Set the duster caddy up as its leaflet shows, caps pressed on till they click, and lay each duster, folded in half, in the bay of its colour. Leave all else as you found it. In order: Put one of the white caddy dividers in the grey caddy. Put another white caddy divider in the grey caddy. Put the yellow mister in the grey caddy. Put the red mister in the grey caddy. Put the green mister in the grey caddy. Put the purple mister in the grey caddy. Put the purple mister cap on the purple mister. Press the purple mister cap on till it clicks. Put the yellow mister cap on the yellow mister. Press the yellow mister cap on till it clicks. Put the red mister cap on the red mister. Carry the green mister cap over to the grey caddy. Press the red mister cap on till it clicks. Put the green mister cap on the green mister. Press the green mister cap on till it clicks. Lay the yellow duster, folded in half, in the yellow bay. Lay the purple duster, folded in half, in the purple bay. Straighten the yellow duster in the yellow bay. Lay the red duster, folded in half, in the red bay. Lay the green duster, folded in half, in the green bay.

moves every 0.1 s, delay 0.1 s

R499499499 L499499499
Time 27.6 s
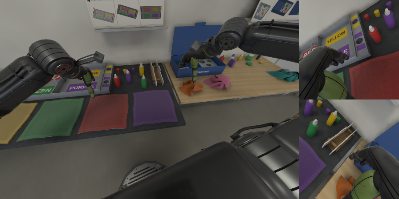C550 R542572357501600500464501593096t515488623i521606624m504606625r487607622l472604602e612523289 L429579338500600500537500407096t515512623i521394624m504394625r487393622l472396602e382555268 E479550

E504490
E513465
E526431
R500498498 L500499498 E537403
E542390
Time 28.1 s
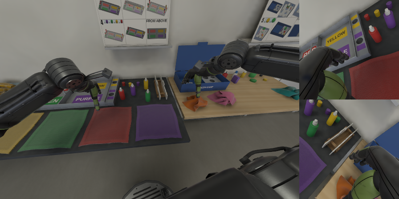C537 R553577350501600499473501596096t515488623i521606624m504606625r487607622l472604602e617527275 L438583340500600499529500404096t515512623i521394624m504394625r487393622l472396602e386560275 E484537

E539398
E529425
hold
hold
hold
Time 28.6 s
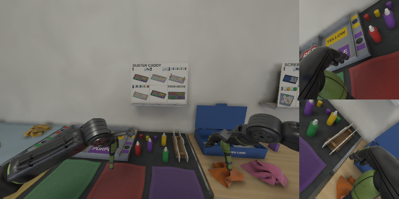C515 R570585337501600499487501599096t515488623i521606624m504606625r487607622l472604602e622536254 L455592345500600500514500401096t515512623i521394624m504394625r487393622l472396602e394568287 E492515

hold
hold
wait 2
E508508
E532529
E565559
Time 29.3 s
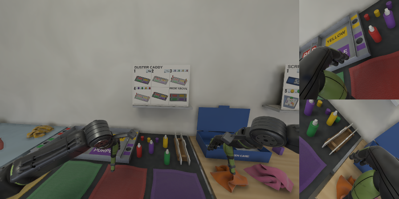C516 R574585334501600499491501600096t515488623i521606624m504606625r487607622l472604602e623536249 L460591346500600500510500401096t515512623i521394624m504394625r487393622l472396602e396568291 E494517

E594585
E606597
E598589
E569563
hold
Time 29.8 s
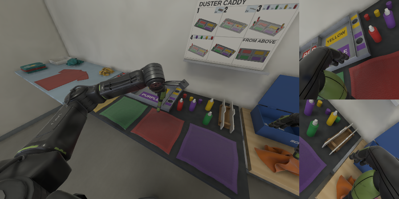C542 R615575289500600499538501592096t515488623i521606624m504606625r487607622l472604602e619526191 L520581353499600500463500407096t515512623i521394624m504394625r487393622l472396602e438558334 E522542

hold
hold
hold
hold
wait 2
B504497497
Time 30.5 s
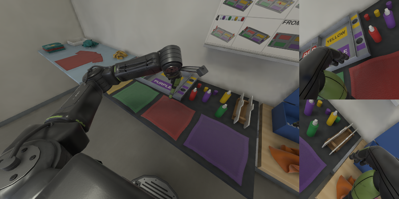C544 R618574283500600499543501590096t515488623i521606624m504606625r487607622l472604602e617525185 L526580352499600500458500409096t515512623i521394624m504394625r487393622l472396602e444557337 E525545

B513490489
B525481478
B535473468
B542466462
B547462459
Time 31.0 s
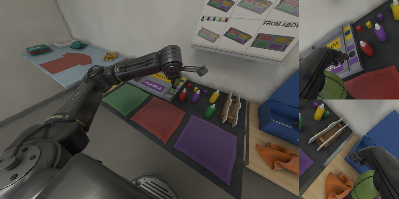C544 R619574283501600499543501590096t515488623i521606624m504606625r487607622l472604602e618525185 L527580352500600500458500409096t515512623i521394624m504394625r487393622l472396602e445557338 E525545

B547462459
B544465460
B538470465
B530477473
B519485483
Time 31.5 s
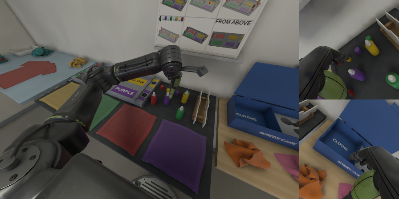C545 R618574283500600499543501590096t515488623i521606624m504606625r487607622l472604602e615525184 L525580351499600500458499409096t515512623i521394624m504394625r487393622l472396602e442557337 E525545

B508494493
hold
hold
hold
hold
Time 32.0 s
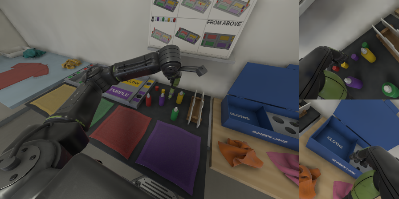C544 R618573283501600499543500590096t515488623i521606624m504606625r487607622l472604602e618525185 L526580352500600500458500409096t515512623i521394624m504394625r487393622l472396602e444557338 E525545

hold
hold
hold
hold
hold
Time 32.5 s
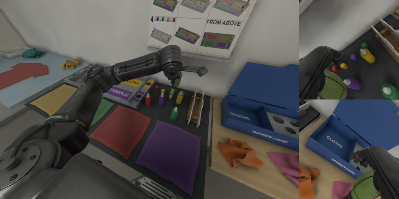C544 R618574283500600499543501590096t515488623i521606624m504606625r487607622l472604602e617525185 L526580352499600500458500409096t515512623i521394624m504394625r487393622l472396602e443557337 E525545

E498499
E481497
E453494
E424491
E411490
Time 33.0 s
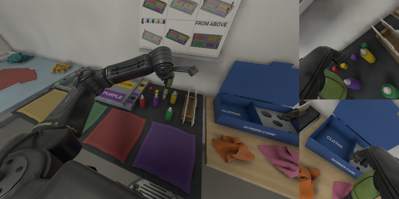C543 R609574301500600499529501596096t515488623i521606624m504606625r487607622l472604602e622525204 L507581355499600500473500404096t515512623i521394624m504394625r487393622l472396602e428557328 E516544

E421491
E448494
hold
hold
hold
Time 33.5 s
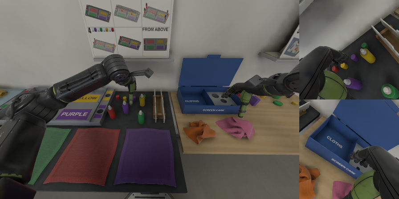C542 R585575329500600499501501600096t515488623i521606624m504606625r487607622l472604602e625526240 L472581353500600500500500400096t515512623i521394624m504394625r487393622l472396602e403558305 E500542

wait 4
Lr500502501
Li501500500m501500500r500525500l501510505
Li502500500m502500500r501555484l504540505
Li502500500r502559458l507562483
Lr502538446l506552457
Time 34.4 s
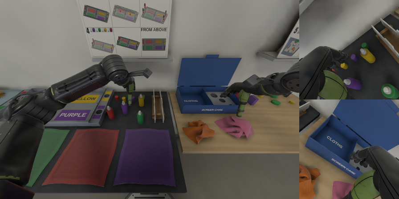C541 R584575330500600499501501600096t515488623i521606624m504606625r487607622l472604602e625526240 L472581353500600500501500400096t515512623i522395624m505394625r488436614l474423610e403558305 E500542

Lr501512463l503524456
Lr501501485l500502474
Lr501500496l500499493
L500499499500501500500t500494501i501509501m500507500l500499496
L503499501500504500500t500488501i501515501m500512500
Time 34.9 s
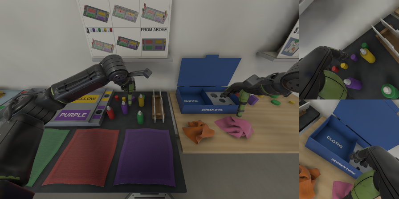C541 R584575330500600499501501600096t515488623i521606624m504606625r487607622l472604602e625526240 L472581353500600500500500400096t515512623i523395624m506394625r490460567l478461562e403558305 E500542

L506500503501508501500t500487501i500514500m500512500
L509500505502513502500t500487500i500511500m500512500
L511501506502515502500t500488500i500512500m500512500
L512501506502516502500t500487500i500513500m500512500
L512500506502516502500t500487500i500512500m500512500
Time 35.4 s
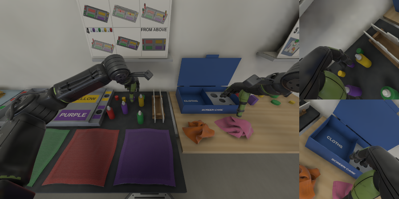C541 R585575330501600499501501600096t515488623i521606624m504606625r487607622l472604602e625526240 L477582356497600502480501402062t515492624i524417625m506414625r491460566l478461560e405558306 E500542

L511500506501516502500t500489500i500510500m500512500
L511500506501516501500t500490500i500505500m500511500
L512500506502516501500t500498500i500504500m500505500
L512500506502516502500t500497500m500503500
L512501506502516502500t500497499i500503499m500502499
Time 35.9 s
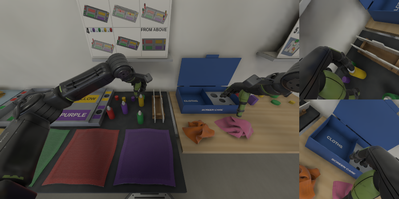C541 R584575330501600499501501600096t515488623i521606624m504606625r487607622l472604602e625526240 L483583360494600506452502412035t515479624i524429625m506429625r491460566l478461560e408559307 E500542

L512500506502516502500t501486497i499507499m500508498r500500497l501500498
L511500506502516502500t500495499i500502499m500503499r500500499l501500500
L511500506502516501500t501489498i499505499m500505499r499500498l500500498
L512501506501516501500t499507502i500496501m501496501r499500501l500500501
L511501506501516502500
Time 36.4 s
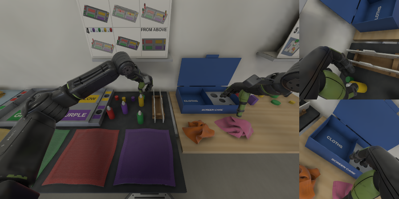C541 R584575330501600499501501600096t515488623i521606624m504606625r487607622l472604602e625526240 L490583364493599510428502431018t516468622i523435624m506435624r490460564l479461558e413560309 E500542

L511500506502516502500i501495501
L511500506502516502500r500500501
L511502507502516502500
L510504508502516501500
L509508510503516501500e512501503
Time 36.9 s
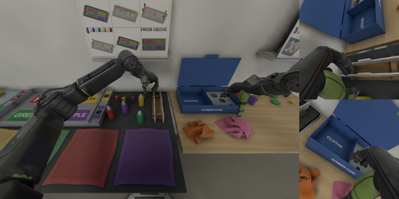C541 R584575330501600499501501600096t515488623i521606624m504606625r487607622l472604602e625526240 L497585368493599515411500455031t515476625i524430625m507431625r490460566l479461559e420560311 E500542

L508511511504516501500
L508512512504516500500
L507514513503516500500
L507514513503516501500
L507515512504515501500
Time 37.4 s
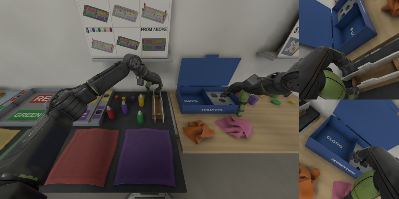C542 R584575330501600499501501600096t515488623i521606624m504606625r487607622l472604602e625526240 L501591375497598522401501484031t515477625i524430625m507430625r490460566l479461559e428562312 E500542

L506519510504512500500
L504523507502509500500
L501521503501505500500
L499515500
L498507499
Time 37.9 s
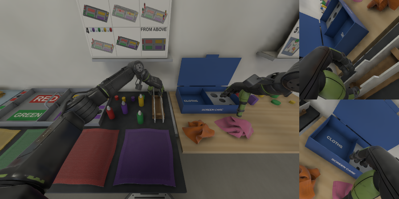C542 R584575329500600499501501600096t515488623i521606624m504606625r487607622l472604602e624526240 L504602379500597525400500501031t515477625i524430625m507430625r490460566l479461559e434567312 E500542

hold
hold
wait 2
L499498499
L498497498
hold
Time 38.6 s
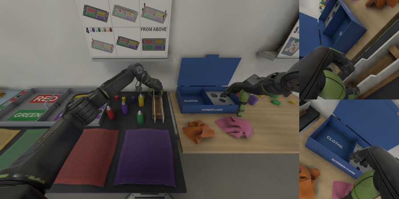C542 R584575330500600499501501600096t515488623i521606624m504606625r487607622l472604602e624526240 L504603379500597526400500500031t515477625i524430625m507430625r490460566l479461559e434567312 E500542

hold
L499500499t500497500i500501500
L499504499t501493499i500502500m499502500
L499509499t502479494i499509498m499509497r500499498l500500498
L499514498t501493498i499503499m500502499r500499500l501500500
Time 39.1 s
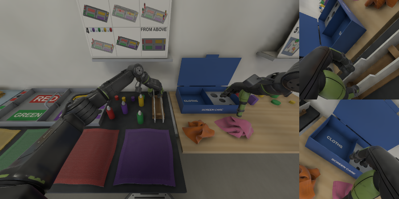C542 R584575330500600499501501600096t515488623i521606624m504606625r487607622l472604602e624526240 L504605379500597526400500500020t516468623i524433625m506433624r490460566l479461559e433568312 E500542

L498517498t501483495i499509498m500508498r500500498l500500498
L498519498t499503501i500500501m500500501r500500501l500500501
L498518499t501492498i500505499m500505499r500500498l500500499
L499514498t499515504i501495501m500496502r500500501l500500501
L497515499t500520506i501496501r500500501
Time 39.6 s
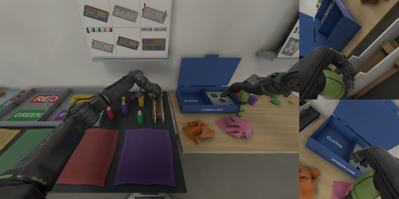C541 R584574330501600499501501600096t515488623i521606624m504606625r487607622l472604602e625526241 L504612379501596527400501500001t514455619i523439624m506439623r490460564l478461558e433572312 E500542

L498515500t501524507
L497515501499500502500t503524507
Lt504524506
Lt505523505
Lt504508503i500505500m500504500
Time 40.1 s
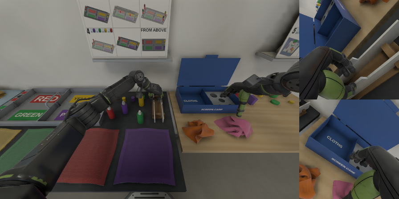C541 R584575330500600499501501600096t515488623i521606624m504606625r487607622l472604602e624526241 L503615379499597526400499501031t516481626i524434625m506435625r490460566l478461559e434573311 E500542

Lt500487499
Lt499483498i500505500m500505500
Lt499487498i500505500m500505500
Lt499492499i500505500m500505500
L499499499i500505500m500505500
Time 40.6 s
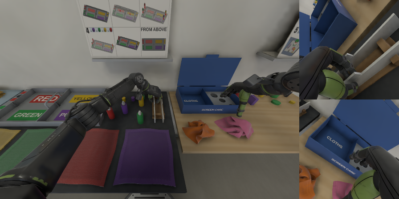C541 R584575330500600499501501600096t515488623i521606624m504606625r487607622l472604602e624526240 L503616379500597526400499501008t515465624i524442625m506442625r490460566l478461559e434573311 E500542

Lt500496500i500505500m500505500
Lt500496500i500505500m500505500
L499499499t500501500i499502500m500505500
Lt502486495i498507497m500506497r500500499l501500499
Lt504471487i496513494m499511493r500500497l501500497
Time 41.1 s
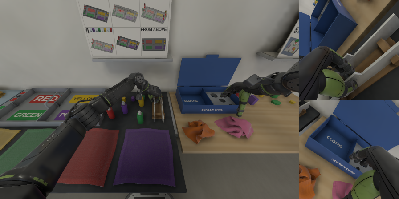C541 R584575330501600499501501600096t515488623i521606624m504606625r487607622l472604602e624526240 L503616379500597526400499501002t515464625i524447626m506447626r490460566l478461559e434573311 E500542

Lt506461478i496517491m498515489
Lt505463479r500500497
Li497519491m498517490r500500497l501499498
Lt505464481l501499498
Lr500500497l500500498
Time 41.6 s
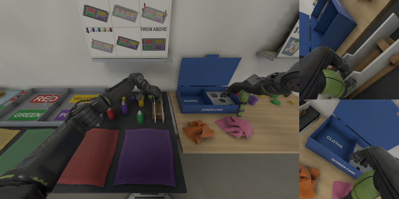C542 R584575329501600499501501600096t515488623i521606624m504606625r487607622l472604602e624526240 L503616379500597526400499501000t515460624i523447625m507446625r490460561l479460555e434574311 E500542

Ll500500498
L499497499m498518489r500499497l500500498
L499490499
L499480499t504465480i495519491r500499498l500499498e498487503
L499470499
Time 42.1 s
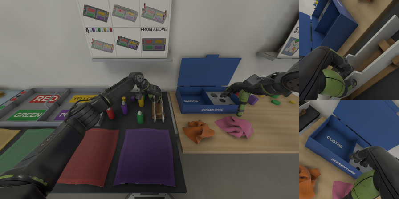C542 R584575329501600499501501600096t515488623i521606624m504606625r487607622l472604602e624526240 L503612379500597526400499501000t516460624i524447626m507446625r490459558l479460552e433571311 E500542

L498464498
L496463497500499499500r500499499l500499499
L494463496500497499500
L491465495500494500500
L488467493500490500500r499499499
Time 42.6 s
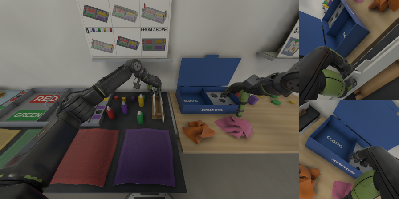C542 R584575329500600499501501600096t515488623i521606624m504606625r487607622l472604602e624526240 L501594377499597526400500496000t516460624i524447626m507446625r490458556l478458551e429563312 E500542

L486472493500487500500
L484478493500487500500
L483487495499486500500
L482493497499486500500e483494496
L482497497500486500500
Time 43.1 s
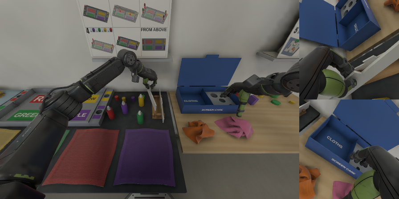C542 R584575330500600499501501600096t515488623i521606624m504606625r487607622l472604602e625526240 L493584375493597524404500471000t516460624i524447626m507446625r490457556l478458551e419559311 E500542

L481498497500485500500
L481499497500485500500
L481499498500486500500
L482499498500486500500
L482499497500485500500
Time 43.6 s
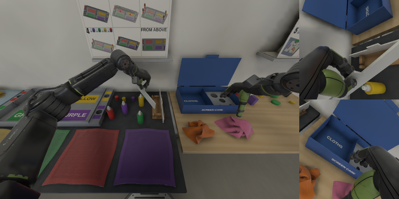C542 R584575330500600499501501600096t515488623i521606624m504606625r487607622l472604602e625526240 L483584374486597522415500447000t516460624i524447626m507446625r490457556l478458551e411558308 E500542

L481499497500485500500
L481499498500485500500
L481499498500485500500
L482499497500486500500
L482499498500486500500t503465481i495518491m498519489r500499500
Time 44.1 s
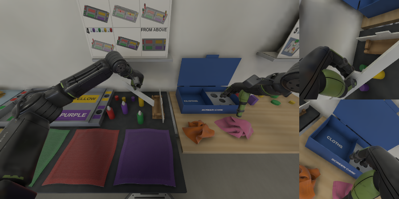C542 R584575330500600499501501600096t515488623i521606624m504606625r487607622l472604602e625526240 L473584373481597517433500425000t516460624i524447626m507446625r490457556l478458551e406558306 E500542

L482499498500486500500
L481499498500485500500e493494497
L481499497500485500500i494516492m499519488e495495498
L481498497500486500500e494497497
L481498498500486500500
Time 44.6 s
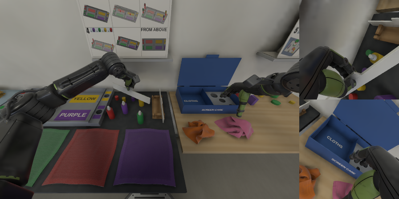C541 R585575330500600499501501600096t515488623i521606624m504606625r487607622l472604602e625526240 L464584372477597512456501410000t514460624i524447625m506446625r490457556l478458551e402557304 E500542

L481499498500485500500i496518491
L482499498499485500500
L481499498499485501500
L481498498500485500500i497520490
L481499498500486500500
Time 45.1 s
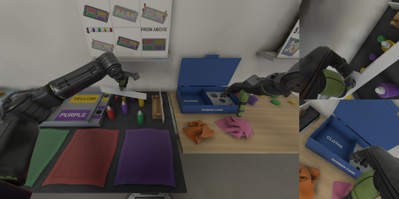C542 R585575330500600499501501600096t515488623i521606624m504606625r487607622l472604602e625526240 L454584371475597504483500402000t513460624i522447625m506446625r490457556l478458551e400556303 E500542

L482499498500487500500
L486499498500489500500i495517492
L490499498500492500500
L495499499
hold
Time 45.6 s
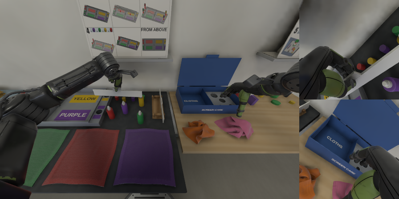C541 R585575330501600499501501600096t515488623i521606624m504606625r487607622l472604602e625526240 L448584371475597500500500400000t514460624i525447625m506446625r490457556l478458551e399556303 E500542

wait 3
Rr500499500
Ri501500500m501500500r500480501l501492504
Ri502500500m502500500r501448487l503463506 Lt506465481
Ri502500500r502438457l507439486
Rr502459447l506447460
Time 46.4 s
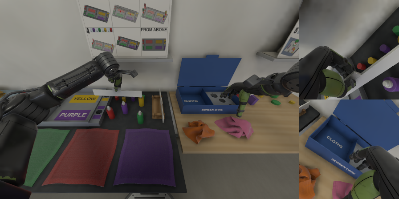C541 R585575330500600499501501600096t515488623i522605624m505606625r488567616l474579609e625526240 L448584371474597500499500400000t514460624i525447625m506446625r490457556l478458551e399556303 E500542

Rr502486461l505474456
Rr501498487
Rr500500498
Rr500500498
R500499499r500501497l500500498
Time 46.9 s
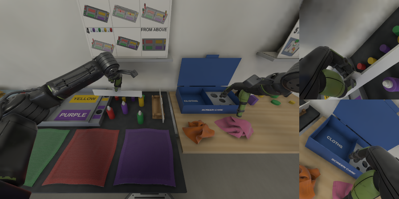C541 R585575330500600499501501600096t515488623i523606624m506606625r490540569l479539563e625526240 L448584371474597500499500400000t514460624i525447625m506446625r490457556l478458551e399556303 E500542

R503499499r500500498
R508499500501500501500r500500499l500500498
R512500500501500502500r500500499l500500498 Lt506465481i494518491
R514502500501500502500
R515504501502499502500
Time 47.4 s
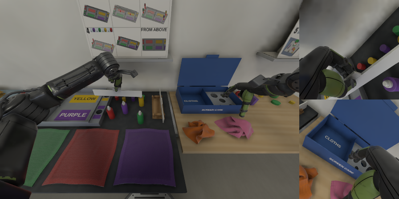C541 R590575330498600500501500600096t515488623i523606624m506606625r490540566l479539560e627533238 L448584371474597500499500400000t515460624i526448625m506446625r490457556l478458551e399556303 E500542

R515507503502497503500e506531496
R512510505502495504500e504533501
R507512507501494503500e503538505
R500515510501492503500e501544513
R493517513501489504500e497545519
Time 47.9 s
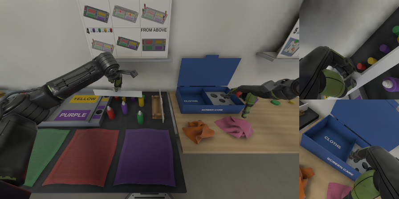C541 R595582334491600503492497600096t515488623i523606624m506606625r490540566l479539560e629554240 L448585371474597500499500400000t515460624i526448625m506446625r490457556l478458551e399556303 E500542

R483516517502485503500e493543526
R473514521503482502500e489540533
R464510524504480500500e484535540
R456507526504478499500e480529545 Lt507465481m499520488
R449501526505476497500e477520548
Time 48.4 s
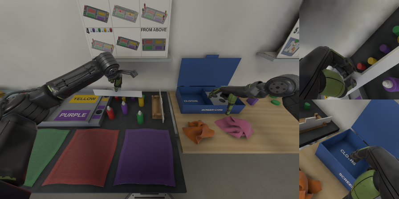C542 R581590346487599503459491591096t515488623i523606624m506606625r490540566l479539560e622573258 L448584371474597500499500400000t515460624i526448625m506446625r490457556l478458551e399556303 E500542

R445496524506475495500e474512550
R442491522507475494500e471505549
R441487519508475493500e469499547
R443484515508475491500e468493544 Li492519491
R446483512508476490500e468490540
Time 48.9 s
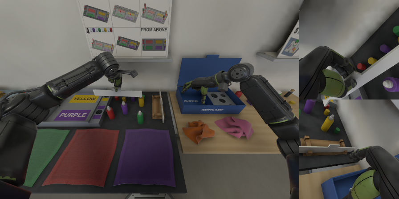C542 R552586358496599510421490561096t515488623i523606624m506606625r490540566l479539560e607575284 L448584370474597500499500400000t515460624i526448625m505446625r490457556l478458551e399556302 E500542

R450482509508479491500e470486535
R457484505508481492500e473486528
R465486502507484493500e477486522
R473489501505488494500
R480492500504491495500
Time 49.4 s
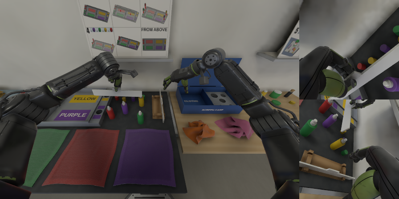C542 R531578362505597522405498531096t515488623i523606624m506606625r490540566l479539560e594567298 L448584370474597500499500400000t515460624i525447626m505446625r490457556l478458551e400556302 E500542

R488494500503495497500
R496497499501498499500 Li494520489m499519488
hold
hold
R500499499
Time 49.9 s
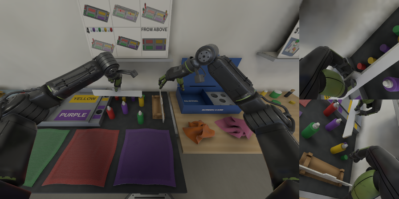C542 R528577363507597525404500526096t515488623i523606624m506606625r490540566l479539560e591566300 L448584370474597500499500400000t515460624i523447625m507446625r490457556l478458551e400556302 E500542

hold
hold
R500498498
hold
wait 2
R496504504500497500500t500509501i500487501m500491500
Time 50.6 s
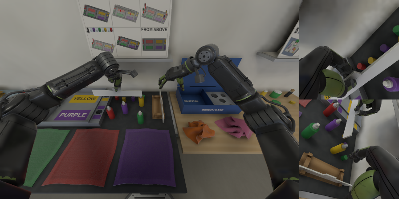C542 R528577362507597525404500526096t515488623i523606624m506606625r490540566l479539560e591566300 L448584370474597500499500400000t515460624i523447625m507446625r490457556l478458551e400556302 E500542

R492510510500495500500t500512501i500485501m500488500
R487516516500492500500t500513501i501487500m500488500
R485519519500490500500t500512500i501489500m500488500
R484520520500490500500t500513500i500488500m500488500
R485520520501490500500t500512500i500488500m500488500
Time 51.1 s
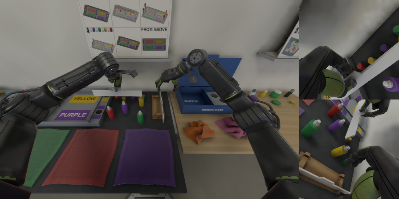C542 R521586371503597525401500512064t515507624i524584626m506587625r490540566l479539560e582568304 L448584370474597500499500400000t515460624i523447625m507446625r490457556l478458551e400556302 E500542

R487522517501491499500t500512500i500488500m500488500
R490525513500492499500t500511500i500493500m501488500
R493528508500495500500t500509500i500495500m501493500
R497529503t500502500i500497500m500495500
R500523500t500503500m500497500
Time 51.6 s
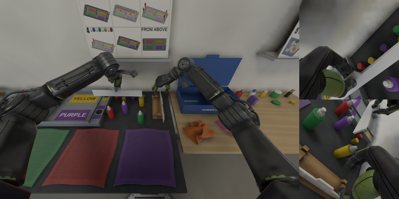C542 R517600378500597525400500500036t515521624i524571625m507573625r490540566l479539560e574572306 L448584370475597500499500400000t515460624i523447625m507446625r490457556l478458551e400556302 E500542

R500515499t500503499i500497499m500497499l500500499
R500507499t501515496i499492498m500492497r500500498l500500498
Rt500504499i500497499m500497499r500500499l500500499
Rt501511498i499495499m500495499r500500498l501501498
Rt499493502i500505501m500504502r500500501l500500501
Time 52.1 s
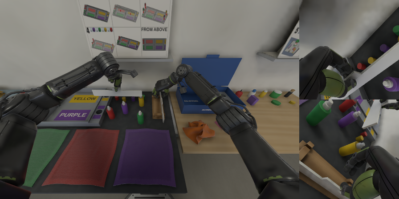C542 R517605378500597525400500501020t516530623i523565624m506566624r490540565l479539558e574575306 L448584370475597500499500400000t515460624i523447625m507446625r490457556l478458551e400556302 E500542

hold
Rr500500502
R501498499
hold
R501498499
Li496519490m498520487
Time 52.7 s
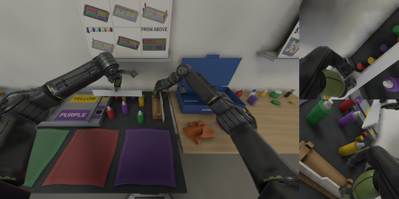C542 R517604378500597526400500501031t515524624i523570625m506570625r490540566l478539560e574575306 L448584370475597500499500400000t515460624i523447625m507446625r490457556l478458551e400556302 E500542

hold
hold
R503503498t501503499m500498499l501500500
R505507498t501513497i500495499m500494498r500500498l501501498
R506511498501501501500t501504499i500499500m500498499r500500499l501500500
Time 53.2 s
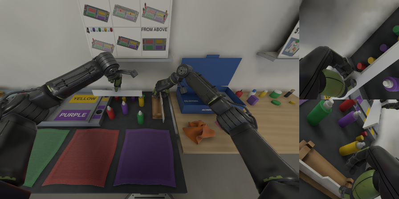C542 R518606378500597526400500501026t515528623i523569625m506568624r490540566l479539559e574576305 L448584370475597500499500400000t515460624i524447625m506446625r490457556l478458551e400556302 E500542

R506514498t501514497i499494499m500494498r500500498l500500498
R505517498t500494502i500502501m500502501r500500501l500500501
R502516499t500504500i500497500m500497500r500500499l500500499
R501513499t499491502i501502501m500504502r500500501l500500501
R500508499r500500501l500500501
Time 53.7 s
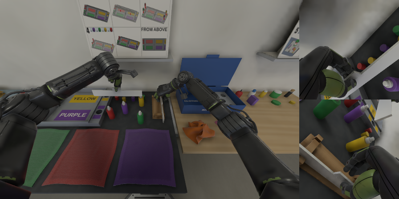C542 R520614378500596526400500502018t516532623i523566625m506565624r490540565l479539558e576580303 L448584370475597500499500400000t515460624i524447625m506446625r490457556l478458551e400556302 E500542

Rm500503501
hold
hold
Rt500504500i500495500m500495500
hold
Rt500504500i500495500m500495500 Lt506466482
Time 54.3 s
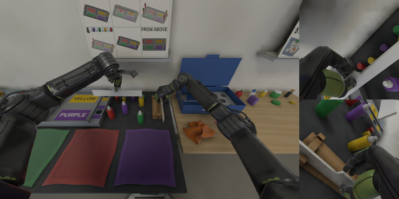C542 R519615378500596526400500502020t515529624i524564626m506564625r490540566l479539560e576581303 L448584370475597500499500400000t515460624i524447625m506446625r490457556l478458551e400556302 E500542

Rt500503500i500494500m500495500
Rt500503500i500495500m500495500
Rt500503500i500494500m500495500
Rt500503500i500494500m500495500
Rt500504500i500494500m500495500
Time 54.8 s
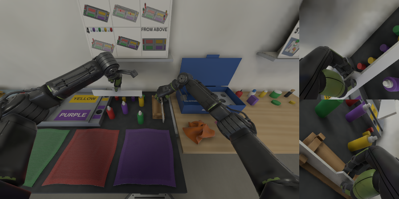C542 R519615378500596526400500502008t515534624i524556626m506557625r490540566l479539560e576581303 L448584370475597500499500400000t515460624i524447625m506446625r490457556l478458551e400556302 E500542

Ri500494500m500495500
Rt500504501m500495500
Rt501506498i499495498m500497498
Rt502521491i497489494m499491494r500500498l500500498
Rt504534482i495483491m498486490r500500497l501500497
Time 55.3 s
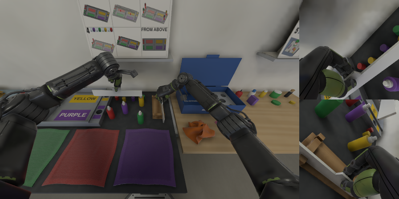C542 R520615378500596526400500502000t515536624i524552626m507552625r490540566l479539559e576581303 L448584370475597500499500400000t515460624i524447625m506446625r490457556l478458551e400556302 E500542

Rt505536480i494481490m498484490
Rt505535481r500500497l501501497
Ri495480491r500500497
Rr500500497l500500498
Ri494480490m498483490r500500497l500500498
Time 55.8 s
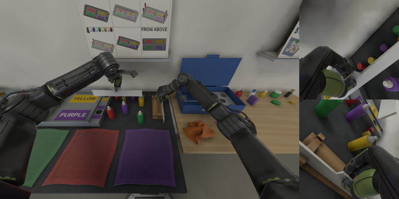C542 R519615378500596526400499502000t515538623i524552626m506552624r490540560l479540555e576581303 L448584370475597500499500400000t515460624i524447625m506446625r490457556l478458551e400556302 E500542

hold
R501494499r500501497l500501498e501494502
R501485499
R501475499
R500467498r499501499l500501498
R501464497499500499500
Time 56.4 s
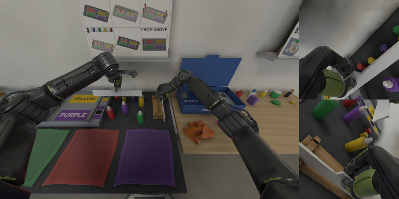C542 R520608378500596526400499502000t515538623i524551626m507552624r491541557l479541552e577576304 L448584370475597500499500400000t515460624i524447625m506446625r490457556l478458551e400556302 E500542

R502463494499501499500
R504465489500504500500r500502499
R506467484500508500500
R507472482500511500500
R508477483500512500500
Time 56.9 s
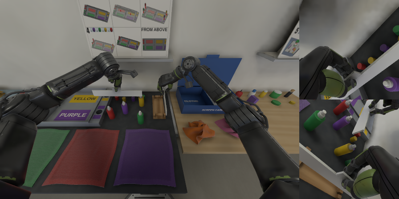C542 R521590373503597526400500510000t515538623i524551626m507552625r490543556l478542551e582570304 L448584370475597500499500400000t515460624i524447625m506446625r490457556l478458551e400556302 E500542

R507483487500513500500
R506489492500514501500e512496495
R506494495500514501500
R507497497500514500500
R506498498500515500500
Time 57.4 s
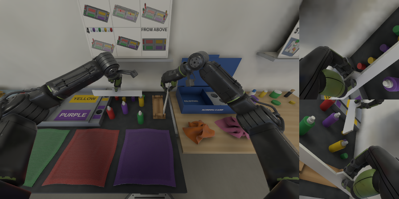C542 R525584368509597524406500534000t515538623i524551626m507552625r490543556l478542551e589569301 L448584370475597500499500400000t515460624i524447625m506446625r490457556l478458551e400556302 E500542

R506499498500515500500
R505499498500515500500
R505499498501514500500
R506499498501514500500
R507499498500515500500
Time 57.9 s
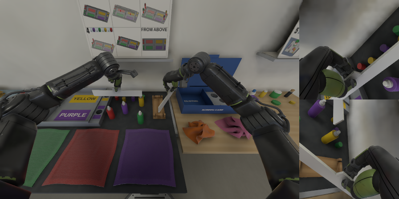C542 R528584367515597521419500558000t515538623i524551626m507552625r490543556l478542551e591569300 L448584370475597500499500400000t515460624i524447625m506446625r490457556l478458551e400556302 E500542

R506498498500515500500
R506498498500515500500m498484491
R506498498500514500500
R506498498500514500500
R505498498500515500500
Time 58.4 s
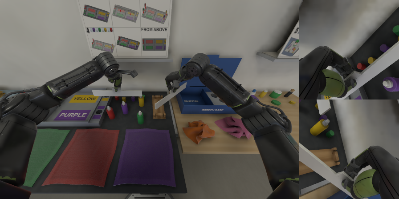C542 R532584367520597516438500578000t514538623i524551626m506552625r490543556l478542551e591569300 L448584370475597500499500400000t515460624i524447625m506446625r490457556l478458551e400556302 E500542

R506499498500515500500
R506499498500515500500
R506498498500514500500e498497502
R506498498501514499500e497495503
R506498498501515499500
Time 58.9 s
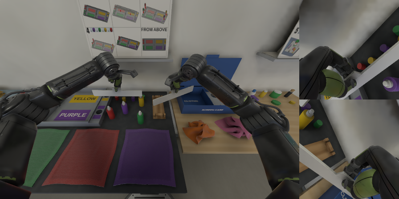C542 R535584366524597510461500592000t514538623i524551626m506552625r490543556l478542551e590567301 L448584370475597500499500400000t515460624i524447625m506446625r490457556l478458551e400556302 E500542

R506499498500515500500
R506499499500515500500
R506499499500515500500
R506499498500514500500
R506498498500512500500
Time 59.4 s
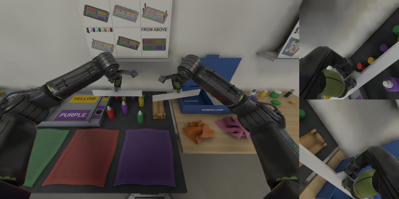C542 R539584365526597503489500599000t514538623i524551626m506552625r490543556l478542551e587567302 L448584370475597500499500400000t515460624i524447625m506446625r490457556l478458551e400556302 E500542

R504498498500509500500
R502499498500506500500
R501499499
hold
hold
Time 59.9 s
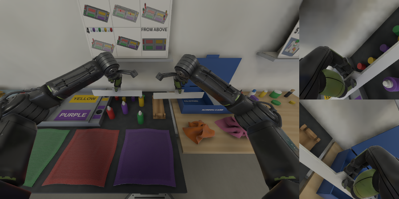C542 R540584365526597500501500600000t514538623i524551626m506552625r490543556l478542551e586567303 L448584370475597500499500400000t515460624i524447625m506446625r490457556l478458551e400556302 E500542

hold
B500501500
B500506500
B500512500
B500519500
B500525500
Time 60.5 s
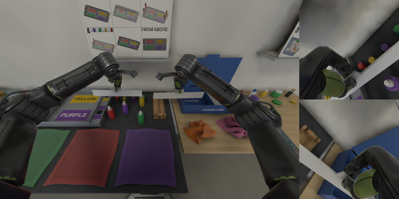C542 R540584365526597500501500600000t514538623i524551626m506552625r490543556l478542551e583567303 L447584370474597500499500400000t515460624i524447625m506446625r490457556l478458551e397556302 E500542

B500531500
Rt507534482i494480490m499483490 B501536500
B501541500
B501546500
B500551500
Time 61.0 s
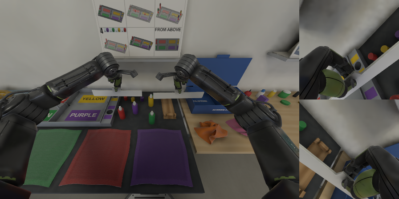C542 R540584365526597500500500600000t515538623i524551626m506552625r490543556l478542551e582567303 L448584370474597500499500400000t515460624i524447625m506446625r490457556l478458551e396556302 E500542

B500556500
B500559500
B501562500
B501565500
B501567500
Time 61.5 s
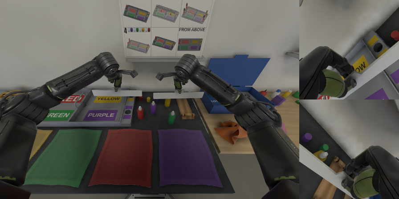C542 R540584365526597500501500600000t515538623i525551626m506552625r490543556l478542551e582567303 L448584370474597500499500400000t515460624i524447625m506446625r490457556l478458551e396556302 E500542

B500569500
Lt505467482i495518491 B500570500
B501570500
B501570500
Lt505465482i493513494 B501569500
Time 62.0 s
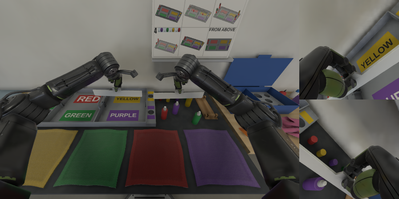C542 R540584365526597500501500600000t515538623i525551626m506552625r490543556l478542551e582567303 L448584370475597500499500400000t514461624i527449624m506446625r490457556l478458551e396556302 E500542

Ri493479489 B500567500
B500566500
L501498498t506466482i495518491 B501563500
B501561500
B501557500
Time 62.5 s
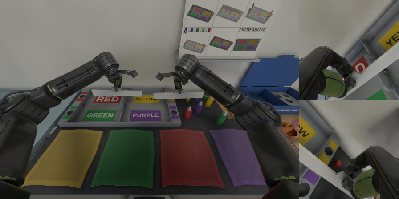C542 R540584365526596500501500600000t515538623i524551626m506552625r490543556l478542551e583567303 L448584370475597500499500400000t514460624i523447625m506447625r490457556l478458551e397556302 E500542

B500553500
B500548500
B500543500
B501538500
B501533500
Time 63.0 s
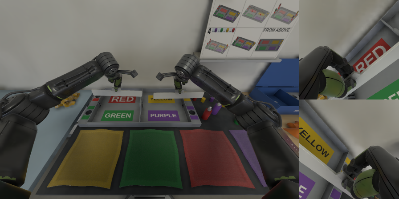C542 R540584365526596500501500600000t515538623i524551626m506552625r490543556l478542551e585567303 L448584370475597500499500400000t514460624i523447625m506447625r490457556l478458551e398556302 E500542

B500527500
B500521500
B500515500
B500509500
hold
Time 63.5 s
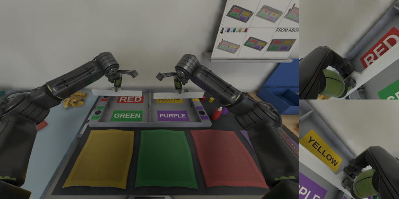C542 R541584365526596500501500600000t515538623i524551626m506552625r490543556l478542551e586567303 L448584370475597500499500400000t514460624i523447625m506447625r490457556l478458551e400556302 E500542

hold
hold
hold
hold
R499501503501500499500 L503501501501500500500
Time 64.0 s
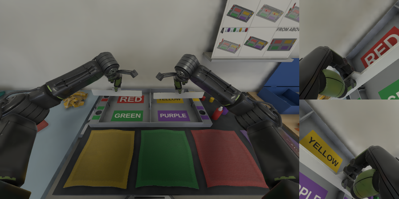C542 R540584365526597500501500600000t515538623i524551626m506552625r490543556l478542551e586567303 L448584370474597500499500400000t514460624i523447625m506447625r490457556l478458551e399556302 E500542

R499503508502501499500 L507503504
R499506512503501498500 L511506507502500501500
R499507514504501498500 L513507509503500501500
R498508515504502497500 L513508508
R498508514505502497500 L512508507502500501500
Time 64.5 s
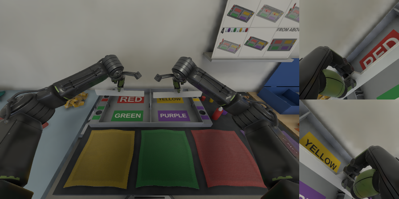C542 R540587371529596504502496600000t515538623i524551626m506552625r490543556l478542551e583568304 L453588374474596503499503400000t514460624i523447625m506447625r490457556l478458551e404558305 E500542

R498509512504501498500 L511510506503500501500
R498511509503501499500 L509512504
R498513506502501499500i493478488m499484491 L506513503
R498515503 L505514502
R498517501 L503516500
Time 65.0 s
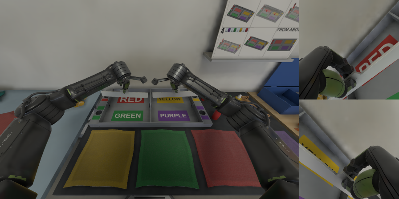C542 R539594377533594507505491599000t515538623i524551626m506552625r490543556l478542551e580571304 L457594377473596505499505400000t514460624i523447625m506447625r490457556l478458551e408561306 E500542

R498517499 L502517499
R498513498 L502513499
R499507499 L501508499
R500503499
R500501499 L500500498
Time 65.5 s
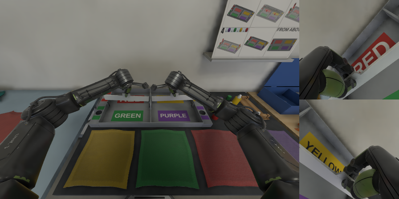C542 R539601377533594508505490599000t515538623i524551625m506552625r490543556l478542551e580574303 L458602377473596505499505400000t514460624i523447625m506447625r490457556l478458551e409565306 E500542

hold
hold
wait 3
L501498499
hold
hold
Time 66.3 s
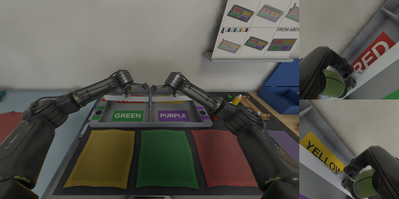C542 R539602377533594508505490599000t515538623i524551625m506552625r490543556l478542551e580575304 L458602377473596505499505400000t514460624i523447625m506447625r490457556l478458551e409565306 E500542

hold
R500500498 L501501499
R500503498501500500500 L501503499
R500506499 L501506499
R500506499501500500500 L501507499
R499506499501500501500 L501507499
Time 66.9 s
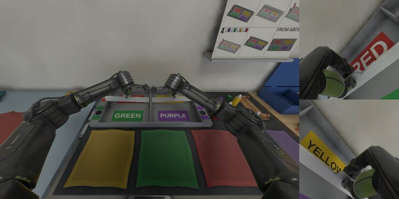C542 R538604377533594509505489599000t515538623i524551625m506552625r490543556l478542551e580576303 L459604377473596505499505400000t514460624i523447625m506447625r490457556l478458551e409566306 E500542

R499507498 L501507499501500499500
R499507498 L502507499e500501500
R499507499 L502507499500500499500
R499507499500500501500e500502499 L501506500500500499500
R499507499500500502500e501501499 L500507499500500498500
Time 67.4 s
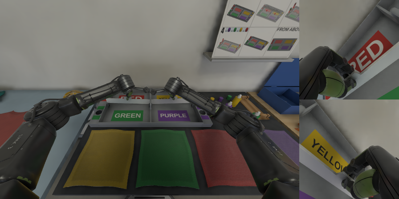C542 R538609377532594509505489599000t515538623i524551625m506552625r490543556l478542551e580578302 L460609378474596506499506400000t514460624i523447625m506447625r490457556l478458551e409567305 E500542

R500507499500500502500 L500507499500500498500
R501507499500500502500 L500507499
R501507499 L500507499500500499500
R500507499 L500507498500500499500
R500507499 L499507499
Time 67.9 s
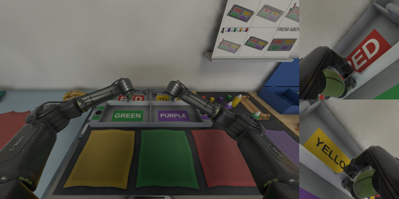C542 R538613377529595509505489599000t515538623i524551625m506552625r490543556l478542551e581580301 L460613377477597505499505400000t514460624i523447625m506447625r490457556l478458551e409570304 E500542

R500506499500500501500 L499506499500500499500
R500505499 L500505499
R500503499 L500502499
R500501499 L500501499
hold
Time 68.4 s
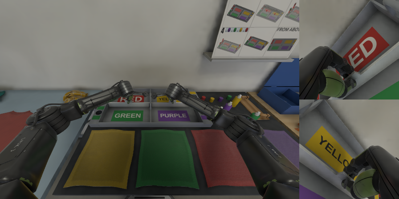C542 R538616377528595509505489599000t515538623i524551625m506552625r490543556l478542551e581581300 L460616377477597505499505400000t514460624i523447625m506447625r490457556l478458551e408571304 E500542

hold
hold
R500500499 L500499499
R500501499 L500501499
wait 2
Rt504518493i496488495m499491496 Lt503482493i498510496m499510495
Rt500499500i500499500m500499500 Lt501500500i500501500m500501500
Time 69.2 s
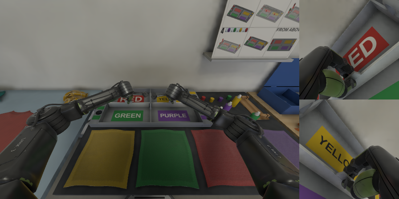C542 R538616377528595509505489599000t515538623i524551626m506552625r490543556l478542551e581582301 L459616378477597506499506400000t514461624i523447625m505447625r490457556l478458551e408572304 E500542

Rt500498500i500502500m500502500 Lt500502500i500498500m500498500
Rt500496500i501504500m500504500 Lt500504500i500496500m501496500
Rt501491500i501514500m500512500r500499502l500499501 Lt500509500i500489500m500490500r500501502l500501501
Rt501490500i500515499m500511499r500497503l500498505 Lt501509500i500489500m501490500r500504504l501503503
Rt501496501i500509500m500507500r500499505l500499504 Lt501506500i500493500m500493500r500501505l500501504
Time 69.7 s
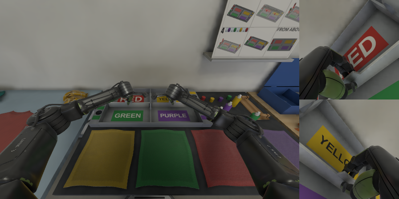C542 R538617377528595509505489599019t515529624i524563626m506563625r490542558l478540552e581582300 L459617377477597505499505400018t514470624i523437626m506438625r490458558l478459552e408572304 E500542

Ri499502500r500499503l501498504 Lt501501500r500501503l501501503
Rr500500502l501499504 Lr500499505l501501506
Rt500501500r500500502l501499504
Ri500499500r500500502l500501503
Rr500500502l500500502 Lr500500502
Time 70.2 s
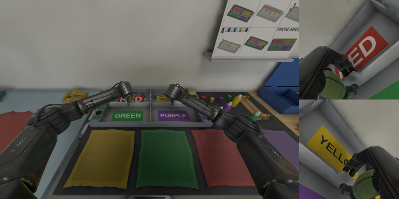C542 R538617377528595509505489599021t515529625i523565626m506565625r490541562l479539559e581582300 L459617377477597505499505400021t515471624i523435626m506435625r490459564l479461559e408572304 E500542

Rr500500502
Rr500500502 Lr500501501
Rr500500502 Lr500501501
hold
R500496499t500492500i500508500m500508500r500499501 L500496499t500509500i501492500m501492500
R500488499t500480500i500520500m500520500 L500487499t500521500i501480500m501480500
R501477499t500480500i500520500m500520500 L500476499t500520500i500480500m500480500
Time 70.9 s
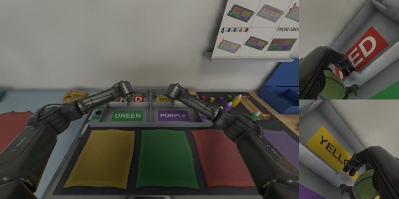C542 R538615377528595509505489599037t515521625i524573626m506573626r490540566l478539560e581581300 L459615377477597505500505400038t515479625i524426626m506426625r490460566l479461559e408571304 E500542

R502468498 L502467498m500487500
R506465496500500501500 L505464496501501499500
R511468491500498503500e515486498 L512466494501503498500t500502500
R518472487500497505500 L519471491500505496500
R525476483499495506500 L526474489500507495500e505489504
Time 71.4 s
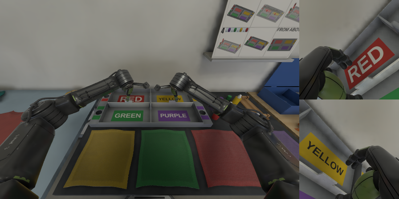C542 R542599374524597510503489599064t515507624i524586626m506586626r490540566l478539560e588574300 L464598375481598507496506400064t515493624i523413626m506414625r490460566l479461559e409564306 E500542

R528480480498494507500 L530477487501507494500
R529481479499494507500 L531478487501507494500
R529482479499494507500 L532480487501508494500
R528482478499494507500 L533483488500510494500
R527485476498493506500 L534486489500512495500
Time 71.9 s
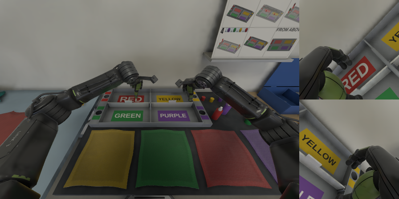C542 R556589363510599510493490599064t515507624i524586626m506586626r490540566l478539560e605572287 L482588369493599510481509402065t515493624i523413626m506414625r490460566l479461559e413562308 E500542

R525488473498492505500 L535490490499513496500
R524490470499491505500 L536491491499514496500e517496506
R524492469499491505500 L537493491499514496500
R522493471499492504500 L534494492499513496500
R516495478499494503500 L526495494499510497500
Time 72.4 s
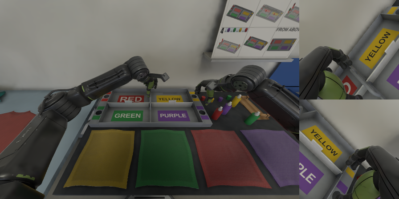C542 R568584348500600510478490597064t515507624i524586626m506586626r490540566l478539560e620567267 L501584365502600509458509410065t515493624i523413626m506414625r490460566l479461559e422561311 E500542

R509496486499496502500 L515496496500507498500
R503498493 L506498498
hold
hold
hold
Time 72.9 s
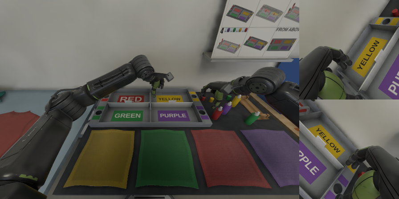C542 R571583344498600509475491596064t515507624i524586626m506586626r490540566l478539560e623565262 L506583364504600508453509412065t515493624i523413626m506414625r490460566l479461559e424561312 E500542

hold
hold
L498499499
hold
R499498499500499500500
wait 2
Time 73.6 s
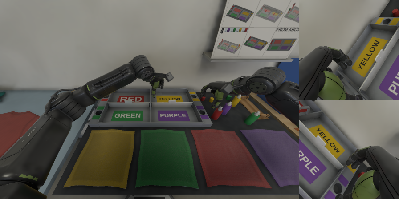C542 R571583344497600509474491596064t515507624i524586626m506586626r490540566l478539560e623565262 L506583364504600508453509412065t515493624i523413626m506414625r490460566l479461559e424561312 E500542

hold
B500498500
B500492500
B500485500
B500478500
B501472500
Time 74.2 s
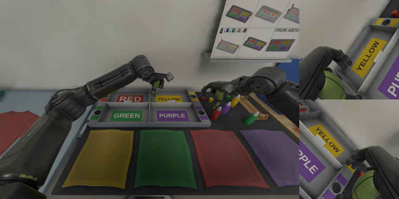C542 R571583344498600509474491596064t515507624i524586626m506586626r490540566l478539560e625565262 L506583364504600508453509412065t515493624i523413626m506414625r490460566l479461559e427561312 E500542

B501465500
L500499499 B501459500
B501455501
R500499499 B501450501
B501446500
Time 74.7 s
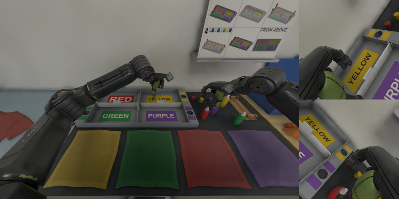C542 R571583344497600509474491596064t515507624i524586626m506586626r490540566l478539560e626565262 L506583364504600508453509412065t515493624i523413626m506414625r490460566l479461559e427561312 E500542

B501442500
B501440500
B501438500
B501436500
B501436501
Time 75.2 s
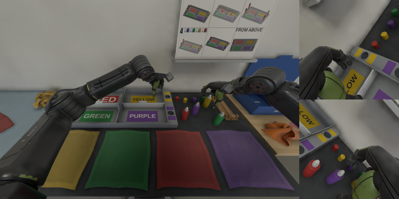C542 R571583344497600509474491596064t515507624i524586626m506586626r490540566l478539560e626565262 L506583364504600508453509412065t515493624i523413626m506414625r490460566l479461559e428561312 E500542

B501436501
B501438500
B501440500
B501442500
B501446501
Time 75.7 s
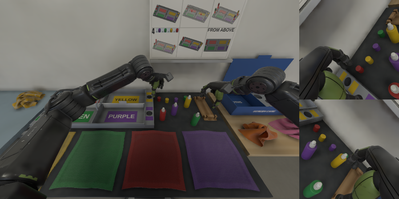C542 R571583344497600509474491596064t515507624i524586626m506586626r490540566l478539560e625565262 L505583364504600508453509412065t515493624i523413626m506414625r490460566l479461559e427561312 E500542

B501450500
B501455500
B501460500
B501466501
B501472500
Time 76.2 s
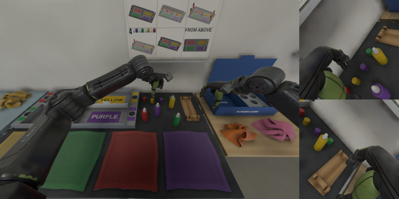C542 R570583344497600509474491596064t515507624i524586626m506586626r490540566l478539560e623565262 L505583364504600508453509412065t515493624i523413626m506414625r490460566l479461559e424561312 E500542

B501478500
B500485500
B500492500
hold
hold
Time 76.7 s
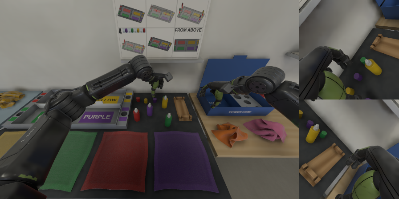C542 R570583344497600509474491596064t515507624i524586626m506586626r490540566l478539560e622565262 L505583364504600508453509412065t515493624i523413626m506414625r490460566l479461559e423561312 E500542

hold
hold
hold
hold
hold
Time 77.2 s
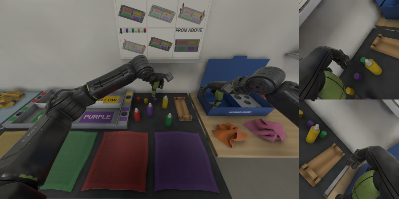C542 R571583344497600509474491596064t515507624i524586626m506586626r490540566l478539560e623565262 L506583364504600508453509412065t515493624i523413626m506414625r490460566l479461559e424561312 E500542

hold
L504503504
L510508509
L516513513
L519515515
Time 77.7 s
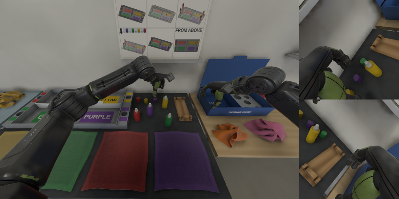C542 R571583344497600509474491596064t515507624i524586626m506586626r490540566l478539560e623565262 L509586367504600508453509412065t515493624i523413626m506414625r490460566l479461559e429562312 E500542

L520516516
L518516516
L515519514
L513522512500500499500
L509525508
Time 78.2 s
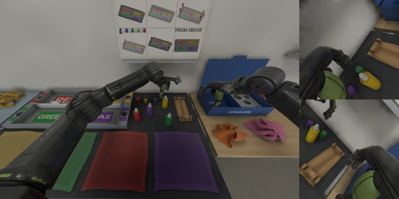C542 R571583344497600509474491596064t515507624i524586626m506586626r490540566l478539560e622565262 L519596376504600508453509412065t515493624i523413626m506414625r490460566l479461559e440565313 E500542

L505527504
L502529502
L501529501
L501523500
L500515500
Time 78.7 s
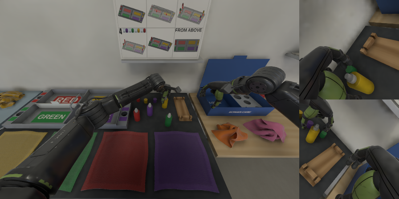C542 R571583344497600509474491596064t515507624i524586626m506586626r490540566l478539560e622565262 L521611378504600508453509412065t515493624i523413626m506414625r490460566l479461559e443573311 E500542

L499506499e501501500
L499501499e501497501
hold
hold
hold
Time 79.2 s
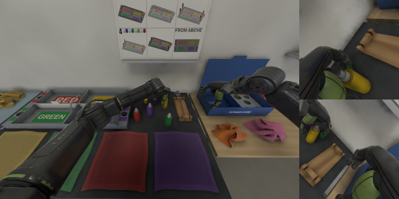C542 R571583344497600509474491596064t515507624i524586626m506586626r490540566l478539560e622565262 L521614378505600508453509412065t515493624i523413626m506414625r490460566l479461559e443573311 E500542

Lt500495500i500504500m500505500
hold
Lt500495500i500504500m500505500
Lt500496500i500504500m500505500
Lt500496500i500505500m500505500
Lt500496500i500505500m500505500
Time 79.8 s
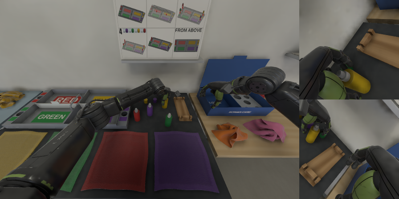C542 R571583344497600509474491596064t515507624i524586626m506586626r490540566l478539560e622565262 L521614378505600508453509412052t515487624i523419626m506421625r490460566l479461559e443573311 E500542

Lt500496500i500505500m500505500
Lt500496500i500505500m500505500
Lt500496500i500505500m500505500
Lt500496500i500506500m500505500
Lt500496500i500506500m500505500
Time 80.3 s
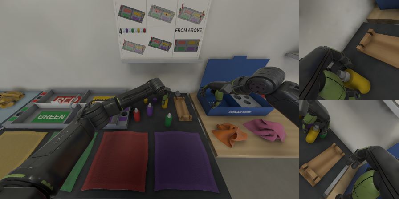C542 R571583344497600509474491596064t515507624i524586626m506586626r490540566l478539560e622565262 L521614378505600508453509412038t515481625i523427626m506428625r490460566l479461559e443573311 E500542

Lt500496500i500506500m500505500
Lt500495500i500506500m500505500
Lt500499500i500501500m500501500
Lt501492499i500503499m500503499r500500499
Lt501485497i499506498m500505498r500500497l500500498
Lt501481495i499509497m500508497l501500497
Lr500500497
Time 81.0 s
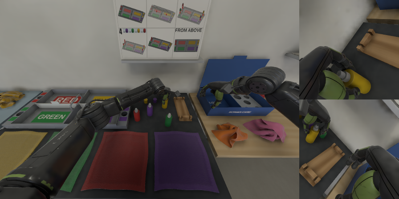C542 R571583344497600509474491596064t515507624i524586626m506586626r490540566l478539560e622565262 L521614378505600508453509412029t515477625i524433626m507433625r490460564l479461558e443573311 E500542

Lt502482496i499510498m499510497r500500497l501499497
Lt502482496i499510498r500500497
Lr500500497l500500498
Lr500500497l500500498
hold
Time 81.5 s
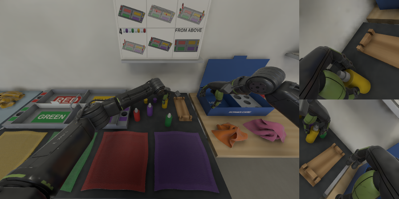C542 R571583344497600509474491596064t515507624i524586626m506586626r490540566l478539560e622565262 L521614378505600508453509412028t515477625i524434626m506434625r490460559l479461553e443573311 E500542

L499494499
L499485499500501500500t502481495r500499498l500499498
L497475499
L494470500500500501500
L487473502500499501500r500499499l500499499
L478482504500497500500
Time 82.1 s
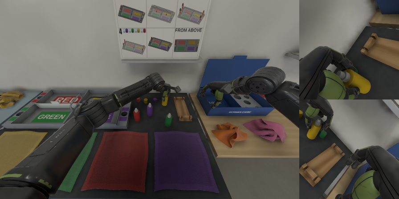C542 R571583344497600509474491596064t515507624i524586626m506586626r490540566l478539560e622565262 L520604379504600508452509412028t515477624i524434626m506434625r490459557l478460551e442568312 E500542

L469491507500496500500
L464496509500495500500r499499499l500499500
L462498509500495500500
L462498508500495500500e475499497
L462498508500495500500e477499497
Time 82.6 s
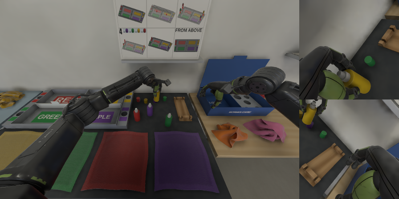C542 R571583344497600509474491596064t515507624i524586626m506586626r490540566l478539560e623565262 L503601383503600508460509409028t515477624i524434626m506434625r490458556l478458551e429568311 E500542

L463498508500495500500e479500496
L463499509500495500500e479499495
L462498509500495500500
L462498509500495500500
L463498509500495500500
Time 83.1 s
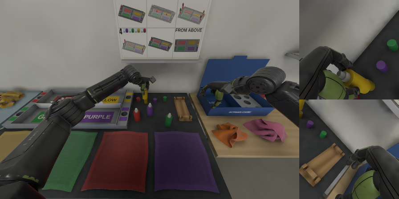C542 R571583344497600509474491596064t515507624i524586626m506586626r490540566l478539560e623565262 L483601388502600508468509406028t515477624i524434626m506434625r490458556l478458551e418567309 E500542

L463498509500496500500
L462498509500495500500
L462500508500495500500
L463503508500496500500
L469505507
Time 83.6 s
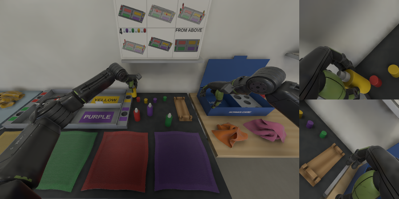C542 R571583344497600509474491596064t515507624i524586626m506586626r490540566l478539560e623565262 L463601393502600508477508403028t515477624i524434626m506434625r490458556l478458551e409568306 E500542

L479506505500499500500
L488504502
hold
L498499499
hold
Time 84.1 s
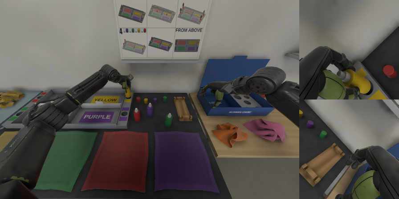C542 R571583344497600509474491596064t515507624i524586626m506586626r490540566l478539560e623565262 L456603396502600508478508403028t515477624i524434626m506434625r490458556l478458551e407568305 E500542

hold
L499502499
L499505499499500499500
L500508499
L500509499499500500500
L500510499e501501500
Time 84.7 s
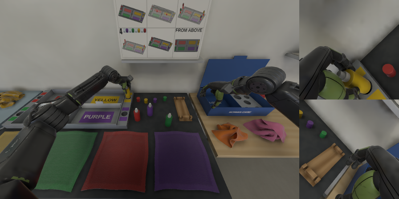C542 R571583344497600509474491596064t515507624i524586626m506586626r490540566l478539560e623565262 L456606396502600507478507403028t515477624i524434626m506434625r490458556l478458551e408570305 E500542

L499510499
L499510499
L499510499
L499507499
L499504499
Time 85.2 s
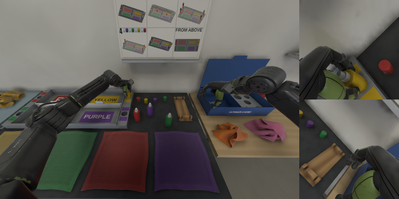C542 R571583344497600509474491596064t515507624i524586626m506586626r490540566l478539560e623565262 L455612396502600506478507403028t515477624i524434626m506434625r490458556l478458551e408571304 E500542

L500501499
hold
hold
hold
L499501499t501491498i499505498m500504498
Lt500500501i499500500m500501500
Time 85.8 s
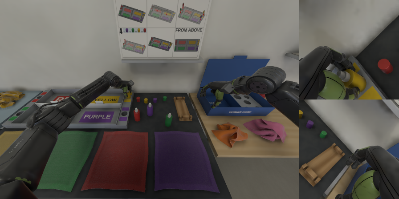C542 R571583344497600509474491596064t515507624i524586626m506586626r490540566l478539560e623565262 L456613396502600507478507403028t515477624i524434626m506434625r490458556l478458551e408572304 E500542

Lt500502500i500497500m500498500
Lt500503499i500495500m500495500
Lt500507499i500489500m500489500r500501502l500501501
Li500491500r501503503l501503503
Lt500502500i500495500m500495500r500501506l500501504
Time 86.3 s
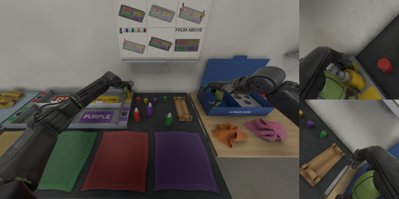C542 R571583344497600509474491596064t515507624i524586626m506586626r490540566l478539560e623565262 L455614396502600506478507403043t515483624i524426626m506426625r490459557l478459551e408572304 E500542

Lr500501504l501501503
Lt500498500r500500503l501501505
Lr500500502
Lr500500502l500500504
Lr500500502l500500502
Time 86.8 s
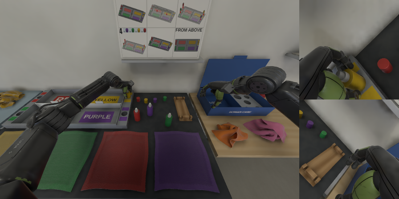C542 R571583344497600509474491596064t515507624i524586626m506586626r490540566l478539560e623565262 L455613396502600507478507403046t515484624i524423625m506423625r490460563l479461558e408572304 E500542

Lr500500502
L499493499t500509500i500491500m500490500r500500502
L499484499
L501475498t500508500
L504470495
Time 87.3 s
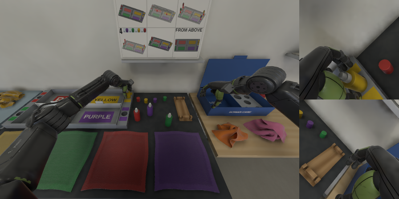C542 R571583344497600509474491596064t515507624i524586626m506586626r490540566l478539560e623565262 L455609396502600507478507403061t515491624i524415626m506415625r490460566l479461559e408570305 E500542

L510469490i500499500
L517476483
L522482478
L526488476500501500500
L528492475500502500500e502497501
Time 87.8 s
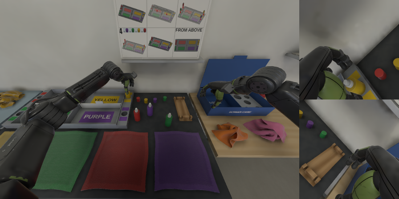C542 R571583344497600509474491596064t515507624i524586626m506586626r490540566l478539560e623565262 L464597388502600507478507403065t515493624i524414626m506413625r490460566l479461559e407566305 E500542

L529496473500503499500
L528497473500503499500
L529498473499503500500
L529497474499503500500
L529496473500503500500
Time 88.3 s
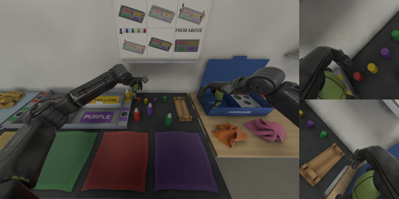C542 R571584344497600509474491596064t515507624i524586626m506586626r490540566l478539560e623565262 L480596374502600507473507404065t515493624i524414626m506413625r490460566l479461559e410567306 E500542

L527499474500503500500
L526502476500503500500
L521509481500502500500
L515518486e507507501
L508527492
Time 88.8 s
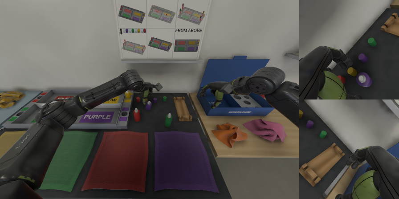C542 R571584344497600509474491596064t515507624i524586626m506586626r490540566l478539560e623565262 L493598363502600507469507405065t515493624i524414626m506413625r490460566l479461559e415570308 E500542

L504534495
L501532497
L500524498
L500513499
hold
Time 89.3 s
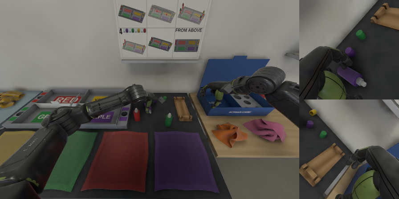C542 R571583344497600509474491596064t515507624i524586626m506586626r490540566l478539560e623565262 L495613361502600507469507405065t515493624i524414626m506413625r490460566l479461559e416577306 E500542

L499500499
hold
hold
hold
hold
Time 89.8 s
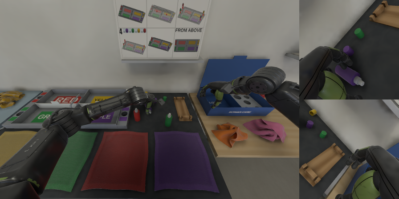C542 R571583344497600509474491596064t515507624i524586626m506586626r490540566l478539560e623565262 L495614361503600507469507405065t515493624i524414626m506413625r490460566l479461559e415577305 E500542

R492501498500499500500 L499492499
R483503497500498500500 L499484499
R475504496500497500500 L499476499500501500500
R470505496500496500500 L499473499
R468506496500495499500 L499471499
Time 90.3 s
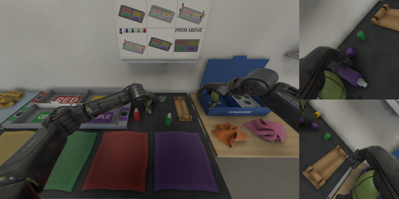C542 R564585343497600508471491595064t515507624i524586626m506586626r490540566l478539560e620568267 L495607361503600507468507405065t515493624i524414626m506413625r490460566l479461559e416573307 E500542

R468506496500496499500 L497473498e499484504
R468506496500496500500 L494477496
R468506495500496500500 L489482495500501500500
R468506495500496500500 L484488492500503500500
R468506496500496500500 L480493490500504500500
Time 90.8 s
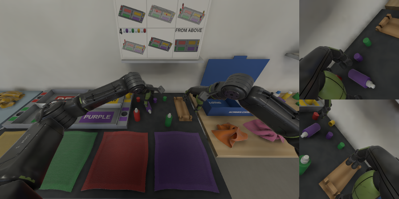C542 R547590342497600508464492593064t515507624i524586626m506586626r490540566l478539560e613573276 L492595360503600507467507406065t515493624i524414626m506413625r490460566l479461559e412568307 E500542

R468506496500496500500 L477498487500504500500
R468506496499495500500 L475500486500505500500
R469506496499496499500 L474501486500505500500
R470505496500496499500 L475501487500504500500
R476504496500497500500 L481501490499503500500
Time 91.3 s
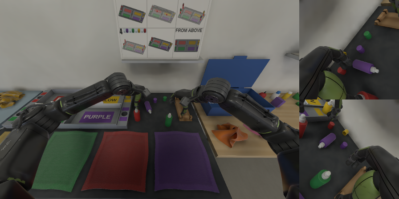C542 R531594340498600506457493590064t515507624i524586626m506586626r490540566l478539560e604578286 L480595353503600507459507409065t515493624i524414626m506413625r490460566l479461559e398569300 E500542

R484502497500498500500 L488500493499503500500
R493501498 L494499496
L498499498
hold
hold
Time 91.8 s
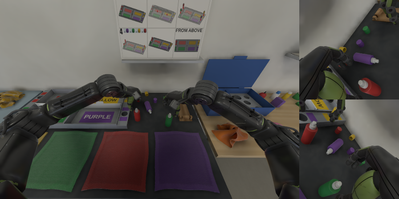C542 R525595340498600506454494589064t515507624i524586626m506586626r490540566l478539560e601579288 L476595351503600506456507410065t515493624i524414626m506413625r490460566l479461559e395569297 E500542

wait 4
R500500499
hold
hold
hold
R500504499 L500504499
R500510499 L500510499
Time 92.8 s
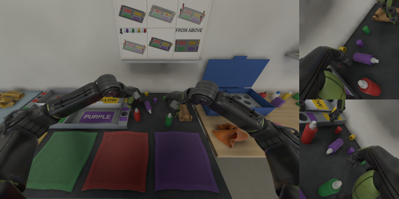C542 R525595340497600506454493589064t515507624i524586626m506586626r490540566l478539560e601579288 L476596351503600506456507410065t515493624i524414626m506413625r490460566l479461559e395569297 E500542

R500516499 L500516499
R500519499500499501500 L500519499501499500500
R501521499 L500521498e500508497
R501521499 L501521498e499507497
R501521499501500500500 L500520499
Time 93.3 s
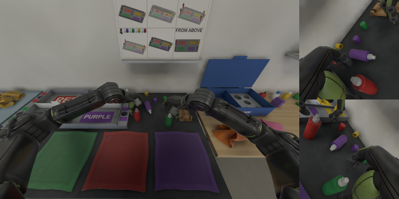C542 R525605340497600506453493588064t515507624i524586626m506586626r490540566l478539560e603584284 L476605351503600506457507410065t515493624i524414626m506413625r490460566l479461559e395574295 E500542

R501520500 L500519499
R500515499 L500515499
R500510499 L500510499
L500504499
hold
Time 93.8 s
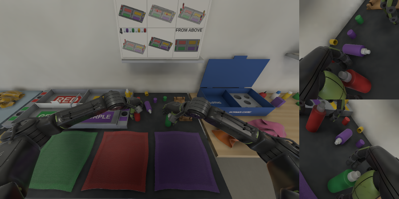C542 R526614340497600506453493588064t515507624i524586626m506586626r490540566l478539560e603587281 L476614351503600506457507410065t515493624i524414626m506413625r490460566l479461559e394577294 E500542

R500499499
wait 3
Rt500506500i500496500m500495500 Lt500494500i500505500m500505500
hold
Rm500495500 Lt500494500m500505500
Rt500504500i500495500m500495500 Lt500495500i500505500m500505500
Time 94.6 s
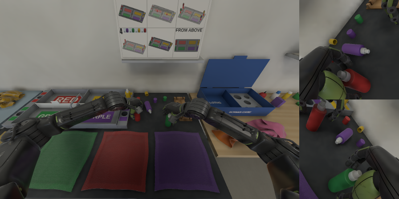C542 R526614340497600507453493588054t515512625i524582626m506582626r490540566l478539560e603587281 L476614351503600506457507410055t515488624i524418626m506418625r490460566l479461559e394577294 E500542

Rt500504500m500495500 Lt500496500i500505500m500505500
Rt500504500i500495500m500495500 Lt500496500i500505500m500505500
Rt500504500i500495500m500495500 Lt500496500i500505500m500505500
Rt500504500i500494500m501495500 Lt500496500i500505500m500505500
Rt500504500i500494500m501495500 Lt500496500i500505500m500505500
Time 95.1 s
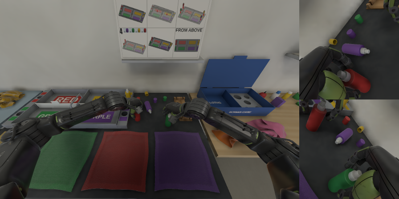C542 R526614340497600507453493588041t515518625i524574626m506574626r490540566l478539560e603587281 L476614351503600506457507410041t515482624i524426626m506426625r490460566l479461559e394577294 E500542

Rt500504500i500494500m500494500 Lt500496500i500506500m501505500
Rt500504500i500494500m500494500 Lt500496500i500506500m501505500
Rt500505500i500494500m500494500 Lt500496500i500506500m500505500
Rt499500500i500494500m500499500 Lt500501500i500501500m500505500
Rt500502499i500498499m500498499 Lt500496499i500502499m500502499
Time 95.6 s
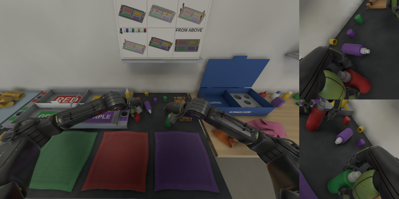C542 R526614340497600507453493588031t515521625i524566626m507568626r490540566l478539560e603587281 L476614351503600506457507410032t515479625i524432626m506432626r490460566l479461559e394577294 E500542

Rt500509498i499496499m500495498r500500499l500501499 Lt501488498i499505498m500503498r500499498l500499498
Rt502517496i499494498m500492497r500500497l501500497 Lt501483496i499507498m500505497r500500497l501500497
Rt502520496i499492498m499491497l501501497 Lt501488498i499506499m500504499r500500497l501500497
Rr500500497 Lt501488498i499507499m500506499r500500497l501499497
Ri499491498m499491497r500500497l501500498 Lm499506498r500500497l501500498
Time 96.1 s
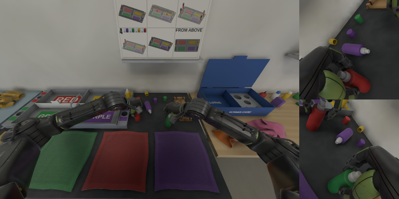C542 R526614340497600507453493588028t516523624i524566626m506567625r490540563l479540557e603587281 L476614351503600506457507410029t515477624i524433625m507432625r490460562l479461556e394577294 E500542

Rl500500498 Lt501488497r500500497l500500498
Rr500500497l500500498 Lt501487497i499507498r500500497l500500498
Lt501486497l500500498
Ri498491497r500501497l500501498 Lm500506498r500499498l500499498
R500496499 L500495499i499508498r500499498l500499498
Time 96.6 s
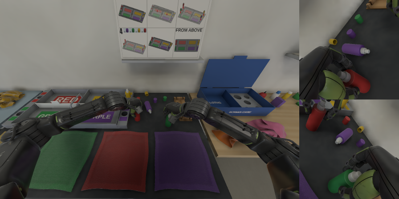C542 R526614340497600507453493588028t516523624i524565626m506567625r490540559l479540554e603587281 L476614351503600506457507410029t515477624i524433625m506433625r490460558l479460553e394577294 E500542

R500490499 L500487499t501485497
R500484499r499501498l500501498e501491505 L500477499r499499499l500499499
R499480499 L500470499
R500477499500501500500 L498468500501499501500t501483496i499509498m500507498r500499499
R500477499t501518496r500502499 L495470503r500498499
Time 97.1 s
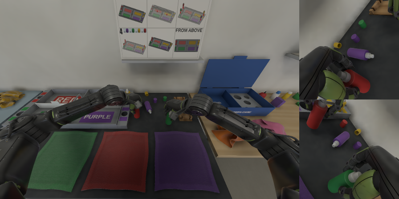C542 R526606340497600507454493588028t516523624i523565625m506567625r490541556l478541551e603583284 L476603351503600507458507410029t515477624i524433625m506433625r490458556l478459551e395572296 E500542

R499478500 L490475508500497500500
R497478502 L485479514499493500500t502483496
R496479504 L481484517500490500500
R495481506500499500500 L479487519500489500500
R493482508 L477488521501490500500
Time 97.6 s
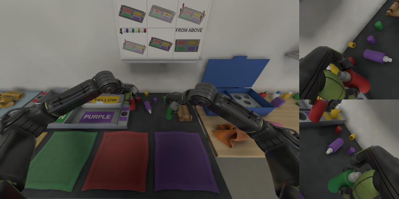C542 R524595342496600507454493588028t516523625i523565625m506567625r490543556l478541551e600579289 L468593358502600507470507405029t514477624i524433626m506433625r490457556l478459551e394567297 E500542

R492483509500499500500 L477488521501490500500
R490484510500498500500 L477488521500490500500
R490484511 L477488521500490500500
R491486510500499500500 L481490518500491500500e500491502
R493490507 L486493512500493500500
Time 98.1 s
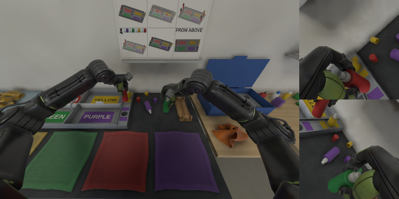C542 R519587348496600506452493587028t516523625i523565625m506567625r490543556l478541551e594575295 L456587370501600507487507401029t515477624i524433626m506433625r490457556l478459551e394563297 E500542

R496494503t500518495 L492494506501496501500
R499496500
L500498499
hold
hold
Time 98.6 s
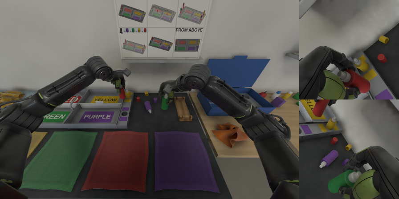C542 R518586349496600506452493587028t515523624i523565625m506567625r490543556l478541551e593574297 L453586372500600508491508401029t515477624i524433626m506433625r490457556l478459551e394562298 E500542

hold
hold
R500499499 L501499499
hold
hold
L501499499
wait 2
L500498499 B500503500
B500509500
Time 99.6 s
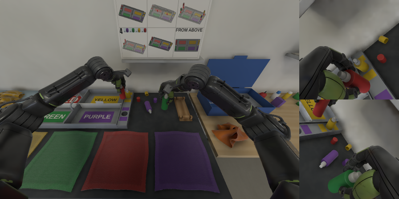C542 R518586349496600506452493587028t515523624i523565625m506567625r490543556l478541551e593574297 L454586372500600508491507401029t515477624i524433626m506433625r490457556l478459551e394562298 E500542

B500516500
L497499499500500499500 B500522500
B500528500
L498499499 B500533500
Lt503483496i498509497 B500539500
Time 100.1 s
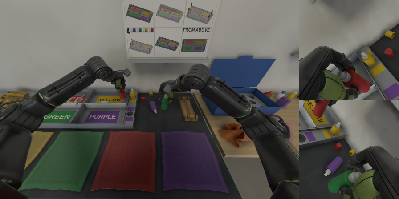C542 R518586349496600506452493587028t515523624i523565625m506567625r490543556l478541551e592574297 L454586372500600507491507401029t515477624i524433626m506433625r490457556l478459551e393562298 E500542

B500544500
B500549500
B500553500
B500558500
B500561500
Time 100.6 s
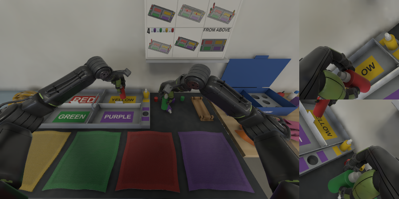C542 R518586349496600506452493587028t515523624i523565625m506567625r490543556l478541551e592574297 L454586372500600507491507401029t516477624i523433625m506433625r490457556l478459551e394562298 E500542

B500564500
B500566500
B500568500
B500569500
B500570500
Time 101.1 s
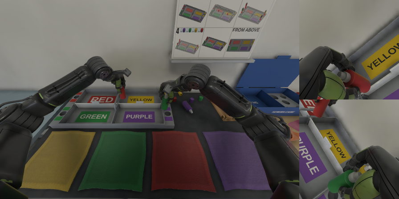C542 R518586349496600506452493587028t515523624i523565625m506567625r490543556l478541551e593574297 L454586372500600507491507401029t516477624i523433625m506433625r490457556l478459551e394562298 E500542

B500570500
B500569500
B500568500
B500566500
Lt501483496i499509498 B500565500
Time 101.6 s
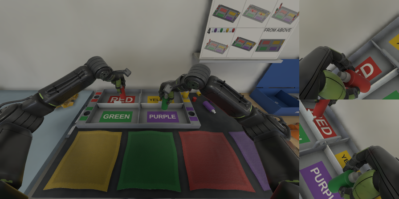C542 R518586349496600506452493587028t515523624i523565625m506567625r490543556l478541551e593574297 L454586372500600507491507401029t516477624i523433625m506433625r490457556l478459551e394562298 E500542

B500562500
B500559500
B500554500
B500550500
B500545500
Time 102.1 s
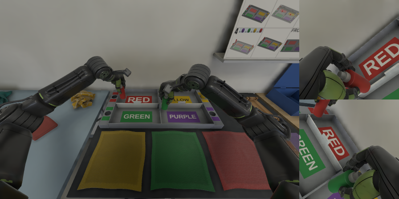C542 R519586349496600506452493587028t515523624i523565625m506567625r490543556l478541551e594574297 L454586372501600507491507401029t515477624i523433625m506433625r490457556l478459551e395562298 E500542

B500541500
B500535500
B500529500
B500523500
B500518500
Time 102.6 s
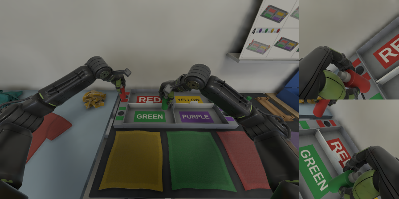C542 R519586349496600506452493587028t515523624i523565625m506567625r490543556l478541551e594574297 L454586372501600507491507401029t515477624i523433625m506433625r490457556l478459551e395562298 E500542

B500511500
B500505500
hold
hold
hold
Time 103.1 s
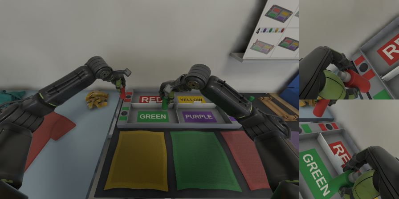C542 R519586349496600506452493587028t515523624i523565625m506567625r490543556l478541551e593574297 L454586372500600507491507401029t515477624i523433625m506433625r490457556l478459551e394562298 E500542

Lt500483496
hold
hold
hold
L501502505
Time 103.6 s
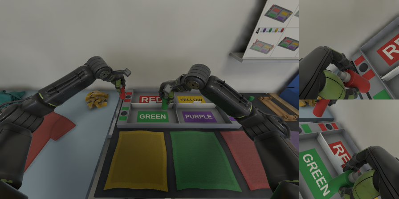C542 R518586349496600506452493587028t515523624i523565625m506567625r490543556l478541551e593574297 L454586372500600507491507401029t514477624i523434625m506433625r490457556l478459551e394562298 E500542

L501505512
L502509519499500500500
L502511523499500499500
L502512524
L502511524
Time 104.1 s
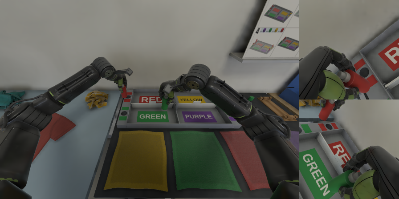C542 R518586349496600506452493587028t515523624i523565625m506567625r490543556l478541551e593574297 L455591382501600506491506401029t514477624i523434625m506433625r490457556l478459551e400564301 E500542

L502511524500500500500
L502512523500500499500
L501515520t503483496
L501517516
L500515510
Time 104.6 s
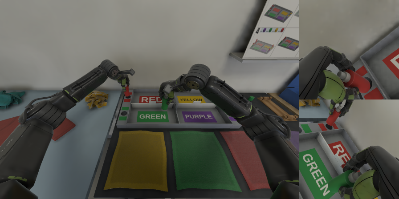C542 R518586349496600506452493587028t515523624i523565625m506567625r490543556l478541551e593574296 L455600394502600505491505401029t515477624i523433625m506433625r490457556l478459551e408566305 E500542

L500510505
L500505502500500500500
hold
hold
hold
hold
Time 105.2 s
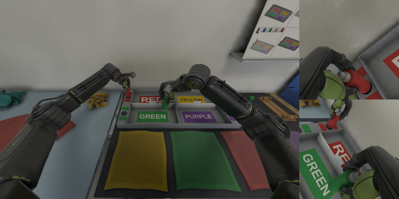C542 R518586349496600506452493587028t515523624i523565625m506567625r490543556l478541551e593574297 L455603396502600505491505401029t515477624i523433625m506433625r490457556l478459551e410567306 E500542

hold
L500497499
hold
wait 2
L499502499
L499505499
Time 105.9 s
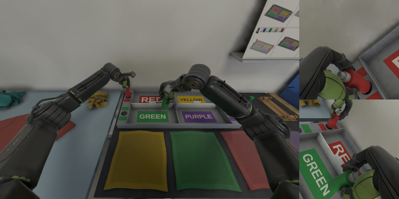C542 R518586349496600506452493587028t515523624i523565625m506567625r490543556l478541551e593574297 L455603396502600505491505401029t515477624i523433625m506433625r490457556l478459551e410567306 E500542

L499508499
L499509499
L500510498
L500510498
L500510499
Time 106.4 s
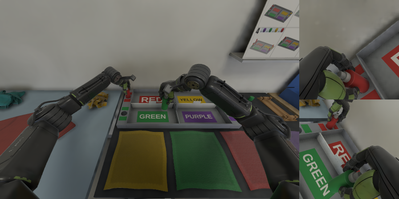C542 R518586349496600506452493587028t515523624i523565625m506567625r490543556l478541551e593574296 L455609396502600505491505401029t515477624i523433625m506433625r490457556l478459551e410570305 E500542

L500509499e501501500
L500507499
L499504499
hold
hold
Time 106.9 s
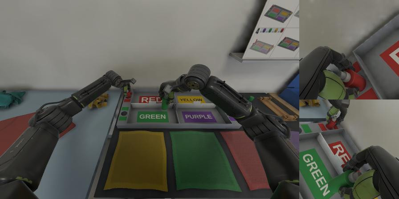C542 R518586349496600506452493587028t515523624i523565625m506567625r490543556l478541551e593574297 L455613396502600505491505401029t515477624i523433625m506433625r490457556l478459551e410571305 E500542

hold
L500501499t501487497i499507498m500505498
Lt500496499i500502499m500502499
Lt500501500i500499500m500499500
Lt500503500i500497500m500497500
L500500499t500504500i500495500m500495500
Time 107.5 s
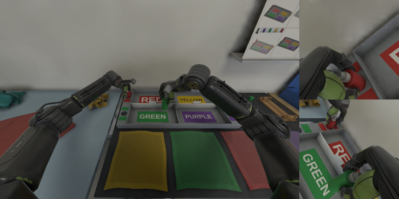C542 R518586349496600506452493587028t515523624i523565625m506567625r490543556l478541551e593574297 L455613396502600505491505401033t515479624i524432625m506432625r490457556l478459551e410571305 E500542

Lt500508500i500488500m500489500r500502504l500501502
Rt502518495i498491497m501492497 Lt500505500i500491500m500492500r500501503l500502505
Lt500502500i500495500r500502507l500501504
Lr500500504
Lr500500504l501500502
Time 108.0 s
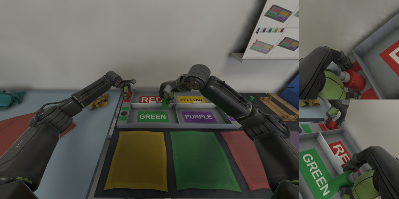C542 R518586349496600506452493587028t515523624i523565625m507567625r490543556l478541551e593574297 L455613396502600505491505401048t515485624i524422625m506422625r490459562l478460556e410571305 E500542

Lr500500502
Lr500500502l500500502
Ll500500502
L500497499t500506500i500494500m500494500r500501501
L500490499t500507500i500493500m500492500r500501501
L500482499r500501501
L500473499l501501501
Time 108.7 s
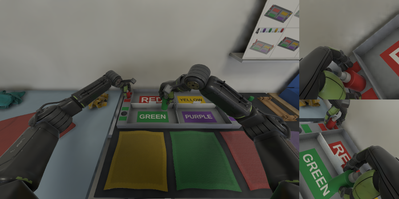C542 R518586349496600506452493587028t515523624i523565625m507567625r490543556l478541551e593574296 L455611396502600505491505401059t514490624i524416625m506416625r490460565l478460559e410570305 E500542

L500468499
L500466499
L500467499
L500474499
L500483498
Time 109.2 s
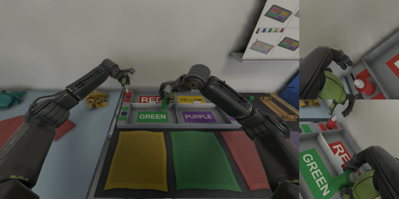C542 R518586349496600506452493587028t515523624i523565625m507567625r490543556l478541551e593574296 L455595396502600505491505401062t514491624i524415625m506414625r490460566l479461560e410563307 E500542

L500491499
hold
L500499499
hold
R499499499 L499499498
R492499499 L492498495
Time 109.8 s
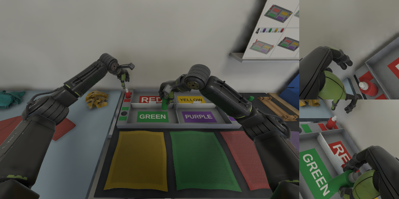C542 R518586349496600506452493587028t515523624i523565625m507567625r490543556l478541551e593574297 L455592396502600505491505401062t514491624i524415625m506414625r490460566l479461560e410562307 E500542

R484500500500499500500 L483496491500499501500
R476501501500498499500 L474495487
R471502502500498499500 L469495484501499500500e471499484
R469502502501498500500 L467495482
R469502502501498500500 L467493482500499500500
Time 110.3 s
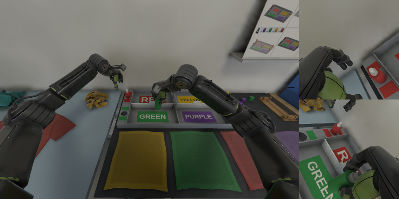C542 R506588350496600506449493586028t515523624i523565625m507567625r490543556l478541551e583575302 L442590389501600506492506401062t514491624i524415625m506414625r490460566l479461560e398562300 E500542

R470502502500498499500 L468493483500499500500
R471502502500498499500 L469494483500498500500
R470502502500498500500 L468495483
R470502501501497500500 L468494483500499500500
R471502501 L468493483501499501500
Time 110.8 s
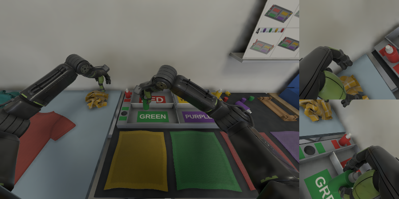C542 R490589352498600506445494583028t515523624i523565625m507567625r490543556l478541551e569574307 L424587381501600506495507400062t514491624i524415625m506414625r490460566l479461560e385562290 E500542

R471502502500498500500 L469493483
R471502502500498500500 L469494483500499500500
R471502502500498500500 L469495483500499500500
R471502502501498500500 L469494483500499500500
R471502502501497500500 L469493483500499500500e485492479
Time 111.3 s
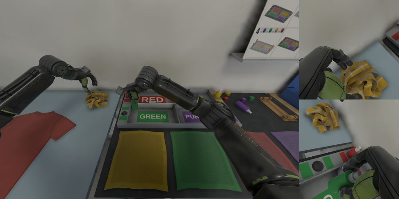C542 R474591354498600505442494581028t515523624i523565625m507567625r490543556l478541551e555573310 L407585372501600508496508400062t514491624i524415625m506414625r490460566l479461560e375561278 E500542

R471503501 L468494484501498501500
R473506501500498500500 L468493483
R476511500e479499499 L469494483
R481516500e486496500 L470494484500499500500
R487514499501500500500e492496500 L477495487
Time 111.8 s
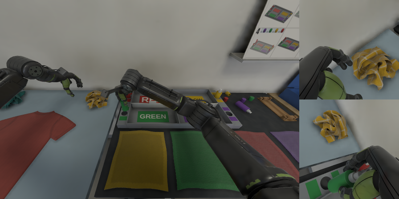C542 R460597356498600505440495580028t515523624i523565625m507567625r490543556l478541551e544572310 L389582364500600509499509400062t514491624i524415625m506414625r490460566l479461560e369558266 E500542

R493510499e495497500 L485496491
R497505499 L494497496
L499498498
hold
hold
hold
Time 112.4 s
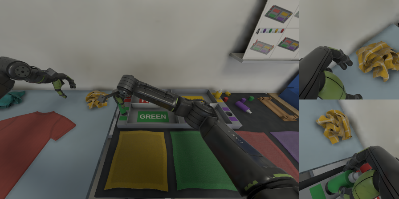C542 R457600356498600506440494580028t515523624i523565625m507567625r490543556l478541551e543571310 L385582362500600508499508400062t514491624i524415625m506414625r490460566l479461560e367557263 E500542

Ri499492498
hold
R502498499 L502499499
R503498499
hold
L502498499
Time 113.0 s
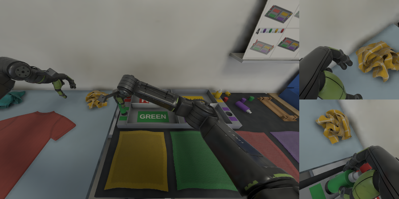C542 R458600356498600506440494580028t515523624i523566625m507567625r490543556l478541551e543571310 L385582362500600508499508400062t514491624i524415625m506414625r490460566l479461560e367557263 E500542

hold
hold
R501501499499500500500
R501504500499500501500e501497501
R502507502499500501500e503494502
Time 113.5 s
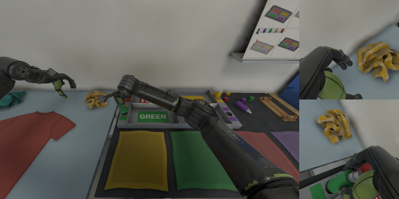C542 R458601356498600505440495580028t515523624i523566625m507567625r490543556l478541551e544571311 L386582362500600508499508400062t514491624i524415625m506414625r490460566l479461560e367557263 E500542

R503508503499500501500e503497501
R502508501e500501500
R501508500
R501508499
R501509499
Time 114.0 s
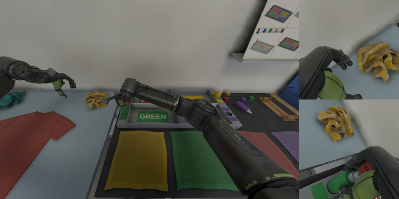C542 R458606357497600504440495580028t515523624i523566625m507567625r490543556l478541551e545571311 L386582362500600508499508400062t514491624i524415625m506414625r490460566l479461560e367557263 E500542

R501509499
R501509499
R501509499
R501508499
R501506499
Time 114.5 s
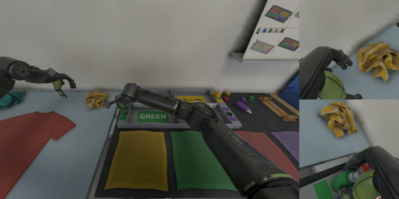C542 R458612357497600504440495580028t515523624i523566625m507567625r490543556l478541551e545575310 L386582362500600508499508400062t514491624i524415625m506414625r490460566l479461560e367557263 E500542

R501504499
hold
hold
R501500499
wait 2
Rt500509498i500496499m500496499
Rt501500500i500499500m500499500
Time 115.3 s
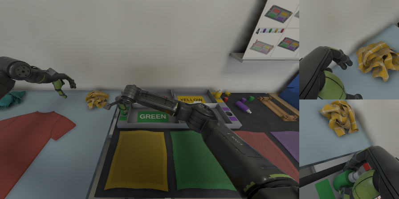C542 R458613357497600504440495580028t515523624i523566625m507567625r490543556l478541551e545575310 L385582362500600508499508400062t514491624i524415625m506414625r490460566l479461560e367557263 E500542

Rt500498500i500502500m500502500
Rt500497500i499505500m500504500
Rt500492500i499512500m500511500r500499502l500499501
Rt500492500i500511500r500497503l501497503
Rt500497500i501507500m500506500r500498506l501498505
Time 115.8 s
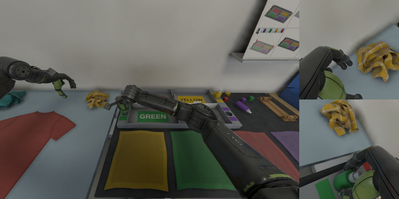C542 R458614357497600504440495580043t515517624i523574626m507575626r490542557l478541552e545575309 L386582362500600508499508400062t514491624i524415625m506414625r490460566l479461560e367557263 E500542

Rr500499504l500499503
Rl500500502
Rr500500502l500500502
hold
Rr500500502l501500502
Rr500500502l501500502
R501495499t500495500i500505500m500505500r500500502
R501487499r500500502l500500502
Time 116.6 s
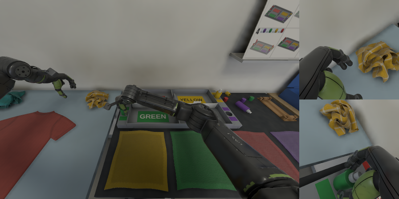C542 R458613357497600504440495580048t515515624i524578626m507578626r490540564l479539558e545575310 L386582362500600508499508400062t514491624i524415625m506414625r490460566l479461560e367557263 E500542

R501477499r500500502
R501470499
R501467499
R501467499e497477505
R501471499e499474505
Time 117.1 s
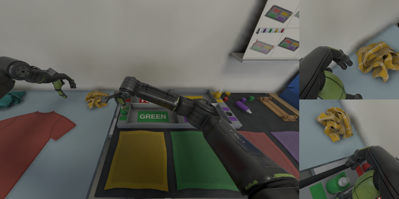C542 R458600357497600504440495580057t515511624i524583626m507583626r490540566l479539560e545567312 L386582362500600508499508400062t514491624i524415625m506414625r490460566l479461560e367557263 E500542

R502479499e499478504
R502487499499500500500e498487502
hold
hold
hold
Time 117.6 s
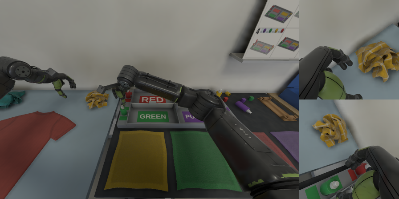C542 R458592357497600503440496580057t515511624i524583626m507583626r490540566l479539560e545561313 L386582362500600508499508400062t514491624i524415625m506414625r490460566l479461560e367557263 E500542

R511497497501501500500 L510499499501502502500
R522494496501503500500 L520499499502505503500
R533491495501504501500 L531499499502508505500
R538490494500505501500 L536498500502510506500
R541490493500506500500 L538499500503510506500
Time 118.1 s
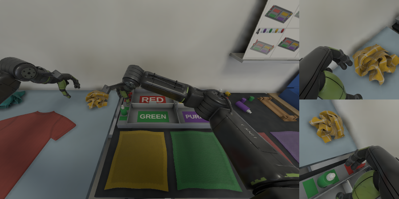C542 R468590355497600505443494582057t515511624i524583626m507583626r490540566l479539560e557561313 L395582362495599511490510401062t514491624i524415625m506414625r490460566l479461560e369558265 E500542

R541490493500506500500e535497496 L538499500503510506500
R540490493500506500500e534495495 L538500499503511506500
R540489493500505500500 L538499499503511506500
R541489493501505500500 L537499499502510506500
R541490493501506500500 L537499500502510506500
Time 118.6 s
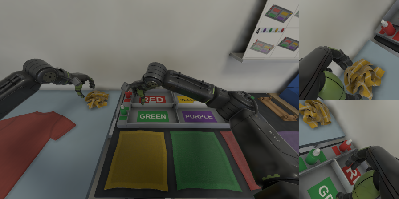C542 R489585351497600506453493588057t515511624i524583626m507583626r490540566l479539560e575560309 L414582362487597518470513406062t514491624i524415625m506414625r490460566l479461560e372560272 E500542

R541493494500505500500 L538500500503511506500
R541494494500504500500 L538500499503511506500
R541496495500504500500 L538499499503510506500e512500518
R542498495500503500500 L538499499503510506500
R542499495500503500500 L537499499503511506500
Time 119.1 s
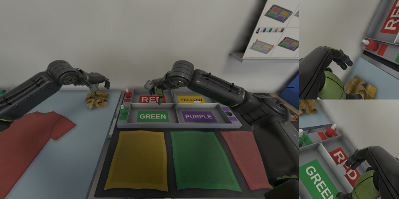C542 R511582348497600507461492592057t515511624i524583626m507583626r490540566l479539560e593561301 L433582363480594526451513414062t514491624i524415625m506414625r490460566l479461560e378561282 E500542

R542499495500503500500e533497477 L537501499502511506500
R542499495500503500500 L537500499502510506500
R542499496500503500500 L537500499503510506500
R541499496500503500500 L537499500503511506500
R541500495500503500500 L537500499503511505500
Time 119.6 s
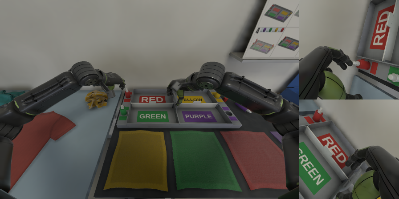C542 R533581346497600508466492594057t515511624i524583626m507583626r490540566l479539560e609560287 L453582364475590535433510426062t514491624i524415625m506414625r490460566l479461560e387562293 E500542

R542500495500503500500 L537500499503510506500e521498518
R542500495500503500500 L536500499503510506500e523496518
R541499496500503500500 L536499500503510506500e523497517
R541499496500503500500 L536500499502511505500e523497516
R541499496500503500500 L536500499502511506500
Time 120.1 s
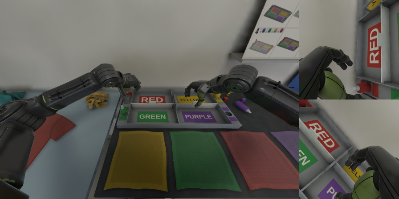C542 R555582343497600508471491595057t515511624i524583626m507583626r490540566l479539560e621559269 L472583364473586544420505441062t514491624i524415625m506414625r490460566l479461560e399561302 E500542

R538499495500503500500 L533500499503510506500
R530499496 L526500499503508504500
R520499497500501500500 L517499500502505502500
R509499498 L507499500
R501499499 L501499499500501500500
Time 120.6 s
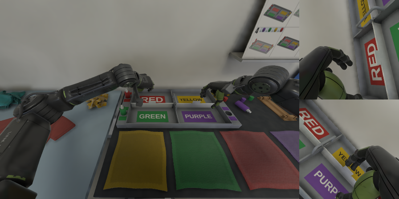C541 R571582341497600509474491596057t515511624i524583626m507583626r490540566l479539560e625556258 L486583365473582551412500453062t514491624i524415625m506414625r490460566l479461560e408559307 E500542

hold
hold
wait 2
R498499499 L498499499
L497499499
hold
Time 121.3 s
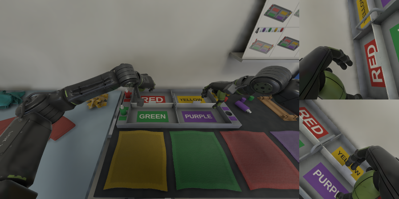C542 R571582342497600509474491596057t515511624i524583626m507583626r490540566l479539560e625556258 L486583365473582551412500453062t514491624i524415625m506414625r490460566l479461560e408559307 E500542

hold
hold
B500499500
B500495500
B500489500
R500499499 B500483500
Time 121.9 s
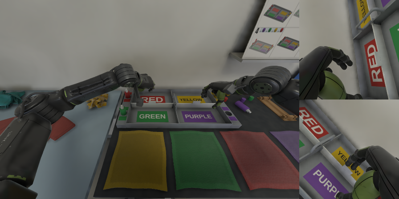C542 R571582342497600509474491596057t515511624i524583626m507583626r490540566l479539560e627557258 L486583365473582551412500453062t514491624i524415625m506414625r490460566l479461560e409559307 E500542

B500478500
B500473500
B500468500
B500463500
B500458500
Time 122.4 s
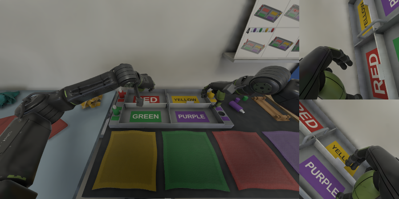C542 R571582342497600509474491596057t515511624i524583626m507583626r490540566l479539560e628557259 L486583365473582551411500453062t514491624i524415625m506414625r490460566l479461560e410559307 E500542

B500454500
B500450500
B500447500
B500443500
B500441500
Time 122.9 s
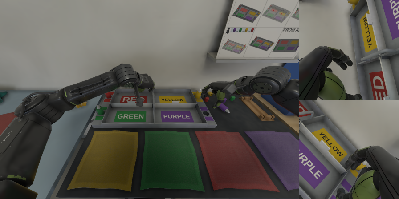C542 R571582342497600509474491596057t515511624i524583626m507583626r490540566l479539560e629557259 L486583365473582551411500453062t514491624i524415625m506414625r490460566l479461560e411559307 E500542

B500438500
B501436500
B501435500
R500499499 B500434500
B500433500
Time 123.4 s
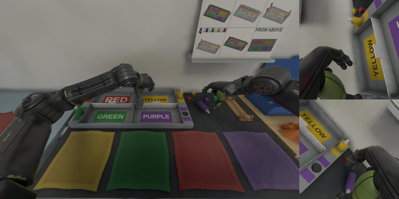C542 R571582342497600509474491596057t515511624i524583626m507583626r490540566l479539560e629557258 L486583365473582551412500453062t514491624i524415625m506414625r490460566l479461560e411559306 E500542

B500433500
B500434499
B500434499
B500436500
B500438500
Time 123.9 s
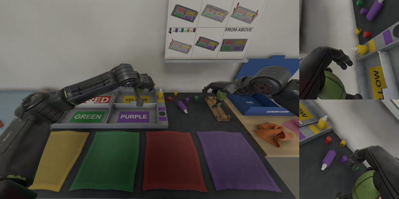C541 R571582341497600509474491596057t515511624i524583626m507583626r490540566l479539560e628556259 L486583365473582551412500453062t514491624i524415625m506414625r490460566l479461560e411559307 E500542

B500440500
B500442500
B500446500
B500449500
B500453500
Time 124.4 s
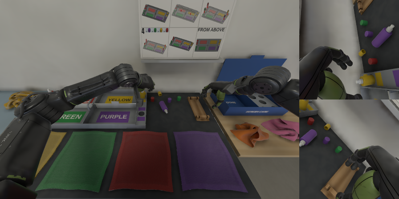C542 R571582341497600509474491596057t515511624i524583626m507583626r490540566l479539560e627557259 L486583365473582551412500453062t514491624i524415625m506414625r490460566l479461560e410559307 E500542

B500457500
B500462500
B500467500
B500472500
B501477500
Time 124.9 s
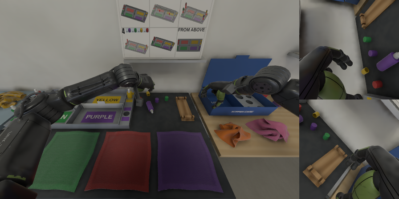C542 R570582341497600509474491596057t515511624i524583626m507583626r490540566l479539560e626557259 L486583365473582551412500453062t514491624i524415625m506414625r490460566l479461560e408559306 E500542

B501483500
B500489500
B499494500
hold
hold
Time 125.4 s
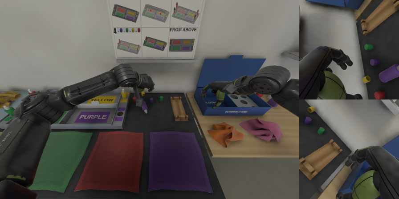C542 R570582341497600509474491596057t515511624i524583626m507583626r490540566l479539560e624556259 L486583365473582551412500453062t514491624i524415625m506414625r490460566l479461560e407559306 E500542

hold
hold
hold
hold
hold
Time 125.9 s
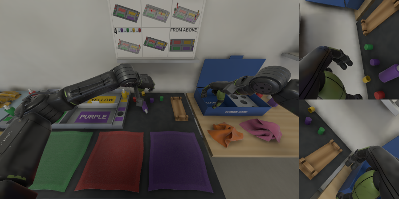C542 R571582341497600509474491596057t515511624i524583626m507583626r490540566l479539560e625556258 L486583365473582551412500453062t514491624i524415625m506414625r490460566l479461560e408559307 E500542

hold
L499507500501502500500
L499516502503504501500
L499524503504505502500
L500528504505506502500
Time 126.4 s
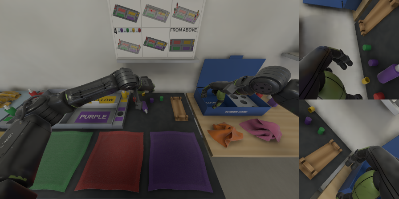C542 R571582341497600509474491596057t515511624i524583626m507583626r490540566l479539560e625556259 L486589366474580555409500458062t514491624i524415625m506414625r490460566l479461560e406563306 E500542

L500531504506507502500
L500531504506507502500
L500531504506507502500
L499529504505507501500
L499523503504505501500
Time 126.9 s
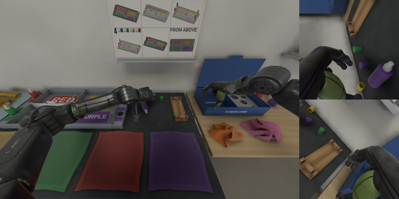C542 R571582341497600509474491596057t515511624i524583626m507583626r490540566l479539560e625556259 L487606369479573565405500470062t514491624i524415625m506414625r490460566l479461560e404573302 E500542

L499515501503503501500
L500507500
hold
hold
hold
L499503499
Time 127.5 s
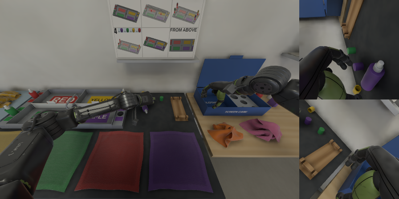C542 R571582341497600509474491596057t515511624i524583626m507583626r490540566l479539560e625556258 L487610370480571568404500472062t514491624i524415625m506414625r490460566l479461560e404575301 E500542

L499507499
L499511499
L499513499
L500515499e501504499
L500515499e500505498
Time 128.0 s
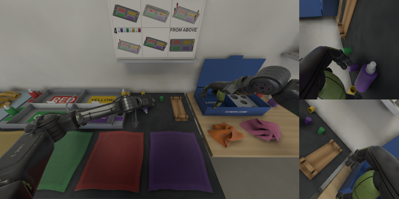C542 R571582341497600509474491596057t515511624i524583626m507583626r490540566l479539560e625556259 L487617370480571568404500472062t514491624i524415625m506414625r490460566l479461560e405578300 E500542

L499514500
L499514499
L499511499
L499507499
L499502500
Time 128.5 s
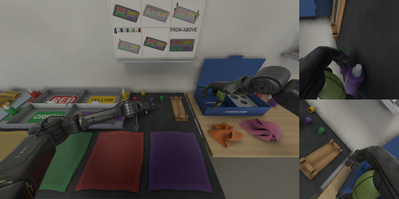C542 R571582341497600509474491596057t515511624i524583626m507583626r490540566l479539560e625556259 L487624370480571568404500472062t514491624i524415625m506414625r490460566l479461560e405582299 E500542

hold
L499499499
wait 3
Lt501494500i500505500m500505500
hold
Li500505500m500505500
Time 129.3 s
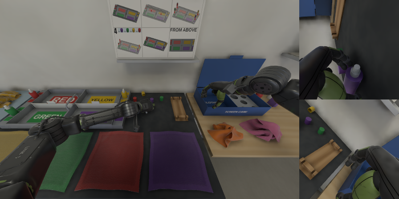C542 R571582341497600509474491596057t515511624i524583626m507583626r490540566l479539560e625556259 L487624370480571568404500472054t515487624i524419625m506418625r490460566l479461560e405582299 E500542

Lt500496500i500505500m500505500
Lt500496500i500505500m500505500
Li500505500m500505500
Lt500496500i500505500m500505500
Lt500496500i500505500m500505500
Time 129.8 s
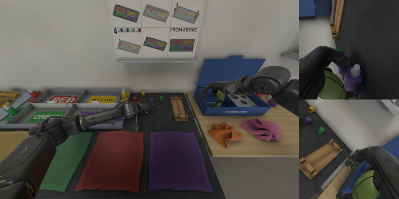C542 R571582341497600509474491596057t515511624i524583626m507583626r490540566l479539560e625556259 L487624370480571568404500472042t515482624i524426625m506425625r490460566l479461560e405582299 E500542

Lt500496500i500505500m500505500
Lt500496500i500505500m500505500
Lt500496500i500505500m500505500
Lt499501500i500501500m500505500
Lm500505500
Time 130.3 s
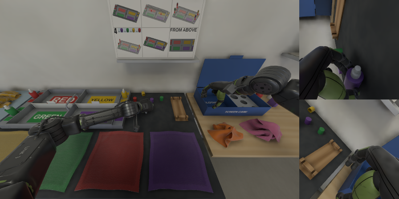C542 R571582341497600509474491596057t515511624i524583626m507583626r490540566l479539560e625556259 L487624370480571568404500472032t515479625i524431626m506432625r490460566l479461560e405582299 E500542

Lt500494499i500503499m500501499
Lt501484497i499507498m500503498r500499498l500499498
Lt502477495i499510498m500506497r500500497l500500497
Li499511498m500508497
Lt502480495i499512497m500509497r500500497l501500497
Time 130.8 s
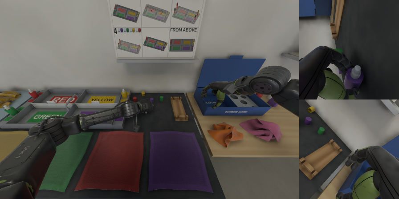C542 R571582341497600509474491596057t515511624i524583626m507583626r490540566l479539560e625556259 L487624370480571568404500472029t515476624i524432626m506433625r490460563l479461557e405582299 E500542

Li498512497r500500497
Lr500500497l501499498
Lr500500497l500500498
L499494499501501500500
L499485499r500499497l500500498
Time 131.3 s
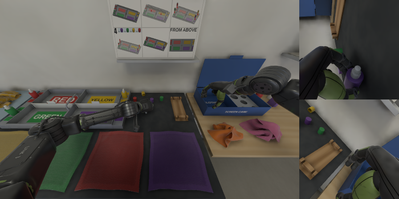C542 R571582341497600509474491596057t515511624i524583626m507583626r490540566l479539560e625556258 L487623370480571568404500473029t515477624i524433626m506433625r490460559l479461554e405582299 E500542

L499476499
L498471498500500499500
L497473498497499498500t503480495r499499499l500499499
L495478498492496496500
L493483498489494495500
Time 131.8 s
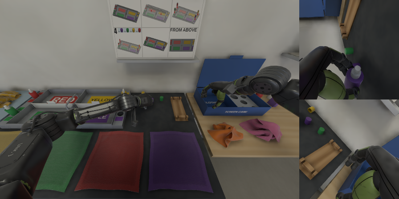C541 R571582341497600509474491596057t515511624i524583626m507583626r490540566l479539560e625556259 L486611369481575564404501471029t516477624i524432626m506434625r490459557l479459552e403575301 E500542

L493487498488494494500r500499499l500499499
L493489498488494494500
L492489498488494494500
L492490497488494495500
L492490497488494495500
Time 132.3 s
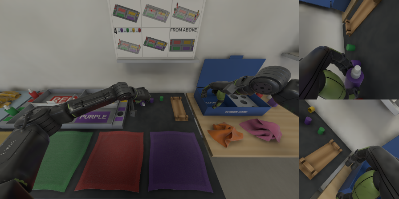C542 R571582341497600509474491596057t515511624i524583626m507583626r490540566l479539560e625556258 L483606368484589544409503459029t516477624i524433626m506434625r490458556l478458551e402570302 E500542

L492489498488494494500
L492489498488494494500
L492490498488494494500
L492490498488494494500
L491491498488494495500
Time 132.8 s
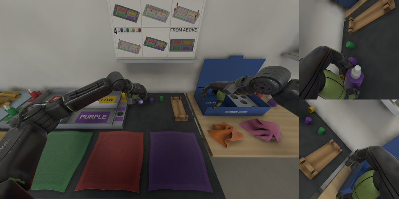C542 R571582341497600509474491596057t515511624i524583626m507583626r490540566l479539560e625556258 L479601366491597521414503449029t516477624i524433626m506434625r490458556l478458551e401567302 E500542

L491491498488495495500e499493501
L490493497489494494500e495495498
L488495497492492492500
L486497496493491491500
L486499496494491490500
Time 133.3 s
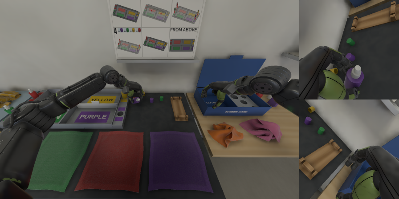C542 R571582341497600509474491596057t515511624i524583626m507583626r490540566l479539560e625556258 L474599364502600502422503438029t516477624i524433626m506434625r490458556l478458551e398566300 E500542

L486500495494491490500
L486499495494491490500
L485499495493491491500
L485499496493491491500
L486499496494491490500
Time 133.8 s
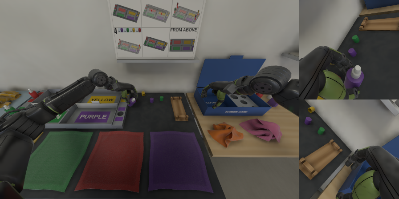C542 R571582341497600509474491596057t515511624i524583626m507583626r490540566l479539560e625556258 L467599362520598492435508425029t516477624i524433626m506434625r490458556l478458551e391570294 E500542

L486499495494491490500
L486500494493492491500
L486500495494491491500
L486500495494491490500
L486500495493491490500
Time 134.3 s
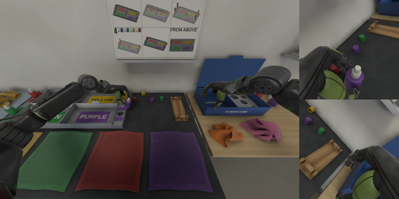C542 R571582341497600509474491596057t515511624i524583626m507583626r490540566l479539560e625556258 L461599359539591486450509414029t516477624i524433626m506434625r490458556l478458551e384572286 E500542

L486500495493491490500
L486499495494491490500
L486500495494492491500
L486500495494492491500
L486500495493491490500
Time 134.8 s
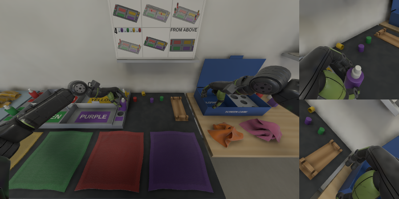C541 R571582341497600509474491596057t515511624i524583626m507583626r490540566l479539560e625556259 L454599357557580484466506406029t516477624i524433626m506434625r490458556l478458551e378574279 E500542

L486500494493491490500t501480495r500499500
L488500495495492492500
L492500496496494494500
L496499497e496497495
L498499498499499499500e498497498
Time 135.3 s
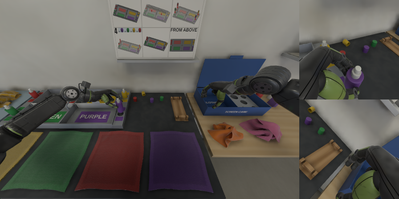C541 R571582342497600509474491596057t515511624i524583626m507583626r490540566l479539560e625557259 L450599355569571485478501402029t515477624i524433626m506434625r490457556l478458551e375574273 E500542

Le499498499
hold
hold
hold
L499501500
L498505500499500499500
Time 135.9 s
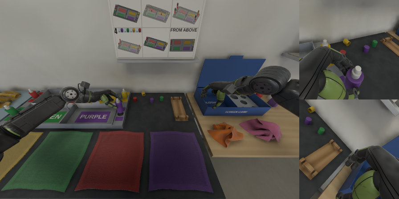C541 R571582342497600509474491596057t515511624i524583626m507583626r490540566l479539560e625557259 L449600355569571485478500402029t515477624i524433626m506434625r490457556l478458551e374574272 E500542

L497509501
L496510501498500499500
L497508500
L498505500t503479495m499508498
hold
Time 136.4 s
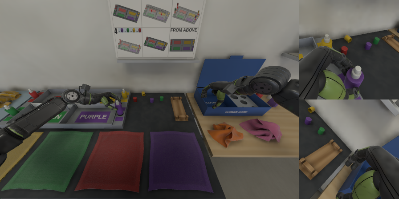C541 R571582342497600509474491596057t515511624i524583626m507583626r490540566l479539560e625557259 L448604356570569483478498402029t515477624i524433626m506433625r490457556l478458551e375576272 E500542

hold
hold
L499501499
L499503499
L499505499
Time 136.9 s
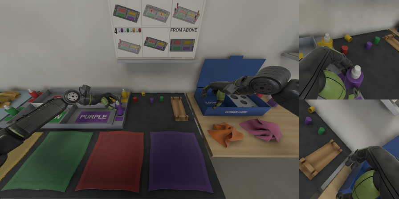C541 R571582342497600509474491596057t515511624i524583626m507583626r490540566l479539560e625557259 L448606356570569483478498402029t515476625i524432626m506433626r490457556l478458551e375576272 E500542

L500506499
L500507499
L500507499500500501500
L500507499
L500507499500500500500
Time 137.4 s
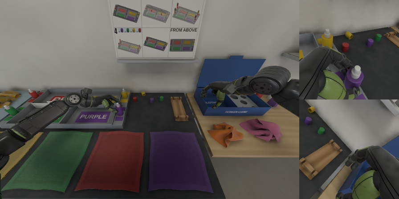C541 R571582342497600509474491596057t515511624i524583626m507583626r490540566l479539560e625557259 L448610356569570483478498402029t515476625i524432626m506433626r490457556l478458551e376578272 E500542

L500507499
L500506499
L500505499
L500503499
hold
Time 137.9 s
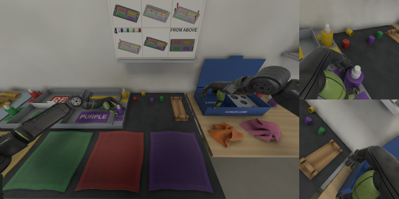C541 R571582342497600509474491596057t515511624i524583626m507583626r490540566l479539560e625557259 L448613356570570483478498402029t515476625i524432626m506433626r490457556l478458551e376580272 E500542

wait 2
Lt501490498i499506499m500504499
Lt501500500i500501500m500501500
Lt500502500i500498500m500498500
Lt500504500i500496500m500496500
Lt500509499i500489499m500488499r500501502l500501501
Lr500500504l501503503
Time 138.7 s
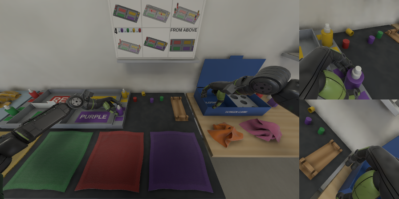C541 R571582342497600509474491596057t515511624i524583626m507583626r490540566l479539560e625557259 L448613356570570483478498402036t515480625i524429626m506430626r490457556l478459551e376580272 E500542

Lt500504500i500494500r500501504l501502505
Lr500503504
Lt500498500r500502504
Lm501500500r500502504l500499503
Lr500500502l500500504
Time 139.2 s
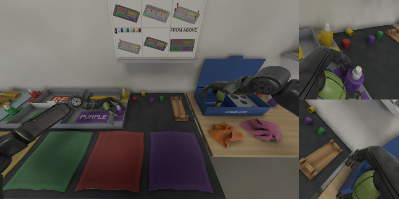C541 R571582342497600509474491596057t515511624i524583626m507583626r490540566l479539560e625557259 L448613356570570483478498402050t515486624i524421626m506421625r490460563l479461556e376580272 E500542

Lr500500502l500500502
Ll500500501
L500495499t500502500i500499499m500499500r500500502l500500501
L499486499
L498476499i500499500
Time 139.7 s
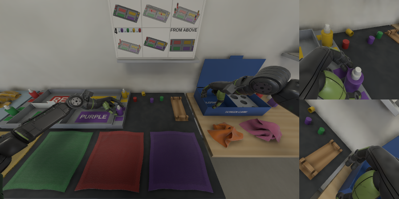C541 R571582342497600509474491596057t515511624i524583626m507583626r490540566l479539560e625557259 L448611356570570483478498402051t515486624i524420625m507420625r490460566l478461560e376579272 E500542

L498468499
L499466500
L500467501
L504472502501501502500
L510479504503501507500
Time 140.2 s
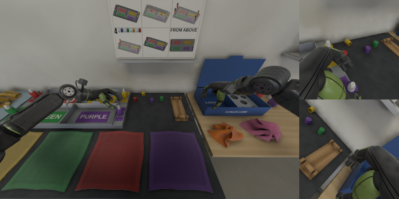C541 R571582342497600509474491596057t515511624i524583626m507583626r490540566l479539560e625557259 L448595357569571483478498402052t515487624i524420626m507420625r490460566l478461560e375573274 E500542

L517486506504502510500e508489518
L522492508504502512500e511490521
L524495509505502513500
L525496509506503513500
L525496509506503513500
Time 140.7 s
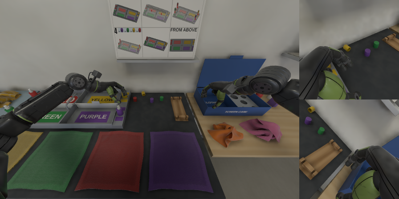C541 R571582342497600509474491596057t515511624i524583626m507583626r490540566l479539560e625556259 L458591361551585487474501403052t515487624i524420626m507420625r490460566l478461560e381568285 E500542

L525497509505502513500
L524499511505502512500
L524502512505502511500
L525507514505502510500
L525511516504501508500
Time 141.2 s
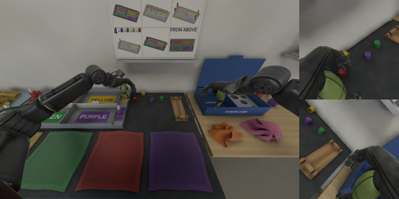C542 R571582341497600509474491596057t515511624i524583626m507583626r490540566l479539560e625556259 L471593368531595494470504405052t515487624i524420626m507420625r490460566l478461560e394566297 E500542

L525513518504501507500
L525514519504502507500
L524514518504502507500
L524515518504501507500e531499515
L524515518504501507500e532497514
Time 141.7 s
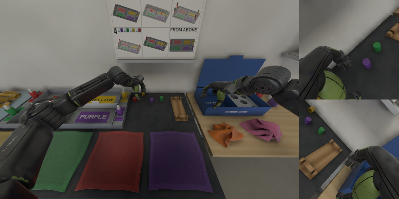C542 R571582341497600509474491596057t515511624i524583626m507583626r490540566l479539560e625556258 L484601379518598499466505406052t515487624i524420626m507420625r490460566l478461560e410566306 E500542

L525514519504501507500
L525514519504501507500
L525515518504502507500
L521513515504501506500
L515509511503501504500
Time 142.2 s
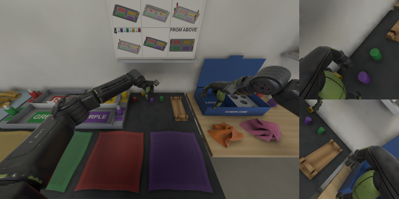C542 R571582341497600509474491596057t515511624i524583626m507583626r490540566l479539560e625556258 L497610389505600505463506407052t515487624i524420626m507420625r490460566l478461560e429566312 E500542

L508504506502501502500
L502500502501500501500
L499499499
hold
hold
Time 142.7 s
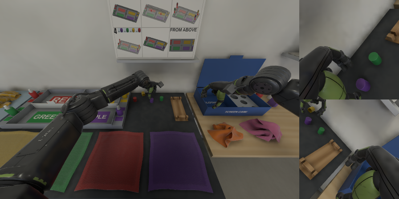C542 R571582341497600509474491596057t515511624i524583626m507583626r490540566l479539560e625556258 L499611391503600506462507408052t515487624i524420626m507420625r490460566l478461560e433566312 E500542

hold
L499504499
L499509499
L499515499
L500517499
L499519499
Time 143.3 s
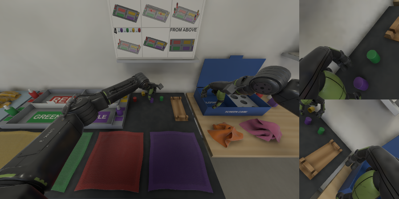C542 R571582341497600509474491596057t515511624i524583626m507583626r490540566l479539560e625556258 L499616391503600506462507408052t515487624i524420626m507420625r490460566l478461560e434569312 E500542

L499518500
L499514499
L499508499
L499504499
hold
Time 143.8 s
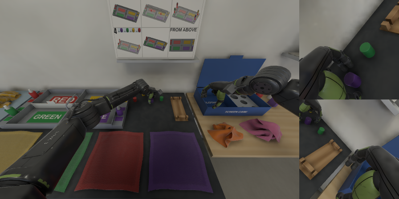C542 R571582341497600509474491596057t515511624i524583626m507583626r490540566l479539560e625556258 L499624391503600506462507408052t515487624i524420626m507420625r490460566l478461560e435573311 E500542

hold
L499498499
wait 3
Lt500495500i500505500m500505500
hold
Lt500495500i500505500
Lt500496500i500506500m500504500
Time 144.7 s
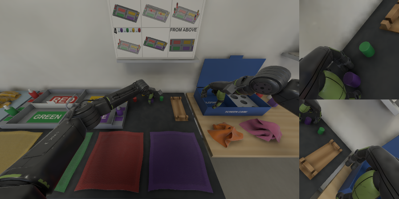C542 R571582341497600509474491596057t515511624i524583626m507583626r490540566l479539560e625556258 L499624391503600506462507408044t515483624i524424626m507424625r490460566l478461560e435573311 E500542

Lt500496500m500504500
Li500506500m500504500
Lt500496500i500506500m500504500
Li500506500m500504500
Lt500496500i500506500m500504500
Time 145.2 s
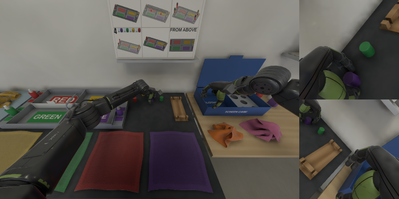C542 R571582341497600509474491596057t515511624i524583626m507583626r490540566l479539560e625556258 L499624391503600506462507408031t515478624i524433626m507430625r490460566l478461560e435573311 E500542

Lt500496500i500506500m500504500
Lt500496500i500506500m500504500
Lt500496500i500506499m500504500
Lt500501500i500500499m500504500
Li500499500m500504500
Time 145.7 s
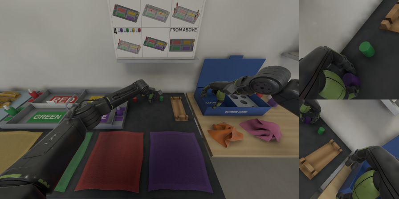C542 R571582341497600509474491596057t515511624i524583626m507583626r490540566l479539560e625556258 L499624391503600506462507408020t515473624i524441626m507436625r490460566l478461560e435573311 E500542

Lt500492498i499504499m500502499
Lt502475492i498512496m499508496r500500498l501500498
Lt502473491i498513495m499509495r500500497
Lt503473491i498513495m499512495r500500497l501500497
Lt503472489i497514494m499513494r500500497
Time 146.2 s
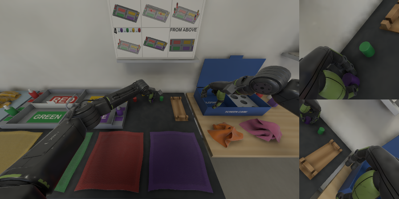C542 R571582341497600509474491596057t515511624i524583626m507583626r490540566l479539560e625556258 L499624391503600506462507408016t515471624i524442625m506437625r490460564l479461558e435573311 E500542

Lt503471489i497515494m499514494r500500497l501500497
Lt503471488r500500497
L499497499t503470488i496516494m500515493r500500497l500500498
L498489498t503469487r500500497l500500498
L497480497i496516493m500516493l500500498
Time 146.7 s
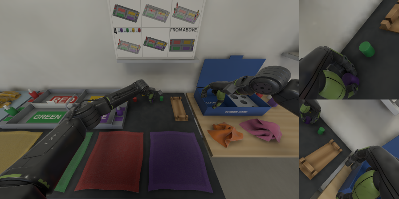C542 R571582341497600509474491596057t515511624i524583626m507583626r490540566l479539560e625556258 L499623391503600506462507408015t515470624i524442625m505437625r491461560l479461554e434572311 E500542

L496471496t504468486i497518492r500499498l500499498e492485503
L495467495t504467486m501517492e491482503
L492467493t504466485r499499499l500499499
L487471489500499500500r499499499l500499499
L481478484500497500500t504465484i498519492
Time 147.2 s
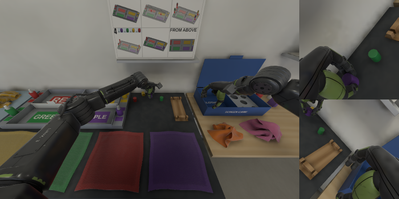C542 R571582341497600509474491596057t515511624i524583626m507583626r490540566l479539560e625557258 L496609389503600507463507408015t515470624i523442625m507437625r490460557l479459552e427565312 E500542

L476483480500497500500t504463482i497520491m498518491r500498499l500499499
L473486478500497500500t505462482m498519491
L472487477499496500500i494517492
L473487477499496500500i498519491r500499499
L473488477499497500500e471493489
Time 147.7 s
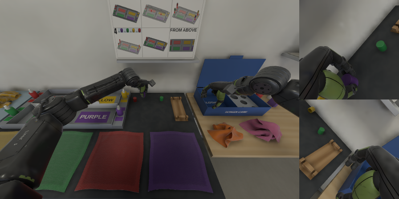C542 R571582341497600509474491596057t515511624i524583626m507583626r490540566l479539560e625556258 L483600378502600507469507405015t513470624i520443625m505438624r490458556l478458551e410564307 E500542

L473488477500497500500
L472488477500497500500t504469483i497511495m500519491
L471489478500496500500t505476487i496514495m500509497
L471492479499496500500t500508505i500497503m500495505r500503510l501503509
L470496480499497500500t499506505i499499502m499498505
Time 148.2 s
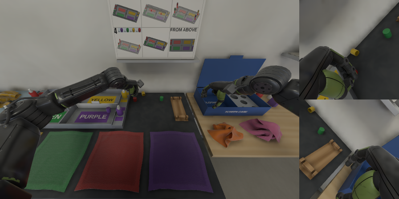C542 R571582341497600509474491596057t515511624i524583626m507583626r490540566l479539560e625556258 L469595366502600508475508403000t515454620i523450624m507449621r490457556l478458551e395561299 E500542

L472498482499497500500t500503504i501500501m500499503
L483500489t501499502m500503501r500500503
Lt502489496i498506498m499505497r500499500l500500499
Lt504473487i496514494m498513493r500499498l500500498
L499499499i496513494m499512493r500500498l501500498
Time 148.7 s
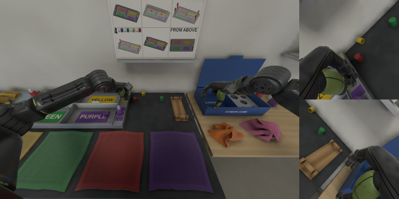C541 R571582342497600509474491596057t515511624i524583626m507583626r490540566l479539560e625556259 L460594361502600507479507403000t515457624i523450625m506449624r490460565l479461559e389561294 E500542

L494498498500498498500t503487494i498505498m501504497
L489498498500495495500t501512501i502487501m502487502r500500501l500500501
L484498498500493492500t498530502i503476500m500476502r500500502
L481498498500492490500t499532502m500475502
L479498498500491489500i500483500m500481501l500500501
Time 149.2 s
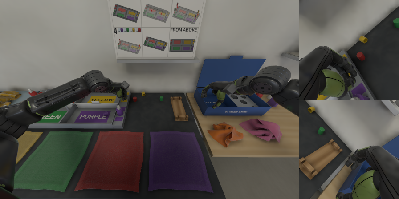C541 R571582341497600509474491596057t515511624i524583626m507583626r490540566l479539560e625556259 L455594360510599507487508401021t515470624i525433626m506435625r490460565l479461559e384562289 E500542

L478499497499491489500
L479499497499491489500t500503500m500497500
L479498497500491489500t500500501i499500499m501500500
L479498497500491489500
L479498497499491490500
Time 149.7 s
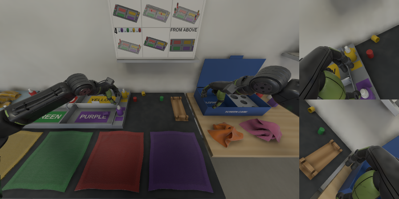C541 R571582342497600509474491596057t515511624i524583626m507583626r490540566l479539560e625556259 L445593359528595510505508400047t515485624i524422626m506422625r490460566l479461559e375564278 E500542

L479498498499491490500
L479499498500491489500
L479499497500491489500
L480499496499491489500
L481501497499491490500
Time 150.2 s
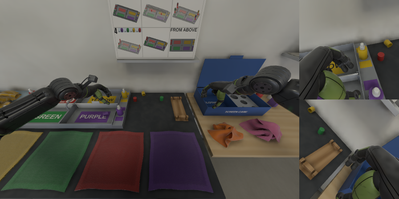C541 R571582342497600509474491596057t515511624i524583626m507583626r490540566l479539560e625557259 L434593359545588515523504403046t515484625i524422625m507422625r490460566l479461559e369564268 E500542

L481505498500492490500
L482512498501493490500
L484518497503493490500
L487526497503494490500
L489530498504495490500
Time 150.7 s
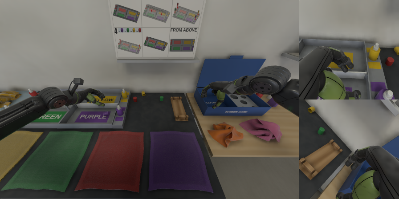C541 R571582342497600509474491596057t515511624i524583626m507583626r490540566l479539560e625557259 L426599358558578524537500407046t515484625i524422625m507422625r490460566l479461559e366564258 E500542

L491525499503496492500
L495517498502497495500e499500496
L498508499
L499502499
L500499499
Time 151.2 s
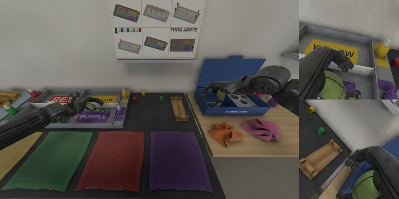C541 R571582342497600509474491596057t515511624i524583626m507583626r490540566l479539560e625557259 L423608358564571530542500409046t515484625i524422625m507422625r490460566l479461559e365565256 E500542

hold
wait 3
L501499500
hold
hold
L500499499
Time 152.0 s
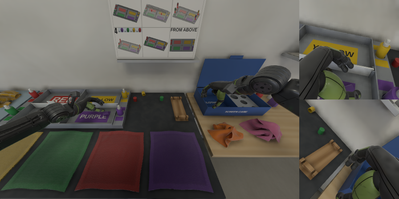C541 R571582342497600509474491596057t515511624i524583626m507583626r490540566l479539560e625557259 L423608358564571530542500409046t515484625i524422625m507422625r490460566l479461559e365565256 E500542

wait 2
L500503499
L500507499
L500512499500500501500
L500515499499500502500
L500516498
L501516498500500501500
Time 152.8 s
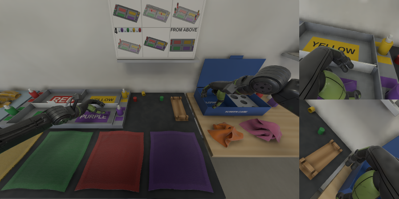C541 R571582342497600509474491596057t515511624i524583626m507583626r490540566l479539560e625557259 L423615358563572529542500409046t515484625i524422625m507422625r490460566l479461559e366567257 E500542

L500516499500500502500
L500516499
L500512499499500501500
L500508499
hold
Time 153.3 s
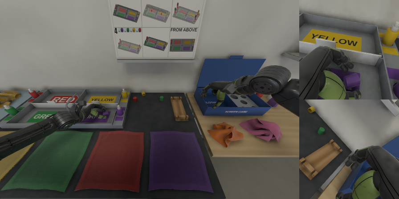C541 R571582342497600509474491596057t515511624i524583626m507583626r490540566l479539560e625557259 L423623358561574528542500409046t515484625i524422625m507422625r490460566l479461559e367570257 E500542

L500501499
hold
hold
hold
Lt500489500i500510500m500511500
Lt500488500i500512500m500512500
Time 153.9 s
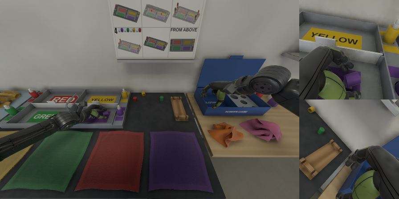C541 R571582342497600509474491596057t515511624i524583626m507583626r490540566l479539560e625557259 L423624358561574528542500409042t515482625i524424625m507425625r490460566l479461559e367571258 E500542

Lt500488500i500512500m500512500
Lt501497499i499501500m500502499
Lt501493498i499503499m500503499r500500498l500499498
Lr500500497l501500497
Lm499504499l501500497
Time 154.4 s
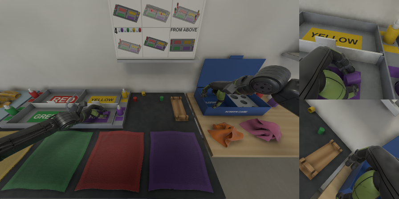C541 R571582342497600509474491596057t515511624i524583626m507583626r490540566l479539560e625557259 L423624358561574528542500409022t515471624i523434625m507434625r490460564l479461558e367571258 E500542

Lr500500497l501500497
Lr500500497
Lt500495499m500503499l500500498
Lr500500497l500499498
L500497499
L500493499
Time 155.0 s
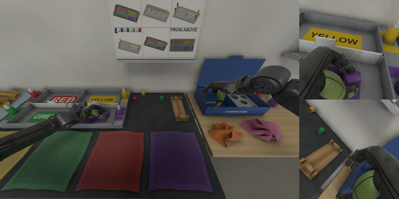C541 R571582342497600509474491596057t515511624i524583626m507583626r490540566l479539560e625557259 L423624358561574528542500409021t516471624i523434625m506435625r491460559l479460554e367571257 E500542

L500488500m500504499r499499499l500499499
L500484500
L501481499
L501481499t499495499r500498499
L500484499
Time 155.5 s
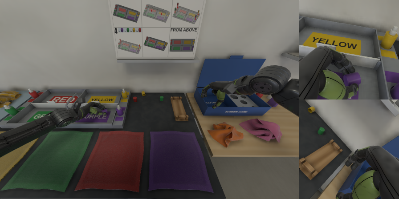C541 R571582342497600509474491596057t515511624i524583626m507583626r490540566l479539560e625557259 L423617358561574528542500409021t516471624i523435625m506435625r490459558l478459553e366568257 E500542

L500488499
L500492499
hold
hold
hold
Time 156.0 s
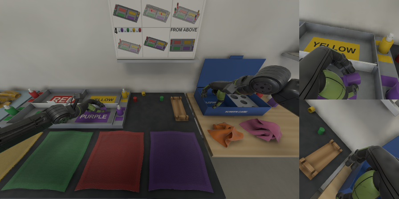C541 R571582342497600509474491596057t515511624i524583626m507583626r490540566l479539560e625557259 L423612358561574528542500409021t515471624i523435625m506435625r490458557l479459552e366566256 E500542

L500490500499502504500
L501480500498504507500
L502472500497505510500
L503470500496506512500
L504473500497508512500
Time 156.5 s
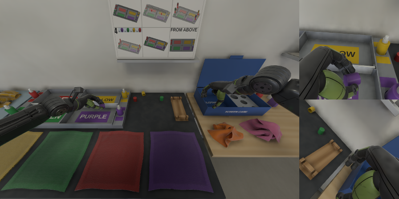C541 R571582342497600509474491596057t515511624i524583626m507583626r490540566l479539560e625557259 L423603358552583521536501407021t515471624i523435625m506435625r490458557l479459552e366564260 E500542

L505480499498509511500
L506487499499510510500
L507492500500511510500
L507494500500511511500
L508494499500510511500
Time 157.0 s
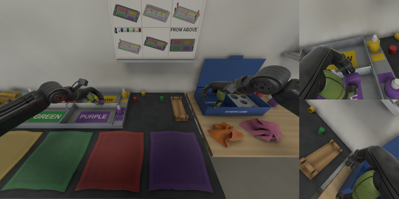C541 R571582342497600509474491596057t515511624i524583626m507583626r490540566l479539560e625557259 L426596358537592510517504401021t515471624i523435625m506435625r490458557l479459552e368562266 E500542

L508494499500510510500
L508494498500511510500
L507494498500511510500e504494510
L508494499501510510500
L507494499501510511500
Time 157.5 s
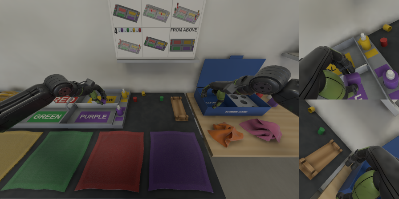C541 R571582342497600509474491596057t515511624i524583626m507583626r490540566l479539560e625557259 L429594357521598505496506400021t515471624i523435625m506435625r490458557l479459552e371561271 E500542

L508494498500511511500
L508494498500511510500
L508494498500510510500
L507495498500510510500
L508495499500511510500
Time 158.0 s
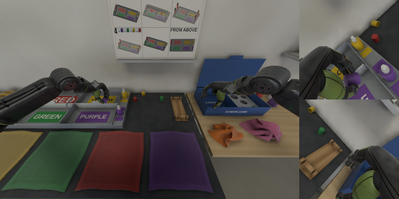C541 R571582342497600509474491596057t515511624i524583626m507583626r490540566l479539560e625557259 L433592357502600503476503403021t515471624i523435625m506435625r490458557l479459552e374559277 E500542

L508496499501511510500
L508496498502510510500
L508498497504510509500
L509499496506511508500
L509501496507511508500
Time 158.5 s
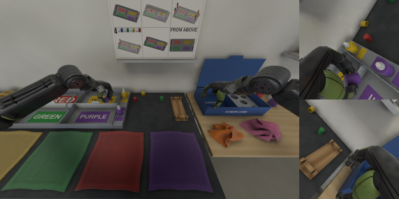C541 R571582342497600509474491596057t515511624i524583626m507583626r490540566l479539560e625556259 L436591356485598509457502410021t515471624i523435625m506435625r490458557l479459552e376559281 E500542

L508501496507510508500
L508501497507510508500
L509501497507510508500
L509502496507511508500
L508502496507511507500
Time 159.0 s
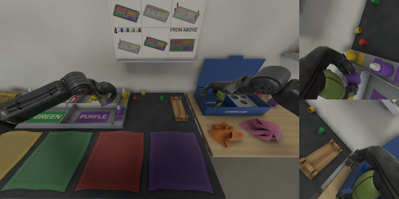C541 R571582342497600509474491596057t515511624i524583626m507583626r490540566l479539560e625557259 L441592355474593526439505421021t515471624i523435625m506435625r490458557l479459552e377560281 E500542

L508501496507510507500
L508501496507510508500
L508502496507510508500
L508502496507511508500
L507501497507511508500
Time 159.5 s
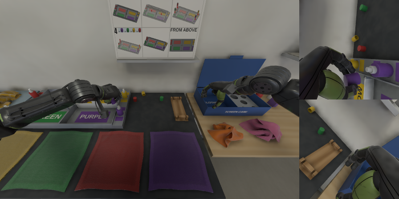C541 R571582342497600509474491596057t515511624i524583626m507583626r490540566l479539560e625557259 L445593354468584543424505435021t515471624i523435625m506435625r490458557l479459552e377561281 E500542

L507501497507510508500
L507502496507510508500
L507502496507510507500
L506504497507510507500
L504506497507510506500e496499495
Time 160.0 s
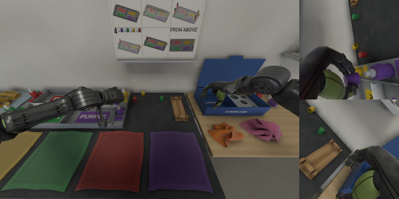C541 R571582342497600509474491596057t515511624i524583626m507583626r490540566l479539560e625557259 L449594354466573560413500450021t515471624i523435625m506435625r490458557l479459552e376562281 E500542

L503505497507508504500e496501494
L501503498505506502500
hold
hold
L500499499500500500500
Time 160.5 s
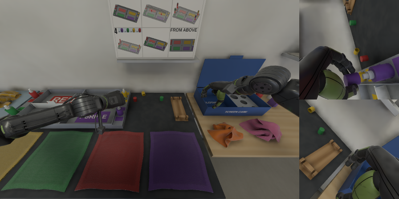C541 R571582342497600509474491596057t515511624i524583626m507583626r490540566l479539560e625557259 L450596354469567568409500459021t515471624i523435625m506435625r490458557l479459552e375563279 E500542

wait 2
L500500499
L499501499498500499500
L499502499497500499500
L499502499497500499500
L500503499497500499500
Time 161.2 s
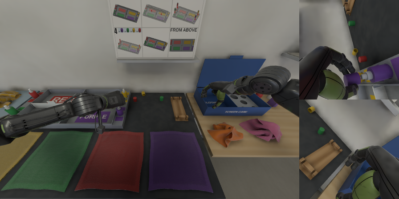C541 R571582342497600509474491596057t515511624i524583626m507583626r490540566l479539560e625557259 L450597354470569565409499459021t515471624i523435625m506435625r490458557l479459552e375562279 E500542

L499503500498500499500
L499505499499500499500
L499508498
L500509498
L500508499
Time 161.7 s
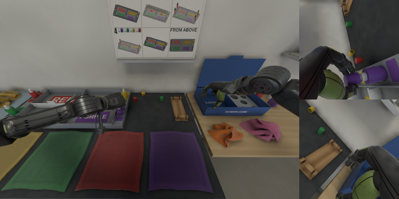C541 R571582342497600509474491596057t515511624i524583626m507583626r490540566l479539560e625557259 L450601354471571564409499459021t515471624i523435625m506435625r490458557l479459552e375564278 E500542

L500505500
L500503499
L500501499
hold
hold
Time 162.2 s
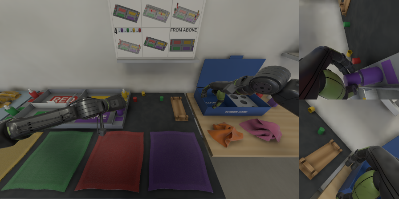C541 R571582342497600509474491596057t515511624i524583626m507583626r490540566l479539560e625557259 L450603354471571564409499459021t515471624i523435625m506435625r490458557l479459552e375565278 E500542

hold
hold
L499499499
L498499499
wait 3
Lt500486496i499506499m500509496r500500501
Lt502473490i498512497m500515493
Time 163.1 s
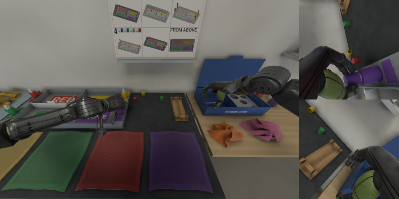C541 R571582342497600509474491596057t515511624i524583626m507583626r490540566l479539560e625557259 L450603354471571564409499459020t515470624i523435625m506435625r490458558l479459552e375565278 E500542

Lt503464484i498517495m499519491r499500500
Li498516494m499519491r500500499l500500499
Li498517494m499520490r500499498
Ll500499499
Li498516494
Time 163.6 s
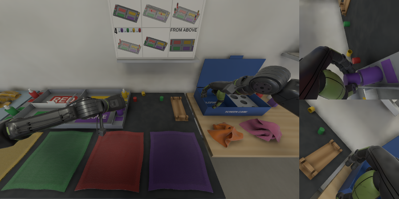C541 R571582342497600509474491596057t515511624i524583626m507583626r490540566l479539560e625557259 L450603354471571564409499459017t514469624i523438625m508436625r490457557l478459551e375565278 E500542

Li498514495m497520491
Lt504468486i498513496m497519492
Lt504470487i498512496m497518492
L500500499t504472488i498511496m498518492
L500502499t504474489m498517492
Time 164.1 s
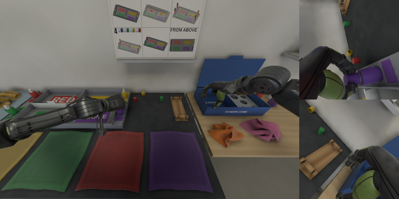C541 R571582342497600509474491596057t515511624i524583626m507583626r490540566l479539560e625557259 L450603354471571564409499459017t514469624i524437625m507435625r490457556l478458551e375565278 E500542

L500503499t504475490i498510496
L499502499
L499502499t503473489i498511496
L499503499t503470488i498513496m499518492
L499504499t504469486m499519491
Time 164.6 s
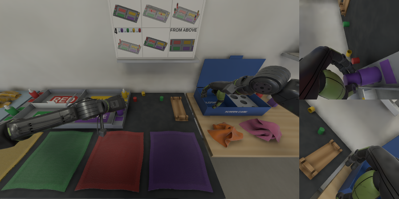C541 R571582342497600509474491596057t515511624i524583626m507583626r490540566l479539560e625557259 L450604354471571564409500459017t515469624i523437625m506436625r490457556l478458551e375565278 E500542

L499505499t504468486i498514495
hold
L499504500t505469487
hold
hold
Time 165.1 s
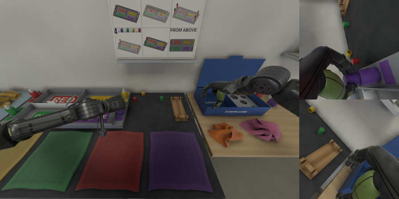C541 R571582342497600509474491596057t515511624i524583626m507583626r490540566l479539560e625557259 L450604354471571564409500459017t514469624i523438625m506436625r490457556l478458551e375566278 E500542

hold
L498506500
Li499513496
L498507499
L498508500
L498509500
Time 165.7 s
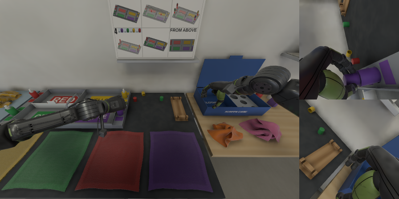C541 R571582342497600509474491596057t515511624i524583626m507583626r490540566l479539560e625557259 L450605354471570565409500459017t513469624i524438625m506435625r490457556l478458551e375566278 E500542

Lt507470488i498511496m499519491
L498508500498499500500
L498508500t508471488m499518491
hold
hold
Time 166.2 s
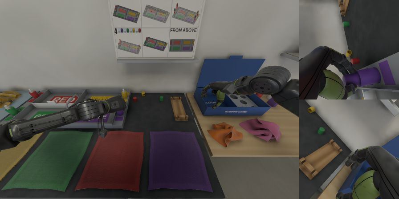C541 R571582342497600509474491596057t515511624i524583626m507583626r490540566l479539560e625557259 L450605354471570565409500459017t513469624i523439624m505436625r490457556l478458551e375566279 E500542

L498505500t504485495i499505498m501509496
L498503500t499500500i501500500m501500500
L498501500t500502500i500498500m500498500
L498499500t500504500i500496500m500496500
Lt501511500i500488501m500490500r500501502l500501501
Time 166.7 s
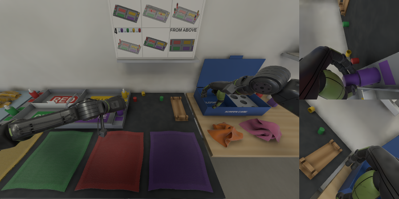C541 R571582342497600509474491596057t515511624i524583626m507583626r490540566l479539560e625557259 L450605354470571564409499458021t512472624i524437624m505434625r490457556l478458551e375566278 E500542

Lt502513500i500485501m501488500r500500504l501502505
Lt502509500i500491500m501493500r500502506l500501503
Lt502503500i500497500m501498500r500501503l501502503
Lr500503504l501502503
Lr500502503
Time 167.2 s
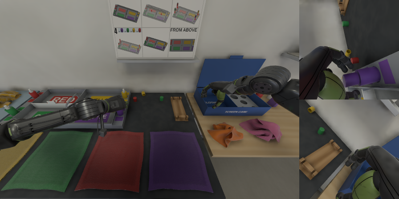C541 R571582342497600509474491596057t515511624i524583626m507583626r490540566l479539560e625557259 L450605354470571563409499458045t515483624i524424625m506423625r490460563l479461557e375566278 E500542

Lr500501503l500500502
Ll500500501
L500497499r500499501l500500501
L500490499l500500501
L500482499r500500501
L499476498l500499501
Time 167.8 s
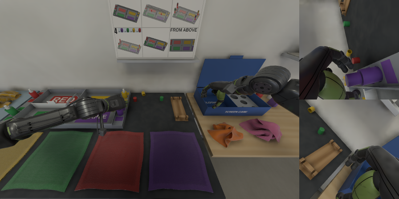C541 R571582342497600509474491596057t515511624i524583626m507583626r490540566l479539560e625557259 L450601354470571563409499458044t515483624i524424625m506423625r490460566l479462559e375564278 E500542

L499475498500499499500
L499480500498497495500
L499488501496495491500
L499493501495493489500
L499495500495493489500
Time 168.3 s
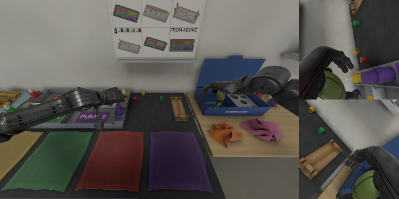C541 R571582342497600509474491596057t515511624i524583626m507583626r490540566l479539560e625557259 L450593354474577558413507452044t515483624i524424625m506423625r490460566l479461560e375561278 E500542

L499496500495493489500e498497498
L498496500496493489500
L498496500495493489500
L498496500495493489500
L499496500495494489500
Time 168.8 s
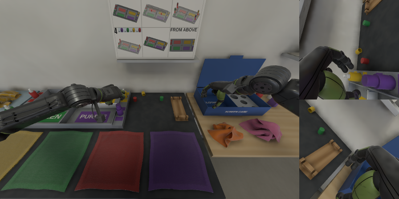C541 R571582342497600509474491596057t515511624i524583626m507583626r490540566l479539560e625557259 L449591354484587548422519440044t515483624i524424625m506423625r490460566l479461560e374561277 E500542

L498497500496494489500
L498497500496493489500
L498497499495493490500
L498496500495493490500
L498496500495493489500
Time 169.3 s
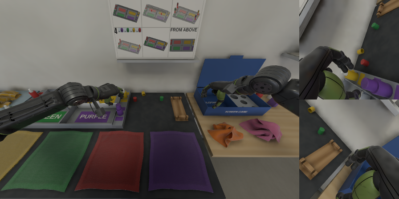C541 R571582342497600509474491596057t515511624i524583626m507583626r490540566l479539560e625557259 L449590354497592538435527429044t515483624i524424625m506423625r490460566l479461560e373561275 E500542

L499497500495493489500
L498497500495493489500
L498497500496493489500
L498497499496493489500
L498496499495494489500
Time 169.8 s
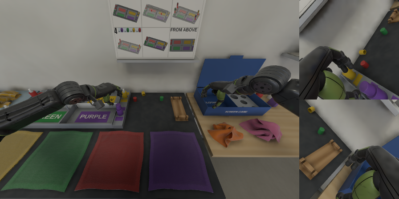C541 R571582342497600509474491596057t515511624i524583626m507583626r490540566l479539560e625557259 L449589354512594531452533419044t515483624i524424625m506423625r490460566l479461560e372562273 E500542

L498497500495494490500
L499498500497495492500
L499498499498497495500
L499498499499498497500
hold
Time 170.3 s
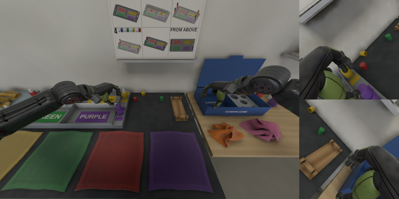C541 R571582342497600509474491596057t515511624i524583626m507583626r490540566l479539560e625557259 L449588354522594526463533413044t515483624i524424625m506423625r490460566l479461560e371563272 E500542

hold
Li500499500
Lt515492501i501489500m500496501r500500501
Lt542472493i502467496m500479503r499500517l500501506
Lt552451477i503446482m499455498r496473548l497493529
Lt536437461i502451476m498440485r493421546l487458544
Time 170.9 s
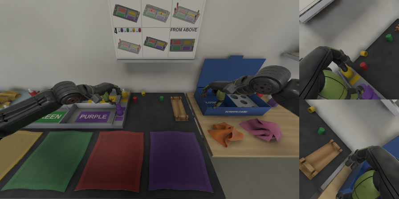C541 R571582342497600509474491596057t515511624i524583626m507583626r490540566l479539560e625557259 L449588354522594527463533413047t544468623i525401624m506410628r490462577l479462564e371563272 E500542

Lt504439456i500471481m498452480r493402515l478425523
Lt485458469r496424484l484429498
Lt488483488i500494494m500490491r500476488l494462487
Lt498500501i497506506m500501500r500496497l500487491
Lt497514510i491537524m499536517r501521512l501502502
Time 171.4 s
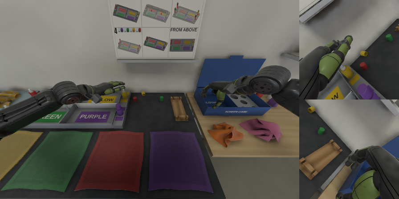C541 R571582342497600509474491596057t515511624i524583626m507583626r490540566l479539560e625557259 L449588354522594527463533413027t560398575i526360600m504352608r483363605l459384592e371563272 E500542

Lt488528513i491571527m500586505r504569509l507538513
Lt475540508i496580514m502593470r507592475l515573495
Lt468543496i499551502m503562453r506570450l516569467
Li500523497r503527454l504538458
Lt488516494i499505499
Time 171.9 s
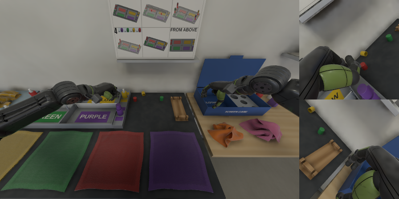C541 R571582342497600509474491596057t515511624i524583626m507583626r490540566l479539560e625557259 L449588354522594527463533413000t531445585i517445627m506455584r490459578l473460577e371563272 E500542

Lt494505497m500501494r500500494l504500491
Lt497502498i500503499l502500497
L499504498t497502499i501505499m500500497
L499509497
L498514497
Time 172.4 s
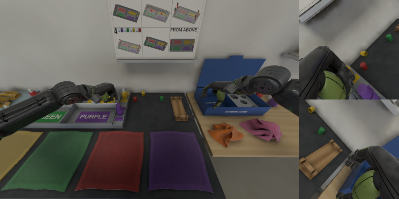C541 R571582342497600509474491596057t515511624i524583626m507583626r490540566l479539560e625557259 L449590354522594527463533413000t521455580i517451625m506456575r490460566l478461560e371564271 E500542

L498515497
L498513498
L499509498
hold
hold
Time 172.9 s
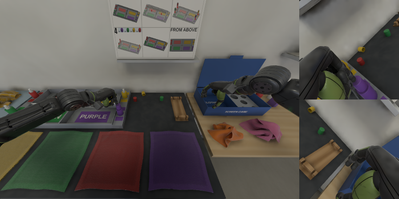C541 R571582342497600509474491596057t515511624i524583626m507583626r490540566l479539560e625557259 L448597353522594527463533413000t521456580i518454624m506456575r490460566l478461560e370566270 E500542

hold
L500501499
L500503499
L500505499
L499504499
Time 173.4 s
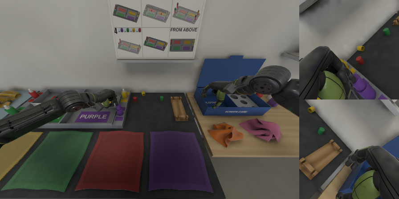C541 R571582342497600509474491596057t515511624i524583626m507583626r490540566l479539560e625557259 L448598353522594527463533413000t521456580i518454624m506456575r490460566l478461560e370566269 E500542

L500504499
L500505499
L499507499i499498501
L499508499
L499509499i499497501
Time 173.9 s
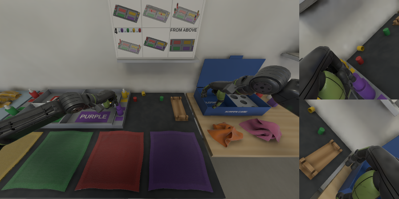C541 R571582342497600509474491596057t515511624i524583626m507583626r490540566l479539560e625557259 L448599354522593528463535414000t521456580i517453624m506456575r490460566l478461560e370567270 E500542

hold
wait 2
L499506500
L499502500e500495502
L500499501e500496502
L500496502
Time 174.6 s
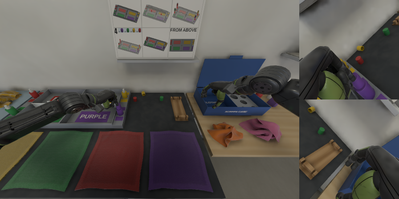C541 R571582342497600509474491596057t515511624i524583626m507583626r490540566l479539560e625556259 L448598353522594527463534414000t521456580i517452625m506456575r490460566l478461560e370565270 E500542

L501496503
L502497504
L502498503i500501500
hold
hold
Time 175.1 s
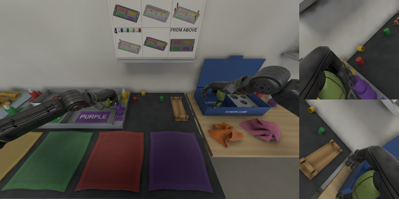C541 R571582342497600509474491596057t515511624i524583626m507583626r490540566l479539560e625557259 L449598355522594526463533413000t521456580i517451625m506456575r490460566l478461560e371566271 E500542

hold
L500501499
L500503499
L500504499
L499504499i500501500
L499506499
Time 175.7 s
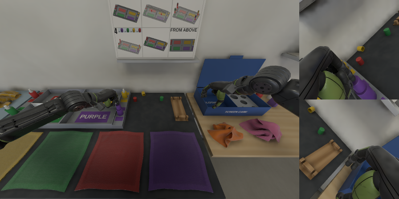C541 R571582342497600509474491596057t515511624i524583626m507583626r490540566l479539560e625557259 L449599355522594527463534414000t521456580i517452625m506456575r490460566l478461560e371566271 E500542

L499508499
L499510499
L499512499
L499514499
L499515499i500501500
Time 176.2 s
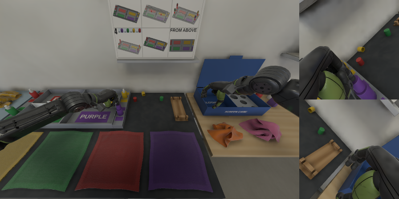C541 R571582342497600509474491596057t515511624i524583626m507583626r490540566l479539560e625557259 L449599356522593529463535414000t521456580i517451625m506456575r490460566l478461560e371567271 E500542

L499517499
L499519499i500503499
Li501504499
Li501506498
L498519500
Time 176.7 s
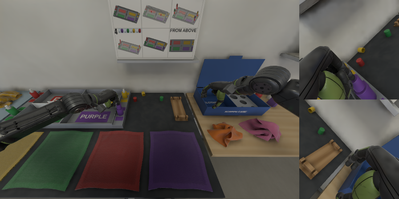C541 R571582342497600509474491596057t515511624i524583626m507583626r490540566l479539560e625557260 L449599356523593530463537415000t521456580i517449625m506456575r490460566l478461560e371567272 E500542

hold
Li501504499
hold
hold
L499521499
L499523499
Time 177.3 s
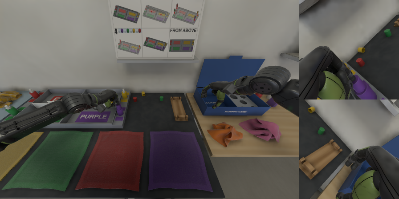C541 R571582342497600509474491596057t515511624i524583626m507583626r490540566l479539560e625557260 L449599356523593530463537415000t521456580i517451625m506456575r490460566l478461560e371568271 E500542

L499501502500500500500
hold
Li500504498
Li500501500
hold
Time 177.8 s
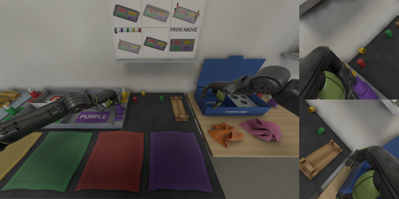C541 R571582342497600509474491596057t515511624i524583626m507583626r490540566l479539560e625557259 L449599356523592531463537415000t521456580i518455623m506456575r490460566l478461560e371567270 E500542

Li500501500
L499499499i499500500
L499495499i499499500
L499489500i499498501
L500483500
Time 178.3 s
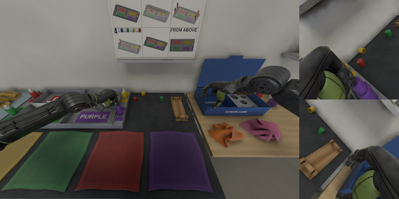C541 R571582342497600509474491596057t515511624i524583626m507583626r490540566l479539560e625557259 L449597356523593530463537415000t521456580i518455624m506456575r490460566l478461560e371567270 E500542

L500481499i500498501
L500481499
L499485499
L500489499
L500494499
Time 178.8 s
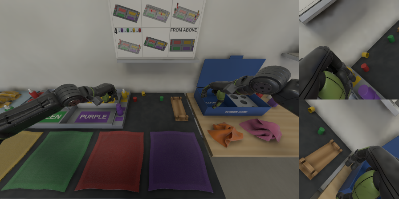C541 R571582342497600509474491596057t515511624i524583626m507583626r490540566l479539560e625557259 L449589356523593530463537415000t521456580i518453624m506456575r490460566l478461560e371564271 E500542

hold
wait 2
Lt500499504i499494502m500500501
Lt499504522i499478504m499498515
Lt497524541i501462504m498480539
Lt495548538i504456500m499457546l501500500
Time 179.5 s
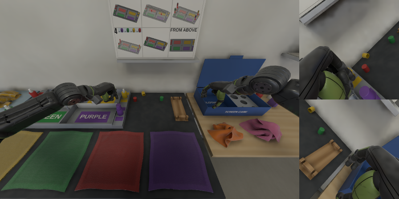C541 R571582342497600509474491596057t515511624i524583626m507583626r490540566l479539560e625557259 L449589356523593530463537415000t520457594i517441627m506456584r490460566l478461560e371564272 E500542

Lt496551520i506461497m501444533
Lt498533503i505474495m502455512
Lt499515497
hold
hold
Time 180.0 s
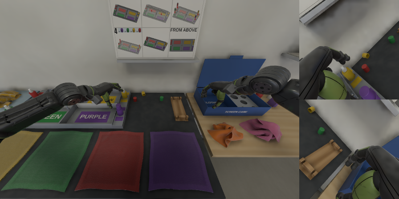C541 R571582342497600509474491596057t515511624i524583626m507583626r490540566l479539560e625557259 L449589356523593530463537415096t515511623i523395625m506395626r490460566l478461560e371564272 E500542

Lt500499501i501501501m500501500
L500501499498500501500t500483502i501512501m500511500
L500503499496500503500i500512501
L501505499495500505500t500488501i500512500m500511500
L502506498494500506500i500511500m500511500
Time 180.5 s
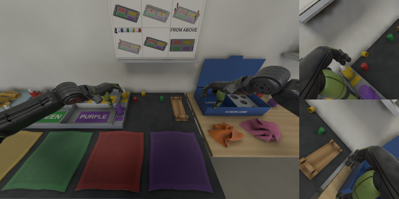C541 R571582342497600509474491596057t515511624i524583626m507583626r490540566l479539560e625557259 L449590356520594526462532413079t515499625i524406626m506404626r490460566l478461560e372564274 E500542

L502506498493500506500t500500498i500512500m500512500
L501506499493500506500t500499498i500512500m500512500
L501507499493501506500t500494499i500512500m500512500
L501507499494501506500t500490500i500505500m500507500
L501508499494500506500t500489500i500504500m500506500
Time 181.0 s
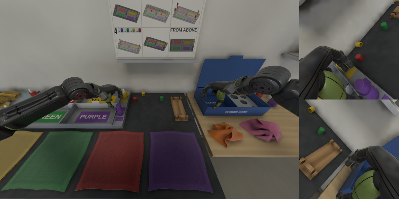C541 R571582342497600509474491596057t515511624i524583626m507583626r490540566l479539560e625557259 L449594355510599514459517411054t515492625i524424626m506422626r490460566l478461560e376563280 E500542

L501509499494500505500t500489500i500502500m500504500
L501512499495500503500t500499499i500504499m500503499r500500499
L501515499498500502500t500495499i500505499m500505499r500500497l501499498
L500514499t500499500i500501500m500501500r500500499l500499500
L499509499t500494500i500501500m500502500l500500499
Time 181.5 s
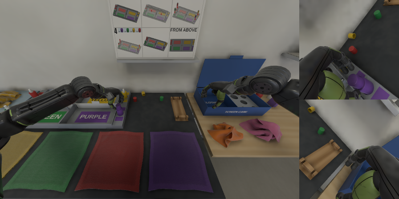C541 R571582342497600509474491596057t515511624i524583626m507583626r490540566l479539560e625556259 L450601355503600506458507410038t515482624i524430625m506429625r490460565l479461559e378565283 E500542

L499505499t500499500i500498500m500499500r500500502l500500501
Lt500499500i500498500m500498500
Lr500500501
hold
hold
Lt500489500i500511500m500511500
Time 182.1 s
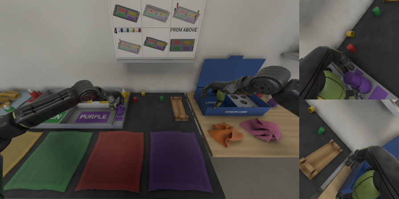C541 R571582342497600509474491596057t515511624i524583626m507583626r490540566l479539560e625557259 L449603355503600506458507410037t515479624i524427625m506427625r490460566l478461560e378565282 E500542

Lt500496500i500501500m500502500r500500499
Lt500497500i500503500m500503500r500500499
Lt500497500i500505500m500505500r500499500
Li500504500m500505500r500500501
Lt500496500i500505500m500505500
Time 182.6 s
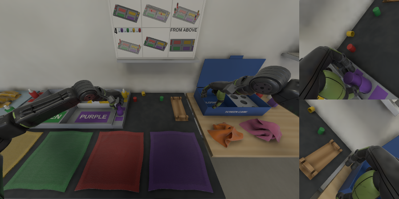C541 R571582342497600509474491596057t515511624i524583626m507583626r490540566l479539560e625557259 L449603355503600506458507410022t515472624i524436625m506435626r490459566l479461560e378565282 E500542

Lt500498500i500501500m500501500
Lt500494498i499503499m500503498r500500498l500500499
Lt500491498i499503499m500504498r500500497l501500497
Lr500500497
Li500504499m500505499r500500497l501499497
Lr500500497
Lr500500497l500500498
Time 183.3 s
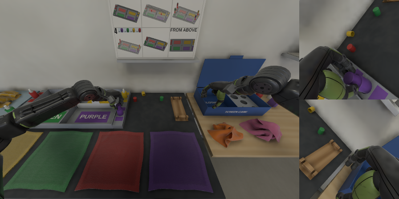C541 R571582342497600509474491596057t515511624i524583626m507583626r490540566l479539560e625557259 L449603355503600506458507410020t515471624i524436625m507436626r490460562l479460556e378565282 E500542

Lr500500497l500500498
hold
L500498499r500499497l500499498
L500497499
L500496499
L499495499t501491498r500499498l500499498
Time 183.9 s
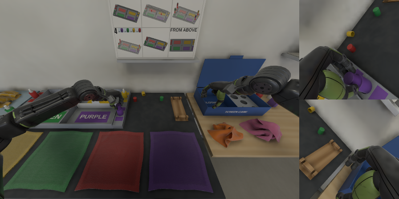C541 R571582342497600509474491596057t515511624i524583626m507583626r490540566l479539560e625557259 L450603355503600506458507410020t515471624i524437625m507436626r490459558l478459553e378565282 E500542

L499495499
hold
Lr499498499
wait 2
L500500499
L500502499
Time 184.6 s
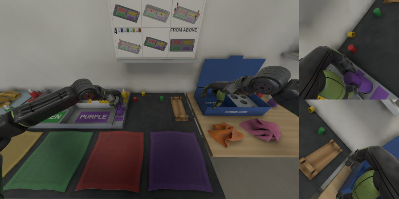C541 R571582342497600509474491596057t515511624i524583626m507583626r490540566l479539560e625557259 L449602355503600506458507410020t515471624i524437625m507436626r490457556l478458551e378565282 E500542

L500503499
L500503499500501500500
hold
hold
Lt501494498i499503499m500504498
Lt500498500i500501500m500501500
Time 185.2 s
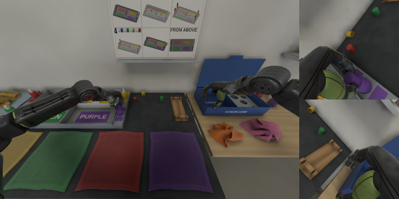C541 R571582342497600509474491596057t515511624i524583626m507583626r490540566l479539560e625557259 L450603355503600506457507410021t515472625i524436625m507436626r490457556l478458551e378566282 E500542

Lt500501500i500499500m500499500
Lt500503500i500496500m500496500
Lt500505500i500495500m500495500
Lt500508500i500492500m500491500r500502504l500502504
Lt500505500m500494500r500501504l500501503
Lr500502507l501502506
Lr500500504l501500503
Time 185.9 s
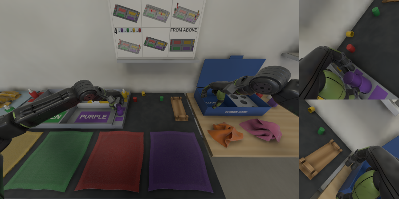C541 R571582342497600509474491596057t515511624i524583626m507583626r490540566l479539560e625557259 L450603355503600506457507410037t515479625i524428625m507427626r490458559l478460554e378566282 E500542

Lr500500503l500500503
Lr500500502l500500502
Lr500500502
Lr500500502
Ll501500501
Lr500501501
L499498500t500503500i500497500m500497500r500501501e500496501
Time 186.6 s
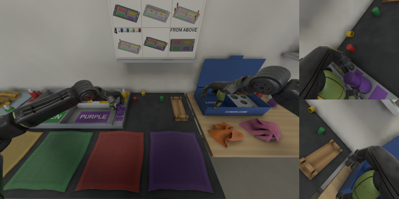C541 R571582342497600509474491596057t515511624i524583626m507583626r490540566l479539560e625557259 L450603355503600506457507410038t515479624i524427625m507426626r490459565l479460559e378566282 E500542

L499491499l500501501
L500482499
L501475500
L503473503
L508479507502504503500
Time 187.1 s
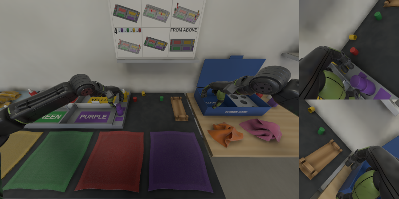C541 R571582342497600509474491596057t515511624i524583626m507583626r490540566l479539560e625557259 L450594356503600506457507410043t515482624i524424625m507424626r490460566l478461560e379561284 E500542

L513487511503508505500
L516493515504510506500
L519497517505511506500
L520499517505511506500
L520500517505511506500
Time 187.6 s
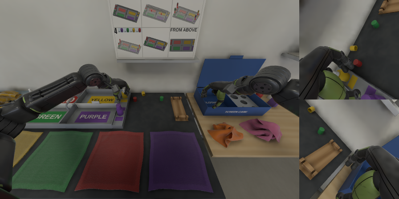C542 R571582342497600509474491596057t515511624i524583626m507583626r490540566l479539560e625557259 L459591364494599514441508420043t515482624i524424625m507424626r490460566l478461560e388560293 E500542

L520499517505511506500
L520499518505511506500
L519499518505511507500
L519500517505511507500
L518501517505510506500e520494513
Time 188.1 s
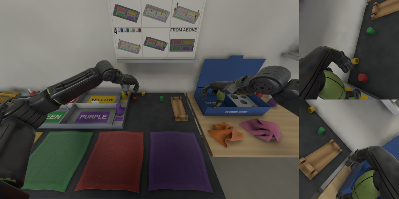C542 R571582341497600509474491596057t515511624i524583626m507583626r490540566l479539560e625556258 L469591374486596524425505434043t515482624i524424625m507424626r490460566l478461560e399559302 E500542

L516503518505510506500e520496512
L513506518507510506500
L511511517508510505500
L509514517509510504500
L507517518509509504500
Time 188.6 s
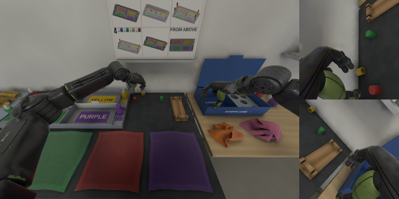C542 R571582341497600509474491596057t515511624i524583626m507583626r490540566l479539560e625556258 L476596385482591538413504450043t515482624i524424625m507424626r490460566l478461560e407560306 E500542

L506518518509509504500
L506518518509509505500
L506518518509509505500
L507518518509510504500
L506518518509510504500
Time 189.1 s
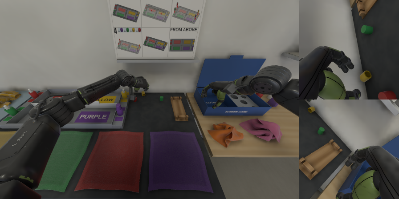C542 R571582341497600509474491596057t515511624i524583626m507583626r490540566l479539560e625556258 L480606396482581555406502466043t515482624i524424625m507423626r490460566l478461560e414566308 E500542

L506516517508509504500
L504513513507507503500
L502508508505504502500
L501504503502502501500
hold
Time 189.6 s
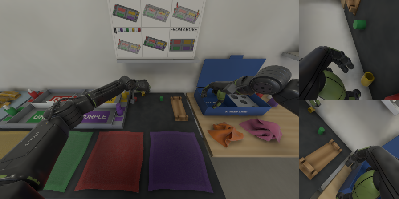C542 R571582341497600509474491596057t515511624i524583626m507583626r490540566l479539560e625556258 L483612403485575565403500477043t515482624i524424625m507423626r490460566l478461560e420569309 E500542

hold
hold
L498501501
L498504504501501500500
L499506506
L498507508500501500500
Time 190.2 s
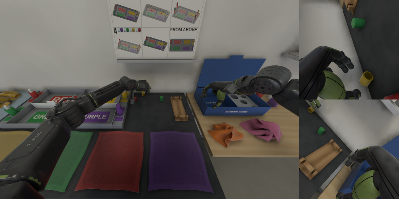C542 R571582341497600509474491596057t515511624i524583626m507583626r490540566l479539560e625556258 L482614405485574566402500478043t515482624i524424625m507423626r490460566l478461560e422570309 E500542

L498508508500501500500
L498509507500501500500
L499510505500501500500
L499511503
L499512501
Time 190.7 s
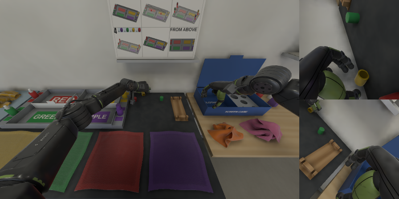C542 R571582341497600509474491596057t515511624i524583626m507583626r490540566l479539560e625556258 L482620409486574565402500480043t515482624i524424625m507423626r490460566l478461560e427573310 E500542

L499511501
L499509500
L499506500
hold
hold
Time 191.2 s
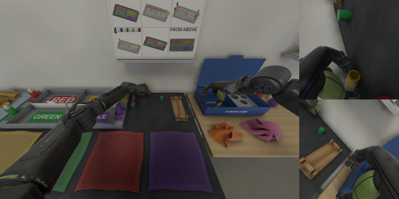C542 R571582341497600509474491596057t515511624i524583626m507583626r490540566l479539560e625556258 L482624409486574565402500480043t515482624i524424625m507423626r490460566l478461560e430575309 E500542

hold
Lt500487500i500512500m500513500
hold
Lt500491500i499509500m499509500
Lt500495499m499503499r500500499l501499499
Lt501493498i499502499m499503498r500500497l501500497
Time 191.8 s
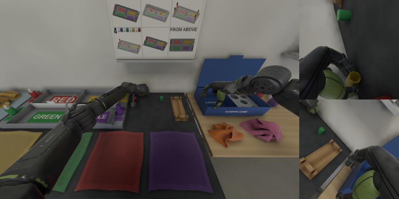C542 R571582341497600509474491596057t515511624i524583626m507583626r490540566l479539560e625556258 L482624409486574566402500480023t515472625i524434626m506434626r490460566l478461560e430575309 E500542

Ll501500497
Lt501493499i500505499m500504499r500500497l501500497
Lt500494499r500500497l501500497
hold
Lt500493498m500502499r500500497l500500498
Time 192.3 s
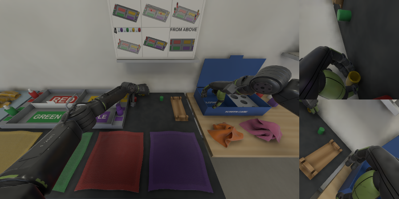C542 R571582341497600509474491596057t515511624i524583626m507583626r490540566l479539560e625556258 L482624409486574566402500480021t515471624i524435626m506436625r490460561l479461555e430575309 E500542

Lt501495499i499503499m500501499r500499498l500499498
L499495497l500499499
L499487496r500498499l500499500
L500478494r500499500e488486501
L501473491
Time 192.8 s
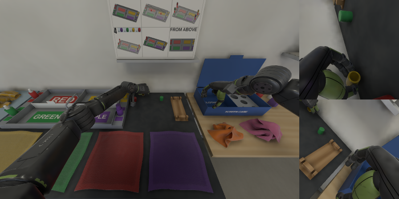C542 R571582341497600509474491596057t515511624i524583626m507583626r490540566l479539560e625556258 L482621409486574566402500480021t514471624i524434626m506436625r490459559l479460554e426573310 E500542

L505474487500499500500
L510481482500496500500
L515487478500494500500
L519493475500493500500
L520495474500492499500i499504499
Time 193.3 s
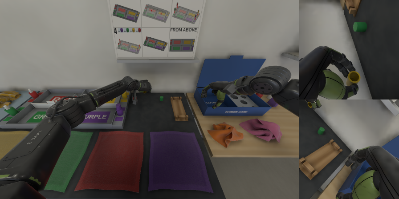C542 R571582341497600509474491596057t515511624i524583626m507583626r490540566l479539560e625556258 L487611400482574565403499474021t514471624i524434626m506436625r490459559l479460554e421568310 E500542

L520496472499492499500t500494499
L520496472500492500500i499505499m500502500l500500499
L520497473500492500500t501493498r499499499
L519498473500491499500l500499499
L518499472500491499500r500499498
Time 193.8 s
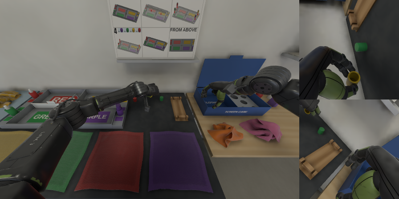C542 R571582341497600509474491596057t515511624i524583626m507583626r490540566l479539560e625556258 L498610386473574561409500460020t514470624i523435626m506436625r490458559l478460553e424572310 E500542

L517502471500491500500i500506498m500503499
L516503470500491500500
L516503470500491500500e518505501
L516504470499491500500
L515503470500490500500
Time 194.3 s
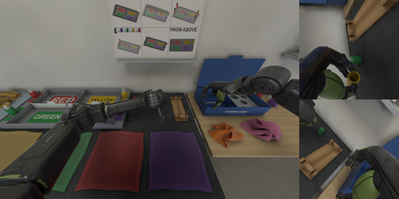C542 R571582341497600509474491596057t515511624i524583626m507583626r490540566l479539560e625556259 L507612370463574556417501445020t514471624i524435625m506436625r490457557l478459553e432576310 E500542

L515504470500490501500
L516504470500491500500
L515504471499491500500
L515504471500491500500
L515504470500491500500
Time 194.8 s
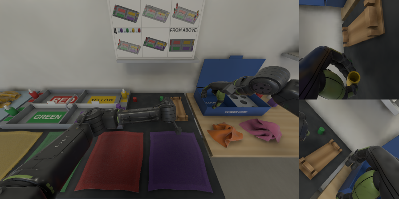C542 R571582341497600509474491596057t515511624i524583626m507583626r490540566l479539560e625557259 L515614355454574549428500431020t514471624i524435625m506436625r490457557l478459553e445581308 E500542

L513503474500492500500e526504496
L509501482500494500500e520502497
L505500489500496500500e513500498
hold
hold
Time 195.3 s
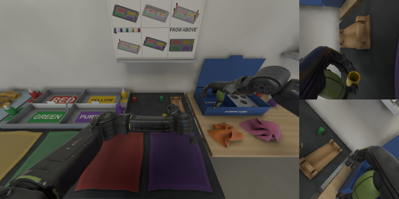C541 R571582342497600509474491596057t515511624i524583626m507583626r490540566l479539560e625557259 L520616345449574544436501423020t514471624i524435625m506436625r490457557l478459553e453582307 E500542

Lm500501500l500500499
hold
hold
L499502499
L499506499
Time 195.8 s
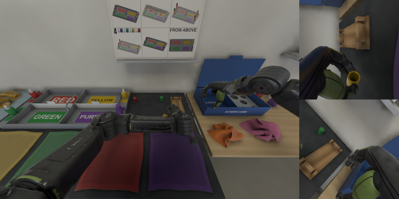C541 R571582342497600509474491596057t515511624i524583626m507583626r490540566l479539560e625557259 L520616345449574543436501423020t514470624i524435625m506436625r490457557l478459552e453582307 E500542

L499510499
L499511500500500500500
L499512500
L499511499t503493499i498505499
L499508499
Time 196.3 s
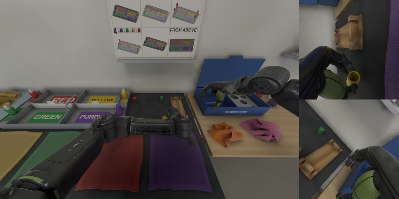C541 R571582341497600509474491596057t515511624i524583626m507583626r490540566l479539560e625557259 L520622345449574543436500423020t514470624i524435625m506436625r490457557l478459552e452585305 E500542

L499505500
hold
L499500499
L499499499499500500500
hold
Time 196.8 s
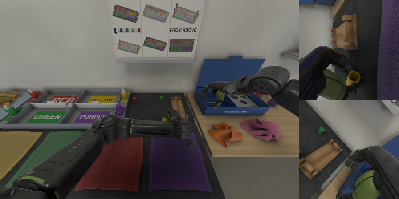C541 R571582342497600509474491596057t515511624i524583626m507583626r490540566l479539560e625557259 L520624345449574543436500423020t515470624i523434626m506436625r490457557l478459552e452586305 E500542

Lt500493498
hold
Lt500495499i500505499
Lt501498500i500502500m500501500
Lt501501500i500499500m500499500
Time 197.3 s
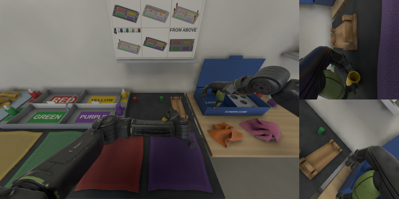C541 R571582342497600509474491596057t515511624i524583626m507583626r490540566l479539560e625557259 L520624345449574543436500423020t514470624i524435626m506436625r490457557l478459552e452586305 E500542

Lt501503500i499496500m500497500
Lt501505500i499495500m500494500
Lt500512500i500489500m500487500r500500503l500500502
Lt500510500i501493500m500490500r500500504l500500503
Lt500506500m500495500r500500504l500501503
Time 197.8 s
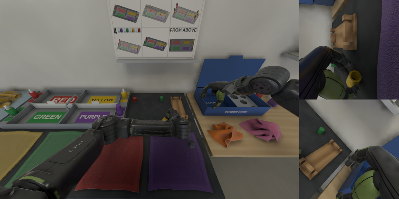C541 R571582342497600509474491596057t515511624i524583626m507583626r490540566l479539560e625557259 L520624345449574543436499423038t515479625i523426626m506426626r490458559l478459553e452586305 E500542

Lr500503504l501503504
Lr500502504l501502504
Ll501501504
Lr500500502
Lr500500502
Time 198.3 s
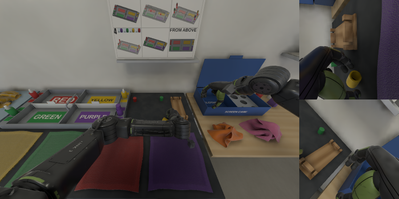C541 R571582342497600509474491596057t515511624i524583626m507583626r490540566l479539560e625557259 L520624345449574543436499423044t515483625i524424626m506424626r490460565l479461559e452586305 E500542

hold
hold
L499493499498500497500
L499487500496500494500
L497482501493500491500e489489507
L496481501491500489500e485484509
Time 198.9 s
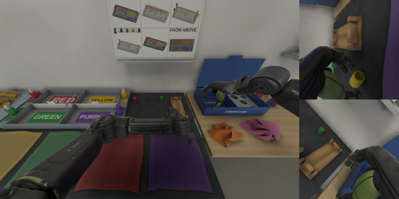C541 R571582342497600509474491596057t515511624i524583626m507583626r490540566l479539560e625557259 L520620345455581538436500423044t515483625i524424626m506424626r490460566l479461560e449584306 E500542

L497484501491500488500e484490506
L497489501491500488500e485498502
L497493501490500489500
L496495501490500489500
L496496502490500488500
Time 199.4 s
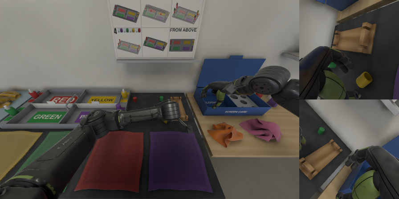C541 R571582341497600509474491596057t515511624i524583626m507583626r490540566l479539560e625557259 L520616345473594522436500423044t515483625i524424626m506424626r490460566l479461560e441583308 E500542

L496496502491500488500
L496496502491500488500
L496497501490500488500
L496497501490500489500
L496498502491500489500
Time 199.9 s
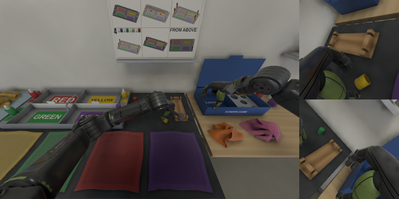C542 R571582341497600509474491596057t515511624i524583626m507583626r490540566l479539560e625557259 L519615346495600504436500423044t515483625i524424626m506424626r490460566l479461560e434586306 E500542

L497498502491500488500
L497500501490500488500
L497501501490500488500
L497502501491500489500
L497502501491500489500
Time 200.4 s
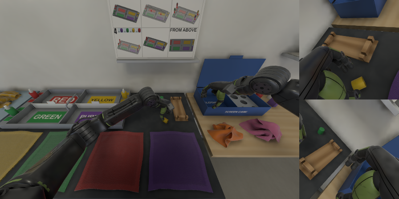C542 R571582341497600509474491596057t515511624i524583626m507583626r490540566l479539560e625557259 L519615346516598487436500423044t515483625i524424626m506424626r490460566l479461560e429591303 E500542

L497501500490500488500
L497501501490500488500
L497502501491500488500
L498502501491500488500
L498503500490500489500
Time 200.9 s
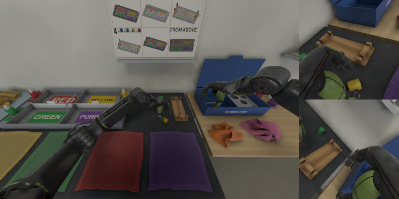C542 R571582341497600509474491596057t515511624i524583626m507583626r490540566l479539560e625557259 L519616346537588470436500423044t515483625i524424626m506424626r490460566l479461560e427596299 E500542

L498502500490500489500
L498502500491500489500
L498502500493500491500
L498501500496500494500
L499500499498500497500
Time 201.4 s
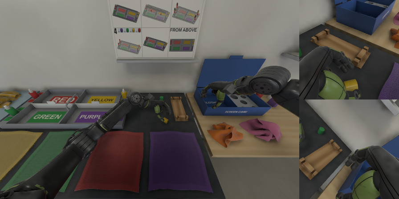C542 R571582341497600509474491596057t515511624i524583626m507583626r490540566l479539560e625557259 L519617346550575458436500424044t515483625i524424626m506424626r490460566l479461560e427600296 E500542

L499499499
hold
hold
L499502499500501500500
L498505500
L499508499500501500500
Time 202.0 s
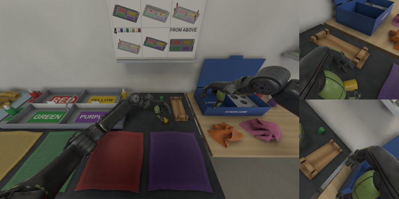C542 R571582341497600509474491596057t515511624i524583626m507583626r490540566l479539560e625557259 L519618346551575457435500424044t515483625i524424626m506424626r490460566l479461560e427601295 E500542

L499510499500502500500
L498511500
L498510500500501500500
L499508500500501500500
L499505499
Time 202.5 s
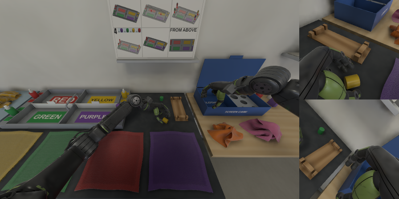C542 R571582341497600509474491596057t515511624i524583626m507583626r490540566l479539560e625557259 L518624346550574455433500426044t515483625i524424626m506424626r490460566l479461560e428602295 E500542

hold
hold
hold
Lt500487500i500513500m500512500
hold
Lt500488499i500508499m500511499
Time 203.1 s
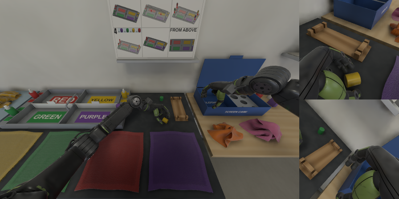C542 R571582341497600509474491596057t515511624i524583626m507583626r490540566l479539560e625557259 L518625346549574455433500426031t515477625i524430626m506430626r490460566l479461560e428602294 E500542

Li500504499
Lt500498499i499504499m500502499r500500499
Lt500494498i499506499m500504498r500500497l500500498
Li499504499l501500497
Lt500493498r500500497
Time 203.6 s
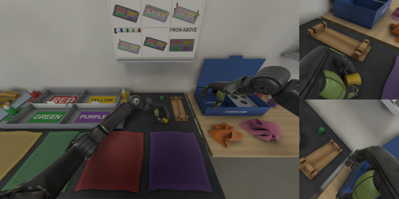C542 R571582341497600509474491596057t515511624i524583626m507583626r490540566l479539560e625557259 L518625346549574455433500426020t515472624i524437625m506435625r490460564l479461558e428602294 E500542

Lr500500497l501499497
Lr500500497
Lr500500497l500500498
L499494499r500500497l500500498
L499486499
L499476500
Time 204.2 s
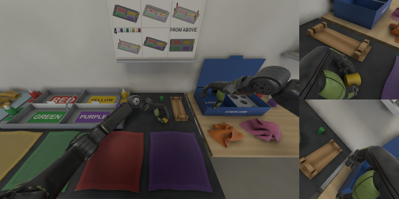C542 R571582341497600509474491596057t515511624i524583626m507583626r490540566l479539560e625557259 L518623346549574455433499426020t515471624i524437625m506435625r491460559l479460554e428602295 E500542

L498469500t500494499r499499499l500499499
L497467501502500501500e495484511
L496470502504500504500
L494474504507500508500r500498499l500499499
L493477505509500510500
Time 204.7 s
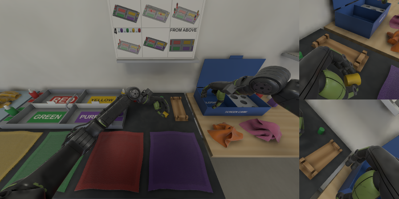C542 R571582341497600509474491596057t515511624i524583626m507583626r490540566l479539560e625557259 L517609348546578458433500426020t515471624i524437625m506435625r490459558l478459553e426594300 E500542

L492479506509499510500
L492480507509499510500
L491481507510499511500
L491481506510499511500
L491481506510499511500
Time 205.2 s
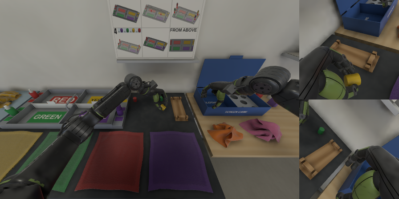C542 R571582341497600509474491596057t515511624i524583626m507583626r490540566l479539560e625557258 L512599352530592474434500425020t515471624i524437625m506435625r490457557l478459552e425583306 E500542

L491482507510499511500
L489485508510499511500
L486488509509500511500
L481492512509500511500
L477496514510499511500
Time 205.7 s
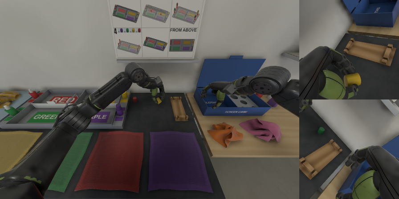C542 R571582341497600509474491596057t515511624i524583626m507583626r490540566l479539560e625557258 L505591358510599491435500424020t515471624i524437625m506435625r490457557l478459552e424574309 E500542

L475499514510499512500
L474499514509499512500
L475499514509500511500
L474499515510500511500
L474500515510500511500
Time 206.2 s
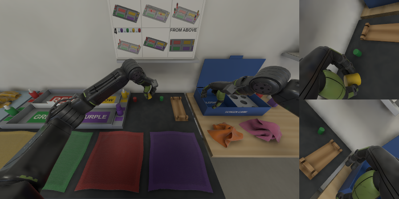C542 R571582341497600509474491596057t515511624i524583626m507583626r490540566l479539560e625557258 L492591367489599509436500423020t515471624i524437625m506435625r490457557l478459552e419570309 E500542

L474500514509499511500
L474500514509499511500
L474500515509499512500
L474501515509499512500
L474501515510500511500e490494498
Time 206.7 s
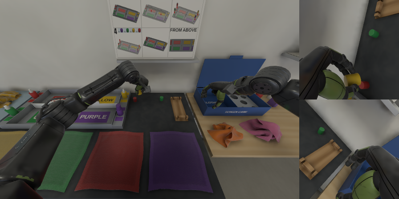C542 R571582341497600509474491596057t515511624i524583626m507583626r490540566l479539560e625557258 L477591376468592525437499422020t515471624i524437625m506435625r490457557l478459552e414567308 E500542

L474501515510500511500
L474501515510499511500
L474502515509499510500
L473504516508500510500
L472506517507500509500
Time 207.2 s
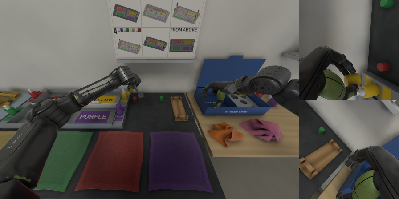C542 R571582341497600509474491596057t515511624i524583626m507583626r490540566l479539560e625556258 L463592385451578539438500422020t515471624i524437625m506435625r490457557l478459552e409566306 E500542

L472507518506500508500
L475507516505500506500
L481505511504500504500
L489503506503500503500
hold
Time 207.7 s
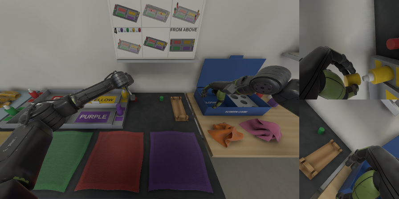C542 R571582341497600509474491596057t515511624i524583626m507583626r490540566l479539560e625556258 L450595394442568546438500421020t515471624i524437625m506435625r490457557l478459552e406568304 E500542

hold
hold
L499500499499500499500
L499500499499500498500
L500501499499500498500
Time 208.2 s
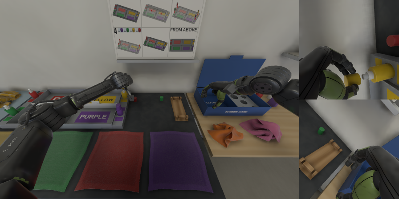C542 R571582341497600509474491596057t515511624i524583626m507583626r490540566l479539560e625556258 L450596394442568546438500422020t515471624i524437625m506435625r490457557l478459552e406568304 E500542

L500502499498500498500
L500502499498500498500
L500502499498500498500
L500504499499500498500
L499506499
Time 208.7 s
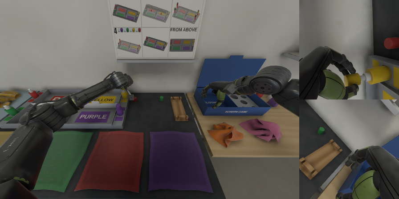C542 R571582341497600509474491596057t515511624i524583626m507583626r490540566l479539560e625556258 L451598394445571543438500422020t515471624i524437625m506435625r490457557l478459552e406568304 E500542

L499507499
L499507499
L499507499
L499506498
L499505498
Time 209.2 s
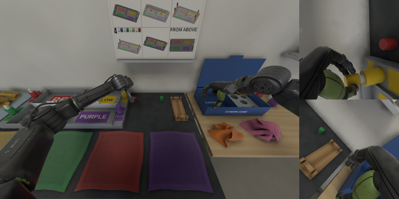C542 R571582341497600509474491596057t515511624i524583626m507583626r490540566l479539560e625556258 L451601394445571544438500422020t514471624i523437625m506435625r490457557l478459552e406570304 E500542

L499505499
hold
hold
hold
Lt500497499i500501500m500502499
L499499499t499500500i500501500m500501500
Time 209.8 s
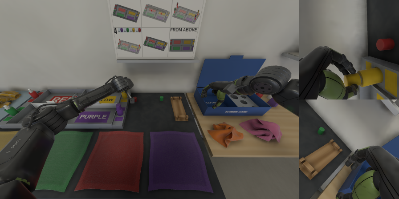C542 R571582341497600509474491596057t515511624i524583626m507583626r490540566l479539560e625556258 L451603394445571543438500422020t515471624i524437625m506435625r490457557l478459552e406571303 E500542

Lt500502500i500498500m500498500
Lt500504500i500496500m500495500
Lt500506500i500492500m500493500r500500502l500500501
Lm500496500r500502503l501502503
Lt501502500r500503504l500501503
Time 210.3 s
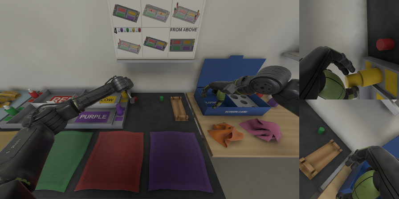C542 R571582341497600509474491596057t515511624i524583626m507583626r490540566l479539560e625556258 L451603394445571544438500422033t514477624i524430625m506429625r490458559l478459553e406571303 E500542

Lr500501503l501503504
Lr500500502
Lr500500502l501501503
Lr500500502
Lr500500502
Lr500500502l500500501
L499494499500499499500r500500502l500500501
L499487499500498497500
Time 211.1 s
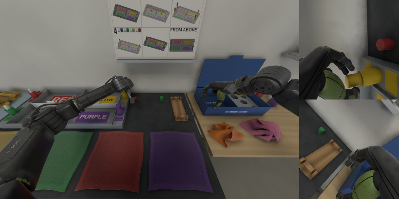C542 R571582341497600509474491596057t515511624i524583626m507583626r490540566l479539560e625556258 L451603394445571543438500421034t515478624i524429625m506429625r490460565l479462558e406571303 E500542

L499481499501498494500l500499501e497491501
L497481498501497491500
L496485497501497489500
L496492497501498488500
L497497497501499487500
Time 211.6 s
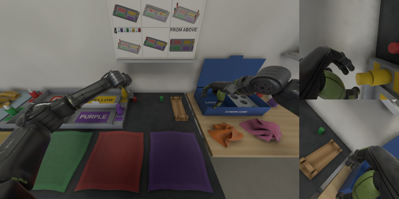C542 R571582341497600509474491596057t515511624i524583626m507583626r490540566l479539560e625556258 L450595394454578542443510419034t515478624i524429625m506429625r490460566l479461560e402569302 E500542

L496499496501499487500
L496498496501499487500
L496498496501498487500
L497499497501498487500
L496499497501499488500
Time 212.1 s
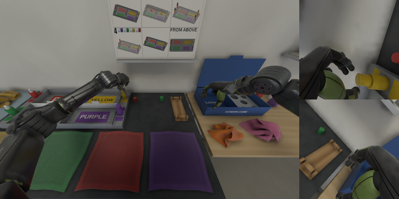C542 R571582341497600509474491596057t515511624i524583626m507583626r490540566l479539560e625556258 L450595392473586542449524418034t515478624i524429625m506429625r490460566l479461560e397573298 E500542

L497499498499499488500
L497499499496499489500
L497498501494499491500
L498498502491499492500
L499498503490498492500
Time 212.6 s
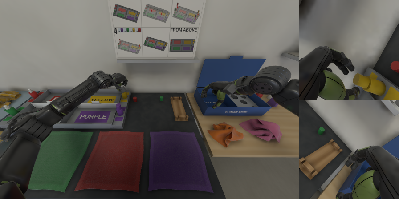C542 R571582341497600509474491596057t515511624i524583626m507583626r490540566l479539560e625556258 L449596392489593536456528415034t515478624i524429625m506429625r490460566l479461560e396573297 E500542

L499499504490498493500
L498500504490499493500
L498499504490499493500
L498499503491499494500
L499499501493499495500
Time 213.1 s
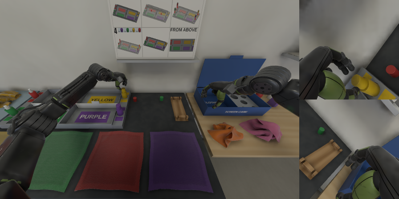C542 R571582341497600509474491596057t515511624i524583626m507583626r490540566l479539560e625556258 L449596394502598518462517409034t515478624i524429625m506429625r490460566l479461560e400570301 E500542

L499499500496499497500
hold
hold
hold
Lt500496500i500505500m500505500
hold
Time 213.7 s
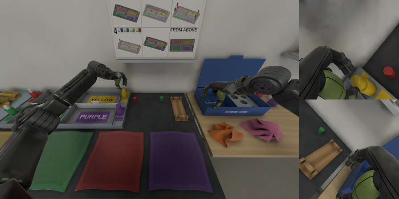C542 R571582341497600509474491596057t515511624i524583626m507583626r490540566l479539560e625556258 L449596394505599513463514408032t515477624i524430625m506430625r490460566l479461560e401570301 E500542

Lt500496500i500505500m500505500
Lt500496500i500505500m500505500
Li500505500m500505500
Lt500497500i500505500m500505500
Lt500496500i500505500m500505500
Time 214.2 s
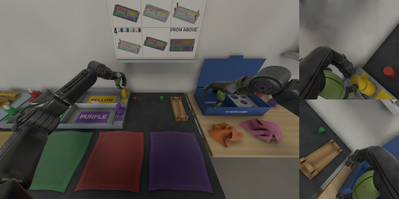C542 R571582341497600509474491596057t515511624i524583626m507583626r490540566l479539560e625556258 L449596394505599513463514408018t515471624i524438625m506438625r490460566l479461560e401570301 E500542

Li500505500m500505500
Lt500496500i500505500m500505500
Lt500496500i500505500m500505500
Lt500496500i500506500m500505500
Lt499496500i500505500m500505500
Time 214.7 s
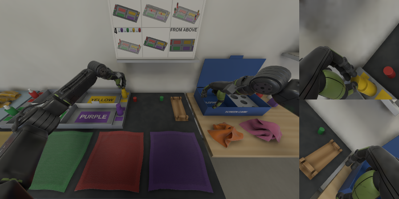C542 R571582341497600509474491596057t515511624i524583626m507583626r490540566l479539560e625556258 L449596394505599513463514408004t516465624i524446626m506446625r490460566l479461560e401570301 E500542

Lt499496500
Lt500496500
Lt500496500
Lt500496500
Lt501495498i499503498m500503498
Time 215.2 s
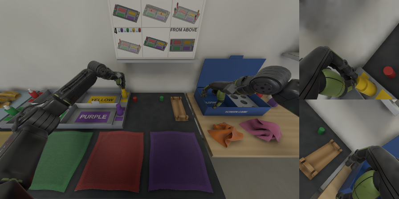C542 R571582341497600509474491596057t515511624i524583626m507583626r490540566l479539560e625556258 L449596394505599513463514408000t515460624i524449626m506449626r490460566l479461560e401570301 E500542

Lt503476489i496512494m499512493r500500498l500500498
Lt504468483i495516492m498516490r500500497l501500497
L499500499t503478490i497511495m499511494l501499497
L500502500t502488494i499507497m499505497r500500497l501499497
L500504500t500498499i499502500m500501500r500500497
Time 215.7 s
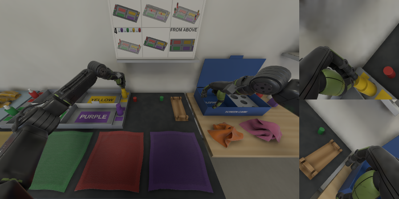C542 R571582341497600509474491596057t515511624i524583626m507583626r490540566l479539560e625556258 L449597394505599513463514408000t515455623i523450625m504453623r490460562l479460556e402570301 E500542

L500505500t500502500i501501500m502498501l500500498
L499506499t500501500i500501500r500500497l500500498
L499508499t501491496i498506498m500504498r500499498
L499512499t504470483i495516492m498514491r499499499
L499515499t508455465i492526484m497523483r499499499
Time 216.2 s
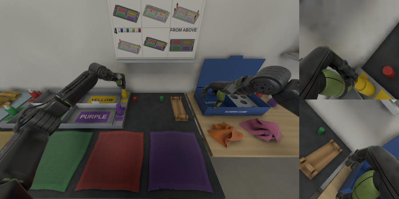C541 R571582342497600509474491596057t515511624i524583626m507583626r490540566l479539560e625557259 L449598395505599514463515408000t515455622i523450626m506453624r490459559l479460553e402571302 E500542

L498517500t509454462i492528482m497523482l500499499
L497520499i493529481r500499498l500499498
L497521498t509457464i492527483
L498500501500500500500r500499498
Lt509457464r500499499
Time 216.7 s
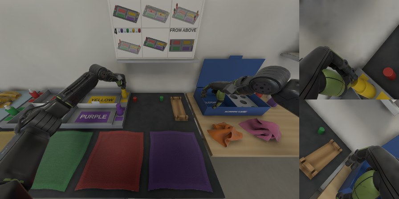C541 R571582342497600509474491596057t515511624i524583626m507583626r490540566l479539560e625557259 L449598396506599515463516409000t515451620i524452624m506454623r490458557l478459552e402572302 E500542

Lr500499499
hold
L499501497t509458464i492524484
Lt508460466i493523486m497521485r500499499l500499499
Lt506465473i494520489m497518488r500499498l500499498
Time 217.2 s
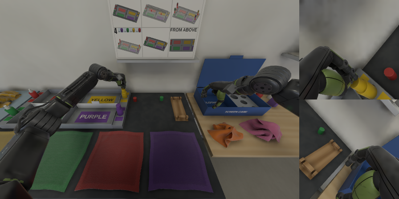C541 R571582341497600509474491596057t515511624i524583626m507583626r490540566l479539560e625556259 L450598395506599516463517409000t515451620i523452624m506453623r490457556l478458551e402572301 E500542

L499500499499500500500t504469477i496517491m497515490
L499498497497500501500t501485489i500505497m498503497r500501502l501501502
L499496496496500501500t498513500i504484504m499484503r500503506l501502506
L499494497496500501500t497530502i504477504m498474505r500503510l501503509
L498493497497500501500i502478502m499474505
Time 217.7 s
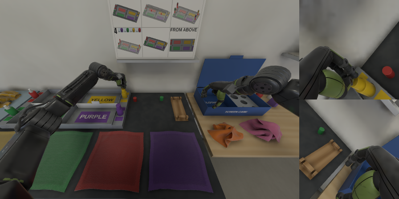C542 R571582341497600509474491596057t515511624i524583626m507583626r490540566l479539560e625556258 L450597394505599511463512408008t514462620i527437629m504440625r490459561l479460555e403570302 E500542

L499496497498500501500t499520502i500487499m500485501
L499498498t500506501i499494498m501495500r500500502
Lt501501501i498498498m502500499l500500501
hold
Lt501499501i499501499
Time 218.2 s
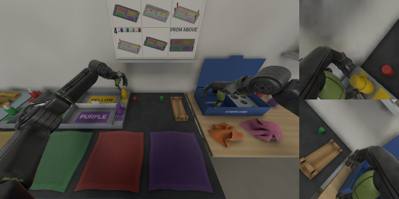C542 R571582341497600509474491596057t515511624i524583626m507583626r490540566l479539560e625556258 L449597394504600509463510408040t513481623i525426626m505426626r490460566l479461560e403569302 E500542

Lt501499501
Li499501500
hold
Lt501499500i499501499m501501499
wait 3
L500503499
L500507500
L499511500
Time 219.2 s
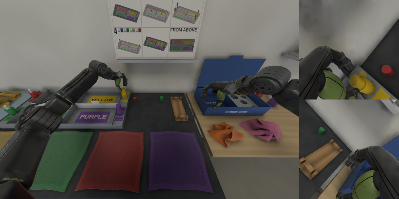C542 R571582341497600509474491596057t515511624i524583626m507583626r490540566l479539560e625556258 L449598394504600509463510408037t515479624i524427625m506428625r490460566l479461560e403570302 E500542

L499513500501500500500
L499511500
L499507499
hold
hold
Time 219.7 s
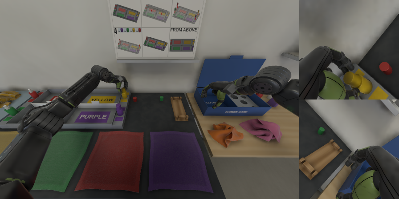C542 R571582341497600509474491596057t515511624i524583626m507583626r490540566l479539560e625556258 L449603394504599510462510408037t515479624i524427625m506428625r490460566l479461560e403572301 E500542

hold
Lt500489500i500511500m500510500
Lt501498500i500501500m500501500l500500499
Lt501493499i500504499m500504499r500500498l500500498
Lt500498501i500505500m500505500r500500501l501500500
Li500504500m500504500r500500501l500500501
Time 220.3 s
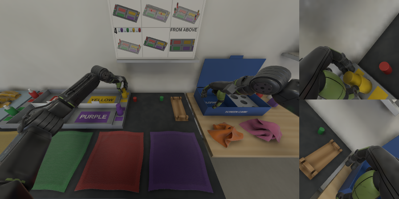C542 R571582341497600509474491596057t515511624i524583626m507583626r490540566l479539560e625556258 L449603394504599510462510408026t515473624i524432625m506432625r490460565l478461559e403572301 E500542

Lt500498500i500504500m500504500l500500501
Li500500499m500500499
Lt500494498i499502499m500502499r500500498l500499498
Lr500500497l501500497
Lm500503500l501500497
Lt501495499i500503500m500503499r500500497l501500498
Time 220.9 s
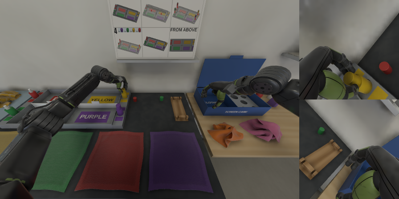C542 R571582341497600509474491596057t515511624i524583626m507583626r490540566l479539560e625556258 L449603394504599510462510408021t515471624i523435625m506435625r490460564l479461557e403572301 E500542

Lr500500497l500500498
Lr500500497l500500498
Lt500494499i500503499m500503499r500500497l500500498
L499497500r500499498l500499498
L499496500t500493498i499503499
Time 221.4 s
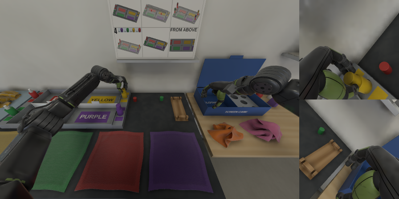C542 R571582341497600509474491596057t515511624i524583626m507583626r490540566l479539560e625556258 L449603394504599510462510408021t515471624i524436625m506435625r491460560l479461554e403572302 E500542

L500495499m500504499r499499499l500499499
L500495499r499499499l500499499
hold
L499498499
Lr500499499
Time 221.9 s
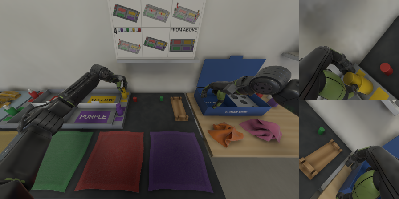C542 R571582341497600509474491596057t515511624i524583626m507583626r490540566l479539560e625556258 L449602394504599510462510408020t515471624i523436625m507436625r490459558l478459553e403572302 E500542

Lt501492498i500504499l500500499
Lr500499498
Ll500499499
Lr500499499
hold
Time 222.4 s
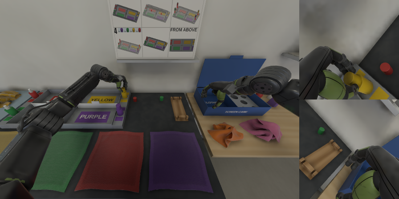C542 R571582341497600509474491596057t515511624i524583626m507583626r490540566l479539560e625556258 L449602394504599510462510408020t515471624i524436625m507436625r490458556l478458551e403572302 E500542

L499500499
L499501499
L499502499
L499502499
hold
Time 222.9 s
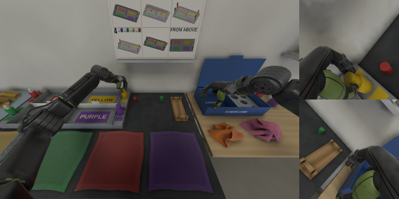C542 R571582341497600509474491596057t515511624i524583626m507583626r490540566l479539560e625556258 L449603394504599510462510408020t515471624i524436625m507436625r490457556l478458551e403572302 E500542

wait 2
Lt500495499i499502499m500503499
Lt500499500i500501500m500501500
L500499499t500502500i500498500m500498500
Lt500504500i500496500m500496500
Lt500507500i500492500m500492500r500501501l500501501
Li500493500m500493500r500500503l500500503
Lr500502506l500501504
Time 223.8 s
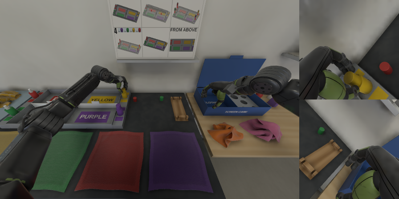C542 R571582341497600509474491596057t515511624i524583626m507583626r490540566l479539560e625556258 L449603394504599510462510408032t515477624i524430625m507430625r490458557l478458552e403572302 E500542

Lr500501504l501502506
Ll501502504
Lr500500502l500500502
Ll500500502
Lr500500502
L499499499r500500502l501501502
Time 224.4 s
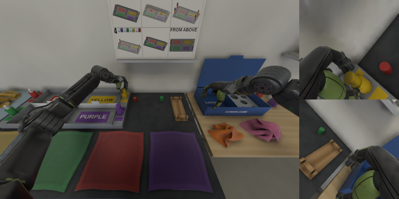C542 R571582341497600509474491596057t515511624i524583626m507583626r490540566l479539560e625556258 L449603394504599510462510408037t515479624i524427625m507427625r490459564l478460559e403572302 E500542

L499497499t500505500i500495500m500495500
L499490498502499499500
L500483498503497499500r500501501
L502481497504496501500
L505484497504496503500
L510491496504495506500
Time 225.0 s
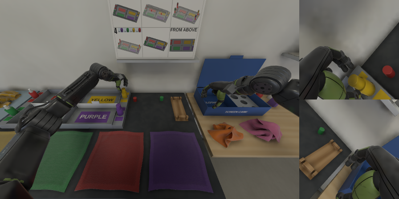C542 R571582341497600509474491596057t515511624i524583626m507583626r490540566l479539560e625556258 L450597394503599514466514407047t515484624i524422625m507422625r490460566l479461560e402571301 E500542

L514497495503495509500
L515499494503495510500
L514499495503495510500
L514500495503494510500
L515503496503494509500e516495509
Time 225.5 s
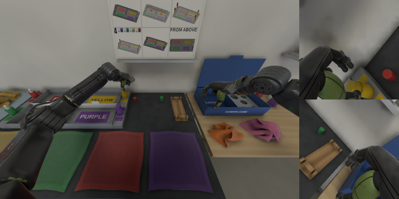C542 R571582341497600509474491596057t515511624i524583626m507583626r490540566l479539560e625556258 L456596392485597520473515405047t515484624i524422625m507422625r490460566l479461560e408570305 E500542

L518508499501495509500e521495510
L520513501498495508500e528498511
L521517503496495508500e534501511
L518516503497496507500
L514512502498497505500
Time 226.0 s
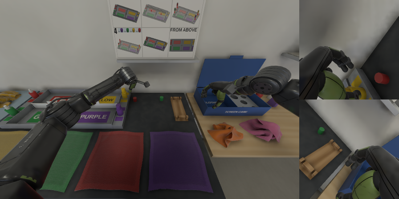C542 R571582341497600509474491596057t515511624i524583626m507583626r490540566l479539560e625556258 L466602392468593516480509402047t515484624i524422625m507422625r490460566l479461560e422569310 E500542

L508507501498498503500
hold
hold
hold
hold
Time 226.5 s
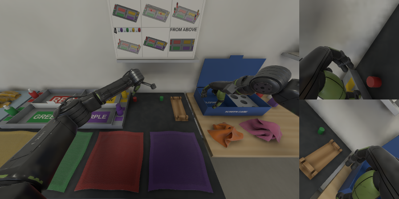C542 R571582341497600509474491596057t515511624i524583626m507583626r490540566l479539560e625556258 L469605393464592513482506402047t515484624i524422625m507422625r490460566l479461560e426569311 E500542

L499504499
L498509499
L498513499
L497515500501500499500
L497516499
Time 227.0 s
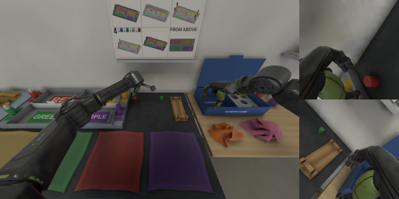C542 R571582341497600509474491596057t515511624i524583626m507583626r490540566l479539560e625556258 L469609393464592513482507402047t515484624i524422625m507422625r490460566l479461560e426572310 E500542

L497516499
L499516499
L499517499
L499517499
L499516499
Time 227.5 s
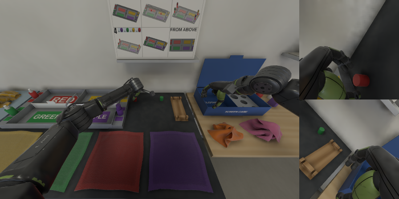C542 R571582341497600509474491596057t515511624i524583626m507583626r490540566l479539560e625556258 L468619393465593513482507402047t515484624i524422625m507422625r490460566l479461560e426576309 E500542

L499512499
L499507499
L499503499
hold
hold
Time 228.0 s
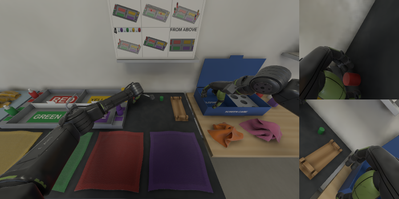C542 R571582341497600509474491596057t515511624i524583626m507583626r490540566l479539560e625556258 L468624393465593513482507402047t515484624i524422625m507422625r490460566l479461560e427578308 E500542

Lt500493500i500506500m500506500
Lt500487500i500512500m500512500
Li500512500m500512500
hold
Lt500497499i499501499m500502499l500500499
Lt500496499i499501500m499502499r500500497l500500497
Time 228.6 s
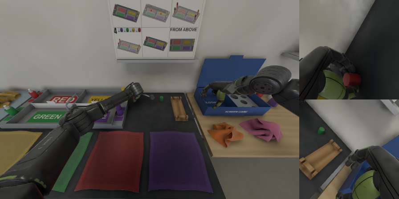C542 R571582341497600509474491596057t515511624i524583626m507583626r490540566l479539560e625556258 L468624393465593513482507402023t515472624i524435625m507434626r490460566l479461560e427578308 E500542

Lt500498499m500501499
Lt500498500m500502500r500500497l501500497
Lr500499498l501499498
Lr500499498
Lt500497499m500503499l500499499
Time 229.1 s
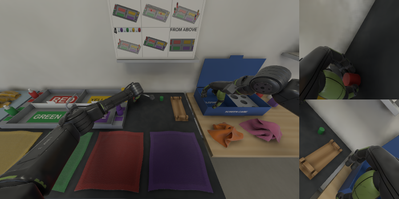C542 R571582341497600509474491596057t515511624i524583626m507583626r490540566l479539560e625556258 L468624393465593513482507402022t515472624i523435625m506434625r490459562l479460556e427578308 E500542

L499498499i500502499
L499494499
L499489499
L499484499t500495499i500501500
L499481499r500500499l500500499e499490503
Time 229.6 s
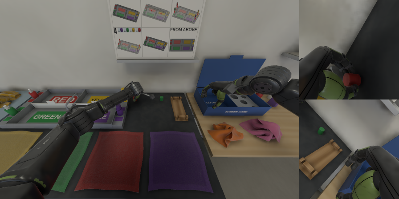C542 R571582341497600509474491596057t515511624i524583626m507583626r490540566l479539560e625556258 L468621393465593513482507402022t515472624i523436625m507435625r490459561l479460555e426577308 E500542

L500479499e499487504
L500480499
L499485499
L499490499
L499494499i500502500r500499499
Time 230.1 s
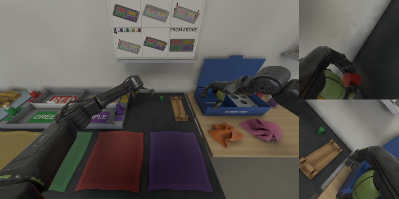C542 R571582341497600509474491596057t515511624i524583626m507583626r490540566l479539560e625556258 L468613393465593513482507402022t515471624i524435625m507435625r490459560l478460554e425573310 E500542

Ll500500499
hold
Lm500503499
R498499500t500505500i500495500m500495500 L499498499
R493501505 L499494497
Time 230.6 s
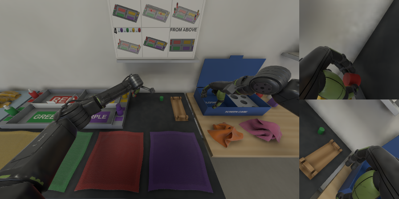C542 R571582341497600509474491596056t515511624i524582626m507582626r490540566l479539560e625557259 L468612393465593513482507402021t515471624i524436625m507435625r490458559l478460554e425572310 E500542

R488503511t500501500i500499500m500499500 L499490494
R482506517t500506500i500498500m500498500r500500499l500500499 L499485491
R479507521t499500500i500499500m500499500r500499500 L499482489
R477508522499500499500t500506500i500496500m500495499r500500499 L499481488
R477508522t500499500i500499500m500499500r500500501l501500500 L499481487
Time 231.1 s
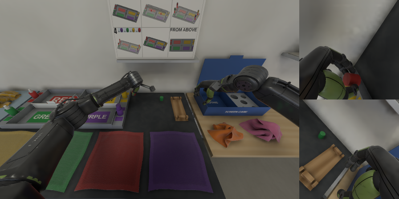C542 R562586351497600507474492596046t515517624i524578626m507577625r490540566l478539559e619560271 L468604389465593514482508402021t515471624i524436625m507435625r490458559l478460554e422570309 E500542

R477507522 L499480488
R478507522m500502500 L499480488
R477508522 L498481488
R477508522500500500500 L497482488
R477509521 L494484489
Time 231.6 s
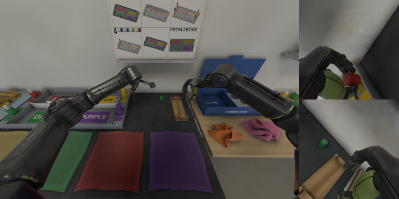C542 R551591364498600507474493596047t515516624i524577626m507578625r490540566l479539559e609564285 L468595383465593514482508402021t515471624i524436625m507435625r490458559l478460554e419567309 E500542

R478510521 L491487490
R478511521 L488489490
R477511520 L485491490
R477511520 L483493491i499503499r499500499e484495495
R478511520 L481495491
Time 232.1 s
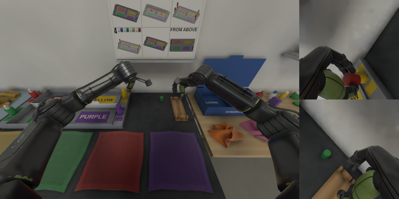C542 R540597376498600506474493596047t515516624i524577626m507578625r490540566l479539559e597568295 L462590378465593514482508402021t515471624i524436625m507435625r490458559l478460554e412565307 E500542

R478511520 L480495491
R478512520e475502515 L480496491t500496500i500501500m500502500
R478512520e474500515 L480496491r500500501
R478511520 L480496491
R478512520 L480495491499499500500i500502499
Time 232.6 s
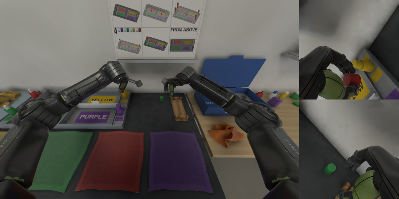C542 R528604387498600506474493596047t515516624i524577626m507578625r490540566l479539559e584569304 L451588374465593513482507402022t515472624i524436625m507434626r490458559l478460553e402565302 E500542

R480511520501500499500 L481495492
R484508515 L486496493
R489505509 L491497495
L496498497
R500500500
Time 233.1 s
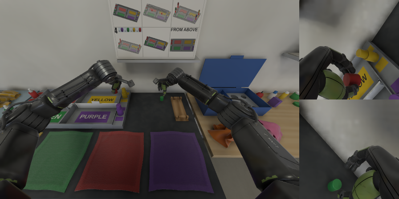C542 R521609395499600507474493596047t515516624i524577626m507578625r490540566l479539559e573569308 L445587371465593512483507402022t515472625i524436625m507434626r490458559l478460553e397565299 E500542

R501499499
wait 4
R501498499
hold
hold
R501499499
hold
R501500499
R501503499
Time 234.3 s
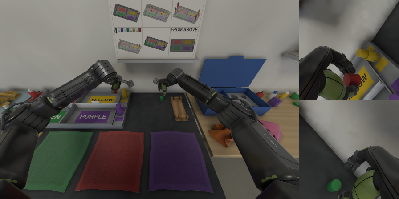C542 R521609395498600507474493596047t515516624i524577626m507578625r490540566l479539559e573569307 L445587371465593512483507402022t515472625i524436625m507434626r490458559l478460553e397565299 E500542

R501508499
R501512499
R500515499
R500517498
R501517498
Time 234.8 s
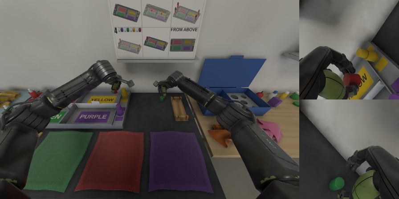C542 R522615395499600507474493596047t515516624i524577626m507578625r490540566l479539559e573573307 L445587371465593512483507402022t515472625i524436625m507434626r490458559l478460553e397565299 E500542

R501517499
R501515499500500501500
R501511499
R501508499
R500503499
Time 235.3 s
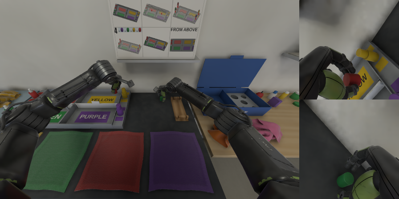C542 R522623395498600507474493596047t515516624i524577626m507578625r490540566l479539559e572577306 L445587371465593512483507402022t515472625i524436625m507434626r490458559l478460553e397565299 E500542

hold
hold
Rt500512500i500488500m500488500
hold
Rt500512500i500487500m500488500
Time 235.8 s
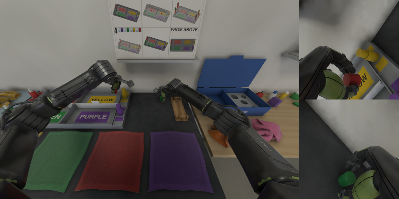C542 R522624395498600507474493596030t515524624i524568626m507569625r490540566l479539559e572577306 L445587371465593512483507402022t515472625i524436625m507434626r490458559l478460553e397565299 E500542

Rt500504500
Rt500503500m500496500
Rt500503499i499498499m500499499r500500499
Rt500506498i499498499m499498499r500500497l500500498
Rl500500497
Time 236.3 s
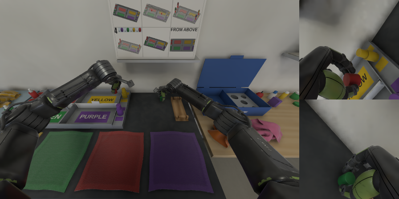C542 R522624395498600507474493596022t515528624i524563626m506565625r490540565l479539559e572577306 L445587371465593512483507402022t515472625i524436625m507434626r490458559l478460553e397565299 E500542

Rt501508498i500496499m500496499r500500497
Rt501507499i500495499r500500497l501500497
Rr500500497
Rm500496499r500500497l500501498
hold
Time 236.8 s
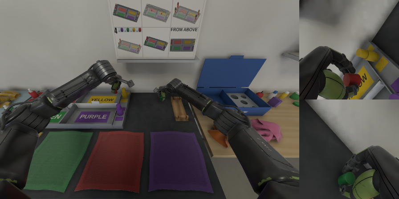C542 R522624395498600507474493596020t515528624i524562626m507564625r490540561l479539555e572577306 L445587371465593512483507402022t515472625i524436625m507434626r490458559l478460553e397565299 E500542

R501494499t500506499i499497499m500497499r500501498l500501499
R500486499
R500477498r499502500
R500470496
R500468492500499500500e507484503
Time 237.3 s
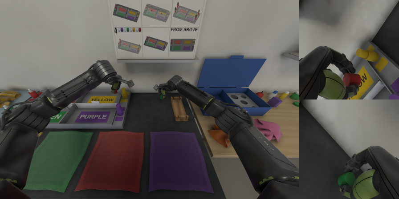C542 R522616394498600507474493596021t515527625i524562625m507564625r490542559l479540554e574574306 L445587371465593512483507402022t515472625i524436625m507434626r490458559l478460553e397565299 E500542

R499469487500497500500
R499472482499496499500
R498473478499496500500
R498473476500496500500
R498474475500496500500 Lt501496499l501500501
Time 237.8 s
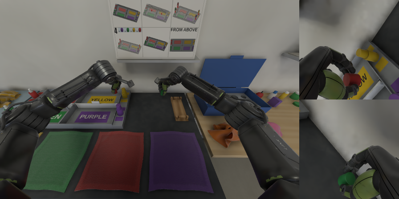C542 R521601385498600507468493595021t515527625i524562625m507564625r490542560l479540554e581568305 L445587371465593512483507402022t515472625i524436625m507434626r490458559l478460553e397565299 E500542

R497475475500496500500t501508498r500500499
R497478474500495500500m499496499l500501499
R497481472500495500500r500500498
R496485470499494500500
R495487468499494500500e513494494
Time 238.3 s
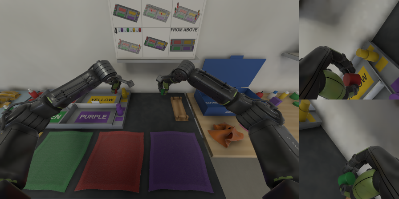C542 R519590371497600506460493591020t515528624i524562625m506564626r490542558l478541553e588565302 L444587371465593512483507402021t516472624i524436625m507435626r490458560l479460554e397565299 E500542

R494489467500493500500
R494491466500493500500
R494492466499493500500
R495492471499494500500
R497494479499496500500
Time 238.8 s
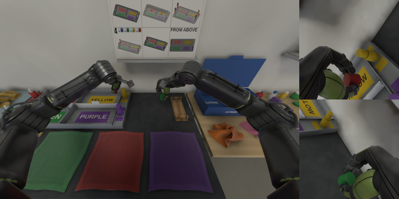C542 R515586354497600506449493586020t515528624i524562625m506564626r490542558l478541553e593564299 L444587371465593512483507402021t516472624i524436625m507435626r490458560l479460554e397565299 E500542

R498496487
R499498494500499500500
hold
hold
hold
B500503500
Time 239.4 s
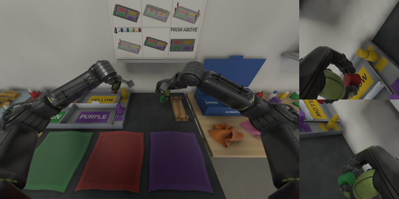C542 R514585351497600506447493585020t515528624i524562625m506564626r490542558l478541553e594563299 L445587371465593512483507402021t516472624i524436625m507435626r490458560l479460554e397565299 E500542

B500508500
Rt499508498r500501499 L499499499501500500500 B500515500
B500521500
L496499499500500500500 B500527500
B500533500
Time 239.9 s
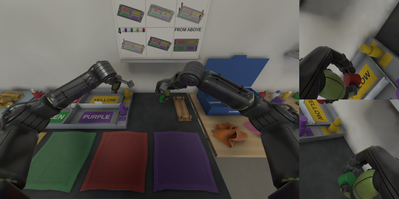C542 R514585351496600506447493585020t514528624i524562625m506564626r490543557l478541553e593563299 L444587371464593513483507402021t516472624i524436625m507435626r490458560l479460554e396565299 E500542

L499499499 B500539500
B500543500
Lt499496499i499501500 B499547500
B499552500
B500557500
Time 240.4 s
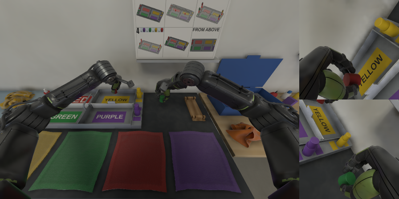C542 R514585351496600506447493585020t514528624i524562625m506564626r490543557l478541553e593563299 L444587371464592513483507402022t515471624i523435625m507434626r490458560l479460554e396565299 E500542

B500560500
B500563500
Rt501507498m501495498 B500565500
B500567500
B499568500
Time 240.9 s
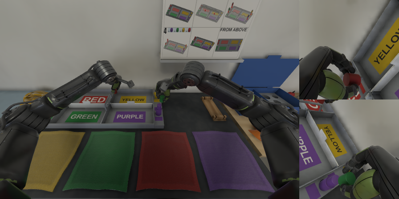C542 R514585351497600506447493585020t515528624i524562625m507564625r490543557l478541553e594563299 L444587371464593513483507402022t515471624i523435625m507434626r490458560l479460554e397565299 E500542

B499570500
B500570500
B500571500
B500570500
B499568500
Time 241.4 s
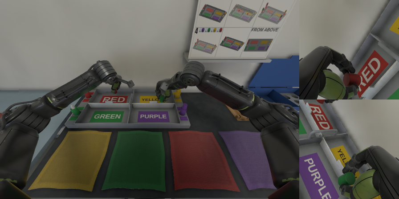C542 R514585351497600506447493585020t515528624i524562625m507564625r490543557l478541553e594563299 L444587371464593513483507402022t515471624i523435625m507434626r490458560l479460554e397565299 E500542

B499566500
B500564500
B500562500
B500559500
L501499499 B500555500
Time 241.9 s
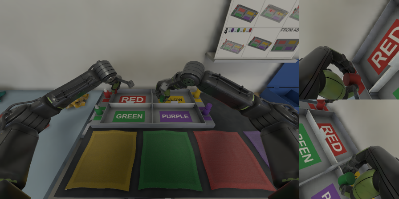C542 R514585351497600506447494585020t515528624i524562625m507564625r490543557l478541553e594563299 L444587371464593513483507402022t515471624i523435625m507434626r490458560l479460554e397565299 E500542

B500550500
B499546500
B499541500
B500536500
B500530500
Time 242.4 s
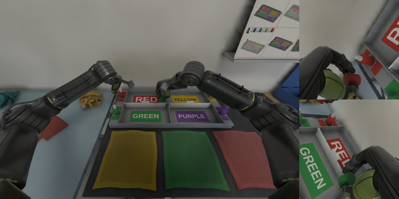C542 R515585351497600506447493585020t515528624i524562625m507564625r490543557l478541553e595563299 L445587371465593513483507402022t515471624i523435625m507434626r490458560l479460554e398565300 E500542

B500525500
B500518500
B500512500
B500506500
hold
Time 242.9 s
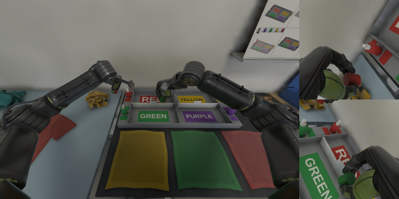C542 R515585351497600506447494585020t515528624i524562625m507564625r490543557l478541553e595563299 L445587371464593513483507402022t515471624i523435625m507434626r490458560l479460554e398565299 E500542

hold
hold
hold
L500499500
L503499504
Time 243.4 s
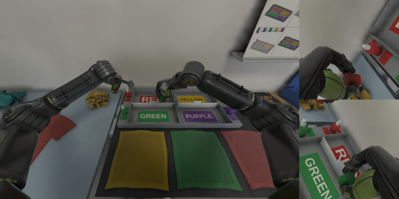C542 R514585351497600506447493585020t515528624i524562625m507564625r490543557l478541553e594563299 L444587371464593513483507402022t515471624i523435625m507434626r490458560l479460554e397565299 E500542

L508500509500500499500
L512501514499500499500
L513501517499500499500
L515501519499500499500
L515501519499500499500
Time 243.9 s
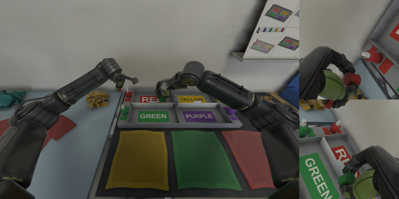C542 R514585351497600506447493585020t515528624i524562625m507564625r490543557l478541553e594563299 L450588379466593511483505402022t515471624i523435625m507434626r490458560l479460554e405564304 E500542

L514501518499500499500
L513502518499500499500
L512505518
L510508517500500499500
L506508512
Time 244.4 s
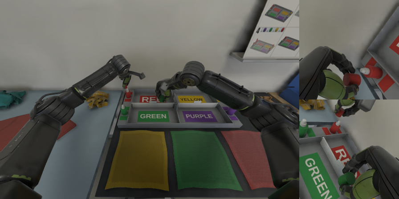C542 R514585351497600506447493585020t515528624i524562625m507564625r490543557l478541553e594563299 L457590389467594509484503401022t515471624i523435625m507434626r490458560l479460554e416564309 E500542

L503506507
L500503503
Rt502508499m499495498 L500500500
hold
hold
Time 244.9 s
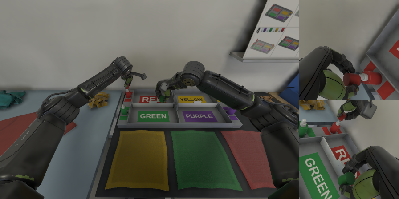C542 R514585351497600506447493585020t516528625i524562625m506564625r490543557l478541553e594563299 L458592392468594509483504401022t515471624i523435625m507434626r490458560l479460554e418564309 E500542

L499501501501500500500
L498503504
Rt499508498 L498505506
L498506506501500500500
L498505505
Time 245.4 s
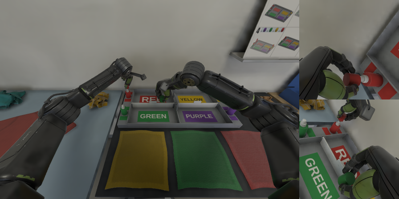C542 R514585351497600506447493585020t516528625i524562625m506564625r490543557l478541553e594563299 L457595394468594510484505401022t515471624i523435625m507434626r490458560l479460554e419565309 E500542

L499503503
L500500501
hold
hold
L499500499
L499502499
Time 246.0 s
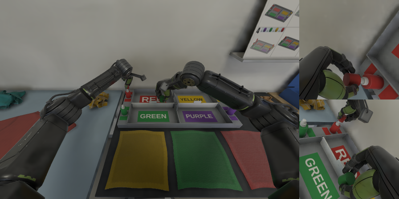C542 R514585351497600506447493585020t516528625i524562625m506564625r490543557l478541553e594563299 L457596395468594510483505402022t515471624i523435625m507434626r490458560l479460554e419565309 E500542

L499504499500500501500
L499504499
L500504499
L500504499
L500504499
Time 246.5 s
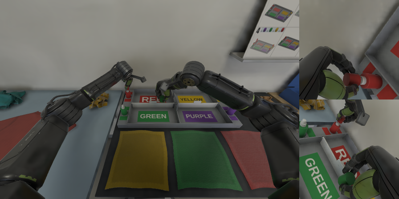C542 R514585351497600506447493585020t516528625i524562625m506564625r490543557l478541553e594563299 L457599395467594510483505401022t515471624i523435625m507434626r490458560l479460554e419567309 E500542

L500504499
L500504499
Rt498508498 L500504499
L499505498
L499504498
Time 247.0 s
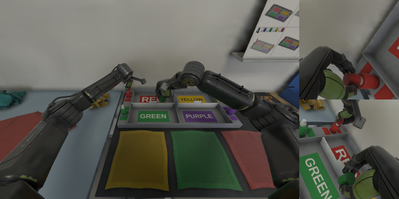C542 R514585351497600506447493585020t514528625i524562625m506564625r490543557l478541553e594563299 L457602395467594510483505402022t515471624i523435625m507434626r490458560l479460554e419568309 E500542

L499503499
L500501499
L500500499
hold
L500499499
Rt501508498
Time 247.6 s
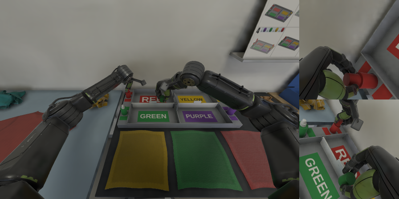C542 R514585351497600506447493585020t514528625i524562625m506564625r490543557l478541553e594563299 L457603395467594510483505402022t515471624i523435625m507434626r490458560l479460554e419569309 E500542

hold
hold
Lt500498500i500501500m500501500
Lt501500500i500501500m500501500
Lt500502500i500498500m500498500
Lt500504500i500495500m500496500
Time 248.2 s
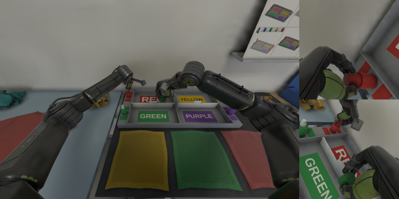C542 R514585351497600506447493585020t514528625i524562625m506564625r490543557l478541553e594563299 L457603395467594510483505402023t515472625i523435625m507434626r490458560l479460554e419569309 E500542

Lt500506500i500493500m500493500r500501502l500500501
Lt500504500i500495500m500495500r500502503l500500502
Lm500498499r500502503
Lr500501503l500500502
hold
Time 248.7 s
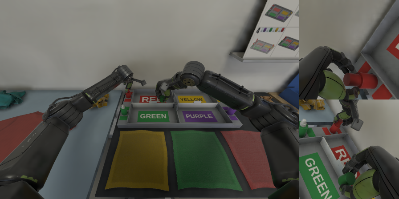C542 R514585351497600506447493585020t514528625i524562625m506564625r490543557l478541553e594563299 L457603395467594510483505402034t515478624i523428625m507428625r490461564l478460557e419569309 E500542

Lr500500502l500500502
hold
Lr500499502
hold
L499497499500500498500l501501501
L499493499501501495500
L498489499501501493500e491496498
L497487498501501490500
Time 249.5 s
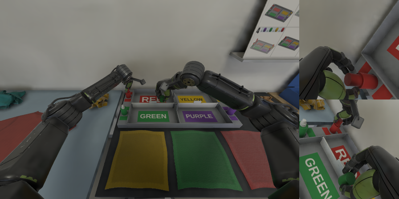C542 R514585351497600506447493585020t514528625i524562625m506564625r490543557l478541553e594563299 L457601395471595511483506402034t515478624i523428625m507428625r490460566l479461559e417568308 E500542

L497487498501501488500
L497491499501501488500
L497493499501501488500
L498494499501501488500
L497495499501501489500
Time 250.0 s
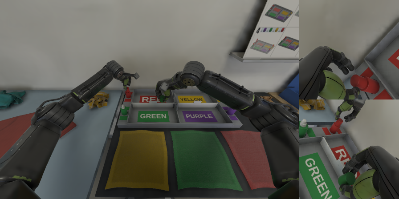C542 R514585351497600506447493585020t514528625i524562625m506564625r490543557l478541553e594563299 L456597395492599513483512402034t515478624i523428625m507428625r490460566l479461559e410570305 E500542

L498496499501501492500
L499497499
L500498498500500498500
hold
L500499499
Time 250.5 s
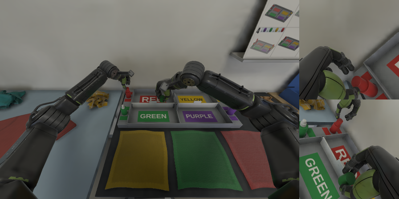C542 R514585351497600506447493585020t514528625i524562625m506564625r490543557l478541553e594563299 L456596395503599514483514402034t515478624i523428625m507428625r490460566l479461559e408571304 E500542

hold
Lt500495500i501505500m500504500
hold
Lt500495500i500505500m500505500
Lt500495500i500505500m500505500
Lt500496500i500505500m500505500
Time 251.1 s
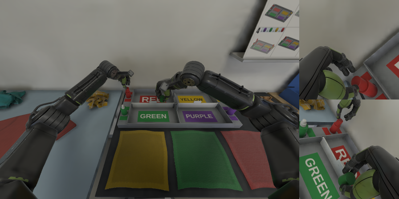C542 R514585351497600506447493585020t514528625i524562625m506564625r490543557l478541553e594563299 L456596395503599514484514402023t515472625i524434625m507434625r490460566l479461559e408571304 E500542

Lt500496500i500505500m500505500
Lt500496500i500505500m500505500
Lt500496500i500505500m500505500
Lt500495500i500506500m500505500
Lt500495500i500506500m500505500
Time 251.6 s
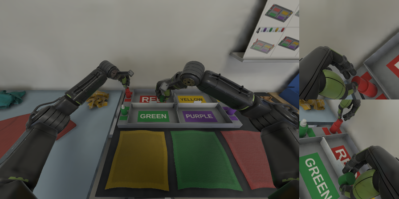C542 R514585351497600506447493585020t514528625i524562625m506564625r490543557l478541553e594563299 L456596395503599514483514402008t516465625i524443626m507442625r490460566l479461559e408571304 E500542

Lt499495500i500506500m500505500
Lt499495500i500505500m500505500
Lt500495500m500505500
Lt501493498i499505499m499503499
Lt503475488i496513494m498512493r500500498l500500499
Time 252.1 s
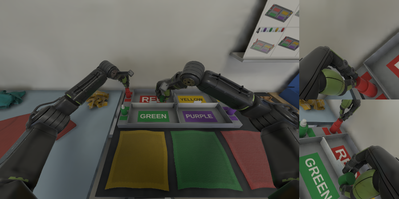C542 R514585351497600506447493585020t514528625i524562625m506564625r490543557l478541553e594563299 L456596395503599514483514402000t515459625i524449626m507448625r490460566l479461559e408571304 E500542

Lt504470485i495515493m498514492r500500497l501500497
Lt503477489i496512494m500511494r500500497
Lt503488495i498508497m501505498r500500497l501499497
Lt501497499i501504499m500501500r500500497l500500498
L500500499t500502500i502502499m501498501r500500497l500500498
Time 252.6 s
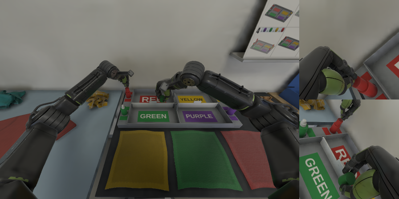C542 R514585351497600506447493585020t514528625i524562625m506564625r490543557l478541553e594563299 L456596395503599514483514402000t515454623i523449626m505451624r490460562l479460555e408571304 E500542

L500503498i501502499r500500497l500500498
L501506498r500499498
L501506498i500499500
L500506499r500499500l500500501
L499509499t500499499
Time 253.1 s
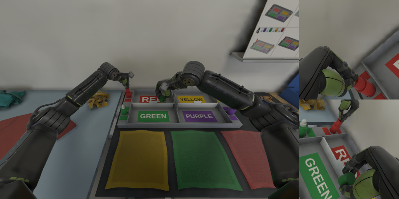C542 R514585351497600506447493585020t514528625i524562625m506564625r490543557l478541553e594563299 L456598395503599515483515403000t514457623i524451625m505450625r490459559l479460554e408572304 E500542

L499513499t502479490i498509496m499509495r500500501
L499516499t506461473i494519489m498519487r500499500
L499518500t509453461i492524484m498524482r500499498l500499499
L498519500t509457463l501499498
L496521498t509459464i493521485r500499497
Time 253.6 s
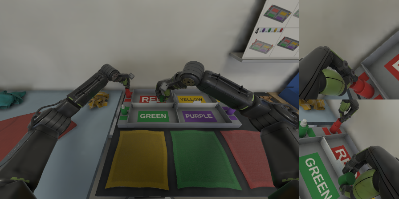C541 R514585352496600506447493585020t514528625i524562625m506564625r490543557l478541553e593564300 L457599397504599516483517403000t515449619i522455623m506452622r490458559l478459553e408574305 E500542

Lt509460465l500499498
Li493521486
Lr499499499
Lt509460466i493522486m498523484l500500499
Lt508462468i494520488m497521486r499499498
Lt505467475i495517491m497518489r500499498l500499498
L496520499t503474481i497514494m498513492r500499498
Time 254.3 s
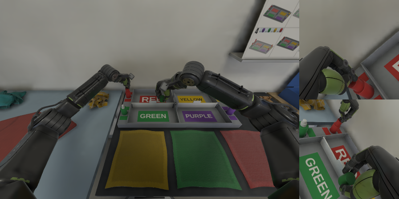C541 R514585352496600506447493585020t514528625i524562625m506564625r490543557l478541553e593564300 L457599397504599517483517403000t515447619i523454623m506454622r490456555l478458550e408574305 E500542

L496515499496500502500t501481487i497511496m498509495r500499498l500499498
L495508500495500503500t500487491i500508497m497506498r500499498
L495502501495499503500t499493494i503505498m497500501r500499498l500499498
L496495501496499502500t499500498i505499501m498491508r500499498
L499493499t497508502i502494502m498488508r500499500l500500501
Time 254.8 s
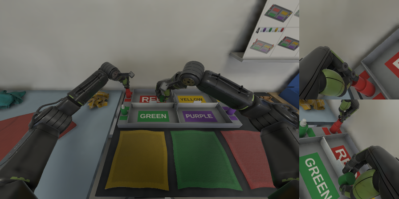C542 R514585351497600505447494585020t514528625i524562625m506564625r490543557l478541553e594563299 L456598396502599511483511402000t515449618i525454624m505460619r490456553l477456548e410571305 E500542

Li502494502m498488508r500501503l501502503
Rt502508498i499496499m501496499 L500497497500500500500t496507502r500501505l502503505
Li502496501r500502505
Lt495507501i503497501m498492504l501501503
L500499500t495513502i503493502m499490504r500501502l500500502
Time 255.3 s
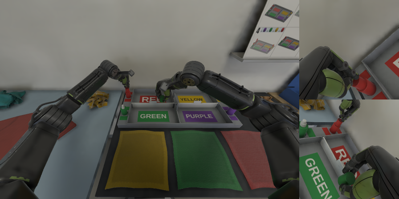C542 R514585351497600506447493585020t516528624i524562625m507564625r490543557l478541553e594563299 L456597395501599510483510402000t515450618i526452625m503454624r490458559l479459553e410571305 E500542

Lt495523503i504483503m499481504r500501505l500501504
Lt496527502i501478503m500476502l500501502
Lt500520502i500480502m501482500r500500503l501502503
Lt501510502i498487500m501490499r500500502l501501503
Lt502503502i498490499m502497499r500500502
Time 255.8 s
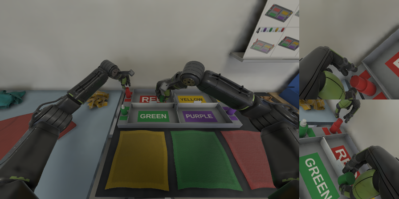C542 R514585351497600506447493585020t516528624i524562625m507564625r490543557l478541553e594563299 L456597396501599510483510402036t511480622i528431629m503427627r490459564l479461557e410571305 E500542

Lt502500501
Li499495498m502500499r500500502l500500501
Lt502499501i499501498r500501501
Rt499508498i500497499 Li498503498
hold
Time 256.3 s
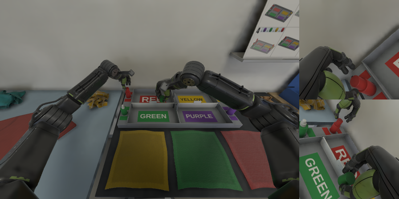C542 R514585351497600506447493585020t516528624i524562625m507564626r490543557l478541553e594563299 L456597396501599510483510402038t514480623i525427627m506427626r490460566l479461559e410571305 E500542

Lm500501499
hold
Lt501500500m501501499
Lt501500501i500500499
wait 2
L500502499
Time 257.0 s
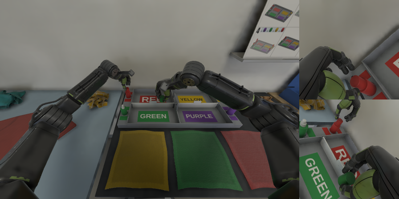C542 R514585351497600506447493585020t515528624i524562625m507564626r490543557l478541553e594563299 L456597396501599510483510402037t515479625i524428625m507428625r490460566l479461559e410571305 E500542

L500506499
L500510498
L500512498
Rt501508498m499495498 L500510499
L500506499
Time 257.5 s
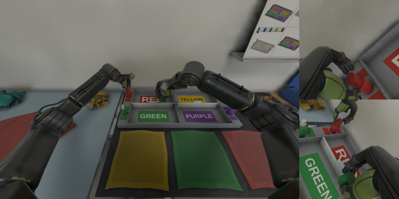C542 R514585351497600506447493585020t515528624i524562625m507564626r490543557l478541553e594563299 L456602395501599510483510402037t515479625i524428625m507428625r490460566l479461559e410573304 E500542

L500502499
L500500499
hold
hold
Lt500489500i500510500m500510500
Lt501496499i499501500m500501500
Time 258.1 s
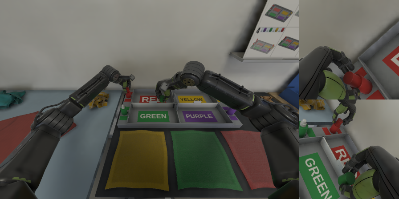C542 R514585351497600506447493585020t515528624i524562625m506564625r490543557l478541553e594563299 L456603396501599510483510402033t515477625i524430625m507430625r490460566l479461559e410574304 E500542

Lt500497500i499502500m500502500
Lt500496500i500505500m500505500
Lt500497500i500504500m500505500
Lt500495500i500505500m500505500
Lt500497499i499500500m499501499
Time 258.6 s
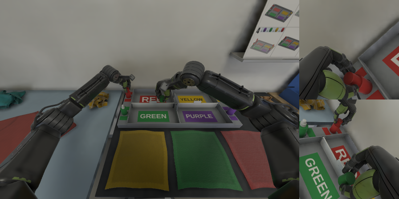C542 R514585351497600506447493585020t515528624i524562625m506564625r490543557l478541553e594563299 L456603396501599510483510402022t515472625i524435625m507435626r490460566l479461559e410574304 E500542

Lt501493498i500502499m499503498r500499498l500499499
Lt501491497i500503499m500504498r500500497l501500497
Li500504499l501500497
Lt500494499m500504499r500500497l501500497
Lt499495499i499502499r500500497
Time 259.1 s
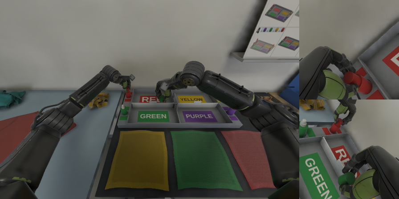C542 R514585351497600506447493585020t515528624i524562625m506564625r490543557l478541553e594563299 L456603395501599510483510402020t515470624i524436625m507435625r490460563l479461556e410574304 E500542

Ll500499498
L500498499m500503499r500499497
L500496499l500499499e500495502
L500495499
L500495499
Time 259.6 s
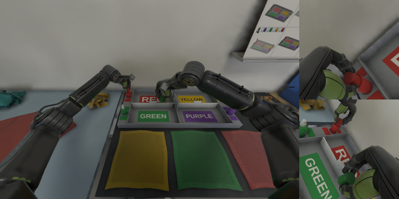C542 R514585351497600506447493585020t515528624i524562625m506564625r490543557l478541553e594563299 L456602396501599510483510402020t515471624i523436625m506435625r491459559l479460554e410573304 E500542

L500496499
hold
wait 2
L500500498
L500502498
L500503499
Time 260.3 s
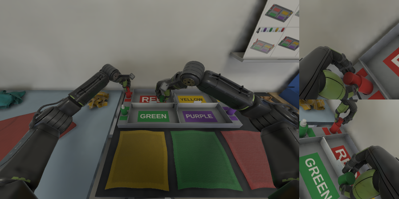C542 R514585351497600506447493585020t515528624i524562625m506564625r490543557l478541553e594563299 L456602395501599510483510402020t515471624i523436625m506435625r491459559l479460554e410573304 E500542

L500502499
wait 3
Lt500497499i500501500m500502499
Lt501500500i500500501m500501500
L500499499t500502500i500498500m500498500
Lt500504500i500496500m500496500
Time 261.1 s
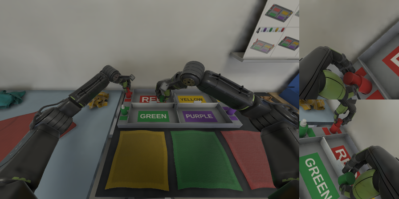C542 R514585351497600506447493585020t515528624i524562625m506564625r490543557l478541553e594563299 L456603395501599510483510402022t515472624i523435625m506434625r491459559l479460554e410573304 E500542

Lt500508500i500492500m500492500r500500502l500500502
Li500492500r500500503
Lt500504500i500495500m500496500r499500504
Li500499500l500500502
hold
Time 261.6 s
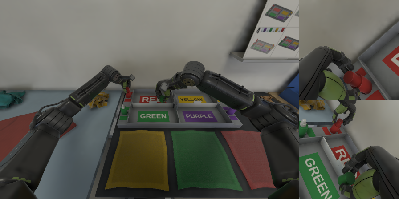C542 R514585351497600506447493585020t515528624i524562625m506564625r490543557l478541553e594563299 L456603395501599510483510402038t515480624i524427625m506427625r490459563l479460556e410573304 E500542

Lr500500502l500500502
Lr500500502l500500502
hold
Lr500501501l500501501
R497499499 L500494499r500501501
R492499500 L500486499
R486499500 L500477499l501500501
R481499501 L499471499
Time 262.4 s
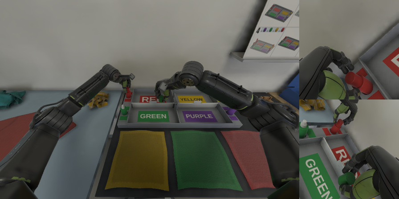C542 R512585351497600506447493585020t515528624i524562625m506564625r490543557l478541553e591563300 L456600395501599510483510402038t515480624i523427625m506427625r490460566l478461559e410571305 E500542

R479499501 L496469497
R479499501500499500500 L490473495500499500500
R479500500 L482479492500498500500
R478500500501499500500 L476484490500498500500
R478500501501498500500 L472488488500498500500
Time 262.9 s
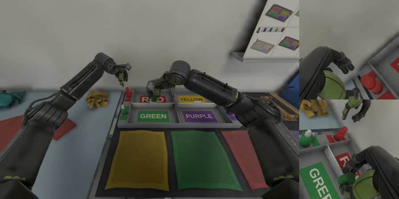C542 R501586352497600505446494584020t515528624i524562625m506564625r490543557l478541553e582563305 L451587393501599511485511402038t515480624i523427625m506427625r490460566l479461560e405566304 E500542

R478500501 L470489487499497500500
R479501500 L470490488499497500500
R479501500500499501500 L471489488500497500500e480494488
R480501501500498501500 L471489487
R479501500 L471488487500498500500
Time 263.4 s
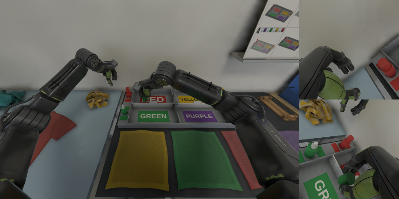C542 R489587354496600505444493583020t515528624i524562625m506564625r490543557l478541553e572564309 L435582387501599510490510401038t515480624i523427625m506427625r490460566l479461560e394564297 E500542

R479500500501499500500 L471490487500497500500
R479500501501499500500 L472490487500497500500
R480500501 L472492485500497500500
R480501500500498500500 L474494483
R480501500e482497503 L476497480499498500500
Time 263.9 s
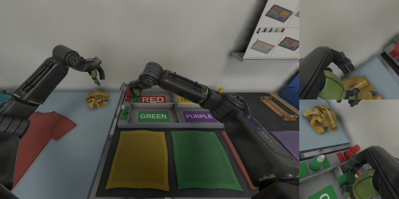C542 R478587355496600506442493581020t515528624i524562625m506564625r490543557l478541553e562563311 L419577380501599511495511401038t515480624i523427625m506427625r490460566l479461560e384564289 E500542

R480500500e480496503 L476500478
R480500500501499501500e482497502 L477501477500499500500
R480502500501498501500t499508498i499496499m500496498 L476501476500499500500
R481505501 L477500476500499500500
R481507500 L477501477500498500500
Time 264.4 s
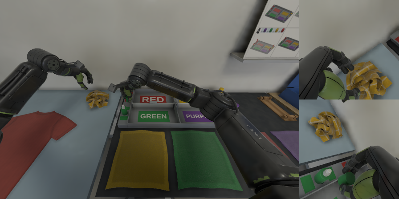C542 R467589356496600506440493580020t515528624i524562625m506564625r490543557l478541553e553562313 L406578369501599510497510401038t515480624i523427625m506427625r490460566l479461560e374564275 E500542

R483509500 L477501477
R485511500500500500500 L477501477500499500500
R490510499 L480500480500499500500
R496508499 L486500485
R501506499 L493499491
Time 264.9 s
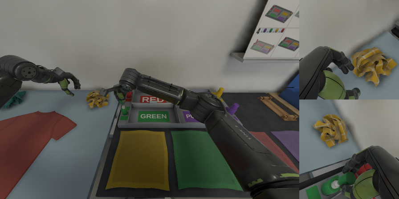C542 R459595356496600506440493580020t514528624i524562625m506564625r490543557l478541553e547565312 L394579358501599511500511401038t515480624i523427625m506427625r490460566l479461560e368561262 E500542

L498499496
hold
hold
hold
hold
hold
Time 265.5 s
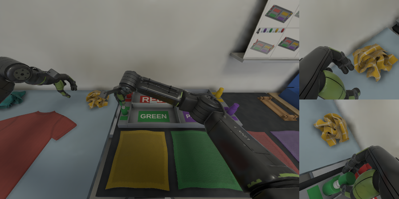C542 R459596357496600506440493580020t514528624i524562625m506564625r490543557l478541553e547565312 L392579357501599510500510401038t515480624i523427625m506427625r490460566l479461560e367561261 E500542

Rt501508498 L502498499
hold
L502499499
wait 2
R501500500499500500500
R501502500
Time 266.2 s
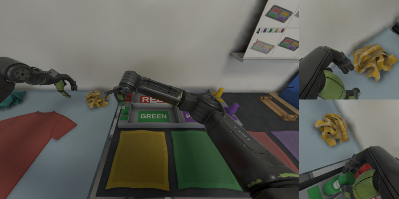C542 R459596357496600506440493580020t515528624i524562625m506564625r490543557l478541553e547565312 L393579357500599510500510401038t515480624i523427625m506427625r490460566l479461560e367561261 E500542

R501503500498500500500
R501504500
R501504499499500500500
R501505499
R501505499
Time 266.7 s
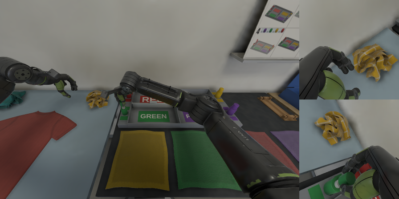C542 R459599357496600503440495580020t515528624i524562625m506564625r490543557l478541553e546566312 L393579357501599510500510401038t515480624i523427625m506427625r490460566l479461560e367561261 E500542

R501505499
R501505499
R501505499
R501505499
R501504499
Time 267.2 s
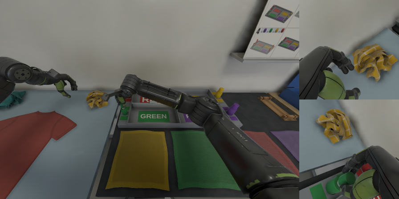C542 R459602357496600503440495580020t515528624i524562625m506564625r490543557l478541553e546568311 L393579357501599510500510401038t515480624i523427625m506427625r490460566l479461560e367561261 E500542

R501503499
hold
R501500499
hold
hold
hold
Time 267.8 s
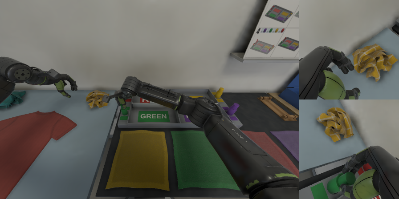C542 R459604357496600503440495580020t515528624i524562625m506564625r490543557l478541553e546569311 L393579357501599510500510401038t515480624i523427625m506427625r490460566l479461560e367561261 E500542

Rt501504499i499498499m500498499
Rt500501500i500499500m500499500
Rt500498500i500502500m500502500
Rt500496500i500504500m500505500
Rt500494500i500509500m500507500r500500502l500500502
Rt500496500i500508500r500498504
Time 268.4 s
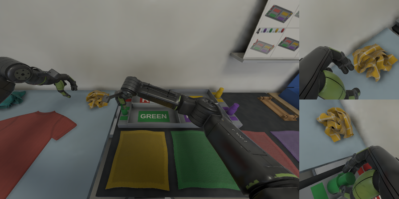C542 R459604357496600503440495580029t515524624i524566625m506569625r490543558l478541553e546569311 L393579357501599510500510401038t515480624i523427625m506427625r490460566l479461560e367561261 E500542

Rr500500504l501497503
Rr500498506l501498503
Rl501499504
hold
Rr500500502l500500502
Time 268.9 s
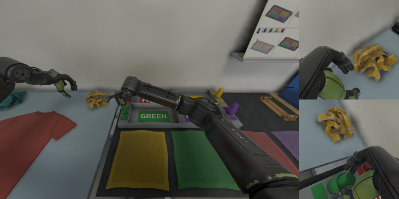C542 R459604357496600503440495580035t514522624i524572625m506572625r490540565l479539559e546569311 L393579357501599510500510401038t515480624i523427625m506427625r490460566l479461560e367561261 E500542

Rr500500501
Rl500500501
R501497499
R501493499
R501488499
R502486498502500501500
R502487498504500502500
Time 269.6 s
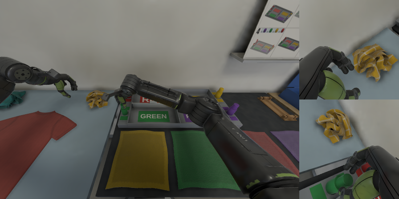C542 R459600357496600504440494580035t514522624i524572625m506572625r490540566l478539560e547568312 L393579357501599510500510401038t515480624i523427625m506427625r490460566l479461560e367561261 E500542

R503489498505500503500
R503491499504500503500
R503493499503500502500
R501496498502500501500
R501498499
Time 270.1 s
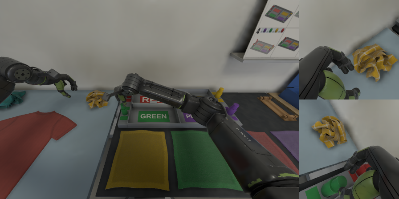C542 R460596357492599511440487579035t514522624i524572625m506572625r490540566l479539560e549568312 L393579357501599510500510401038t515480624i523427625m506427625r490460566l479461560e367561261 E500542

R501499499
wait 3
Rt501505500i500495500m500495500
hold
Rt500505500i500495500m500495500
Rt500504500i500495500m500495500
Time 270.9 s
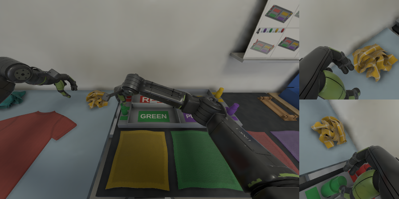C542 R460596357492599511440487579026t515526624i524567625m506567625r490540566l479539560e549568312 L393579357501599510500510401038t515480624i523427625m506427625r490460566l479461560e367561261 E500542

Rt500504500i500495500m500495500
Rt500504500i500495500m500495500
Rt500504500i500495500m500495500
Rt500504500i500495500m500495500
Rt500505500i500495500m500495500
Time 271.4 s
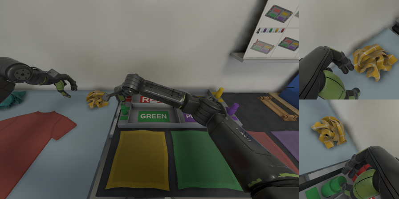C542 R460596357492599511440487579012t515532624i524559625m506559625r490540566l479539560e549568312 L393579357501599510500510401038t515480624i523427625m506427625r490460566l479461560e367561261 E500542

Rt500505500i500495500m500495500
Rt500505500i500495500m500495500
Rt500505500i500494500m500495500
Rt500505500m500496500
Rt500505500
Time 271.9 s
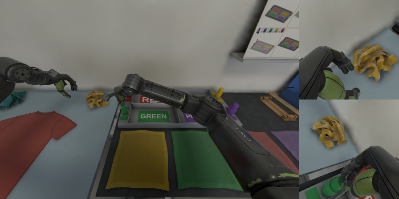C542 R460596357492599511440487579000t515539625i524552626m506552626r490540566l479539560e549568312 L393579357501599510500510401038t515480624i523427625m506427625r490460566l479461560e367561261 E500542

Rt500507497i498495498m500496498
Rt503525488i496487494m499487493r500500498l500500498
Rt504533482i495483492m498484490r500500497l501500497
R501499499t503524489i497488495m500489494r500500497l501501497
R501502499t502512495i498493497m501496498r500500497l501501497
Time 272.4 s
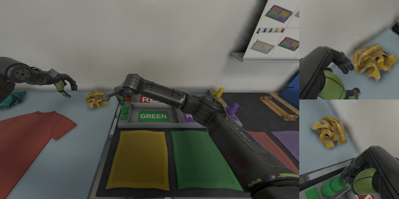C542 R460596357492599511440487579000t515547622i524550625m505546623r490540563l479539557e549568312 L393579357501599510500510401038t515480624i523427625m506427625r490460566l479461560e367561261 E500542

R501505499t500502499i499497499m501500501r500500497
R502506499t499495501i498501500m502504502r500500497l500500498
R501506499i499499500r500500497l500500498e501500500
R501506499m500503501r500501498l500501498
R502508499t499497500i500498499l500501500
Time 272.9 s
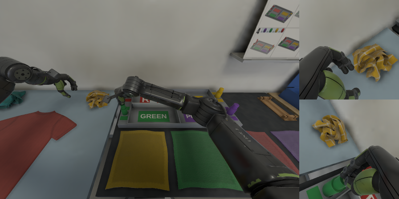C541 R459599357492599511440486579000t516546622i525551626m505547623r490540559l479540553e550568312 L393579357500599510500510401038t515480624i523427625m506427625r490460566l479461560e367561261 E500542

R501511499500500500500t502518491i496488495m499493496r500501501l500500501
R501514500t505536475i493478487m498484488r500501500
R502516500t509545463i491473483m498479484r500501499l500500499 L501499500
R504518500m499481485r500501498l500501498
Rt509537468i492474483m498486490r499501498
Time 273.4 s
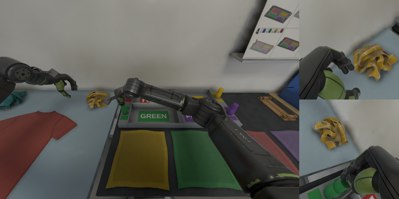C541 R458599358489599513440483578000t515555618i523547624m505539617r490542558l478541553e550570312 L393579357501599511500511401038t515480624i523427625m506427625r490460566l479461560e367561262 E500542

Rt509537468r499501498l500501498
hold
Rr500501499
Ri492476484
Rt508532474i494479487m498490492r500501498l500501498
Rt507526481i495482491m498493495
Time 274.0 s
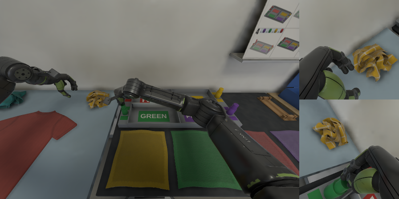C541 R458599357489599513440483578000t515555618i523547624m505539618r490543556l478542551e550570312 L393579357501599511500511401038t515480624i523427625m506427625r490460566l479461560e367561262 E500542

R506515500t506520487i497486494m498497497r500501498
R506508501497501496500t505513493i498489496m499500499r500501498l500501498
R504496502497500497500t505514492i498485494
R503489501497500498500t507531475i493476486m498491494r499500500l501499501
R502486499t508536468i490474484m498487491r500500501
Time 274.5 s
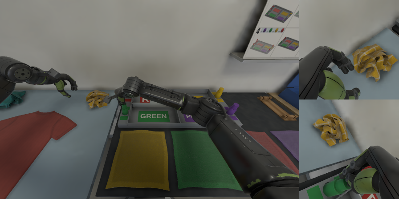C542 R460599357493599509440488579000t514554619i521549625m505538616r490544554l477543548e549568311 L393579357501599510500510401038t515480624i523427625m506427625r490460566l479461560e367561261 E500542

R501489497500500499500t510537467i494472482m498489493l501499502
Rt510536468i493475483r500500501
Ri493477485m498489493
Rt509536469i493478485m499488493
Rm499488492
R501499500t509533472i494480487m498490492r500500499
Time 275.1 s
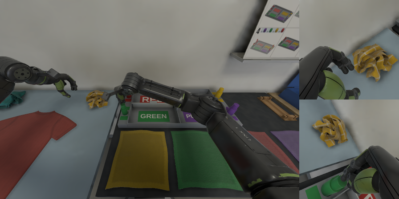C542 R460596357494599509440489579000t515556618i522544623m505537617r490544556l478542550e549566312 L393579357501599510500510401038t515480624i523427625m506427625r490460566l479461560e367561261 E500542

R502501503t507527479i495484489m498494493r500501498l500501499
R503504506t505521486i497487491m498497496l500501498
R503507505t504515492i498491493m498501499r500501498
R503509501t503507497i500494497m498504502r500501498l500501498
R502509499t503501501i504501501m499509504r500501498
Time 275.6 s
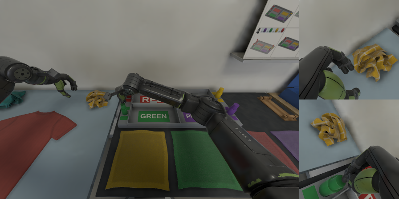C542 R461599359494599509440489579000t514555618i520543620m505538615r490544554l478543548e549568312 L393579357501599510500510401038t515480624i523427625m506427625r490460566l479461560e367561261 E500542

R502508499t502493504i505504503m499512506l499501499
R503513498t500484507i504507505m499512506r499501500l500499501
R503517499t500486506r499499503l501498504
R503521499i504507504r500499504l502497505
R503525499t499488504i505507504r500498505l502498505
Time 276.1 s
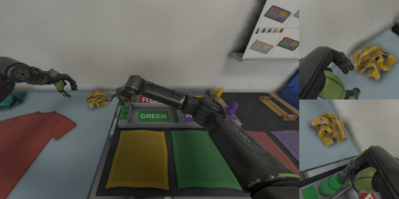C541 R461599360492599511440486579000t515554621i523542622m504545618r490543556l478542550e549569313 L392579357500599511500511401038t515480624i523427625m506427625r490460566l479461560e367561262 E500542

hold
Rt498488503i506507504r500499503l501499502
Rm499508504
Rt497489503i507508503l500500501
R502526499t497490503m498509505l500500501
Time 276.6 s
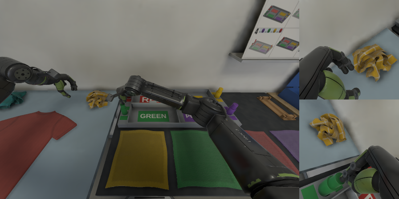C541 R461599361491599511440486579000t515552620i524542623m505544618r490542560l479540554e549569313 L392579357500599511500511401038t515480624i523427625m506427625r490460566l479461560e366561263 E500542

Rt496490503
R501525499
R499518497t496491502
R498509495t495491502m498510505
R496501493498501498500m497510506e495495501
R494493492t494491503i507507502e494490502
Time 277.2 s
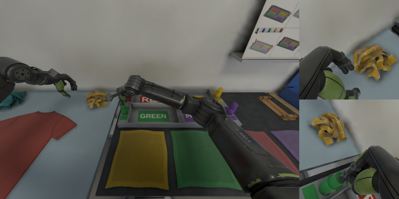C541 R461599359493599510440488579000t514551619i524544623m504544617r490542560l478540555e549568312 L392579357500599510500510401038t515480624i523427625m506427625r490460566l479461560e366561262 E500542

R496492494t494490502e496494501
R500493496500500500500i504503501
hold
Rm497511506
hold
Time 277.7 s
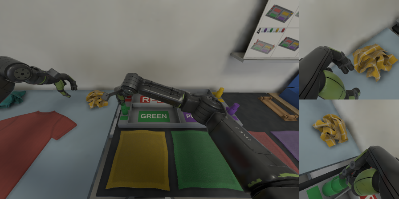C542 R460597357494599509440489580000t515551618i528549625m504544617r490542560l478540555e549566312 L393579357500599511500511401038t515480624i523427625m506427625r490460566l479461560e367561261 E500542

hold
Rt494489503i503501499m497509504
Rt495483503i502507501m499514503r500500502l500500502
R501499499t497478502i502517502m499519502l501499504
Rt500479501i499521501m500520501r500500502
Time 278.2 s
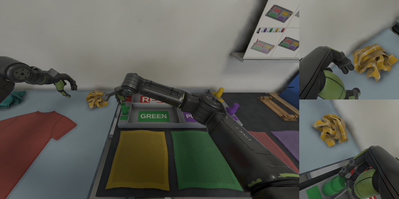C542 R460597357494599509440489580006t509536622i530554626m501560624r490541561l478540556e549566312 L393579357501599510500510401038t515480624i523427625m506427625r490460566l479461560e367561261 E500542

Rt502486501i497515500m501513500r500500502
Rt503494501m502505500r500500502l500500502
Rt503499501i497502499m503500500r500500502l500500501
Rm502498501
Rt502501500m502498500r500499501
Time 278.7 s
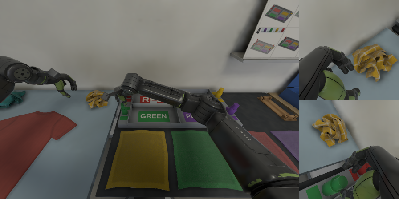C542 R460597357494599509440489580040t512519624i526572626m503576624r490541565l479539559e549566312 L393579357501599510500510401038t515480624i523427625m506427625r490460566l479461560e367561261 E500542

Ri499500500m502499501r500499501
Rm502499500
Rt501501501i499500500
hold
R501500499
R501504499t502500500m501499500
R501509499
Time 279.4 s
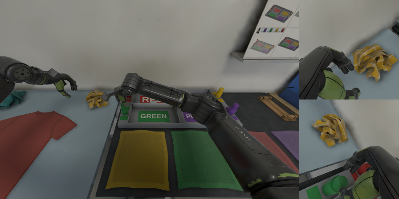C542 R460597357494599509440489580037t514521624i524572626m506574625r490540566l479539559e549567312 L393579357501599510500510401038t515480624i523427625m506427625r490460566l479461560e367561261 E500542

R501512499t501500500
R501512499
R501508499
R501504499
hold
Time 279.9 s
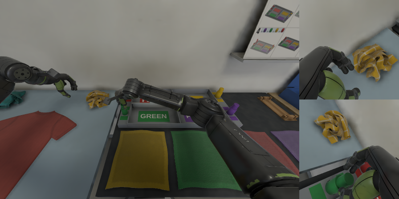C542 R460603357494599509440489580037t515521624i524572626m507573625r490540566l479539559e549570311 L393579357501599510500510401038t515480624i523427625m506427625r490460566l479461560e367561261 E500542

R501500499
hold
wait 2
Rt500505500i499494500m500496501
Rt500511500i499493500m500489501
Rt500507500i500493499m500493500
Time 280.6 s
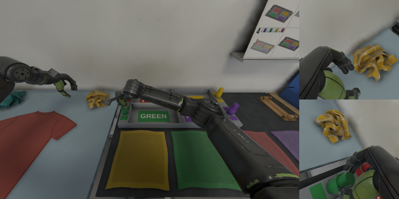C542 R460603357494599509440490580028t515525624i524568626m507568626r490540566l479539559e549570311 L393579357501599510500510401038t515480624i523427625m506427625r490460566l479461560e367561261 E500542

Rt500504500i500494500m500494500
Rt500502499i500498499m499498498
Rt500506498i499497499m499496498r500500498l500500498
Rt501509498i499497499m500495498r500500497l501500497
hold
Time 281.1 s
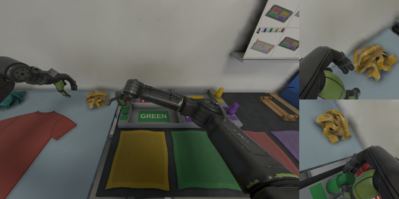C542 R460604357494599508440490580020t515529624i523563625m506565625r490540564l479539558e549570311 L393579357501599510500510401038t515480624i523427625m506427625r490460566l479461560e367561261 E500542

Rt500506499m500496499r500500497l501501497
Rt499504499i500499500r500500497
Rl500500498
Rr500501498l500500498
R501497499r500501498l500501498
R501496499
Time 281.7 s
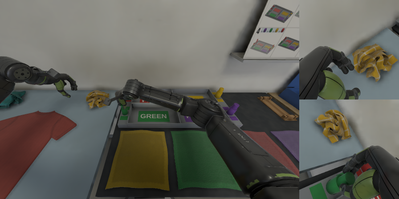C542 R460603357494599509440490580020t515528624i523563625m506565626r490541560l479540554e549570311 L393579357501599510500510401038t515480624i523427625m506427625r490460566l479461560e367561261 E500542

R501495499
R501495499
hold
hold
R501498499
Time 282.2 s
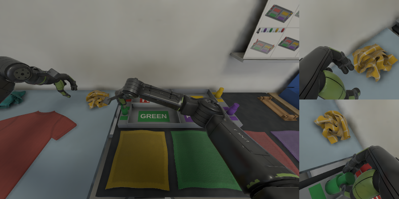C542 R460602357494599508440490580020t515528624i523563625m506565626r490541559l479541553e549569311 L393579357501599510500510401038t515480624i523427625m506427625r490460566l479461560e367561261 E500542

Rt499506498i500498499
Rt499507498r500501499
Rt499508498i500497499l500501499
Rr499501498
Rt500508498m500495498l500501499
Rl500500499
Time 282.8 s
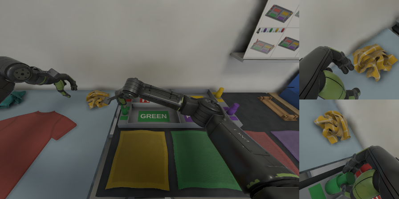C542 R460602357494599509440490580020t515529624i524562625m506565626r490542557l478542552e549569311 L393579357501599510500510401038t515480624i523427625m506427625r490460566l479461560e367561261 E500542

R501499499
R502501499
R502502499
R501503498
hold
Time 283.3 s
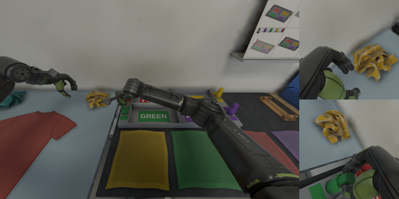C542 R460603357494599509440489580019t515529624i524562625m506565625r490542557l478542551e549570311 L393579357501599510500510401038t515480624i523427625m506427625r490460566l479461560e367561261 E500542

R501500499
hold
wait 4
R502499499
hold
hold
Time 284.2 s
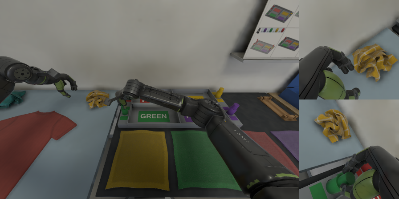C542 R460604357494599509440489580019t515529624i524562625m506565625r490542557l478542551e549570311 L393579357501599510500510401038t515480624i523427625m506427625r490460566l479461560e367561261 E500542

hold
Rt500504499i500499499m500497499
Rt500499500i500499500m500499500
Rt500498500i500502500m500502500
Rt500496500i500505500m500505500
Rt500493500i500510500m500508500r500500502l500499501
Rr500499504l500498504
Ri500506501l500499503
Rr501497504l501499505
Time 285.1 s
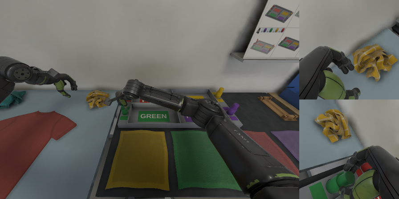C542 R460604357494599509440490580036t515521624i524571625m506573626r490542559l478540554e549570311 L393579357501599510500510401038t515480624i523427625m506427625r490460566l479461560e367561261 E500542

Rr501498504l501499504
Rl501499504
Rr500500502
Rr500500502
hold
R501496499r500501501 L504499497
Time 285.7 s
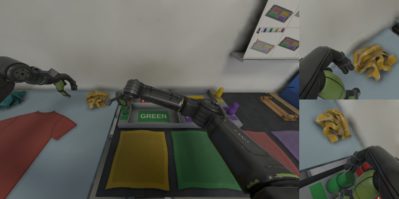C542 R460604357494599509440490580038t515520624i524573626m506574626r491539565l479539559e549570311 L393579357501599510500510401038t515480624i523427625m506427625r490460566l479461560e367561261 E500542

R501490499 L510499494499500500500
R501482499 L516499491499500499500
R501477499 L522499489499500499500
R502475498 L524500488499500498500
R503477498 L525500488499500498500e500499500
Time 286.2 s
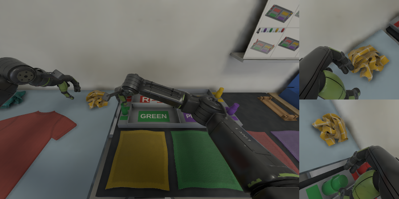C542 R460595357494599509440489580038t515520624i524573626m506574626r491540566l479539559e549566312 L401579352502600509500509400038t515480624i523427625m506427625r490460566l479461560e367561261 E500542

R507481497500501500500 L524500487499500499500e500499500
R512485496499503500500 L524500487499500499500e500499501
R517491494498505501500e512495501 L525501488498500498500
R522495492498506501500 L525501489499500498500
R524497491499506502500 L526502491499500498500
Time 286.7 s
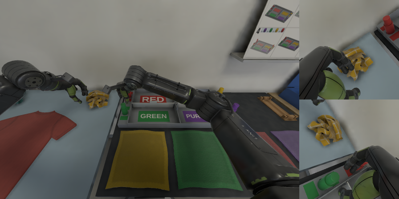C542 R467588354493600507446490583038t515520624i524573626m506574626r491540566l479539559e555563313 L414580346505600507500507400038t515480624i523427625m506427625r490460566l479461560e367561262 E500542

R525499491499506502500 L526503491499500497500
R525498492498506501500 L526503492499500497500
R524498491498506501500 L525503492499500498500
R524499491498506501500 L526503492499500498500
R524499491498506501500 L526503492500501498500
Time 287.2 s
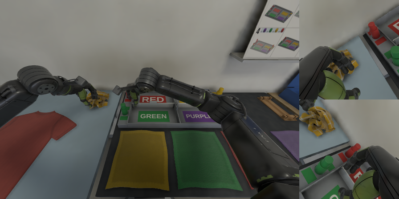C542 R479588349491599505456491589038t515520624i524573626m506574626r491540566l479539559e566565311 L428583342510599505501505400038t515480624i523427625m506427625r490460566l479461560e370564268 E500542

R524498491498506501500 L526503492500501498500
R525498491498506501500 L526503491499500497500
R524499491498506501500e519499495 L525503491499500497500
R524499491498506501500 L525503492499500498500
R524498491499506501500 L526503492499500498500
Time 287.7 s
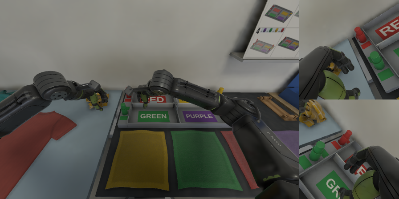C542 R492588345490599503466493594038t515520624i524573626m506574626r491540566l479539559e576566308 L441585338514599504501504400038t515480624i523427625m506427625r490460566l479461560e374567274 E500542

R524499492498506501500 L526503493499500497500
R524501492498506501500 L525505493
R524504492499507502500 L525507495500500499500
R523507492499508502500 L525509497
R522509492499508502500 L525510498
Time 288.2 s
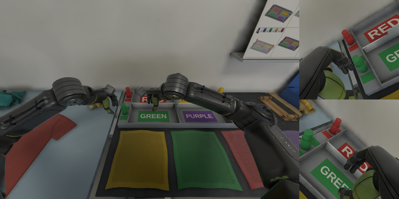C542 R504590340487599503479495598038t515520624i524573626m506574626r491540566l479539559e586569303 L454589336517599503501503400038t515480624i523427625m506427625r490460566l479461560e380571282 E500542

R522509492499508502500 L524511498
R522510492499508502500 L524511498
R522510492499508502500 L524512498
R522510492499508502500e518504486 L524512499e516507513
R519509493499507502500e515501488 L521510499
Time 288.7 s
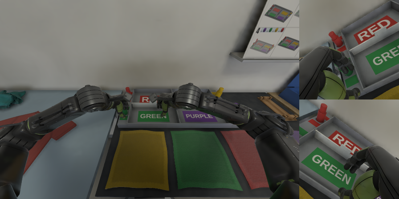C542 R515596336484599503494496600038t515520624i524573626m506574626r491540566l479539559e595573296 L467596335517599503501503400038t515480624i523427625m506427625r490460566l479461560e390577290 E500542

R513506495499505502500 L515506499
R507504497499503501500 L508503499
L503500499
L500500499
R500499499
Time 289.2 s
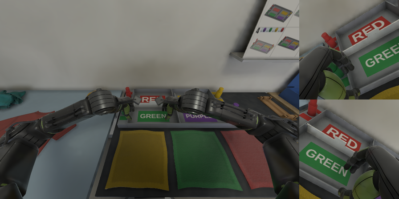C542 R519598335482598503499497600038t515520624i524573626m506574626r491540566l479539559e598573293 L471598335517599503501503400038t515480624i523427625m506427625r490460566l479461560e393578292 E500542

hold
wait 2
L499499499
R499499499
hold
hold
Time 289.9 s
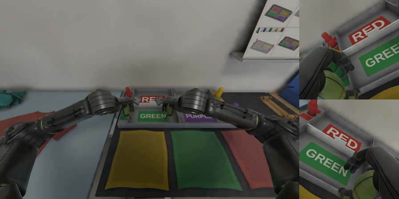C542 R519598335483598503499497600038t515520624i524573626m506574626r491540566l479539559e598573293 L471598335517599503501503400038t515480624i523427625m506427625r490460566l479461560e393578292 E500542

hold
B496501500
B486504500
B472508500
B459511500
B449514500
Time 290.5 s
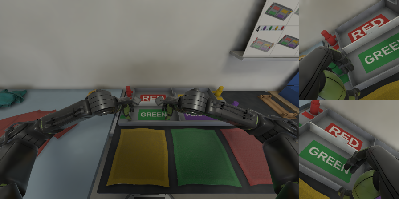C542 R518598334482598502499497600038t515520624i524573626m506574626r491540566l479539559e597573289 L471598334516599503501503400038t515480624i523427625m506427625r490460566l479461560e391578287 E500542

B444516499
B445515499
B451513500
R501501503 L501501503 B461511500
B474508500
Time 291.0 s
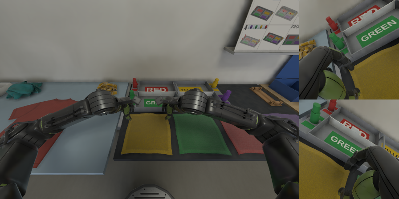C541 R519597336483598503499496600038t515520624i524573626m506574626r491540566l479539559e598573293 L471597336517599504501504400038t515480624i523427625m506427625r490460566l479461560e393578292 E500542

B488503500
hold
hold
hold
hold
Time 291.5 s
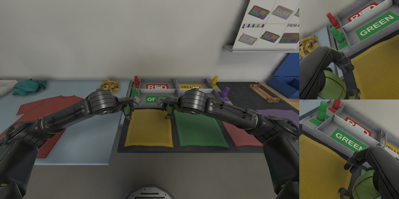C542 R518598335482598503499497600038t515520624i524573626m506574626r491540566l479539559e598573293 L471598335517599503501503400038t515480624i523427625m506427625r490460566l479461560e393578292 E500542

hold
hold
hold
hold
Li500498500m500501500
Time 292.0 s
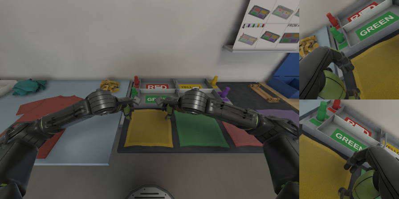C541 R519598335483598503499497600038t515520624i524573626m506574626r491540566l479539559e598573293 L471598335517599503501503400038t515480624i523427625m506427625r490460566l479461560e393578292 E500542

Lt500507501i499491502m499509495
Lt500518502i496480502m499524479
Lt500527500i495473499m499526464
Lt500525497i494477496m500518460
R500499499 Li497487497m501506472
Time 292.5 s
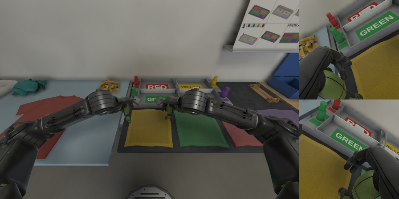C542 R519598335483598503499497600038t515520624i524573626m506574626r491540566l479539559e598573293 L471598335517599503501503400059t515502626i519403626m505453596r490460566l479461560e393578292 E500542

Li497495498m501501486
Lm501500494
hold
hold
Rt500498501i499503501m500497498
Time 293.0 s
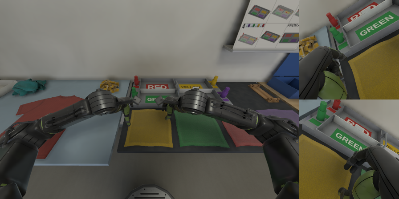C542 R519598335483598503499497600038t515520624i524573626m506574626r491540566l479539559e598573293 L471598335517599503501503400072t515512623i516394623m507456574r490460566l479461560e393578292 E500542

Rt500489502i497513502m499484490
Rt500478501i495524500m499475474
Rt500473498i494527497m500475460
Rt501478497i494519496m502487462
hold
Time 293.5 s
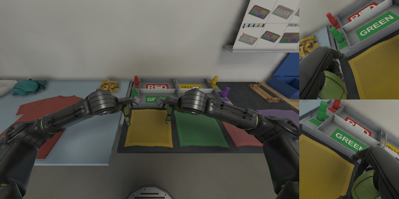C542 R519598335483598503499497600066t515493624i517603625m506544584r491540566l479539559e598573293 L471598335517599503501503400072t515512623i516394623m507456574r490460566l479461560e393578292 E500542

Rm500499490
Rt500499500m500500497
hold
hold
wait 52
R500503499t500510502i500486502 L500503499t500486502i499515502
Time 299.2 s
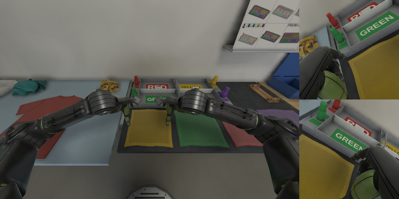C542 R519598335483598503499497600072t515488623i515605624m506544575r491540566l479539559e598573293 L471598335517599503501503400072t515512623i516394623m507456574r490460566l479461560e393578292 E500542

R500507499t500514502i500482502 L500507499t500482502i499519502
R501512499t500514501i500484501 L500511499t500484501i500516501
R502514500i500488500 L500514500t500488500i500512500
R502517500i500489500 L500517501t500487500i500512500
R502518501500501500500t500503498i500488500 L500518502500501500500t500496500i500504500
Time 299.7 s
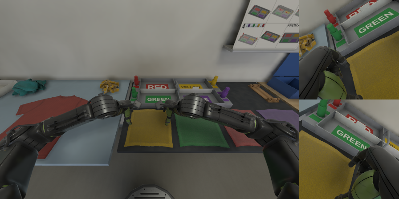C542 R519604335483598503499497600044t515504625i515582626m506544575r491540566l479539559e599576291 L471605336516599503501503400037t515489624i515419625m507456574r490460566l479461560e392581290 E500542

R503519501t500509500i500495500 L500519502t501491499i501507499m500500499r500500499l500500499
R503519501501501500500t500511500i500496500 L500518502501501499500t500498500i500505500m500501500r500499500l500501500
R503518500t500511500 L500518502t500497500r500500501
R503518500t500499500 L500517502t500497500m500500501r500500501
R502516501t500505499i501491498m500500498r499500499 L501516501t501489499i501510499m500500499r500500499l500499499
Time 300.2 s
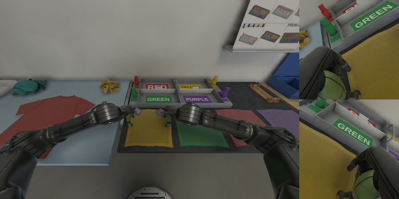C541 R521615336483598504501496600029t515515625i515574626m506544575r491540566l479539559e601581288 L471615337517598503499504400027t515483624i515426625m507457574r490460566l479462560e391586286 E500542

R501515500t500504500i500499500m500499500r499500501 L501515500t500498500i501500500m499500500r500500499l500499500
R501513500500501500500i500502500r500500501 L500513500i500498500
R501512499t500506500i500498500m499500500r500500501 L500511499500501500500m500500501r500500501
R500510499t499501500i499502500m500501500e500501499 L500509499
R500508499 L500508499500500500500
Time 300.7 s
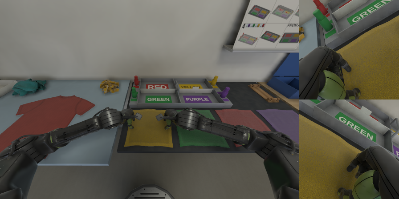C541 R521623336483598504502497600021t515521624i516571625m506543574r490540566l479539559e601584286 L471622338517598503498503400024t515481624i515426625m506457574r490460566l478461560e391589284 E500542

R500506500 L500507500
R500506499t500499500i500501500 L500506500
R499505499 L500504499
R499503499 L500503499
R500501499
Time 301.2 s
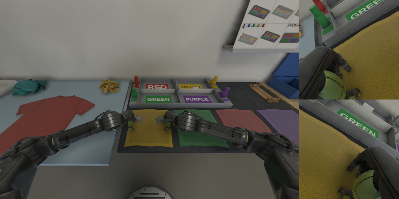C541 R521626337483598504501497600024t514520624i515574625m506544574r490540566l479539559e601585285 L471625338517598503499503400024t515481624i515426625m506457574r490460566l478461560e391590283 E500542

R500501499
Rt501499500
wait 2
R500502500498500500500 L500502499498500500500e500497502
R500502500496500500500 L500502499496500500500
L500502500
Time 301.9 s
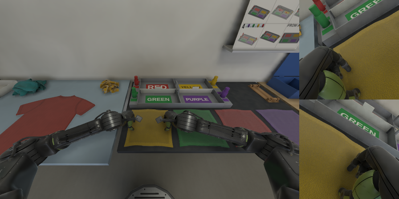C541 R521626337483599501501499600024t515520624i515574625m506544574r490540566l479539559e600585286 L471626338517598501499501400024t515480624i515426625m506457574r490460566l478461560e391589284 E500542

Rt502499500
Rt502499501
hold
Rt501504500i500496500 Lt500495500i500504500
Rt501505500
Rt500505500i500496500 Li500504500
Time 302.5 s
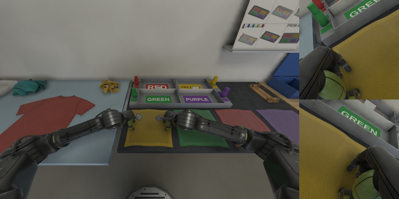C541 R521626337483599500501500600023t515520625i515573625m506544574r490540566l479539559e600585286 L471626338517598500499500400023t515480625i515427625m506457574r490460566l478461560e391589285 E500542

R499502499t500505500i500495500 Lt500494500i500505500
Rt500505500 L500502499i500505500
Rt500506500i500495500 Lt500499500i500506500
Rt501507500i500494500 Li500507500
Rt501502499i500493499 Li500507499
Ri501492499 Li500508499
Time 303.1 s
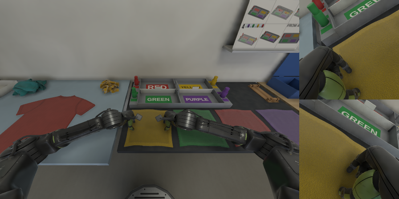C541 R521626337483599500501500600019t514522625i515569626m507544574r490540566l479539559e600585286 L471626338517598500499500400022t515480625i515431626m506457574r490460566l478461560e391589285 E500542

Ri501492499 Li500509499
hold
Rt501501500i501494500 Li501507500
Ri501494500 Li501508499
Rt501507499i501493498 Lt500492499i501508498
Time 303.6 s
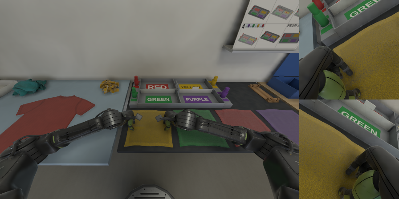C541 R521626337483599500501500600018t514521625i515564626m507544574r490540566l479539559e600585286 L471626338517598500499500400019t515481625i515436627m506457574r490460566l478461560e391589285 E500542

R500502498t502520496i503482494m500500497r500500498l500500498 Lt501480496i503518494m500500498r500500497l501500498
Rt503530491i505473488r500500497l501500497 Lt503470492i505526489m500500497
Rt503528491i504476489m500500497r500500497 Lt503469490i505524488m500500497r500500497l501500497
Rt502521492m500500497r500500497l501501497 Lm500500497r500500497
Rt502521492m500500497r500500497 Lt502478492m500500497r500500497l501500498
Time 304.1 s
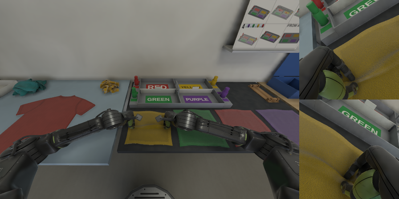C541 R521626337483599500501500600000t516534623i517550622m507544571r490540563l479539557e600585286 L471626338517598499499500400000t516468623i518452622m506457571r490460563l479460557e391589285 E500542

Rt502522492i503482491m500500497r500500497l500500498 Lt502477491i503517491m500500497r500500497l500500498
Ri503481491m500500497r500500497l500500498 Li504518491m500500497r500500497l500500498
Rt502523491i503480490m500500497l500500498 L500500500t502476491i504519490m500500497l500500498
R500497500t502524491i503479490m500500497r500501497l500501498 L500498500i504520490m500500497r500499497l500499498
R500494500m500500497l500501498 L500495500t502475491i504521490m500500497l500499498
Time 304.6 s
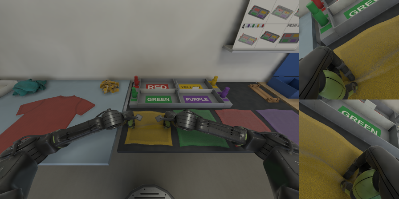C541 R521626337483599500501500600000t516534623i518550623m507544566r490540559l479540553e600585286 L471626338517598499499500400000t516468623i517452623m507457567r490460559l479460554e391589285 E500542

R500491499t502525490i503478489m500500497 L500491499t502474490l500499498
R500488499t502526490i504478489m500501498r500501499l500501499 L500487499i504522489m500499498r500499499l500499498
R501484499t502527489i504477488 L499483499t503472489
R501481499r500501499 L499481499i505522488m500499499r500499499l500499499
R501478499t503528489i505477488r499501499 L499479499t503471489i505523488r499499499
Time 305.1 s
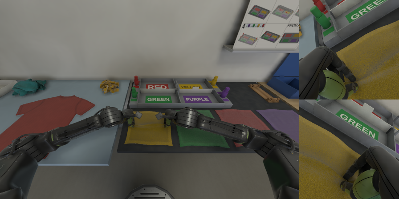C541 R521620337483599500501500600000t516533624i517549624m507545563r490541557l478541551e601582287 L471620338517598500499500400000t516469624i518454624m507456563r490459557l478459551e391587286 E500542

R501477499500499499500 L499477499r499499499
R501475499501498498500t503529488r499502499 L499474499501501500500t503470488
R500474499502498498500i505476487 L500474499501502501500t503467488i505524486r500499500
R500474499502497497500 L499474499502503501500t503466487i505525485
R500473499503496496500e498483509 L499474499503503501500e498486506
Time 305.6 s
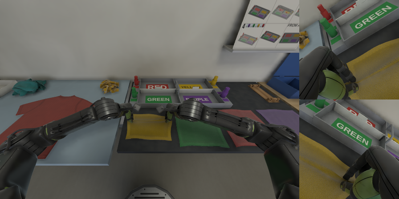C542 R522608336485599501499498600000t516533624i517548624m507545563r489543556l478542551e600577290 L471608338517599500497501400000t515469625i518454624m507455563r490457556l478458551e391582289 E500542

R500473499504496495500t503530488i505476487 L499473499503503501500t503466487e497485506
R500474500504496494500 L500473500503504501500
R500474501503496495500 L500474502503504501500
R500474503503496495500t503531487i505475487 L500474503503504501500t503467486
R500474504503496495500 L499474504503503500500
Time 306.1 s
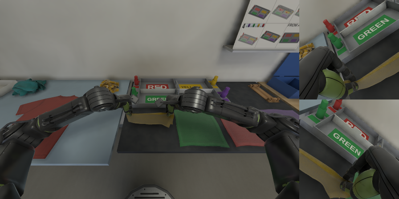C542 R522594337494600506491493599000t516533625i517548624m507545563r489543556l478542551e598568295 L471594338515599505490507401000t515468625i518453624m507455563r490457556l478458551e391574292 E500542

R500476504503497496500 L499476504503502500500
R500478502502498498500i505475486 L499479503502502501500
R501481501501499498500 L500481501
R501485501501499499500 L500485500
R501489500t502532487 L499488500501500500500
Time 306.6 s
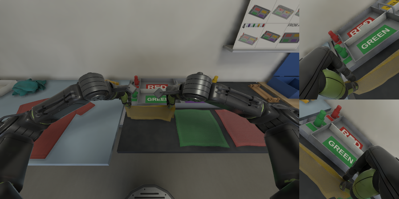C542 R521583339499599510486490598000t516532625i517548624m507545563r489543556l478542551e596562298 L471583340515599508487510401000t515468625i518453624m507455563r490457556l478458551e392569295 E500542

hold
hold
hold
hold
hold
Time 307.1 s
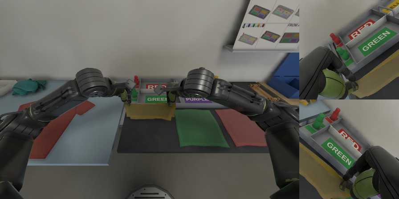C542 R521581339498599511485489598000t516532625i517548624m507545563r489543556l478542551e596562298 L471580340515598508486511402000t515468625i518453624m507455563r490457556l478458551e392569295 E500542

hold
hold
hold
hold
hold
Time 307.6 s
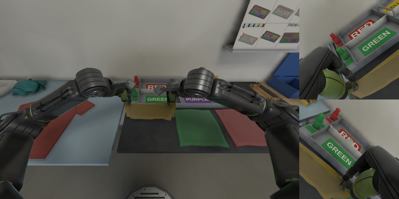C542 R521581339498599511485489598000t516532625i517548624m507545563r489543556l478542551e596562298 L471580340515598508486511402000t515468625i518453624m507455563r490457556l478458551e392569295 E500542

hold
hold
hold
hold
hold
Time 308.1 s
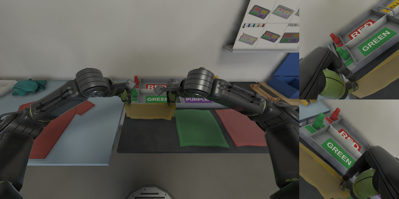C542 R521581339498599511485489598000t516532625i517548624m507545563r489543556l478542551e596562298 L471580340515598508486511402000t515468625i518453624m507455563r490457556l478458551e392569295 E500542

hold
hold
hold
hold
hold
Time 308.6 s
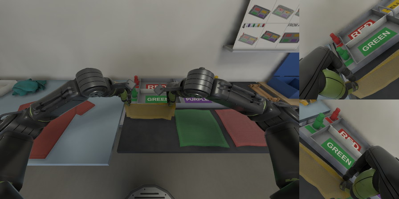C542 R521581339498599511485489598000t516532625i517548624m507545563r489543556l478542551e596562298 L471580340515598508486511402000t515468625i518453624m507455563r490457556l478458551e392569295 E500542

hold
hold
hold
hold
hold
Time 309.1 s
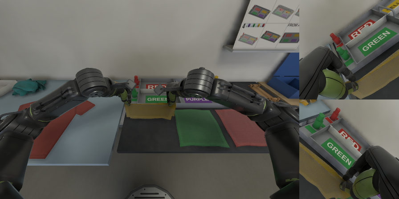C542 R521581339498599511485489598000t516532625i517548624m507545563r489543556l478542551e596562298 L471580340515598508486511402000t515468625i518453624m507455563r490457556l478458551e392569295 E500542

hold
hold
hold
hold
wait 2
B502496500
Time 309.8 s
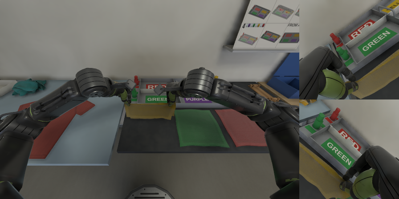C542 R521581339498599511485489598000t516532625i517548624m507545563r489543556l478542551e596562298 L471580340515598508486511402000t515468625i518453624m507455563r490457556l478458551e392569295 E500542

B506488500
B510479501
B514470501
B517462500
B521455500
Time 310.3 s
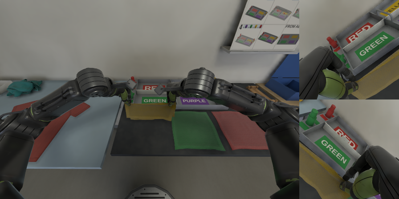C541 R522581339499599511485489598000t516532625i517548624m507545563r489543556l478542551e597562298 L471581341515598509486511402000t515468625i518453624m507455563r490457556l478458551e394569296 E500542

B524449501
B526444502
B527440501
R502499499 B529438501
R502499499 B529437501
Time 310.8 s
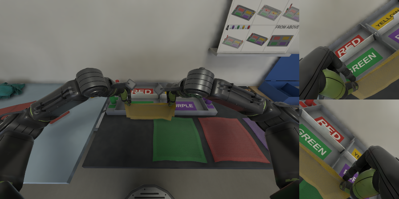C541 R522581339498599510486489598000t516532625i517548624m507545563r489543556l478542551e596562298 L471580340515598508486511402000t515468625i518453624m507455563r490457556l478458551e393569296 E500542

B529437501
B528439501
B527442501
B524447501
B522453501
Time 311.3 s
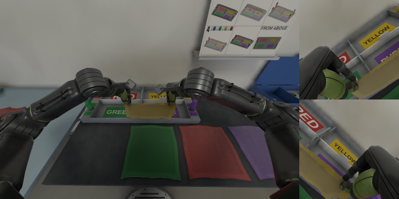C542 R521581339498599510485489598000t516532625i517548624m507545563r489543556l478542551e595562298 L470581340515599508486510401000t515468625i518453624m507455563r490457556l478458551e392569295 E500542

L497499499 B519460501
B515467500
B511475500
B508484500
hold
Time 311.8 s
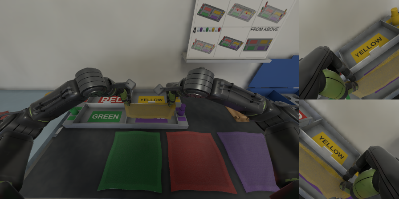C542 R521581339498599510485489598000t516532625i517548624m507545563r489543556l478542551e594562298 L470580340515599508486510401000t515468625i518453624m507455563r490457556l478458551e391569295 E500542

hold
hold
hold
L501500500
hold
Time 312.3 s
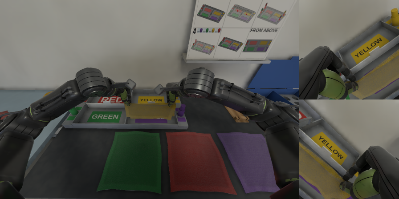C541 R521580339498599511485489598000t516532625i517548624m507545563r489543556l478542551e596562298 L471580340515598509486511402000t515468625i518453624m507455563r490457556l478458551e393569296 E500542

hold
hold
hold
R500499499 L500499499
hold
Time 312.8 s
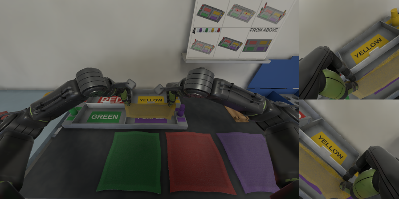C542 R521580339498599511485489598000t516532625i517548624m507545563r489543556l478542551e596562298 L471580340515598508486511401000t515468625i518453624m507455563r490457556l478458551e393569296 E500542

hold
hold
hold
hold
hold
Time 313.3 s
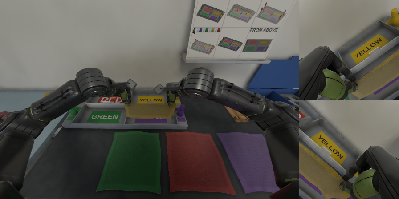C542 R521580339498599510486489598000t516532625i517548624m507545563r489543556l478542551e596562298 L471580340515598508487511401000t515468625i518453624m507455563r490457556l478458551e393569296 E500542

hold
hold
hold
hold
hold
R500497504 L500496504501501500500
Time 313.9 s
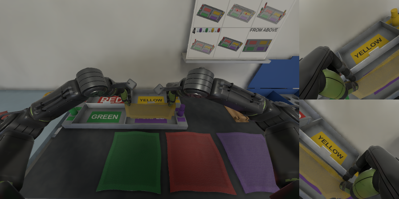C542 R521581339498599510486489598000t516532625i517548624m507545563r489543556l478542551e596562298 L471580340515598508487510401000t515468625i518453624m507455563r490457556l478458551e393569296 E500542

R501495510501502500500 L500494510501502501500
R501493518502503500500 L501493518501502502500
R501492524 L502492524502503502500
R501492528502503500500 L502492528503503503500
R502492530503504500500 L502493530503503503500
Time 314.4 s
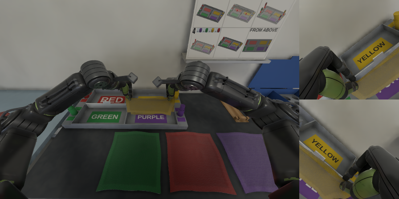C542 R522578350499599512490488599000t516532625i517548624m507545563r489543556l478542551e593560300 L471577351512599510482512402000t515468625i518453624m507455563r490457556l478458551e396567298 E500542

R502494531503504500500 L502494531503503503500
R502496531503503500500 L502496531504504503500
R501499531503503500500 L502498531504504503500
R501501530503504500500 L502501529504503503500
R501503527503504500500i505474486 L501503527504502503500
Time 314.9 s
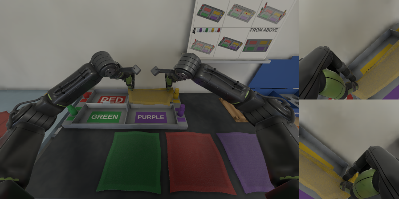C542 R523577367499599516497483599000t516532625i517548625m507545563r489543556l478542551e588560303 L472577368508599515475516404000t515467625i518453624m507455563r490457556l478458551e402565302 E500542

R502505525e492500504 L501505525503502502500
R501507521502502500500e494500503 L501507522502502502500
R501509517t503535486i506473485 L501510517502501501500
R501511512 L501511512
R500511508 L500511508
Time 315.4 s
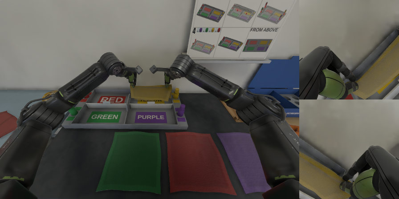C542 R524582377500598518500482598000t516532625i517548624m507545563r489543556l478542551e584561305 L473581378505598518473518406000t515467625i518453624m507455563r490457556l478458551e406567304 E500542

R500509504i506472484 L500510504
R500507501t503535485 L500508501
R500504500
L500500499
hold
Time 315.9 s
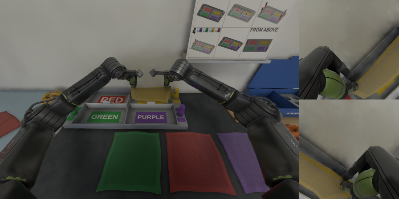C542 R524585379500598519500481598000t516533625i517548625m507545563r489543556l478542551e584563304 L473585380506598518473519406000t515467625i518453624m507455563r490457556l478458551e406568304 E500542

hold
hold
hold
hold
hold
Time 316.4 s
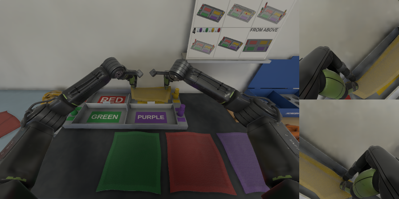C542 R524585379500598519500481598000t516533625i517548625m507545563r489543556l478542551e584563304 L473585380506598518473519406000t515467625i518453624m507455563r490457556l478458551e406568304 E500542

hold
hold
hold
hold
hold
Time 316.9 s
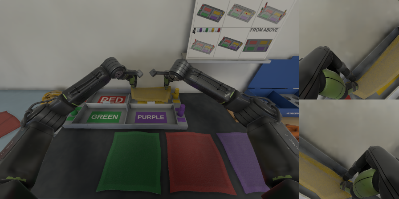C542 R524585379500598519500481598000t516533625i517548625m507545563r489543556l478542551e584563304 L473585380506598518473519406000t515467625i518453624m507455563r490457556l478458551e406568304 E500542

L500499499
R501502499 L500502499
R500508500501500500500 L500508500501501500500
R500514500502500500500 L500515501e497506497
R500518502502500500500 L499518502502500500500
R500520504503500500500 L499519504503500499500
R500521508503500500500 L500521507503500499500
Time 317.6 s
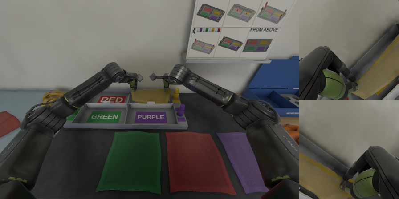C542 R524592380500598521500479598000t516533625i517548625m507545563r489543556l478542551e584568303 L473592381506598520472521406000t515467625i518453624m507455563r490457556l478458551e405572302 E500542

R500522512503500500500 L500522512503500499500
R500521517504500500500 L500522517504500499500
R500521519504500500500 L500522520504500499500
R500521520504500500500e491508501 L501521520504500499500
R500521521504500500500e489507502 L501520521504500499500
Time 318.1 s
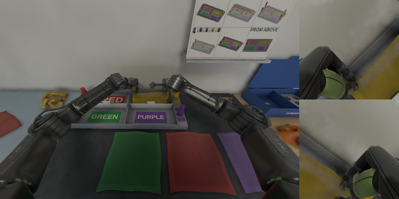C542 R524604389500596527500473596000t516533625i517548625m507545563r489543556l478542551e581574303 L473604390508596526473527408000t515467625i518453624m507455563r490457556l478458551e409578302 E500542

R500520522504500500500e488508502 L500520521504500499500
R500520521504500500500 L500520521504500499500
R500518520 L500518521503500499500
R499515519503499500500 L501516519
R500513517 L500513517502499500500
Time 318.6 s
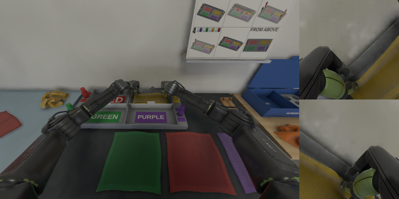C542 R524615401501595532500468595000t516533625i517548625m507545563r489543556l478542551e574577305 L473615402509595531473532409000t515467625i518453624m507455563r490457556l478458551e417581304 E500542

R500511514502500500500 L501510514
R500508510 L501507510
R500504506 L500505506
R500501502 L499502502501500500500
L500499499
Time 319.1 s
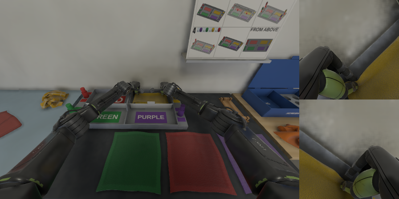C542 R524620407500594534500466594000t516533625i517548625m507545563r489543556l478542551e569578306 L473620408509594532474534410000t515467625i518453624m507455563r490457556l478458551e422582305 E500542

hold
hold
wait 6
R500498498t503533486i506473485 L500499498t503469487i505526485
R500498497t502524491i503484492m500499503r500499502l500500501 L500499497t502478492i503515492m500501503r500501502l500501501
Rt500508497i500502499m500498507r500499505l501499503 Lt500492497i499497499m500502507r500502507l501501504
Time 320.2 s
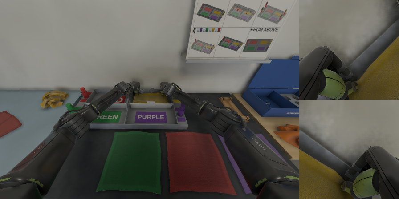C542 R524620407501594534500466594000t515533625i517549625m507545563r489543556l478542551e569579306 L473620408509594533474534410000t515467625i517452624m507456564r490457557l478458551e422582305 E500542

Rt499499499i498512501m500500508r501498509l501498508 Lt500500499i498487501m500501507r500502508l501502508
Ri498513500m500500506r500498507 Lt500502500i498486501m500500506l501502507
Rt500497500i498512500m500500502 Li498488500m500499505r500501503
Ri499505500m500500502r500500502 Li499495500m500500502r500500502
Ri500500501r500500502 Li500500501m500500502l500500501
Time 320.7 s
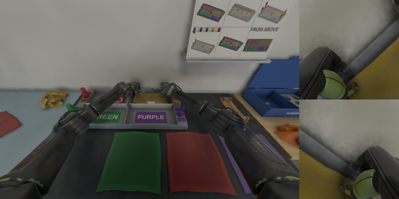C542 R524620407501594534500466594007t515532624i515564625m507544572r490540565l479540559e569579306 L473620408509594533474534410007t515468625i515437625m507456573r490460565l479461559e422582305 E500542

R500496498i500498500m499500502r500500501 L500495498i500502501r500500501
R500492497 L500491497
R500486496 L500486496
R500482495499500501500m500500501 L500482494499500500500e494490502
R501478493497499501500 L500478493497499500500
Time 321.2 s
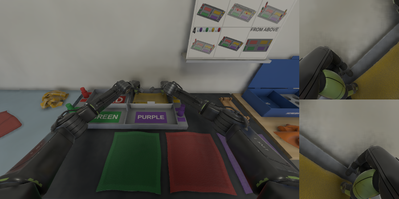C542 R524616406500594534500466594006t515532624i515562625m506544574r490540566l479540559e571577306 L473615406509594533474534410006t515468625i515439626m507457574r490460566l478461560e420580305 E500542

R501474491496499501500 L500474491496499500500
R501472488495499501500e509483502 L500472488495499499500
R500472485494499501500 L500470485494498499500
R501472482494498501500 L500472482494498500500
R501473480494498502500 L500473480494499500500
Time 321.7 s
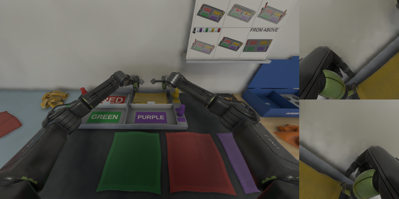C542 R524602399497597525498475597006t515532624i515562625m506544574r490540566l479540559e576570306 L473602400509597524477526406006t515468625i515439626m507457574r490460566l478461560e416574306 E500542

R502475479495499501500 L500476479494499500500
R501478479495499501500 L500478479495498500500
R500484481496499501500 L500483481496499500500
R500488485 L500487485497500500500
R501493491499500500500 L499493490
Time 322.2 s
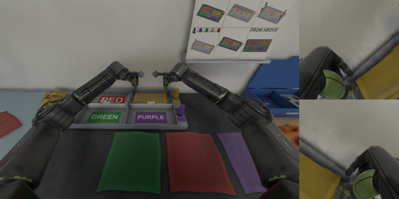C542 R524592389495598518497482598006t515532624i515562625m506544574r490540566l479540559e582566305 L473592390509598516479518404006t515468625i515439626m507457574r490460566l478461560e412570306 E500542

R500496496 L500497496
hold
hold
R500499492499500501500t500496500i500504500 L499498492500499500500t500502500i500497500
R500499485t500484500i500516500 L499498485499498499500t500514500i499486500
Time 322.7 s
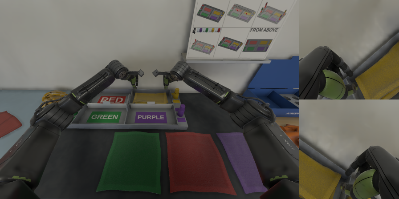C542 R524592387494598517497483598007t515531624i515562625m506544574r490540566l479540559e583566304 L473591388509598516479517404006t515469625i515438626m507457574r490460566l478461560e411570305 E500542

R500499479498500501500t500473500i500527500e509500496 L499499479498498499500t500525500i499474500
R500499476498500501500e511499495 L499499476497498499500t501524500i500476500
R500498473497501502500 L498499473497497499500t500515499e488501494
R499499471497501502500 L498499470497497498500e487501493
R499499468497500502500 L498499467496497498500e487502492
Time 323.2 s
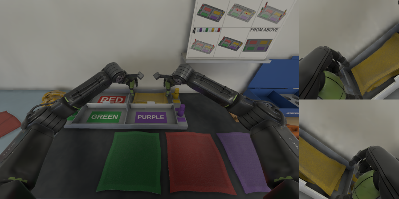C542 R523591374492599513498487599047t515505624i515589625m506544574r490540566l479540559e589566302 L472591375511599512484514402046t515495624i515411626m507456574r490460566l478461560e404571302 E500542

R499499466496500502500 L498499466496497498500t500501500
R499500466496501503500 L499499465496497498500
R499501465496501503500 L499501465496496498500
R500502465496500502500 L498502465496496498500
R499503466496500502500 L498504466496497498500
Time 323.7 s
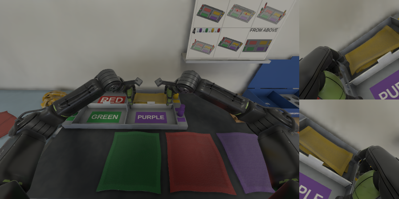C542 R522592356487599507500493600048t515504624i515589625m506544574r490540566l479540559e595568297 L472592357514599506491508401048t515496624i515411626m507456574r490460566l478461560e398574298 E500542

R499504468497501502500 L498505467496497499500
R499505469497501502500 L498505469496497499500
R499504472497500502500e507501494 L498504471497497499500e492501494
R499503475497500502500 L499503474497498498500
R500501479497500501500 L499502479497498499500
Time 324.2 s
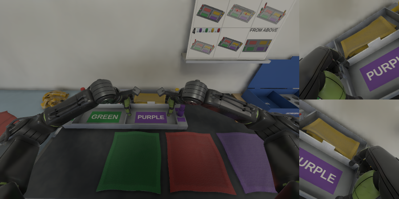C542 R521595340483599503501498600048t515504624i515589625m506544574r490540566l479540559e599570294 L471595341517599501497502400048t515496624i515411626m507456574r490460566l478461560e393576294 E500542

R500500483 L500501484
R499500490 L500500490499499500500
hold
hold
hold
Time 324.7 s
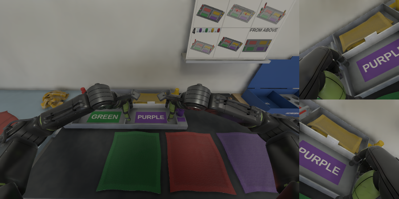C542 R521595336483599501501499600048t515504624i515589625m506544574r490540566l479540559e600570293 L471595336517599500499500400048t515496624i515411626m507456574r490460566l478461560e393576293 E500542

B499498500
B498493500
B495485500
R503499499500500501500 B493477500
R504499498 B490469500
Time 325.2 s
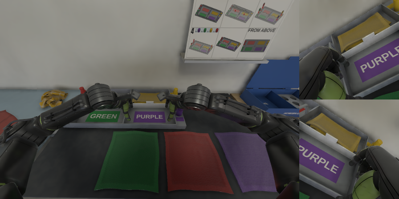C542 R522595336483599500501500600048t515504624i515589625m506544574r490540566l479540559e601570293 L471595336517598500499500400048t515496624i515411626m507456574r490460566l478461560e394576293 E500542

B488462501
B486456501
B485450501
B483445500
B481440500
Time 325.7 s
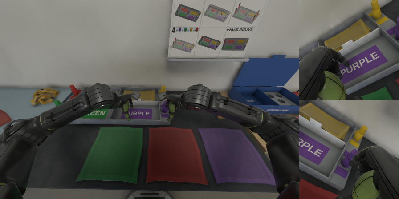C542 R522595336483599500501500600048t515504624i515589625m506544574r490540566l479540559e601570293 L471595336517599500499500400048t515496624i515411626m507456574r490460566l478461560e394576293 E500542

B480437500
B479434501
B479432501
B478431501
B478431501
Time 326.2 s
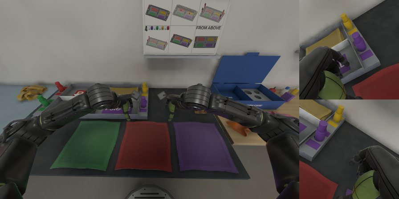C542 R521595336483599500501500600048t515504624i515589625m506544574r490540566l479540559e600570293 L471595336517599500499500400048t515496624i515411626m507456574r490460566l478461560e393576293 E500542

B479433501
B480435501
B480438501
B481441500
B483446500
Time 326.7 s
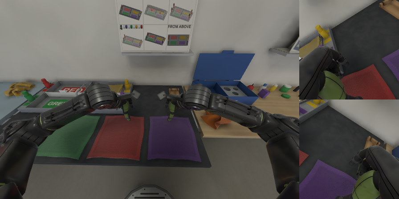C541 R521595336483598500501500600048t515504624i515589625m506544574r490540566l479540559e599570293 L470595337517599500499500400048t515496624i515411626m507456574r490460566l478461560e392576293 E500542

B485451500
B487457501
B489464501
B491471501
B493479500
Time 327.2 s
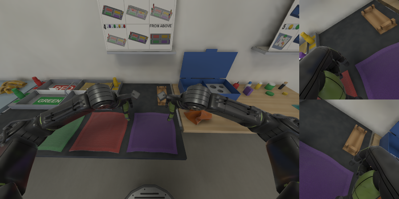C541 R521595336482598500501500600048t515504624i515589625m506544574r490540566l479540559e599570293 L470595337517599500499500400048t515496624i515411626m507456574r490460566l478461560e392576293 E500542

B495486500
hold
hold
hold
hold
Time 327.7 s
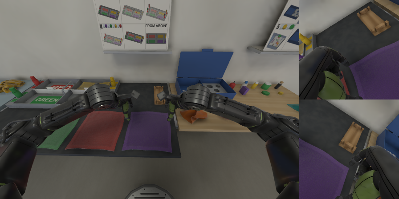C542 R521595336483599500501500600048t515504624i515589625m506544574r490540566l479540559e600570293 L470595337517599500499500400048t515496624i515411626m507456574r490460566l478461560e393576293 E500542

hold
hold
R501504498 L501504499
R500510498 L500511499
R499517498 L499517498
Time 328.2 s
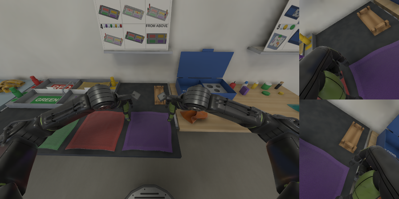C541 R521598335483599500501500600048t515504624i515589625m506544574r490540566l479540559e600572292 L471598337517599500499500400048t515496624i515411626m507456574r490460566l478461560e393577293 E500542

R500521496500501500500 L499520497500501500500
R501523494 L499522496
R501524493501502501500 L500524495501502500500
R501524493 L500524495
R501523493500502500500 L500523495
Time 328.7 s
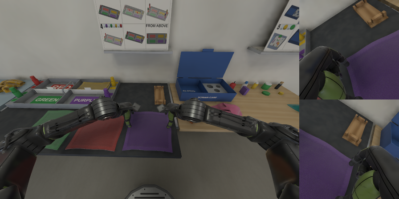C541 R522610333482598501503499600048t515504624i515589625m506544574r490540566l479540559e601579288 L470610335517599500496501400048t515496624i515411626m507456574r490460566l478461560e391583288 E500542

R500522495 L500522496500501500500
R500521496 L500521497
R500519497e502506495 L499519498
R500516498 L500515499
R500512499 L500512499
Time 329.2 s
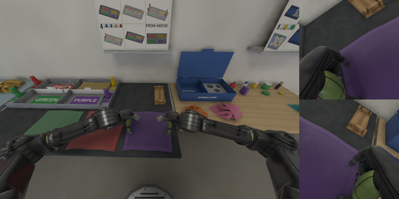C541 R522621331483599501504499600048t515504624i515589625m506544574r490540566l479540559e602583285 L470621334517599500495500400048t515496624i515411626m507456574r490460566l478461560e390588284 E500542

R500509499 L500510499
R500507499 L500508499
R500506499 L500505499
R500505499 L500504499
R500503499 L500503499
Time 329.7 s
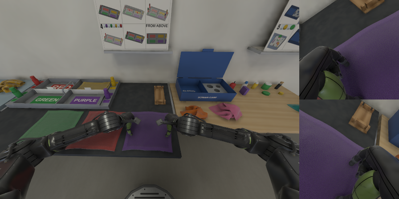C541 R522626331483599501504499600048t515504624i515589625m506544574r490540566l479540559e602585284 L470625334517599500495501400047t515496624i515411626m507456574r490460566l478461560e390590282 E500542

Lt500495500i500502500
Lt500490500i500508500m500500497r500500497l500500498
Lt501484500i501513500l501500497
Lt500488500i500511500m500500497r500500497
Lm500500497r500500497l501499497
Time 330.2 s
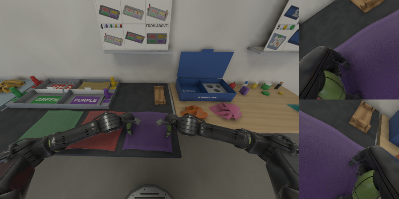C541 R522626332483598501504500600048t515504624i515589625m506544574r490540566l479540559e602585284 L470626334517599500495501400035t516488625i516419626m507456571r490460563l479461557e390590282 E500542

Lt500493499i500505499m500500497r500500497
Lt500495499i500503499m500500497r500500497l500500498
Lt500495500m500500497r500499498l500499498
R500501499501501500500 Li500502500m500500499l500500499
Rt500505500i500494500 Lt500494500i500505500m500500501r500499501l500500501
Lt500485498i501514499
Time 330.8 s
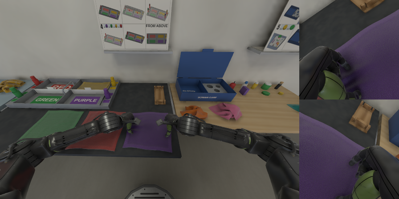C541 R522626332483598502505499600048t515504624i515589625m506544574r490540566l479540559e602585284 L470626334517599500495501400031t515484624i515421625m507456567r490459560l479460554e390590282 E500542

R500501500500500500500i499494500 L500501500t501474494i502524495m500500499r500499500l500499500
R500501500t500505500i499494500 Lt502470492i503527493m500500497r500499498l500499498
Rt500505500i500494500 Lt502476493i503522493
Ri500495500 Lt501484495m500499497r500499497l500499498
Rt500501500i500495500 Lt501483494i502515494l500499498
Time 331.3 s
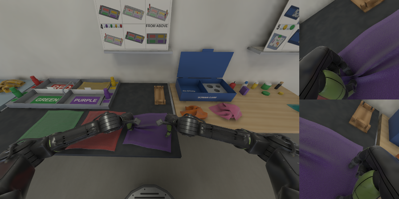C541 R522626332482598501505500600042t514505624i515580625m506544574r490540566l479540559e602585284 L470626334517599500495501400000t517463621i517442622m507456565r490458559l478459553e390590282 E500542

Ri500495500 Lt501482493i502517493m500499498r499499498
Ri500495500 Lt501482493i502518493
Ri500495500 Lt501481493i502519493
Ri500495500 Lt501480492i503520492r500500499
Ri500495500 Lt502479491i504521491
Ri500495500
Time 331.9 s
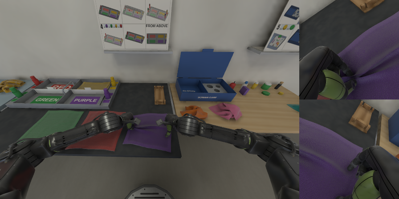C541 R522626332482598502505499600040t515504624i515574625m506544574r490540566l479540559e602585284 L470626334517599500495501400000t516461622i516443623m507455563r490457556l478458551e390590282 E500542

Ri500495500 Lt502478491
Ri500494500
Ri500494500
Ri500493499 Li504522490
Ri500492499
Lt502478490
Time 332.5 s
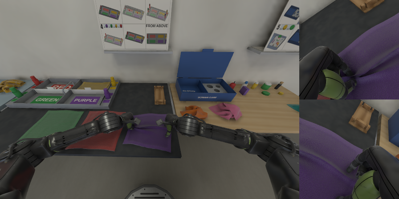C541 R522626332482598502505499600038t515504624i515569626m506544574r490540566l479540559e602585284 L470626334517599500495501400000t517461622i517442624m507455563r490457556l478458551e390590282 E500542

Ri501494500 Li503523490
Ri501495500
Ri501494500
Ri500493499 Lt501477490i503523489
Ri500492499 Lt501476490
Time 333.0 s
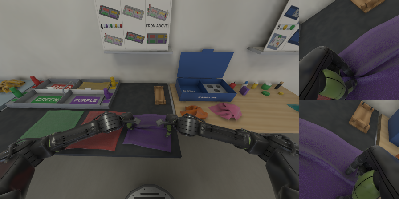C541 R522626332482598502505499600035t515504624i515563626m506544574r490540566l479540559e602585284 L470626334517599500495501400000t517461623i517443624m507455563r490457556l478458551e390590282 E500542

Ri501492499
hold
Ri501493500
Ri501494500 Li503524489
Ri501492499
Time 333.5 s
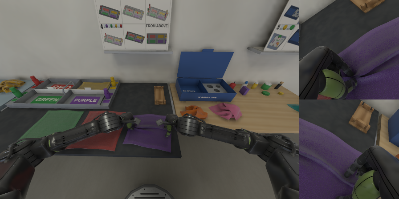C541 R522626332482598502505499600031t515504624i516556627m506544574r490540566l479540559e602585284 L470626334517599500495501400000t517461623i517442624m507455563r490457556l478458551e390590282 E500542

Rt500504500
Rt501515500i502486495m500500499r500500499 Lt501476489
Rt502526498i504479490m500500497r500500497l500500497 Li503524488
Rt502535495i505474486
Rt502531494i504481489m500500497r500500497l501500497
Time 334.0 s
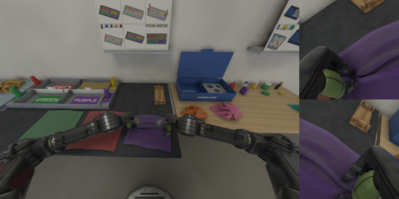C541 R522626331482598501505500600010t516516624i519537620m506544572r490540564l479540558e602585285 L470625334517599500495501400000t517461623i517443624m507455563r490457556l478458551e390590282 E500542

Rt501525494m500500497r500500497l501501498
Rt501528493i503485490m500500497l501501498
Rt501529492m500500497r500500497l500500498
Rm500500497l500500498
Rt501529492m500500497r500501497l500500498 L500501500500500500500
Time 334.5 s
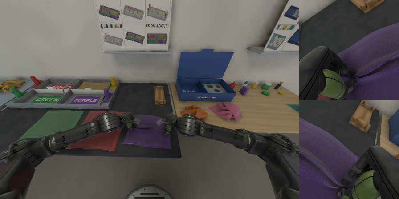C541 R522626331482598501505500600006t516520624i519537620m506544567r490540560l479540554e602585285 L470625334517599500495501400000t516461623i516443624m507455563r490457556l478458551e390590282 E500542

Rt502530492m500500497l500501498
Rm500500497r500501498
Rt502530491r500501498l500501499
Rm500501498l500501499
Rr500501499
Rr500501499
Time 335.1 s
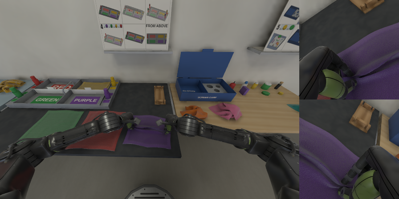C541 R522626331482598501505500600006t516521624i519537620m506545562r490543556l478542551e602585285 L470625334517599500495501400000t516461623i516443624m507455563r490457556l478458551e390590282 E500542

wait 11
R501498501 L500499499
R501495501 L500496499e498495502
R501492501 L500493500
R500489499 L500489500
R500485499 L500485499
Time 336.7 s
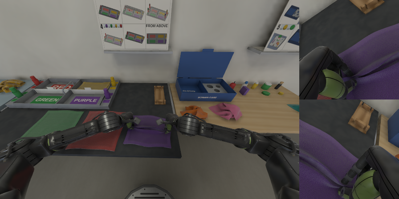C542 R522624332483598501505499600005t516521624i519538620m506545562r490543556l478542551e602584285 L470624334517599500495501400000t516461623i516443624m507455563r490457556l478458551e389588283 E500542

R500482499 L500483499
R500480500 L500480499
R500479501 L500478499500501500500
R500477503501499499500 L500477499501501500500
R500476504501498498500e499486509 L500477499502501501500
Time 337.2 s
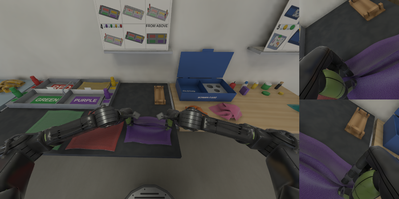C541 R522615332483598502505499600005t516521624i519538620m506545562r490543556l478542551e601580287 L470614334517599500495501400000t516461623i516443624m507455563r490457556l478458551e389584286 E500542

R500476504502498498500e499485509 L500476499502502501500
R501476505503498497500 L500476499502503502500
R500475505503498497500 L500476499503503502500
R500475505503497497500 L500476499503503502500
R500476505503497497500 L500476499503503502500
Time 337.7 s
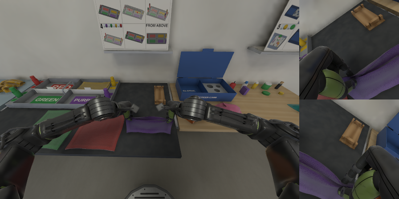C542 R522601335487599505501495600005t516521624i519538621m506545562r490543556l478542551e600573292 L470601334515599504490505401000t516461623i516443624m507455563r490457556l478458551e390579290 E500542

R500476505503498497500 L500476499503502502500
R500477504503498497500 L500477499503502501500e500486506
R500478503502498497500 L500479499502502501500
R500480502502498498500 L499481499502502501500
R500483501 L500483499
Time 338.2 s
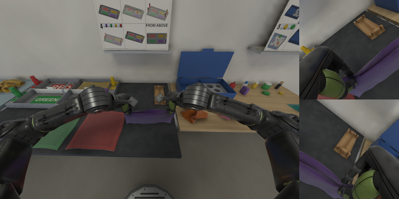C542 R522590338492599509496490599005t516521624i519538621m506545562r490543556l478542551e598567296 L470590334512599508486510401000t517461623i516443624m507455563r490457556l478458551e391572293 E500542

R501486500 L500486499
R501489500 L500489499
R500494499 L500494499
R500498499500500499500
hold
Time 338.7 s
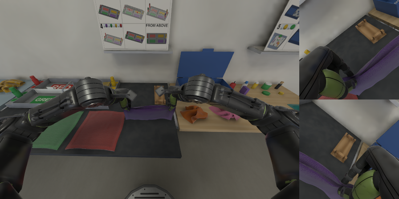C542 R522584338492599510496490599005t516521624i519538621m506545562r490543556l478542551e597565297 L470584334512599508485510402000t517461623i516443624m507455563r490457556l478458551e391570294 E500542

hold
hold
hold
hold
hold
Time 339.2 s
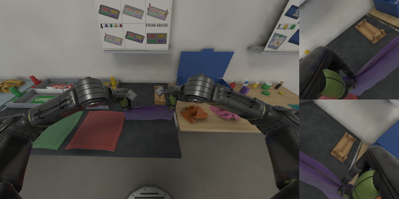C542 R522584338493599510496490599005t516521624i519538621m506545562r490543556l478542551e597564297 L470585334512599508485510402000t517461623i516443624m507455563r490457556l478458551e391570294 E500542

hold
hold
hold
hold
hold
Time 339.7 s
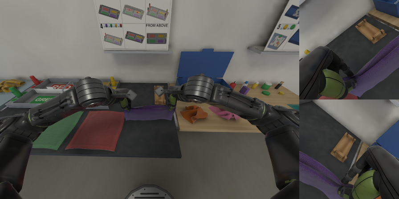C542 R522584338493599510496490599005t516521624i519538621m506545562r490543556l478542551e597565297 L470585334512599508485510402000t517461623i516443624m507455563r490457556l478458551e391570294 E500542

hold
B500501500
B501505500
B504512500
B507520500
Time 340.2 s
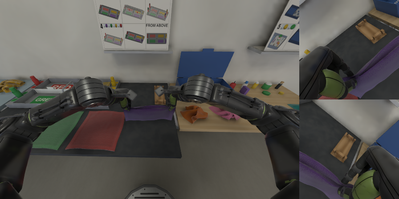C541 R522584339492599510496490599005t516521624i519538621m506545562r490543556l478542551e595565297 L470584334512599509485510402000t517461623i516443624m507455563r490457556l478458551e390570295 E500542

L496500501500500500500 B509528500
B511535500
B513542500
L499499498 B514548500
B516553501
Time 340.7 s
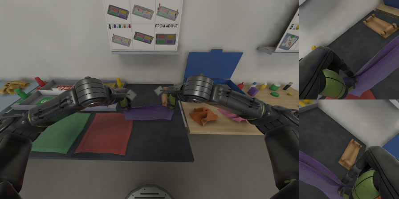C541 R522584339493599510496490599005t516521624i519538621m506545562r490543556l478542551e594565298 L470585334512599508485510402000t517461623i516443624m507455563r490457556l478458551e388570295 E500542

B518558501
R499499499 B519563500
B520565500
B521567500
B521568500
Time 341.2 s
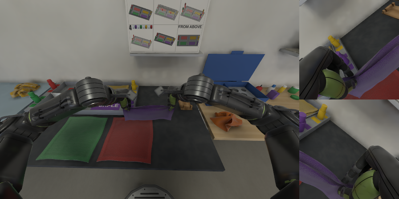C541 R522584338493599510496490599005t516521624i519538621m506545562r490543556l478542551e593565298 L470585334512599508485510402000t517461623i516443624m507455563r490457556l478458551e388570295 E500542

B521568500
B520567501
B520566501
B519563500
B518559500
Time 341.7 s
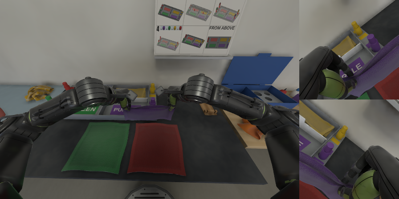C542 R522584338493599510496490599005t516521624i519538621m506545562r490543556l478542551e594565298 L470585334512599508485510402000t517461623i516443624m507455563r490457556l478458551e388570295 E500542

B517555500
B516550500
B514544500
B511537500
B509530500
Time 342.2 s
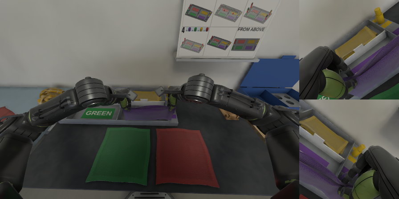C542 R523584338493599510496490599005t516521624i519538621m506545562r490543556l478542551e596564297 L471585334512599508485510402000t517461623i516443624m507455563r490457556l478458551e391570294 E500542

B507522500
B504514500
B502507500
hold
hold
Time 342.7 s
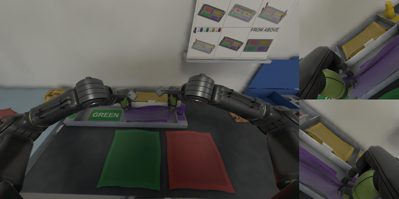C542 R523584338493599510496490599005t516521624i519538621m506545562r490543556l478542551e598565296 L471585334512599508485510402000t517461623i516443624m507455563r490457556l478458551e392570294 E500542

hold
hold
hold
L500499499
hold
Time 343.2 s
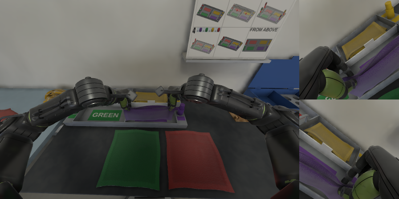C542 R522584338493599510496490599005t516521624i519538621m506545562r490543556l478542551e597565297 L470585334512599508485510402000t517461623i516443624m507455563r490457556l478458551e392570294 E500542

hold
hold
hold
hold
hold
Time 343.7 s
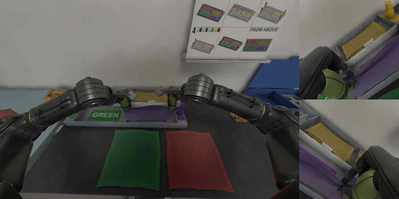C542 R522584338493599510496490599005t516521624i519538621m506545562r490543556l478542551e597565297 L470585334512599508485510402000t517461623i516443624m507455563r490457556l478458551e392570294 E500542

hold
hold
hold
hold
hold
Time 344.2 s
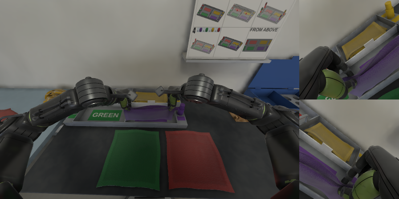C542 R522584338493599510496490599005t516521624i519538621m506545562r490543556l478542551e597565297 L470585334512599508485510402000t517461623i516443624m507455563r490457556l478458551e392570294 E500542

hold
R500499505 L500498505501501500500
R500498511501501499500 L500497511501502501500
R500498517502502498500 L501498518502503502500
R501498522503502497500 L502499523503504502500
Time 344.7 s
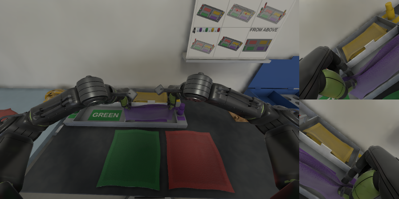C541 R522584342494599511497489599005t516521624i519538621m506545562r490543556l478542551e596564298 L471584337511599509483511402000t517461623i516443624m507455563r490457556l478458551e392570295 E500542

R502500526503502497500 L503501527503504501500t502476489
R502501528503502497500 L503502529504504501500
R502503528504502497500 L503504530504505502500
R502505528504502497500 L503505530504505502500
R502507527503502497500 L503507529504504502500
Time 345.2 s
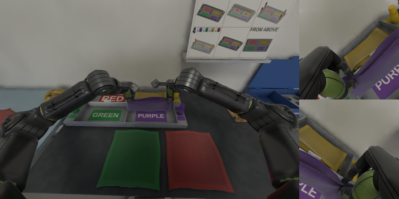C542 R524585357500599516500484599005t516521624i519538621m506545562r490543556l478542551e591565300 L472586353509599514475515405000t517460623i516443624m507455563r490457556l478458551e396571297 E500542

R502508526503502497500 L503509527504504502500
R501509523503502497500 L502510524503504501500
R501510520503502498500e492502504 L502510521503503501500
R500510516502501499500e494501503 L501510517503502501500
R501509512502501499500 L501510513
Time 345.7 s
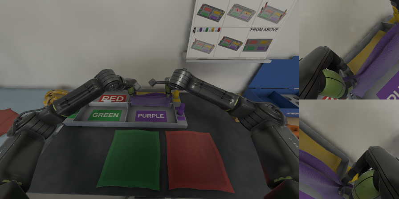C542 R525591370505598520503480598005t516521624i519538621m506545562r490543556l478542551e587566302 L473591367507598518468520407000t517460623i516443625m507455563r490457556l478458551e399573299 E500542

R501509508 L501509509
R500507505 L501507505
R500504502 L500503501
L500500499
R500499498
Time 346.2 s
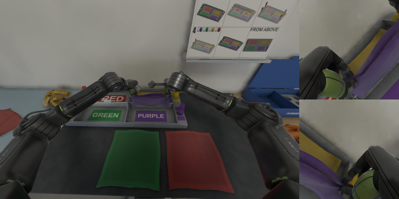C542 R525595374506598521503479598005t516521624i519538621m506545562r490543556l478542551e586567303 L474595371507598519467520408000t517460623i516442625m507455563r490457556l478458551e400575299 E500542

hold
hold
hold
hold
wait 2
R500502497 L500502497
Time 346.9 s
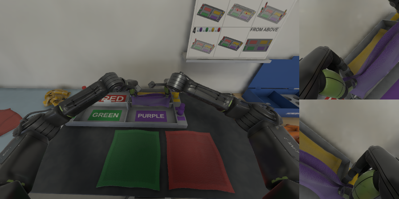C542 R525595374506598521503479598005t516521624i519538621m506545562r490543556l478542551e586567303 L473595371507598519467520408000t517460623i516442625m507455563r490457556l478458551e400575299 E500542

R500506495 L500506495
R500510491 L500510491e494503495
R500510488 L500511488
R500511486 L499511485
R501512484 L499511484
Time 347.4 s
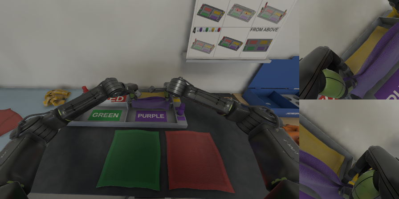C542 R525600369506598521503479598005t516521624i519538621m506545562r490543556l478542551e588571301 L473601366507598519467521408000t517460623i516442625m507455563r490457556l478458551e398577296 E500542

R500513482 L500513482
R500514481 L500515481
R500515481 L499516481
R500516481 L499516482
R500517483e505507494 L500517483
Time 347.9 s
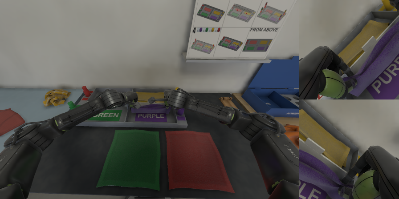C542 R525609360507598521503479598005t516522624i519538621m506545562r490543556l478542551e591576297 L473609357507598520467521408000t517460623i516442625m507455563r490457556l478458551e394582291 E500542

R500517485 L500517485
R500517487 L500517487
R500517488499500501500 L500516489
R500514491 L500514490
R500512493 L500512492
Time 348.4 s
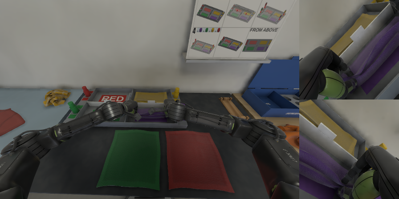C542 R525618353506598520503480598005t516522624i519538621m506545562r490543556l478542551e593580294 L473619350507598519467520408000t517460623i516442625m507455563r490457556l478458551e392587287 E500542

R500509495 L499510495
R500507496 L500507497
R500503498 L500503498
hold
hold
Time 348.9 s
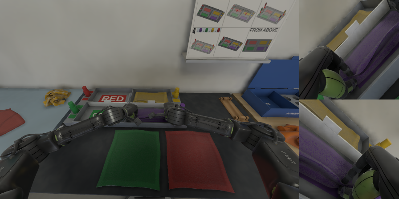C541 R525622352506598520503480598005t516522624i519538621m506545562r490543556l478542551e593582294 L473622349507598519467521408000t517460623i516443625m507455563r490457556l478458551e392589285 E500542

hold
R500499497t501527493i503487492m500500501r500500501 Lt501479491i504522490m500500501r500500501
R500498495t500517497i499504500m500499505r500500503l500499501 Lt500493497i502509496m500502503r500502503l500500501
R500499494t499506499i497524504m500498510r500498508l501499504 L500498500t498510501i499493500m500500506r500501505l501501504
R500499494t499501500i496529504m500500508r500499506l501498505 Lt497516501i498488500m500501506r500501505l501502505
R501499494i497527502m500500503l500499504 L500499499t497517501i498487501m500500505r500501504
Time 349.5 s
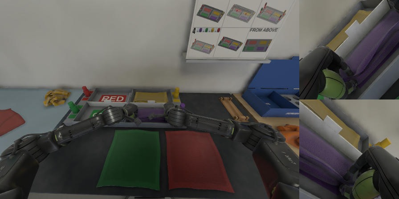C542 R525622350506598520503480598009t515527623i516558624m506544571r490541562l479541554e593583293 L473622349507598519467520408006t516468624i516437624m507456568r490459561l478459555e392589285 E500542

R500499495i499514501m500500502r500500502 Li499492501r500500502
R500499496i500503500m500500502r500500502l500500502 Lt500503500i500498500m499500502r500500502l500500502
Li500501500m499500502r500500502
Rm500500502r500500502l500500502 Lm500500502r500500502l500500502
Rr500499501 Lt500498500m500500503r500501502l501501502
Lt501491499i501507499m500500501r500501500l501501500
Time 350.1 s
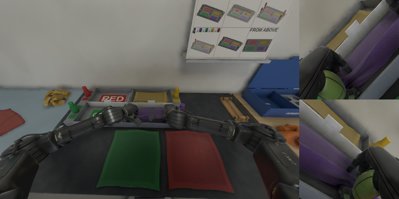C542 R525622349506598520503480598018t515524624i515571625m506544574r490541566l478540558e594583293 L473622349507598519467520408019t515477624i515430625m506457573r490459565l478460559e392589285 E500542

R500497500l501499501 L500497499t501485497i502513497m500500497r500500497l500500498
R500493500l501499501 L500493499t501485497i502514497l501500497
R500489499 L500488499t500493499i500507499m500500497r500500497
R500484499e501492504 L500484500t500499500i500501500m500500497r500500497l501499498
R500480499e500488506 L500480500t499501501i499499501m500500497l500500498
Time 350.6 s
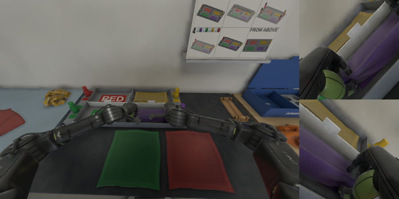C542 R525617349506598520503480598018t515524624i515571625m506543574r490540566l479539559e594581294 L473618349507598519467521408001t516465623i516440624m506457569r490460561l479460556e392587286 E500542

R500476499 L500477499m500500497r500500497l500500498
R501474499 L500474498t499501501i499499501m500499498r500499498l500499498e499486508
R501472498499499501500 L500472498498498499500m500499500r500499500l500499500
R501472497497499503500 L500471497496496498500m500500502r500499502l500500501
R501473496495498505500 L500472496494494498500i500501500m500500503l500501502
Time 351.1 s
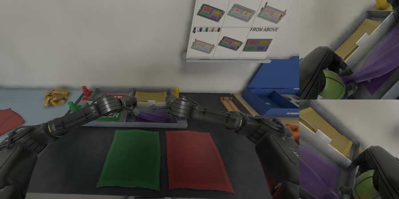C542 R525604348504598518503482598018t515524624i515571625m506543574r490540566l479539559e594574296 L473604349508598517470518406005t515467624i515438625m507456567r490459560l479460554e392581290 E500542

R502475496494498506500 L500475496493492497500m500500503r500500502l500501502
R502479496494498506500 L500479496493492497500r500501502
R501483496494498506500 L500483496493493497500t500510500i499491500m500500502r500500502l500500502
R501488497495499504500 L499489497495494498500m500500502r500500502
L500494498i500493500m500500502r500500502l500500502
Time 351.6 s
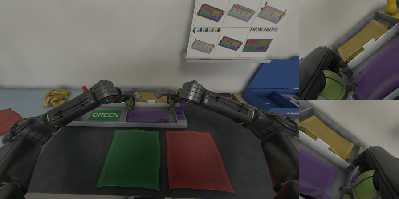C542 R525594346493599508501492600018t515524624i515571625m506543574r490540566l479539559e597570295 L473594347511599507484508402014t515473624i515432625m507456571r490459563l478460557e395576295 E500542

L500498498499499500500m500500502r500500502
Lm500500502r500500502l501500502
hold
Rt500492500i500507500 Lt500508500i499492500m500500502r500501501
R500500498499500498500t500480500i500519500 L500499498t500520500i499480500
R500501500497501497500 L500499496499499499500i500482500
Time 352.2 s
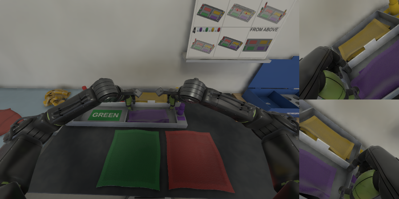C542 R525594346493599507501493600024t515520624i515574625m506544574r490540566l479539559e597570296 L473594346511599506485507401024t515480624i515426625m507456574r490460566l479460559e396576295 E500542

R499501512495501495500 L499499495499498499500t500512500
R499501524493501493500 L498499495499498499500
R499501531492501492500 L498499495499498499500
R499503533492501491500 L499499494499498499500
R499505533493501491500 L500499493499497499500
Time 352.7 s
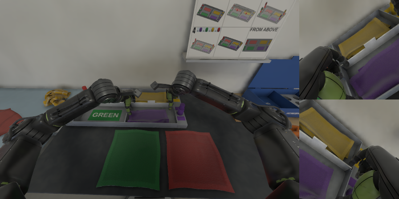C542 R525595356504600495503505600048t515504624i515589625m506544575r490540566l479539559e586566303 L472594344513599504488506401048t515496624i515411625m507456575r490460566l479460559e395577295 E500542

R499509531493502491500 L499499493499497499500
R499512528493502492500 L499499493498497499500
R499516523493501492500 L499499493498498499500
R499518517494501493500 L500499493499498499500
R500520512496501495500 L500500493499497499500
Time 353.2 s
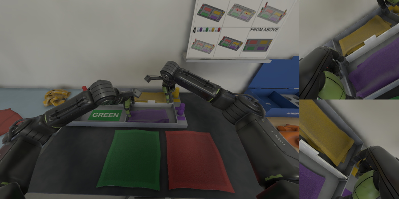C542 R525602371518596480507519598048t515504624i515589625m506544575r490540566l479539559e571564309 L472594341515599502493503400048t515496624i515411625m507456575r490460566l479460559e395577294 E500542

R500521506498500497500 L500500493498497499500
R500522502499500498500 L500500493498498499500
R500521500 L500500494499498499500
R500518499e499507499 L499500495499498499500
R500516499e500505499 L499500496
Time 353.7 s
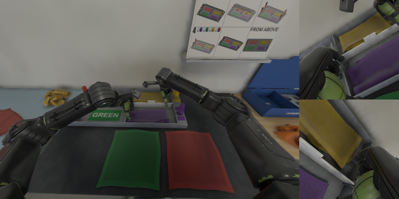C542 R525613373523594476508523597048t515504624i515589625m506544575r490540566l479539559e568568310 L472595338517599501498501400048t515496624i515411625m507456575r490460566l479460559e395578294 E500542

R501511499 L500500496499499500500
R500506499
hold
hold
R501499498
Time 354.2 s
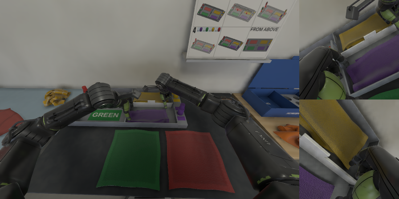C542 R525617374522595476508522597048t515504624i515589625m506544575r490540566l479539559e568569309 L471595337517599500499500400048t515496624i515411625m507456575r490460566l479460559e395578294 E500542

R504504499
R507509499
R506510499
R502508499
R500505500
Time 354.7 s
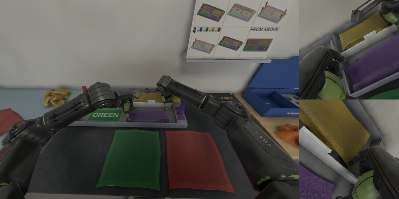C542 R527622373522595476508522597048t515504624i515589625m506544575r490540566l479539559e569571308 L471595337517599500499500400048t515496624i515411625m507456575r490460566l479460559e395578294 E500542

R500503499
hold
R501501499
R502501500
R503501502i500501500
R504501503i500502500
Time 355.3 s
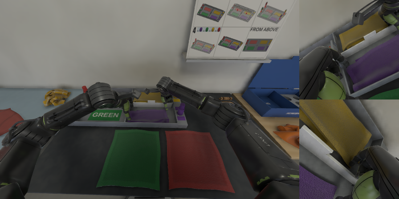C542 R527622374522595477508522597047t515504624i515588625m506544575r490540566l479539559e569571309 L471595337517599500499500400048t515496624i515411625m507456575r490460566l479460559e395578294 E500542

R506501504
R507501505i500505500
R507501506i499507500
R506501505i499508500
R506501504i499509499
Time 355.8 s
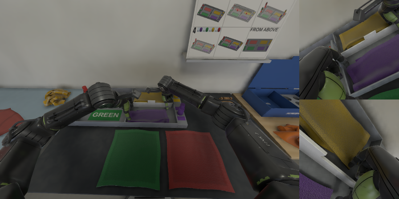C541 R529622377522595477508522597046t515504624i516585626m506544575r490540566l479539559e568571309 L471595337517599500499500400048t515496624i515411625m507456575r490460566l479460559e395578294 E500542

Ri499510499
Ri499510499
Ri499510499
Ri499511498
hold
R502498500
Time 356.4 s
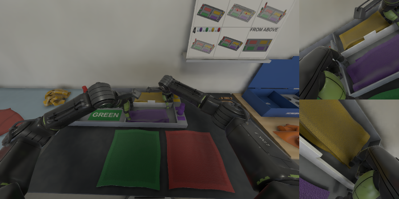C541 R530622378522595477508522597048t515504624i515589625m506544575r490540566l479539559e568571309 L471595337517599500499500400048t515496624i515411625m507456575r490460566l479460559e395578294 E500542

R500493500i500508499
R500485499
R499479498i500500501
R499474497i500494501
R498472496i500493501
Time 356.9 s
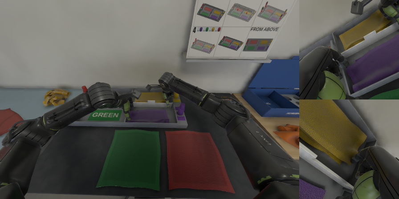C542 R529616377522595476508522597052t515504624i514597625m506544575r490540566l479539559e568568309 L471595337517599500499500400048t515496624i515411625m507456575r490460566l479460559e395578294 E500542

R498471494
R497474491i500497500
R497477490e503488501
R498482489
R499490492
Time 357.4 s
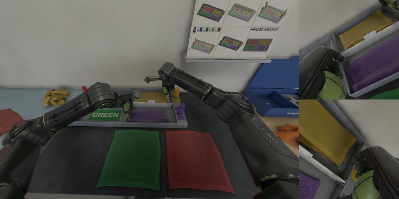C542 R528603374522595477508522597048t515504624i515589625m506544575r490540566l479539559e570562310 L471595337517599500499500400048t515496624i515411625m507456575r490460566l479460559e395578294 E500542

hold
R500499499
hold
R500498498
R500495492501500502500
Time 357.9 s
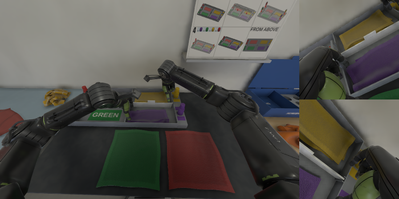C542 R527601372522595476508522597048t515504624i515589625m506544575r490540566l479539559e570561310 L471595337517599500499500400048t515496624i515411625m507456575r490460566l479460559e395578294 E500542

R499492486502500504500
R499488480503500506500
R499485475504499508500
R499486472505499509500
R498490470505499509500
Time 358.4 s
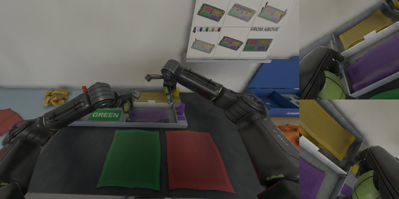C542 R526596363513598482505517598048t515504624i515589625m506544575r490540566l479539559e581564306 L471595337517599500499500400048t515496624i515411625m507456575r490460566l479460559e395578294 E500542

R497495469505500510500e525507487
R497497468505500511500e524508486
R498499468505499510500
R498499469505499510500
R498499471505499509500
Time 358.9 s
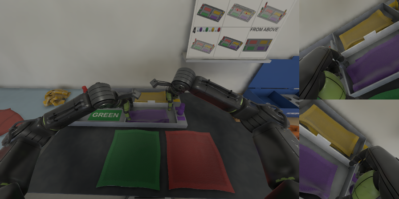C542 R523595347496600493502507600048t515504624i515589625m506544575r490540566l479539559e593569299 L471595337517599500499500400048t515496624i515411625m507456575r490460566l479460559e395578294 E500542

R498499474504499508500
R498499478503499507500
R498499483502500506500
R499499491501500503500
hold
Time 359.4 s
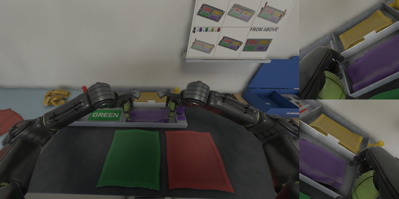C541 R521595336483599500501500600048t515504624i515589625m506544575r490540566l479539559e599573293 L471595337517599500499500400048t515496624i515411625m507456575r490460566l479460559e395578294 E500542

R500499499
hold
hold
B496495500
B489486500
B480475500
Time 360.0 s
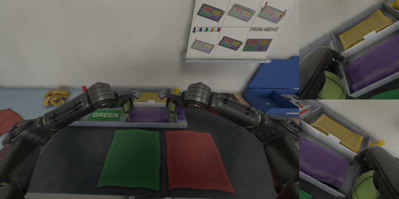C542 R522595336483599499501501600048t515504624i515589625m506544575r490540566l479539559e601573291 L472595337517598499499499400048t515496624i515411625m507456575r490460566l479460559e397578292 E500542

R505498496501500501500 B473466500
B467458500
B463453500
B460450500
B460450500
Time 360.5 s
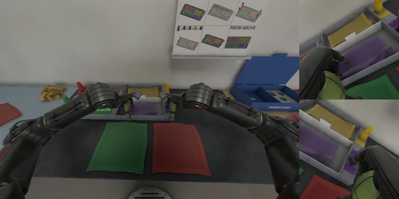C542 R522595336483598500501500600048t515504624i515589625m506544575r490540566l479539559e602573290 L472595337517599500499500400048t515496624i515411625m507456575r490460566l479460559e398578292 E500542

B462451500
B465455500
B469461500
B475469500
B483478500
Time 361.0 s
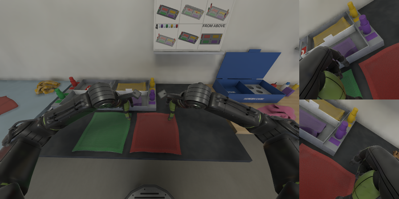C541 R521595337482598500501500600048t515504624i515589625m506544575r490540566l479539559e599573292 L471595337517599500499500400048t515496624i515411625m507456575r490460566l479460559e395578293 E500542

B491489500
R497500502
hold
hold
hold
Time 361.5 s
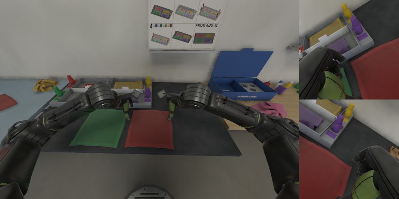C542 R521595337483599500501500600048t515504624i515589625m506544575r490540566l479539559e599573293 L471595337517599499499500400048t515496624i515411625m507456575r490460566l479460559e395578294 E500542

hold
hold
hold
hold
R500504499 L500505499
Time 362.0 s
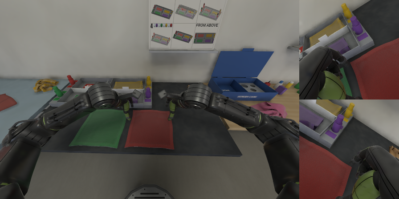C541 R522595336483598500501500600048t515504624i515589625m506544575r490540566l479539559e599573293 L471595337517599500499500400048t515496624i515411625m507456575r490460566l479460559e395578294 E500542

R500510498 L500510499
R501517498 L500516499
R501521498500501500500 L501520500501501500500
R502523498 L501524500
R502525498501502500500 L500524500500502500500
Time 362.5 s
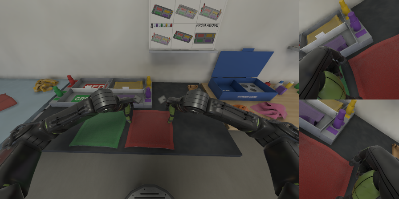C542 R522603336483599500502500600048t515504624i515589625m506544575r490540566l479539559e600578290 L472603337517599500498500400048t515496624i515411625m507456575r490460566l479460559e394583291 E500542

R502525498 L500524500
R502524497500502501500 L501523500501501499500
R502522498 L501523500501501499500
R501520498501501500500 L501521500
R500518499 L500518500
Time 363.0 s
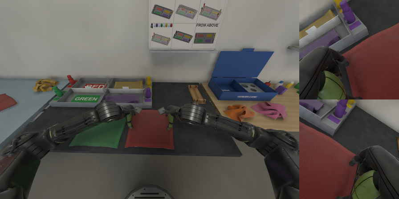C541 R523616335482598501504500600048t515504624i515589625m506544575r490540566l479539559e601584285 L472616338517598500496501400048t515496624i515411625m507456575r490460566l479460559e393589286 E500542

R500516499 L500515499
R500513499e501502497 L500512499
R500510499 L500510499
R500507499 L500508499
R500506499 L500506499
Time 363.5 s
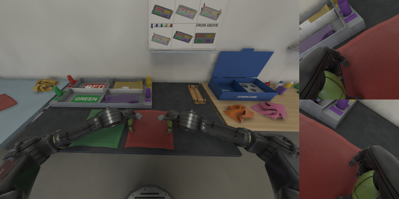C541 R523624335483598502505499600048t515504624i515589625m506544575r490540566l479539559e602586284 L472624338518598500496501400048t515496624i515411625m507456575r490460566l479460559e392592284 E500542

R500504499 L500504499
R500503499 L500503499
hold
Rt500501500
hold
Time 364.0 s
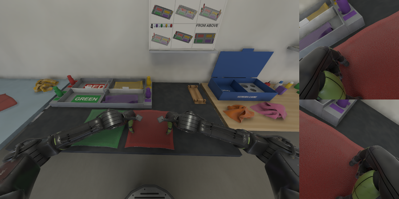C541 R523626336483598502505499600048t515503624i515589625m506544575r490540566l479539559e601587283 L472626338518598500496501400048t515496624i515411625m507456575r490460566l479460559e393592283 E500542

hold
R500501499500500500500t500506500i500495500 Lt500493500i500506500
hold
Ri500495500 Li500506500
Rt500506500i500495500 Li500506500
Ri500495500 L500501500t500494500i500506500
Rt500501500i500494500
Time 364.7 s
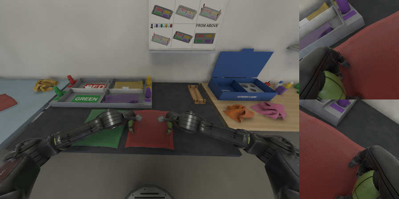C541 R523626335483598501505499600044t515505624i514583625m506544575r490540566l479539559e602587284 L472626338518598500496501400043t515494624i515417625m507456575r490460566l479460559e393592284 E500542

Lt500493500i500506500
Ri500495500
Ri501495500
Ri501495500 Lt500499500i500505500
Ri500495500 Li500505500
Ri500495500 Li500505500
Ri500495500 Li500505500
Ri500495500 Li500505500
Rt500513500i501490498m500500499l500500499 Lt500497501i500501500
Rt501525499i502480496m500500497r500500497l500500498 Lt500486500i501511499m500500498r500500499l500500499
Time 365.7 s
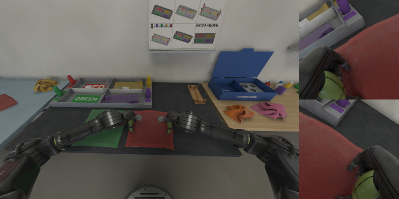C541 R523626336483598502505499600040t515504624i515574625m506544574r490540566l479539559e601587283 L472626338518598500496501400040t515494624i515422626m507456575r490460566l479460559e393592283 E500542

Rt502535496i504472492l501500497 Lt501475498i502521496m500500497r500500497l500500497
Rt502532495i503477493m500500497r500500497 Lt502467495i504529492m500500497
Rt501525493i502483494m500500497r500500497l501501497 Lt502469493i503524492m500500497r500500497
Rt501517495i501488496m500500497 Lt501477493i502516494m500500497r500500497l501499498
Rt501518494i502487495m500500497r500500497l500500498 Lt501484495i502512497m500500497r500500497l501499498
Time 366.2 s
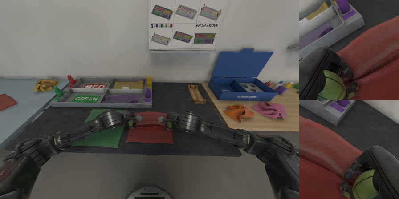C541 R523626335483598501505499600001t516531622i518550620m506544569r491540561l479540555e602587283 L472626338518598500496500400001t517467622i517447620m507456570r490460562l479460556e393592283 E500542

Rt502519493i503486494m500500497r500500497l500500498 Lt501483495i502513496m500500497r500500497l500499498
Rt502521492i503484493m500500497l500500498 Lt501482494i502514495m500500497r500500497l500500498
Rt502522492i503483492m500500497r499501498l500501498 Lt501480493i502516493m500500497l500500498
Rt502523492i503482492m500500497r499501498 Lt501478492i502518492m500500497r500499498l500500498
Rt502524491i504482491m500501498l500501499 Lm500500497l500499498
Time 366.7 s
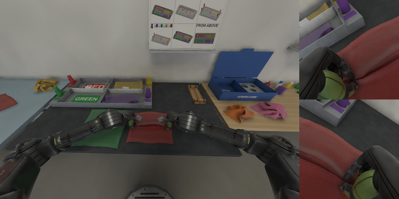C541 R523626336483598502505499600000t516531623i518548622m506544565r490541558l479541552e602587283 L472626338518598500496501400000t516467623i517449622m507456565r491460558l479459553e393592283 E500542

Rt502525491i504481491m500501498r500501499l500501499 Lt502477491i504519491m500499498r499499499
Rt502526490i504480490 Lt502476491i504519491r499499499
Rr500502499 Li504520491
Rt502528490i504479490 Lt502475490r500499499
Ri504479489 Lt502474490i504521490r500498499
Ri504478489 Lt502473489
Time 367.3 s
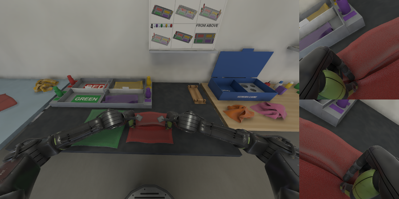C541 R523626336482598502505499600000t516531624i518547623m506545563r490543556l478542551e601587283 L472625338518598500496501400000t516467623i517450623m507455563r490458556l478458551e393592283 E500542

Rt503530489i505477488 Li504521489
Lt502472489i504522489
Rt503531488i505477487
Ri505476486
Rt503533487i505475486 Lt502470488i504523488
hold
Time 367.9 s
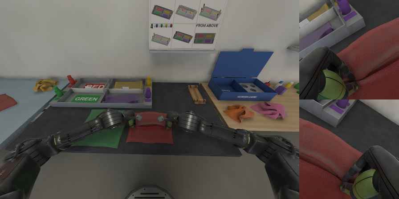C541 R523625336482598502505499600000t516531625i518546624m506545563r490543556l478542551e602587284 L472625338518598500496501400000t516468624i517451624m507455563r490457556l478458551e393592284 E500542

Rt503534487i505475485
Ri505475485 Li504524487
Rt503534486 Lt502469487
R500501499 L500500498
R500499499 L500498498
R500496499 L500495499
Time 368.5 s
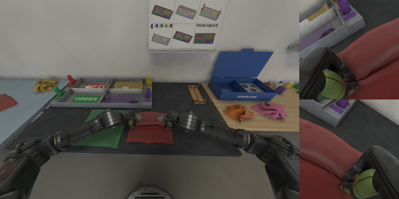C541 R523625336482598502505499600000t516532625i518546624m506545563r490543556l478542551e601587284 L472625338518598500496501400000t516467624i518451624m507455563r490457556l478458551e393592284 E500542

R500492499 L500492499e499494504
R500487499 L500487499
R500484499 L500484499
R500483499 L500483499
R501484499 L500484499500501500500
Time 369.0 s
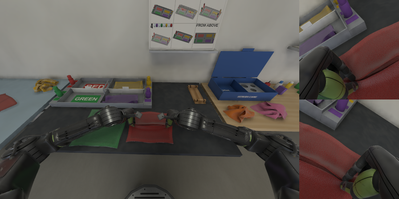C541 R523620335483598502505499600000t515533625i518546624m506545563r490543556l478542551e601584285 L472619338518598500496501400000t516467624i518451624m507455563r490457556l478458551e392589286 E500542

R500489499 L500489499
R500495499 L500495499
hold
hold
hold
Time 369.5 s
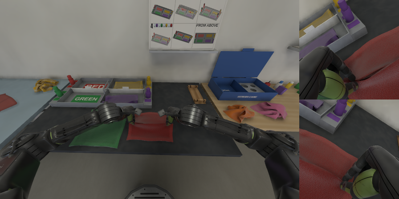C541 R523616335483598502505499600000t515533625i518546624m506545563r490543556l478542551e601583286 L472616338518598500495501400000t516467624i518451624m507455563r490457556l478458551e392588286 E500542

hold
R500505498
R500511497
R500515497
R500514497
R500513497
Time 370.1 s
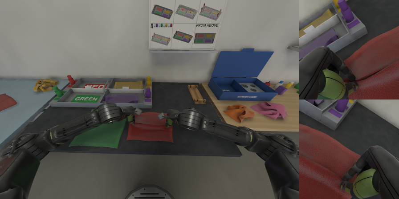C541 R523622334483598502505499600000t515533625i518546624m506545563r490543556l478542551e601586284 L472616338518598500495501400000t516467624i518451624m507455563r490457556l478458551e392588286 E500542

R500511498
R500508498
R500508498
hold
hold
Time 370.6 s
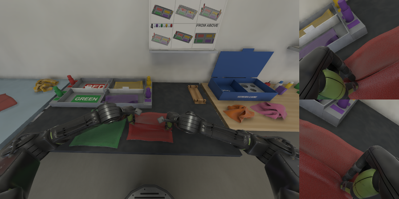C541 R523625334482598502505499600000t516533625i518546624m506545563r490543556l478542551e602588283 L472616338518598500495501400000t516467624i518451624m507455563r490457556l478458551e393588287 E500542

hold
Ri505475485
Rt502523491i503486492m500500503r500499502l500500501
Rt500504497i499508500m500499506r500499504l500499503
Rt500490499i498524501m500499510r500498508l501498507
Rt500487500i498526501m500499508
Rt499485501i498523501m500499504
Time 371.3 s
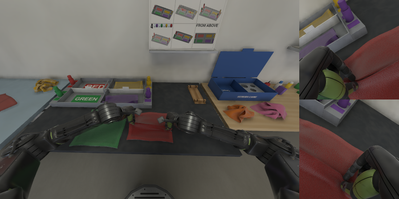C541 R523626334482598502505499600005t516532623i516560624m506543571r490541562l479540556e602588283 L472616338518598500495501400000t516467624i518451624m507455563r490457556l478458551e393588287 E500542

Rt499486501m500500502r500500502l500500502
Rt498488501r500500502
Rt498489501
Rt498498501
Rt500511499i501490499m500500499r500500499l500500499
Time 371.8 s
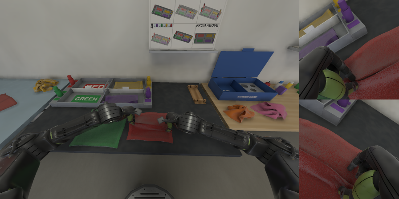C541 R523626334482598502505499600023t516522624i515576625m506543574r490540566l479539559e602588283 L472616338518598500495501400000t516467624i518451624m507455563r490457556l478458551e392588286 E500542

Rt501522495i503480496m500500497r500500497l500500497
Rt502529491i504473493
Rt501522493i502483495m500500497r500500497l501501497
Rt500508498i500495499m500500497r500500497l501501498
Rt499506499i499497500m500500497l501501498
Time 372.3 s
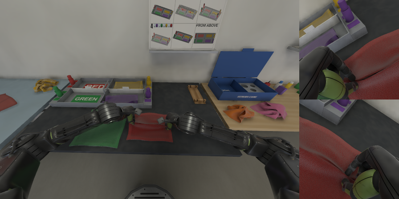C541 R523626334483598501505499600000t517538621i517559622m507543570r490540562l479540556e601588282 L472616338518598500495501400000t516467624i518451624m507455563r490457556l478458551e392588286 E500542

Rt500505499m500500497r500500497l500500498
R501501500499500500500t501514495i501487496m500500497l500500498
R501501500497500500500t502520492i503481493m500500497r500501497l500500498
R501501500497500500500t502521492m500500497l500501498
Ri503481492r500501498
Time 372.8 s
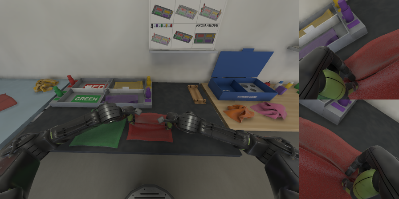C541 R523626334482598499505502600000t516539622i517558623m507544566r490541558l479541553e601588283 L472616338518598500495501400000t516467624i518451624m507455563r490457556l478458551e392588287 E500542

Rt502522491i503481492m500501498l500501499
R500502500i503480492r499501499
Ri503480491m500501499
Rt501522490i501480491r500501499
Rt501523490i502479491r500501499
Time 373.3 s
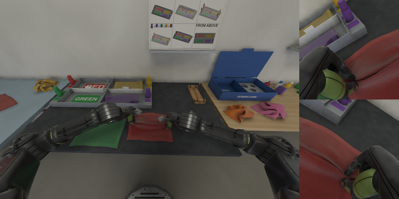C541 R523626334482598499504502600000t517540622i519558624m507545563r490542557l478542551e601587283 L472616338518598500495501400000t516467624i518451624m507455563r490457556l478458551e392588287 E500542

Rt500523490
Rt500523490
hold
Rt500524489i499479490
hold
hold
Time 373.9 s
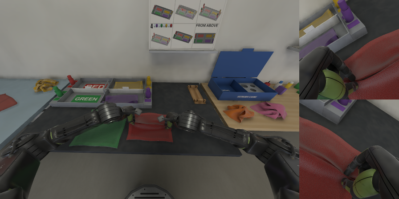C541 R523626334482598499504502600000t515540623i516558624m507545563r490543556l478542551e601588283 L472616338518598500495501400000t516467624i518451624m507455563r490457556l478458551e393588287 E500542

hold
R502500499e501496502
R502497499
R502493500
R501489500
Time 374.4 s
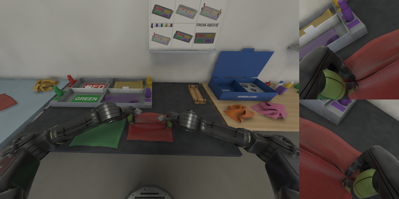C542 R523624334482598498505502600000t515540623i516558624m507545563r490543556l478542551e602586284 L472616338518598500495501400000t516467624i518451624m507455563r490457556l478458551e393588286 E500542

R500486499
R500484499i504478490
R500483499
R500484499
R500490499t502524489
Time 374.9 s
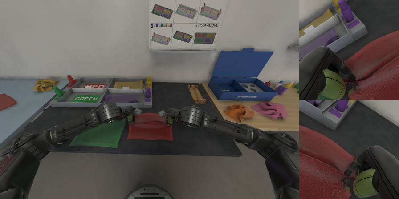C541 R523617334482598499505502600000t517540623i518558624m507545563r490543556l478542551e602583286 L472616338518598500495501400000t516467624i518451624m507455563r490457556l478458551e392588286 E500542

R500495499
hold
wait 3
L500498499
R500494499 L500493499
R500488499500500499500 L500488499
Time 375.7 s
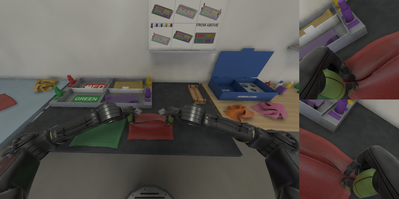C541 R523616334482598498505502600000t517540623i519558624m507545563r490543556l478542551e602582286 L472615338518598500495501400000t516467624i518451624m507455563r490457556l478458551e392587287 E500542

R500482499501499499500 L500482499501500501500
R500478499502499499500 L500477499502500502500
R500473500503498498500 L500473498502501502500
R500471499503497497500 L500471498503501502500
R500470499504496497500 L500470498503501503500e503484511
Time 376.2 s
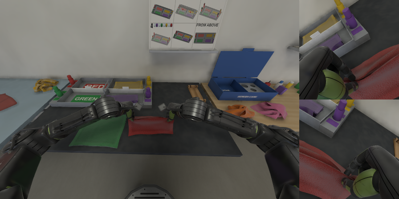C542 R523605334485599501502499600000t517540623i519558624m507545563r490543556l478542551e600577290 L472605337515599502495503400000t516467624i518451625m507455563r490457556l478458551e394583291 E500542

R500471499504496497500 L500470498503501503500e505482512
R500471499504496497500 L500470498503501503500
R500472499504497497500 L500472498503501503500
R500473500504497498500e499484506 L501474498503500502500i504525486
R500476499503498499500t501524489e499485505 L500476498502500501500
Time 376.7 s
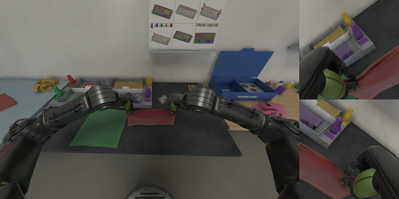C542 R523590334490599508495492600000t517541623i518559624m507545563r490543556l478542551e600570293 L472589337510599508493509401000t516467624i518451625m507455563r490457556l478458551e396574297 E500542

R500481499i502477489 L500480499
R500485499500499499500 L500484499
R500489500 L500489499
R500493499 L499493499501500501500
R500496499
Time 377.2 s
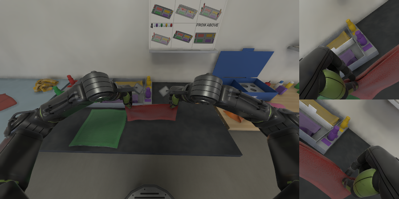C542 R523582335491599509493490599000t515541623i516559624m507545563r490543556l478542551e599565295 L472581337510599509493510401000t516467624i518451625m507455563r490457556l478458551e398570299 E500542

L500498499
hold
hold
hold
hold
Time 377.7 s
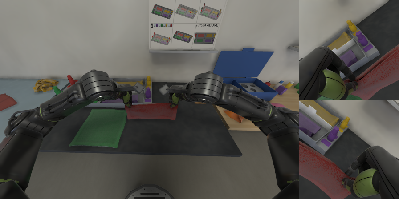C542 R523581335491599509493490599000t515541623i516559624m507545563r490543556l478542551e599565295 L472580337509599510493511401000t516467624i518451625m507455563r490457556l478458551e398570299 E500542

hold
hold
hold
hold
hold
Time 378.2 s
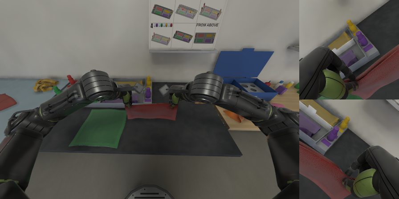C542 R523581335491599509493490599000t515541623i516559624m507545563r490543556l478542551e599565295 L472580337509599510493511401000t516467624i518451625m507455563r490457556l478458551e398570299 E500542

hold
hold
hold
hold
hold
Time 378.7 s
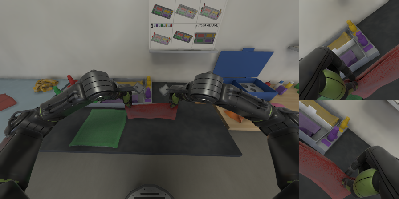C542 R523581335491599509493490599000t515541623i516559624m507545563r490543556l478542551e599565295 L472580337509599510493511401000t516467624i518451625m507455563r490457556l478458551e398570299 E500542

hold
hold
hold
hold
hold
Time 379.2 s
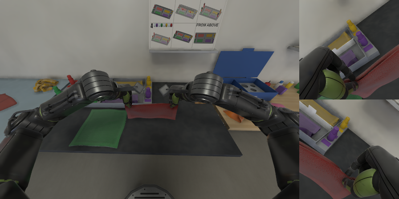C542 R523581335491599509493490599000t515541623i516559624m507545563r490543556l478542551e599565295 L472580337509599510493511401000t516467624i518451625m507455563r490457556l478458551e398570299 E500542

hold
hold
hold
hold
hold
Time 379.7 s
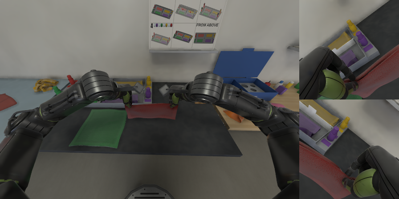C542 R523581335491599509493490599000t515541623i516559624m507545563r490543556l478542551e599565295 L472580337509599510493511401000t516467624i518451625m507455563r490457556l478458551e398570299 E500542

hold
hold
hold
hold
B501502500
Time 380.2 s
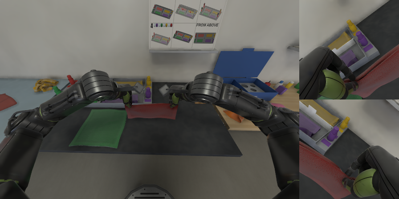C542 R523581335491599509493490599000t515541623i516559624m507545563r490543556l478542551e599565295 L472580337509599510493511401000t516467624i518451625m507455563r490457556l478458551e398570299 E500542

B503508500
B505516500
B507524500
B510531500
B513538500
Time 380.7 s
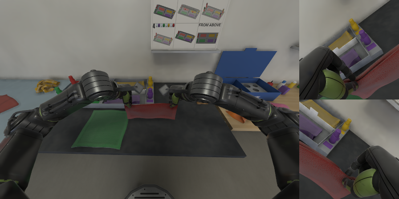C541 R523581335490599509493490599000t515541623i516559624m507545563r490543556l478542551e595565297 L471580337509599510493511401000t516467624i518451625m507455563r490457556l478458551e395570300 E500542

B515545500
B517551500
B518555500
B519559500
B520563500
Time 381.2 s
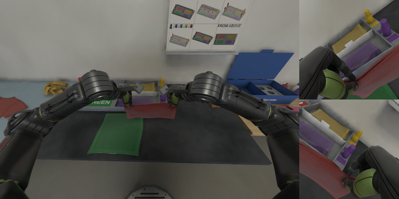C542 R523581335491599509493490599000t515541623i516559624m507545563r490543556l478542551e595565297 L472581337509599510493511401000t516467624i518451625m507455563r490457556l478458551e394570300 E500542

B522566500
B522567500
B522568500
B522568500
R500499498501500500500 B522567500
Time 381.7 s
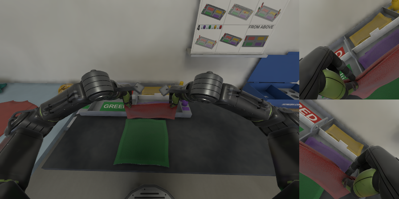C542 R523581335491599509493490599000t515541623i516559624m507545563r490543556l478542551e595565296 L472581337509599510493511401000t516467624i518451625m507455563r490457556l478458551e394570300 E500542

B521564500
B521562500
B519558500
B517553500
R502498499 B515547500
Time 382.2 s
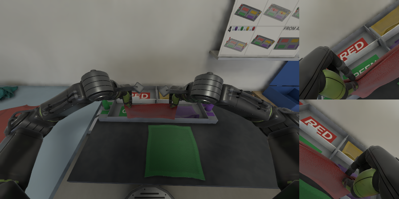C542 R524581334491599510493490599000t515541623i516559624m507545563r490543556l478542551e597565296 L472581337509599510493511401000t516467624i518451625m507455563r490457556l478458551e396570299 E500542

R503498498 B514541500
B512534500
B509527500
B506520500
B504512500
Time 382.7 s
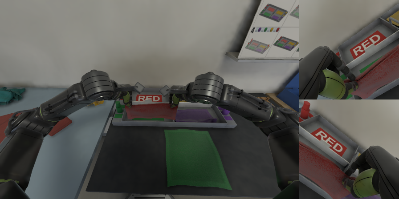C542 R524581334491599510493490599000t515541623i516559624m507545563r490543556l478542551e599565295 L472581337509599510493511401000t516467624i518451625m507455563r490457556l478458551e398570299 E500542

hold
hold
B500500500
R500499499
hold
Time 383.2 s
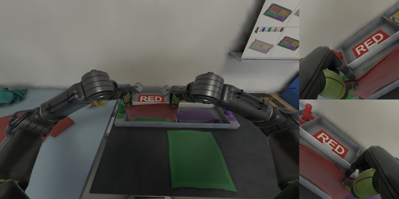C541 R523581335490599510493490599000t515541623i516559624m507545563r490543556l478542551e598565295 L472580337509599510493511401000t516467624i518451625m507455563r490457556l478458551e397570299 E500542

hold
hold
hold
hold
hold
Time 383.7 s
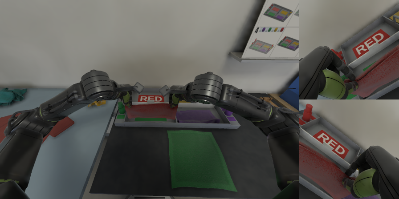C542 R523581335491599510493490599000t515541623i516559624m507545563r490543556l478542551e599565295 L472580337509599510493511401000t516467624i518451625m507455563r490457556l478458551e398570299 E500542

hold
hold
hold
hold
hold
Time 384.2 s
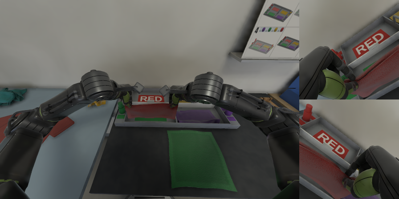C542 R523581335491599510493490599000t515541623i516559624m507545563r490543556l478542551e599565295 L472580337509599510493511401000t516467624i518451625m507455563r490457556l478458551e398570299 E500542

hold
hold
hold
hold
hold
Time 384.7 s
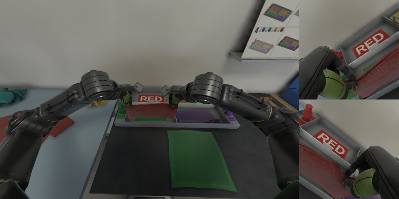C542 R523581335491599510493490599000t515541623i516559624m507545563r490543556l478542551e599565295 L472580337509599510493511401000t516467624i518451625m507455563r490457556l478458551e398570299 E500542

hold
hold
hold
R501498505 L501498505
R502498512501499500500 L502498511501500501500
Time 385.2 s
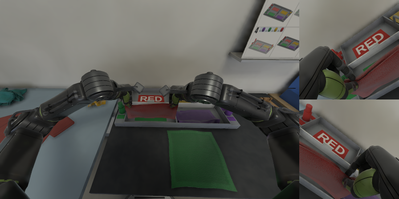C542 R523581335491599510493490599000t515541623i516559624m507545563r490543556l478542551e599565295 L472580337509599510493511401000t516467624i518451625m507455563r490457556l478458551e398570299 E500542

R501497519502499499500 L502498519502500501500
R501497524503499499500 L501497525503501501500
R499497529503498499500 L501496530503501501500
R499498533504498499500 L501497534504501501500
R500498536504498499500 L500498537504500502500
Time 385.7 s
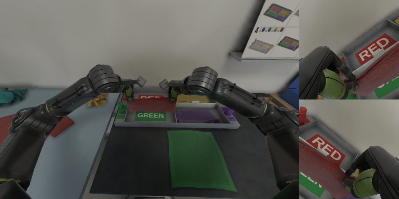C542 R524580348492599513491486599000t516541623i516559624m507545563r490543556l478542551e597565297 L473579350507599514492514401000t516467624i518450625m507455563r490457556l478458551e401569301 E500542

R500499538504498499500 L500499539504500502500
R500499539505498499500 L501499539505501501500
R499499538505497500500 L501499540505501501500
R499500538505497500500e490498507 L501499539505501502500e512495507
R499501538505498499500 L501500539504501502500e514494508
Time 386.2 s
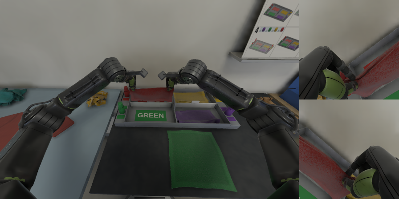C542 R524580369492598520486479597000t516541623i516559624m507545563r490543556l478542551e592565300 L473579372505598520490521403000t516466624i518450625m507455563r490457556l478458551e407568305 E500542

R500503537504498499500 L501502539504500501500e515497507
R499504537504498499500 L501504538505500501500e516498507
R499507536504498500500 L501507537505501501500
R499510534504498500500i505476489 L501510535504501501500
R499512531504498499500 L501512532503500501500
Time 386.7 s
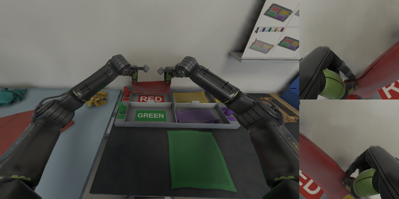C542 R525584390493596525482474595000t516542623i516559625m507545563r490543556l478542551e584566304 L474583393502596527488527404000t516466624i518450625m507455563r490457556l478458551e416567308 E500542

R499513528 L501513529503500501500
R499514524503499500500 L501513525503500501500
R499514520 L501514521
R499512515 L501512516502501500500
R499510511501500500500 L501510511
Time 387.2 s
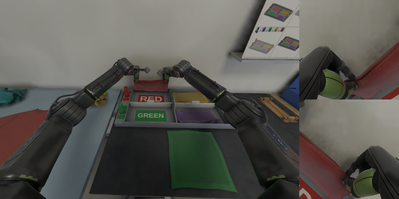C542 R525591404493595529480470593000t516542623i516560625m507545563r490543556l478542551e576568307 L474590407501596530487529405000t516466624i518450625m507455563r490457556l478458551e425567310 E500542

R499507507 L500507507501500500500
R499505503 L500505503
L500502501
hold
R500498499
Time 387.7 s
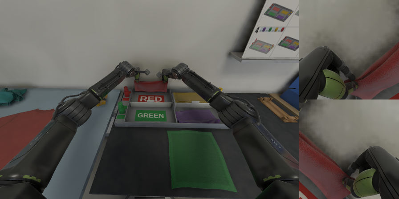C542 R525595407493595530480470593000t516542623i516560625m507545563r490543556l478542551e574569307 L474594411501595531487530406000t516466624i518450625m507455563r490457556l478458551e427568310 E500542

hold
hold
hold
hold
R499498498
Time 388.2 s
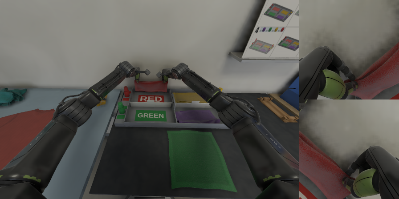C542 R525595407493595530480469593000t516542623i516560625m507545563r490543556l478542551e574569307 L474594411501595531487531406000t516466624i518450625m507455563r490457556l478458551e427568310 E500542

hold
R500498499
hold
hold
hold
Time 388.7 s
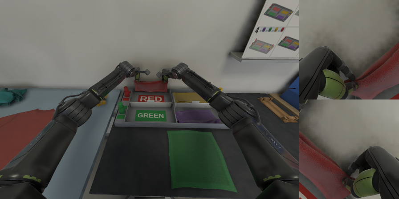C542 R525595407493595530480469593000t516542623i516560625m507545563r490543556l478542551e574569307 L474594411501595531487531406000t516466624i518450625m507455563r490457556l478458551e427568310 E500542

hold
hold
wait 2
R500503496 L499503496
R499507494 L499508494
R500510492 L499510492
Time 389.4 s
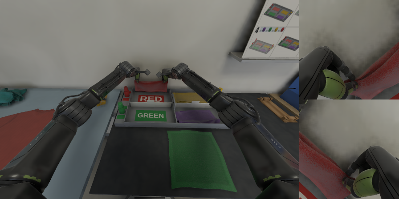C542 R525596406493595530480469593000t516542623i516560625m507545563r490543556l478542551e575570307 L474595410501595531487531406000t516466624i518450625m507455563r490457556l478458551e426569310 E500542

R500511490 L500510490
R500511487499500500500 L500511487499500500500
R499511485 L500511485498500500500
R499513484498500499500 L499513484498500500500e490506496
R499514485498499499500 L499515484498500500500
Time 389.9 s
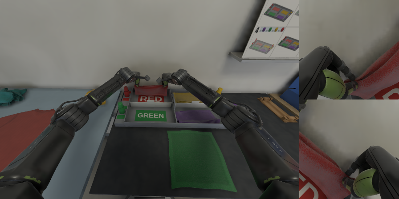C542 R525602400494596529480471593000t516542623i516560625m507545563r490543556l478542551e579575304 L474601404501596529487529405000t516466624i518450625m507455563r490457556l478458551e421574308 E500542

R500515485497499500500e507505496 L499515485497500501500
R500516486497500500500 L500516486497500501500
R499517487 L500517487498500500500
R499518488498500499500 L499518489498500500500
R500518490497500499500 L499518490497500500500
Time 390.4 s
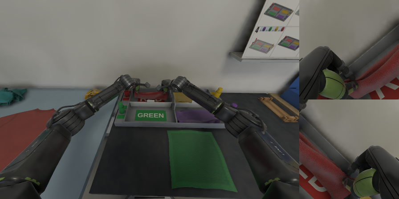C542 R524611393494597525479475595000t516542623i516559625m507545563r490543556l478542551e582578301 L474610397500597525487525404000t516466624i518450625m507455563r490457556l478458551e418579305 E500542

R499517491 L500517491497500500500
R500515493498500500500 L500516492
R500513494498500499500 L500513494498500501500
R500510496 L499510496
R499507497499500500500 L500507498
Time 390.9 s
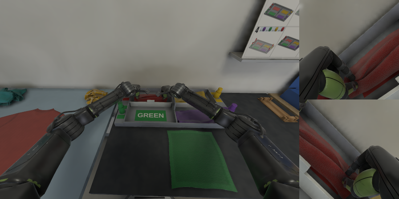C542 R524620390496598520479479596000t516542623i516559625m507545563r490543556l478542551e582582300 L474619393499598521487521403000t516466624i518450625m507455563r490457556l478458551e418582304 E500542

hold
hold
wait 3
R500500500
hold
hold
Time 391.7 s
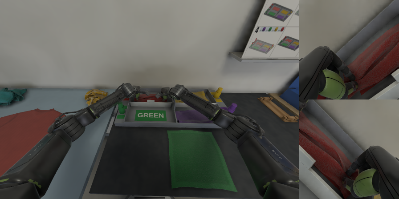C542 R524622390495598520479480596000t516542623i516559625m507545563r490543556l478542551e581582300 L474621393499598521487521403000t516466624i518450625m507455563r490457556l478458551e418583304 E500542

hold
R500497497 L500498497499500500500
R500496496498500499500 L500496494498500500500
R500495495 L499494493498500500500
R500495494498500499500 L499494494498500500500
R500495494498500500500 L500496494498500500500
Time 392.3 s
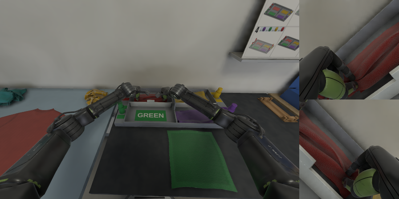C542 R524621388496598518479482596000t516541623i516559625m507545563r490543556l478542551e582581300 L473620391499598518487518403000t516466624i518450625m507455563r490457556l478458551e417582303 E500542

R499496495498500500500 L500497495498500501500
L499498497
R500499498
hold
hold
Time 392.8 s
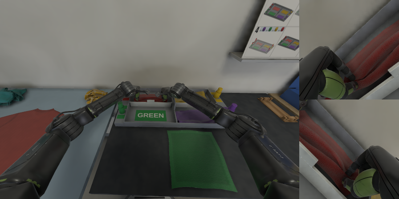C542 R524620386496599516479484596000t516541623i516559625m507545563r490543556l478542551e582581300 L473619390498599516487516402000t516466624i518450625m507455563r490457556l478458551e417582304 E500542

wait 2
R500498500t502521490i504478490 Lt502472489i504523488
R500498501t501508496i502489495m500500503r500499504l500499501 L500498499t500485495i501508496m500501504r500500503l501501502
R499498502t499491501i499503500m500497506l501498506 Lt499502499i498489500m499501509r500504505l501502505
R499498501t497484502i497510501m500499509r500498508l501498507 Lt499509500i498482501m499499508r500503508l501502507
R500498501t498483501i498511501m499500508 Lt499511500i498481500m500500503
Rt499489501r500499505l500499504 Li499488500m500500502r500500504l500500504
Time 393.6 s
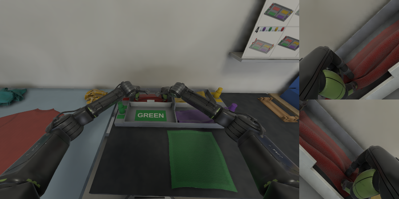C542 R524620387496599516479484596008t516531624i516565625m507543570r490541563l479540557e582581300 L473619390498599516487516402009t515470624i516438625m506456571r490460563l479461557e417582304 E500542

Rt499496500i499502500l500500502 Lt500503500i499496500m500500502
Rt500501500m500500501l500500501 Li500501500m500500502r500500502l500500501
Rt500501500i500499500 Lm500500502
hold
Lt500498500
R500497499 L500497499t501492499i501507499m500500499r500499498l500500498
R500494499 L500493499t502485497i502514497m500500497r500500497
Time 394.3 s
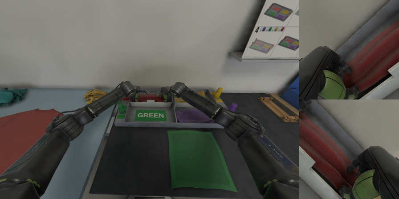C542 R524620388496599515479484596017t515524624i515570625m506543574r490540566l479539560e582581300 L473619390498599516487516402016t515475624i515431625m506456574r490460566l479461560e417582304 E500542

R500489499 L500488499t501485496i502514496r500500497l501500497
R500484499 L499484499t499507501i499494501m500500502r500500501l500500501
R500479499e500488505 L500480499m500500502r500500502
R500475499e501485505 L500476499m500500502
R500473499499501500500 L500473499499500499500
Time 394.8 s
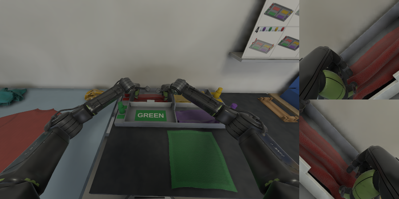C542 R524612388496599516479484596017t515524625i515570625m506543574r490540566l479539560e583576302 L474611390498599516487516402013t515473624i516433625m506456574r490460565l478461559e416578305 E500542

R500472499498503501500 L499472498498500498500
R500472498496505502500 L499472498496500497500
R500474498495507503500 L499474498495499495500e500484505
R500477498495507503500 L499477498495499495500
R500483497495507502500 L498482498495499496500
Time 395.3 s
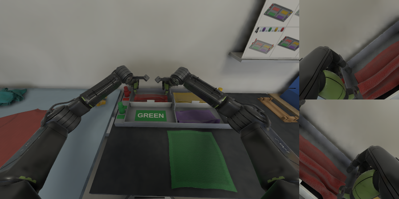C542 R524599387494599510488489599017t515524625i515570625m506543574r490540566l479539560e581570305 L474598389504599510489511401017t515476624i515432625m506456574r490460566l478461559e416571307 E500542

R500488498497505501500 L500488497496500497500
R500494498 L500494498
hold
hold
L500499499
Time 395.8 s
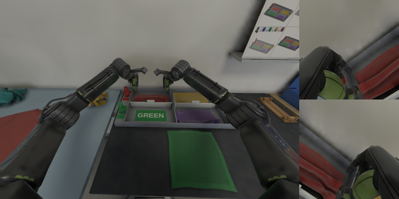C542 R524595386493600507493493600017t515524625i515570625m506543574r490540566l479539560e580568305 L473594388508600506489507401017t515476624i515432625m506456574r490460566l478461559e416569308 E500542

R500501500499500500500t500497500i500503500 L500501499t500504500i499496500
R500505500 L500505500499500500500
R499511502497501501500 L502511502497499499500i500496500
R499517507493503502500 L504517506493498498500
R499520512489504502500 L505521510489497497500
R499522515486505502500 L506522514486496497500
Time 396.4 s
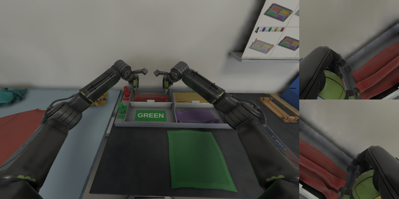C542 R524601389491600499496501600022t515521625i515572625m506544574r490540566l479539560e574569307 L474600390509600498491499400023t515479624i515427625m506456574r490460566l478461559e422570309 E500542

R498522514486505503500 L507523513486495497500
R498523510488504503500 L507523510489496497500
R499522506492503501500 L504522506493497498500
R500520502 L501521502496499499500
R500517499 L499518499
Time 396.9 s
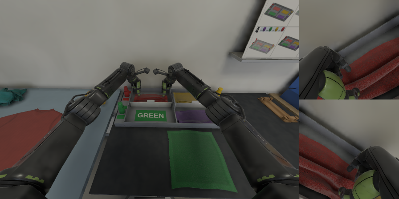C542 R523613394485597479503522598022t515521625i515572625m506544574r490540566l479539560e560568310 L478613395515597479497479402023t515479624i515427625m506456574r490460566l478461559e438567312 E500542

R500516498 L499516498
R500513499 L499513498
R500510499 L500511498
R500508498 L500508499
R500507498 L500506498
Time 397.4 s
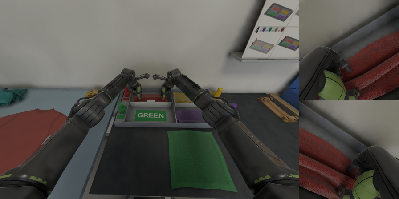C542 R523621394486597479503521598022t515521625i515572625m506544574r490540566l479539560e559571310 L478621395515596478497478402023t515479624i515427625m506456574r490460566l478461559e440570311 E500542

R500505499 L500505498
R500503499 L500504498
R500503498 L500504498
R500503498i499502500
Li499499501
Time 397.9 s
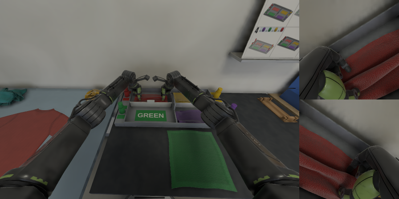C542 R523623395486597480503520598021t515521625i515571625m506544574r490540566l479539560e559572310 L478622396515597479497479402022t515479624i515428625m506456574r490460566l478461559e440571312 E500542

Ri499503501
hold
R500503497501500500500t501489500i500515501 L499503497501500500500t501510500i500486500
R500503495504500500500i500517500 L499504495504499500500t500510500i500484500
R500503494506500500500t500491500i500519500e520508493 L499504492506499500500t500508500i500482500
R500504494506500500500i500517499 L499504493506500500500i500483500
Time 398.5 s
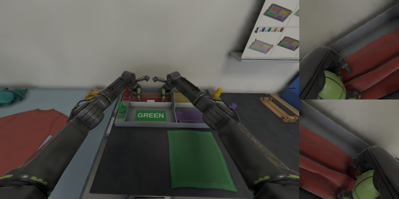C541 R523623394486598485503516599033t515512625i515578625m506544574r490540566l479539560e564574309 L478622395516597484497484401033t515488624i515424625m506456574r490460566l478461559e434575310 E500542

R500503495505500500500i500514499 L499504494505500500500i500484500
R500503495504500501500i500512499 L500503495504500500500i499486499
R501502496503500501500 L500503496502500500500i499489499e491503497
R501501496i500506500 L499503497501500500500
Rt500505500i500495501 L498502497501500500500t499494500i500504501
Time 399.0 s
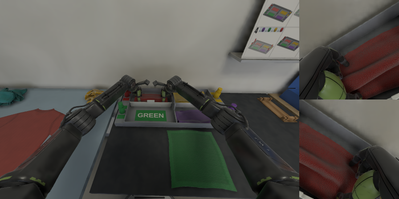C541 R523624392485599493503507600041t515511625i515590625m506544574r490540566l479539560e570577307 L478623393516598492497492400042t516490624i515410625m506456574r490460566l478461559e427578308 E500542

R500501498500500499500t501514499i501482500m500500497r500500498l500500498 Lt500484499i501518501m500500498r500499498l501500498
Rt501524496i501471497r500500497l501500497 Lt501475496i502529498m500500497r500500497
Rt502526494i502469495m500500497 Lt501474494i502533495m500500497l501500497
Rm500500497r500500497l501501497 Li502524495m500500497r500500497
Rt500507499i500494499m500500497r500500497 Lt500493499i501508498m500500497r500500497l501500498
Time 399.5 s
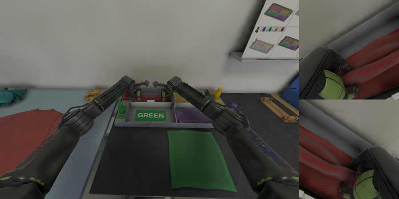C542 R523624391486599493503507600003t516535621i517562622m506544571r490540563l479539557e570577306 L478624392516598493497493400003t517464620i516437623m506456571r490460563l479461557e427579307 E500542

Rt499500501i499501501m500500497l500500498 Lt499500502i500501501m500500497r500500497l500500498
Rt499498502i499502502m500500497r500500497l500500498 Lt499503503i499498502m500500497r500500497l500500498
Rt499497502i499502502m500500497l500500498 Lt499504502i499498501m500500497l500500498
Rr500501498l500501498 Lt499502502m500500497r500499498l500499498
Rm500501499r500502499 Lm500499499l500499499
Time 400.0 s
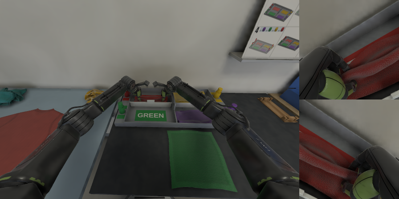C542 R523624391486599493503507600004t516535622i516563624m506544566r490540559l479540553e570577306 L478623392516598493497493400002t516464622i516437624m507456566r491460559l479461553e426579307 E500542

Rm500500501r500501501l500500501 Lt499502501i499498501m500500501r499498500l500499501
Rm500500502 Lm500500503r499499502
Rm500500503r500500503l500499502 Lr500500503l500500502
Rt500497501i500501500m500500503l500499502 Lt497519502i503492501m500500502
Rm500500503r500500502l501500502 Lt496523502i502488502
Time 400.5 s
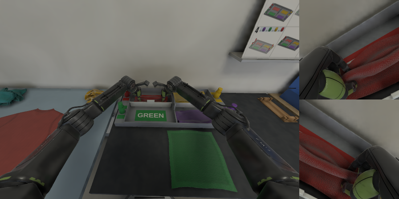C542 R523624391486599493503507600004t516534623i516564625m506544568r490541561l478540555e570577306 L478623392516598493497493400007t515467624i516435625m507456568r490459561l478460555e427579307 E500542

Rt499497501i499502500m500500503r500499502l501500502 Lt497523501i503488502
Lt497517499i503488501
Lt498511499i503488501
Ri500501501m500500501r500500501l500500501 Li502488501
Li501489500
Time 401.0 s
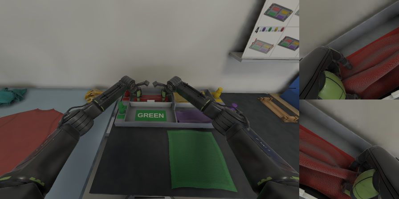C542 R523624391486599493503507600005t515534623i515565625m506543571r490540563l479540557e570577306 L478623392516598493497493400037t512491624i520421627m507456568r490459561l478460555e426579308 E500542

Rm500500501
Li500491499
Li500491499
Li500490499
hold
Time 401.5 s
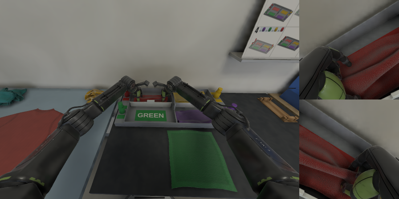C542 R523624391486599493503507600006t516533623i516565625m506543572r490541564l479540558e570577306 L478623392516598493497493400042t512492624i521413626m507456568r490459561l478460555e426579308 E500542

hold
Rt499490501i503506500
Rt497477501i503509501
Rt497477501i503512502
Rt497481500i503512501
Ri502512501
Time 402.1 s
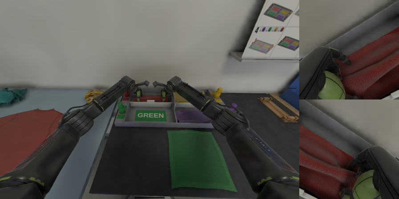C542 R523624391486599493503507600027t513515624i519571626m506543572r490541564l479540558e570577306 L478623392516598493497493400044t512492624i521410626m507456568r490459561l478460555e426579308 E500542

Ri502512501
Ri501512500
Ri500512500
Ri500511500
Ri500512499
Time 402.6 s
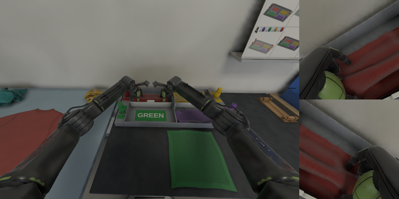C542 R523624391486599494503507600038t512509624i520581626m506543572r490541564l479540558e570577306 L478623393516598493497493400044t512492624i521410626m507456568r490459561l478460555e427579308 E500542

hold
Ri501511499
hold
hold
hold
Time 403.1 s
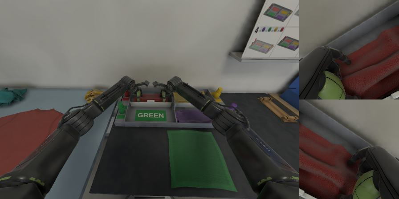C542 R523624391486599494503507600043t512508624i521588626m506543572r490541564l479540558e570577306 L478623393516598493497493400044t512492624i521410626m507456568r490459561l478460555e427579308 E500542

Li500496499
Li500494499
Li500494500
Li500496500
Li500496500
Li500494499
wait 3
Ri500506500 Li500496500
hold
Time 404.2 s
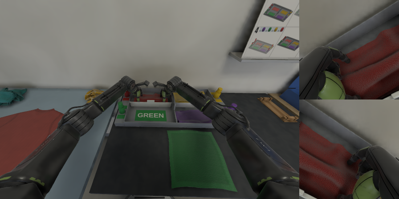C542 R523624391486599494503507600043t512508624i521589626m506543572r490541564l479540558e570577306 L478623393516598493497493400047t512492624i521404626m507456568r490459561l478460555e427579308 E500542

Li500496499
Ri500507499 Li501493499
hold
Li500495499
Li500492498
hold
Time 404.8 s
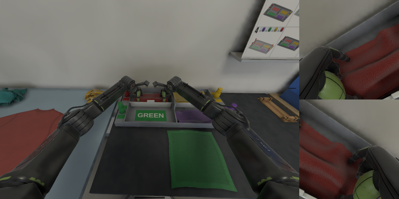C542 R523624391486599494503507600045t512508624i521593626m506543572r490541564l479540558e570577306 L478623393516598493497493400049t512492624i521400626m507456568r490459561l478460555e427579308 E500542

hold
Li500495498
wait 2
R501501499 L498499499
R502501500 L497499499
R503501500 L496500499
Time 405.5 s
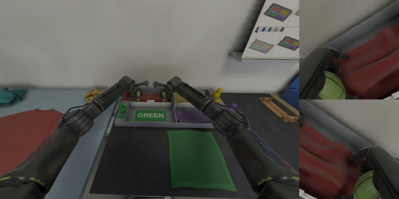C542 R523624391486599494503507600045t512508624i521593626m506543572r490541564l479540558e571577306 L477623392516598493497493400053t512492624i522392623m507456568r490459561l478460555e426579307 E500542

R504501499 L495500500
hold
hold
hold
R502497500 L500495499
R502492500 L500491499
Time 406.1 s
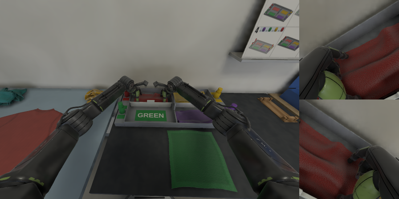C542 R523624391486599494503507600046t513508624i522594625m506543572r490541564l479540558e571577306 L476623393516598493497493400054t513492624i522391623m507456568r490459561l478460555e425579307 E500542

R501486499i500503500 L500485499
R500481499i500502500 L500480498
R500476499i500502500 L500476498
R501473498i500503500 L500474498
R500472497 L500472498
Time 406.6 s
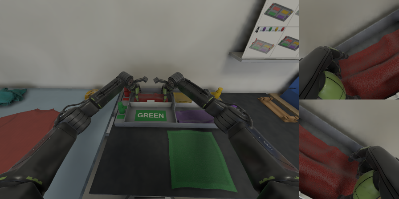C542 R524615391486599493503507600048t512508624i521599625m506543572r490541564l479540558e572573307 L476615392516598493497493400054t512492624i521391623m507456568r490459561l478460555e424575308 E500542

R500472496i500503499 L500472496
R500473494i500504499 L500473493
R500475492 L500475492
R500479490i500501500e506490500 L500479490
R500484490i500502500 L500484490
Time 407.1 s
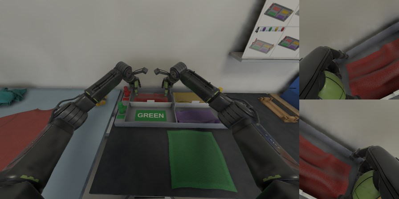C542 R524602388486599493503507600052t512508624i521605624m506543572r490541564l479540558e575568307 L476601390516598493497493400054t512492624i521391623m507456568r490459561l478460555e422570309 E500542

R501491494 L500491494
R500497497i500503499
Ri500504498 L500499499
hold
Rt504506500i494494501m500500503r500500502l500499502 Lt504493500i494508502m500500506r500501505l501501505
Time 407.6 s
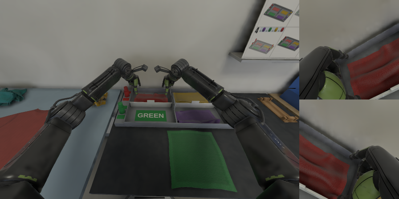C542 R524599386486599493503507600052t512507624i521606624m506543572r490541564l479540558e576567307 L476598388516598493497493400054t512492624i521391623m507456568r490459561l478460555e421570309 E500542

R500499500t503512500i494488501 L500499499t504487500i494514502
R500500501t502512501i495488501m500500502 L500500500t503487501
R499501502501500500500t501511500i499491499 L500501502t501488501i499510500
R499501502t501509500i500490499 L500502504501500501500t500496500i499511499
R500502504t500502500i500489500 L500502505t500496500i500512500
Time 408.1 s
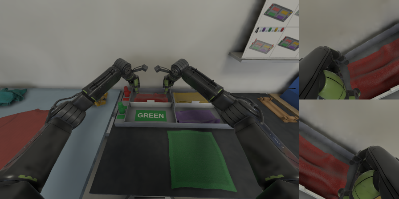C542 R524599387486599494503507600031t515521624i515590625m506543574r490541566l479539559e575567307 L476599389516598493497493400030t515477625i516408625m507456574r490460566l479461560e422570309 E500542

R500503505501500500500t500501500i500487500 L500502505i500512500
R499503506t500501500i500488500 L501503506501500500500t500499500i500513500
R500504506501500500500i500488500 L501504507t500498500i500512500
R500504507t500502500i500493500 L501505508501500500500t500501500i500505500
R500505508501500500500t500502500i500495500 L501504508502500500500t501491498i501506499m500500499r500500499l500500499
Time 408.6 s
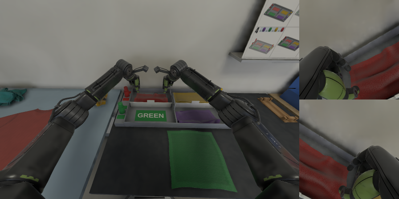C542 R524602391486599495503505600018t515525624i515572625m506543574r490541566l479539559e573568308 L476601393515599494497494400018t515475625i515428625m507456574r490460566l479461560e425570310 E500542

R499505509502500500500 L501505509t500499500i500504500m499500500r499500500
R500506508t501511497i501489497m500500498r500500499l500501499 L500506509t500492498i500509498m500500499r500500499
R499507508501500500500t500504499i500495499m500500499r499500500l500501500 L500507509501500501500t499503501i499502501m500500501r500500501
R499508508501500500500t501513497i502487497m500500498r500500498l500501498 L501507509502500501500t500493499i500506499m500500499r500500499
R500508508502500500500t500500501i500500501m500500501r500500501l501500500 L501508509502500500500t500504501i500498501m500500501r500500501l500500501
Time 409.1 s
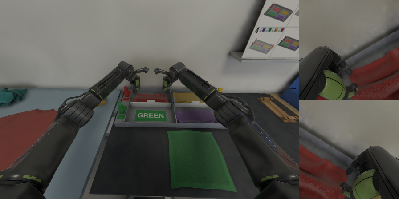C542 R524606396486599497503504600006t516532623i516563624m506543573r490541565l478539559e568569309 L476605398514599496497496400010t515470624i515434625m506456574r490460566l479461559e430569311 E500542

R500508508t499494502i499506502l501499501 L501508509i500498500
R499508508l500500501 L501509508501500500500
R500509507502500500500i499505501l500500501 L501509507502500500500
R500510506 L500510506
R500511505t500499500 L500511506
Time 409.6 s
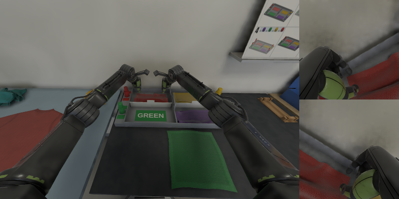C542 R524611401486599499503501600012t515528625i515567626m507543574r490541566l479539560e564570309 L477611403514599498497499400013t515473624i515433625m506456574r490460566l479461560e435570311 E500542

R499512504 L501512504501500500500
R499513503 L500512503
R499512501501500500500 L500513501
R500512500 L500512500
R500512500 L500512499
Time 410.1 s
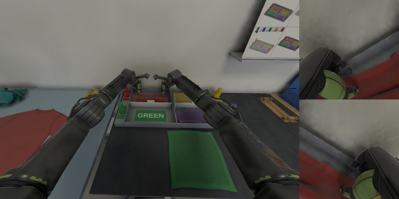C542 R524618403486599500503500600013t515527625i515567626m507543574r490541566l479539560e561572309 L477618406514599499497499400013t515473624i515433625m506456574r490460566l479461560e440571311 E500542

R500511499 L500511499
R499509498 L500510498
R500508498 L499507498
R500505499 L499505498
R500504499 L500504498
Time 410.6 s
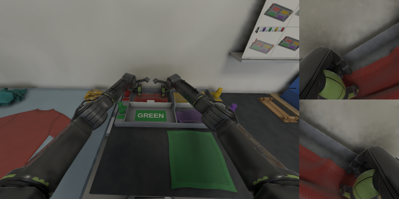C542 R524624404486599500503500600013t515527625i515567626m507543574r490541566l479539560e560574309 L477624406514599499497500400014t515473624i515433625m506456574r490460566l479461560e442572311 E500542

R500504498 L500503498
R500505499 L500504498
hold
Lt500501500
hold
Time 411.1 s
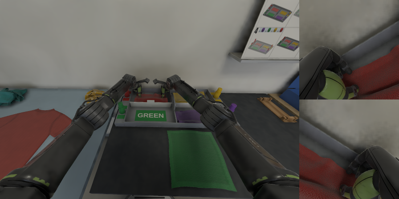C541 R524624405485599501503500600013t515527624i515567625m507543574r490541566l479539560e559574310 L477624407514599500497500400013t515473624i515433625m506456574r490460566l479461560e443572311 E500542

Rt501500500i499501500
Rt501505500i500495500 Lt500496500i500504500
hold
Ri500495500
Rt501501500i501493500 Lt500494500i500505500
Ri501493499 Li500506500
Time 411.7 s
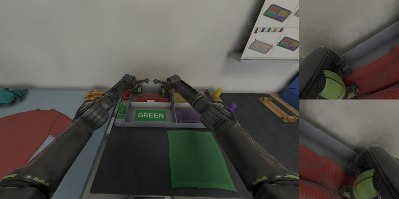C541 R524624405485599500503500600012t515527625i515564626m507543574r490541566l479539560e559574310 L477624407514599500497500400013t515472625i515433626m506456574r490460566l479461560e443572312 E500542

Rt500501499i501492499 Lt500499500i500507500
Rt500508498i501491497 Lt501492498i501508498
Rt502519495i503483494m500500498r500500498l500500498 Lt502480494i503519494m500500497r500500498l500500498
Rt503529491i505476489m500500497r500500497 Lt503470489i505528488r500500497
Rt503530489i504479489m500500497l501500497 Lt503471488i505526488m500500497r500500497l501500497
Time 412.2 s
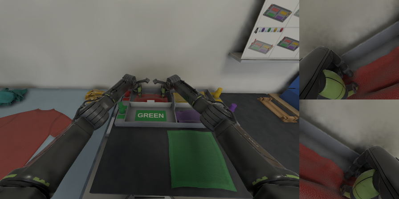C541 R524625405485599500503500600000t515532624i517548622m507543572r490541564l479539558e559575310 L477624407514599499497500400000t516463623i517446623m507456572r490460565l478461559e443572312 E500542

Rm500500497r500500497 Lt502476490i503520490m500500497r500500497
Rm500500497r500500497l501501497 Lm500500497r500500497l501499497
Rt503526490m500500497 Lt502477490m500500497r500500497
Rt503526490i504481491m500500497r500500497l500500498 Lt502477490i503521490m500500497r500500497l500500498
Rt503527489m500500497l500500498 Lt502476490m500500497r500500497l500500498
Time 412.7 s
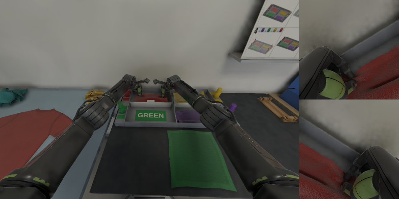C541 R524625405485599500503500600000t515533624i517549623m507544568r490540560l479540555e559575310 L477624407514599499497500400000t516462623i517446624m507456568r490460560l479460555e443572312 E500542

Ri504481490m500500497r500501497l500500498 Lm500500497l500500498
Rt503528489i504480490m500500497l500501498 Li504522489m500500497r500499498l500499498
Rt503529489m500501498r499501498l500501498 Lt503475489l500499498
Ri504480489m500501498r499501498 Lm500499498r499499499
Rt503530488i504479489l500501499 Lr499499499l500499499
Rm500501499r500501499 Ll500499499
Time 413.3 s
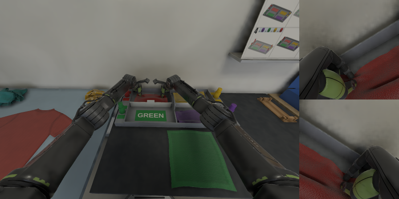C541 R524624405485599500503500600000t515532624i517548623m507545563r490542556l478541551e558574310 L477624407514599499496500400000t516462623i517446624m507455563r490459557l478458551e443572312 E500542

R500503499r500501499 L499501500r500499499
R501500499t503531487i504479488 L499498500r500498499
R501496499 L499495499
R501492499 L498491499
R501488499 L498487498
R501484498 L499484498
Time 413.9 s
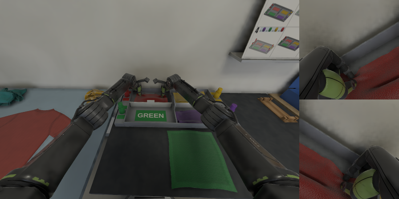C542 R524623404486599500503500600000t515532624i518548623m507545563r490543556l478542551e560574309 L477622406514599499497499400000t516462623i517446624m507455563r490457556l478458551e441572311 E500542

R501483497i504478488 L499483498
R501482498 L499482498
R500484499 L499483498
R500490499 L499490498
L499496498
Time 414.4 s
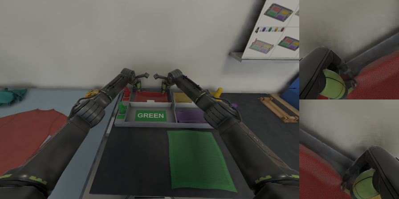C542 R524615404486599500503500600000t515532624i518547624m507545563r490543556l478542551e561571310 L477614406514599499497500400000t516462623i517446624m507455563r490457556l478458551e439569311 E500542

hold
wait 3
R500498498
L499499497
Le498497501
R500499498e500496501
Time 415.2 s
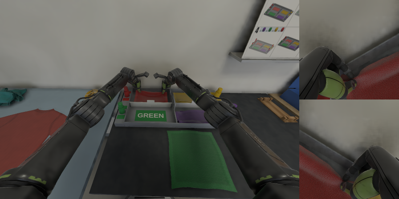C542 R524615404486599500503500600000t515532624i518547624m507545563r490543556l478542551e562571310 L476614406514599499497499400000t516462623i517446624m507455563r490457556l478458551e438569311 E500542

hold
L500498498
hold
hold
R500493499 L501494498501500501500
R501488499500499499500 L501489498
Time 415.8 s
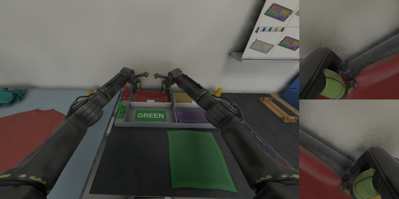C542 R524614404486599500503500600000t515532624i518547624m507545563r490543556l478542551e562570310 L476613406514599499497500400000t516462623i517446624m507455563r490457556l478458551e438568311 E500542

R501482499501498499500 L500483498
R500479498501498499500 L500479497501501501500
R500474499502497498500 L500474497502502503500
R500471500504496497500 L499470498504502503500
R500468501506495497500 L498468499506502504500
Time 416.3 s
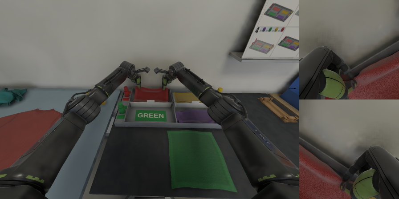C542 R525602404489599503498497600000t515532624i518548624m507545563r490543556l478542551e564565310 L477602406510599503495503400000t516462623i517446624m507455563r490457556l478458551e435564312 E500542

R500467501507494498500 L498467499507502504500
R500465502510494498500 L499466499509502503500
R500465502512494498500 L498466500511502503500
R500465502512495498500 L499466501512502503500
R500467503512495499500 L499467501512501503500
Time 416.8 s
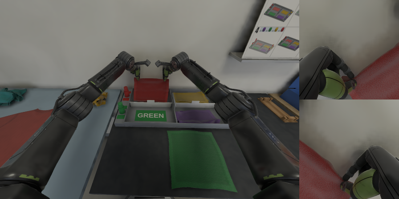C542 R525584407492598520487479597000t515533624i518548624m507545563r490543556l478542551e569561310 L476584407504598520490521403000t516461623i517445624m507455563r490457556l478458551e429561312 E500542

R501469503510496499500 L498470501511501503500
R501471503508497499500t503531487e504488500 L498472502508501502500
R500473502505497499500 L499474502505501501500
R501477502503498499500 L499476502503501501500
R501481502502499499500 L499481501502500501500
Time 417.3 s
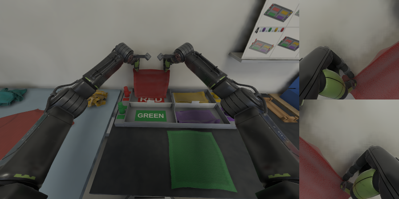C542 R525570409492594532481467592000t515533624i518548624m507545563r490543556l478542551e571556310 L475570409502594533488533406000t516461623i517445624m507455563r490457556l478458551e427557312 E500542

R500485501 L500485500
R500489500501500500500 L500490500501500500500
R500493500 L499493500
hold
R500498499
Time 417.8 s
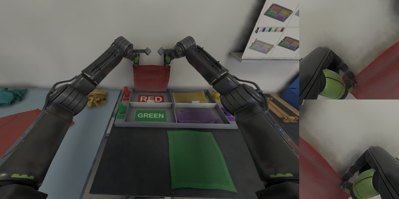C542 R525565410492594533480466592000t515533624i518548624m507545563r490543556l478542551e570553310 L475566410501594534488534407000t516461623i517445624m507455563r490457556l478458551e428554312 E500542

hold
hold
hold
hold
hold
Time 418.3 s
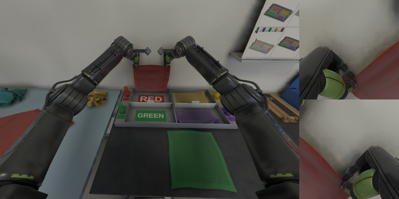C542 R525565410492594533480466592000t515533624i518548624m507545563r490543556l478542551e570553310 L475566410501594534488534407000t516461623i517445624m507455563r490457556l478458551e428554312 E500542

hold
hold
hold
hold
hold
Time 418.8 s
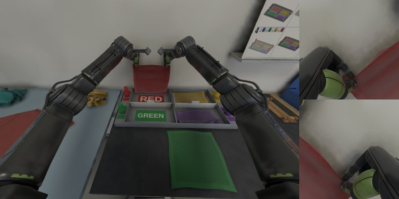C542 R525565410492594533480466592000t515533624i518548624m507545563r490543556l478542551e570553310 L475566410501594534488534407000t516461623i517445624m507455563r490457556l478458551e428554312 E500542

hold
hold
hold
hold
hold
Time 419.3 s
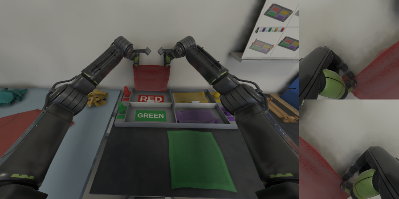C542 R525565410492594533480466592000t515533624i518548624m507545563r490543556l478542551e570553310 L475566410501594534488534407000t516461623i517445624m507455563r490457556l478458551e428554312 E500542

hold
hold
hold
hold
hold
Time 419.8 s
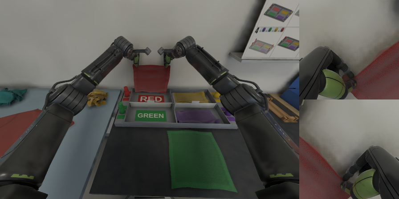C542 R525565410492594533480466592000t515533624i518548624m507545563r490543556l478542551e570553310 L475566410501594534488534407000t516461623i517445624m507455563r490457556l478458551e428554312 E500542

hold
hold
hold
hold
hold
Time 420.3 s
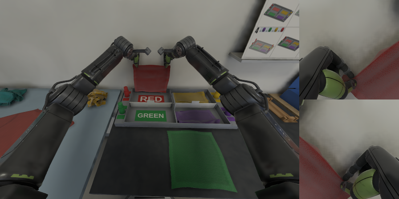C542 R525565410492594533480466592000t515533624i518548624m507545563r490543556l478542551e570553310 L475566410501594534488534407000t516461623i517445624m507455563r490457556l478458551e428554312 E500542

hold
hold
hold
hold
hold
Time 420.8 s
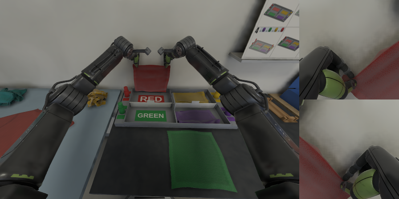C542 R525565410492594533480466592000t515533624i518548624m507545563r490543556l478542551e570553310 L475566410501594534488534407000t516461623i517445624m507455563r490457556l478458551e428554312 E500542

hold
hold
hold
hold
hold
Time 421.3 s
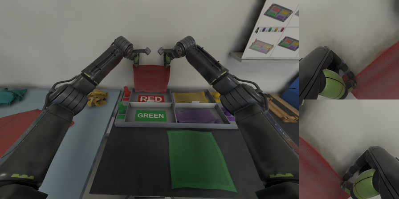C542 R525565410492594533480466592000t515533624i518548624m507545563r490543556l478542551e570553310 L475566410501594534488534407000t516461623i517445624m507455563r490457556l478458551e428554312 E500542

R500499495 L500499495e498499500
R501500492 L501500491e494500499
R501502488 L501501488
R500503485500501501500 L500503485
R500507483 L499507483
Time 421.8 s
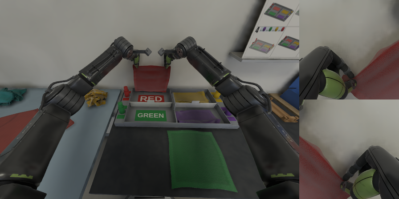C542 R525566406492594533481466592000t515533624i518548624m507545563r490543556l478542551e574555309 L476566406501594534488534407000t516461623i517445624m507455563r490457556l478458551e424555312 E500542

R500510481499501500500 L498511481499500500500
R500514479499502500500 L498515480499500499500
R500517479499502501500 L498517479499499499500
R500521478498502501500 L499520478498499499500
R500521478497502500500e512510493 L498522477497499500500
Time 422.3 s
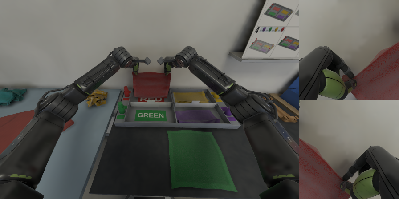C542 R525575396492594532484467593000t515533624i518548624m507545563r490543556l478542551e582562306 L475575395502594533489533406000t516461623i517445624m507455563r490457556l478458551e416563309 E500542

R500522478497502500500 L498522478497500500500
R500521478497502501500 L498521479497500499500
R500522479497502500500 L498522480496499499500
R500521481497502500500 L498521481496499500500
R501520484497501500500 L498520483e491508494
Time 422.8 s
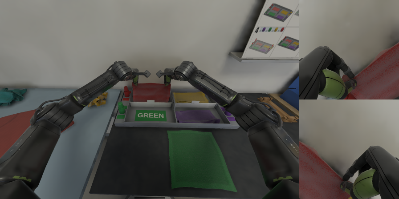C542 R525587385493596528488472595000t515533624i518548624m507545563r490543556l478542551e587569302 L475587385503596527490527404000t516461623i517445624m507455563r490457556l478458551e411571305 E500542

R500519486498501500500 L499518486499500500500
R500516489499501500500 L499516489499500500500
R501514492 L499514492
R501509495499500500500t503531487 L499510495499500500500
R500506497 L499506497
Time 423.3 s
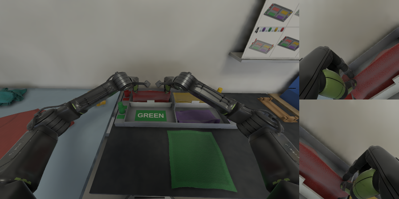C542 R524596380493597525489474596000t515533624i518548624m507545563r490543556l478542551e589574299 L474596379503597526490526404000t516461623i517445624m507455563r490457556l478458551e408575303 E500542

L499502499
Ri504477487
hold
hold
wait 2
R501496502497501500500 L500496501497499500500
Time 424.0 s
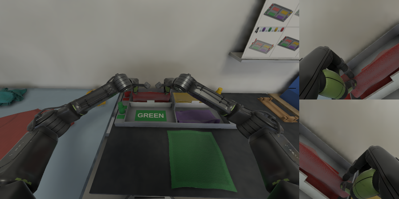C542 R524597379493597525489474596000t515533625i518548624m507545563r490543556l478542551e589574299 L474597379503597525490526404000t516461623i517445624m507455563r490457556l478458551e408575303 E500542

R501493503494502501500 L500493502494499499500
R501490504492502501500 L500489503492499498500
R501489504491503501500 L499488504491499498500
R501488504491503501500 L498488504491499499500
R501489503492502501500 L498489504492499499500i504523489
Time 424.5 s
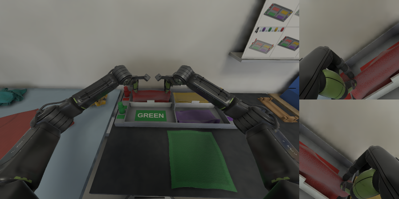C542 R525593381492599511494488599000t515533625i518548624m507545563r490543556l478542551e585569303 L474593380505599512492512401000t516461623i517445624m507455563r490457556l478458551e412570306 E500542

R501491502494501501500 L499490502494499499500
R501493501496501500500 L499492501496500500500
R501495500498501500500e497494503 L499495500498500500500t503475489
Re500495501
hold
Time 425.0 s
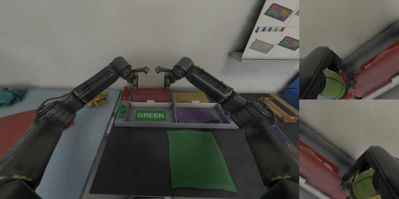C542 R525591381491599505496495600000t515533625i518548624m507545563r490543556l478542551e583566304 L474590381506600505493505400000t516462623i517446624m507455563r490457556l478458551e414568307 E500542

L500498500500500500500t503474489
hold
Li504524488
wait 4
R501496501 L500495501501500500500
R501492504502499500500 L502492503502500500500
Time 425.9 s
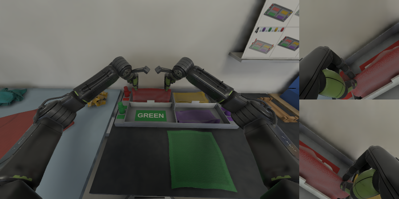C542 R525591381491599505496495600000t515533625i518548624m507545563r490543556l478542551e583566305 L474590381506600505493505400000t516461624i517445625m507455563r490457556l478458551e414567307 E500542

R501487507504498499500 L502487507504501501500
R500483510505497499500 L500483511505501501500
R500478514507497499500 L499479514506501501500
R500475517508496499500 L500476517508501501500
R500473520509496499500 L500474520509501502500
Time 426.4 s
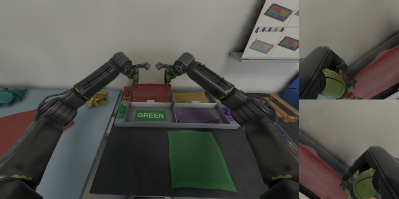C542 R525583387492599513492487599000t515533625i518548624m507545563r490543556l478542551e581562306 L475583387504599513492513401000t516461624i517445625m507455563r490457556l478458551e417563309 E500542

R500472522509496499500 L499472522509501502500
R500473522508496498500 L500473522508502501500
R500474522508496498500 L500475522508502501500
R500477521507496499500 L500478521507501501500
R500481520506497499500 L500481520506500501500
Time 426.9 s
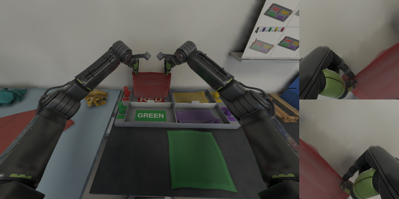C542 R525570400493596526484473595000t515533625i518548624m507545563r490543556l478542551e576556309 L475569400502596527489527404000t516461624i517445625m507455563r490457556l478458551e423557311 E500542

R501486519505498499500t503531487 L500486519505500501500
R501490517504498500500 L499491517504501501500
R500493514504499500500 L500494514503501501500
R500496511503499499500 L499496511503500500500
R500499508 L500499507
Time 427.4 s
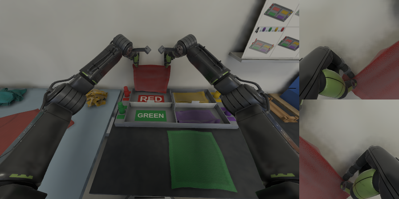C542 R525564409492594532481467592000t515533625i518548624m507545563r490543556l478542551e570553310 L475564409501594533487533406000t516461624i517445625m507455563r490457556l478458551e429553312 E500542

R500500505 L499500505
R500500502 L499500503
R500500501 L500501501
hold
hold
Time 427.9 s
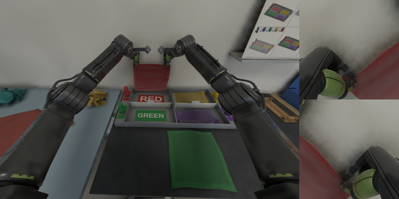C542 R525565412493594533480466592000t515533625i518548624m507545563r490543556l478542551e568553311 L475565412501594534488534407000t516461624i517445625m507455563r490457556l478458551e430553313 E500542

hold
hold
hold
hold
hold
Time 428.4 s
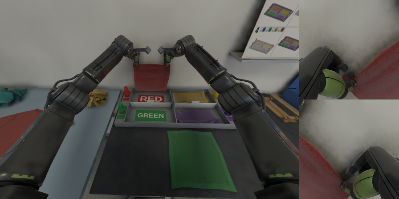C542 R525565412493594533480466592000t515533625i518548624m507545563r490543556l478542551e568553311 L475565412501594534488534407000t516461624i517445625m507455563r490457556l478458551e430553313 E500542

hold
hold
hold
R501501497 L500503497e498499500
R501503496 L501508496
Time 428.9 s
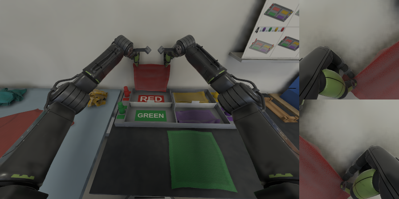C542 R525565412493594533480466592000t515533625i518548624m507545563r490543556l478542551e568553311 L475565412501594534488534407000t516461624i517445625m507455563r490457556l478458551e430553313 E500542

R501506494500501501500 L501512493
R500509491e511506496 L500514491
R500514487500501501500e513510496 L499517488499500499500
R499516484500501501500e513515495 L499518485
R500520482499502501500e513515495 L498520482499499499500
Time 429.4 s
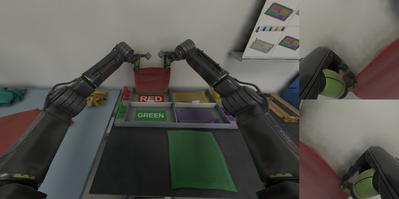C542 R526570408492594533482466592000t515533625i518548624m507545563r490543556l478542551e574558309 L476573408502594534488534407000t516461624i517445625m507455563r490457556l478458551e424559311 E500542

R500522480497503502500 L498522480497499498500
R500522479495504502500 L498522479495499498500
R500523479493504501500 L498523478494499498500
R500523479492504501500 L498522479492499499500
R500522480491504501500 L498522480491498499500
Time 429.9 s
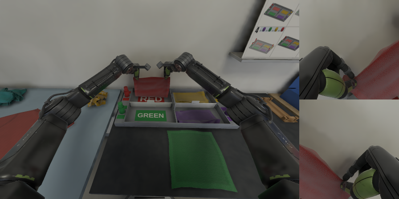C542 R525583397492596526488473596000t515533625i518548624m507545563r490543556l478542551e580565306 L475585397504596527491527404000t516461624i517445625m507455563r490457556l478458551e417567308 E500542

R500520481490504501500 L498520481490498499500
R500518482490503501500 L498519482490499499500
R500516484491502501500 L498515484491499499500
R501513486494502500500 L499512486493500499500
R501508489496502500500 L499508489
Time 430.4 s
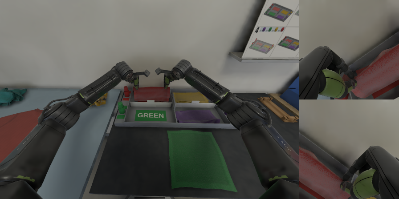C542 R525594388490599511495489599000t515533625i518548624m507545563r490543556l478542551e581569305 L475596388506599511493511401000t516461624i517445625m507455563r490457556l478458551e415571307 E500542

R500505492 L499505492498500500500
R500502496
hold
hold
hold
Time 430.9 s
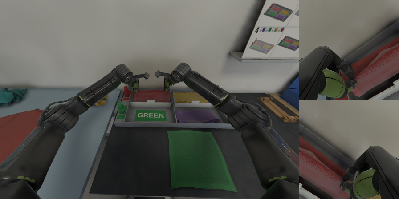C542 R525596385491599508496491600000t515533625i518548624m507545563r490543556l478542551e582570304 L474598385506600508493508401000t516461624i517445625m507455563r490457556l478458551e415572306 E500542

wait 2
R501499501 L500499501
R501500503 L501499503
R501501506 L501500507501500500500
R501502510 L501501510
R501505514501500500500 L500504514501500500500
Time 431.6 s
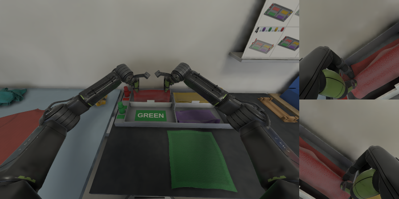C542 R525598388491599508496491600000t515533625i518548624m507545563r490543556l478542551e580570305 L475599388506599508493508401000t516461624i517445625m507455563r490457556l478458551e417572307 E500542

R500509517502500500500 L500507518502500500500
R500513519503500500500 L500511521503500500500
R500515521 L500514521503500500500
R500517521502499500500 L500517521
R500519520502499500500 L500518520502500500500
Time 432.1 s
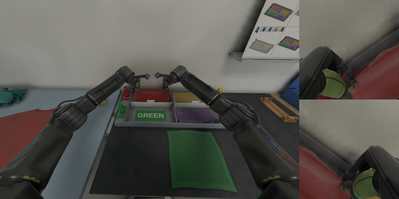C542 R525605399490599511496489599000t515533625i518548624m507545563r490543556l478542551e573572307 L475606399506599511493511401000t516461624i517445625m507455563r490457556l478458551e424573309 E500542

R501520517502500500500 L500519518
R500520514 L500519516502500500500
R500520511 L500518513
R500518509 L500516510
R500515506 L500513506
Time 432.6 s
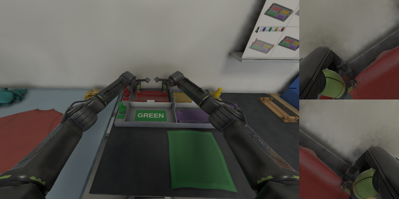C542 R526616406490599512496487599000t515533625i518548624m507545563r490543556l478542551e565574308 L475617407506599512493513401000t516461624i517445625m507455563r490457556l478458551e433574310 E500542

R499511503501500500500 L500510503
R500508501 L499506501
R500505499 L499503500
L500501499
hold
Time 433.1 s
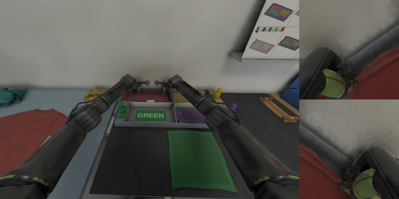C542 R526621408490599513496487599000t515533625i518548624m507545563r490543556l478542551e563576308 L475620408506599513493513401000t516461624i517445625m507455563r490457556l478458551e435575310 E500542

hold
R500499499
hold
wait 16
R500500498
R500501498t503525490i503483491m500499502r500500501l500500501 L499501499t502480491i503519491m500500501r500501501l501501501
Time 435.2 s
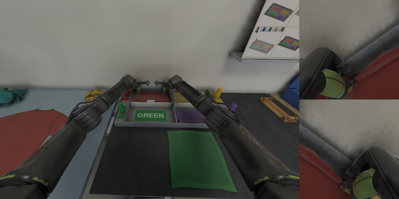C542 R526621408490599513496487599000t515533625i518548624m507545563r490543556l478542551e563576308 L475620408506599513493513401000t516461624i517445625m507455563r490457556l478458551e435575310 E500542

R501501499t501511496i500500498m500498507r500498506l500500503 Lt500495497i500505497m500500502r500500504l501502504
R501501499t500498499i498514501m500499507r500498505l500499505 L500501498t500508500i499492500m500501506r500503507l500501505
Rt500494500i498517502m500499508r500498508l501498507 Lt500511501i499489501m499501510r500501505l501502507
Rt500491501i498517502m500500502 L499500498t499512502i498488502l500501505
Rt500495501i499507501m500500502r500500504l501499503 Lt500506501i499494501r500500502l501501503
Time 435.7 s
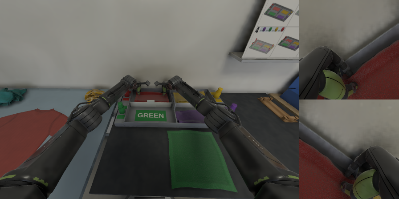C542 R526622408490599513496487599010t515529624i515565626m507543572r490540564l479540558e563576308 L475621408506599513493513401010t515471624i515435625m506456573r490459563l479461558e435575310 E500542

Rm499500502 Li500499500m500500502r500500502
Ri500499500 Lr500500502l500500501
R499497499m500500502 L500497498r500500502
R499495499e499495501 L500495498
R499493498 L500493499t500499500r500501501
R500490498 L500490499
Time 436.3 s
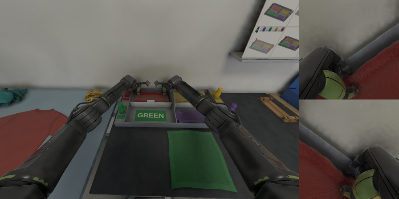C542 R526621408490599513496486599012t515528625i515566626m506543574r490540566l479539559e564575308 L475621408506599513493513401013t515473624i515434625m506456574r490459566l478461560e435575310 E500542

R500488498 L500487498
R501484498 L500484498
R501481498 L500481497e496490502
R501477496 L500477495
R500474493 L499474493
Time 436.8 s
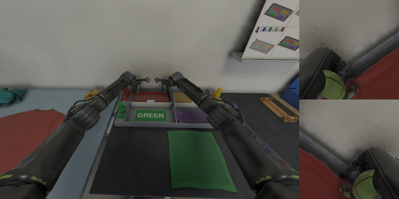C542 R526613407490599513496487599012t515528625i515566626m507543574r490540566l479539559e566572309 L475613408506599513493514401012t515472624i515434625m506456574r490460566l478461560e432571310 E500542

R500472490 L500472491
R500472488 L499472488
R501474485 L499474485
R501477484e514491498 L499477484
R500483485e512494497 L500483485
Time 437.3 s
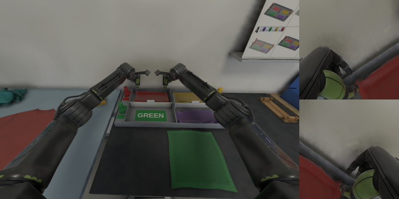C542 R526600402490599513496486599012t515528625i515566626m507543574r490540566l479539559e573568308 L475599402506599513493514401012t515472624i515434625m506456574r490460566l478461560e425568310 E500542

R500488487500500500500 L500488487500500500500
R500494492 L500493492
hold
hold
hold
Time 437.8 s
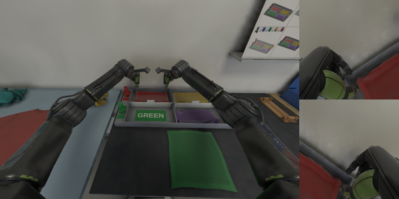C542 R526596398490599513496486599012t515528625i515566626m507543574r490540566l479539559e576567307 L475595399506599513493514401012t515472624i515434625m506456574r490460566l478461560e423568310 E500542

hold
L500499498
R501498496t500496500i500504500 L502499496t500505500i500496500
R504498491 L504499492
R509499486 L508499486
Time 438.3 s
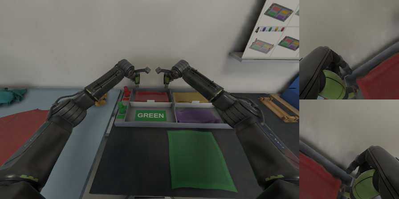C542 R527596396490599513496486599016t515525625i515569626m507543574r490540566l479539559e577568306 L476595397506599513493514401016t515475624i516432625m506456575r490460566l478461560e422568309 E500542

R513499482499501500500 L511499482499500499500t500501500
R515499479 L514499478
R516499476499501501500 L515498475499499499500e497501499
R519499472498501501500 L517499472498500499500
R521498469 L519498470498500499500
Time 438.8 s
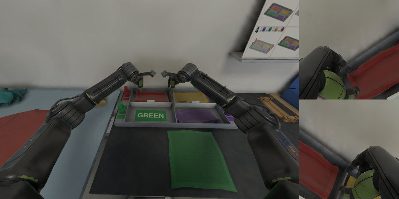C542 R535596385490599512498488599018t515524625i515570626m507543574r490540566l479539559e589570300 L484595385508599512494512401018t515476624i516430625m506456575r490460566l478461560e420570309 E500542

R522499467498501501500 L521499467498500499500
R523499465498501501500e530499478 L523499465498500499500
R524500464497501501500 L523499464498500499500
R525500462 L524499463497500499500
R526499462497501501500 L524499462497500499500
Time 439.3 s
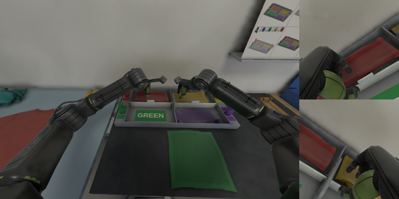C542 R547596366489599509500491600018t515524625i515570626m507543574r490540566l479539559e606571287 L496595367509599508495509401018t515476624i516430625m506456575r490460566l478461560e423574309 E500542

R526498462 L525499461498500499500
R526499461497501501500 L524499462498500499500
R525499461 L524499462497500499500e515502502
R524501463497501500500 L523500462497500499500e515495504
R524503464497501500500 L523502464498500499500e514489505
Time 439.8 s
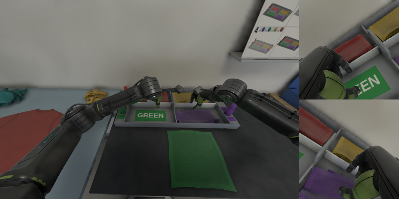C542 R560596345488599505502495600018t515524625i515570626m507543574r490540566l479539559e620567268 L509596347511599504495505400018t515476624i516430625m506456575r490460566l478461560e430575310 E500542

R523508465498501501500 L522507465498500499500e513487505
R522512466498501501500 L520512467498500499500e514494503
R520517468 L519517469498500499500
R518520471498501501500 L518520471498500499500
R516522475 L515522474498500499500
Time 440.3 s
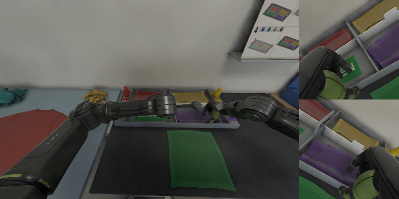C541 R572604328486599502504498600018t515524625i515570626m507543574r490540566l479539559e628557245 L520603330513599501495502400018t515476624i516430625m506456575r490460566l478461560e438575311 E500542

R514523477498500500500 L513522478
R511522481499500500500 L511521482499500499500
R508520485 L509519485
R505516490499500500500 L505516490
R501511495 L502511496
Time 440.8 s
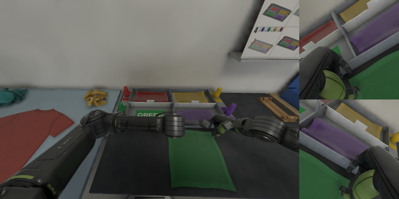C541 R577615319486599501504500600018t515524625i515570626m507543574r490540566l479539559e629550236 L526614321514599500495501400018t515476624i516430625m506456575r490460566l478461560e444582308 E500542

R500506499 L499506499
hold
hold
hold
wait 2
R498498500 L499499501
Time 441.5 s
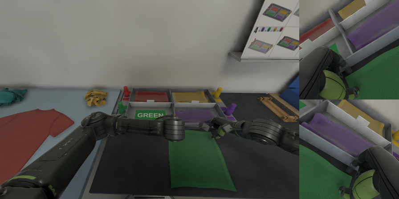C541 R578617319486599500504500600018t515524625i515570626m507543574r490540566l479539559e629550236 L526616321514599500495500400018t515476624i516430625m506456575r490460566l478461560e443583308 E500542

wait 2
R499499500
hold
R499500500 L499500499
R499504499 L499504500
R499509498 L499510500e499500500
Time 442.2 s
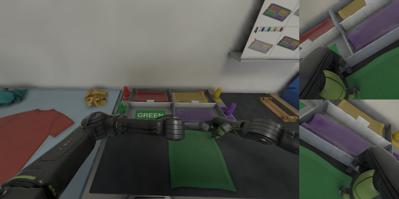C541 R578617319486599500504500600018t515524625i515570626m507543574r490540566l479539559e629551237 L526617322514599500495500400018t515476624i516430625m506456575r490460566l478461560e443583307 E500542

R499512498 L499512500e498503499
R499512499 L499512500e499505498
R499511499 L499511499
R499509499 L499509499
R499507499 L499507500
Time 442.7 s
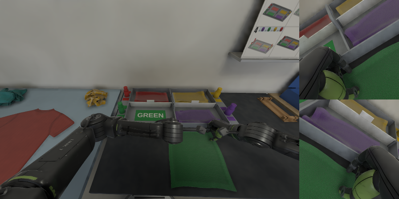C541 R578624319486599500504500600018t515524625i515570626m507543574r490540566l479539559e629553238 L526623322514599500495500400018t515476624i516430625m506456575r490460566l478461560e442585307 E500542

R499505499 L499505500
R499505499 L499503500
R499506499 L499502500
Ri499501500 L499502500499500500500i499500500
hold
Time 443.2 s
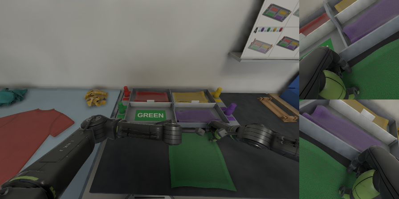C541 R578624319486599501504500600018t515523624i515570626m507543574r490540566l479539559e629553239 L526625322514599500495501400018t515476624i516430625m506456575r490460566l478461560e442586307 E500542

R499506499 L499501500
hold
Rt501505500i500495500 Lt500495500i500505500
R499504499
R499503499i500494500 L499502500t500495500i500505500
Rt501506499i501493499 Lt500494500i500506500
R499503499t502518496i503482495m500500498r500500498l500500499 Lt500498499i500507499
Rt503528491i505472490m500500497r500500497l500500497 Lt500498499i501508499
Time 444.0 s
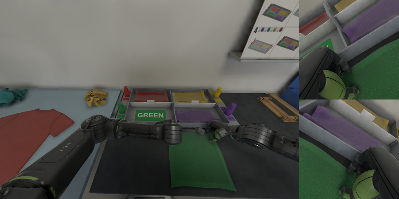C541 R578624319486599501504500600017t515524625i515568626m507543574r490540566l479539559e629553239 L526625322514599499495500400016t515475625i515432626m506456574r490460566l478461560e442586307 E500542

Rt503530489i504473489m500500497 Lt500490498i501509498m500500499
Ri502485493m500500497r500500497 Lt502479495i503518494m500500497r500499498l501500498
Rt502521492m500500497r500500497l501501498 Lt502470490i504526489r500500497
Ri495490495m500500497l501501498 Lt503474490i504523490m500500497r500500497l501500497
R500500501i494493496m500500497r500500497l501501498 Lm500500497r500500497
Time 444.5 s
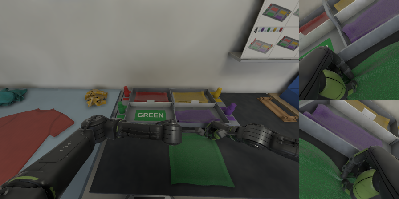C541 R577625319486599500504500600000t516538622i526548621m507543569r490540561l479540555e629554239 L526625322514599499495500400000t516463623i517446623m506456572r490460564l479461558e442586306 E500542

Rt503520492i496488494m500500497l500500498 Lt502479491m500500497r500500497l501500497
R502500501500501500500t505520492i500484493m500500497r500501497l500500498 Lt502477490i504519491m500500497r500500497
Ri502483492m500500497l500500498 Lm500500497r500500497l500500498
R502501500t507521492i503482492l500501498 Lt502477490i504520490m500500497r500499497l500500498
Rt507522491i503482491m500501498r500501499 Lt502476490m500500497l500500498
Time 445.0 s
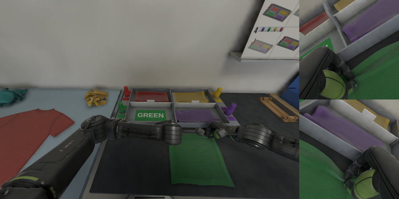C541 R577625319485599500505500600000t511539622i518551622m507544564r490541557l479541552e629554239 L526625322514599499495500400000t516463623i517446623m506456567r490460559l479461554e442586306 E500542

Lm500500497r500499498l500499498
Rt507523490i503481490m500501499r499501499 Lm500500497
Ri504481491r499501499 Li504521490m500499498r499499499l500499499
Lr499499499l500499499
R502499500r500501499 L499498501
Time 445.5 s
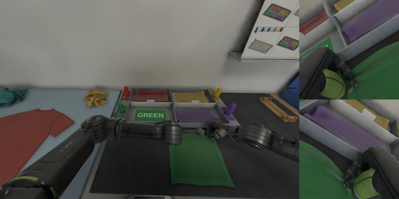C541 R577625319485599501505500600000t510538622i517550623m507545563r490542556l478541551e629554239 L526625322514599499495500400000t516462623i517446623m506455563r490458557l478459552e442586306 E500542

R502496499t508524490i504481490 L499495500r500499499l500499499
R502493499 L499492500t502475489i504521489r500498499
R501489500t508525490i504480490 L499489500
R500486500 L499486500
R499484500 L498484500
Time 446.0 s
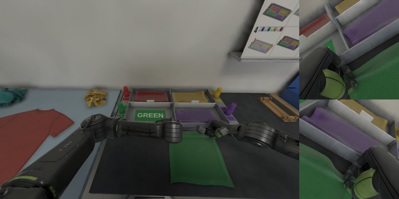C541 R577621319486599500505500600000t510538623i517550623m507545563r490543556l478541551e629552238 L526621322514599499495500400000t516462623i517446623m506455563r490457556l478458551e442585307 E500542

R499483501t508526489i504479489 L498484500
R500484501 L499484501
R500485501 L499485501
R499487500 L498488500
L498493500
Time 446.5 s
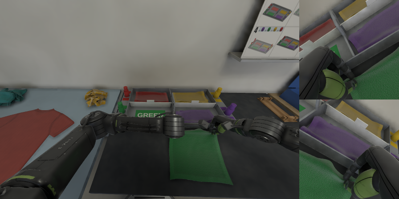C541 R577613319486599500505500600000t510538623i517550624m507545563r490543556l478541551e629550236 L526614323514599499495500400000t516462623i517446623m506455563r490457556l478458551e443582308 E500542

hold
hold
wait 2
R499495501 L499494500
R499491502 L499488501e502491503
R497485503501499499500 L497482502e501486505
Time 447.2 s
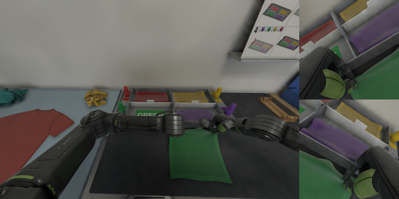C541 R577612320486599500505500600000t510538623i517550624m507545563r490543556l478541551e629550237 L526612323514599499495500400000t516462623i517446623m506455563r490457556l478458551e443580309 E500542

R494478504 L494477504501500500500e497480507
R491472505 L490473505501501501500e493468510
R487468506501499499500 L487469506501501501500e488458511
R483466507 L483467506501500501500e484453509
R480465508502499499500 L480465507502500501500e483459505
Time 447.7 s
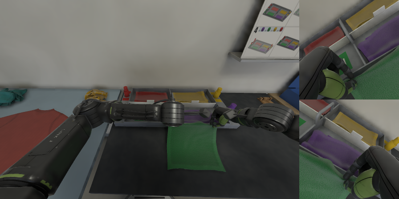C541 R573599323487599501503499600000t510538623i517550624m507545563r490543556l478541551e628554242 L522599326513599500495501400000t516462623i517446623m506455563r490457556l478458551e438562313 E500542

R476464509503498498500 L476464508502501502500e479459502
R472464509503498498500e492512538 L472464508502501502500e476464498
R469464509503498498500 L469464508503500502500e475472496
R467464509503498498500 L467465508504501502500
R465466509504497498500 L465467509504501503500
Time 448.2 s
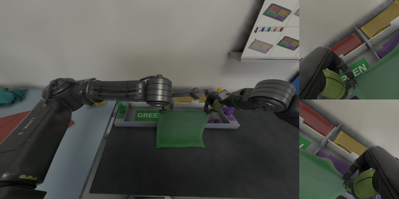C541 R559580328489599506500494600000t510538623i517550624m507545563r490543556l478541551e622560264 L508579331510599505494506400000t516462623i517446623m506455563r490457556l478458551e425545312 E500542

R463467509505497498500 L464468509505501503500
R463470510505497498500 L464471509505500502500
R464472510505497498500e471487540 L465472510505500502500
R466475511506498499500 L467475511506501502500
R468479512506498499500 L469479512506501502500
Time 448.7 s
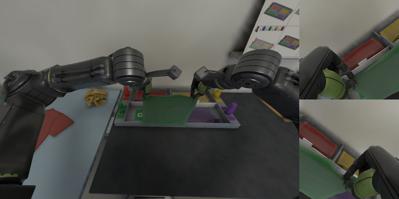C542 R541565335492599514494486599000t510538623i517550623m507545563r490543556l478541551e608557287 L490564336506599514492514401000t516462623i517446624m506455563r490457556l478458551e409539307 E500542

R471483514505498499500 L471484514505500502500
R474486515505498499500 L474486516505500502500
R478491517506498499500 L479490517505500501500
R483495519505499499500 L484494519505500501500i504522489
R488498521504499500500i504479489 L489498521504500501500
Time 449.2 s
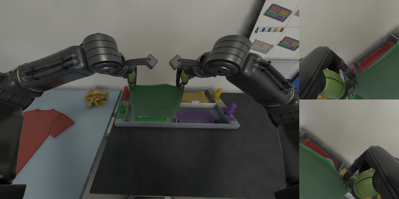C542 R527558344493597523490477597000t510538623i517550623m507545563r490543556l478541551e597554298 L477557345503597523491523403000t516462623i517446624m506455563r490457556l478458551e400540301 E500542

R492500522504499500500 L492501522504500500500
R495503523504499500500 L495503522504500500500
R497506522503500500500 L497506522503500500500
R499508521503500501500t508527489 L500508522503500500500
R500508520503500501500 L501509521503500500500
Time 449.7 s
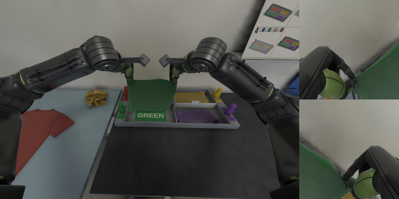C542 R524560357494596528490472595000t510538623i517550624m507545563r490543556l478541551e593557300 L473559358503596529491529405000t516462623i517446624m506455563r490457556l478458551e399543302 E500542

R501509518503500500500 L501509518503500500500
R500510516503500500500t508527488i504478488 L500509516503500499500
R500509513503500501500 L500509513
R500508511503500501500 L501508510502501500500
R500506508 L501506507502500500500
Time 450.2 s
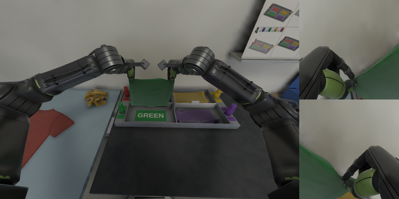C542 R524565366493594533490467594000t510539624i518550624m507545563r490543556l478541551e593561300 L473565368503594533491533406000t516462623i517446624m506455563r490457556l478458551e400548303 E500542

R500505505 L501505505
R500503502 L500503503
R500502500i504478488 L500502501
hold
R500499499
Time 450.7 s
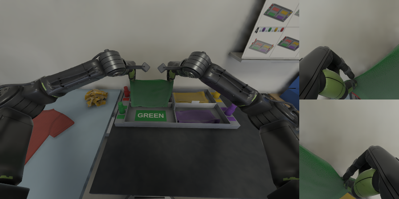C542 R524568369493594534490466593000t510539623i517550624m507545563r490543556l478541551e593562300 L474567370503594534491534406000t516462623i517446624m506455563r490457556l478458551e400549303 E500542

hold
hold
hold
hold
hold
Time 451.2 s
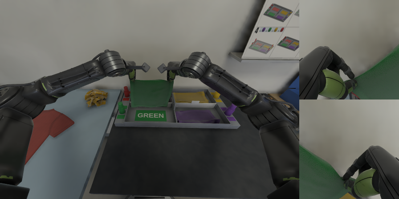C542 R524568369493594534490466593000t510539623i517550624m507545563r490543556l478541551e593562300 L474567370503594534491534406000t516462623i517446624m506455563r490457556l478458551e400549303 E500542

R501499498 L500499498
hold
hold
hold
hold
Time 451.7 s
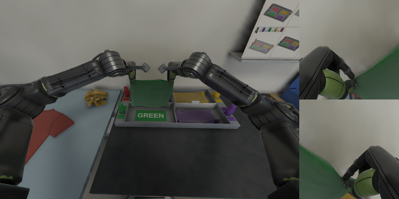C542 R524568369492594534490466593000t510539623i517550624m507545563r490543556l478541551e593562300 L474567370503594534491534406000t516462623i517446624m506455563r490457556l478458551e400549303 E500542

hold
hold
hold
hold
hold
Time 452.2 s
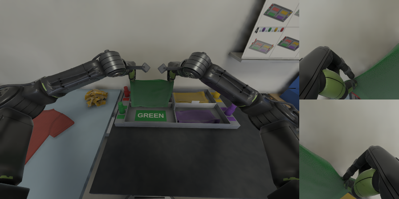C542 R524568369493594534490466593000t510539623i517550624m507545563r490543556l478541551e593562300 L474567370503594534491534406000t516462623i517446624m506455563r490457556l478458551e400549303 E500542

hold
hold
hold
hold
hold
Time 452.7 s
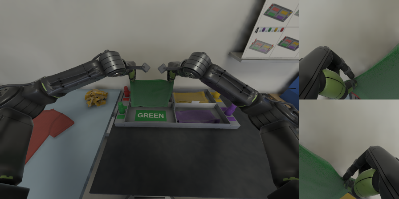C542 R524568369493594534490466593000t510539623i517550624m507545563r490543556l478541551e593562300 L474567370503594534491534406000t516462623i517446624m506455563r490457556l478458551e400549303 E500542

hold
R500499501 L501500501
R501500504 L502501504
R501502507 L502502507
R501503508 L501503508
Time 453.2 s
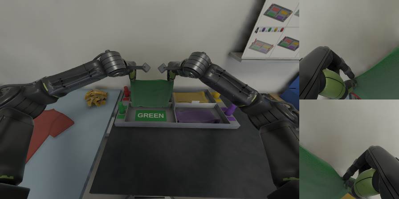C542 R525568370492594534490466593000t510539623i517550624m507545563r490543556l478541551e593563300 L474568371503594534491534406000t516462623i517446624m506455563r490457556l478458551e402550304 E500542

R500504508 L500504508
R500504506 L500505506
R500504503e500500500 L500504503
R500503499e502499499 L500503499
R500503496 L500504496
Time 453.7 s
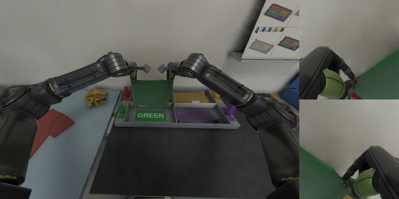C542 R525571374493594533490466593000t510539623i517550624m507545563r490543556l478541551e592563300 L475571375503594534491534406000t516462623i517446624m506455563r490457556l478458551e402551304 E500542

R500504493 L499505493
R500507490 L499507490
R500509488 L499509487
R499513485 L499513485500500499500
R499517482499499500500 L499517483
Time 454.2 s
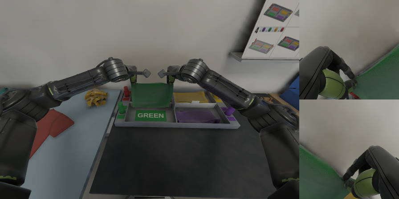C542 R525575369492594534490466593000t510539623i517550624m507545563r490543556l478541551e594566298 L474575371503594534491534406000t516462623i517446624m506455563r490457556l478458551e400554302 E500542

R499520480498499499500 L499520481498500499500
R499522479498499499500 L499522479497500499500e491508494
R499523479496499499500 L498523478496500499500
R499523478494499499500 L499523478494500500500
R498522479493499499500 L499522479493500500500
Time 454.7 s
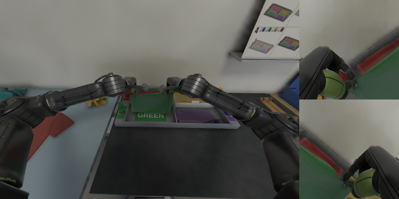C542 R524587359493595529488470595000t510539623i517550624m507545563r490543556l478541551e598572294 L474587360505595530492530405000t516462623i517446624m506455563r490457556l478458551e396559300 E500542

R499522480493499498500 L499522480492500499500
R499520481492499498500e501503498 L498520481492500499500
R499518483492500498500e501502499 L499517483492500500500
R499514486494500499500 L499514486493500500500
R499511489495500499500 L500511489495500500500
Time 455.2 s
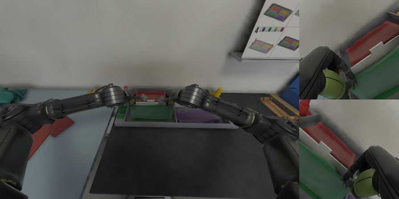C542 R523598349496599516486484598000t510539623i517550624m507545563r490543556l478541551e598574293 L473598350506599516492516402000t516462623i517446624m506455563r490457556l478458551e394563298 E500542

R500507492 L499507492497500500500
R500503495498499500500 L500503495498500500500
R500501497 L500501497
hold
hold
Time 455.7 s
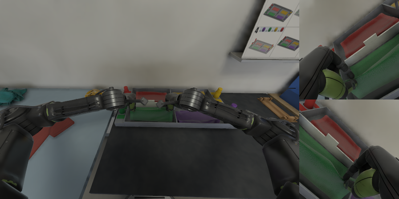C542 R523601346496599511485488598000t510539623i517550624m507545563r490543556l478541551e599575292 L473601347506599511492512401000t516462623i517446624m506455563r490457556l478458551e394564298 E500542

hold
hold
R500498499
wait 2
R500499501501500499500 L501499501
R501499503 L502499502501500500500
R500500506502499499500 L502500505502501500500
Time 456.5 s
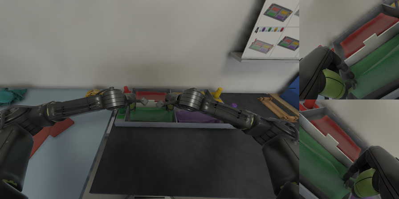C542 R523601347497599512485487598000t510539623i517550624m507545563r490543556l478541551e598575293 L474601348506599512492512401000t516462623i517446624m506455563r490457556l478458551e395564298 E500542

R500501508503498500500 L500501509503501500500
R499504512504497499500 L499503513504500500500
R499505515505496499500 L500505515505500500500
R498508518506496499500 L500507518505500500500e502503501
R498510519506496498500 L499509519505500500500e503504501
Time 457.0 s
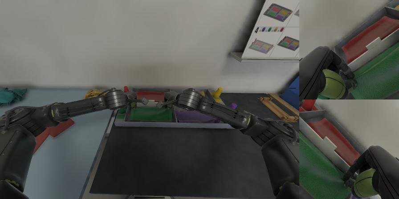C542 R523604354498598520479480596000t510539623i517549624m507545563r490543556l478541551e598576292 L474604356506598519491519402000t516462623i517446624m506455563r490457556l478458551e395566298 E500542

R498511519505496498500 L499511520505501500500e503508500
R498512519505497499500 L500513519505501500500e505509501
R499512517505498499500 L500512517504500500500e506507502
R499511514504498500500 L500511514503500500500e504506501
R500510511 L500510511
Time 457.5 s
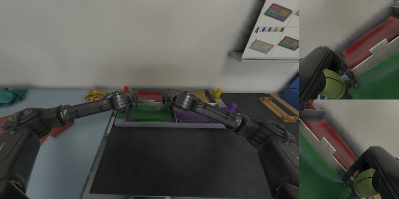C542 R523611365499596527474473593000t510539623i517549623m507545563r490543556l478541551e596580292 L473611366506597526490526404000t516462623i517446624m506455563r490457556l478458551e398570299 E500542

R500510508501499500500 L500509508502500500500
R499509503 L500509504
R499509499 L500509500
R499509496 L500509496
R500509494 L500509494
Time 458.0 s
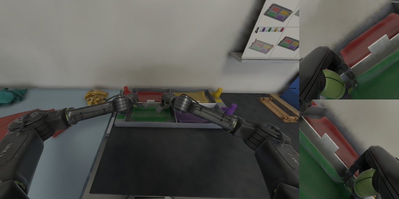C542 R523617366499596528473473592000t510539623i517549623m507545563r490543556l478541551e595582292 L473616368506596527490528404000t516462623i517446624m506455563r490457556l478458551e399573298 E500542

R500508493 L500509492500500499500
R500507492 L500507492
R500505494 L499505494
R500503495 L499504495
L500502497
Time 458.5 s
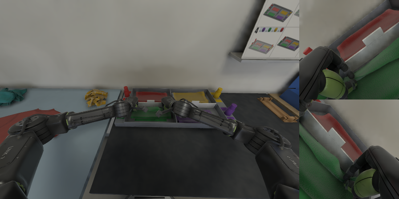C542 R522621364499596528473472592000t510539623i517549623m507545563r490543556l478541551e596585290 L473621365507596527491528404000t516462623i517446624m506455563r490457556l478458551e397576297 E500542

hold
hold
R500499498498500499500t508524489i504481490m500500501r500500501 L501498498498500501500t502478490i503520490r500501501
R500499497496500498500t506512495i501493496m500501503r500499502l501499503 L502498497495500501500t500489496i501509496m500502503r500500503l501501503
R499499497494500498500t506496500i499509501m500499508r500498506l501498507 L501498497494500501500t499504500i499495500m500501508r500504506l501502507
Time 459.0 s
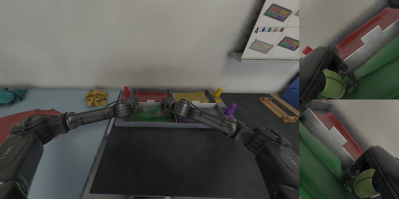C542 R523621363500597525473476593000t510539623i517549623m507545564r490542557l479541552e595584290 L474621364506597524490524403000t516462623i517446624m506455564r490457557l478459551e398575297 E500542

R499499497494500498500t506489501i498516502m500499506r500497506l500499505 L500499497494500500500t499510501i498489501m500501509r500502508l500502505
R499499498496500499500t507488501i498518502r500499507l500499503 L499499497496500500500t499511501i498488502m500500507
R500499498498500499500t502491501i498511501m500500502l500500502 L499499498497500500500m500500504r500500504l500500502
Rt500497500i499503500r500500502 Lt500503501i500497501
Rt499500500i500499500m499500502r500500501l500500502 L500498499
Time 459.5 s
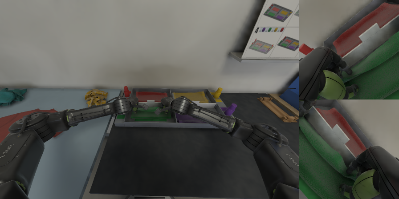C542 R522621362502598519472482594014t516527624i515567625m507544571r490540565l479539558e594583292 L474621363506598517490517402013t515473624i515434626m506457574r490460565l478461558e399574298 E500542

R499498499m499500502r500500501 Lt500499500i500501500l501500501
R499497499m500500502 L500497499
R500496499m500500502e501495502 L500496499
R500493499m500500502 L500493500l500500501e500494502
R500490499 L500490499
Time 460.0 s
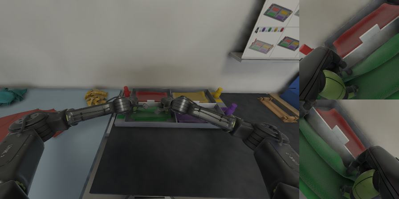C542 R522619362502598519472482594012t515527624i515566625m506544574r490540566l478539559e594581293 L474619363506598517490517402012t515472624i515434626m506457574r490460566l479461559e399573298 E500542

R500486499 L500486499
R501482499 L500482498
R501479498 L500479498
R500476497 L500476497
R500474495 L500474495
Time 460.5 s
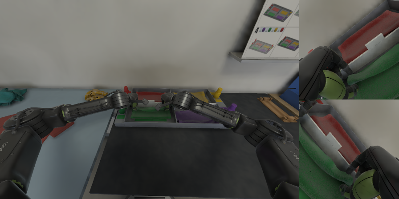C542 R522610361502598519472482594012t515527624i515566625m506544574r490540566l478539559e595577294 L474610363506598517490517402012t515472624i515434626m506457574r490460566l479461559e398568299 E500542

R500474492 L499473492500500501500
R500473489 L499473489e496485501
R500475487 L499475487e495485500
R500477486 L500478486
R500482487 L500482487
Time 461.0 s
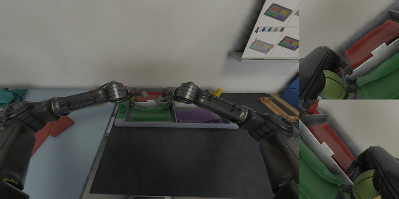C542 R522597356502598519472482594012t515527624i515566625m506544574r490540566l478539559e596572295 L473597357505598517490517402012t515472624i515434626m506457574r490460566l479461559e396561299 E500542

R500486488 L500486488
R500492491 L500491491
R500495494 L500495493
R500497497
R500498498
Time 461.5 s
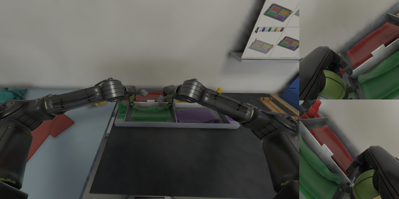C542 R522593352502598519472482594012t515527624i515566625m506544574r490540566l478539559e597570295 L473593353505598517490517402012t515472624i515434626m506457574r490460566l479461559e395560299 E500542

hold
hold
R497500499500501501500t500504500i500496500 L493495498
R494502499500503501500e495499504 L487491498
R489504500501505502500t500504500i500496500 L482488498
R485506500501506503500 L480487498
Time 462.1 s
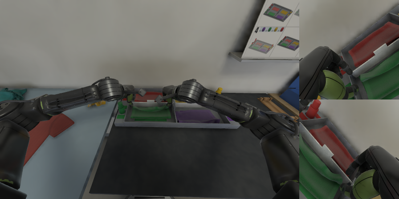C542 R520594352501598519475482595008t515531624i515563625m506544574r490540566l478539559e595570297 L470591353505598517490517402012t515472624i515434626m506457574r490460566l479461559e391558297 E500542

R480511500501507504500t501510497i502489497m500500498r500500498l501500499 L479487498
R478515501502508504500t500504499i500495499m500500499r500500499l501500500 L480487499
R477520501502509504500t501512496i502488496m500500498r500500498l500500498 L483489499
R478523500502509504500t500499500i500501500m500500501r500500501l500500501 L487491498
R480526500502508504500t500494502i499507502 L492494498
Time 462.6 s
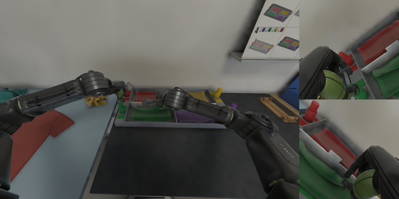C542 R509602353497598522491478597000t516540622i517552623m506544573r490540565l479539558e583579301 L460585353505598517490517402012t515472624i515434626m506457574r490460566l479461559e385556291 E500542

R482527500501507504500t499493503e481517501 L496497499
R487526500501506503500e485514500
R491524500501504502500
R495522499
R498518499 L501498499
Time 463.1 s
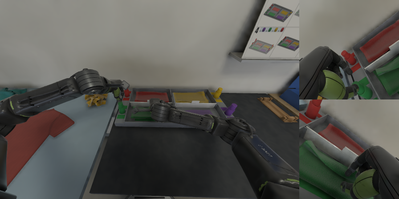C542 R502616354495597524502476597004t515533625i516561625m506544574r490540566l479539560e576587300 L458584352505598517490517402012t515472624i515434626m506457574r490460566l479461559e384556290 E500542

R500515499
R500511500
R501508499500501500500
R501505499
Rt500498500
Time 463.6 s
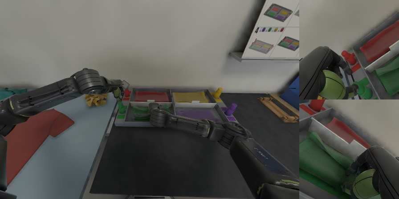C542 R501623354496597524503476597002t515535624i516561625m506544574r490540566l479539560e576590299 L458584352505598517490517402012t515472624i515434626m506457574r490460566l479461559e384556290 E500542

hold
hold
Rt501496501
hold
hold
Rt500496501 L501499499
Rt500495501 L502499499
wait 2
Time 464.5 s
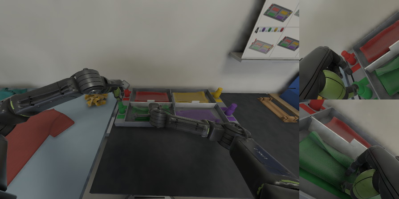C541 R501623354496597524503476597003t515534624i516561625m506544574r490540566l479539560e576590299 L458584353505598517490517402012t515472624i515434626m506457574r490460566l479461559e384556290 E500542

hold
R500501499498500500500t500489501i499506500
R500500499496500500500t500475500i499518500
R501500500495500500500t501458498i499528500
R501500499495499500500t502453496i500527500
R500501498496499500500t501457494
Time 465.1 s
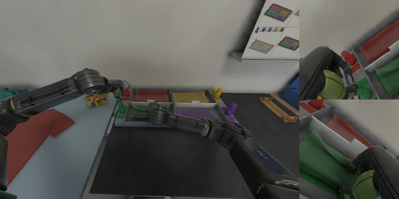C542 R502623355495598519503481598033t516515624i515583626m506544574r490540566l479539560e575589299 L458584352505598517490517402012t515472624i515434626m506457574r490460566l479461559e384556290 E500542

R500503497496500500500t501465492
R500504496497500500500t501473492
R501500499498500500500t499509503i500494501
Rt499528505i501483501m500500497r500500497l500500498
R500498498498500500500t499540504i501473499
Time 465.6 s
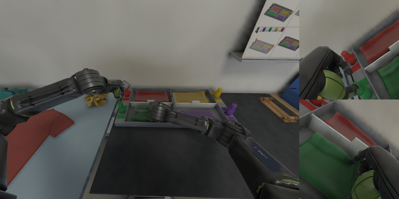C542 R501624354495599513503487599065t517487622i515591626m506544574r490540566l479539560e575588300 L458584352505598517490517402012t515472624i515434626m506457574r490460566l479461559e384556290 E500542

Rt500536500i502475497m500500497r500500497l501500497
R501499500499500500500t499495499i499515499m500500503r500500502l500500501
R501499500499500500500t499479499i499526501m500500502r500500502
R501499500499500500500t499479499i499524500m500500503
R501499501499500500500t500492499r500500501l500500501
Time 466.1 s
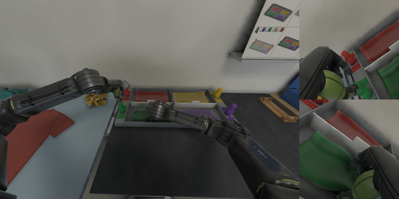C542 R501623354495599511503490599048t515503625i515590626m506544573r490540565l478539559e574588300 L458584352505598517490517402012t515472624i515434626m506457574r490460566l479461559e384556290 E500542

R501499502499500500500
R501499502499500500500
R501499502
R500498503499500500500e500496502
R500498503e499495503
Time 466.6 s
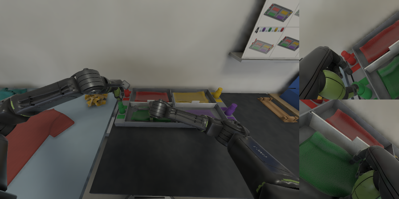C542 R502624355495600509503491600054t515500624i515594625m506544574r490540566l478539559e574587301 L458584352505598517490517402012t515472624i515434626m506457574r490460566l479461559e384556290 E500542

R501499503
R501500502
R501499502499500500500
hold
R500499501
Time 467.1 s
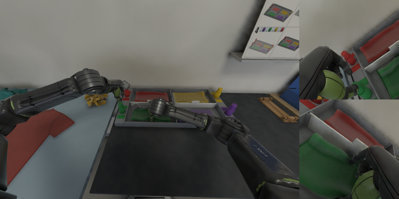C542 R502623357495600507503493600054t515500624i515594625m506544574r490540566l478539559e573586302 L458584352505598517490517402012t515472624i515434626m506457574r490460566l479461559e384556290 E500542

R500499500
hold
hold
R501497499
R501494499
R501490499
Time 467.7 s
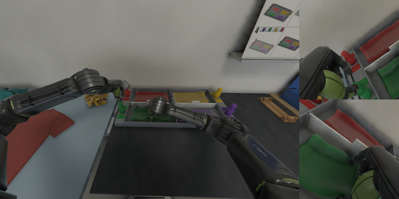C542 R501623357495600507503493600054t515500624i515594625m506544574r490540566l478539559e573586302 L458584352505598517490517402012t515472624i515434626m506457574r490460566l479461559e384556290 E500542

R501486499
R502481500
R502477499
R505474498501499500500
R509470497501497500500
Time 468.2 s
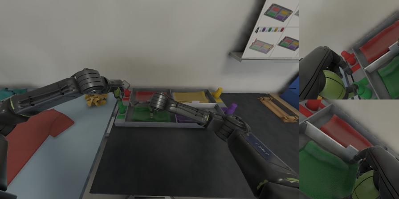C542 R502614357495600507503493600054t515500624i515594625m506544574r490540566l478539559e574582303 L458584352505598517490517402012t515472624i515434626m506457574r490460566l479461559e384556290 E500542

R514468496501496500500e516483501
R519467495501496500500
R525469494501496500500
R529472494501496500500
R530474494501497500500
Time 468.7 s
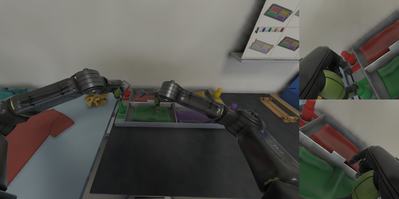C542 R511598355494599509496491599054t515500624i515594625m506544574r490540566l478539559e585574302 L458584352505598517490517402012t515472624i515434626m506457574r490460566l479461559e384556290 E500542

R529478494501498500500
R526483495500498500500
R522487496
R516491497
R510494498
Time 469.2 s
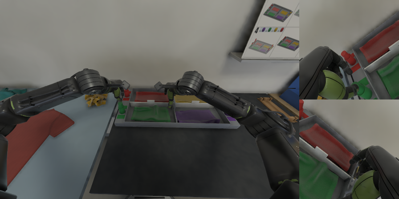C542 R524588353494599510492490599054t515500624i515594625m506544574r490540566l478539559e595570297 L458584352505598517490517402012t515472624i515434626m506457574r490460566l479461559e384556290 E500542

R505497498
R502498499
hold
hold
R502497498t500495500i500505500 L499497498t500506500i500494500
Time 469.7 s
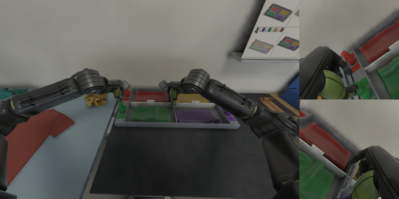C542 R526587352494599510492490599054t515500624i515594625m506544574r490540566l478539559e596570296 L458584352505598517490517402012t515472624i515434626m506457574r490460566l479461559e384556290 E500542

R504494497501501500500t500488499i500512499 L497494497t500518500i500482500
R508489495 L494490495500499499500t500529500i500471500
R511485493501501501500e510491495 L492486493t500534499i500467498e495492493
R513481491501501501500 L491483492500498499500e493489493
R515479491501502501500 L490481491
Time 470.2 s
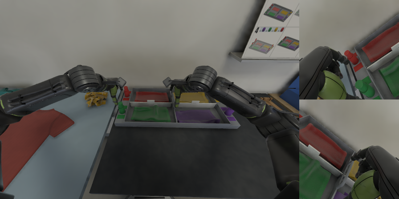C542 R531581350493599511494488599072t515488623i515605623m506544574r490540566l478539559e600566294 L455578350506598517492517402068t515509624i515397624m506456574r490460566l479461559e381552287 E500542

R517477490502502501500 L488479490500498499500
R519476490 L487478490500498499500
R519474489501501501500 L487478489500498499500
R519475489502502501500 L487478489500498499500
R518477490 L488478490500498499500
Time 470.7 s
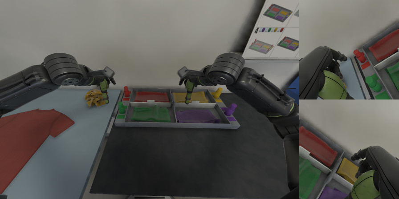C542 R540569345492599515497485599072t515488623i515605623m506544574r490540566l478539559e607561289 L448568345508598517496517402072t515512623i515394624m506456574r490460566l479461559e377548282 E500542

R516478491501502500500 L489480491500498499500
R514480492501502501500 L490483492500498499500
R512483493 L491486493
R509488494501501500500 L494489495
R505492496 L497492497500499500500
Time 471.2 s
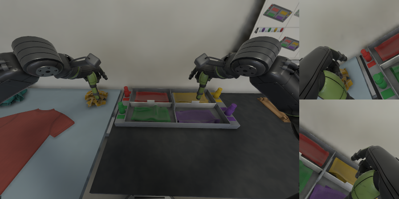C541 R547560341491598517500483599072t515488623i515605623m506544574r490540566l478539559e611557285 L443559342509598517499518402072t515512623i515394624m506456574r490460566l479461559e375546279 E500542

R502496498 L498496498
R501498499
L500499499
hold
hold
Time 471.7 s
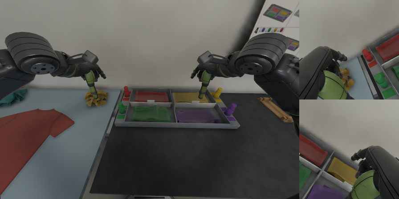C541 R548559341491598517500483598072t515488623i515605623m506544574r490540566l478539559e611557285 L443559341508598517500517402072t515512623i515394624m506456574r490460566l479461559e375545278 E500542

hold
hold
hold
hold
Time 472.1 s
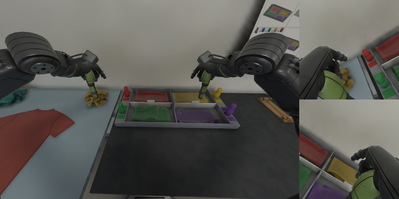C541 R548559341491598517500483598072t515488623i515605623m506544574r490540566l478539559e611557285 L443559341508598517500517402072t515512623i515394624m506456574r490460566l479461559e375545279 E500542

hold
hold
hold
hold
hold
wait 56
done
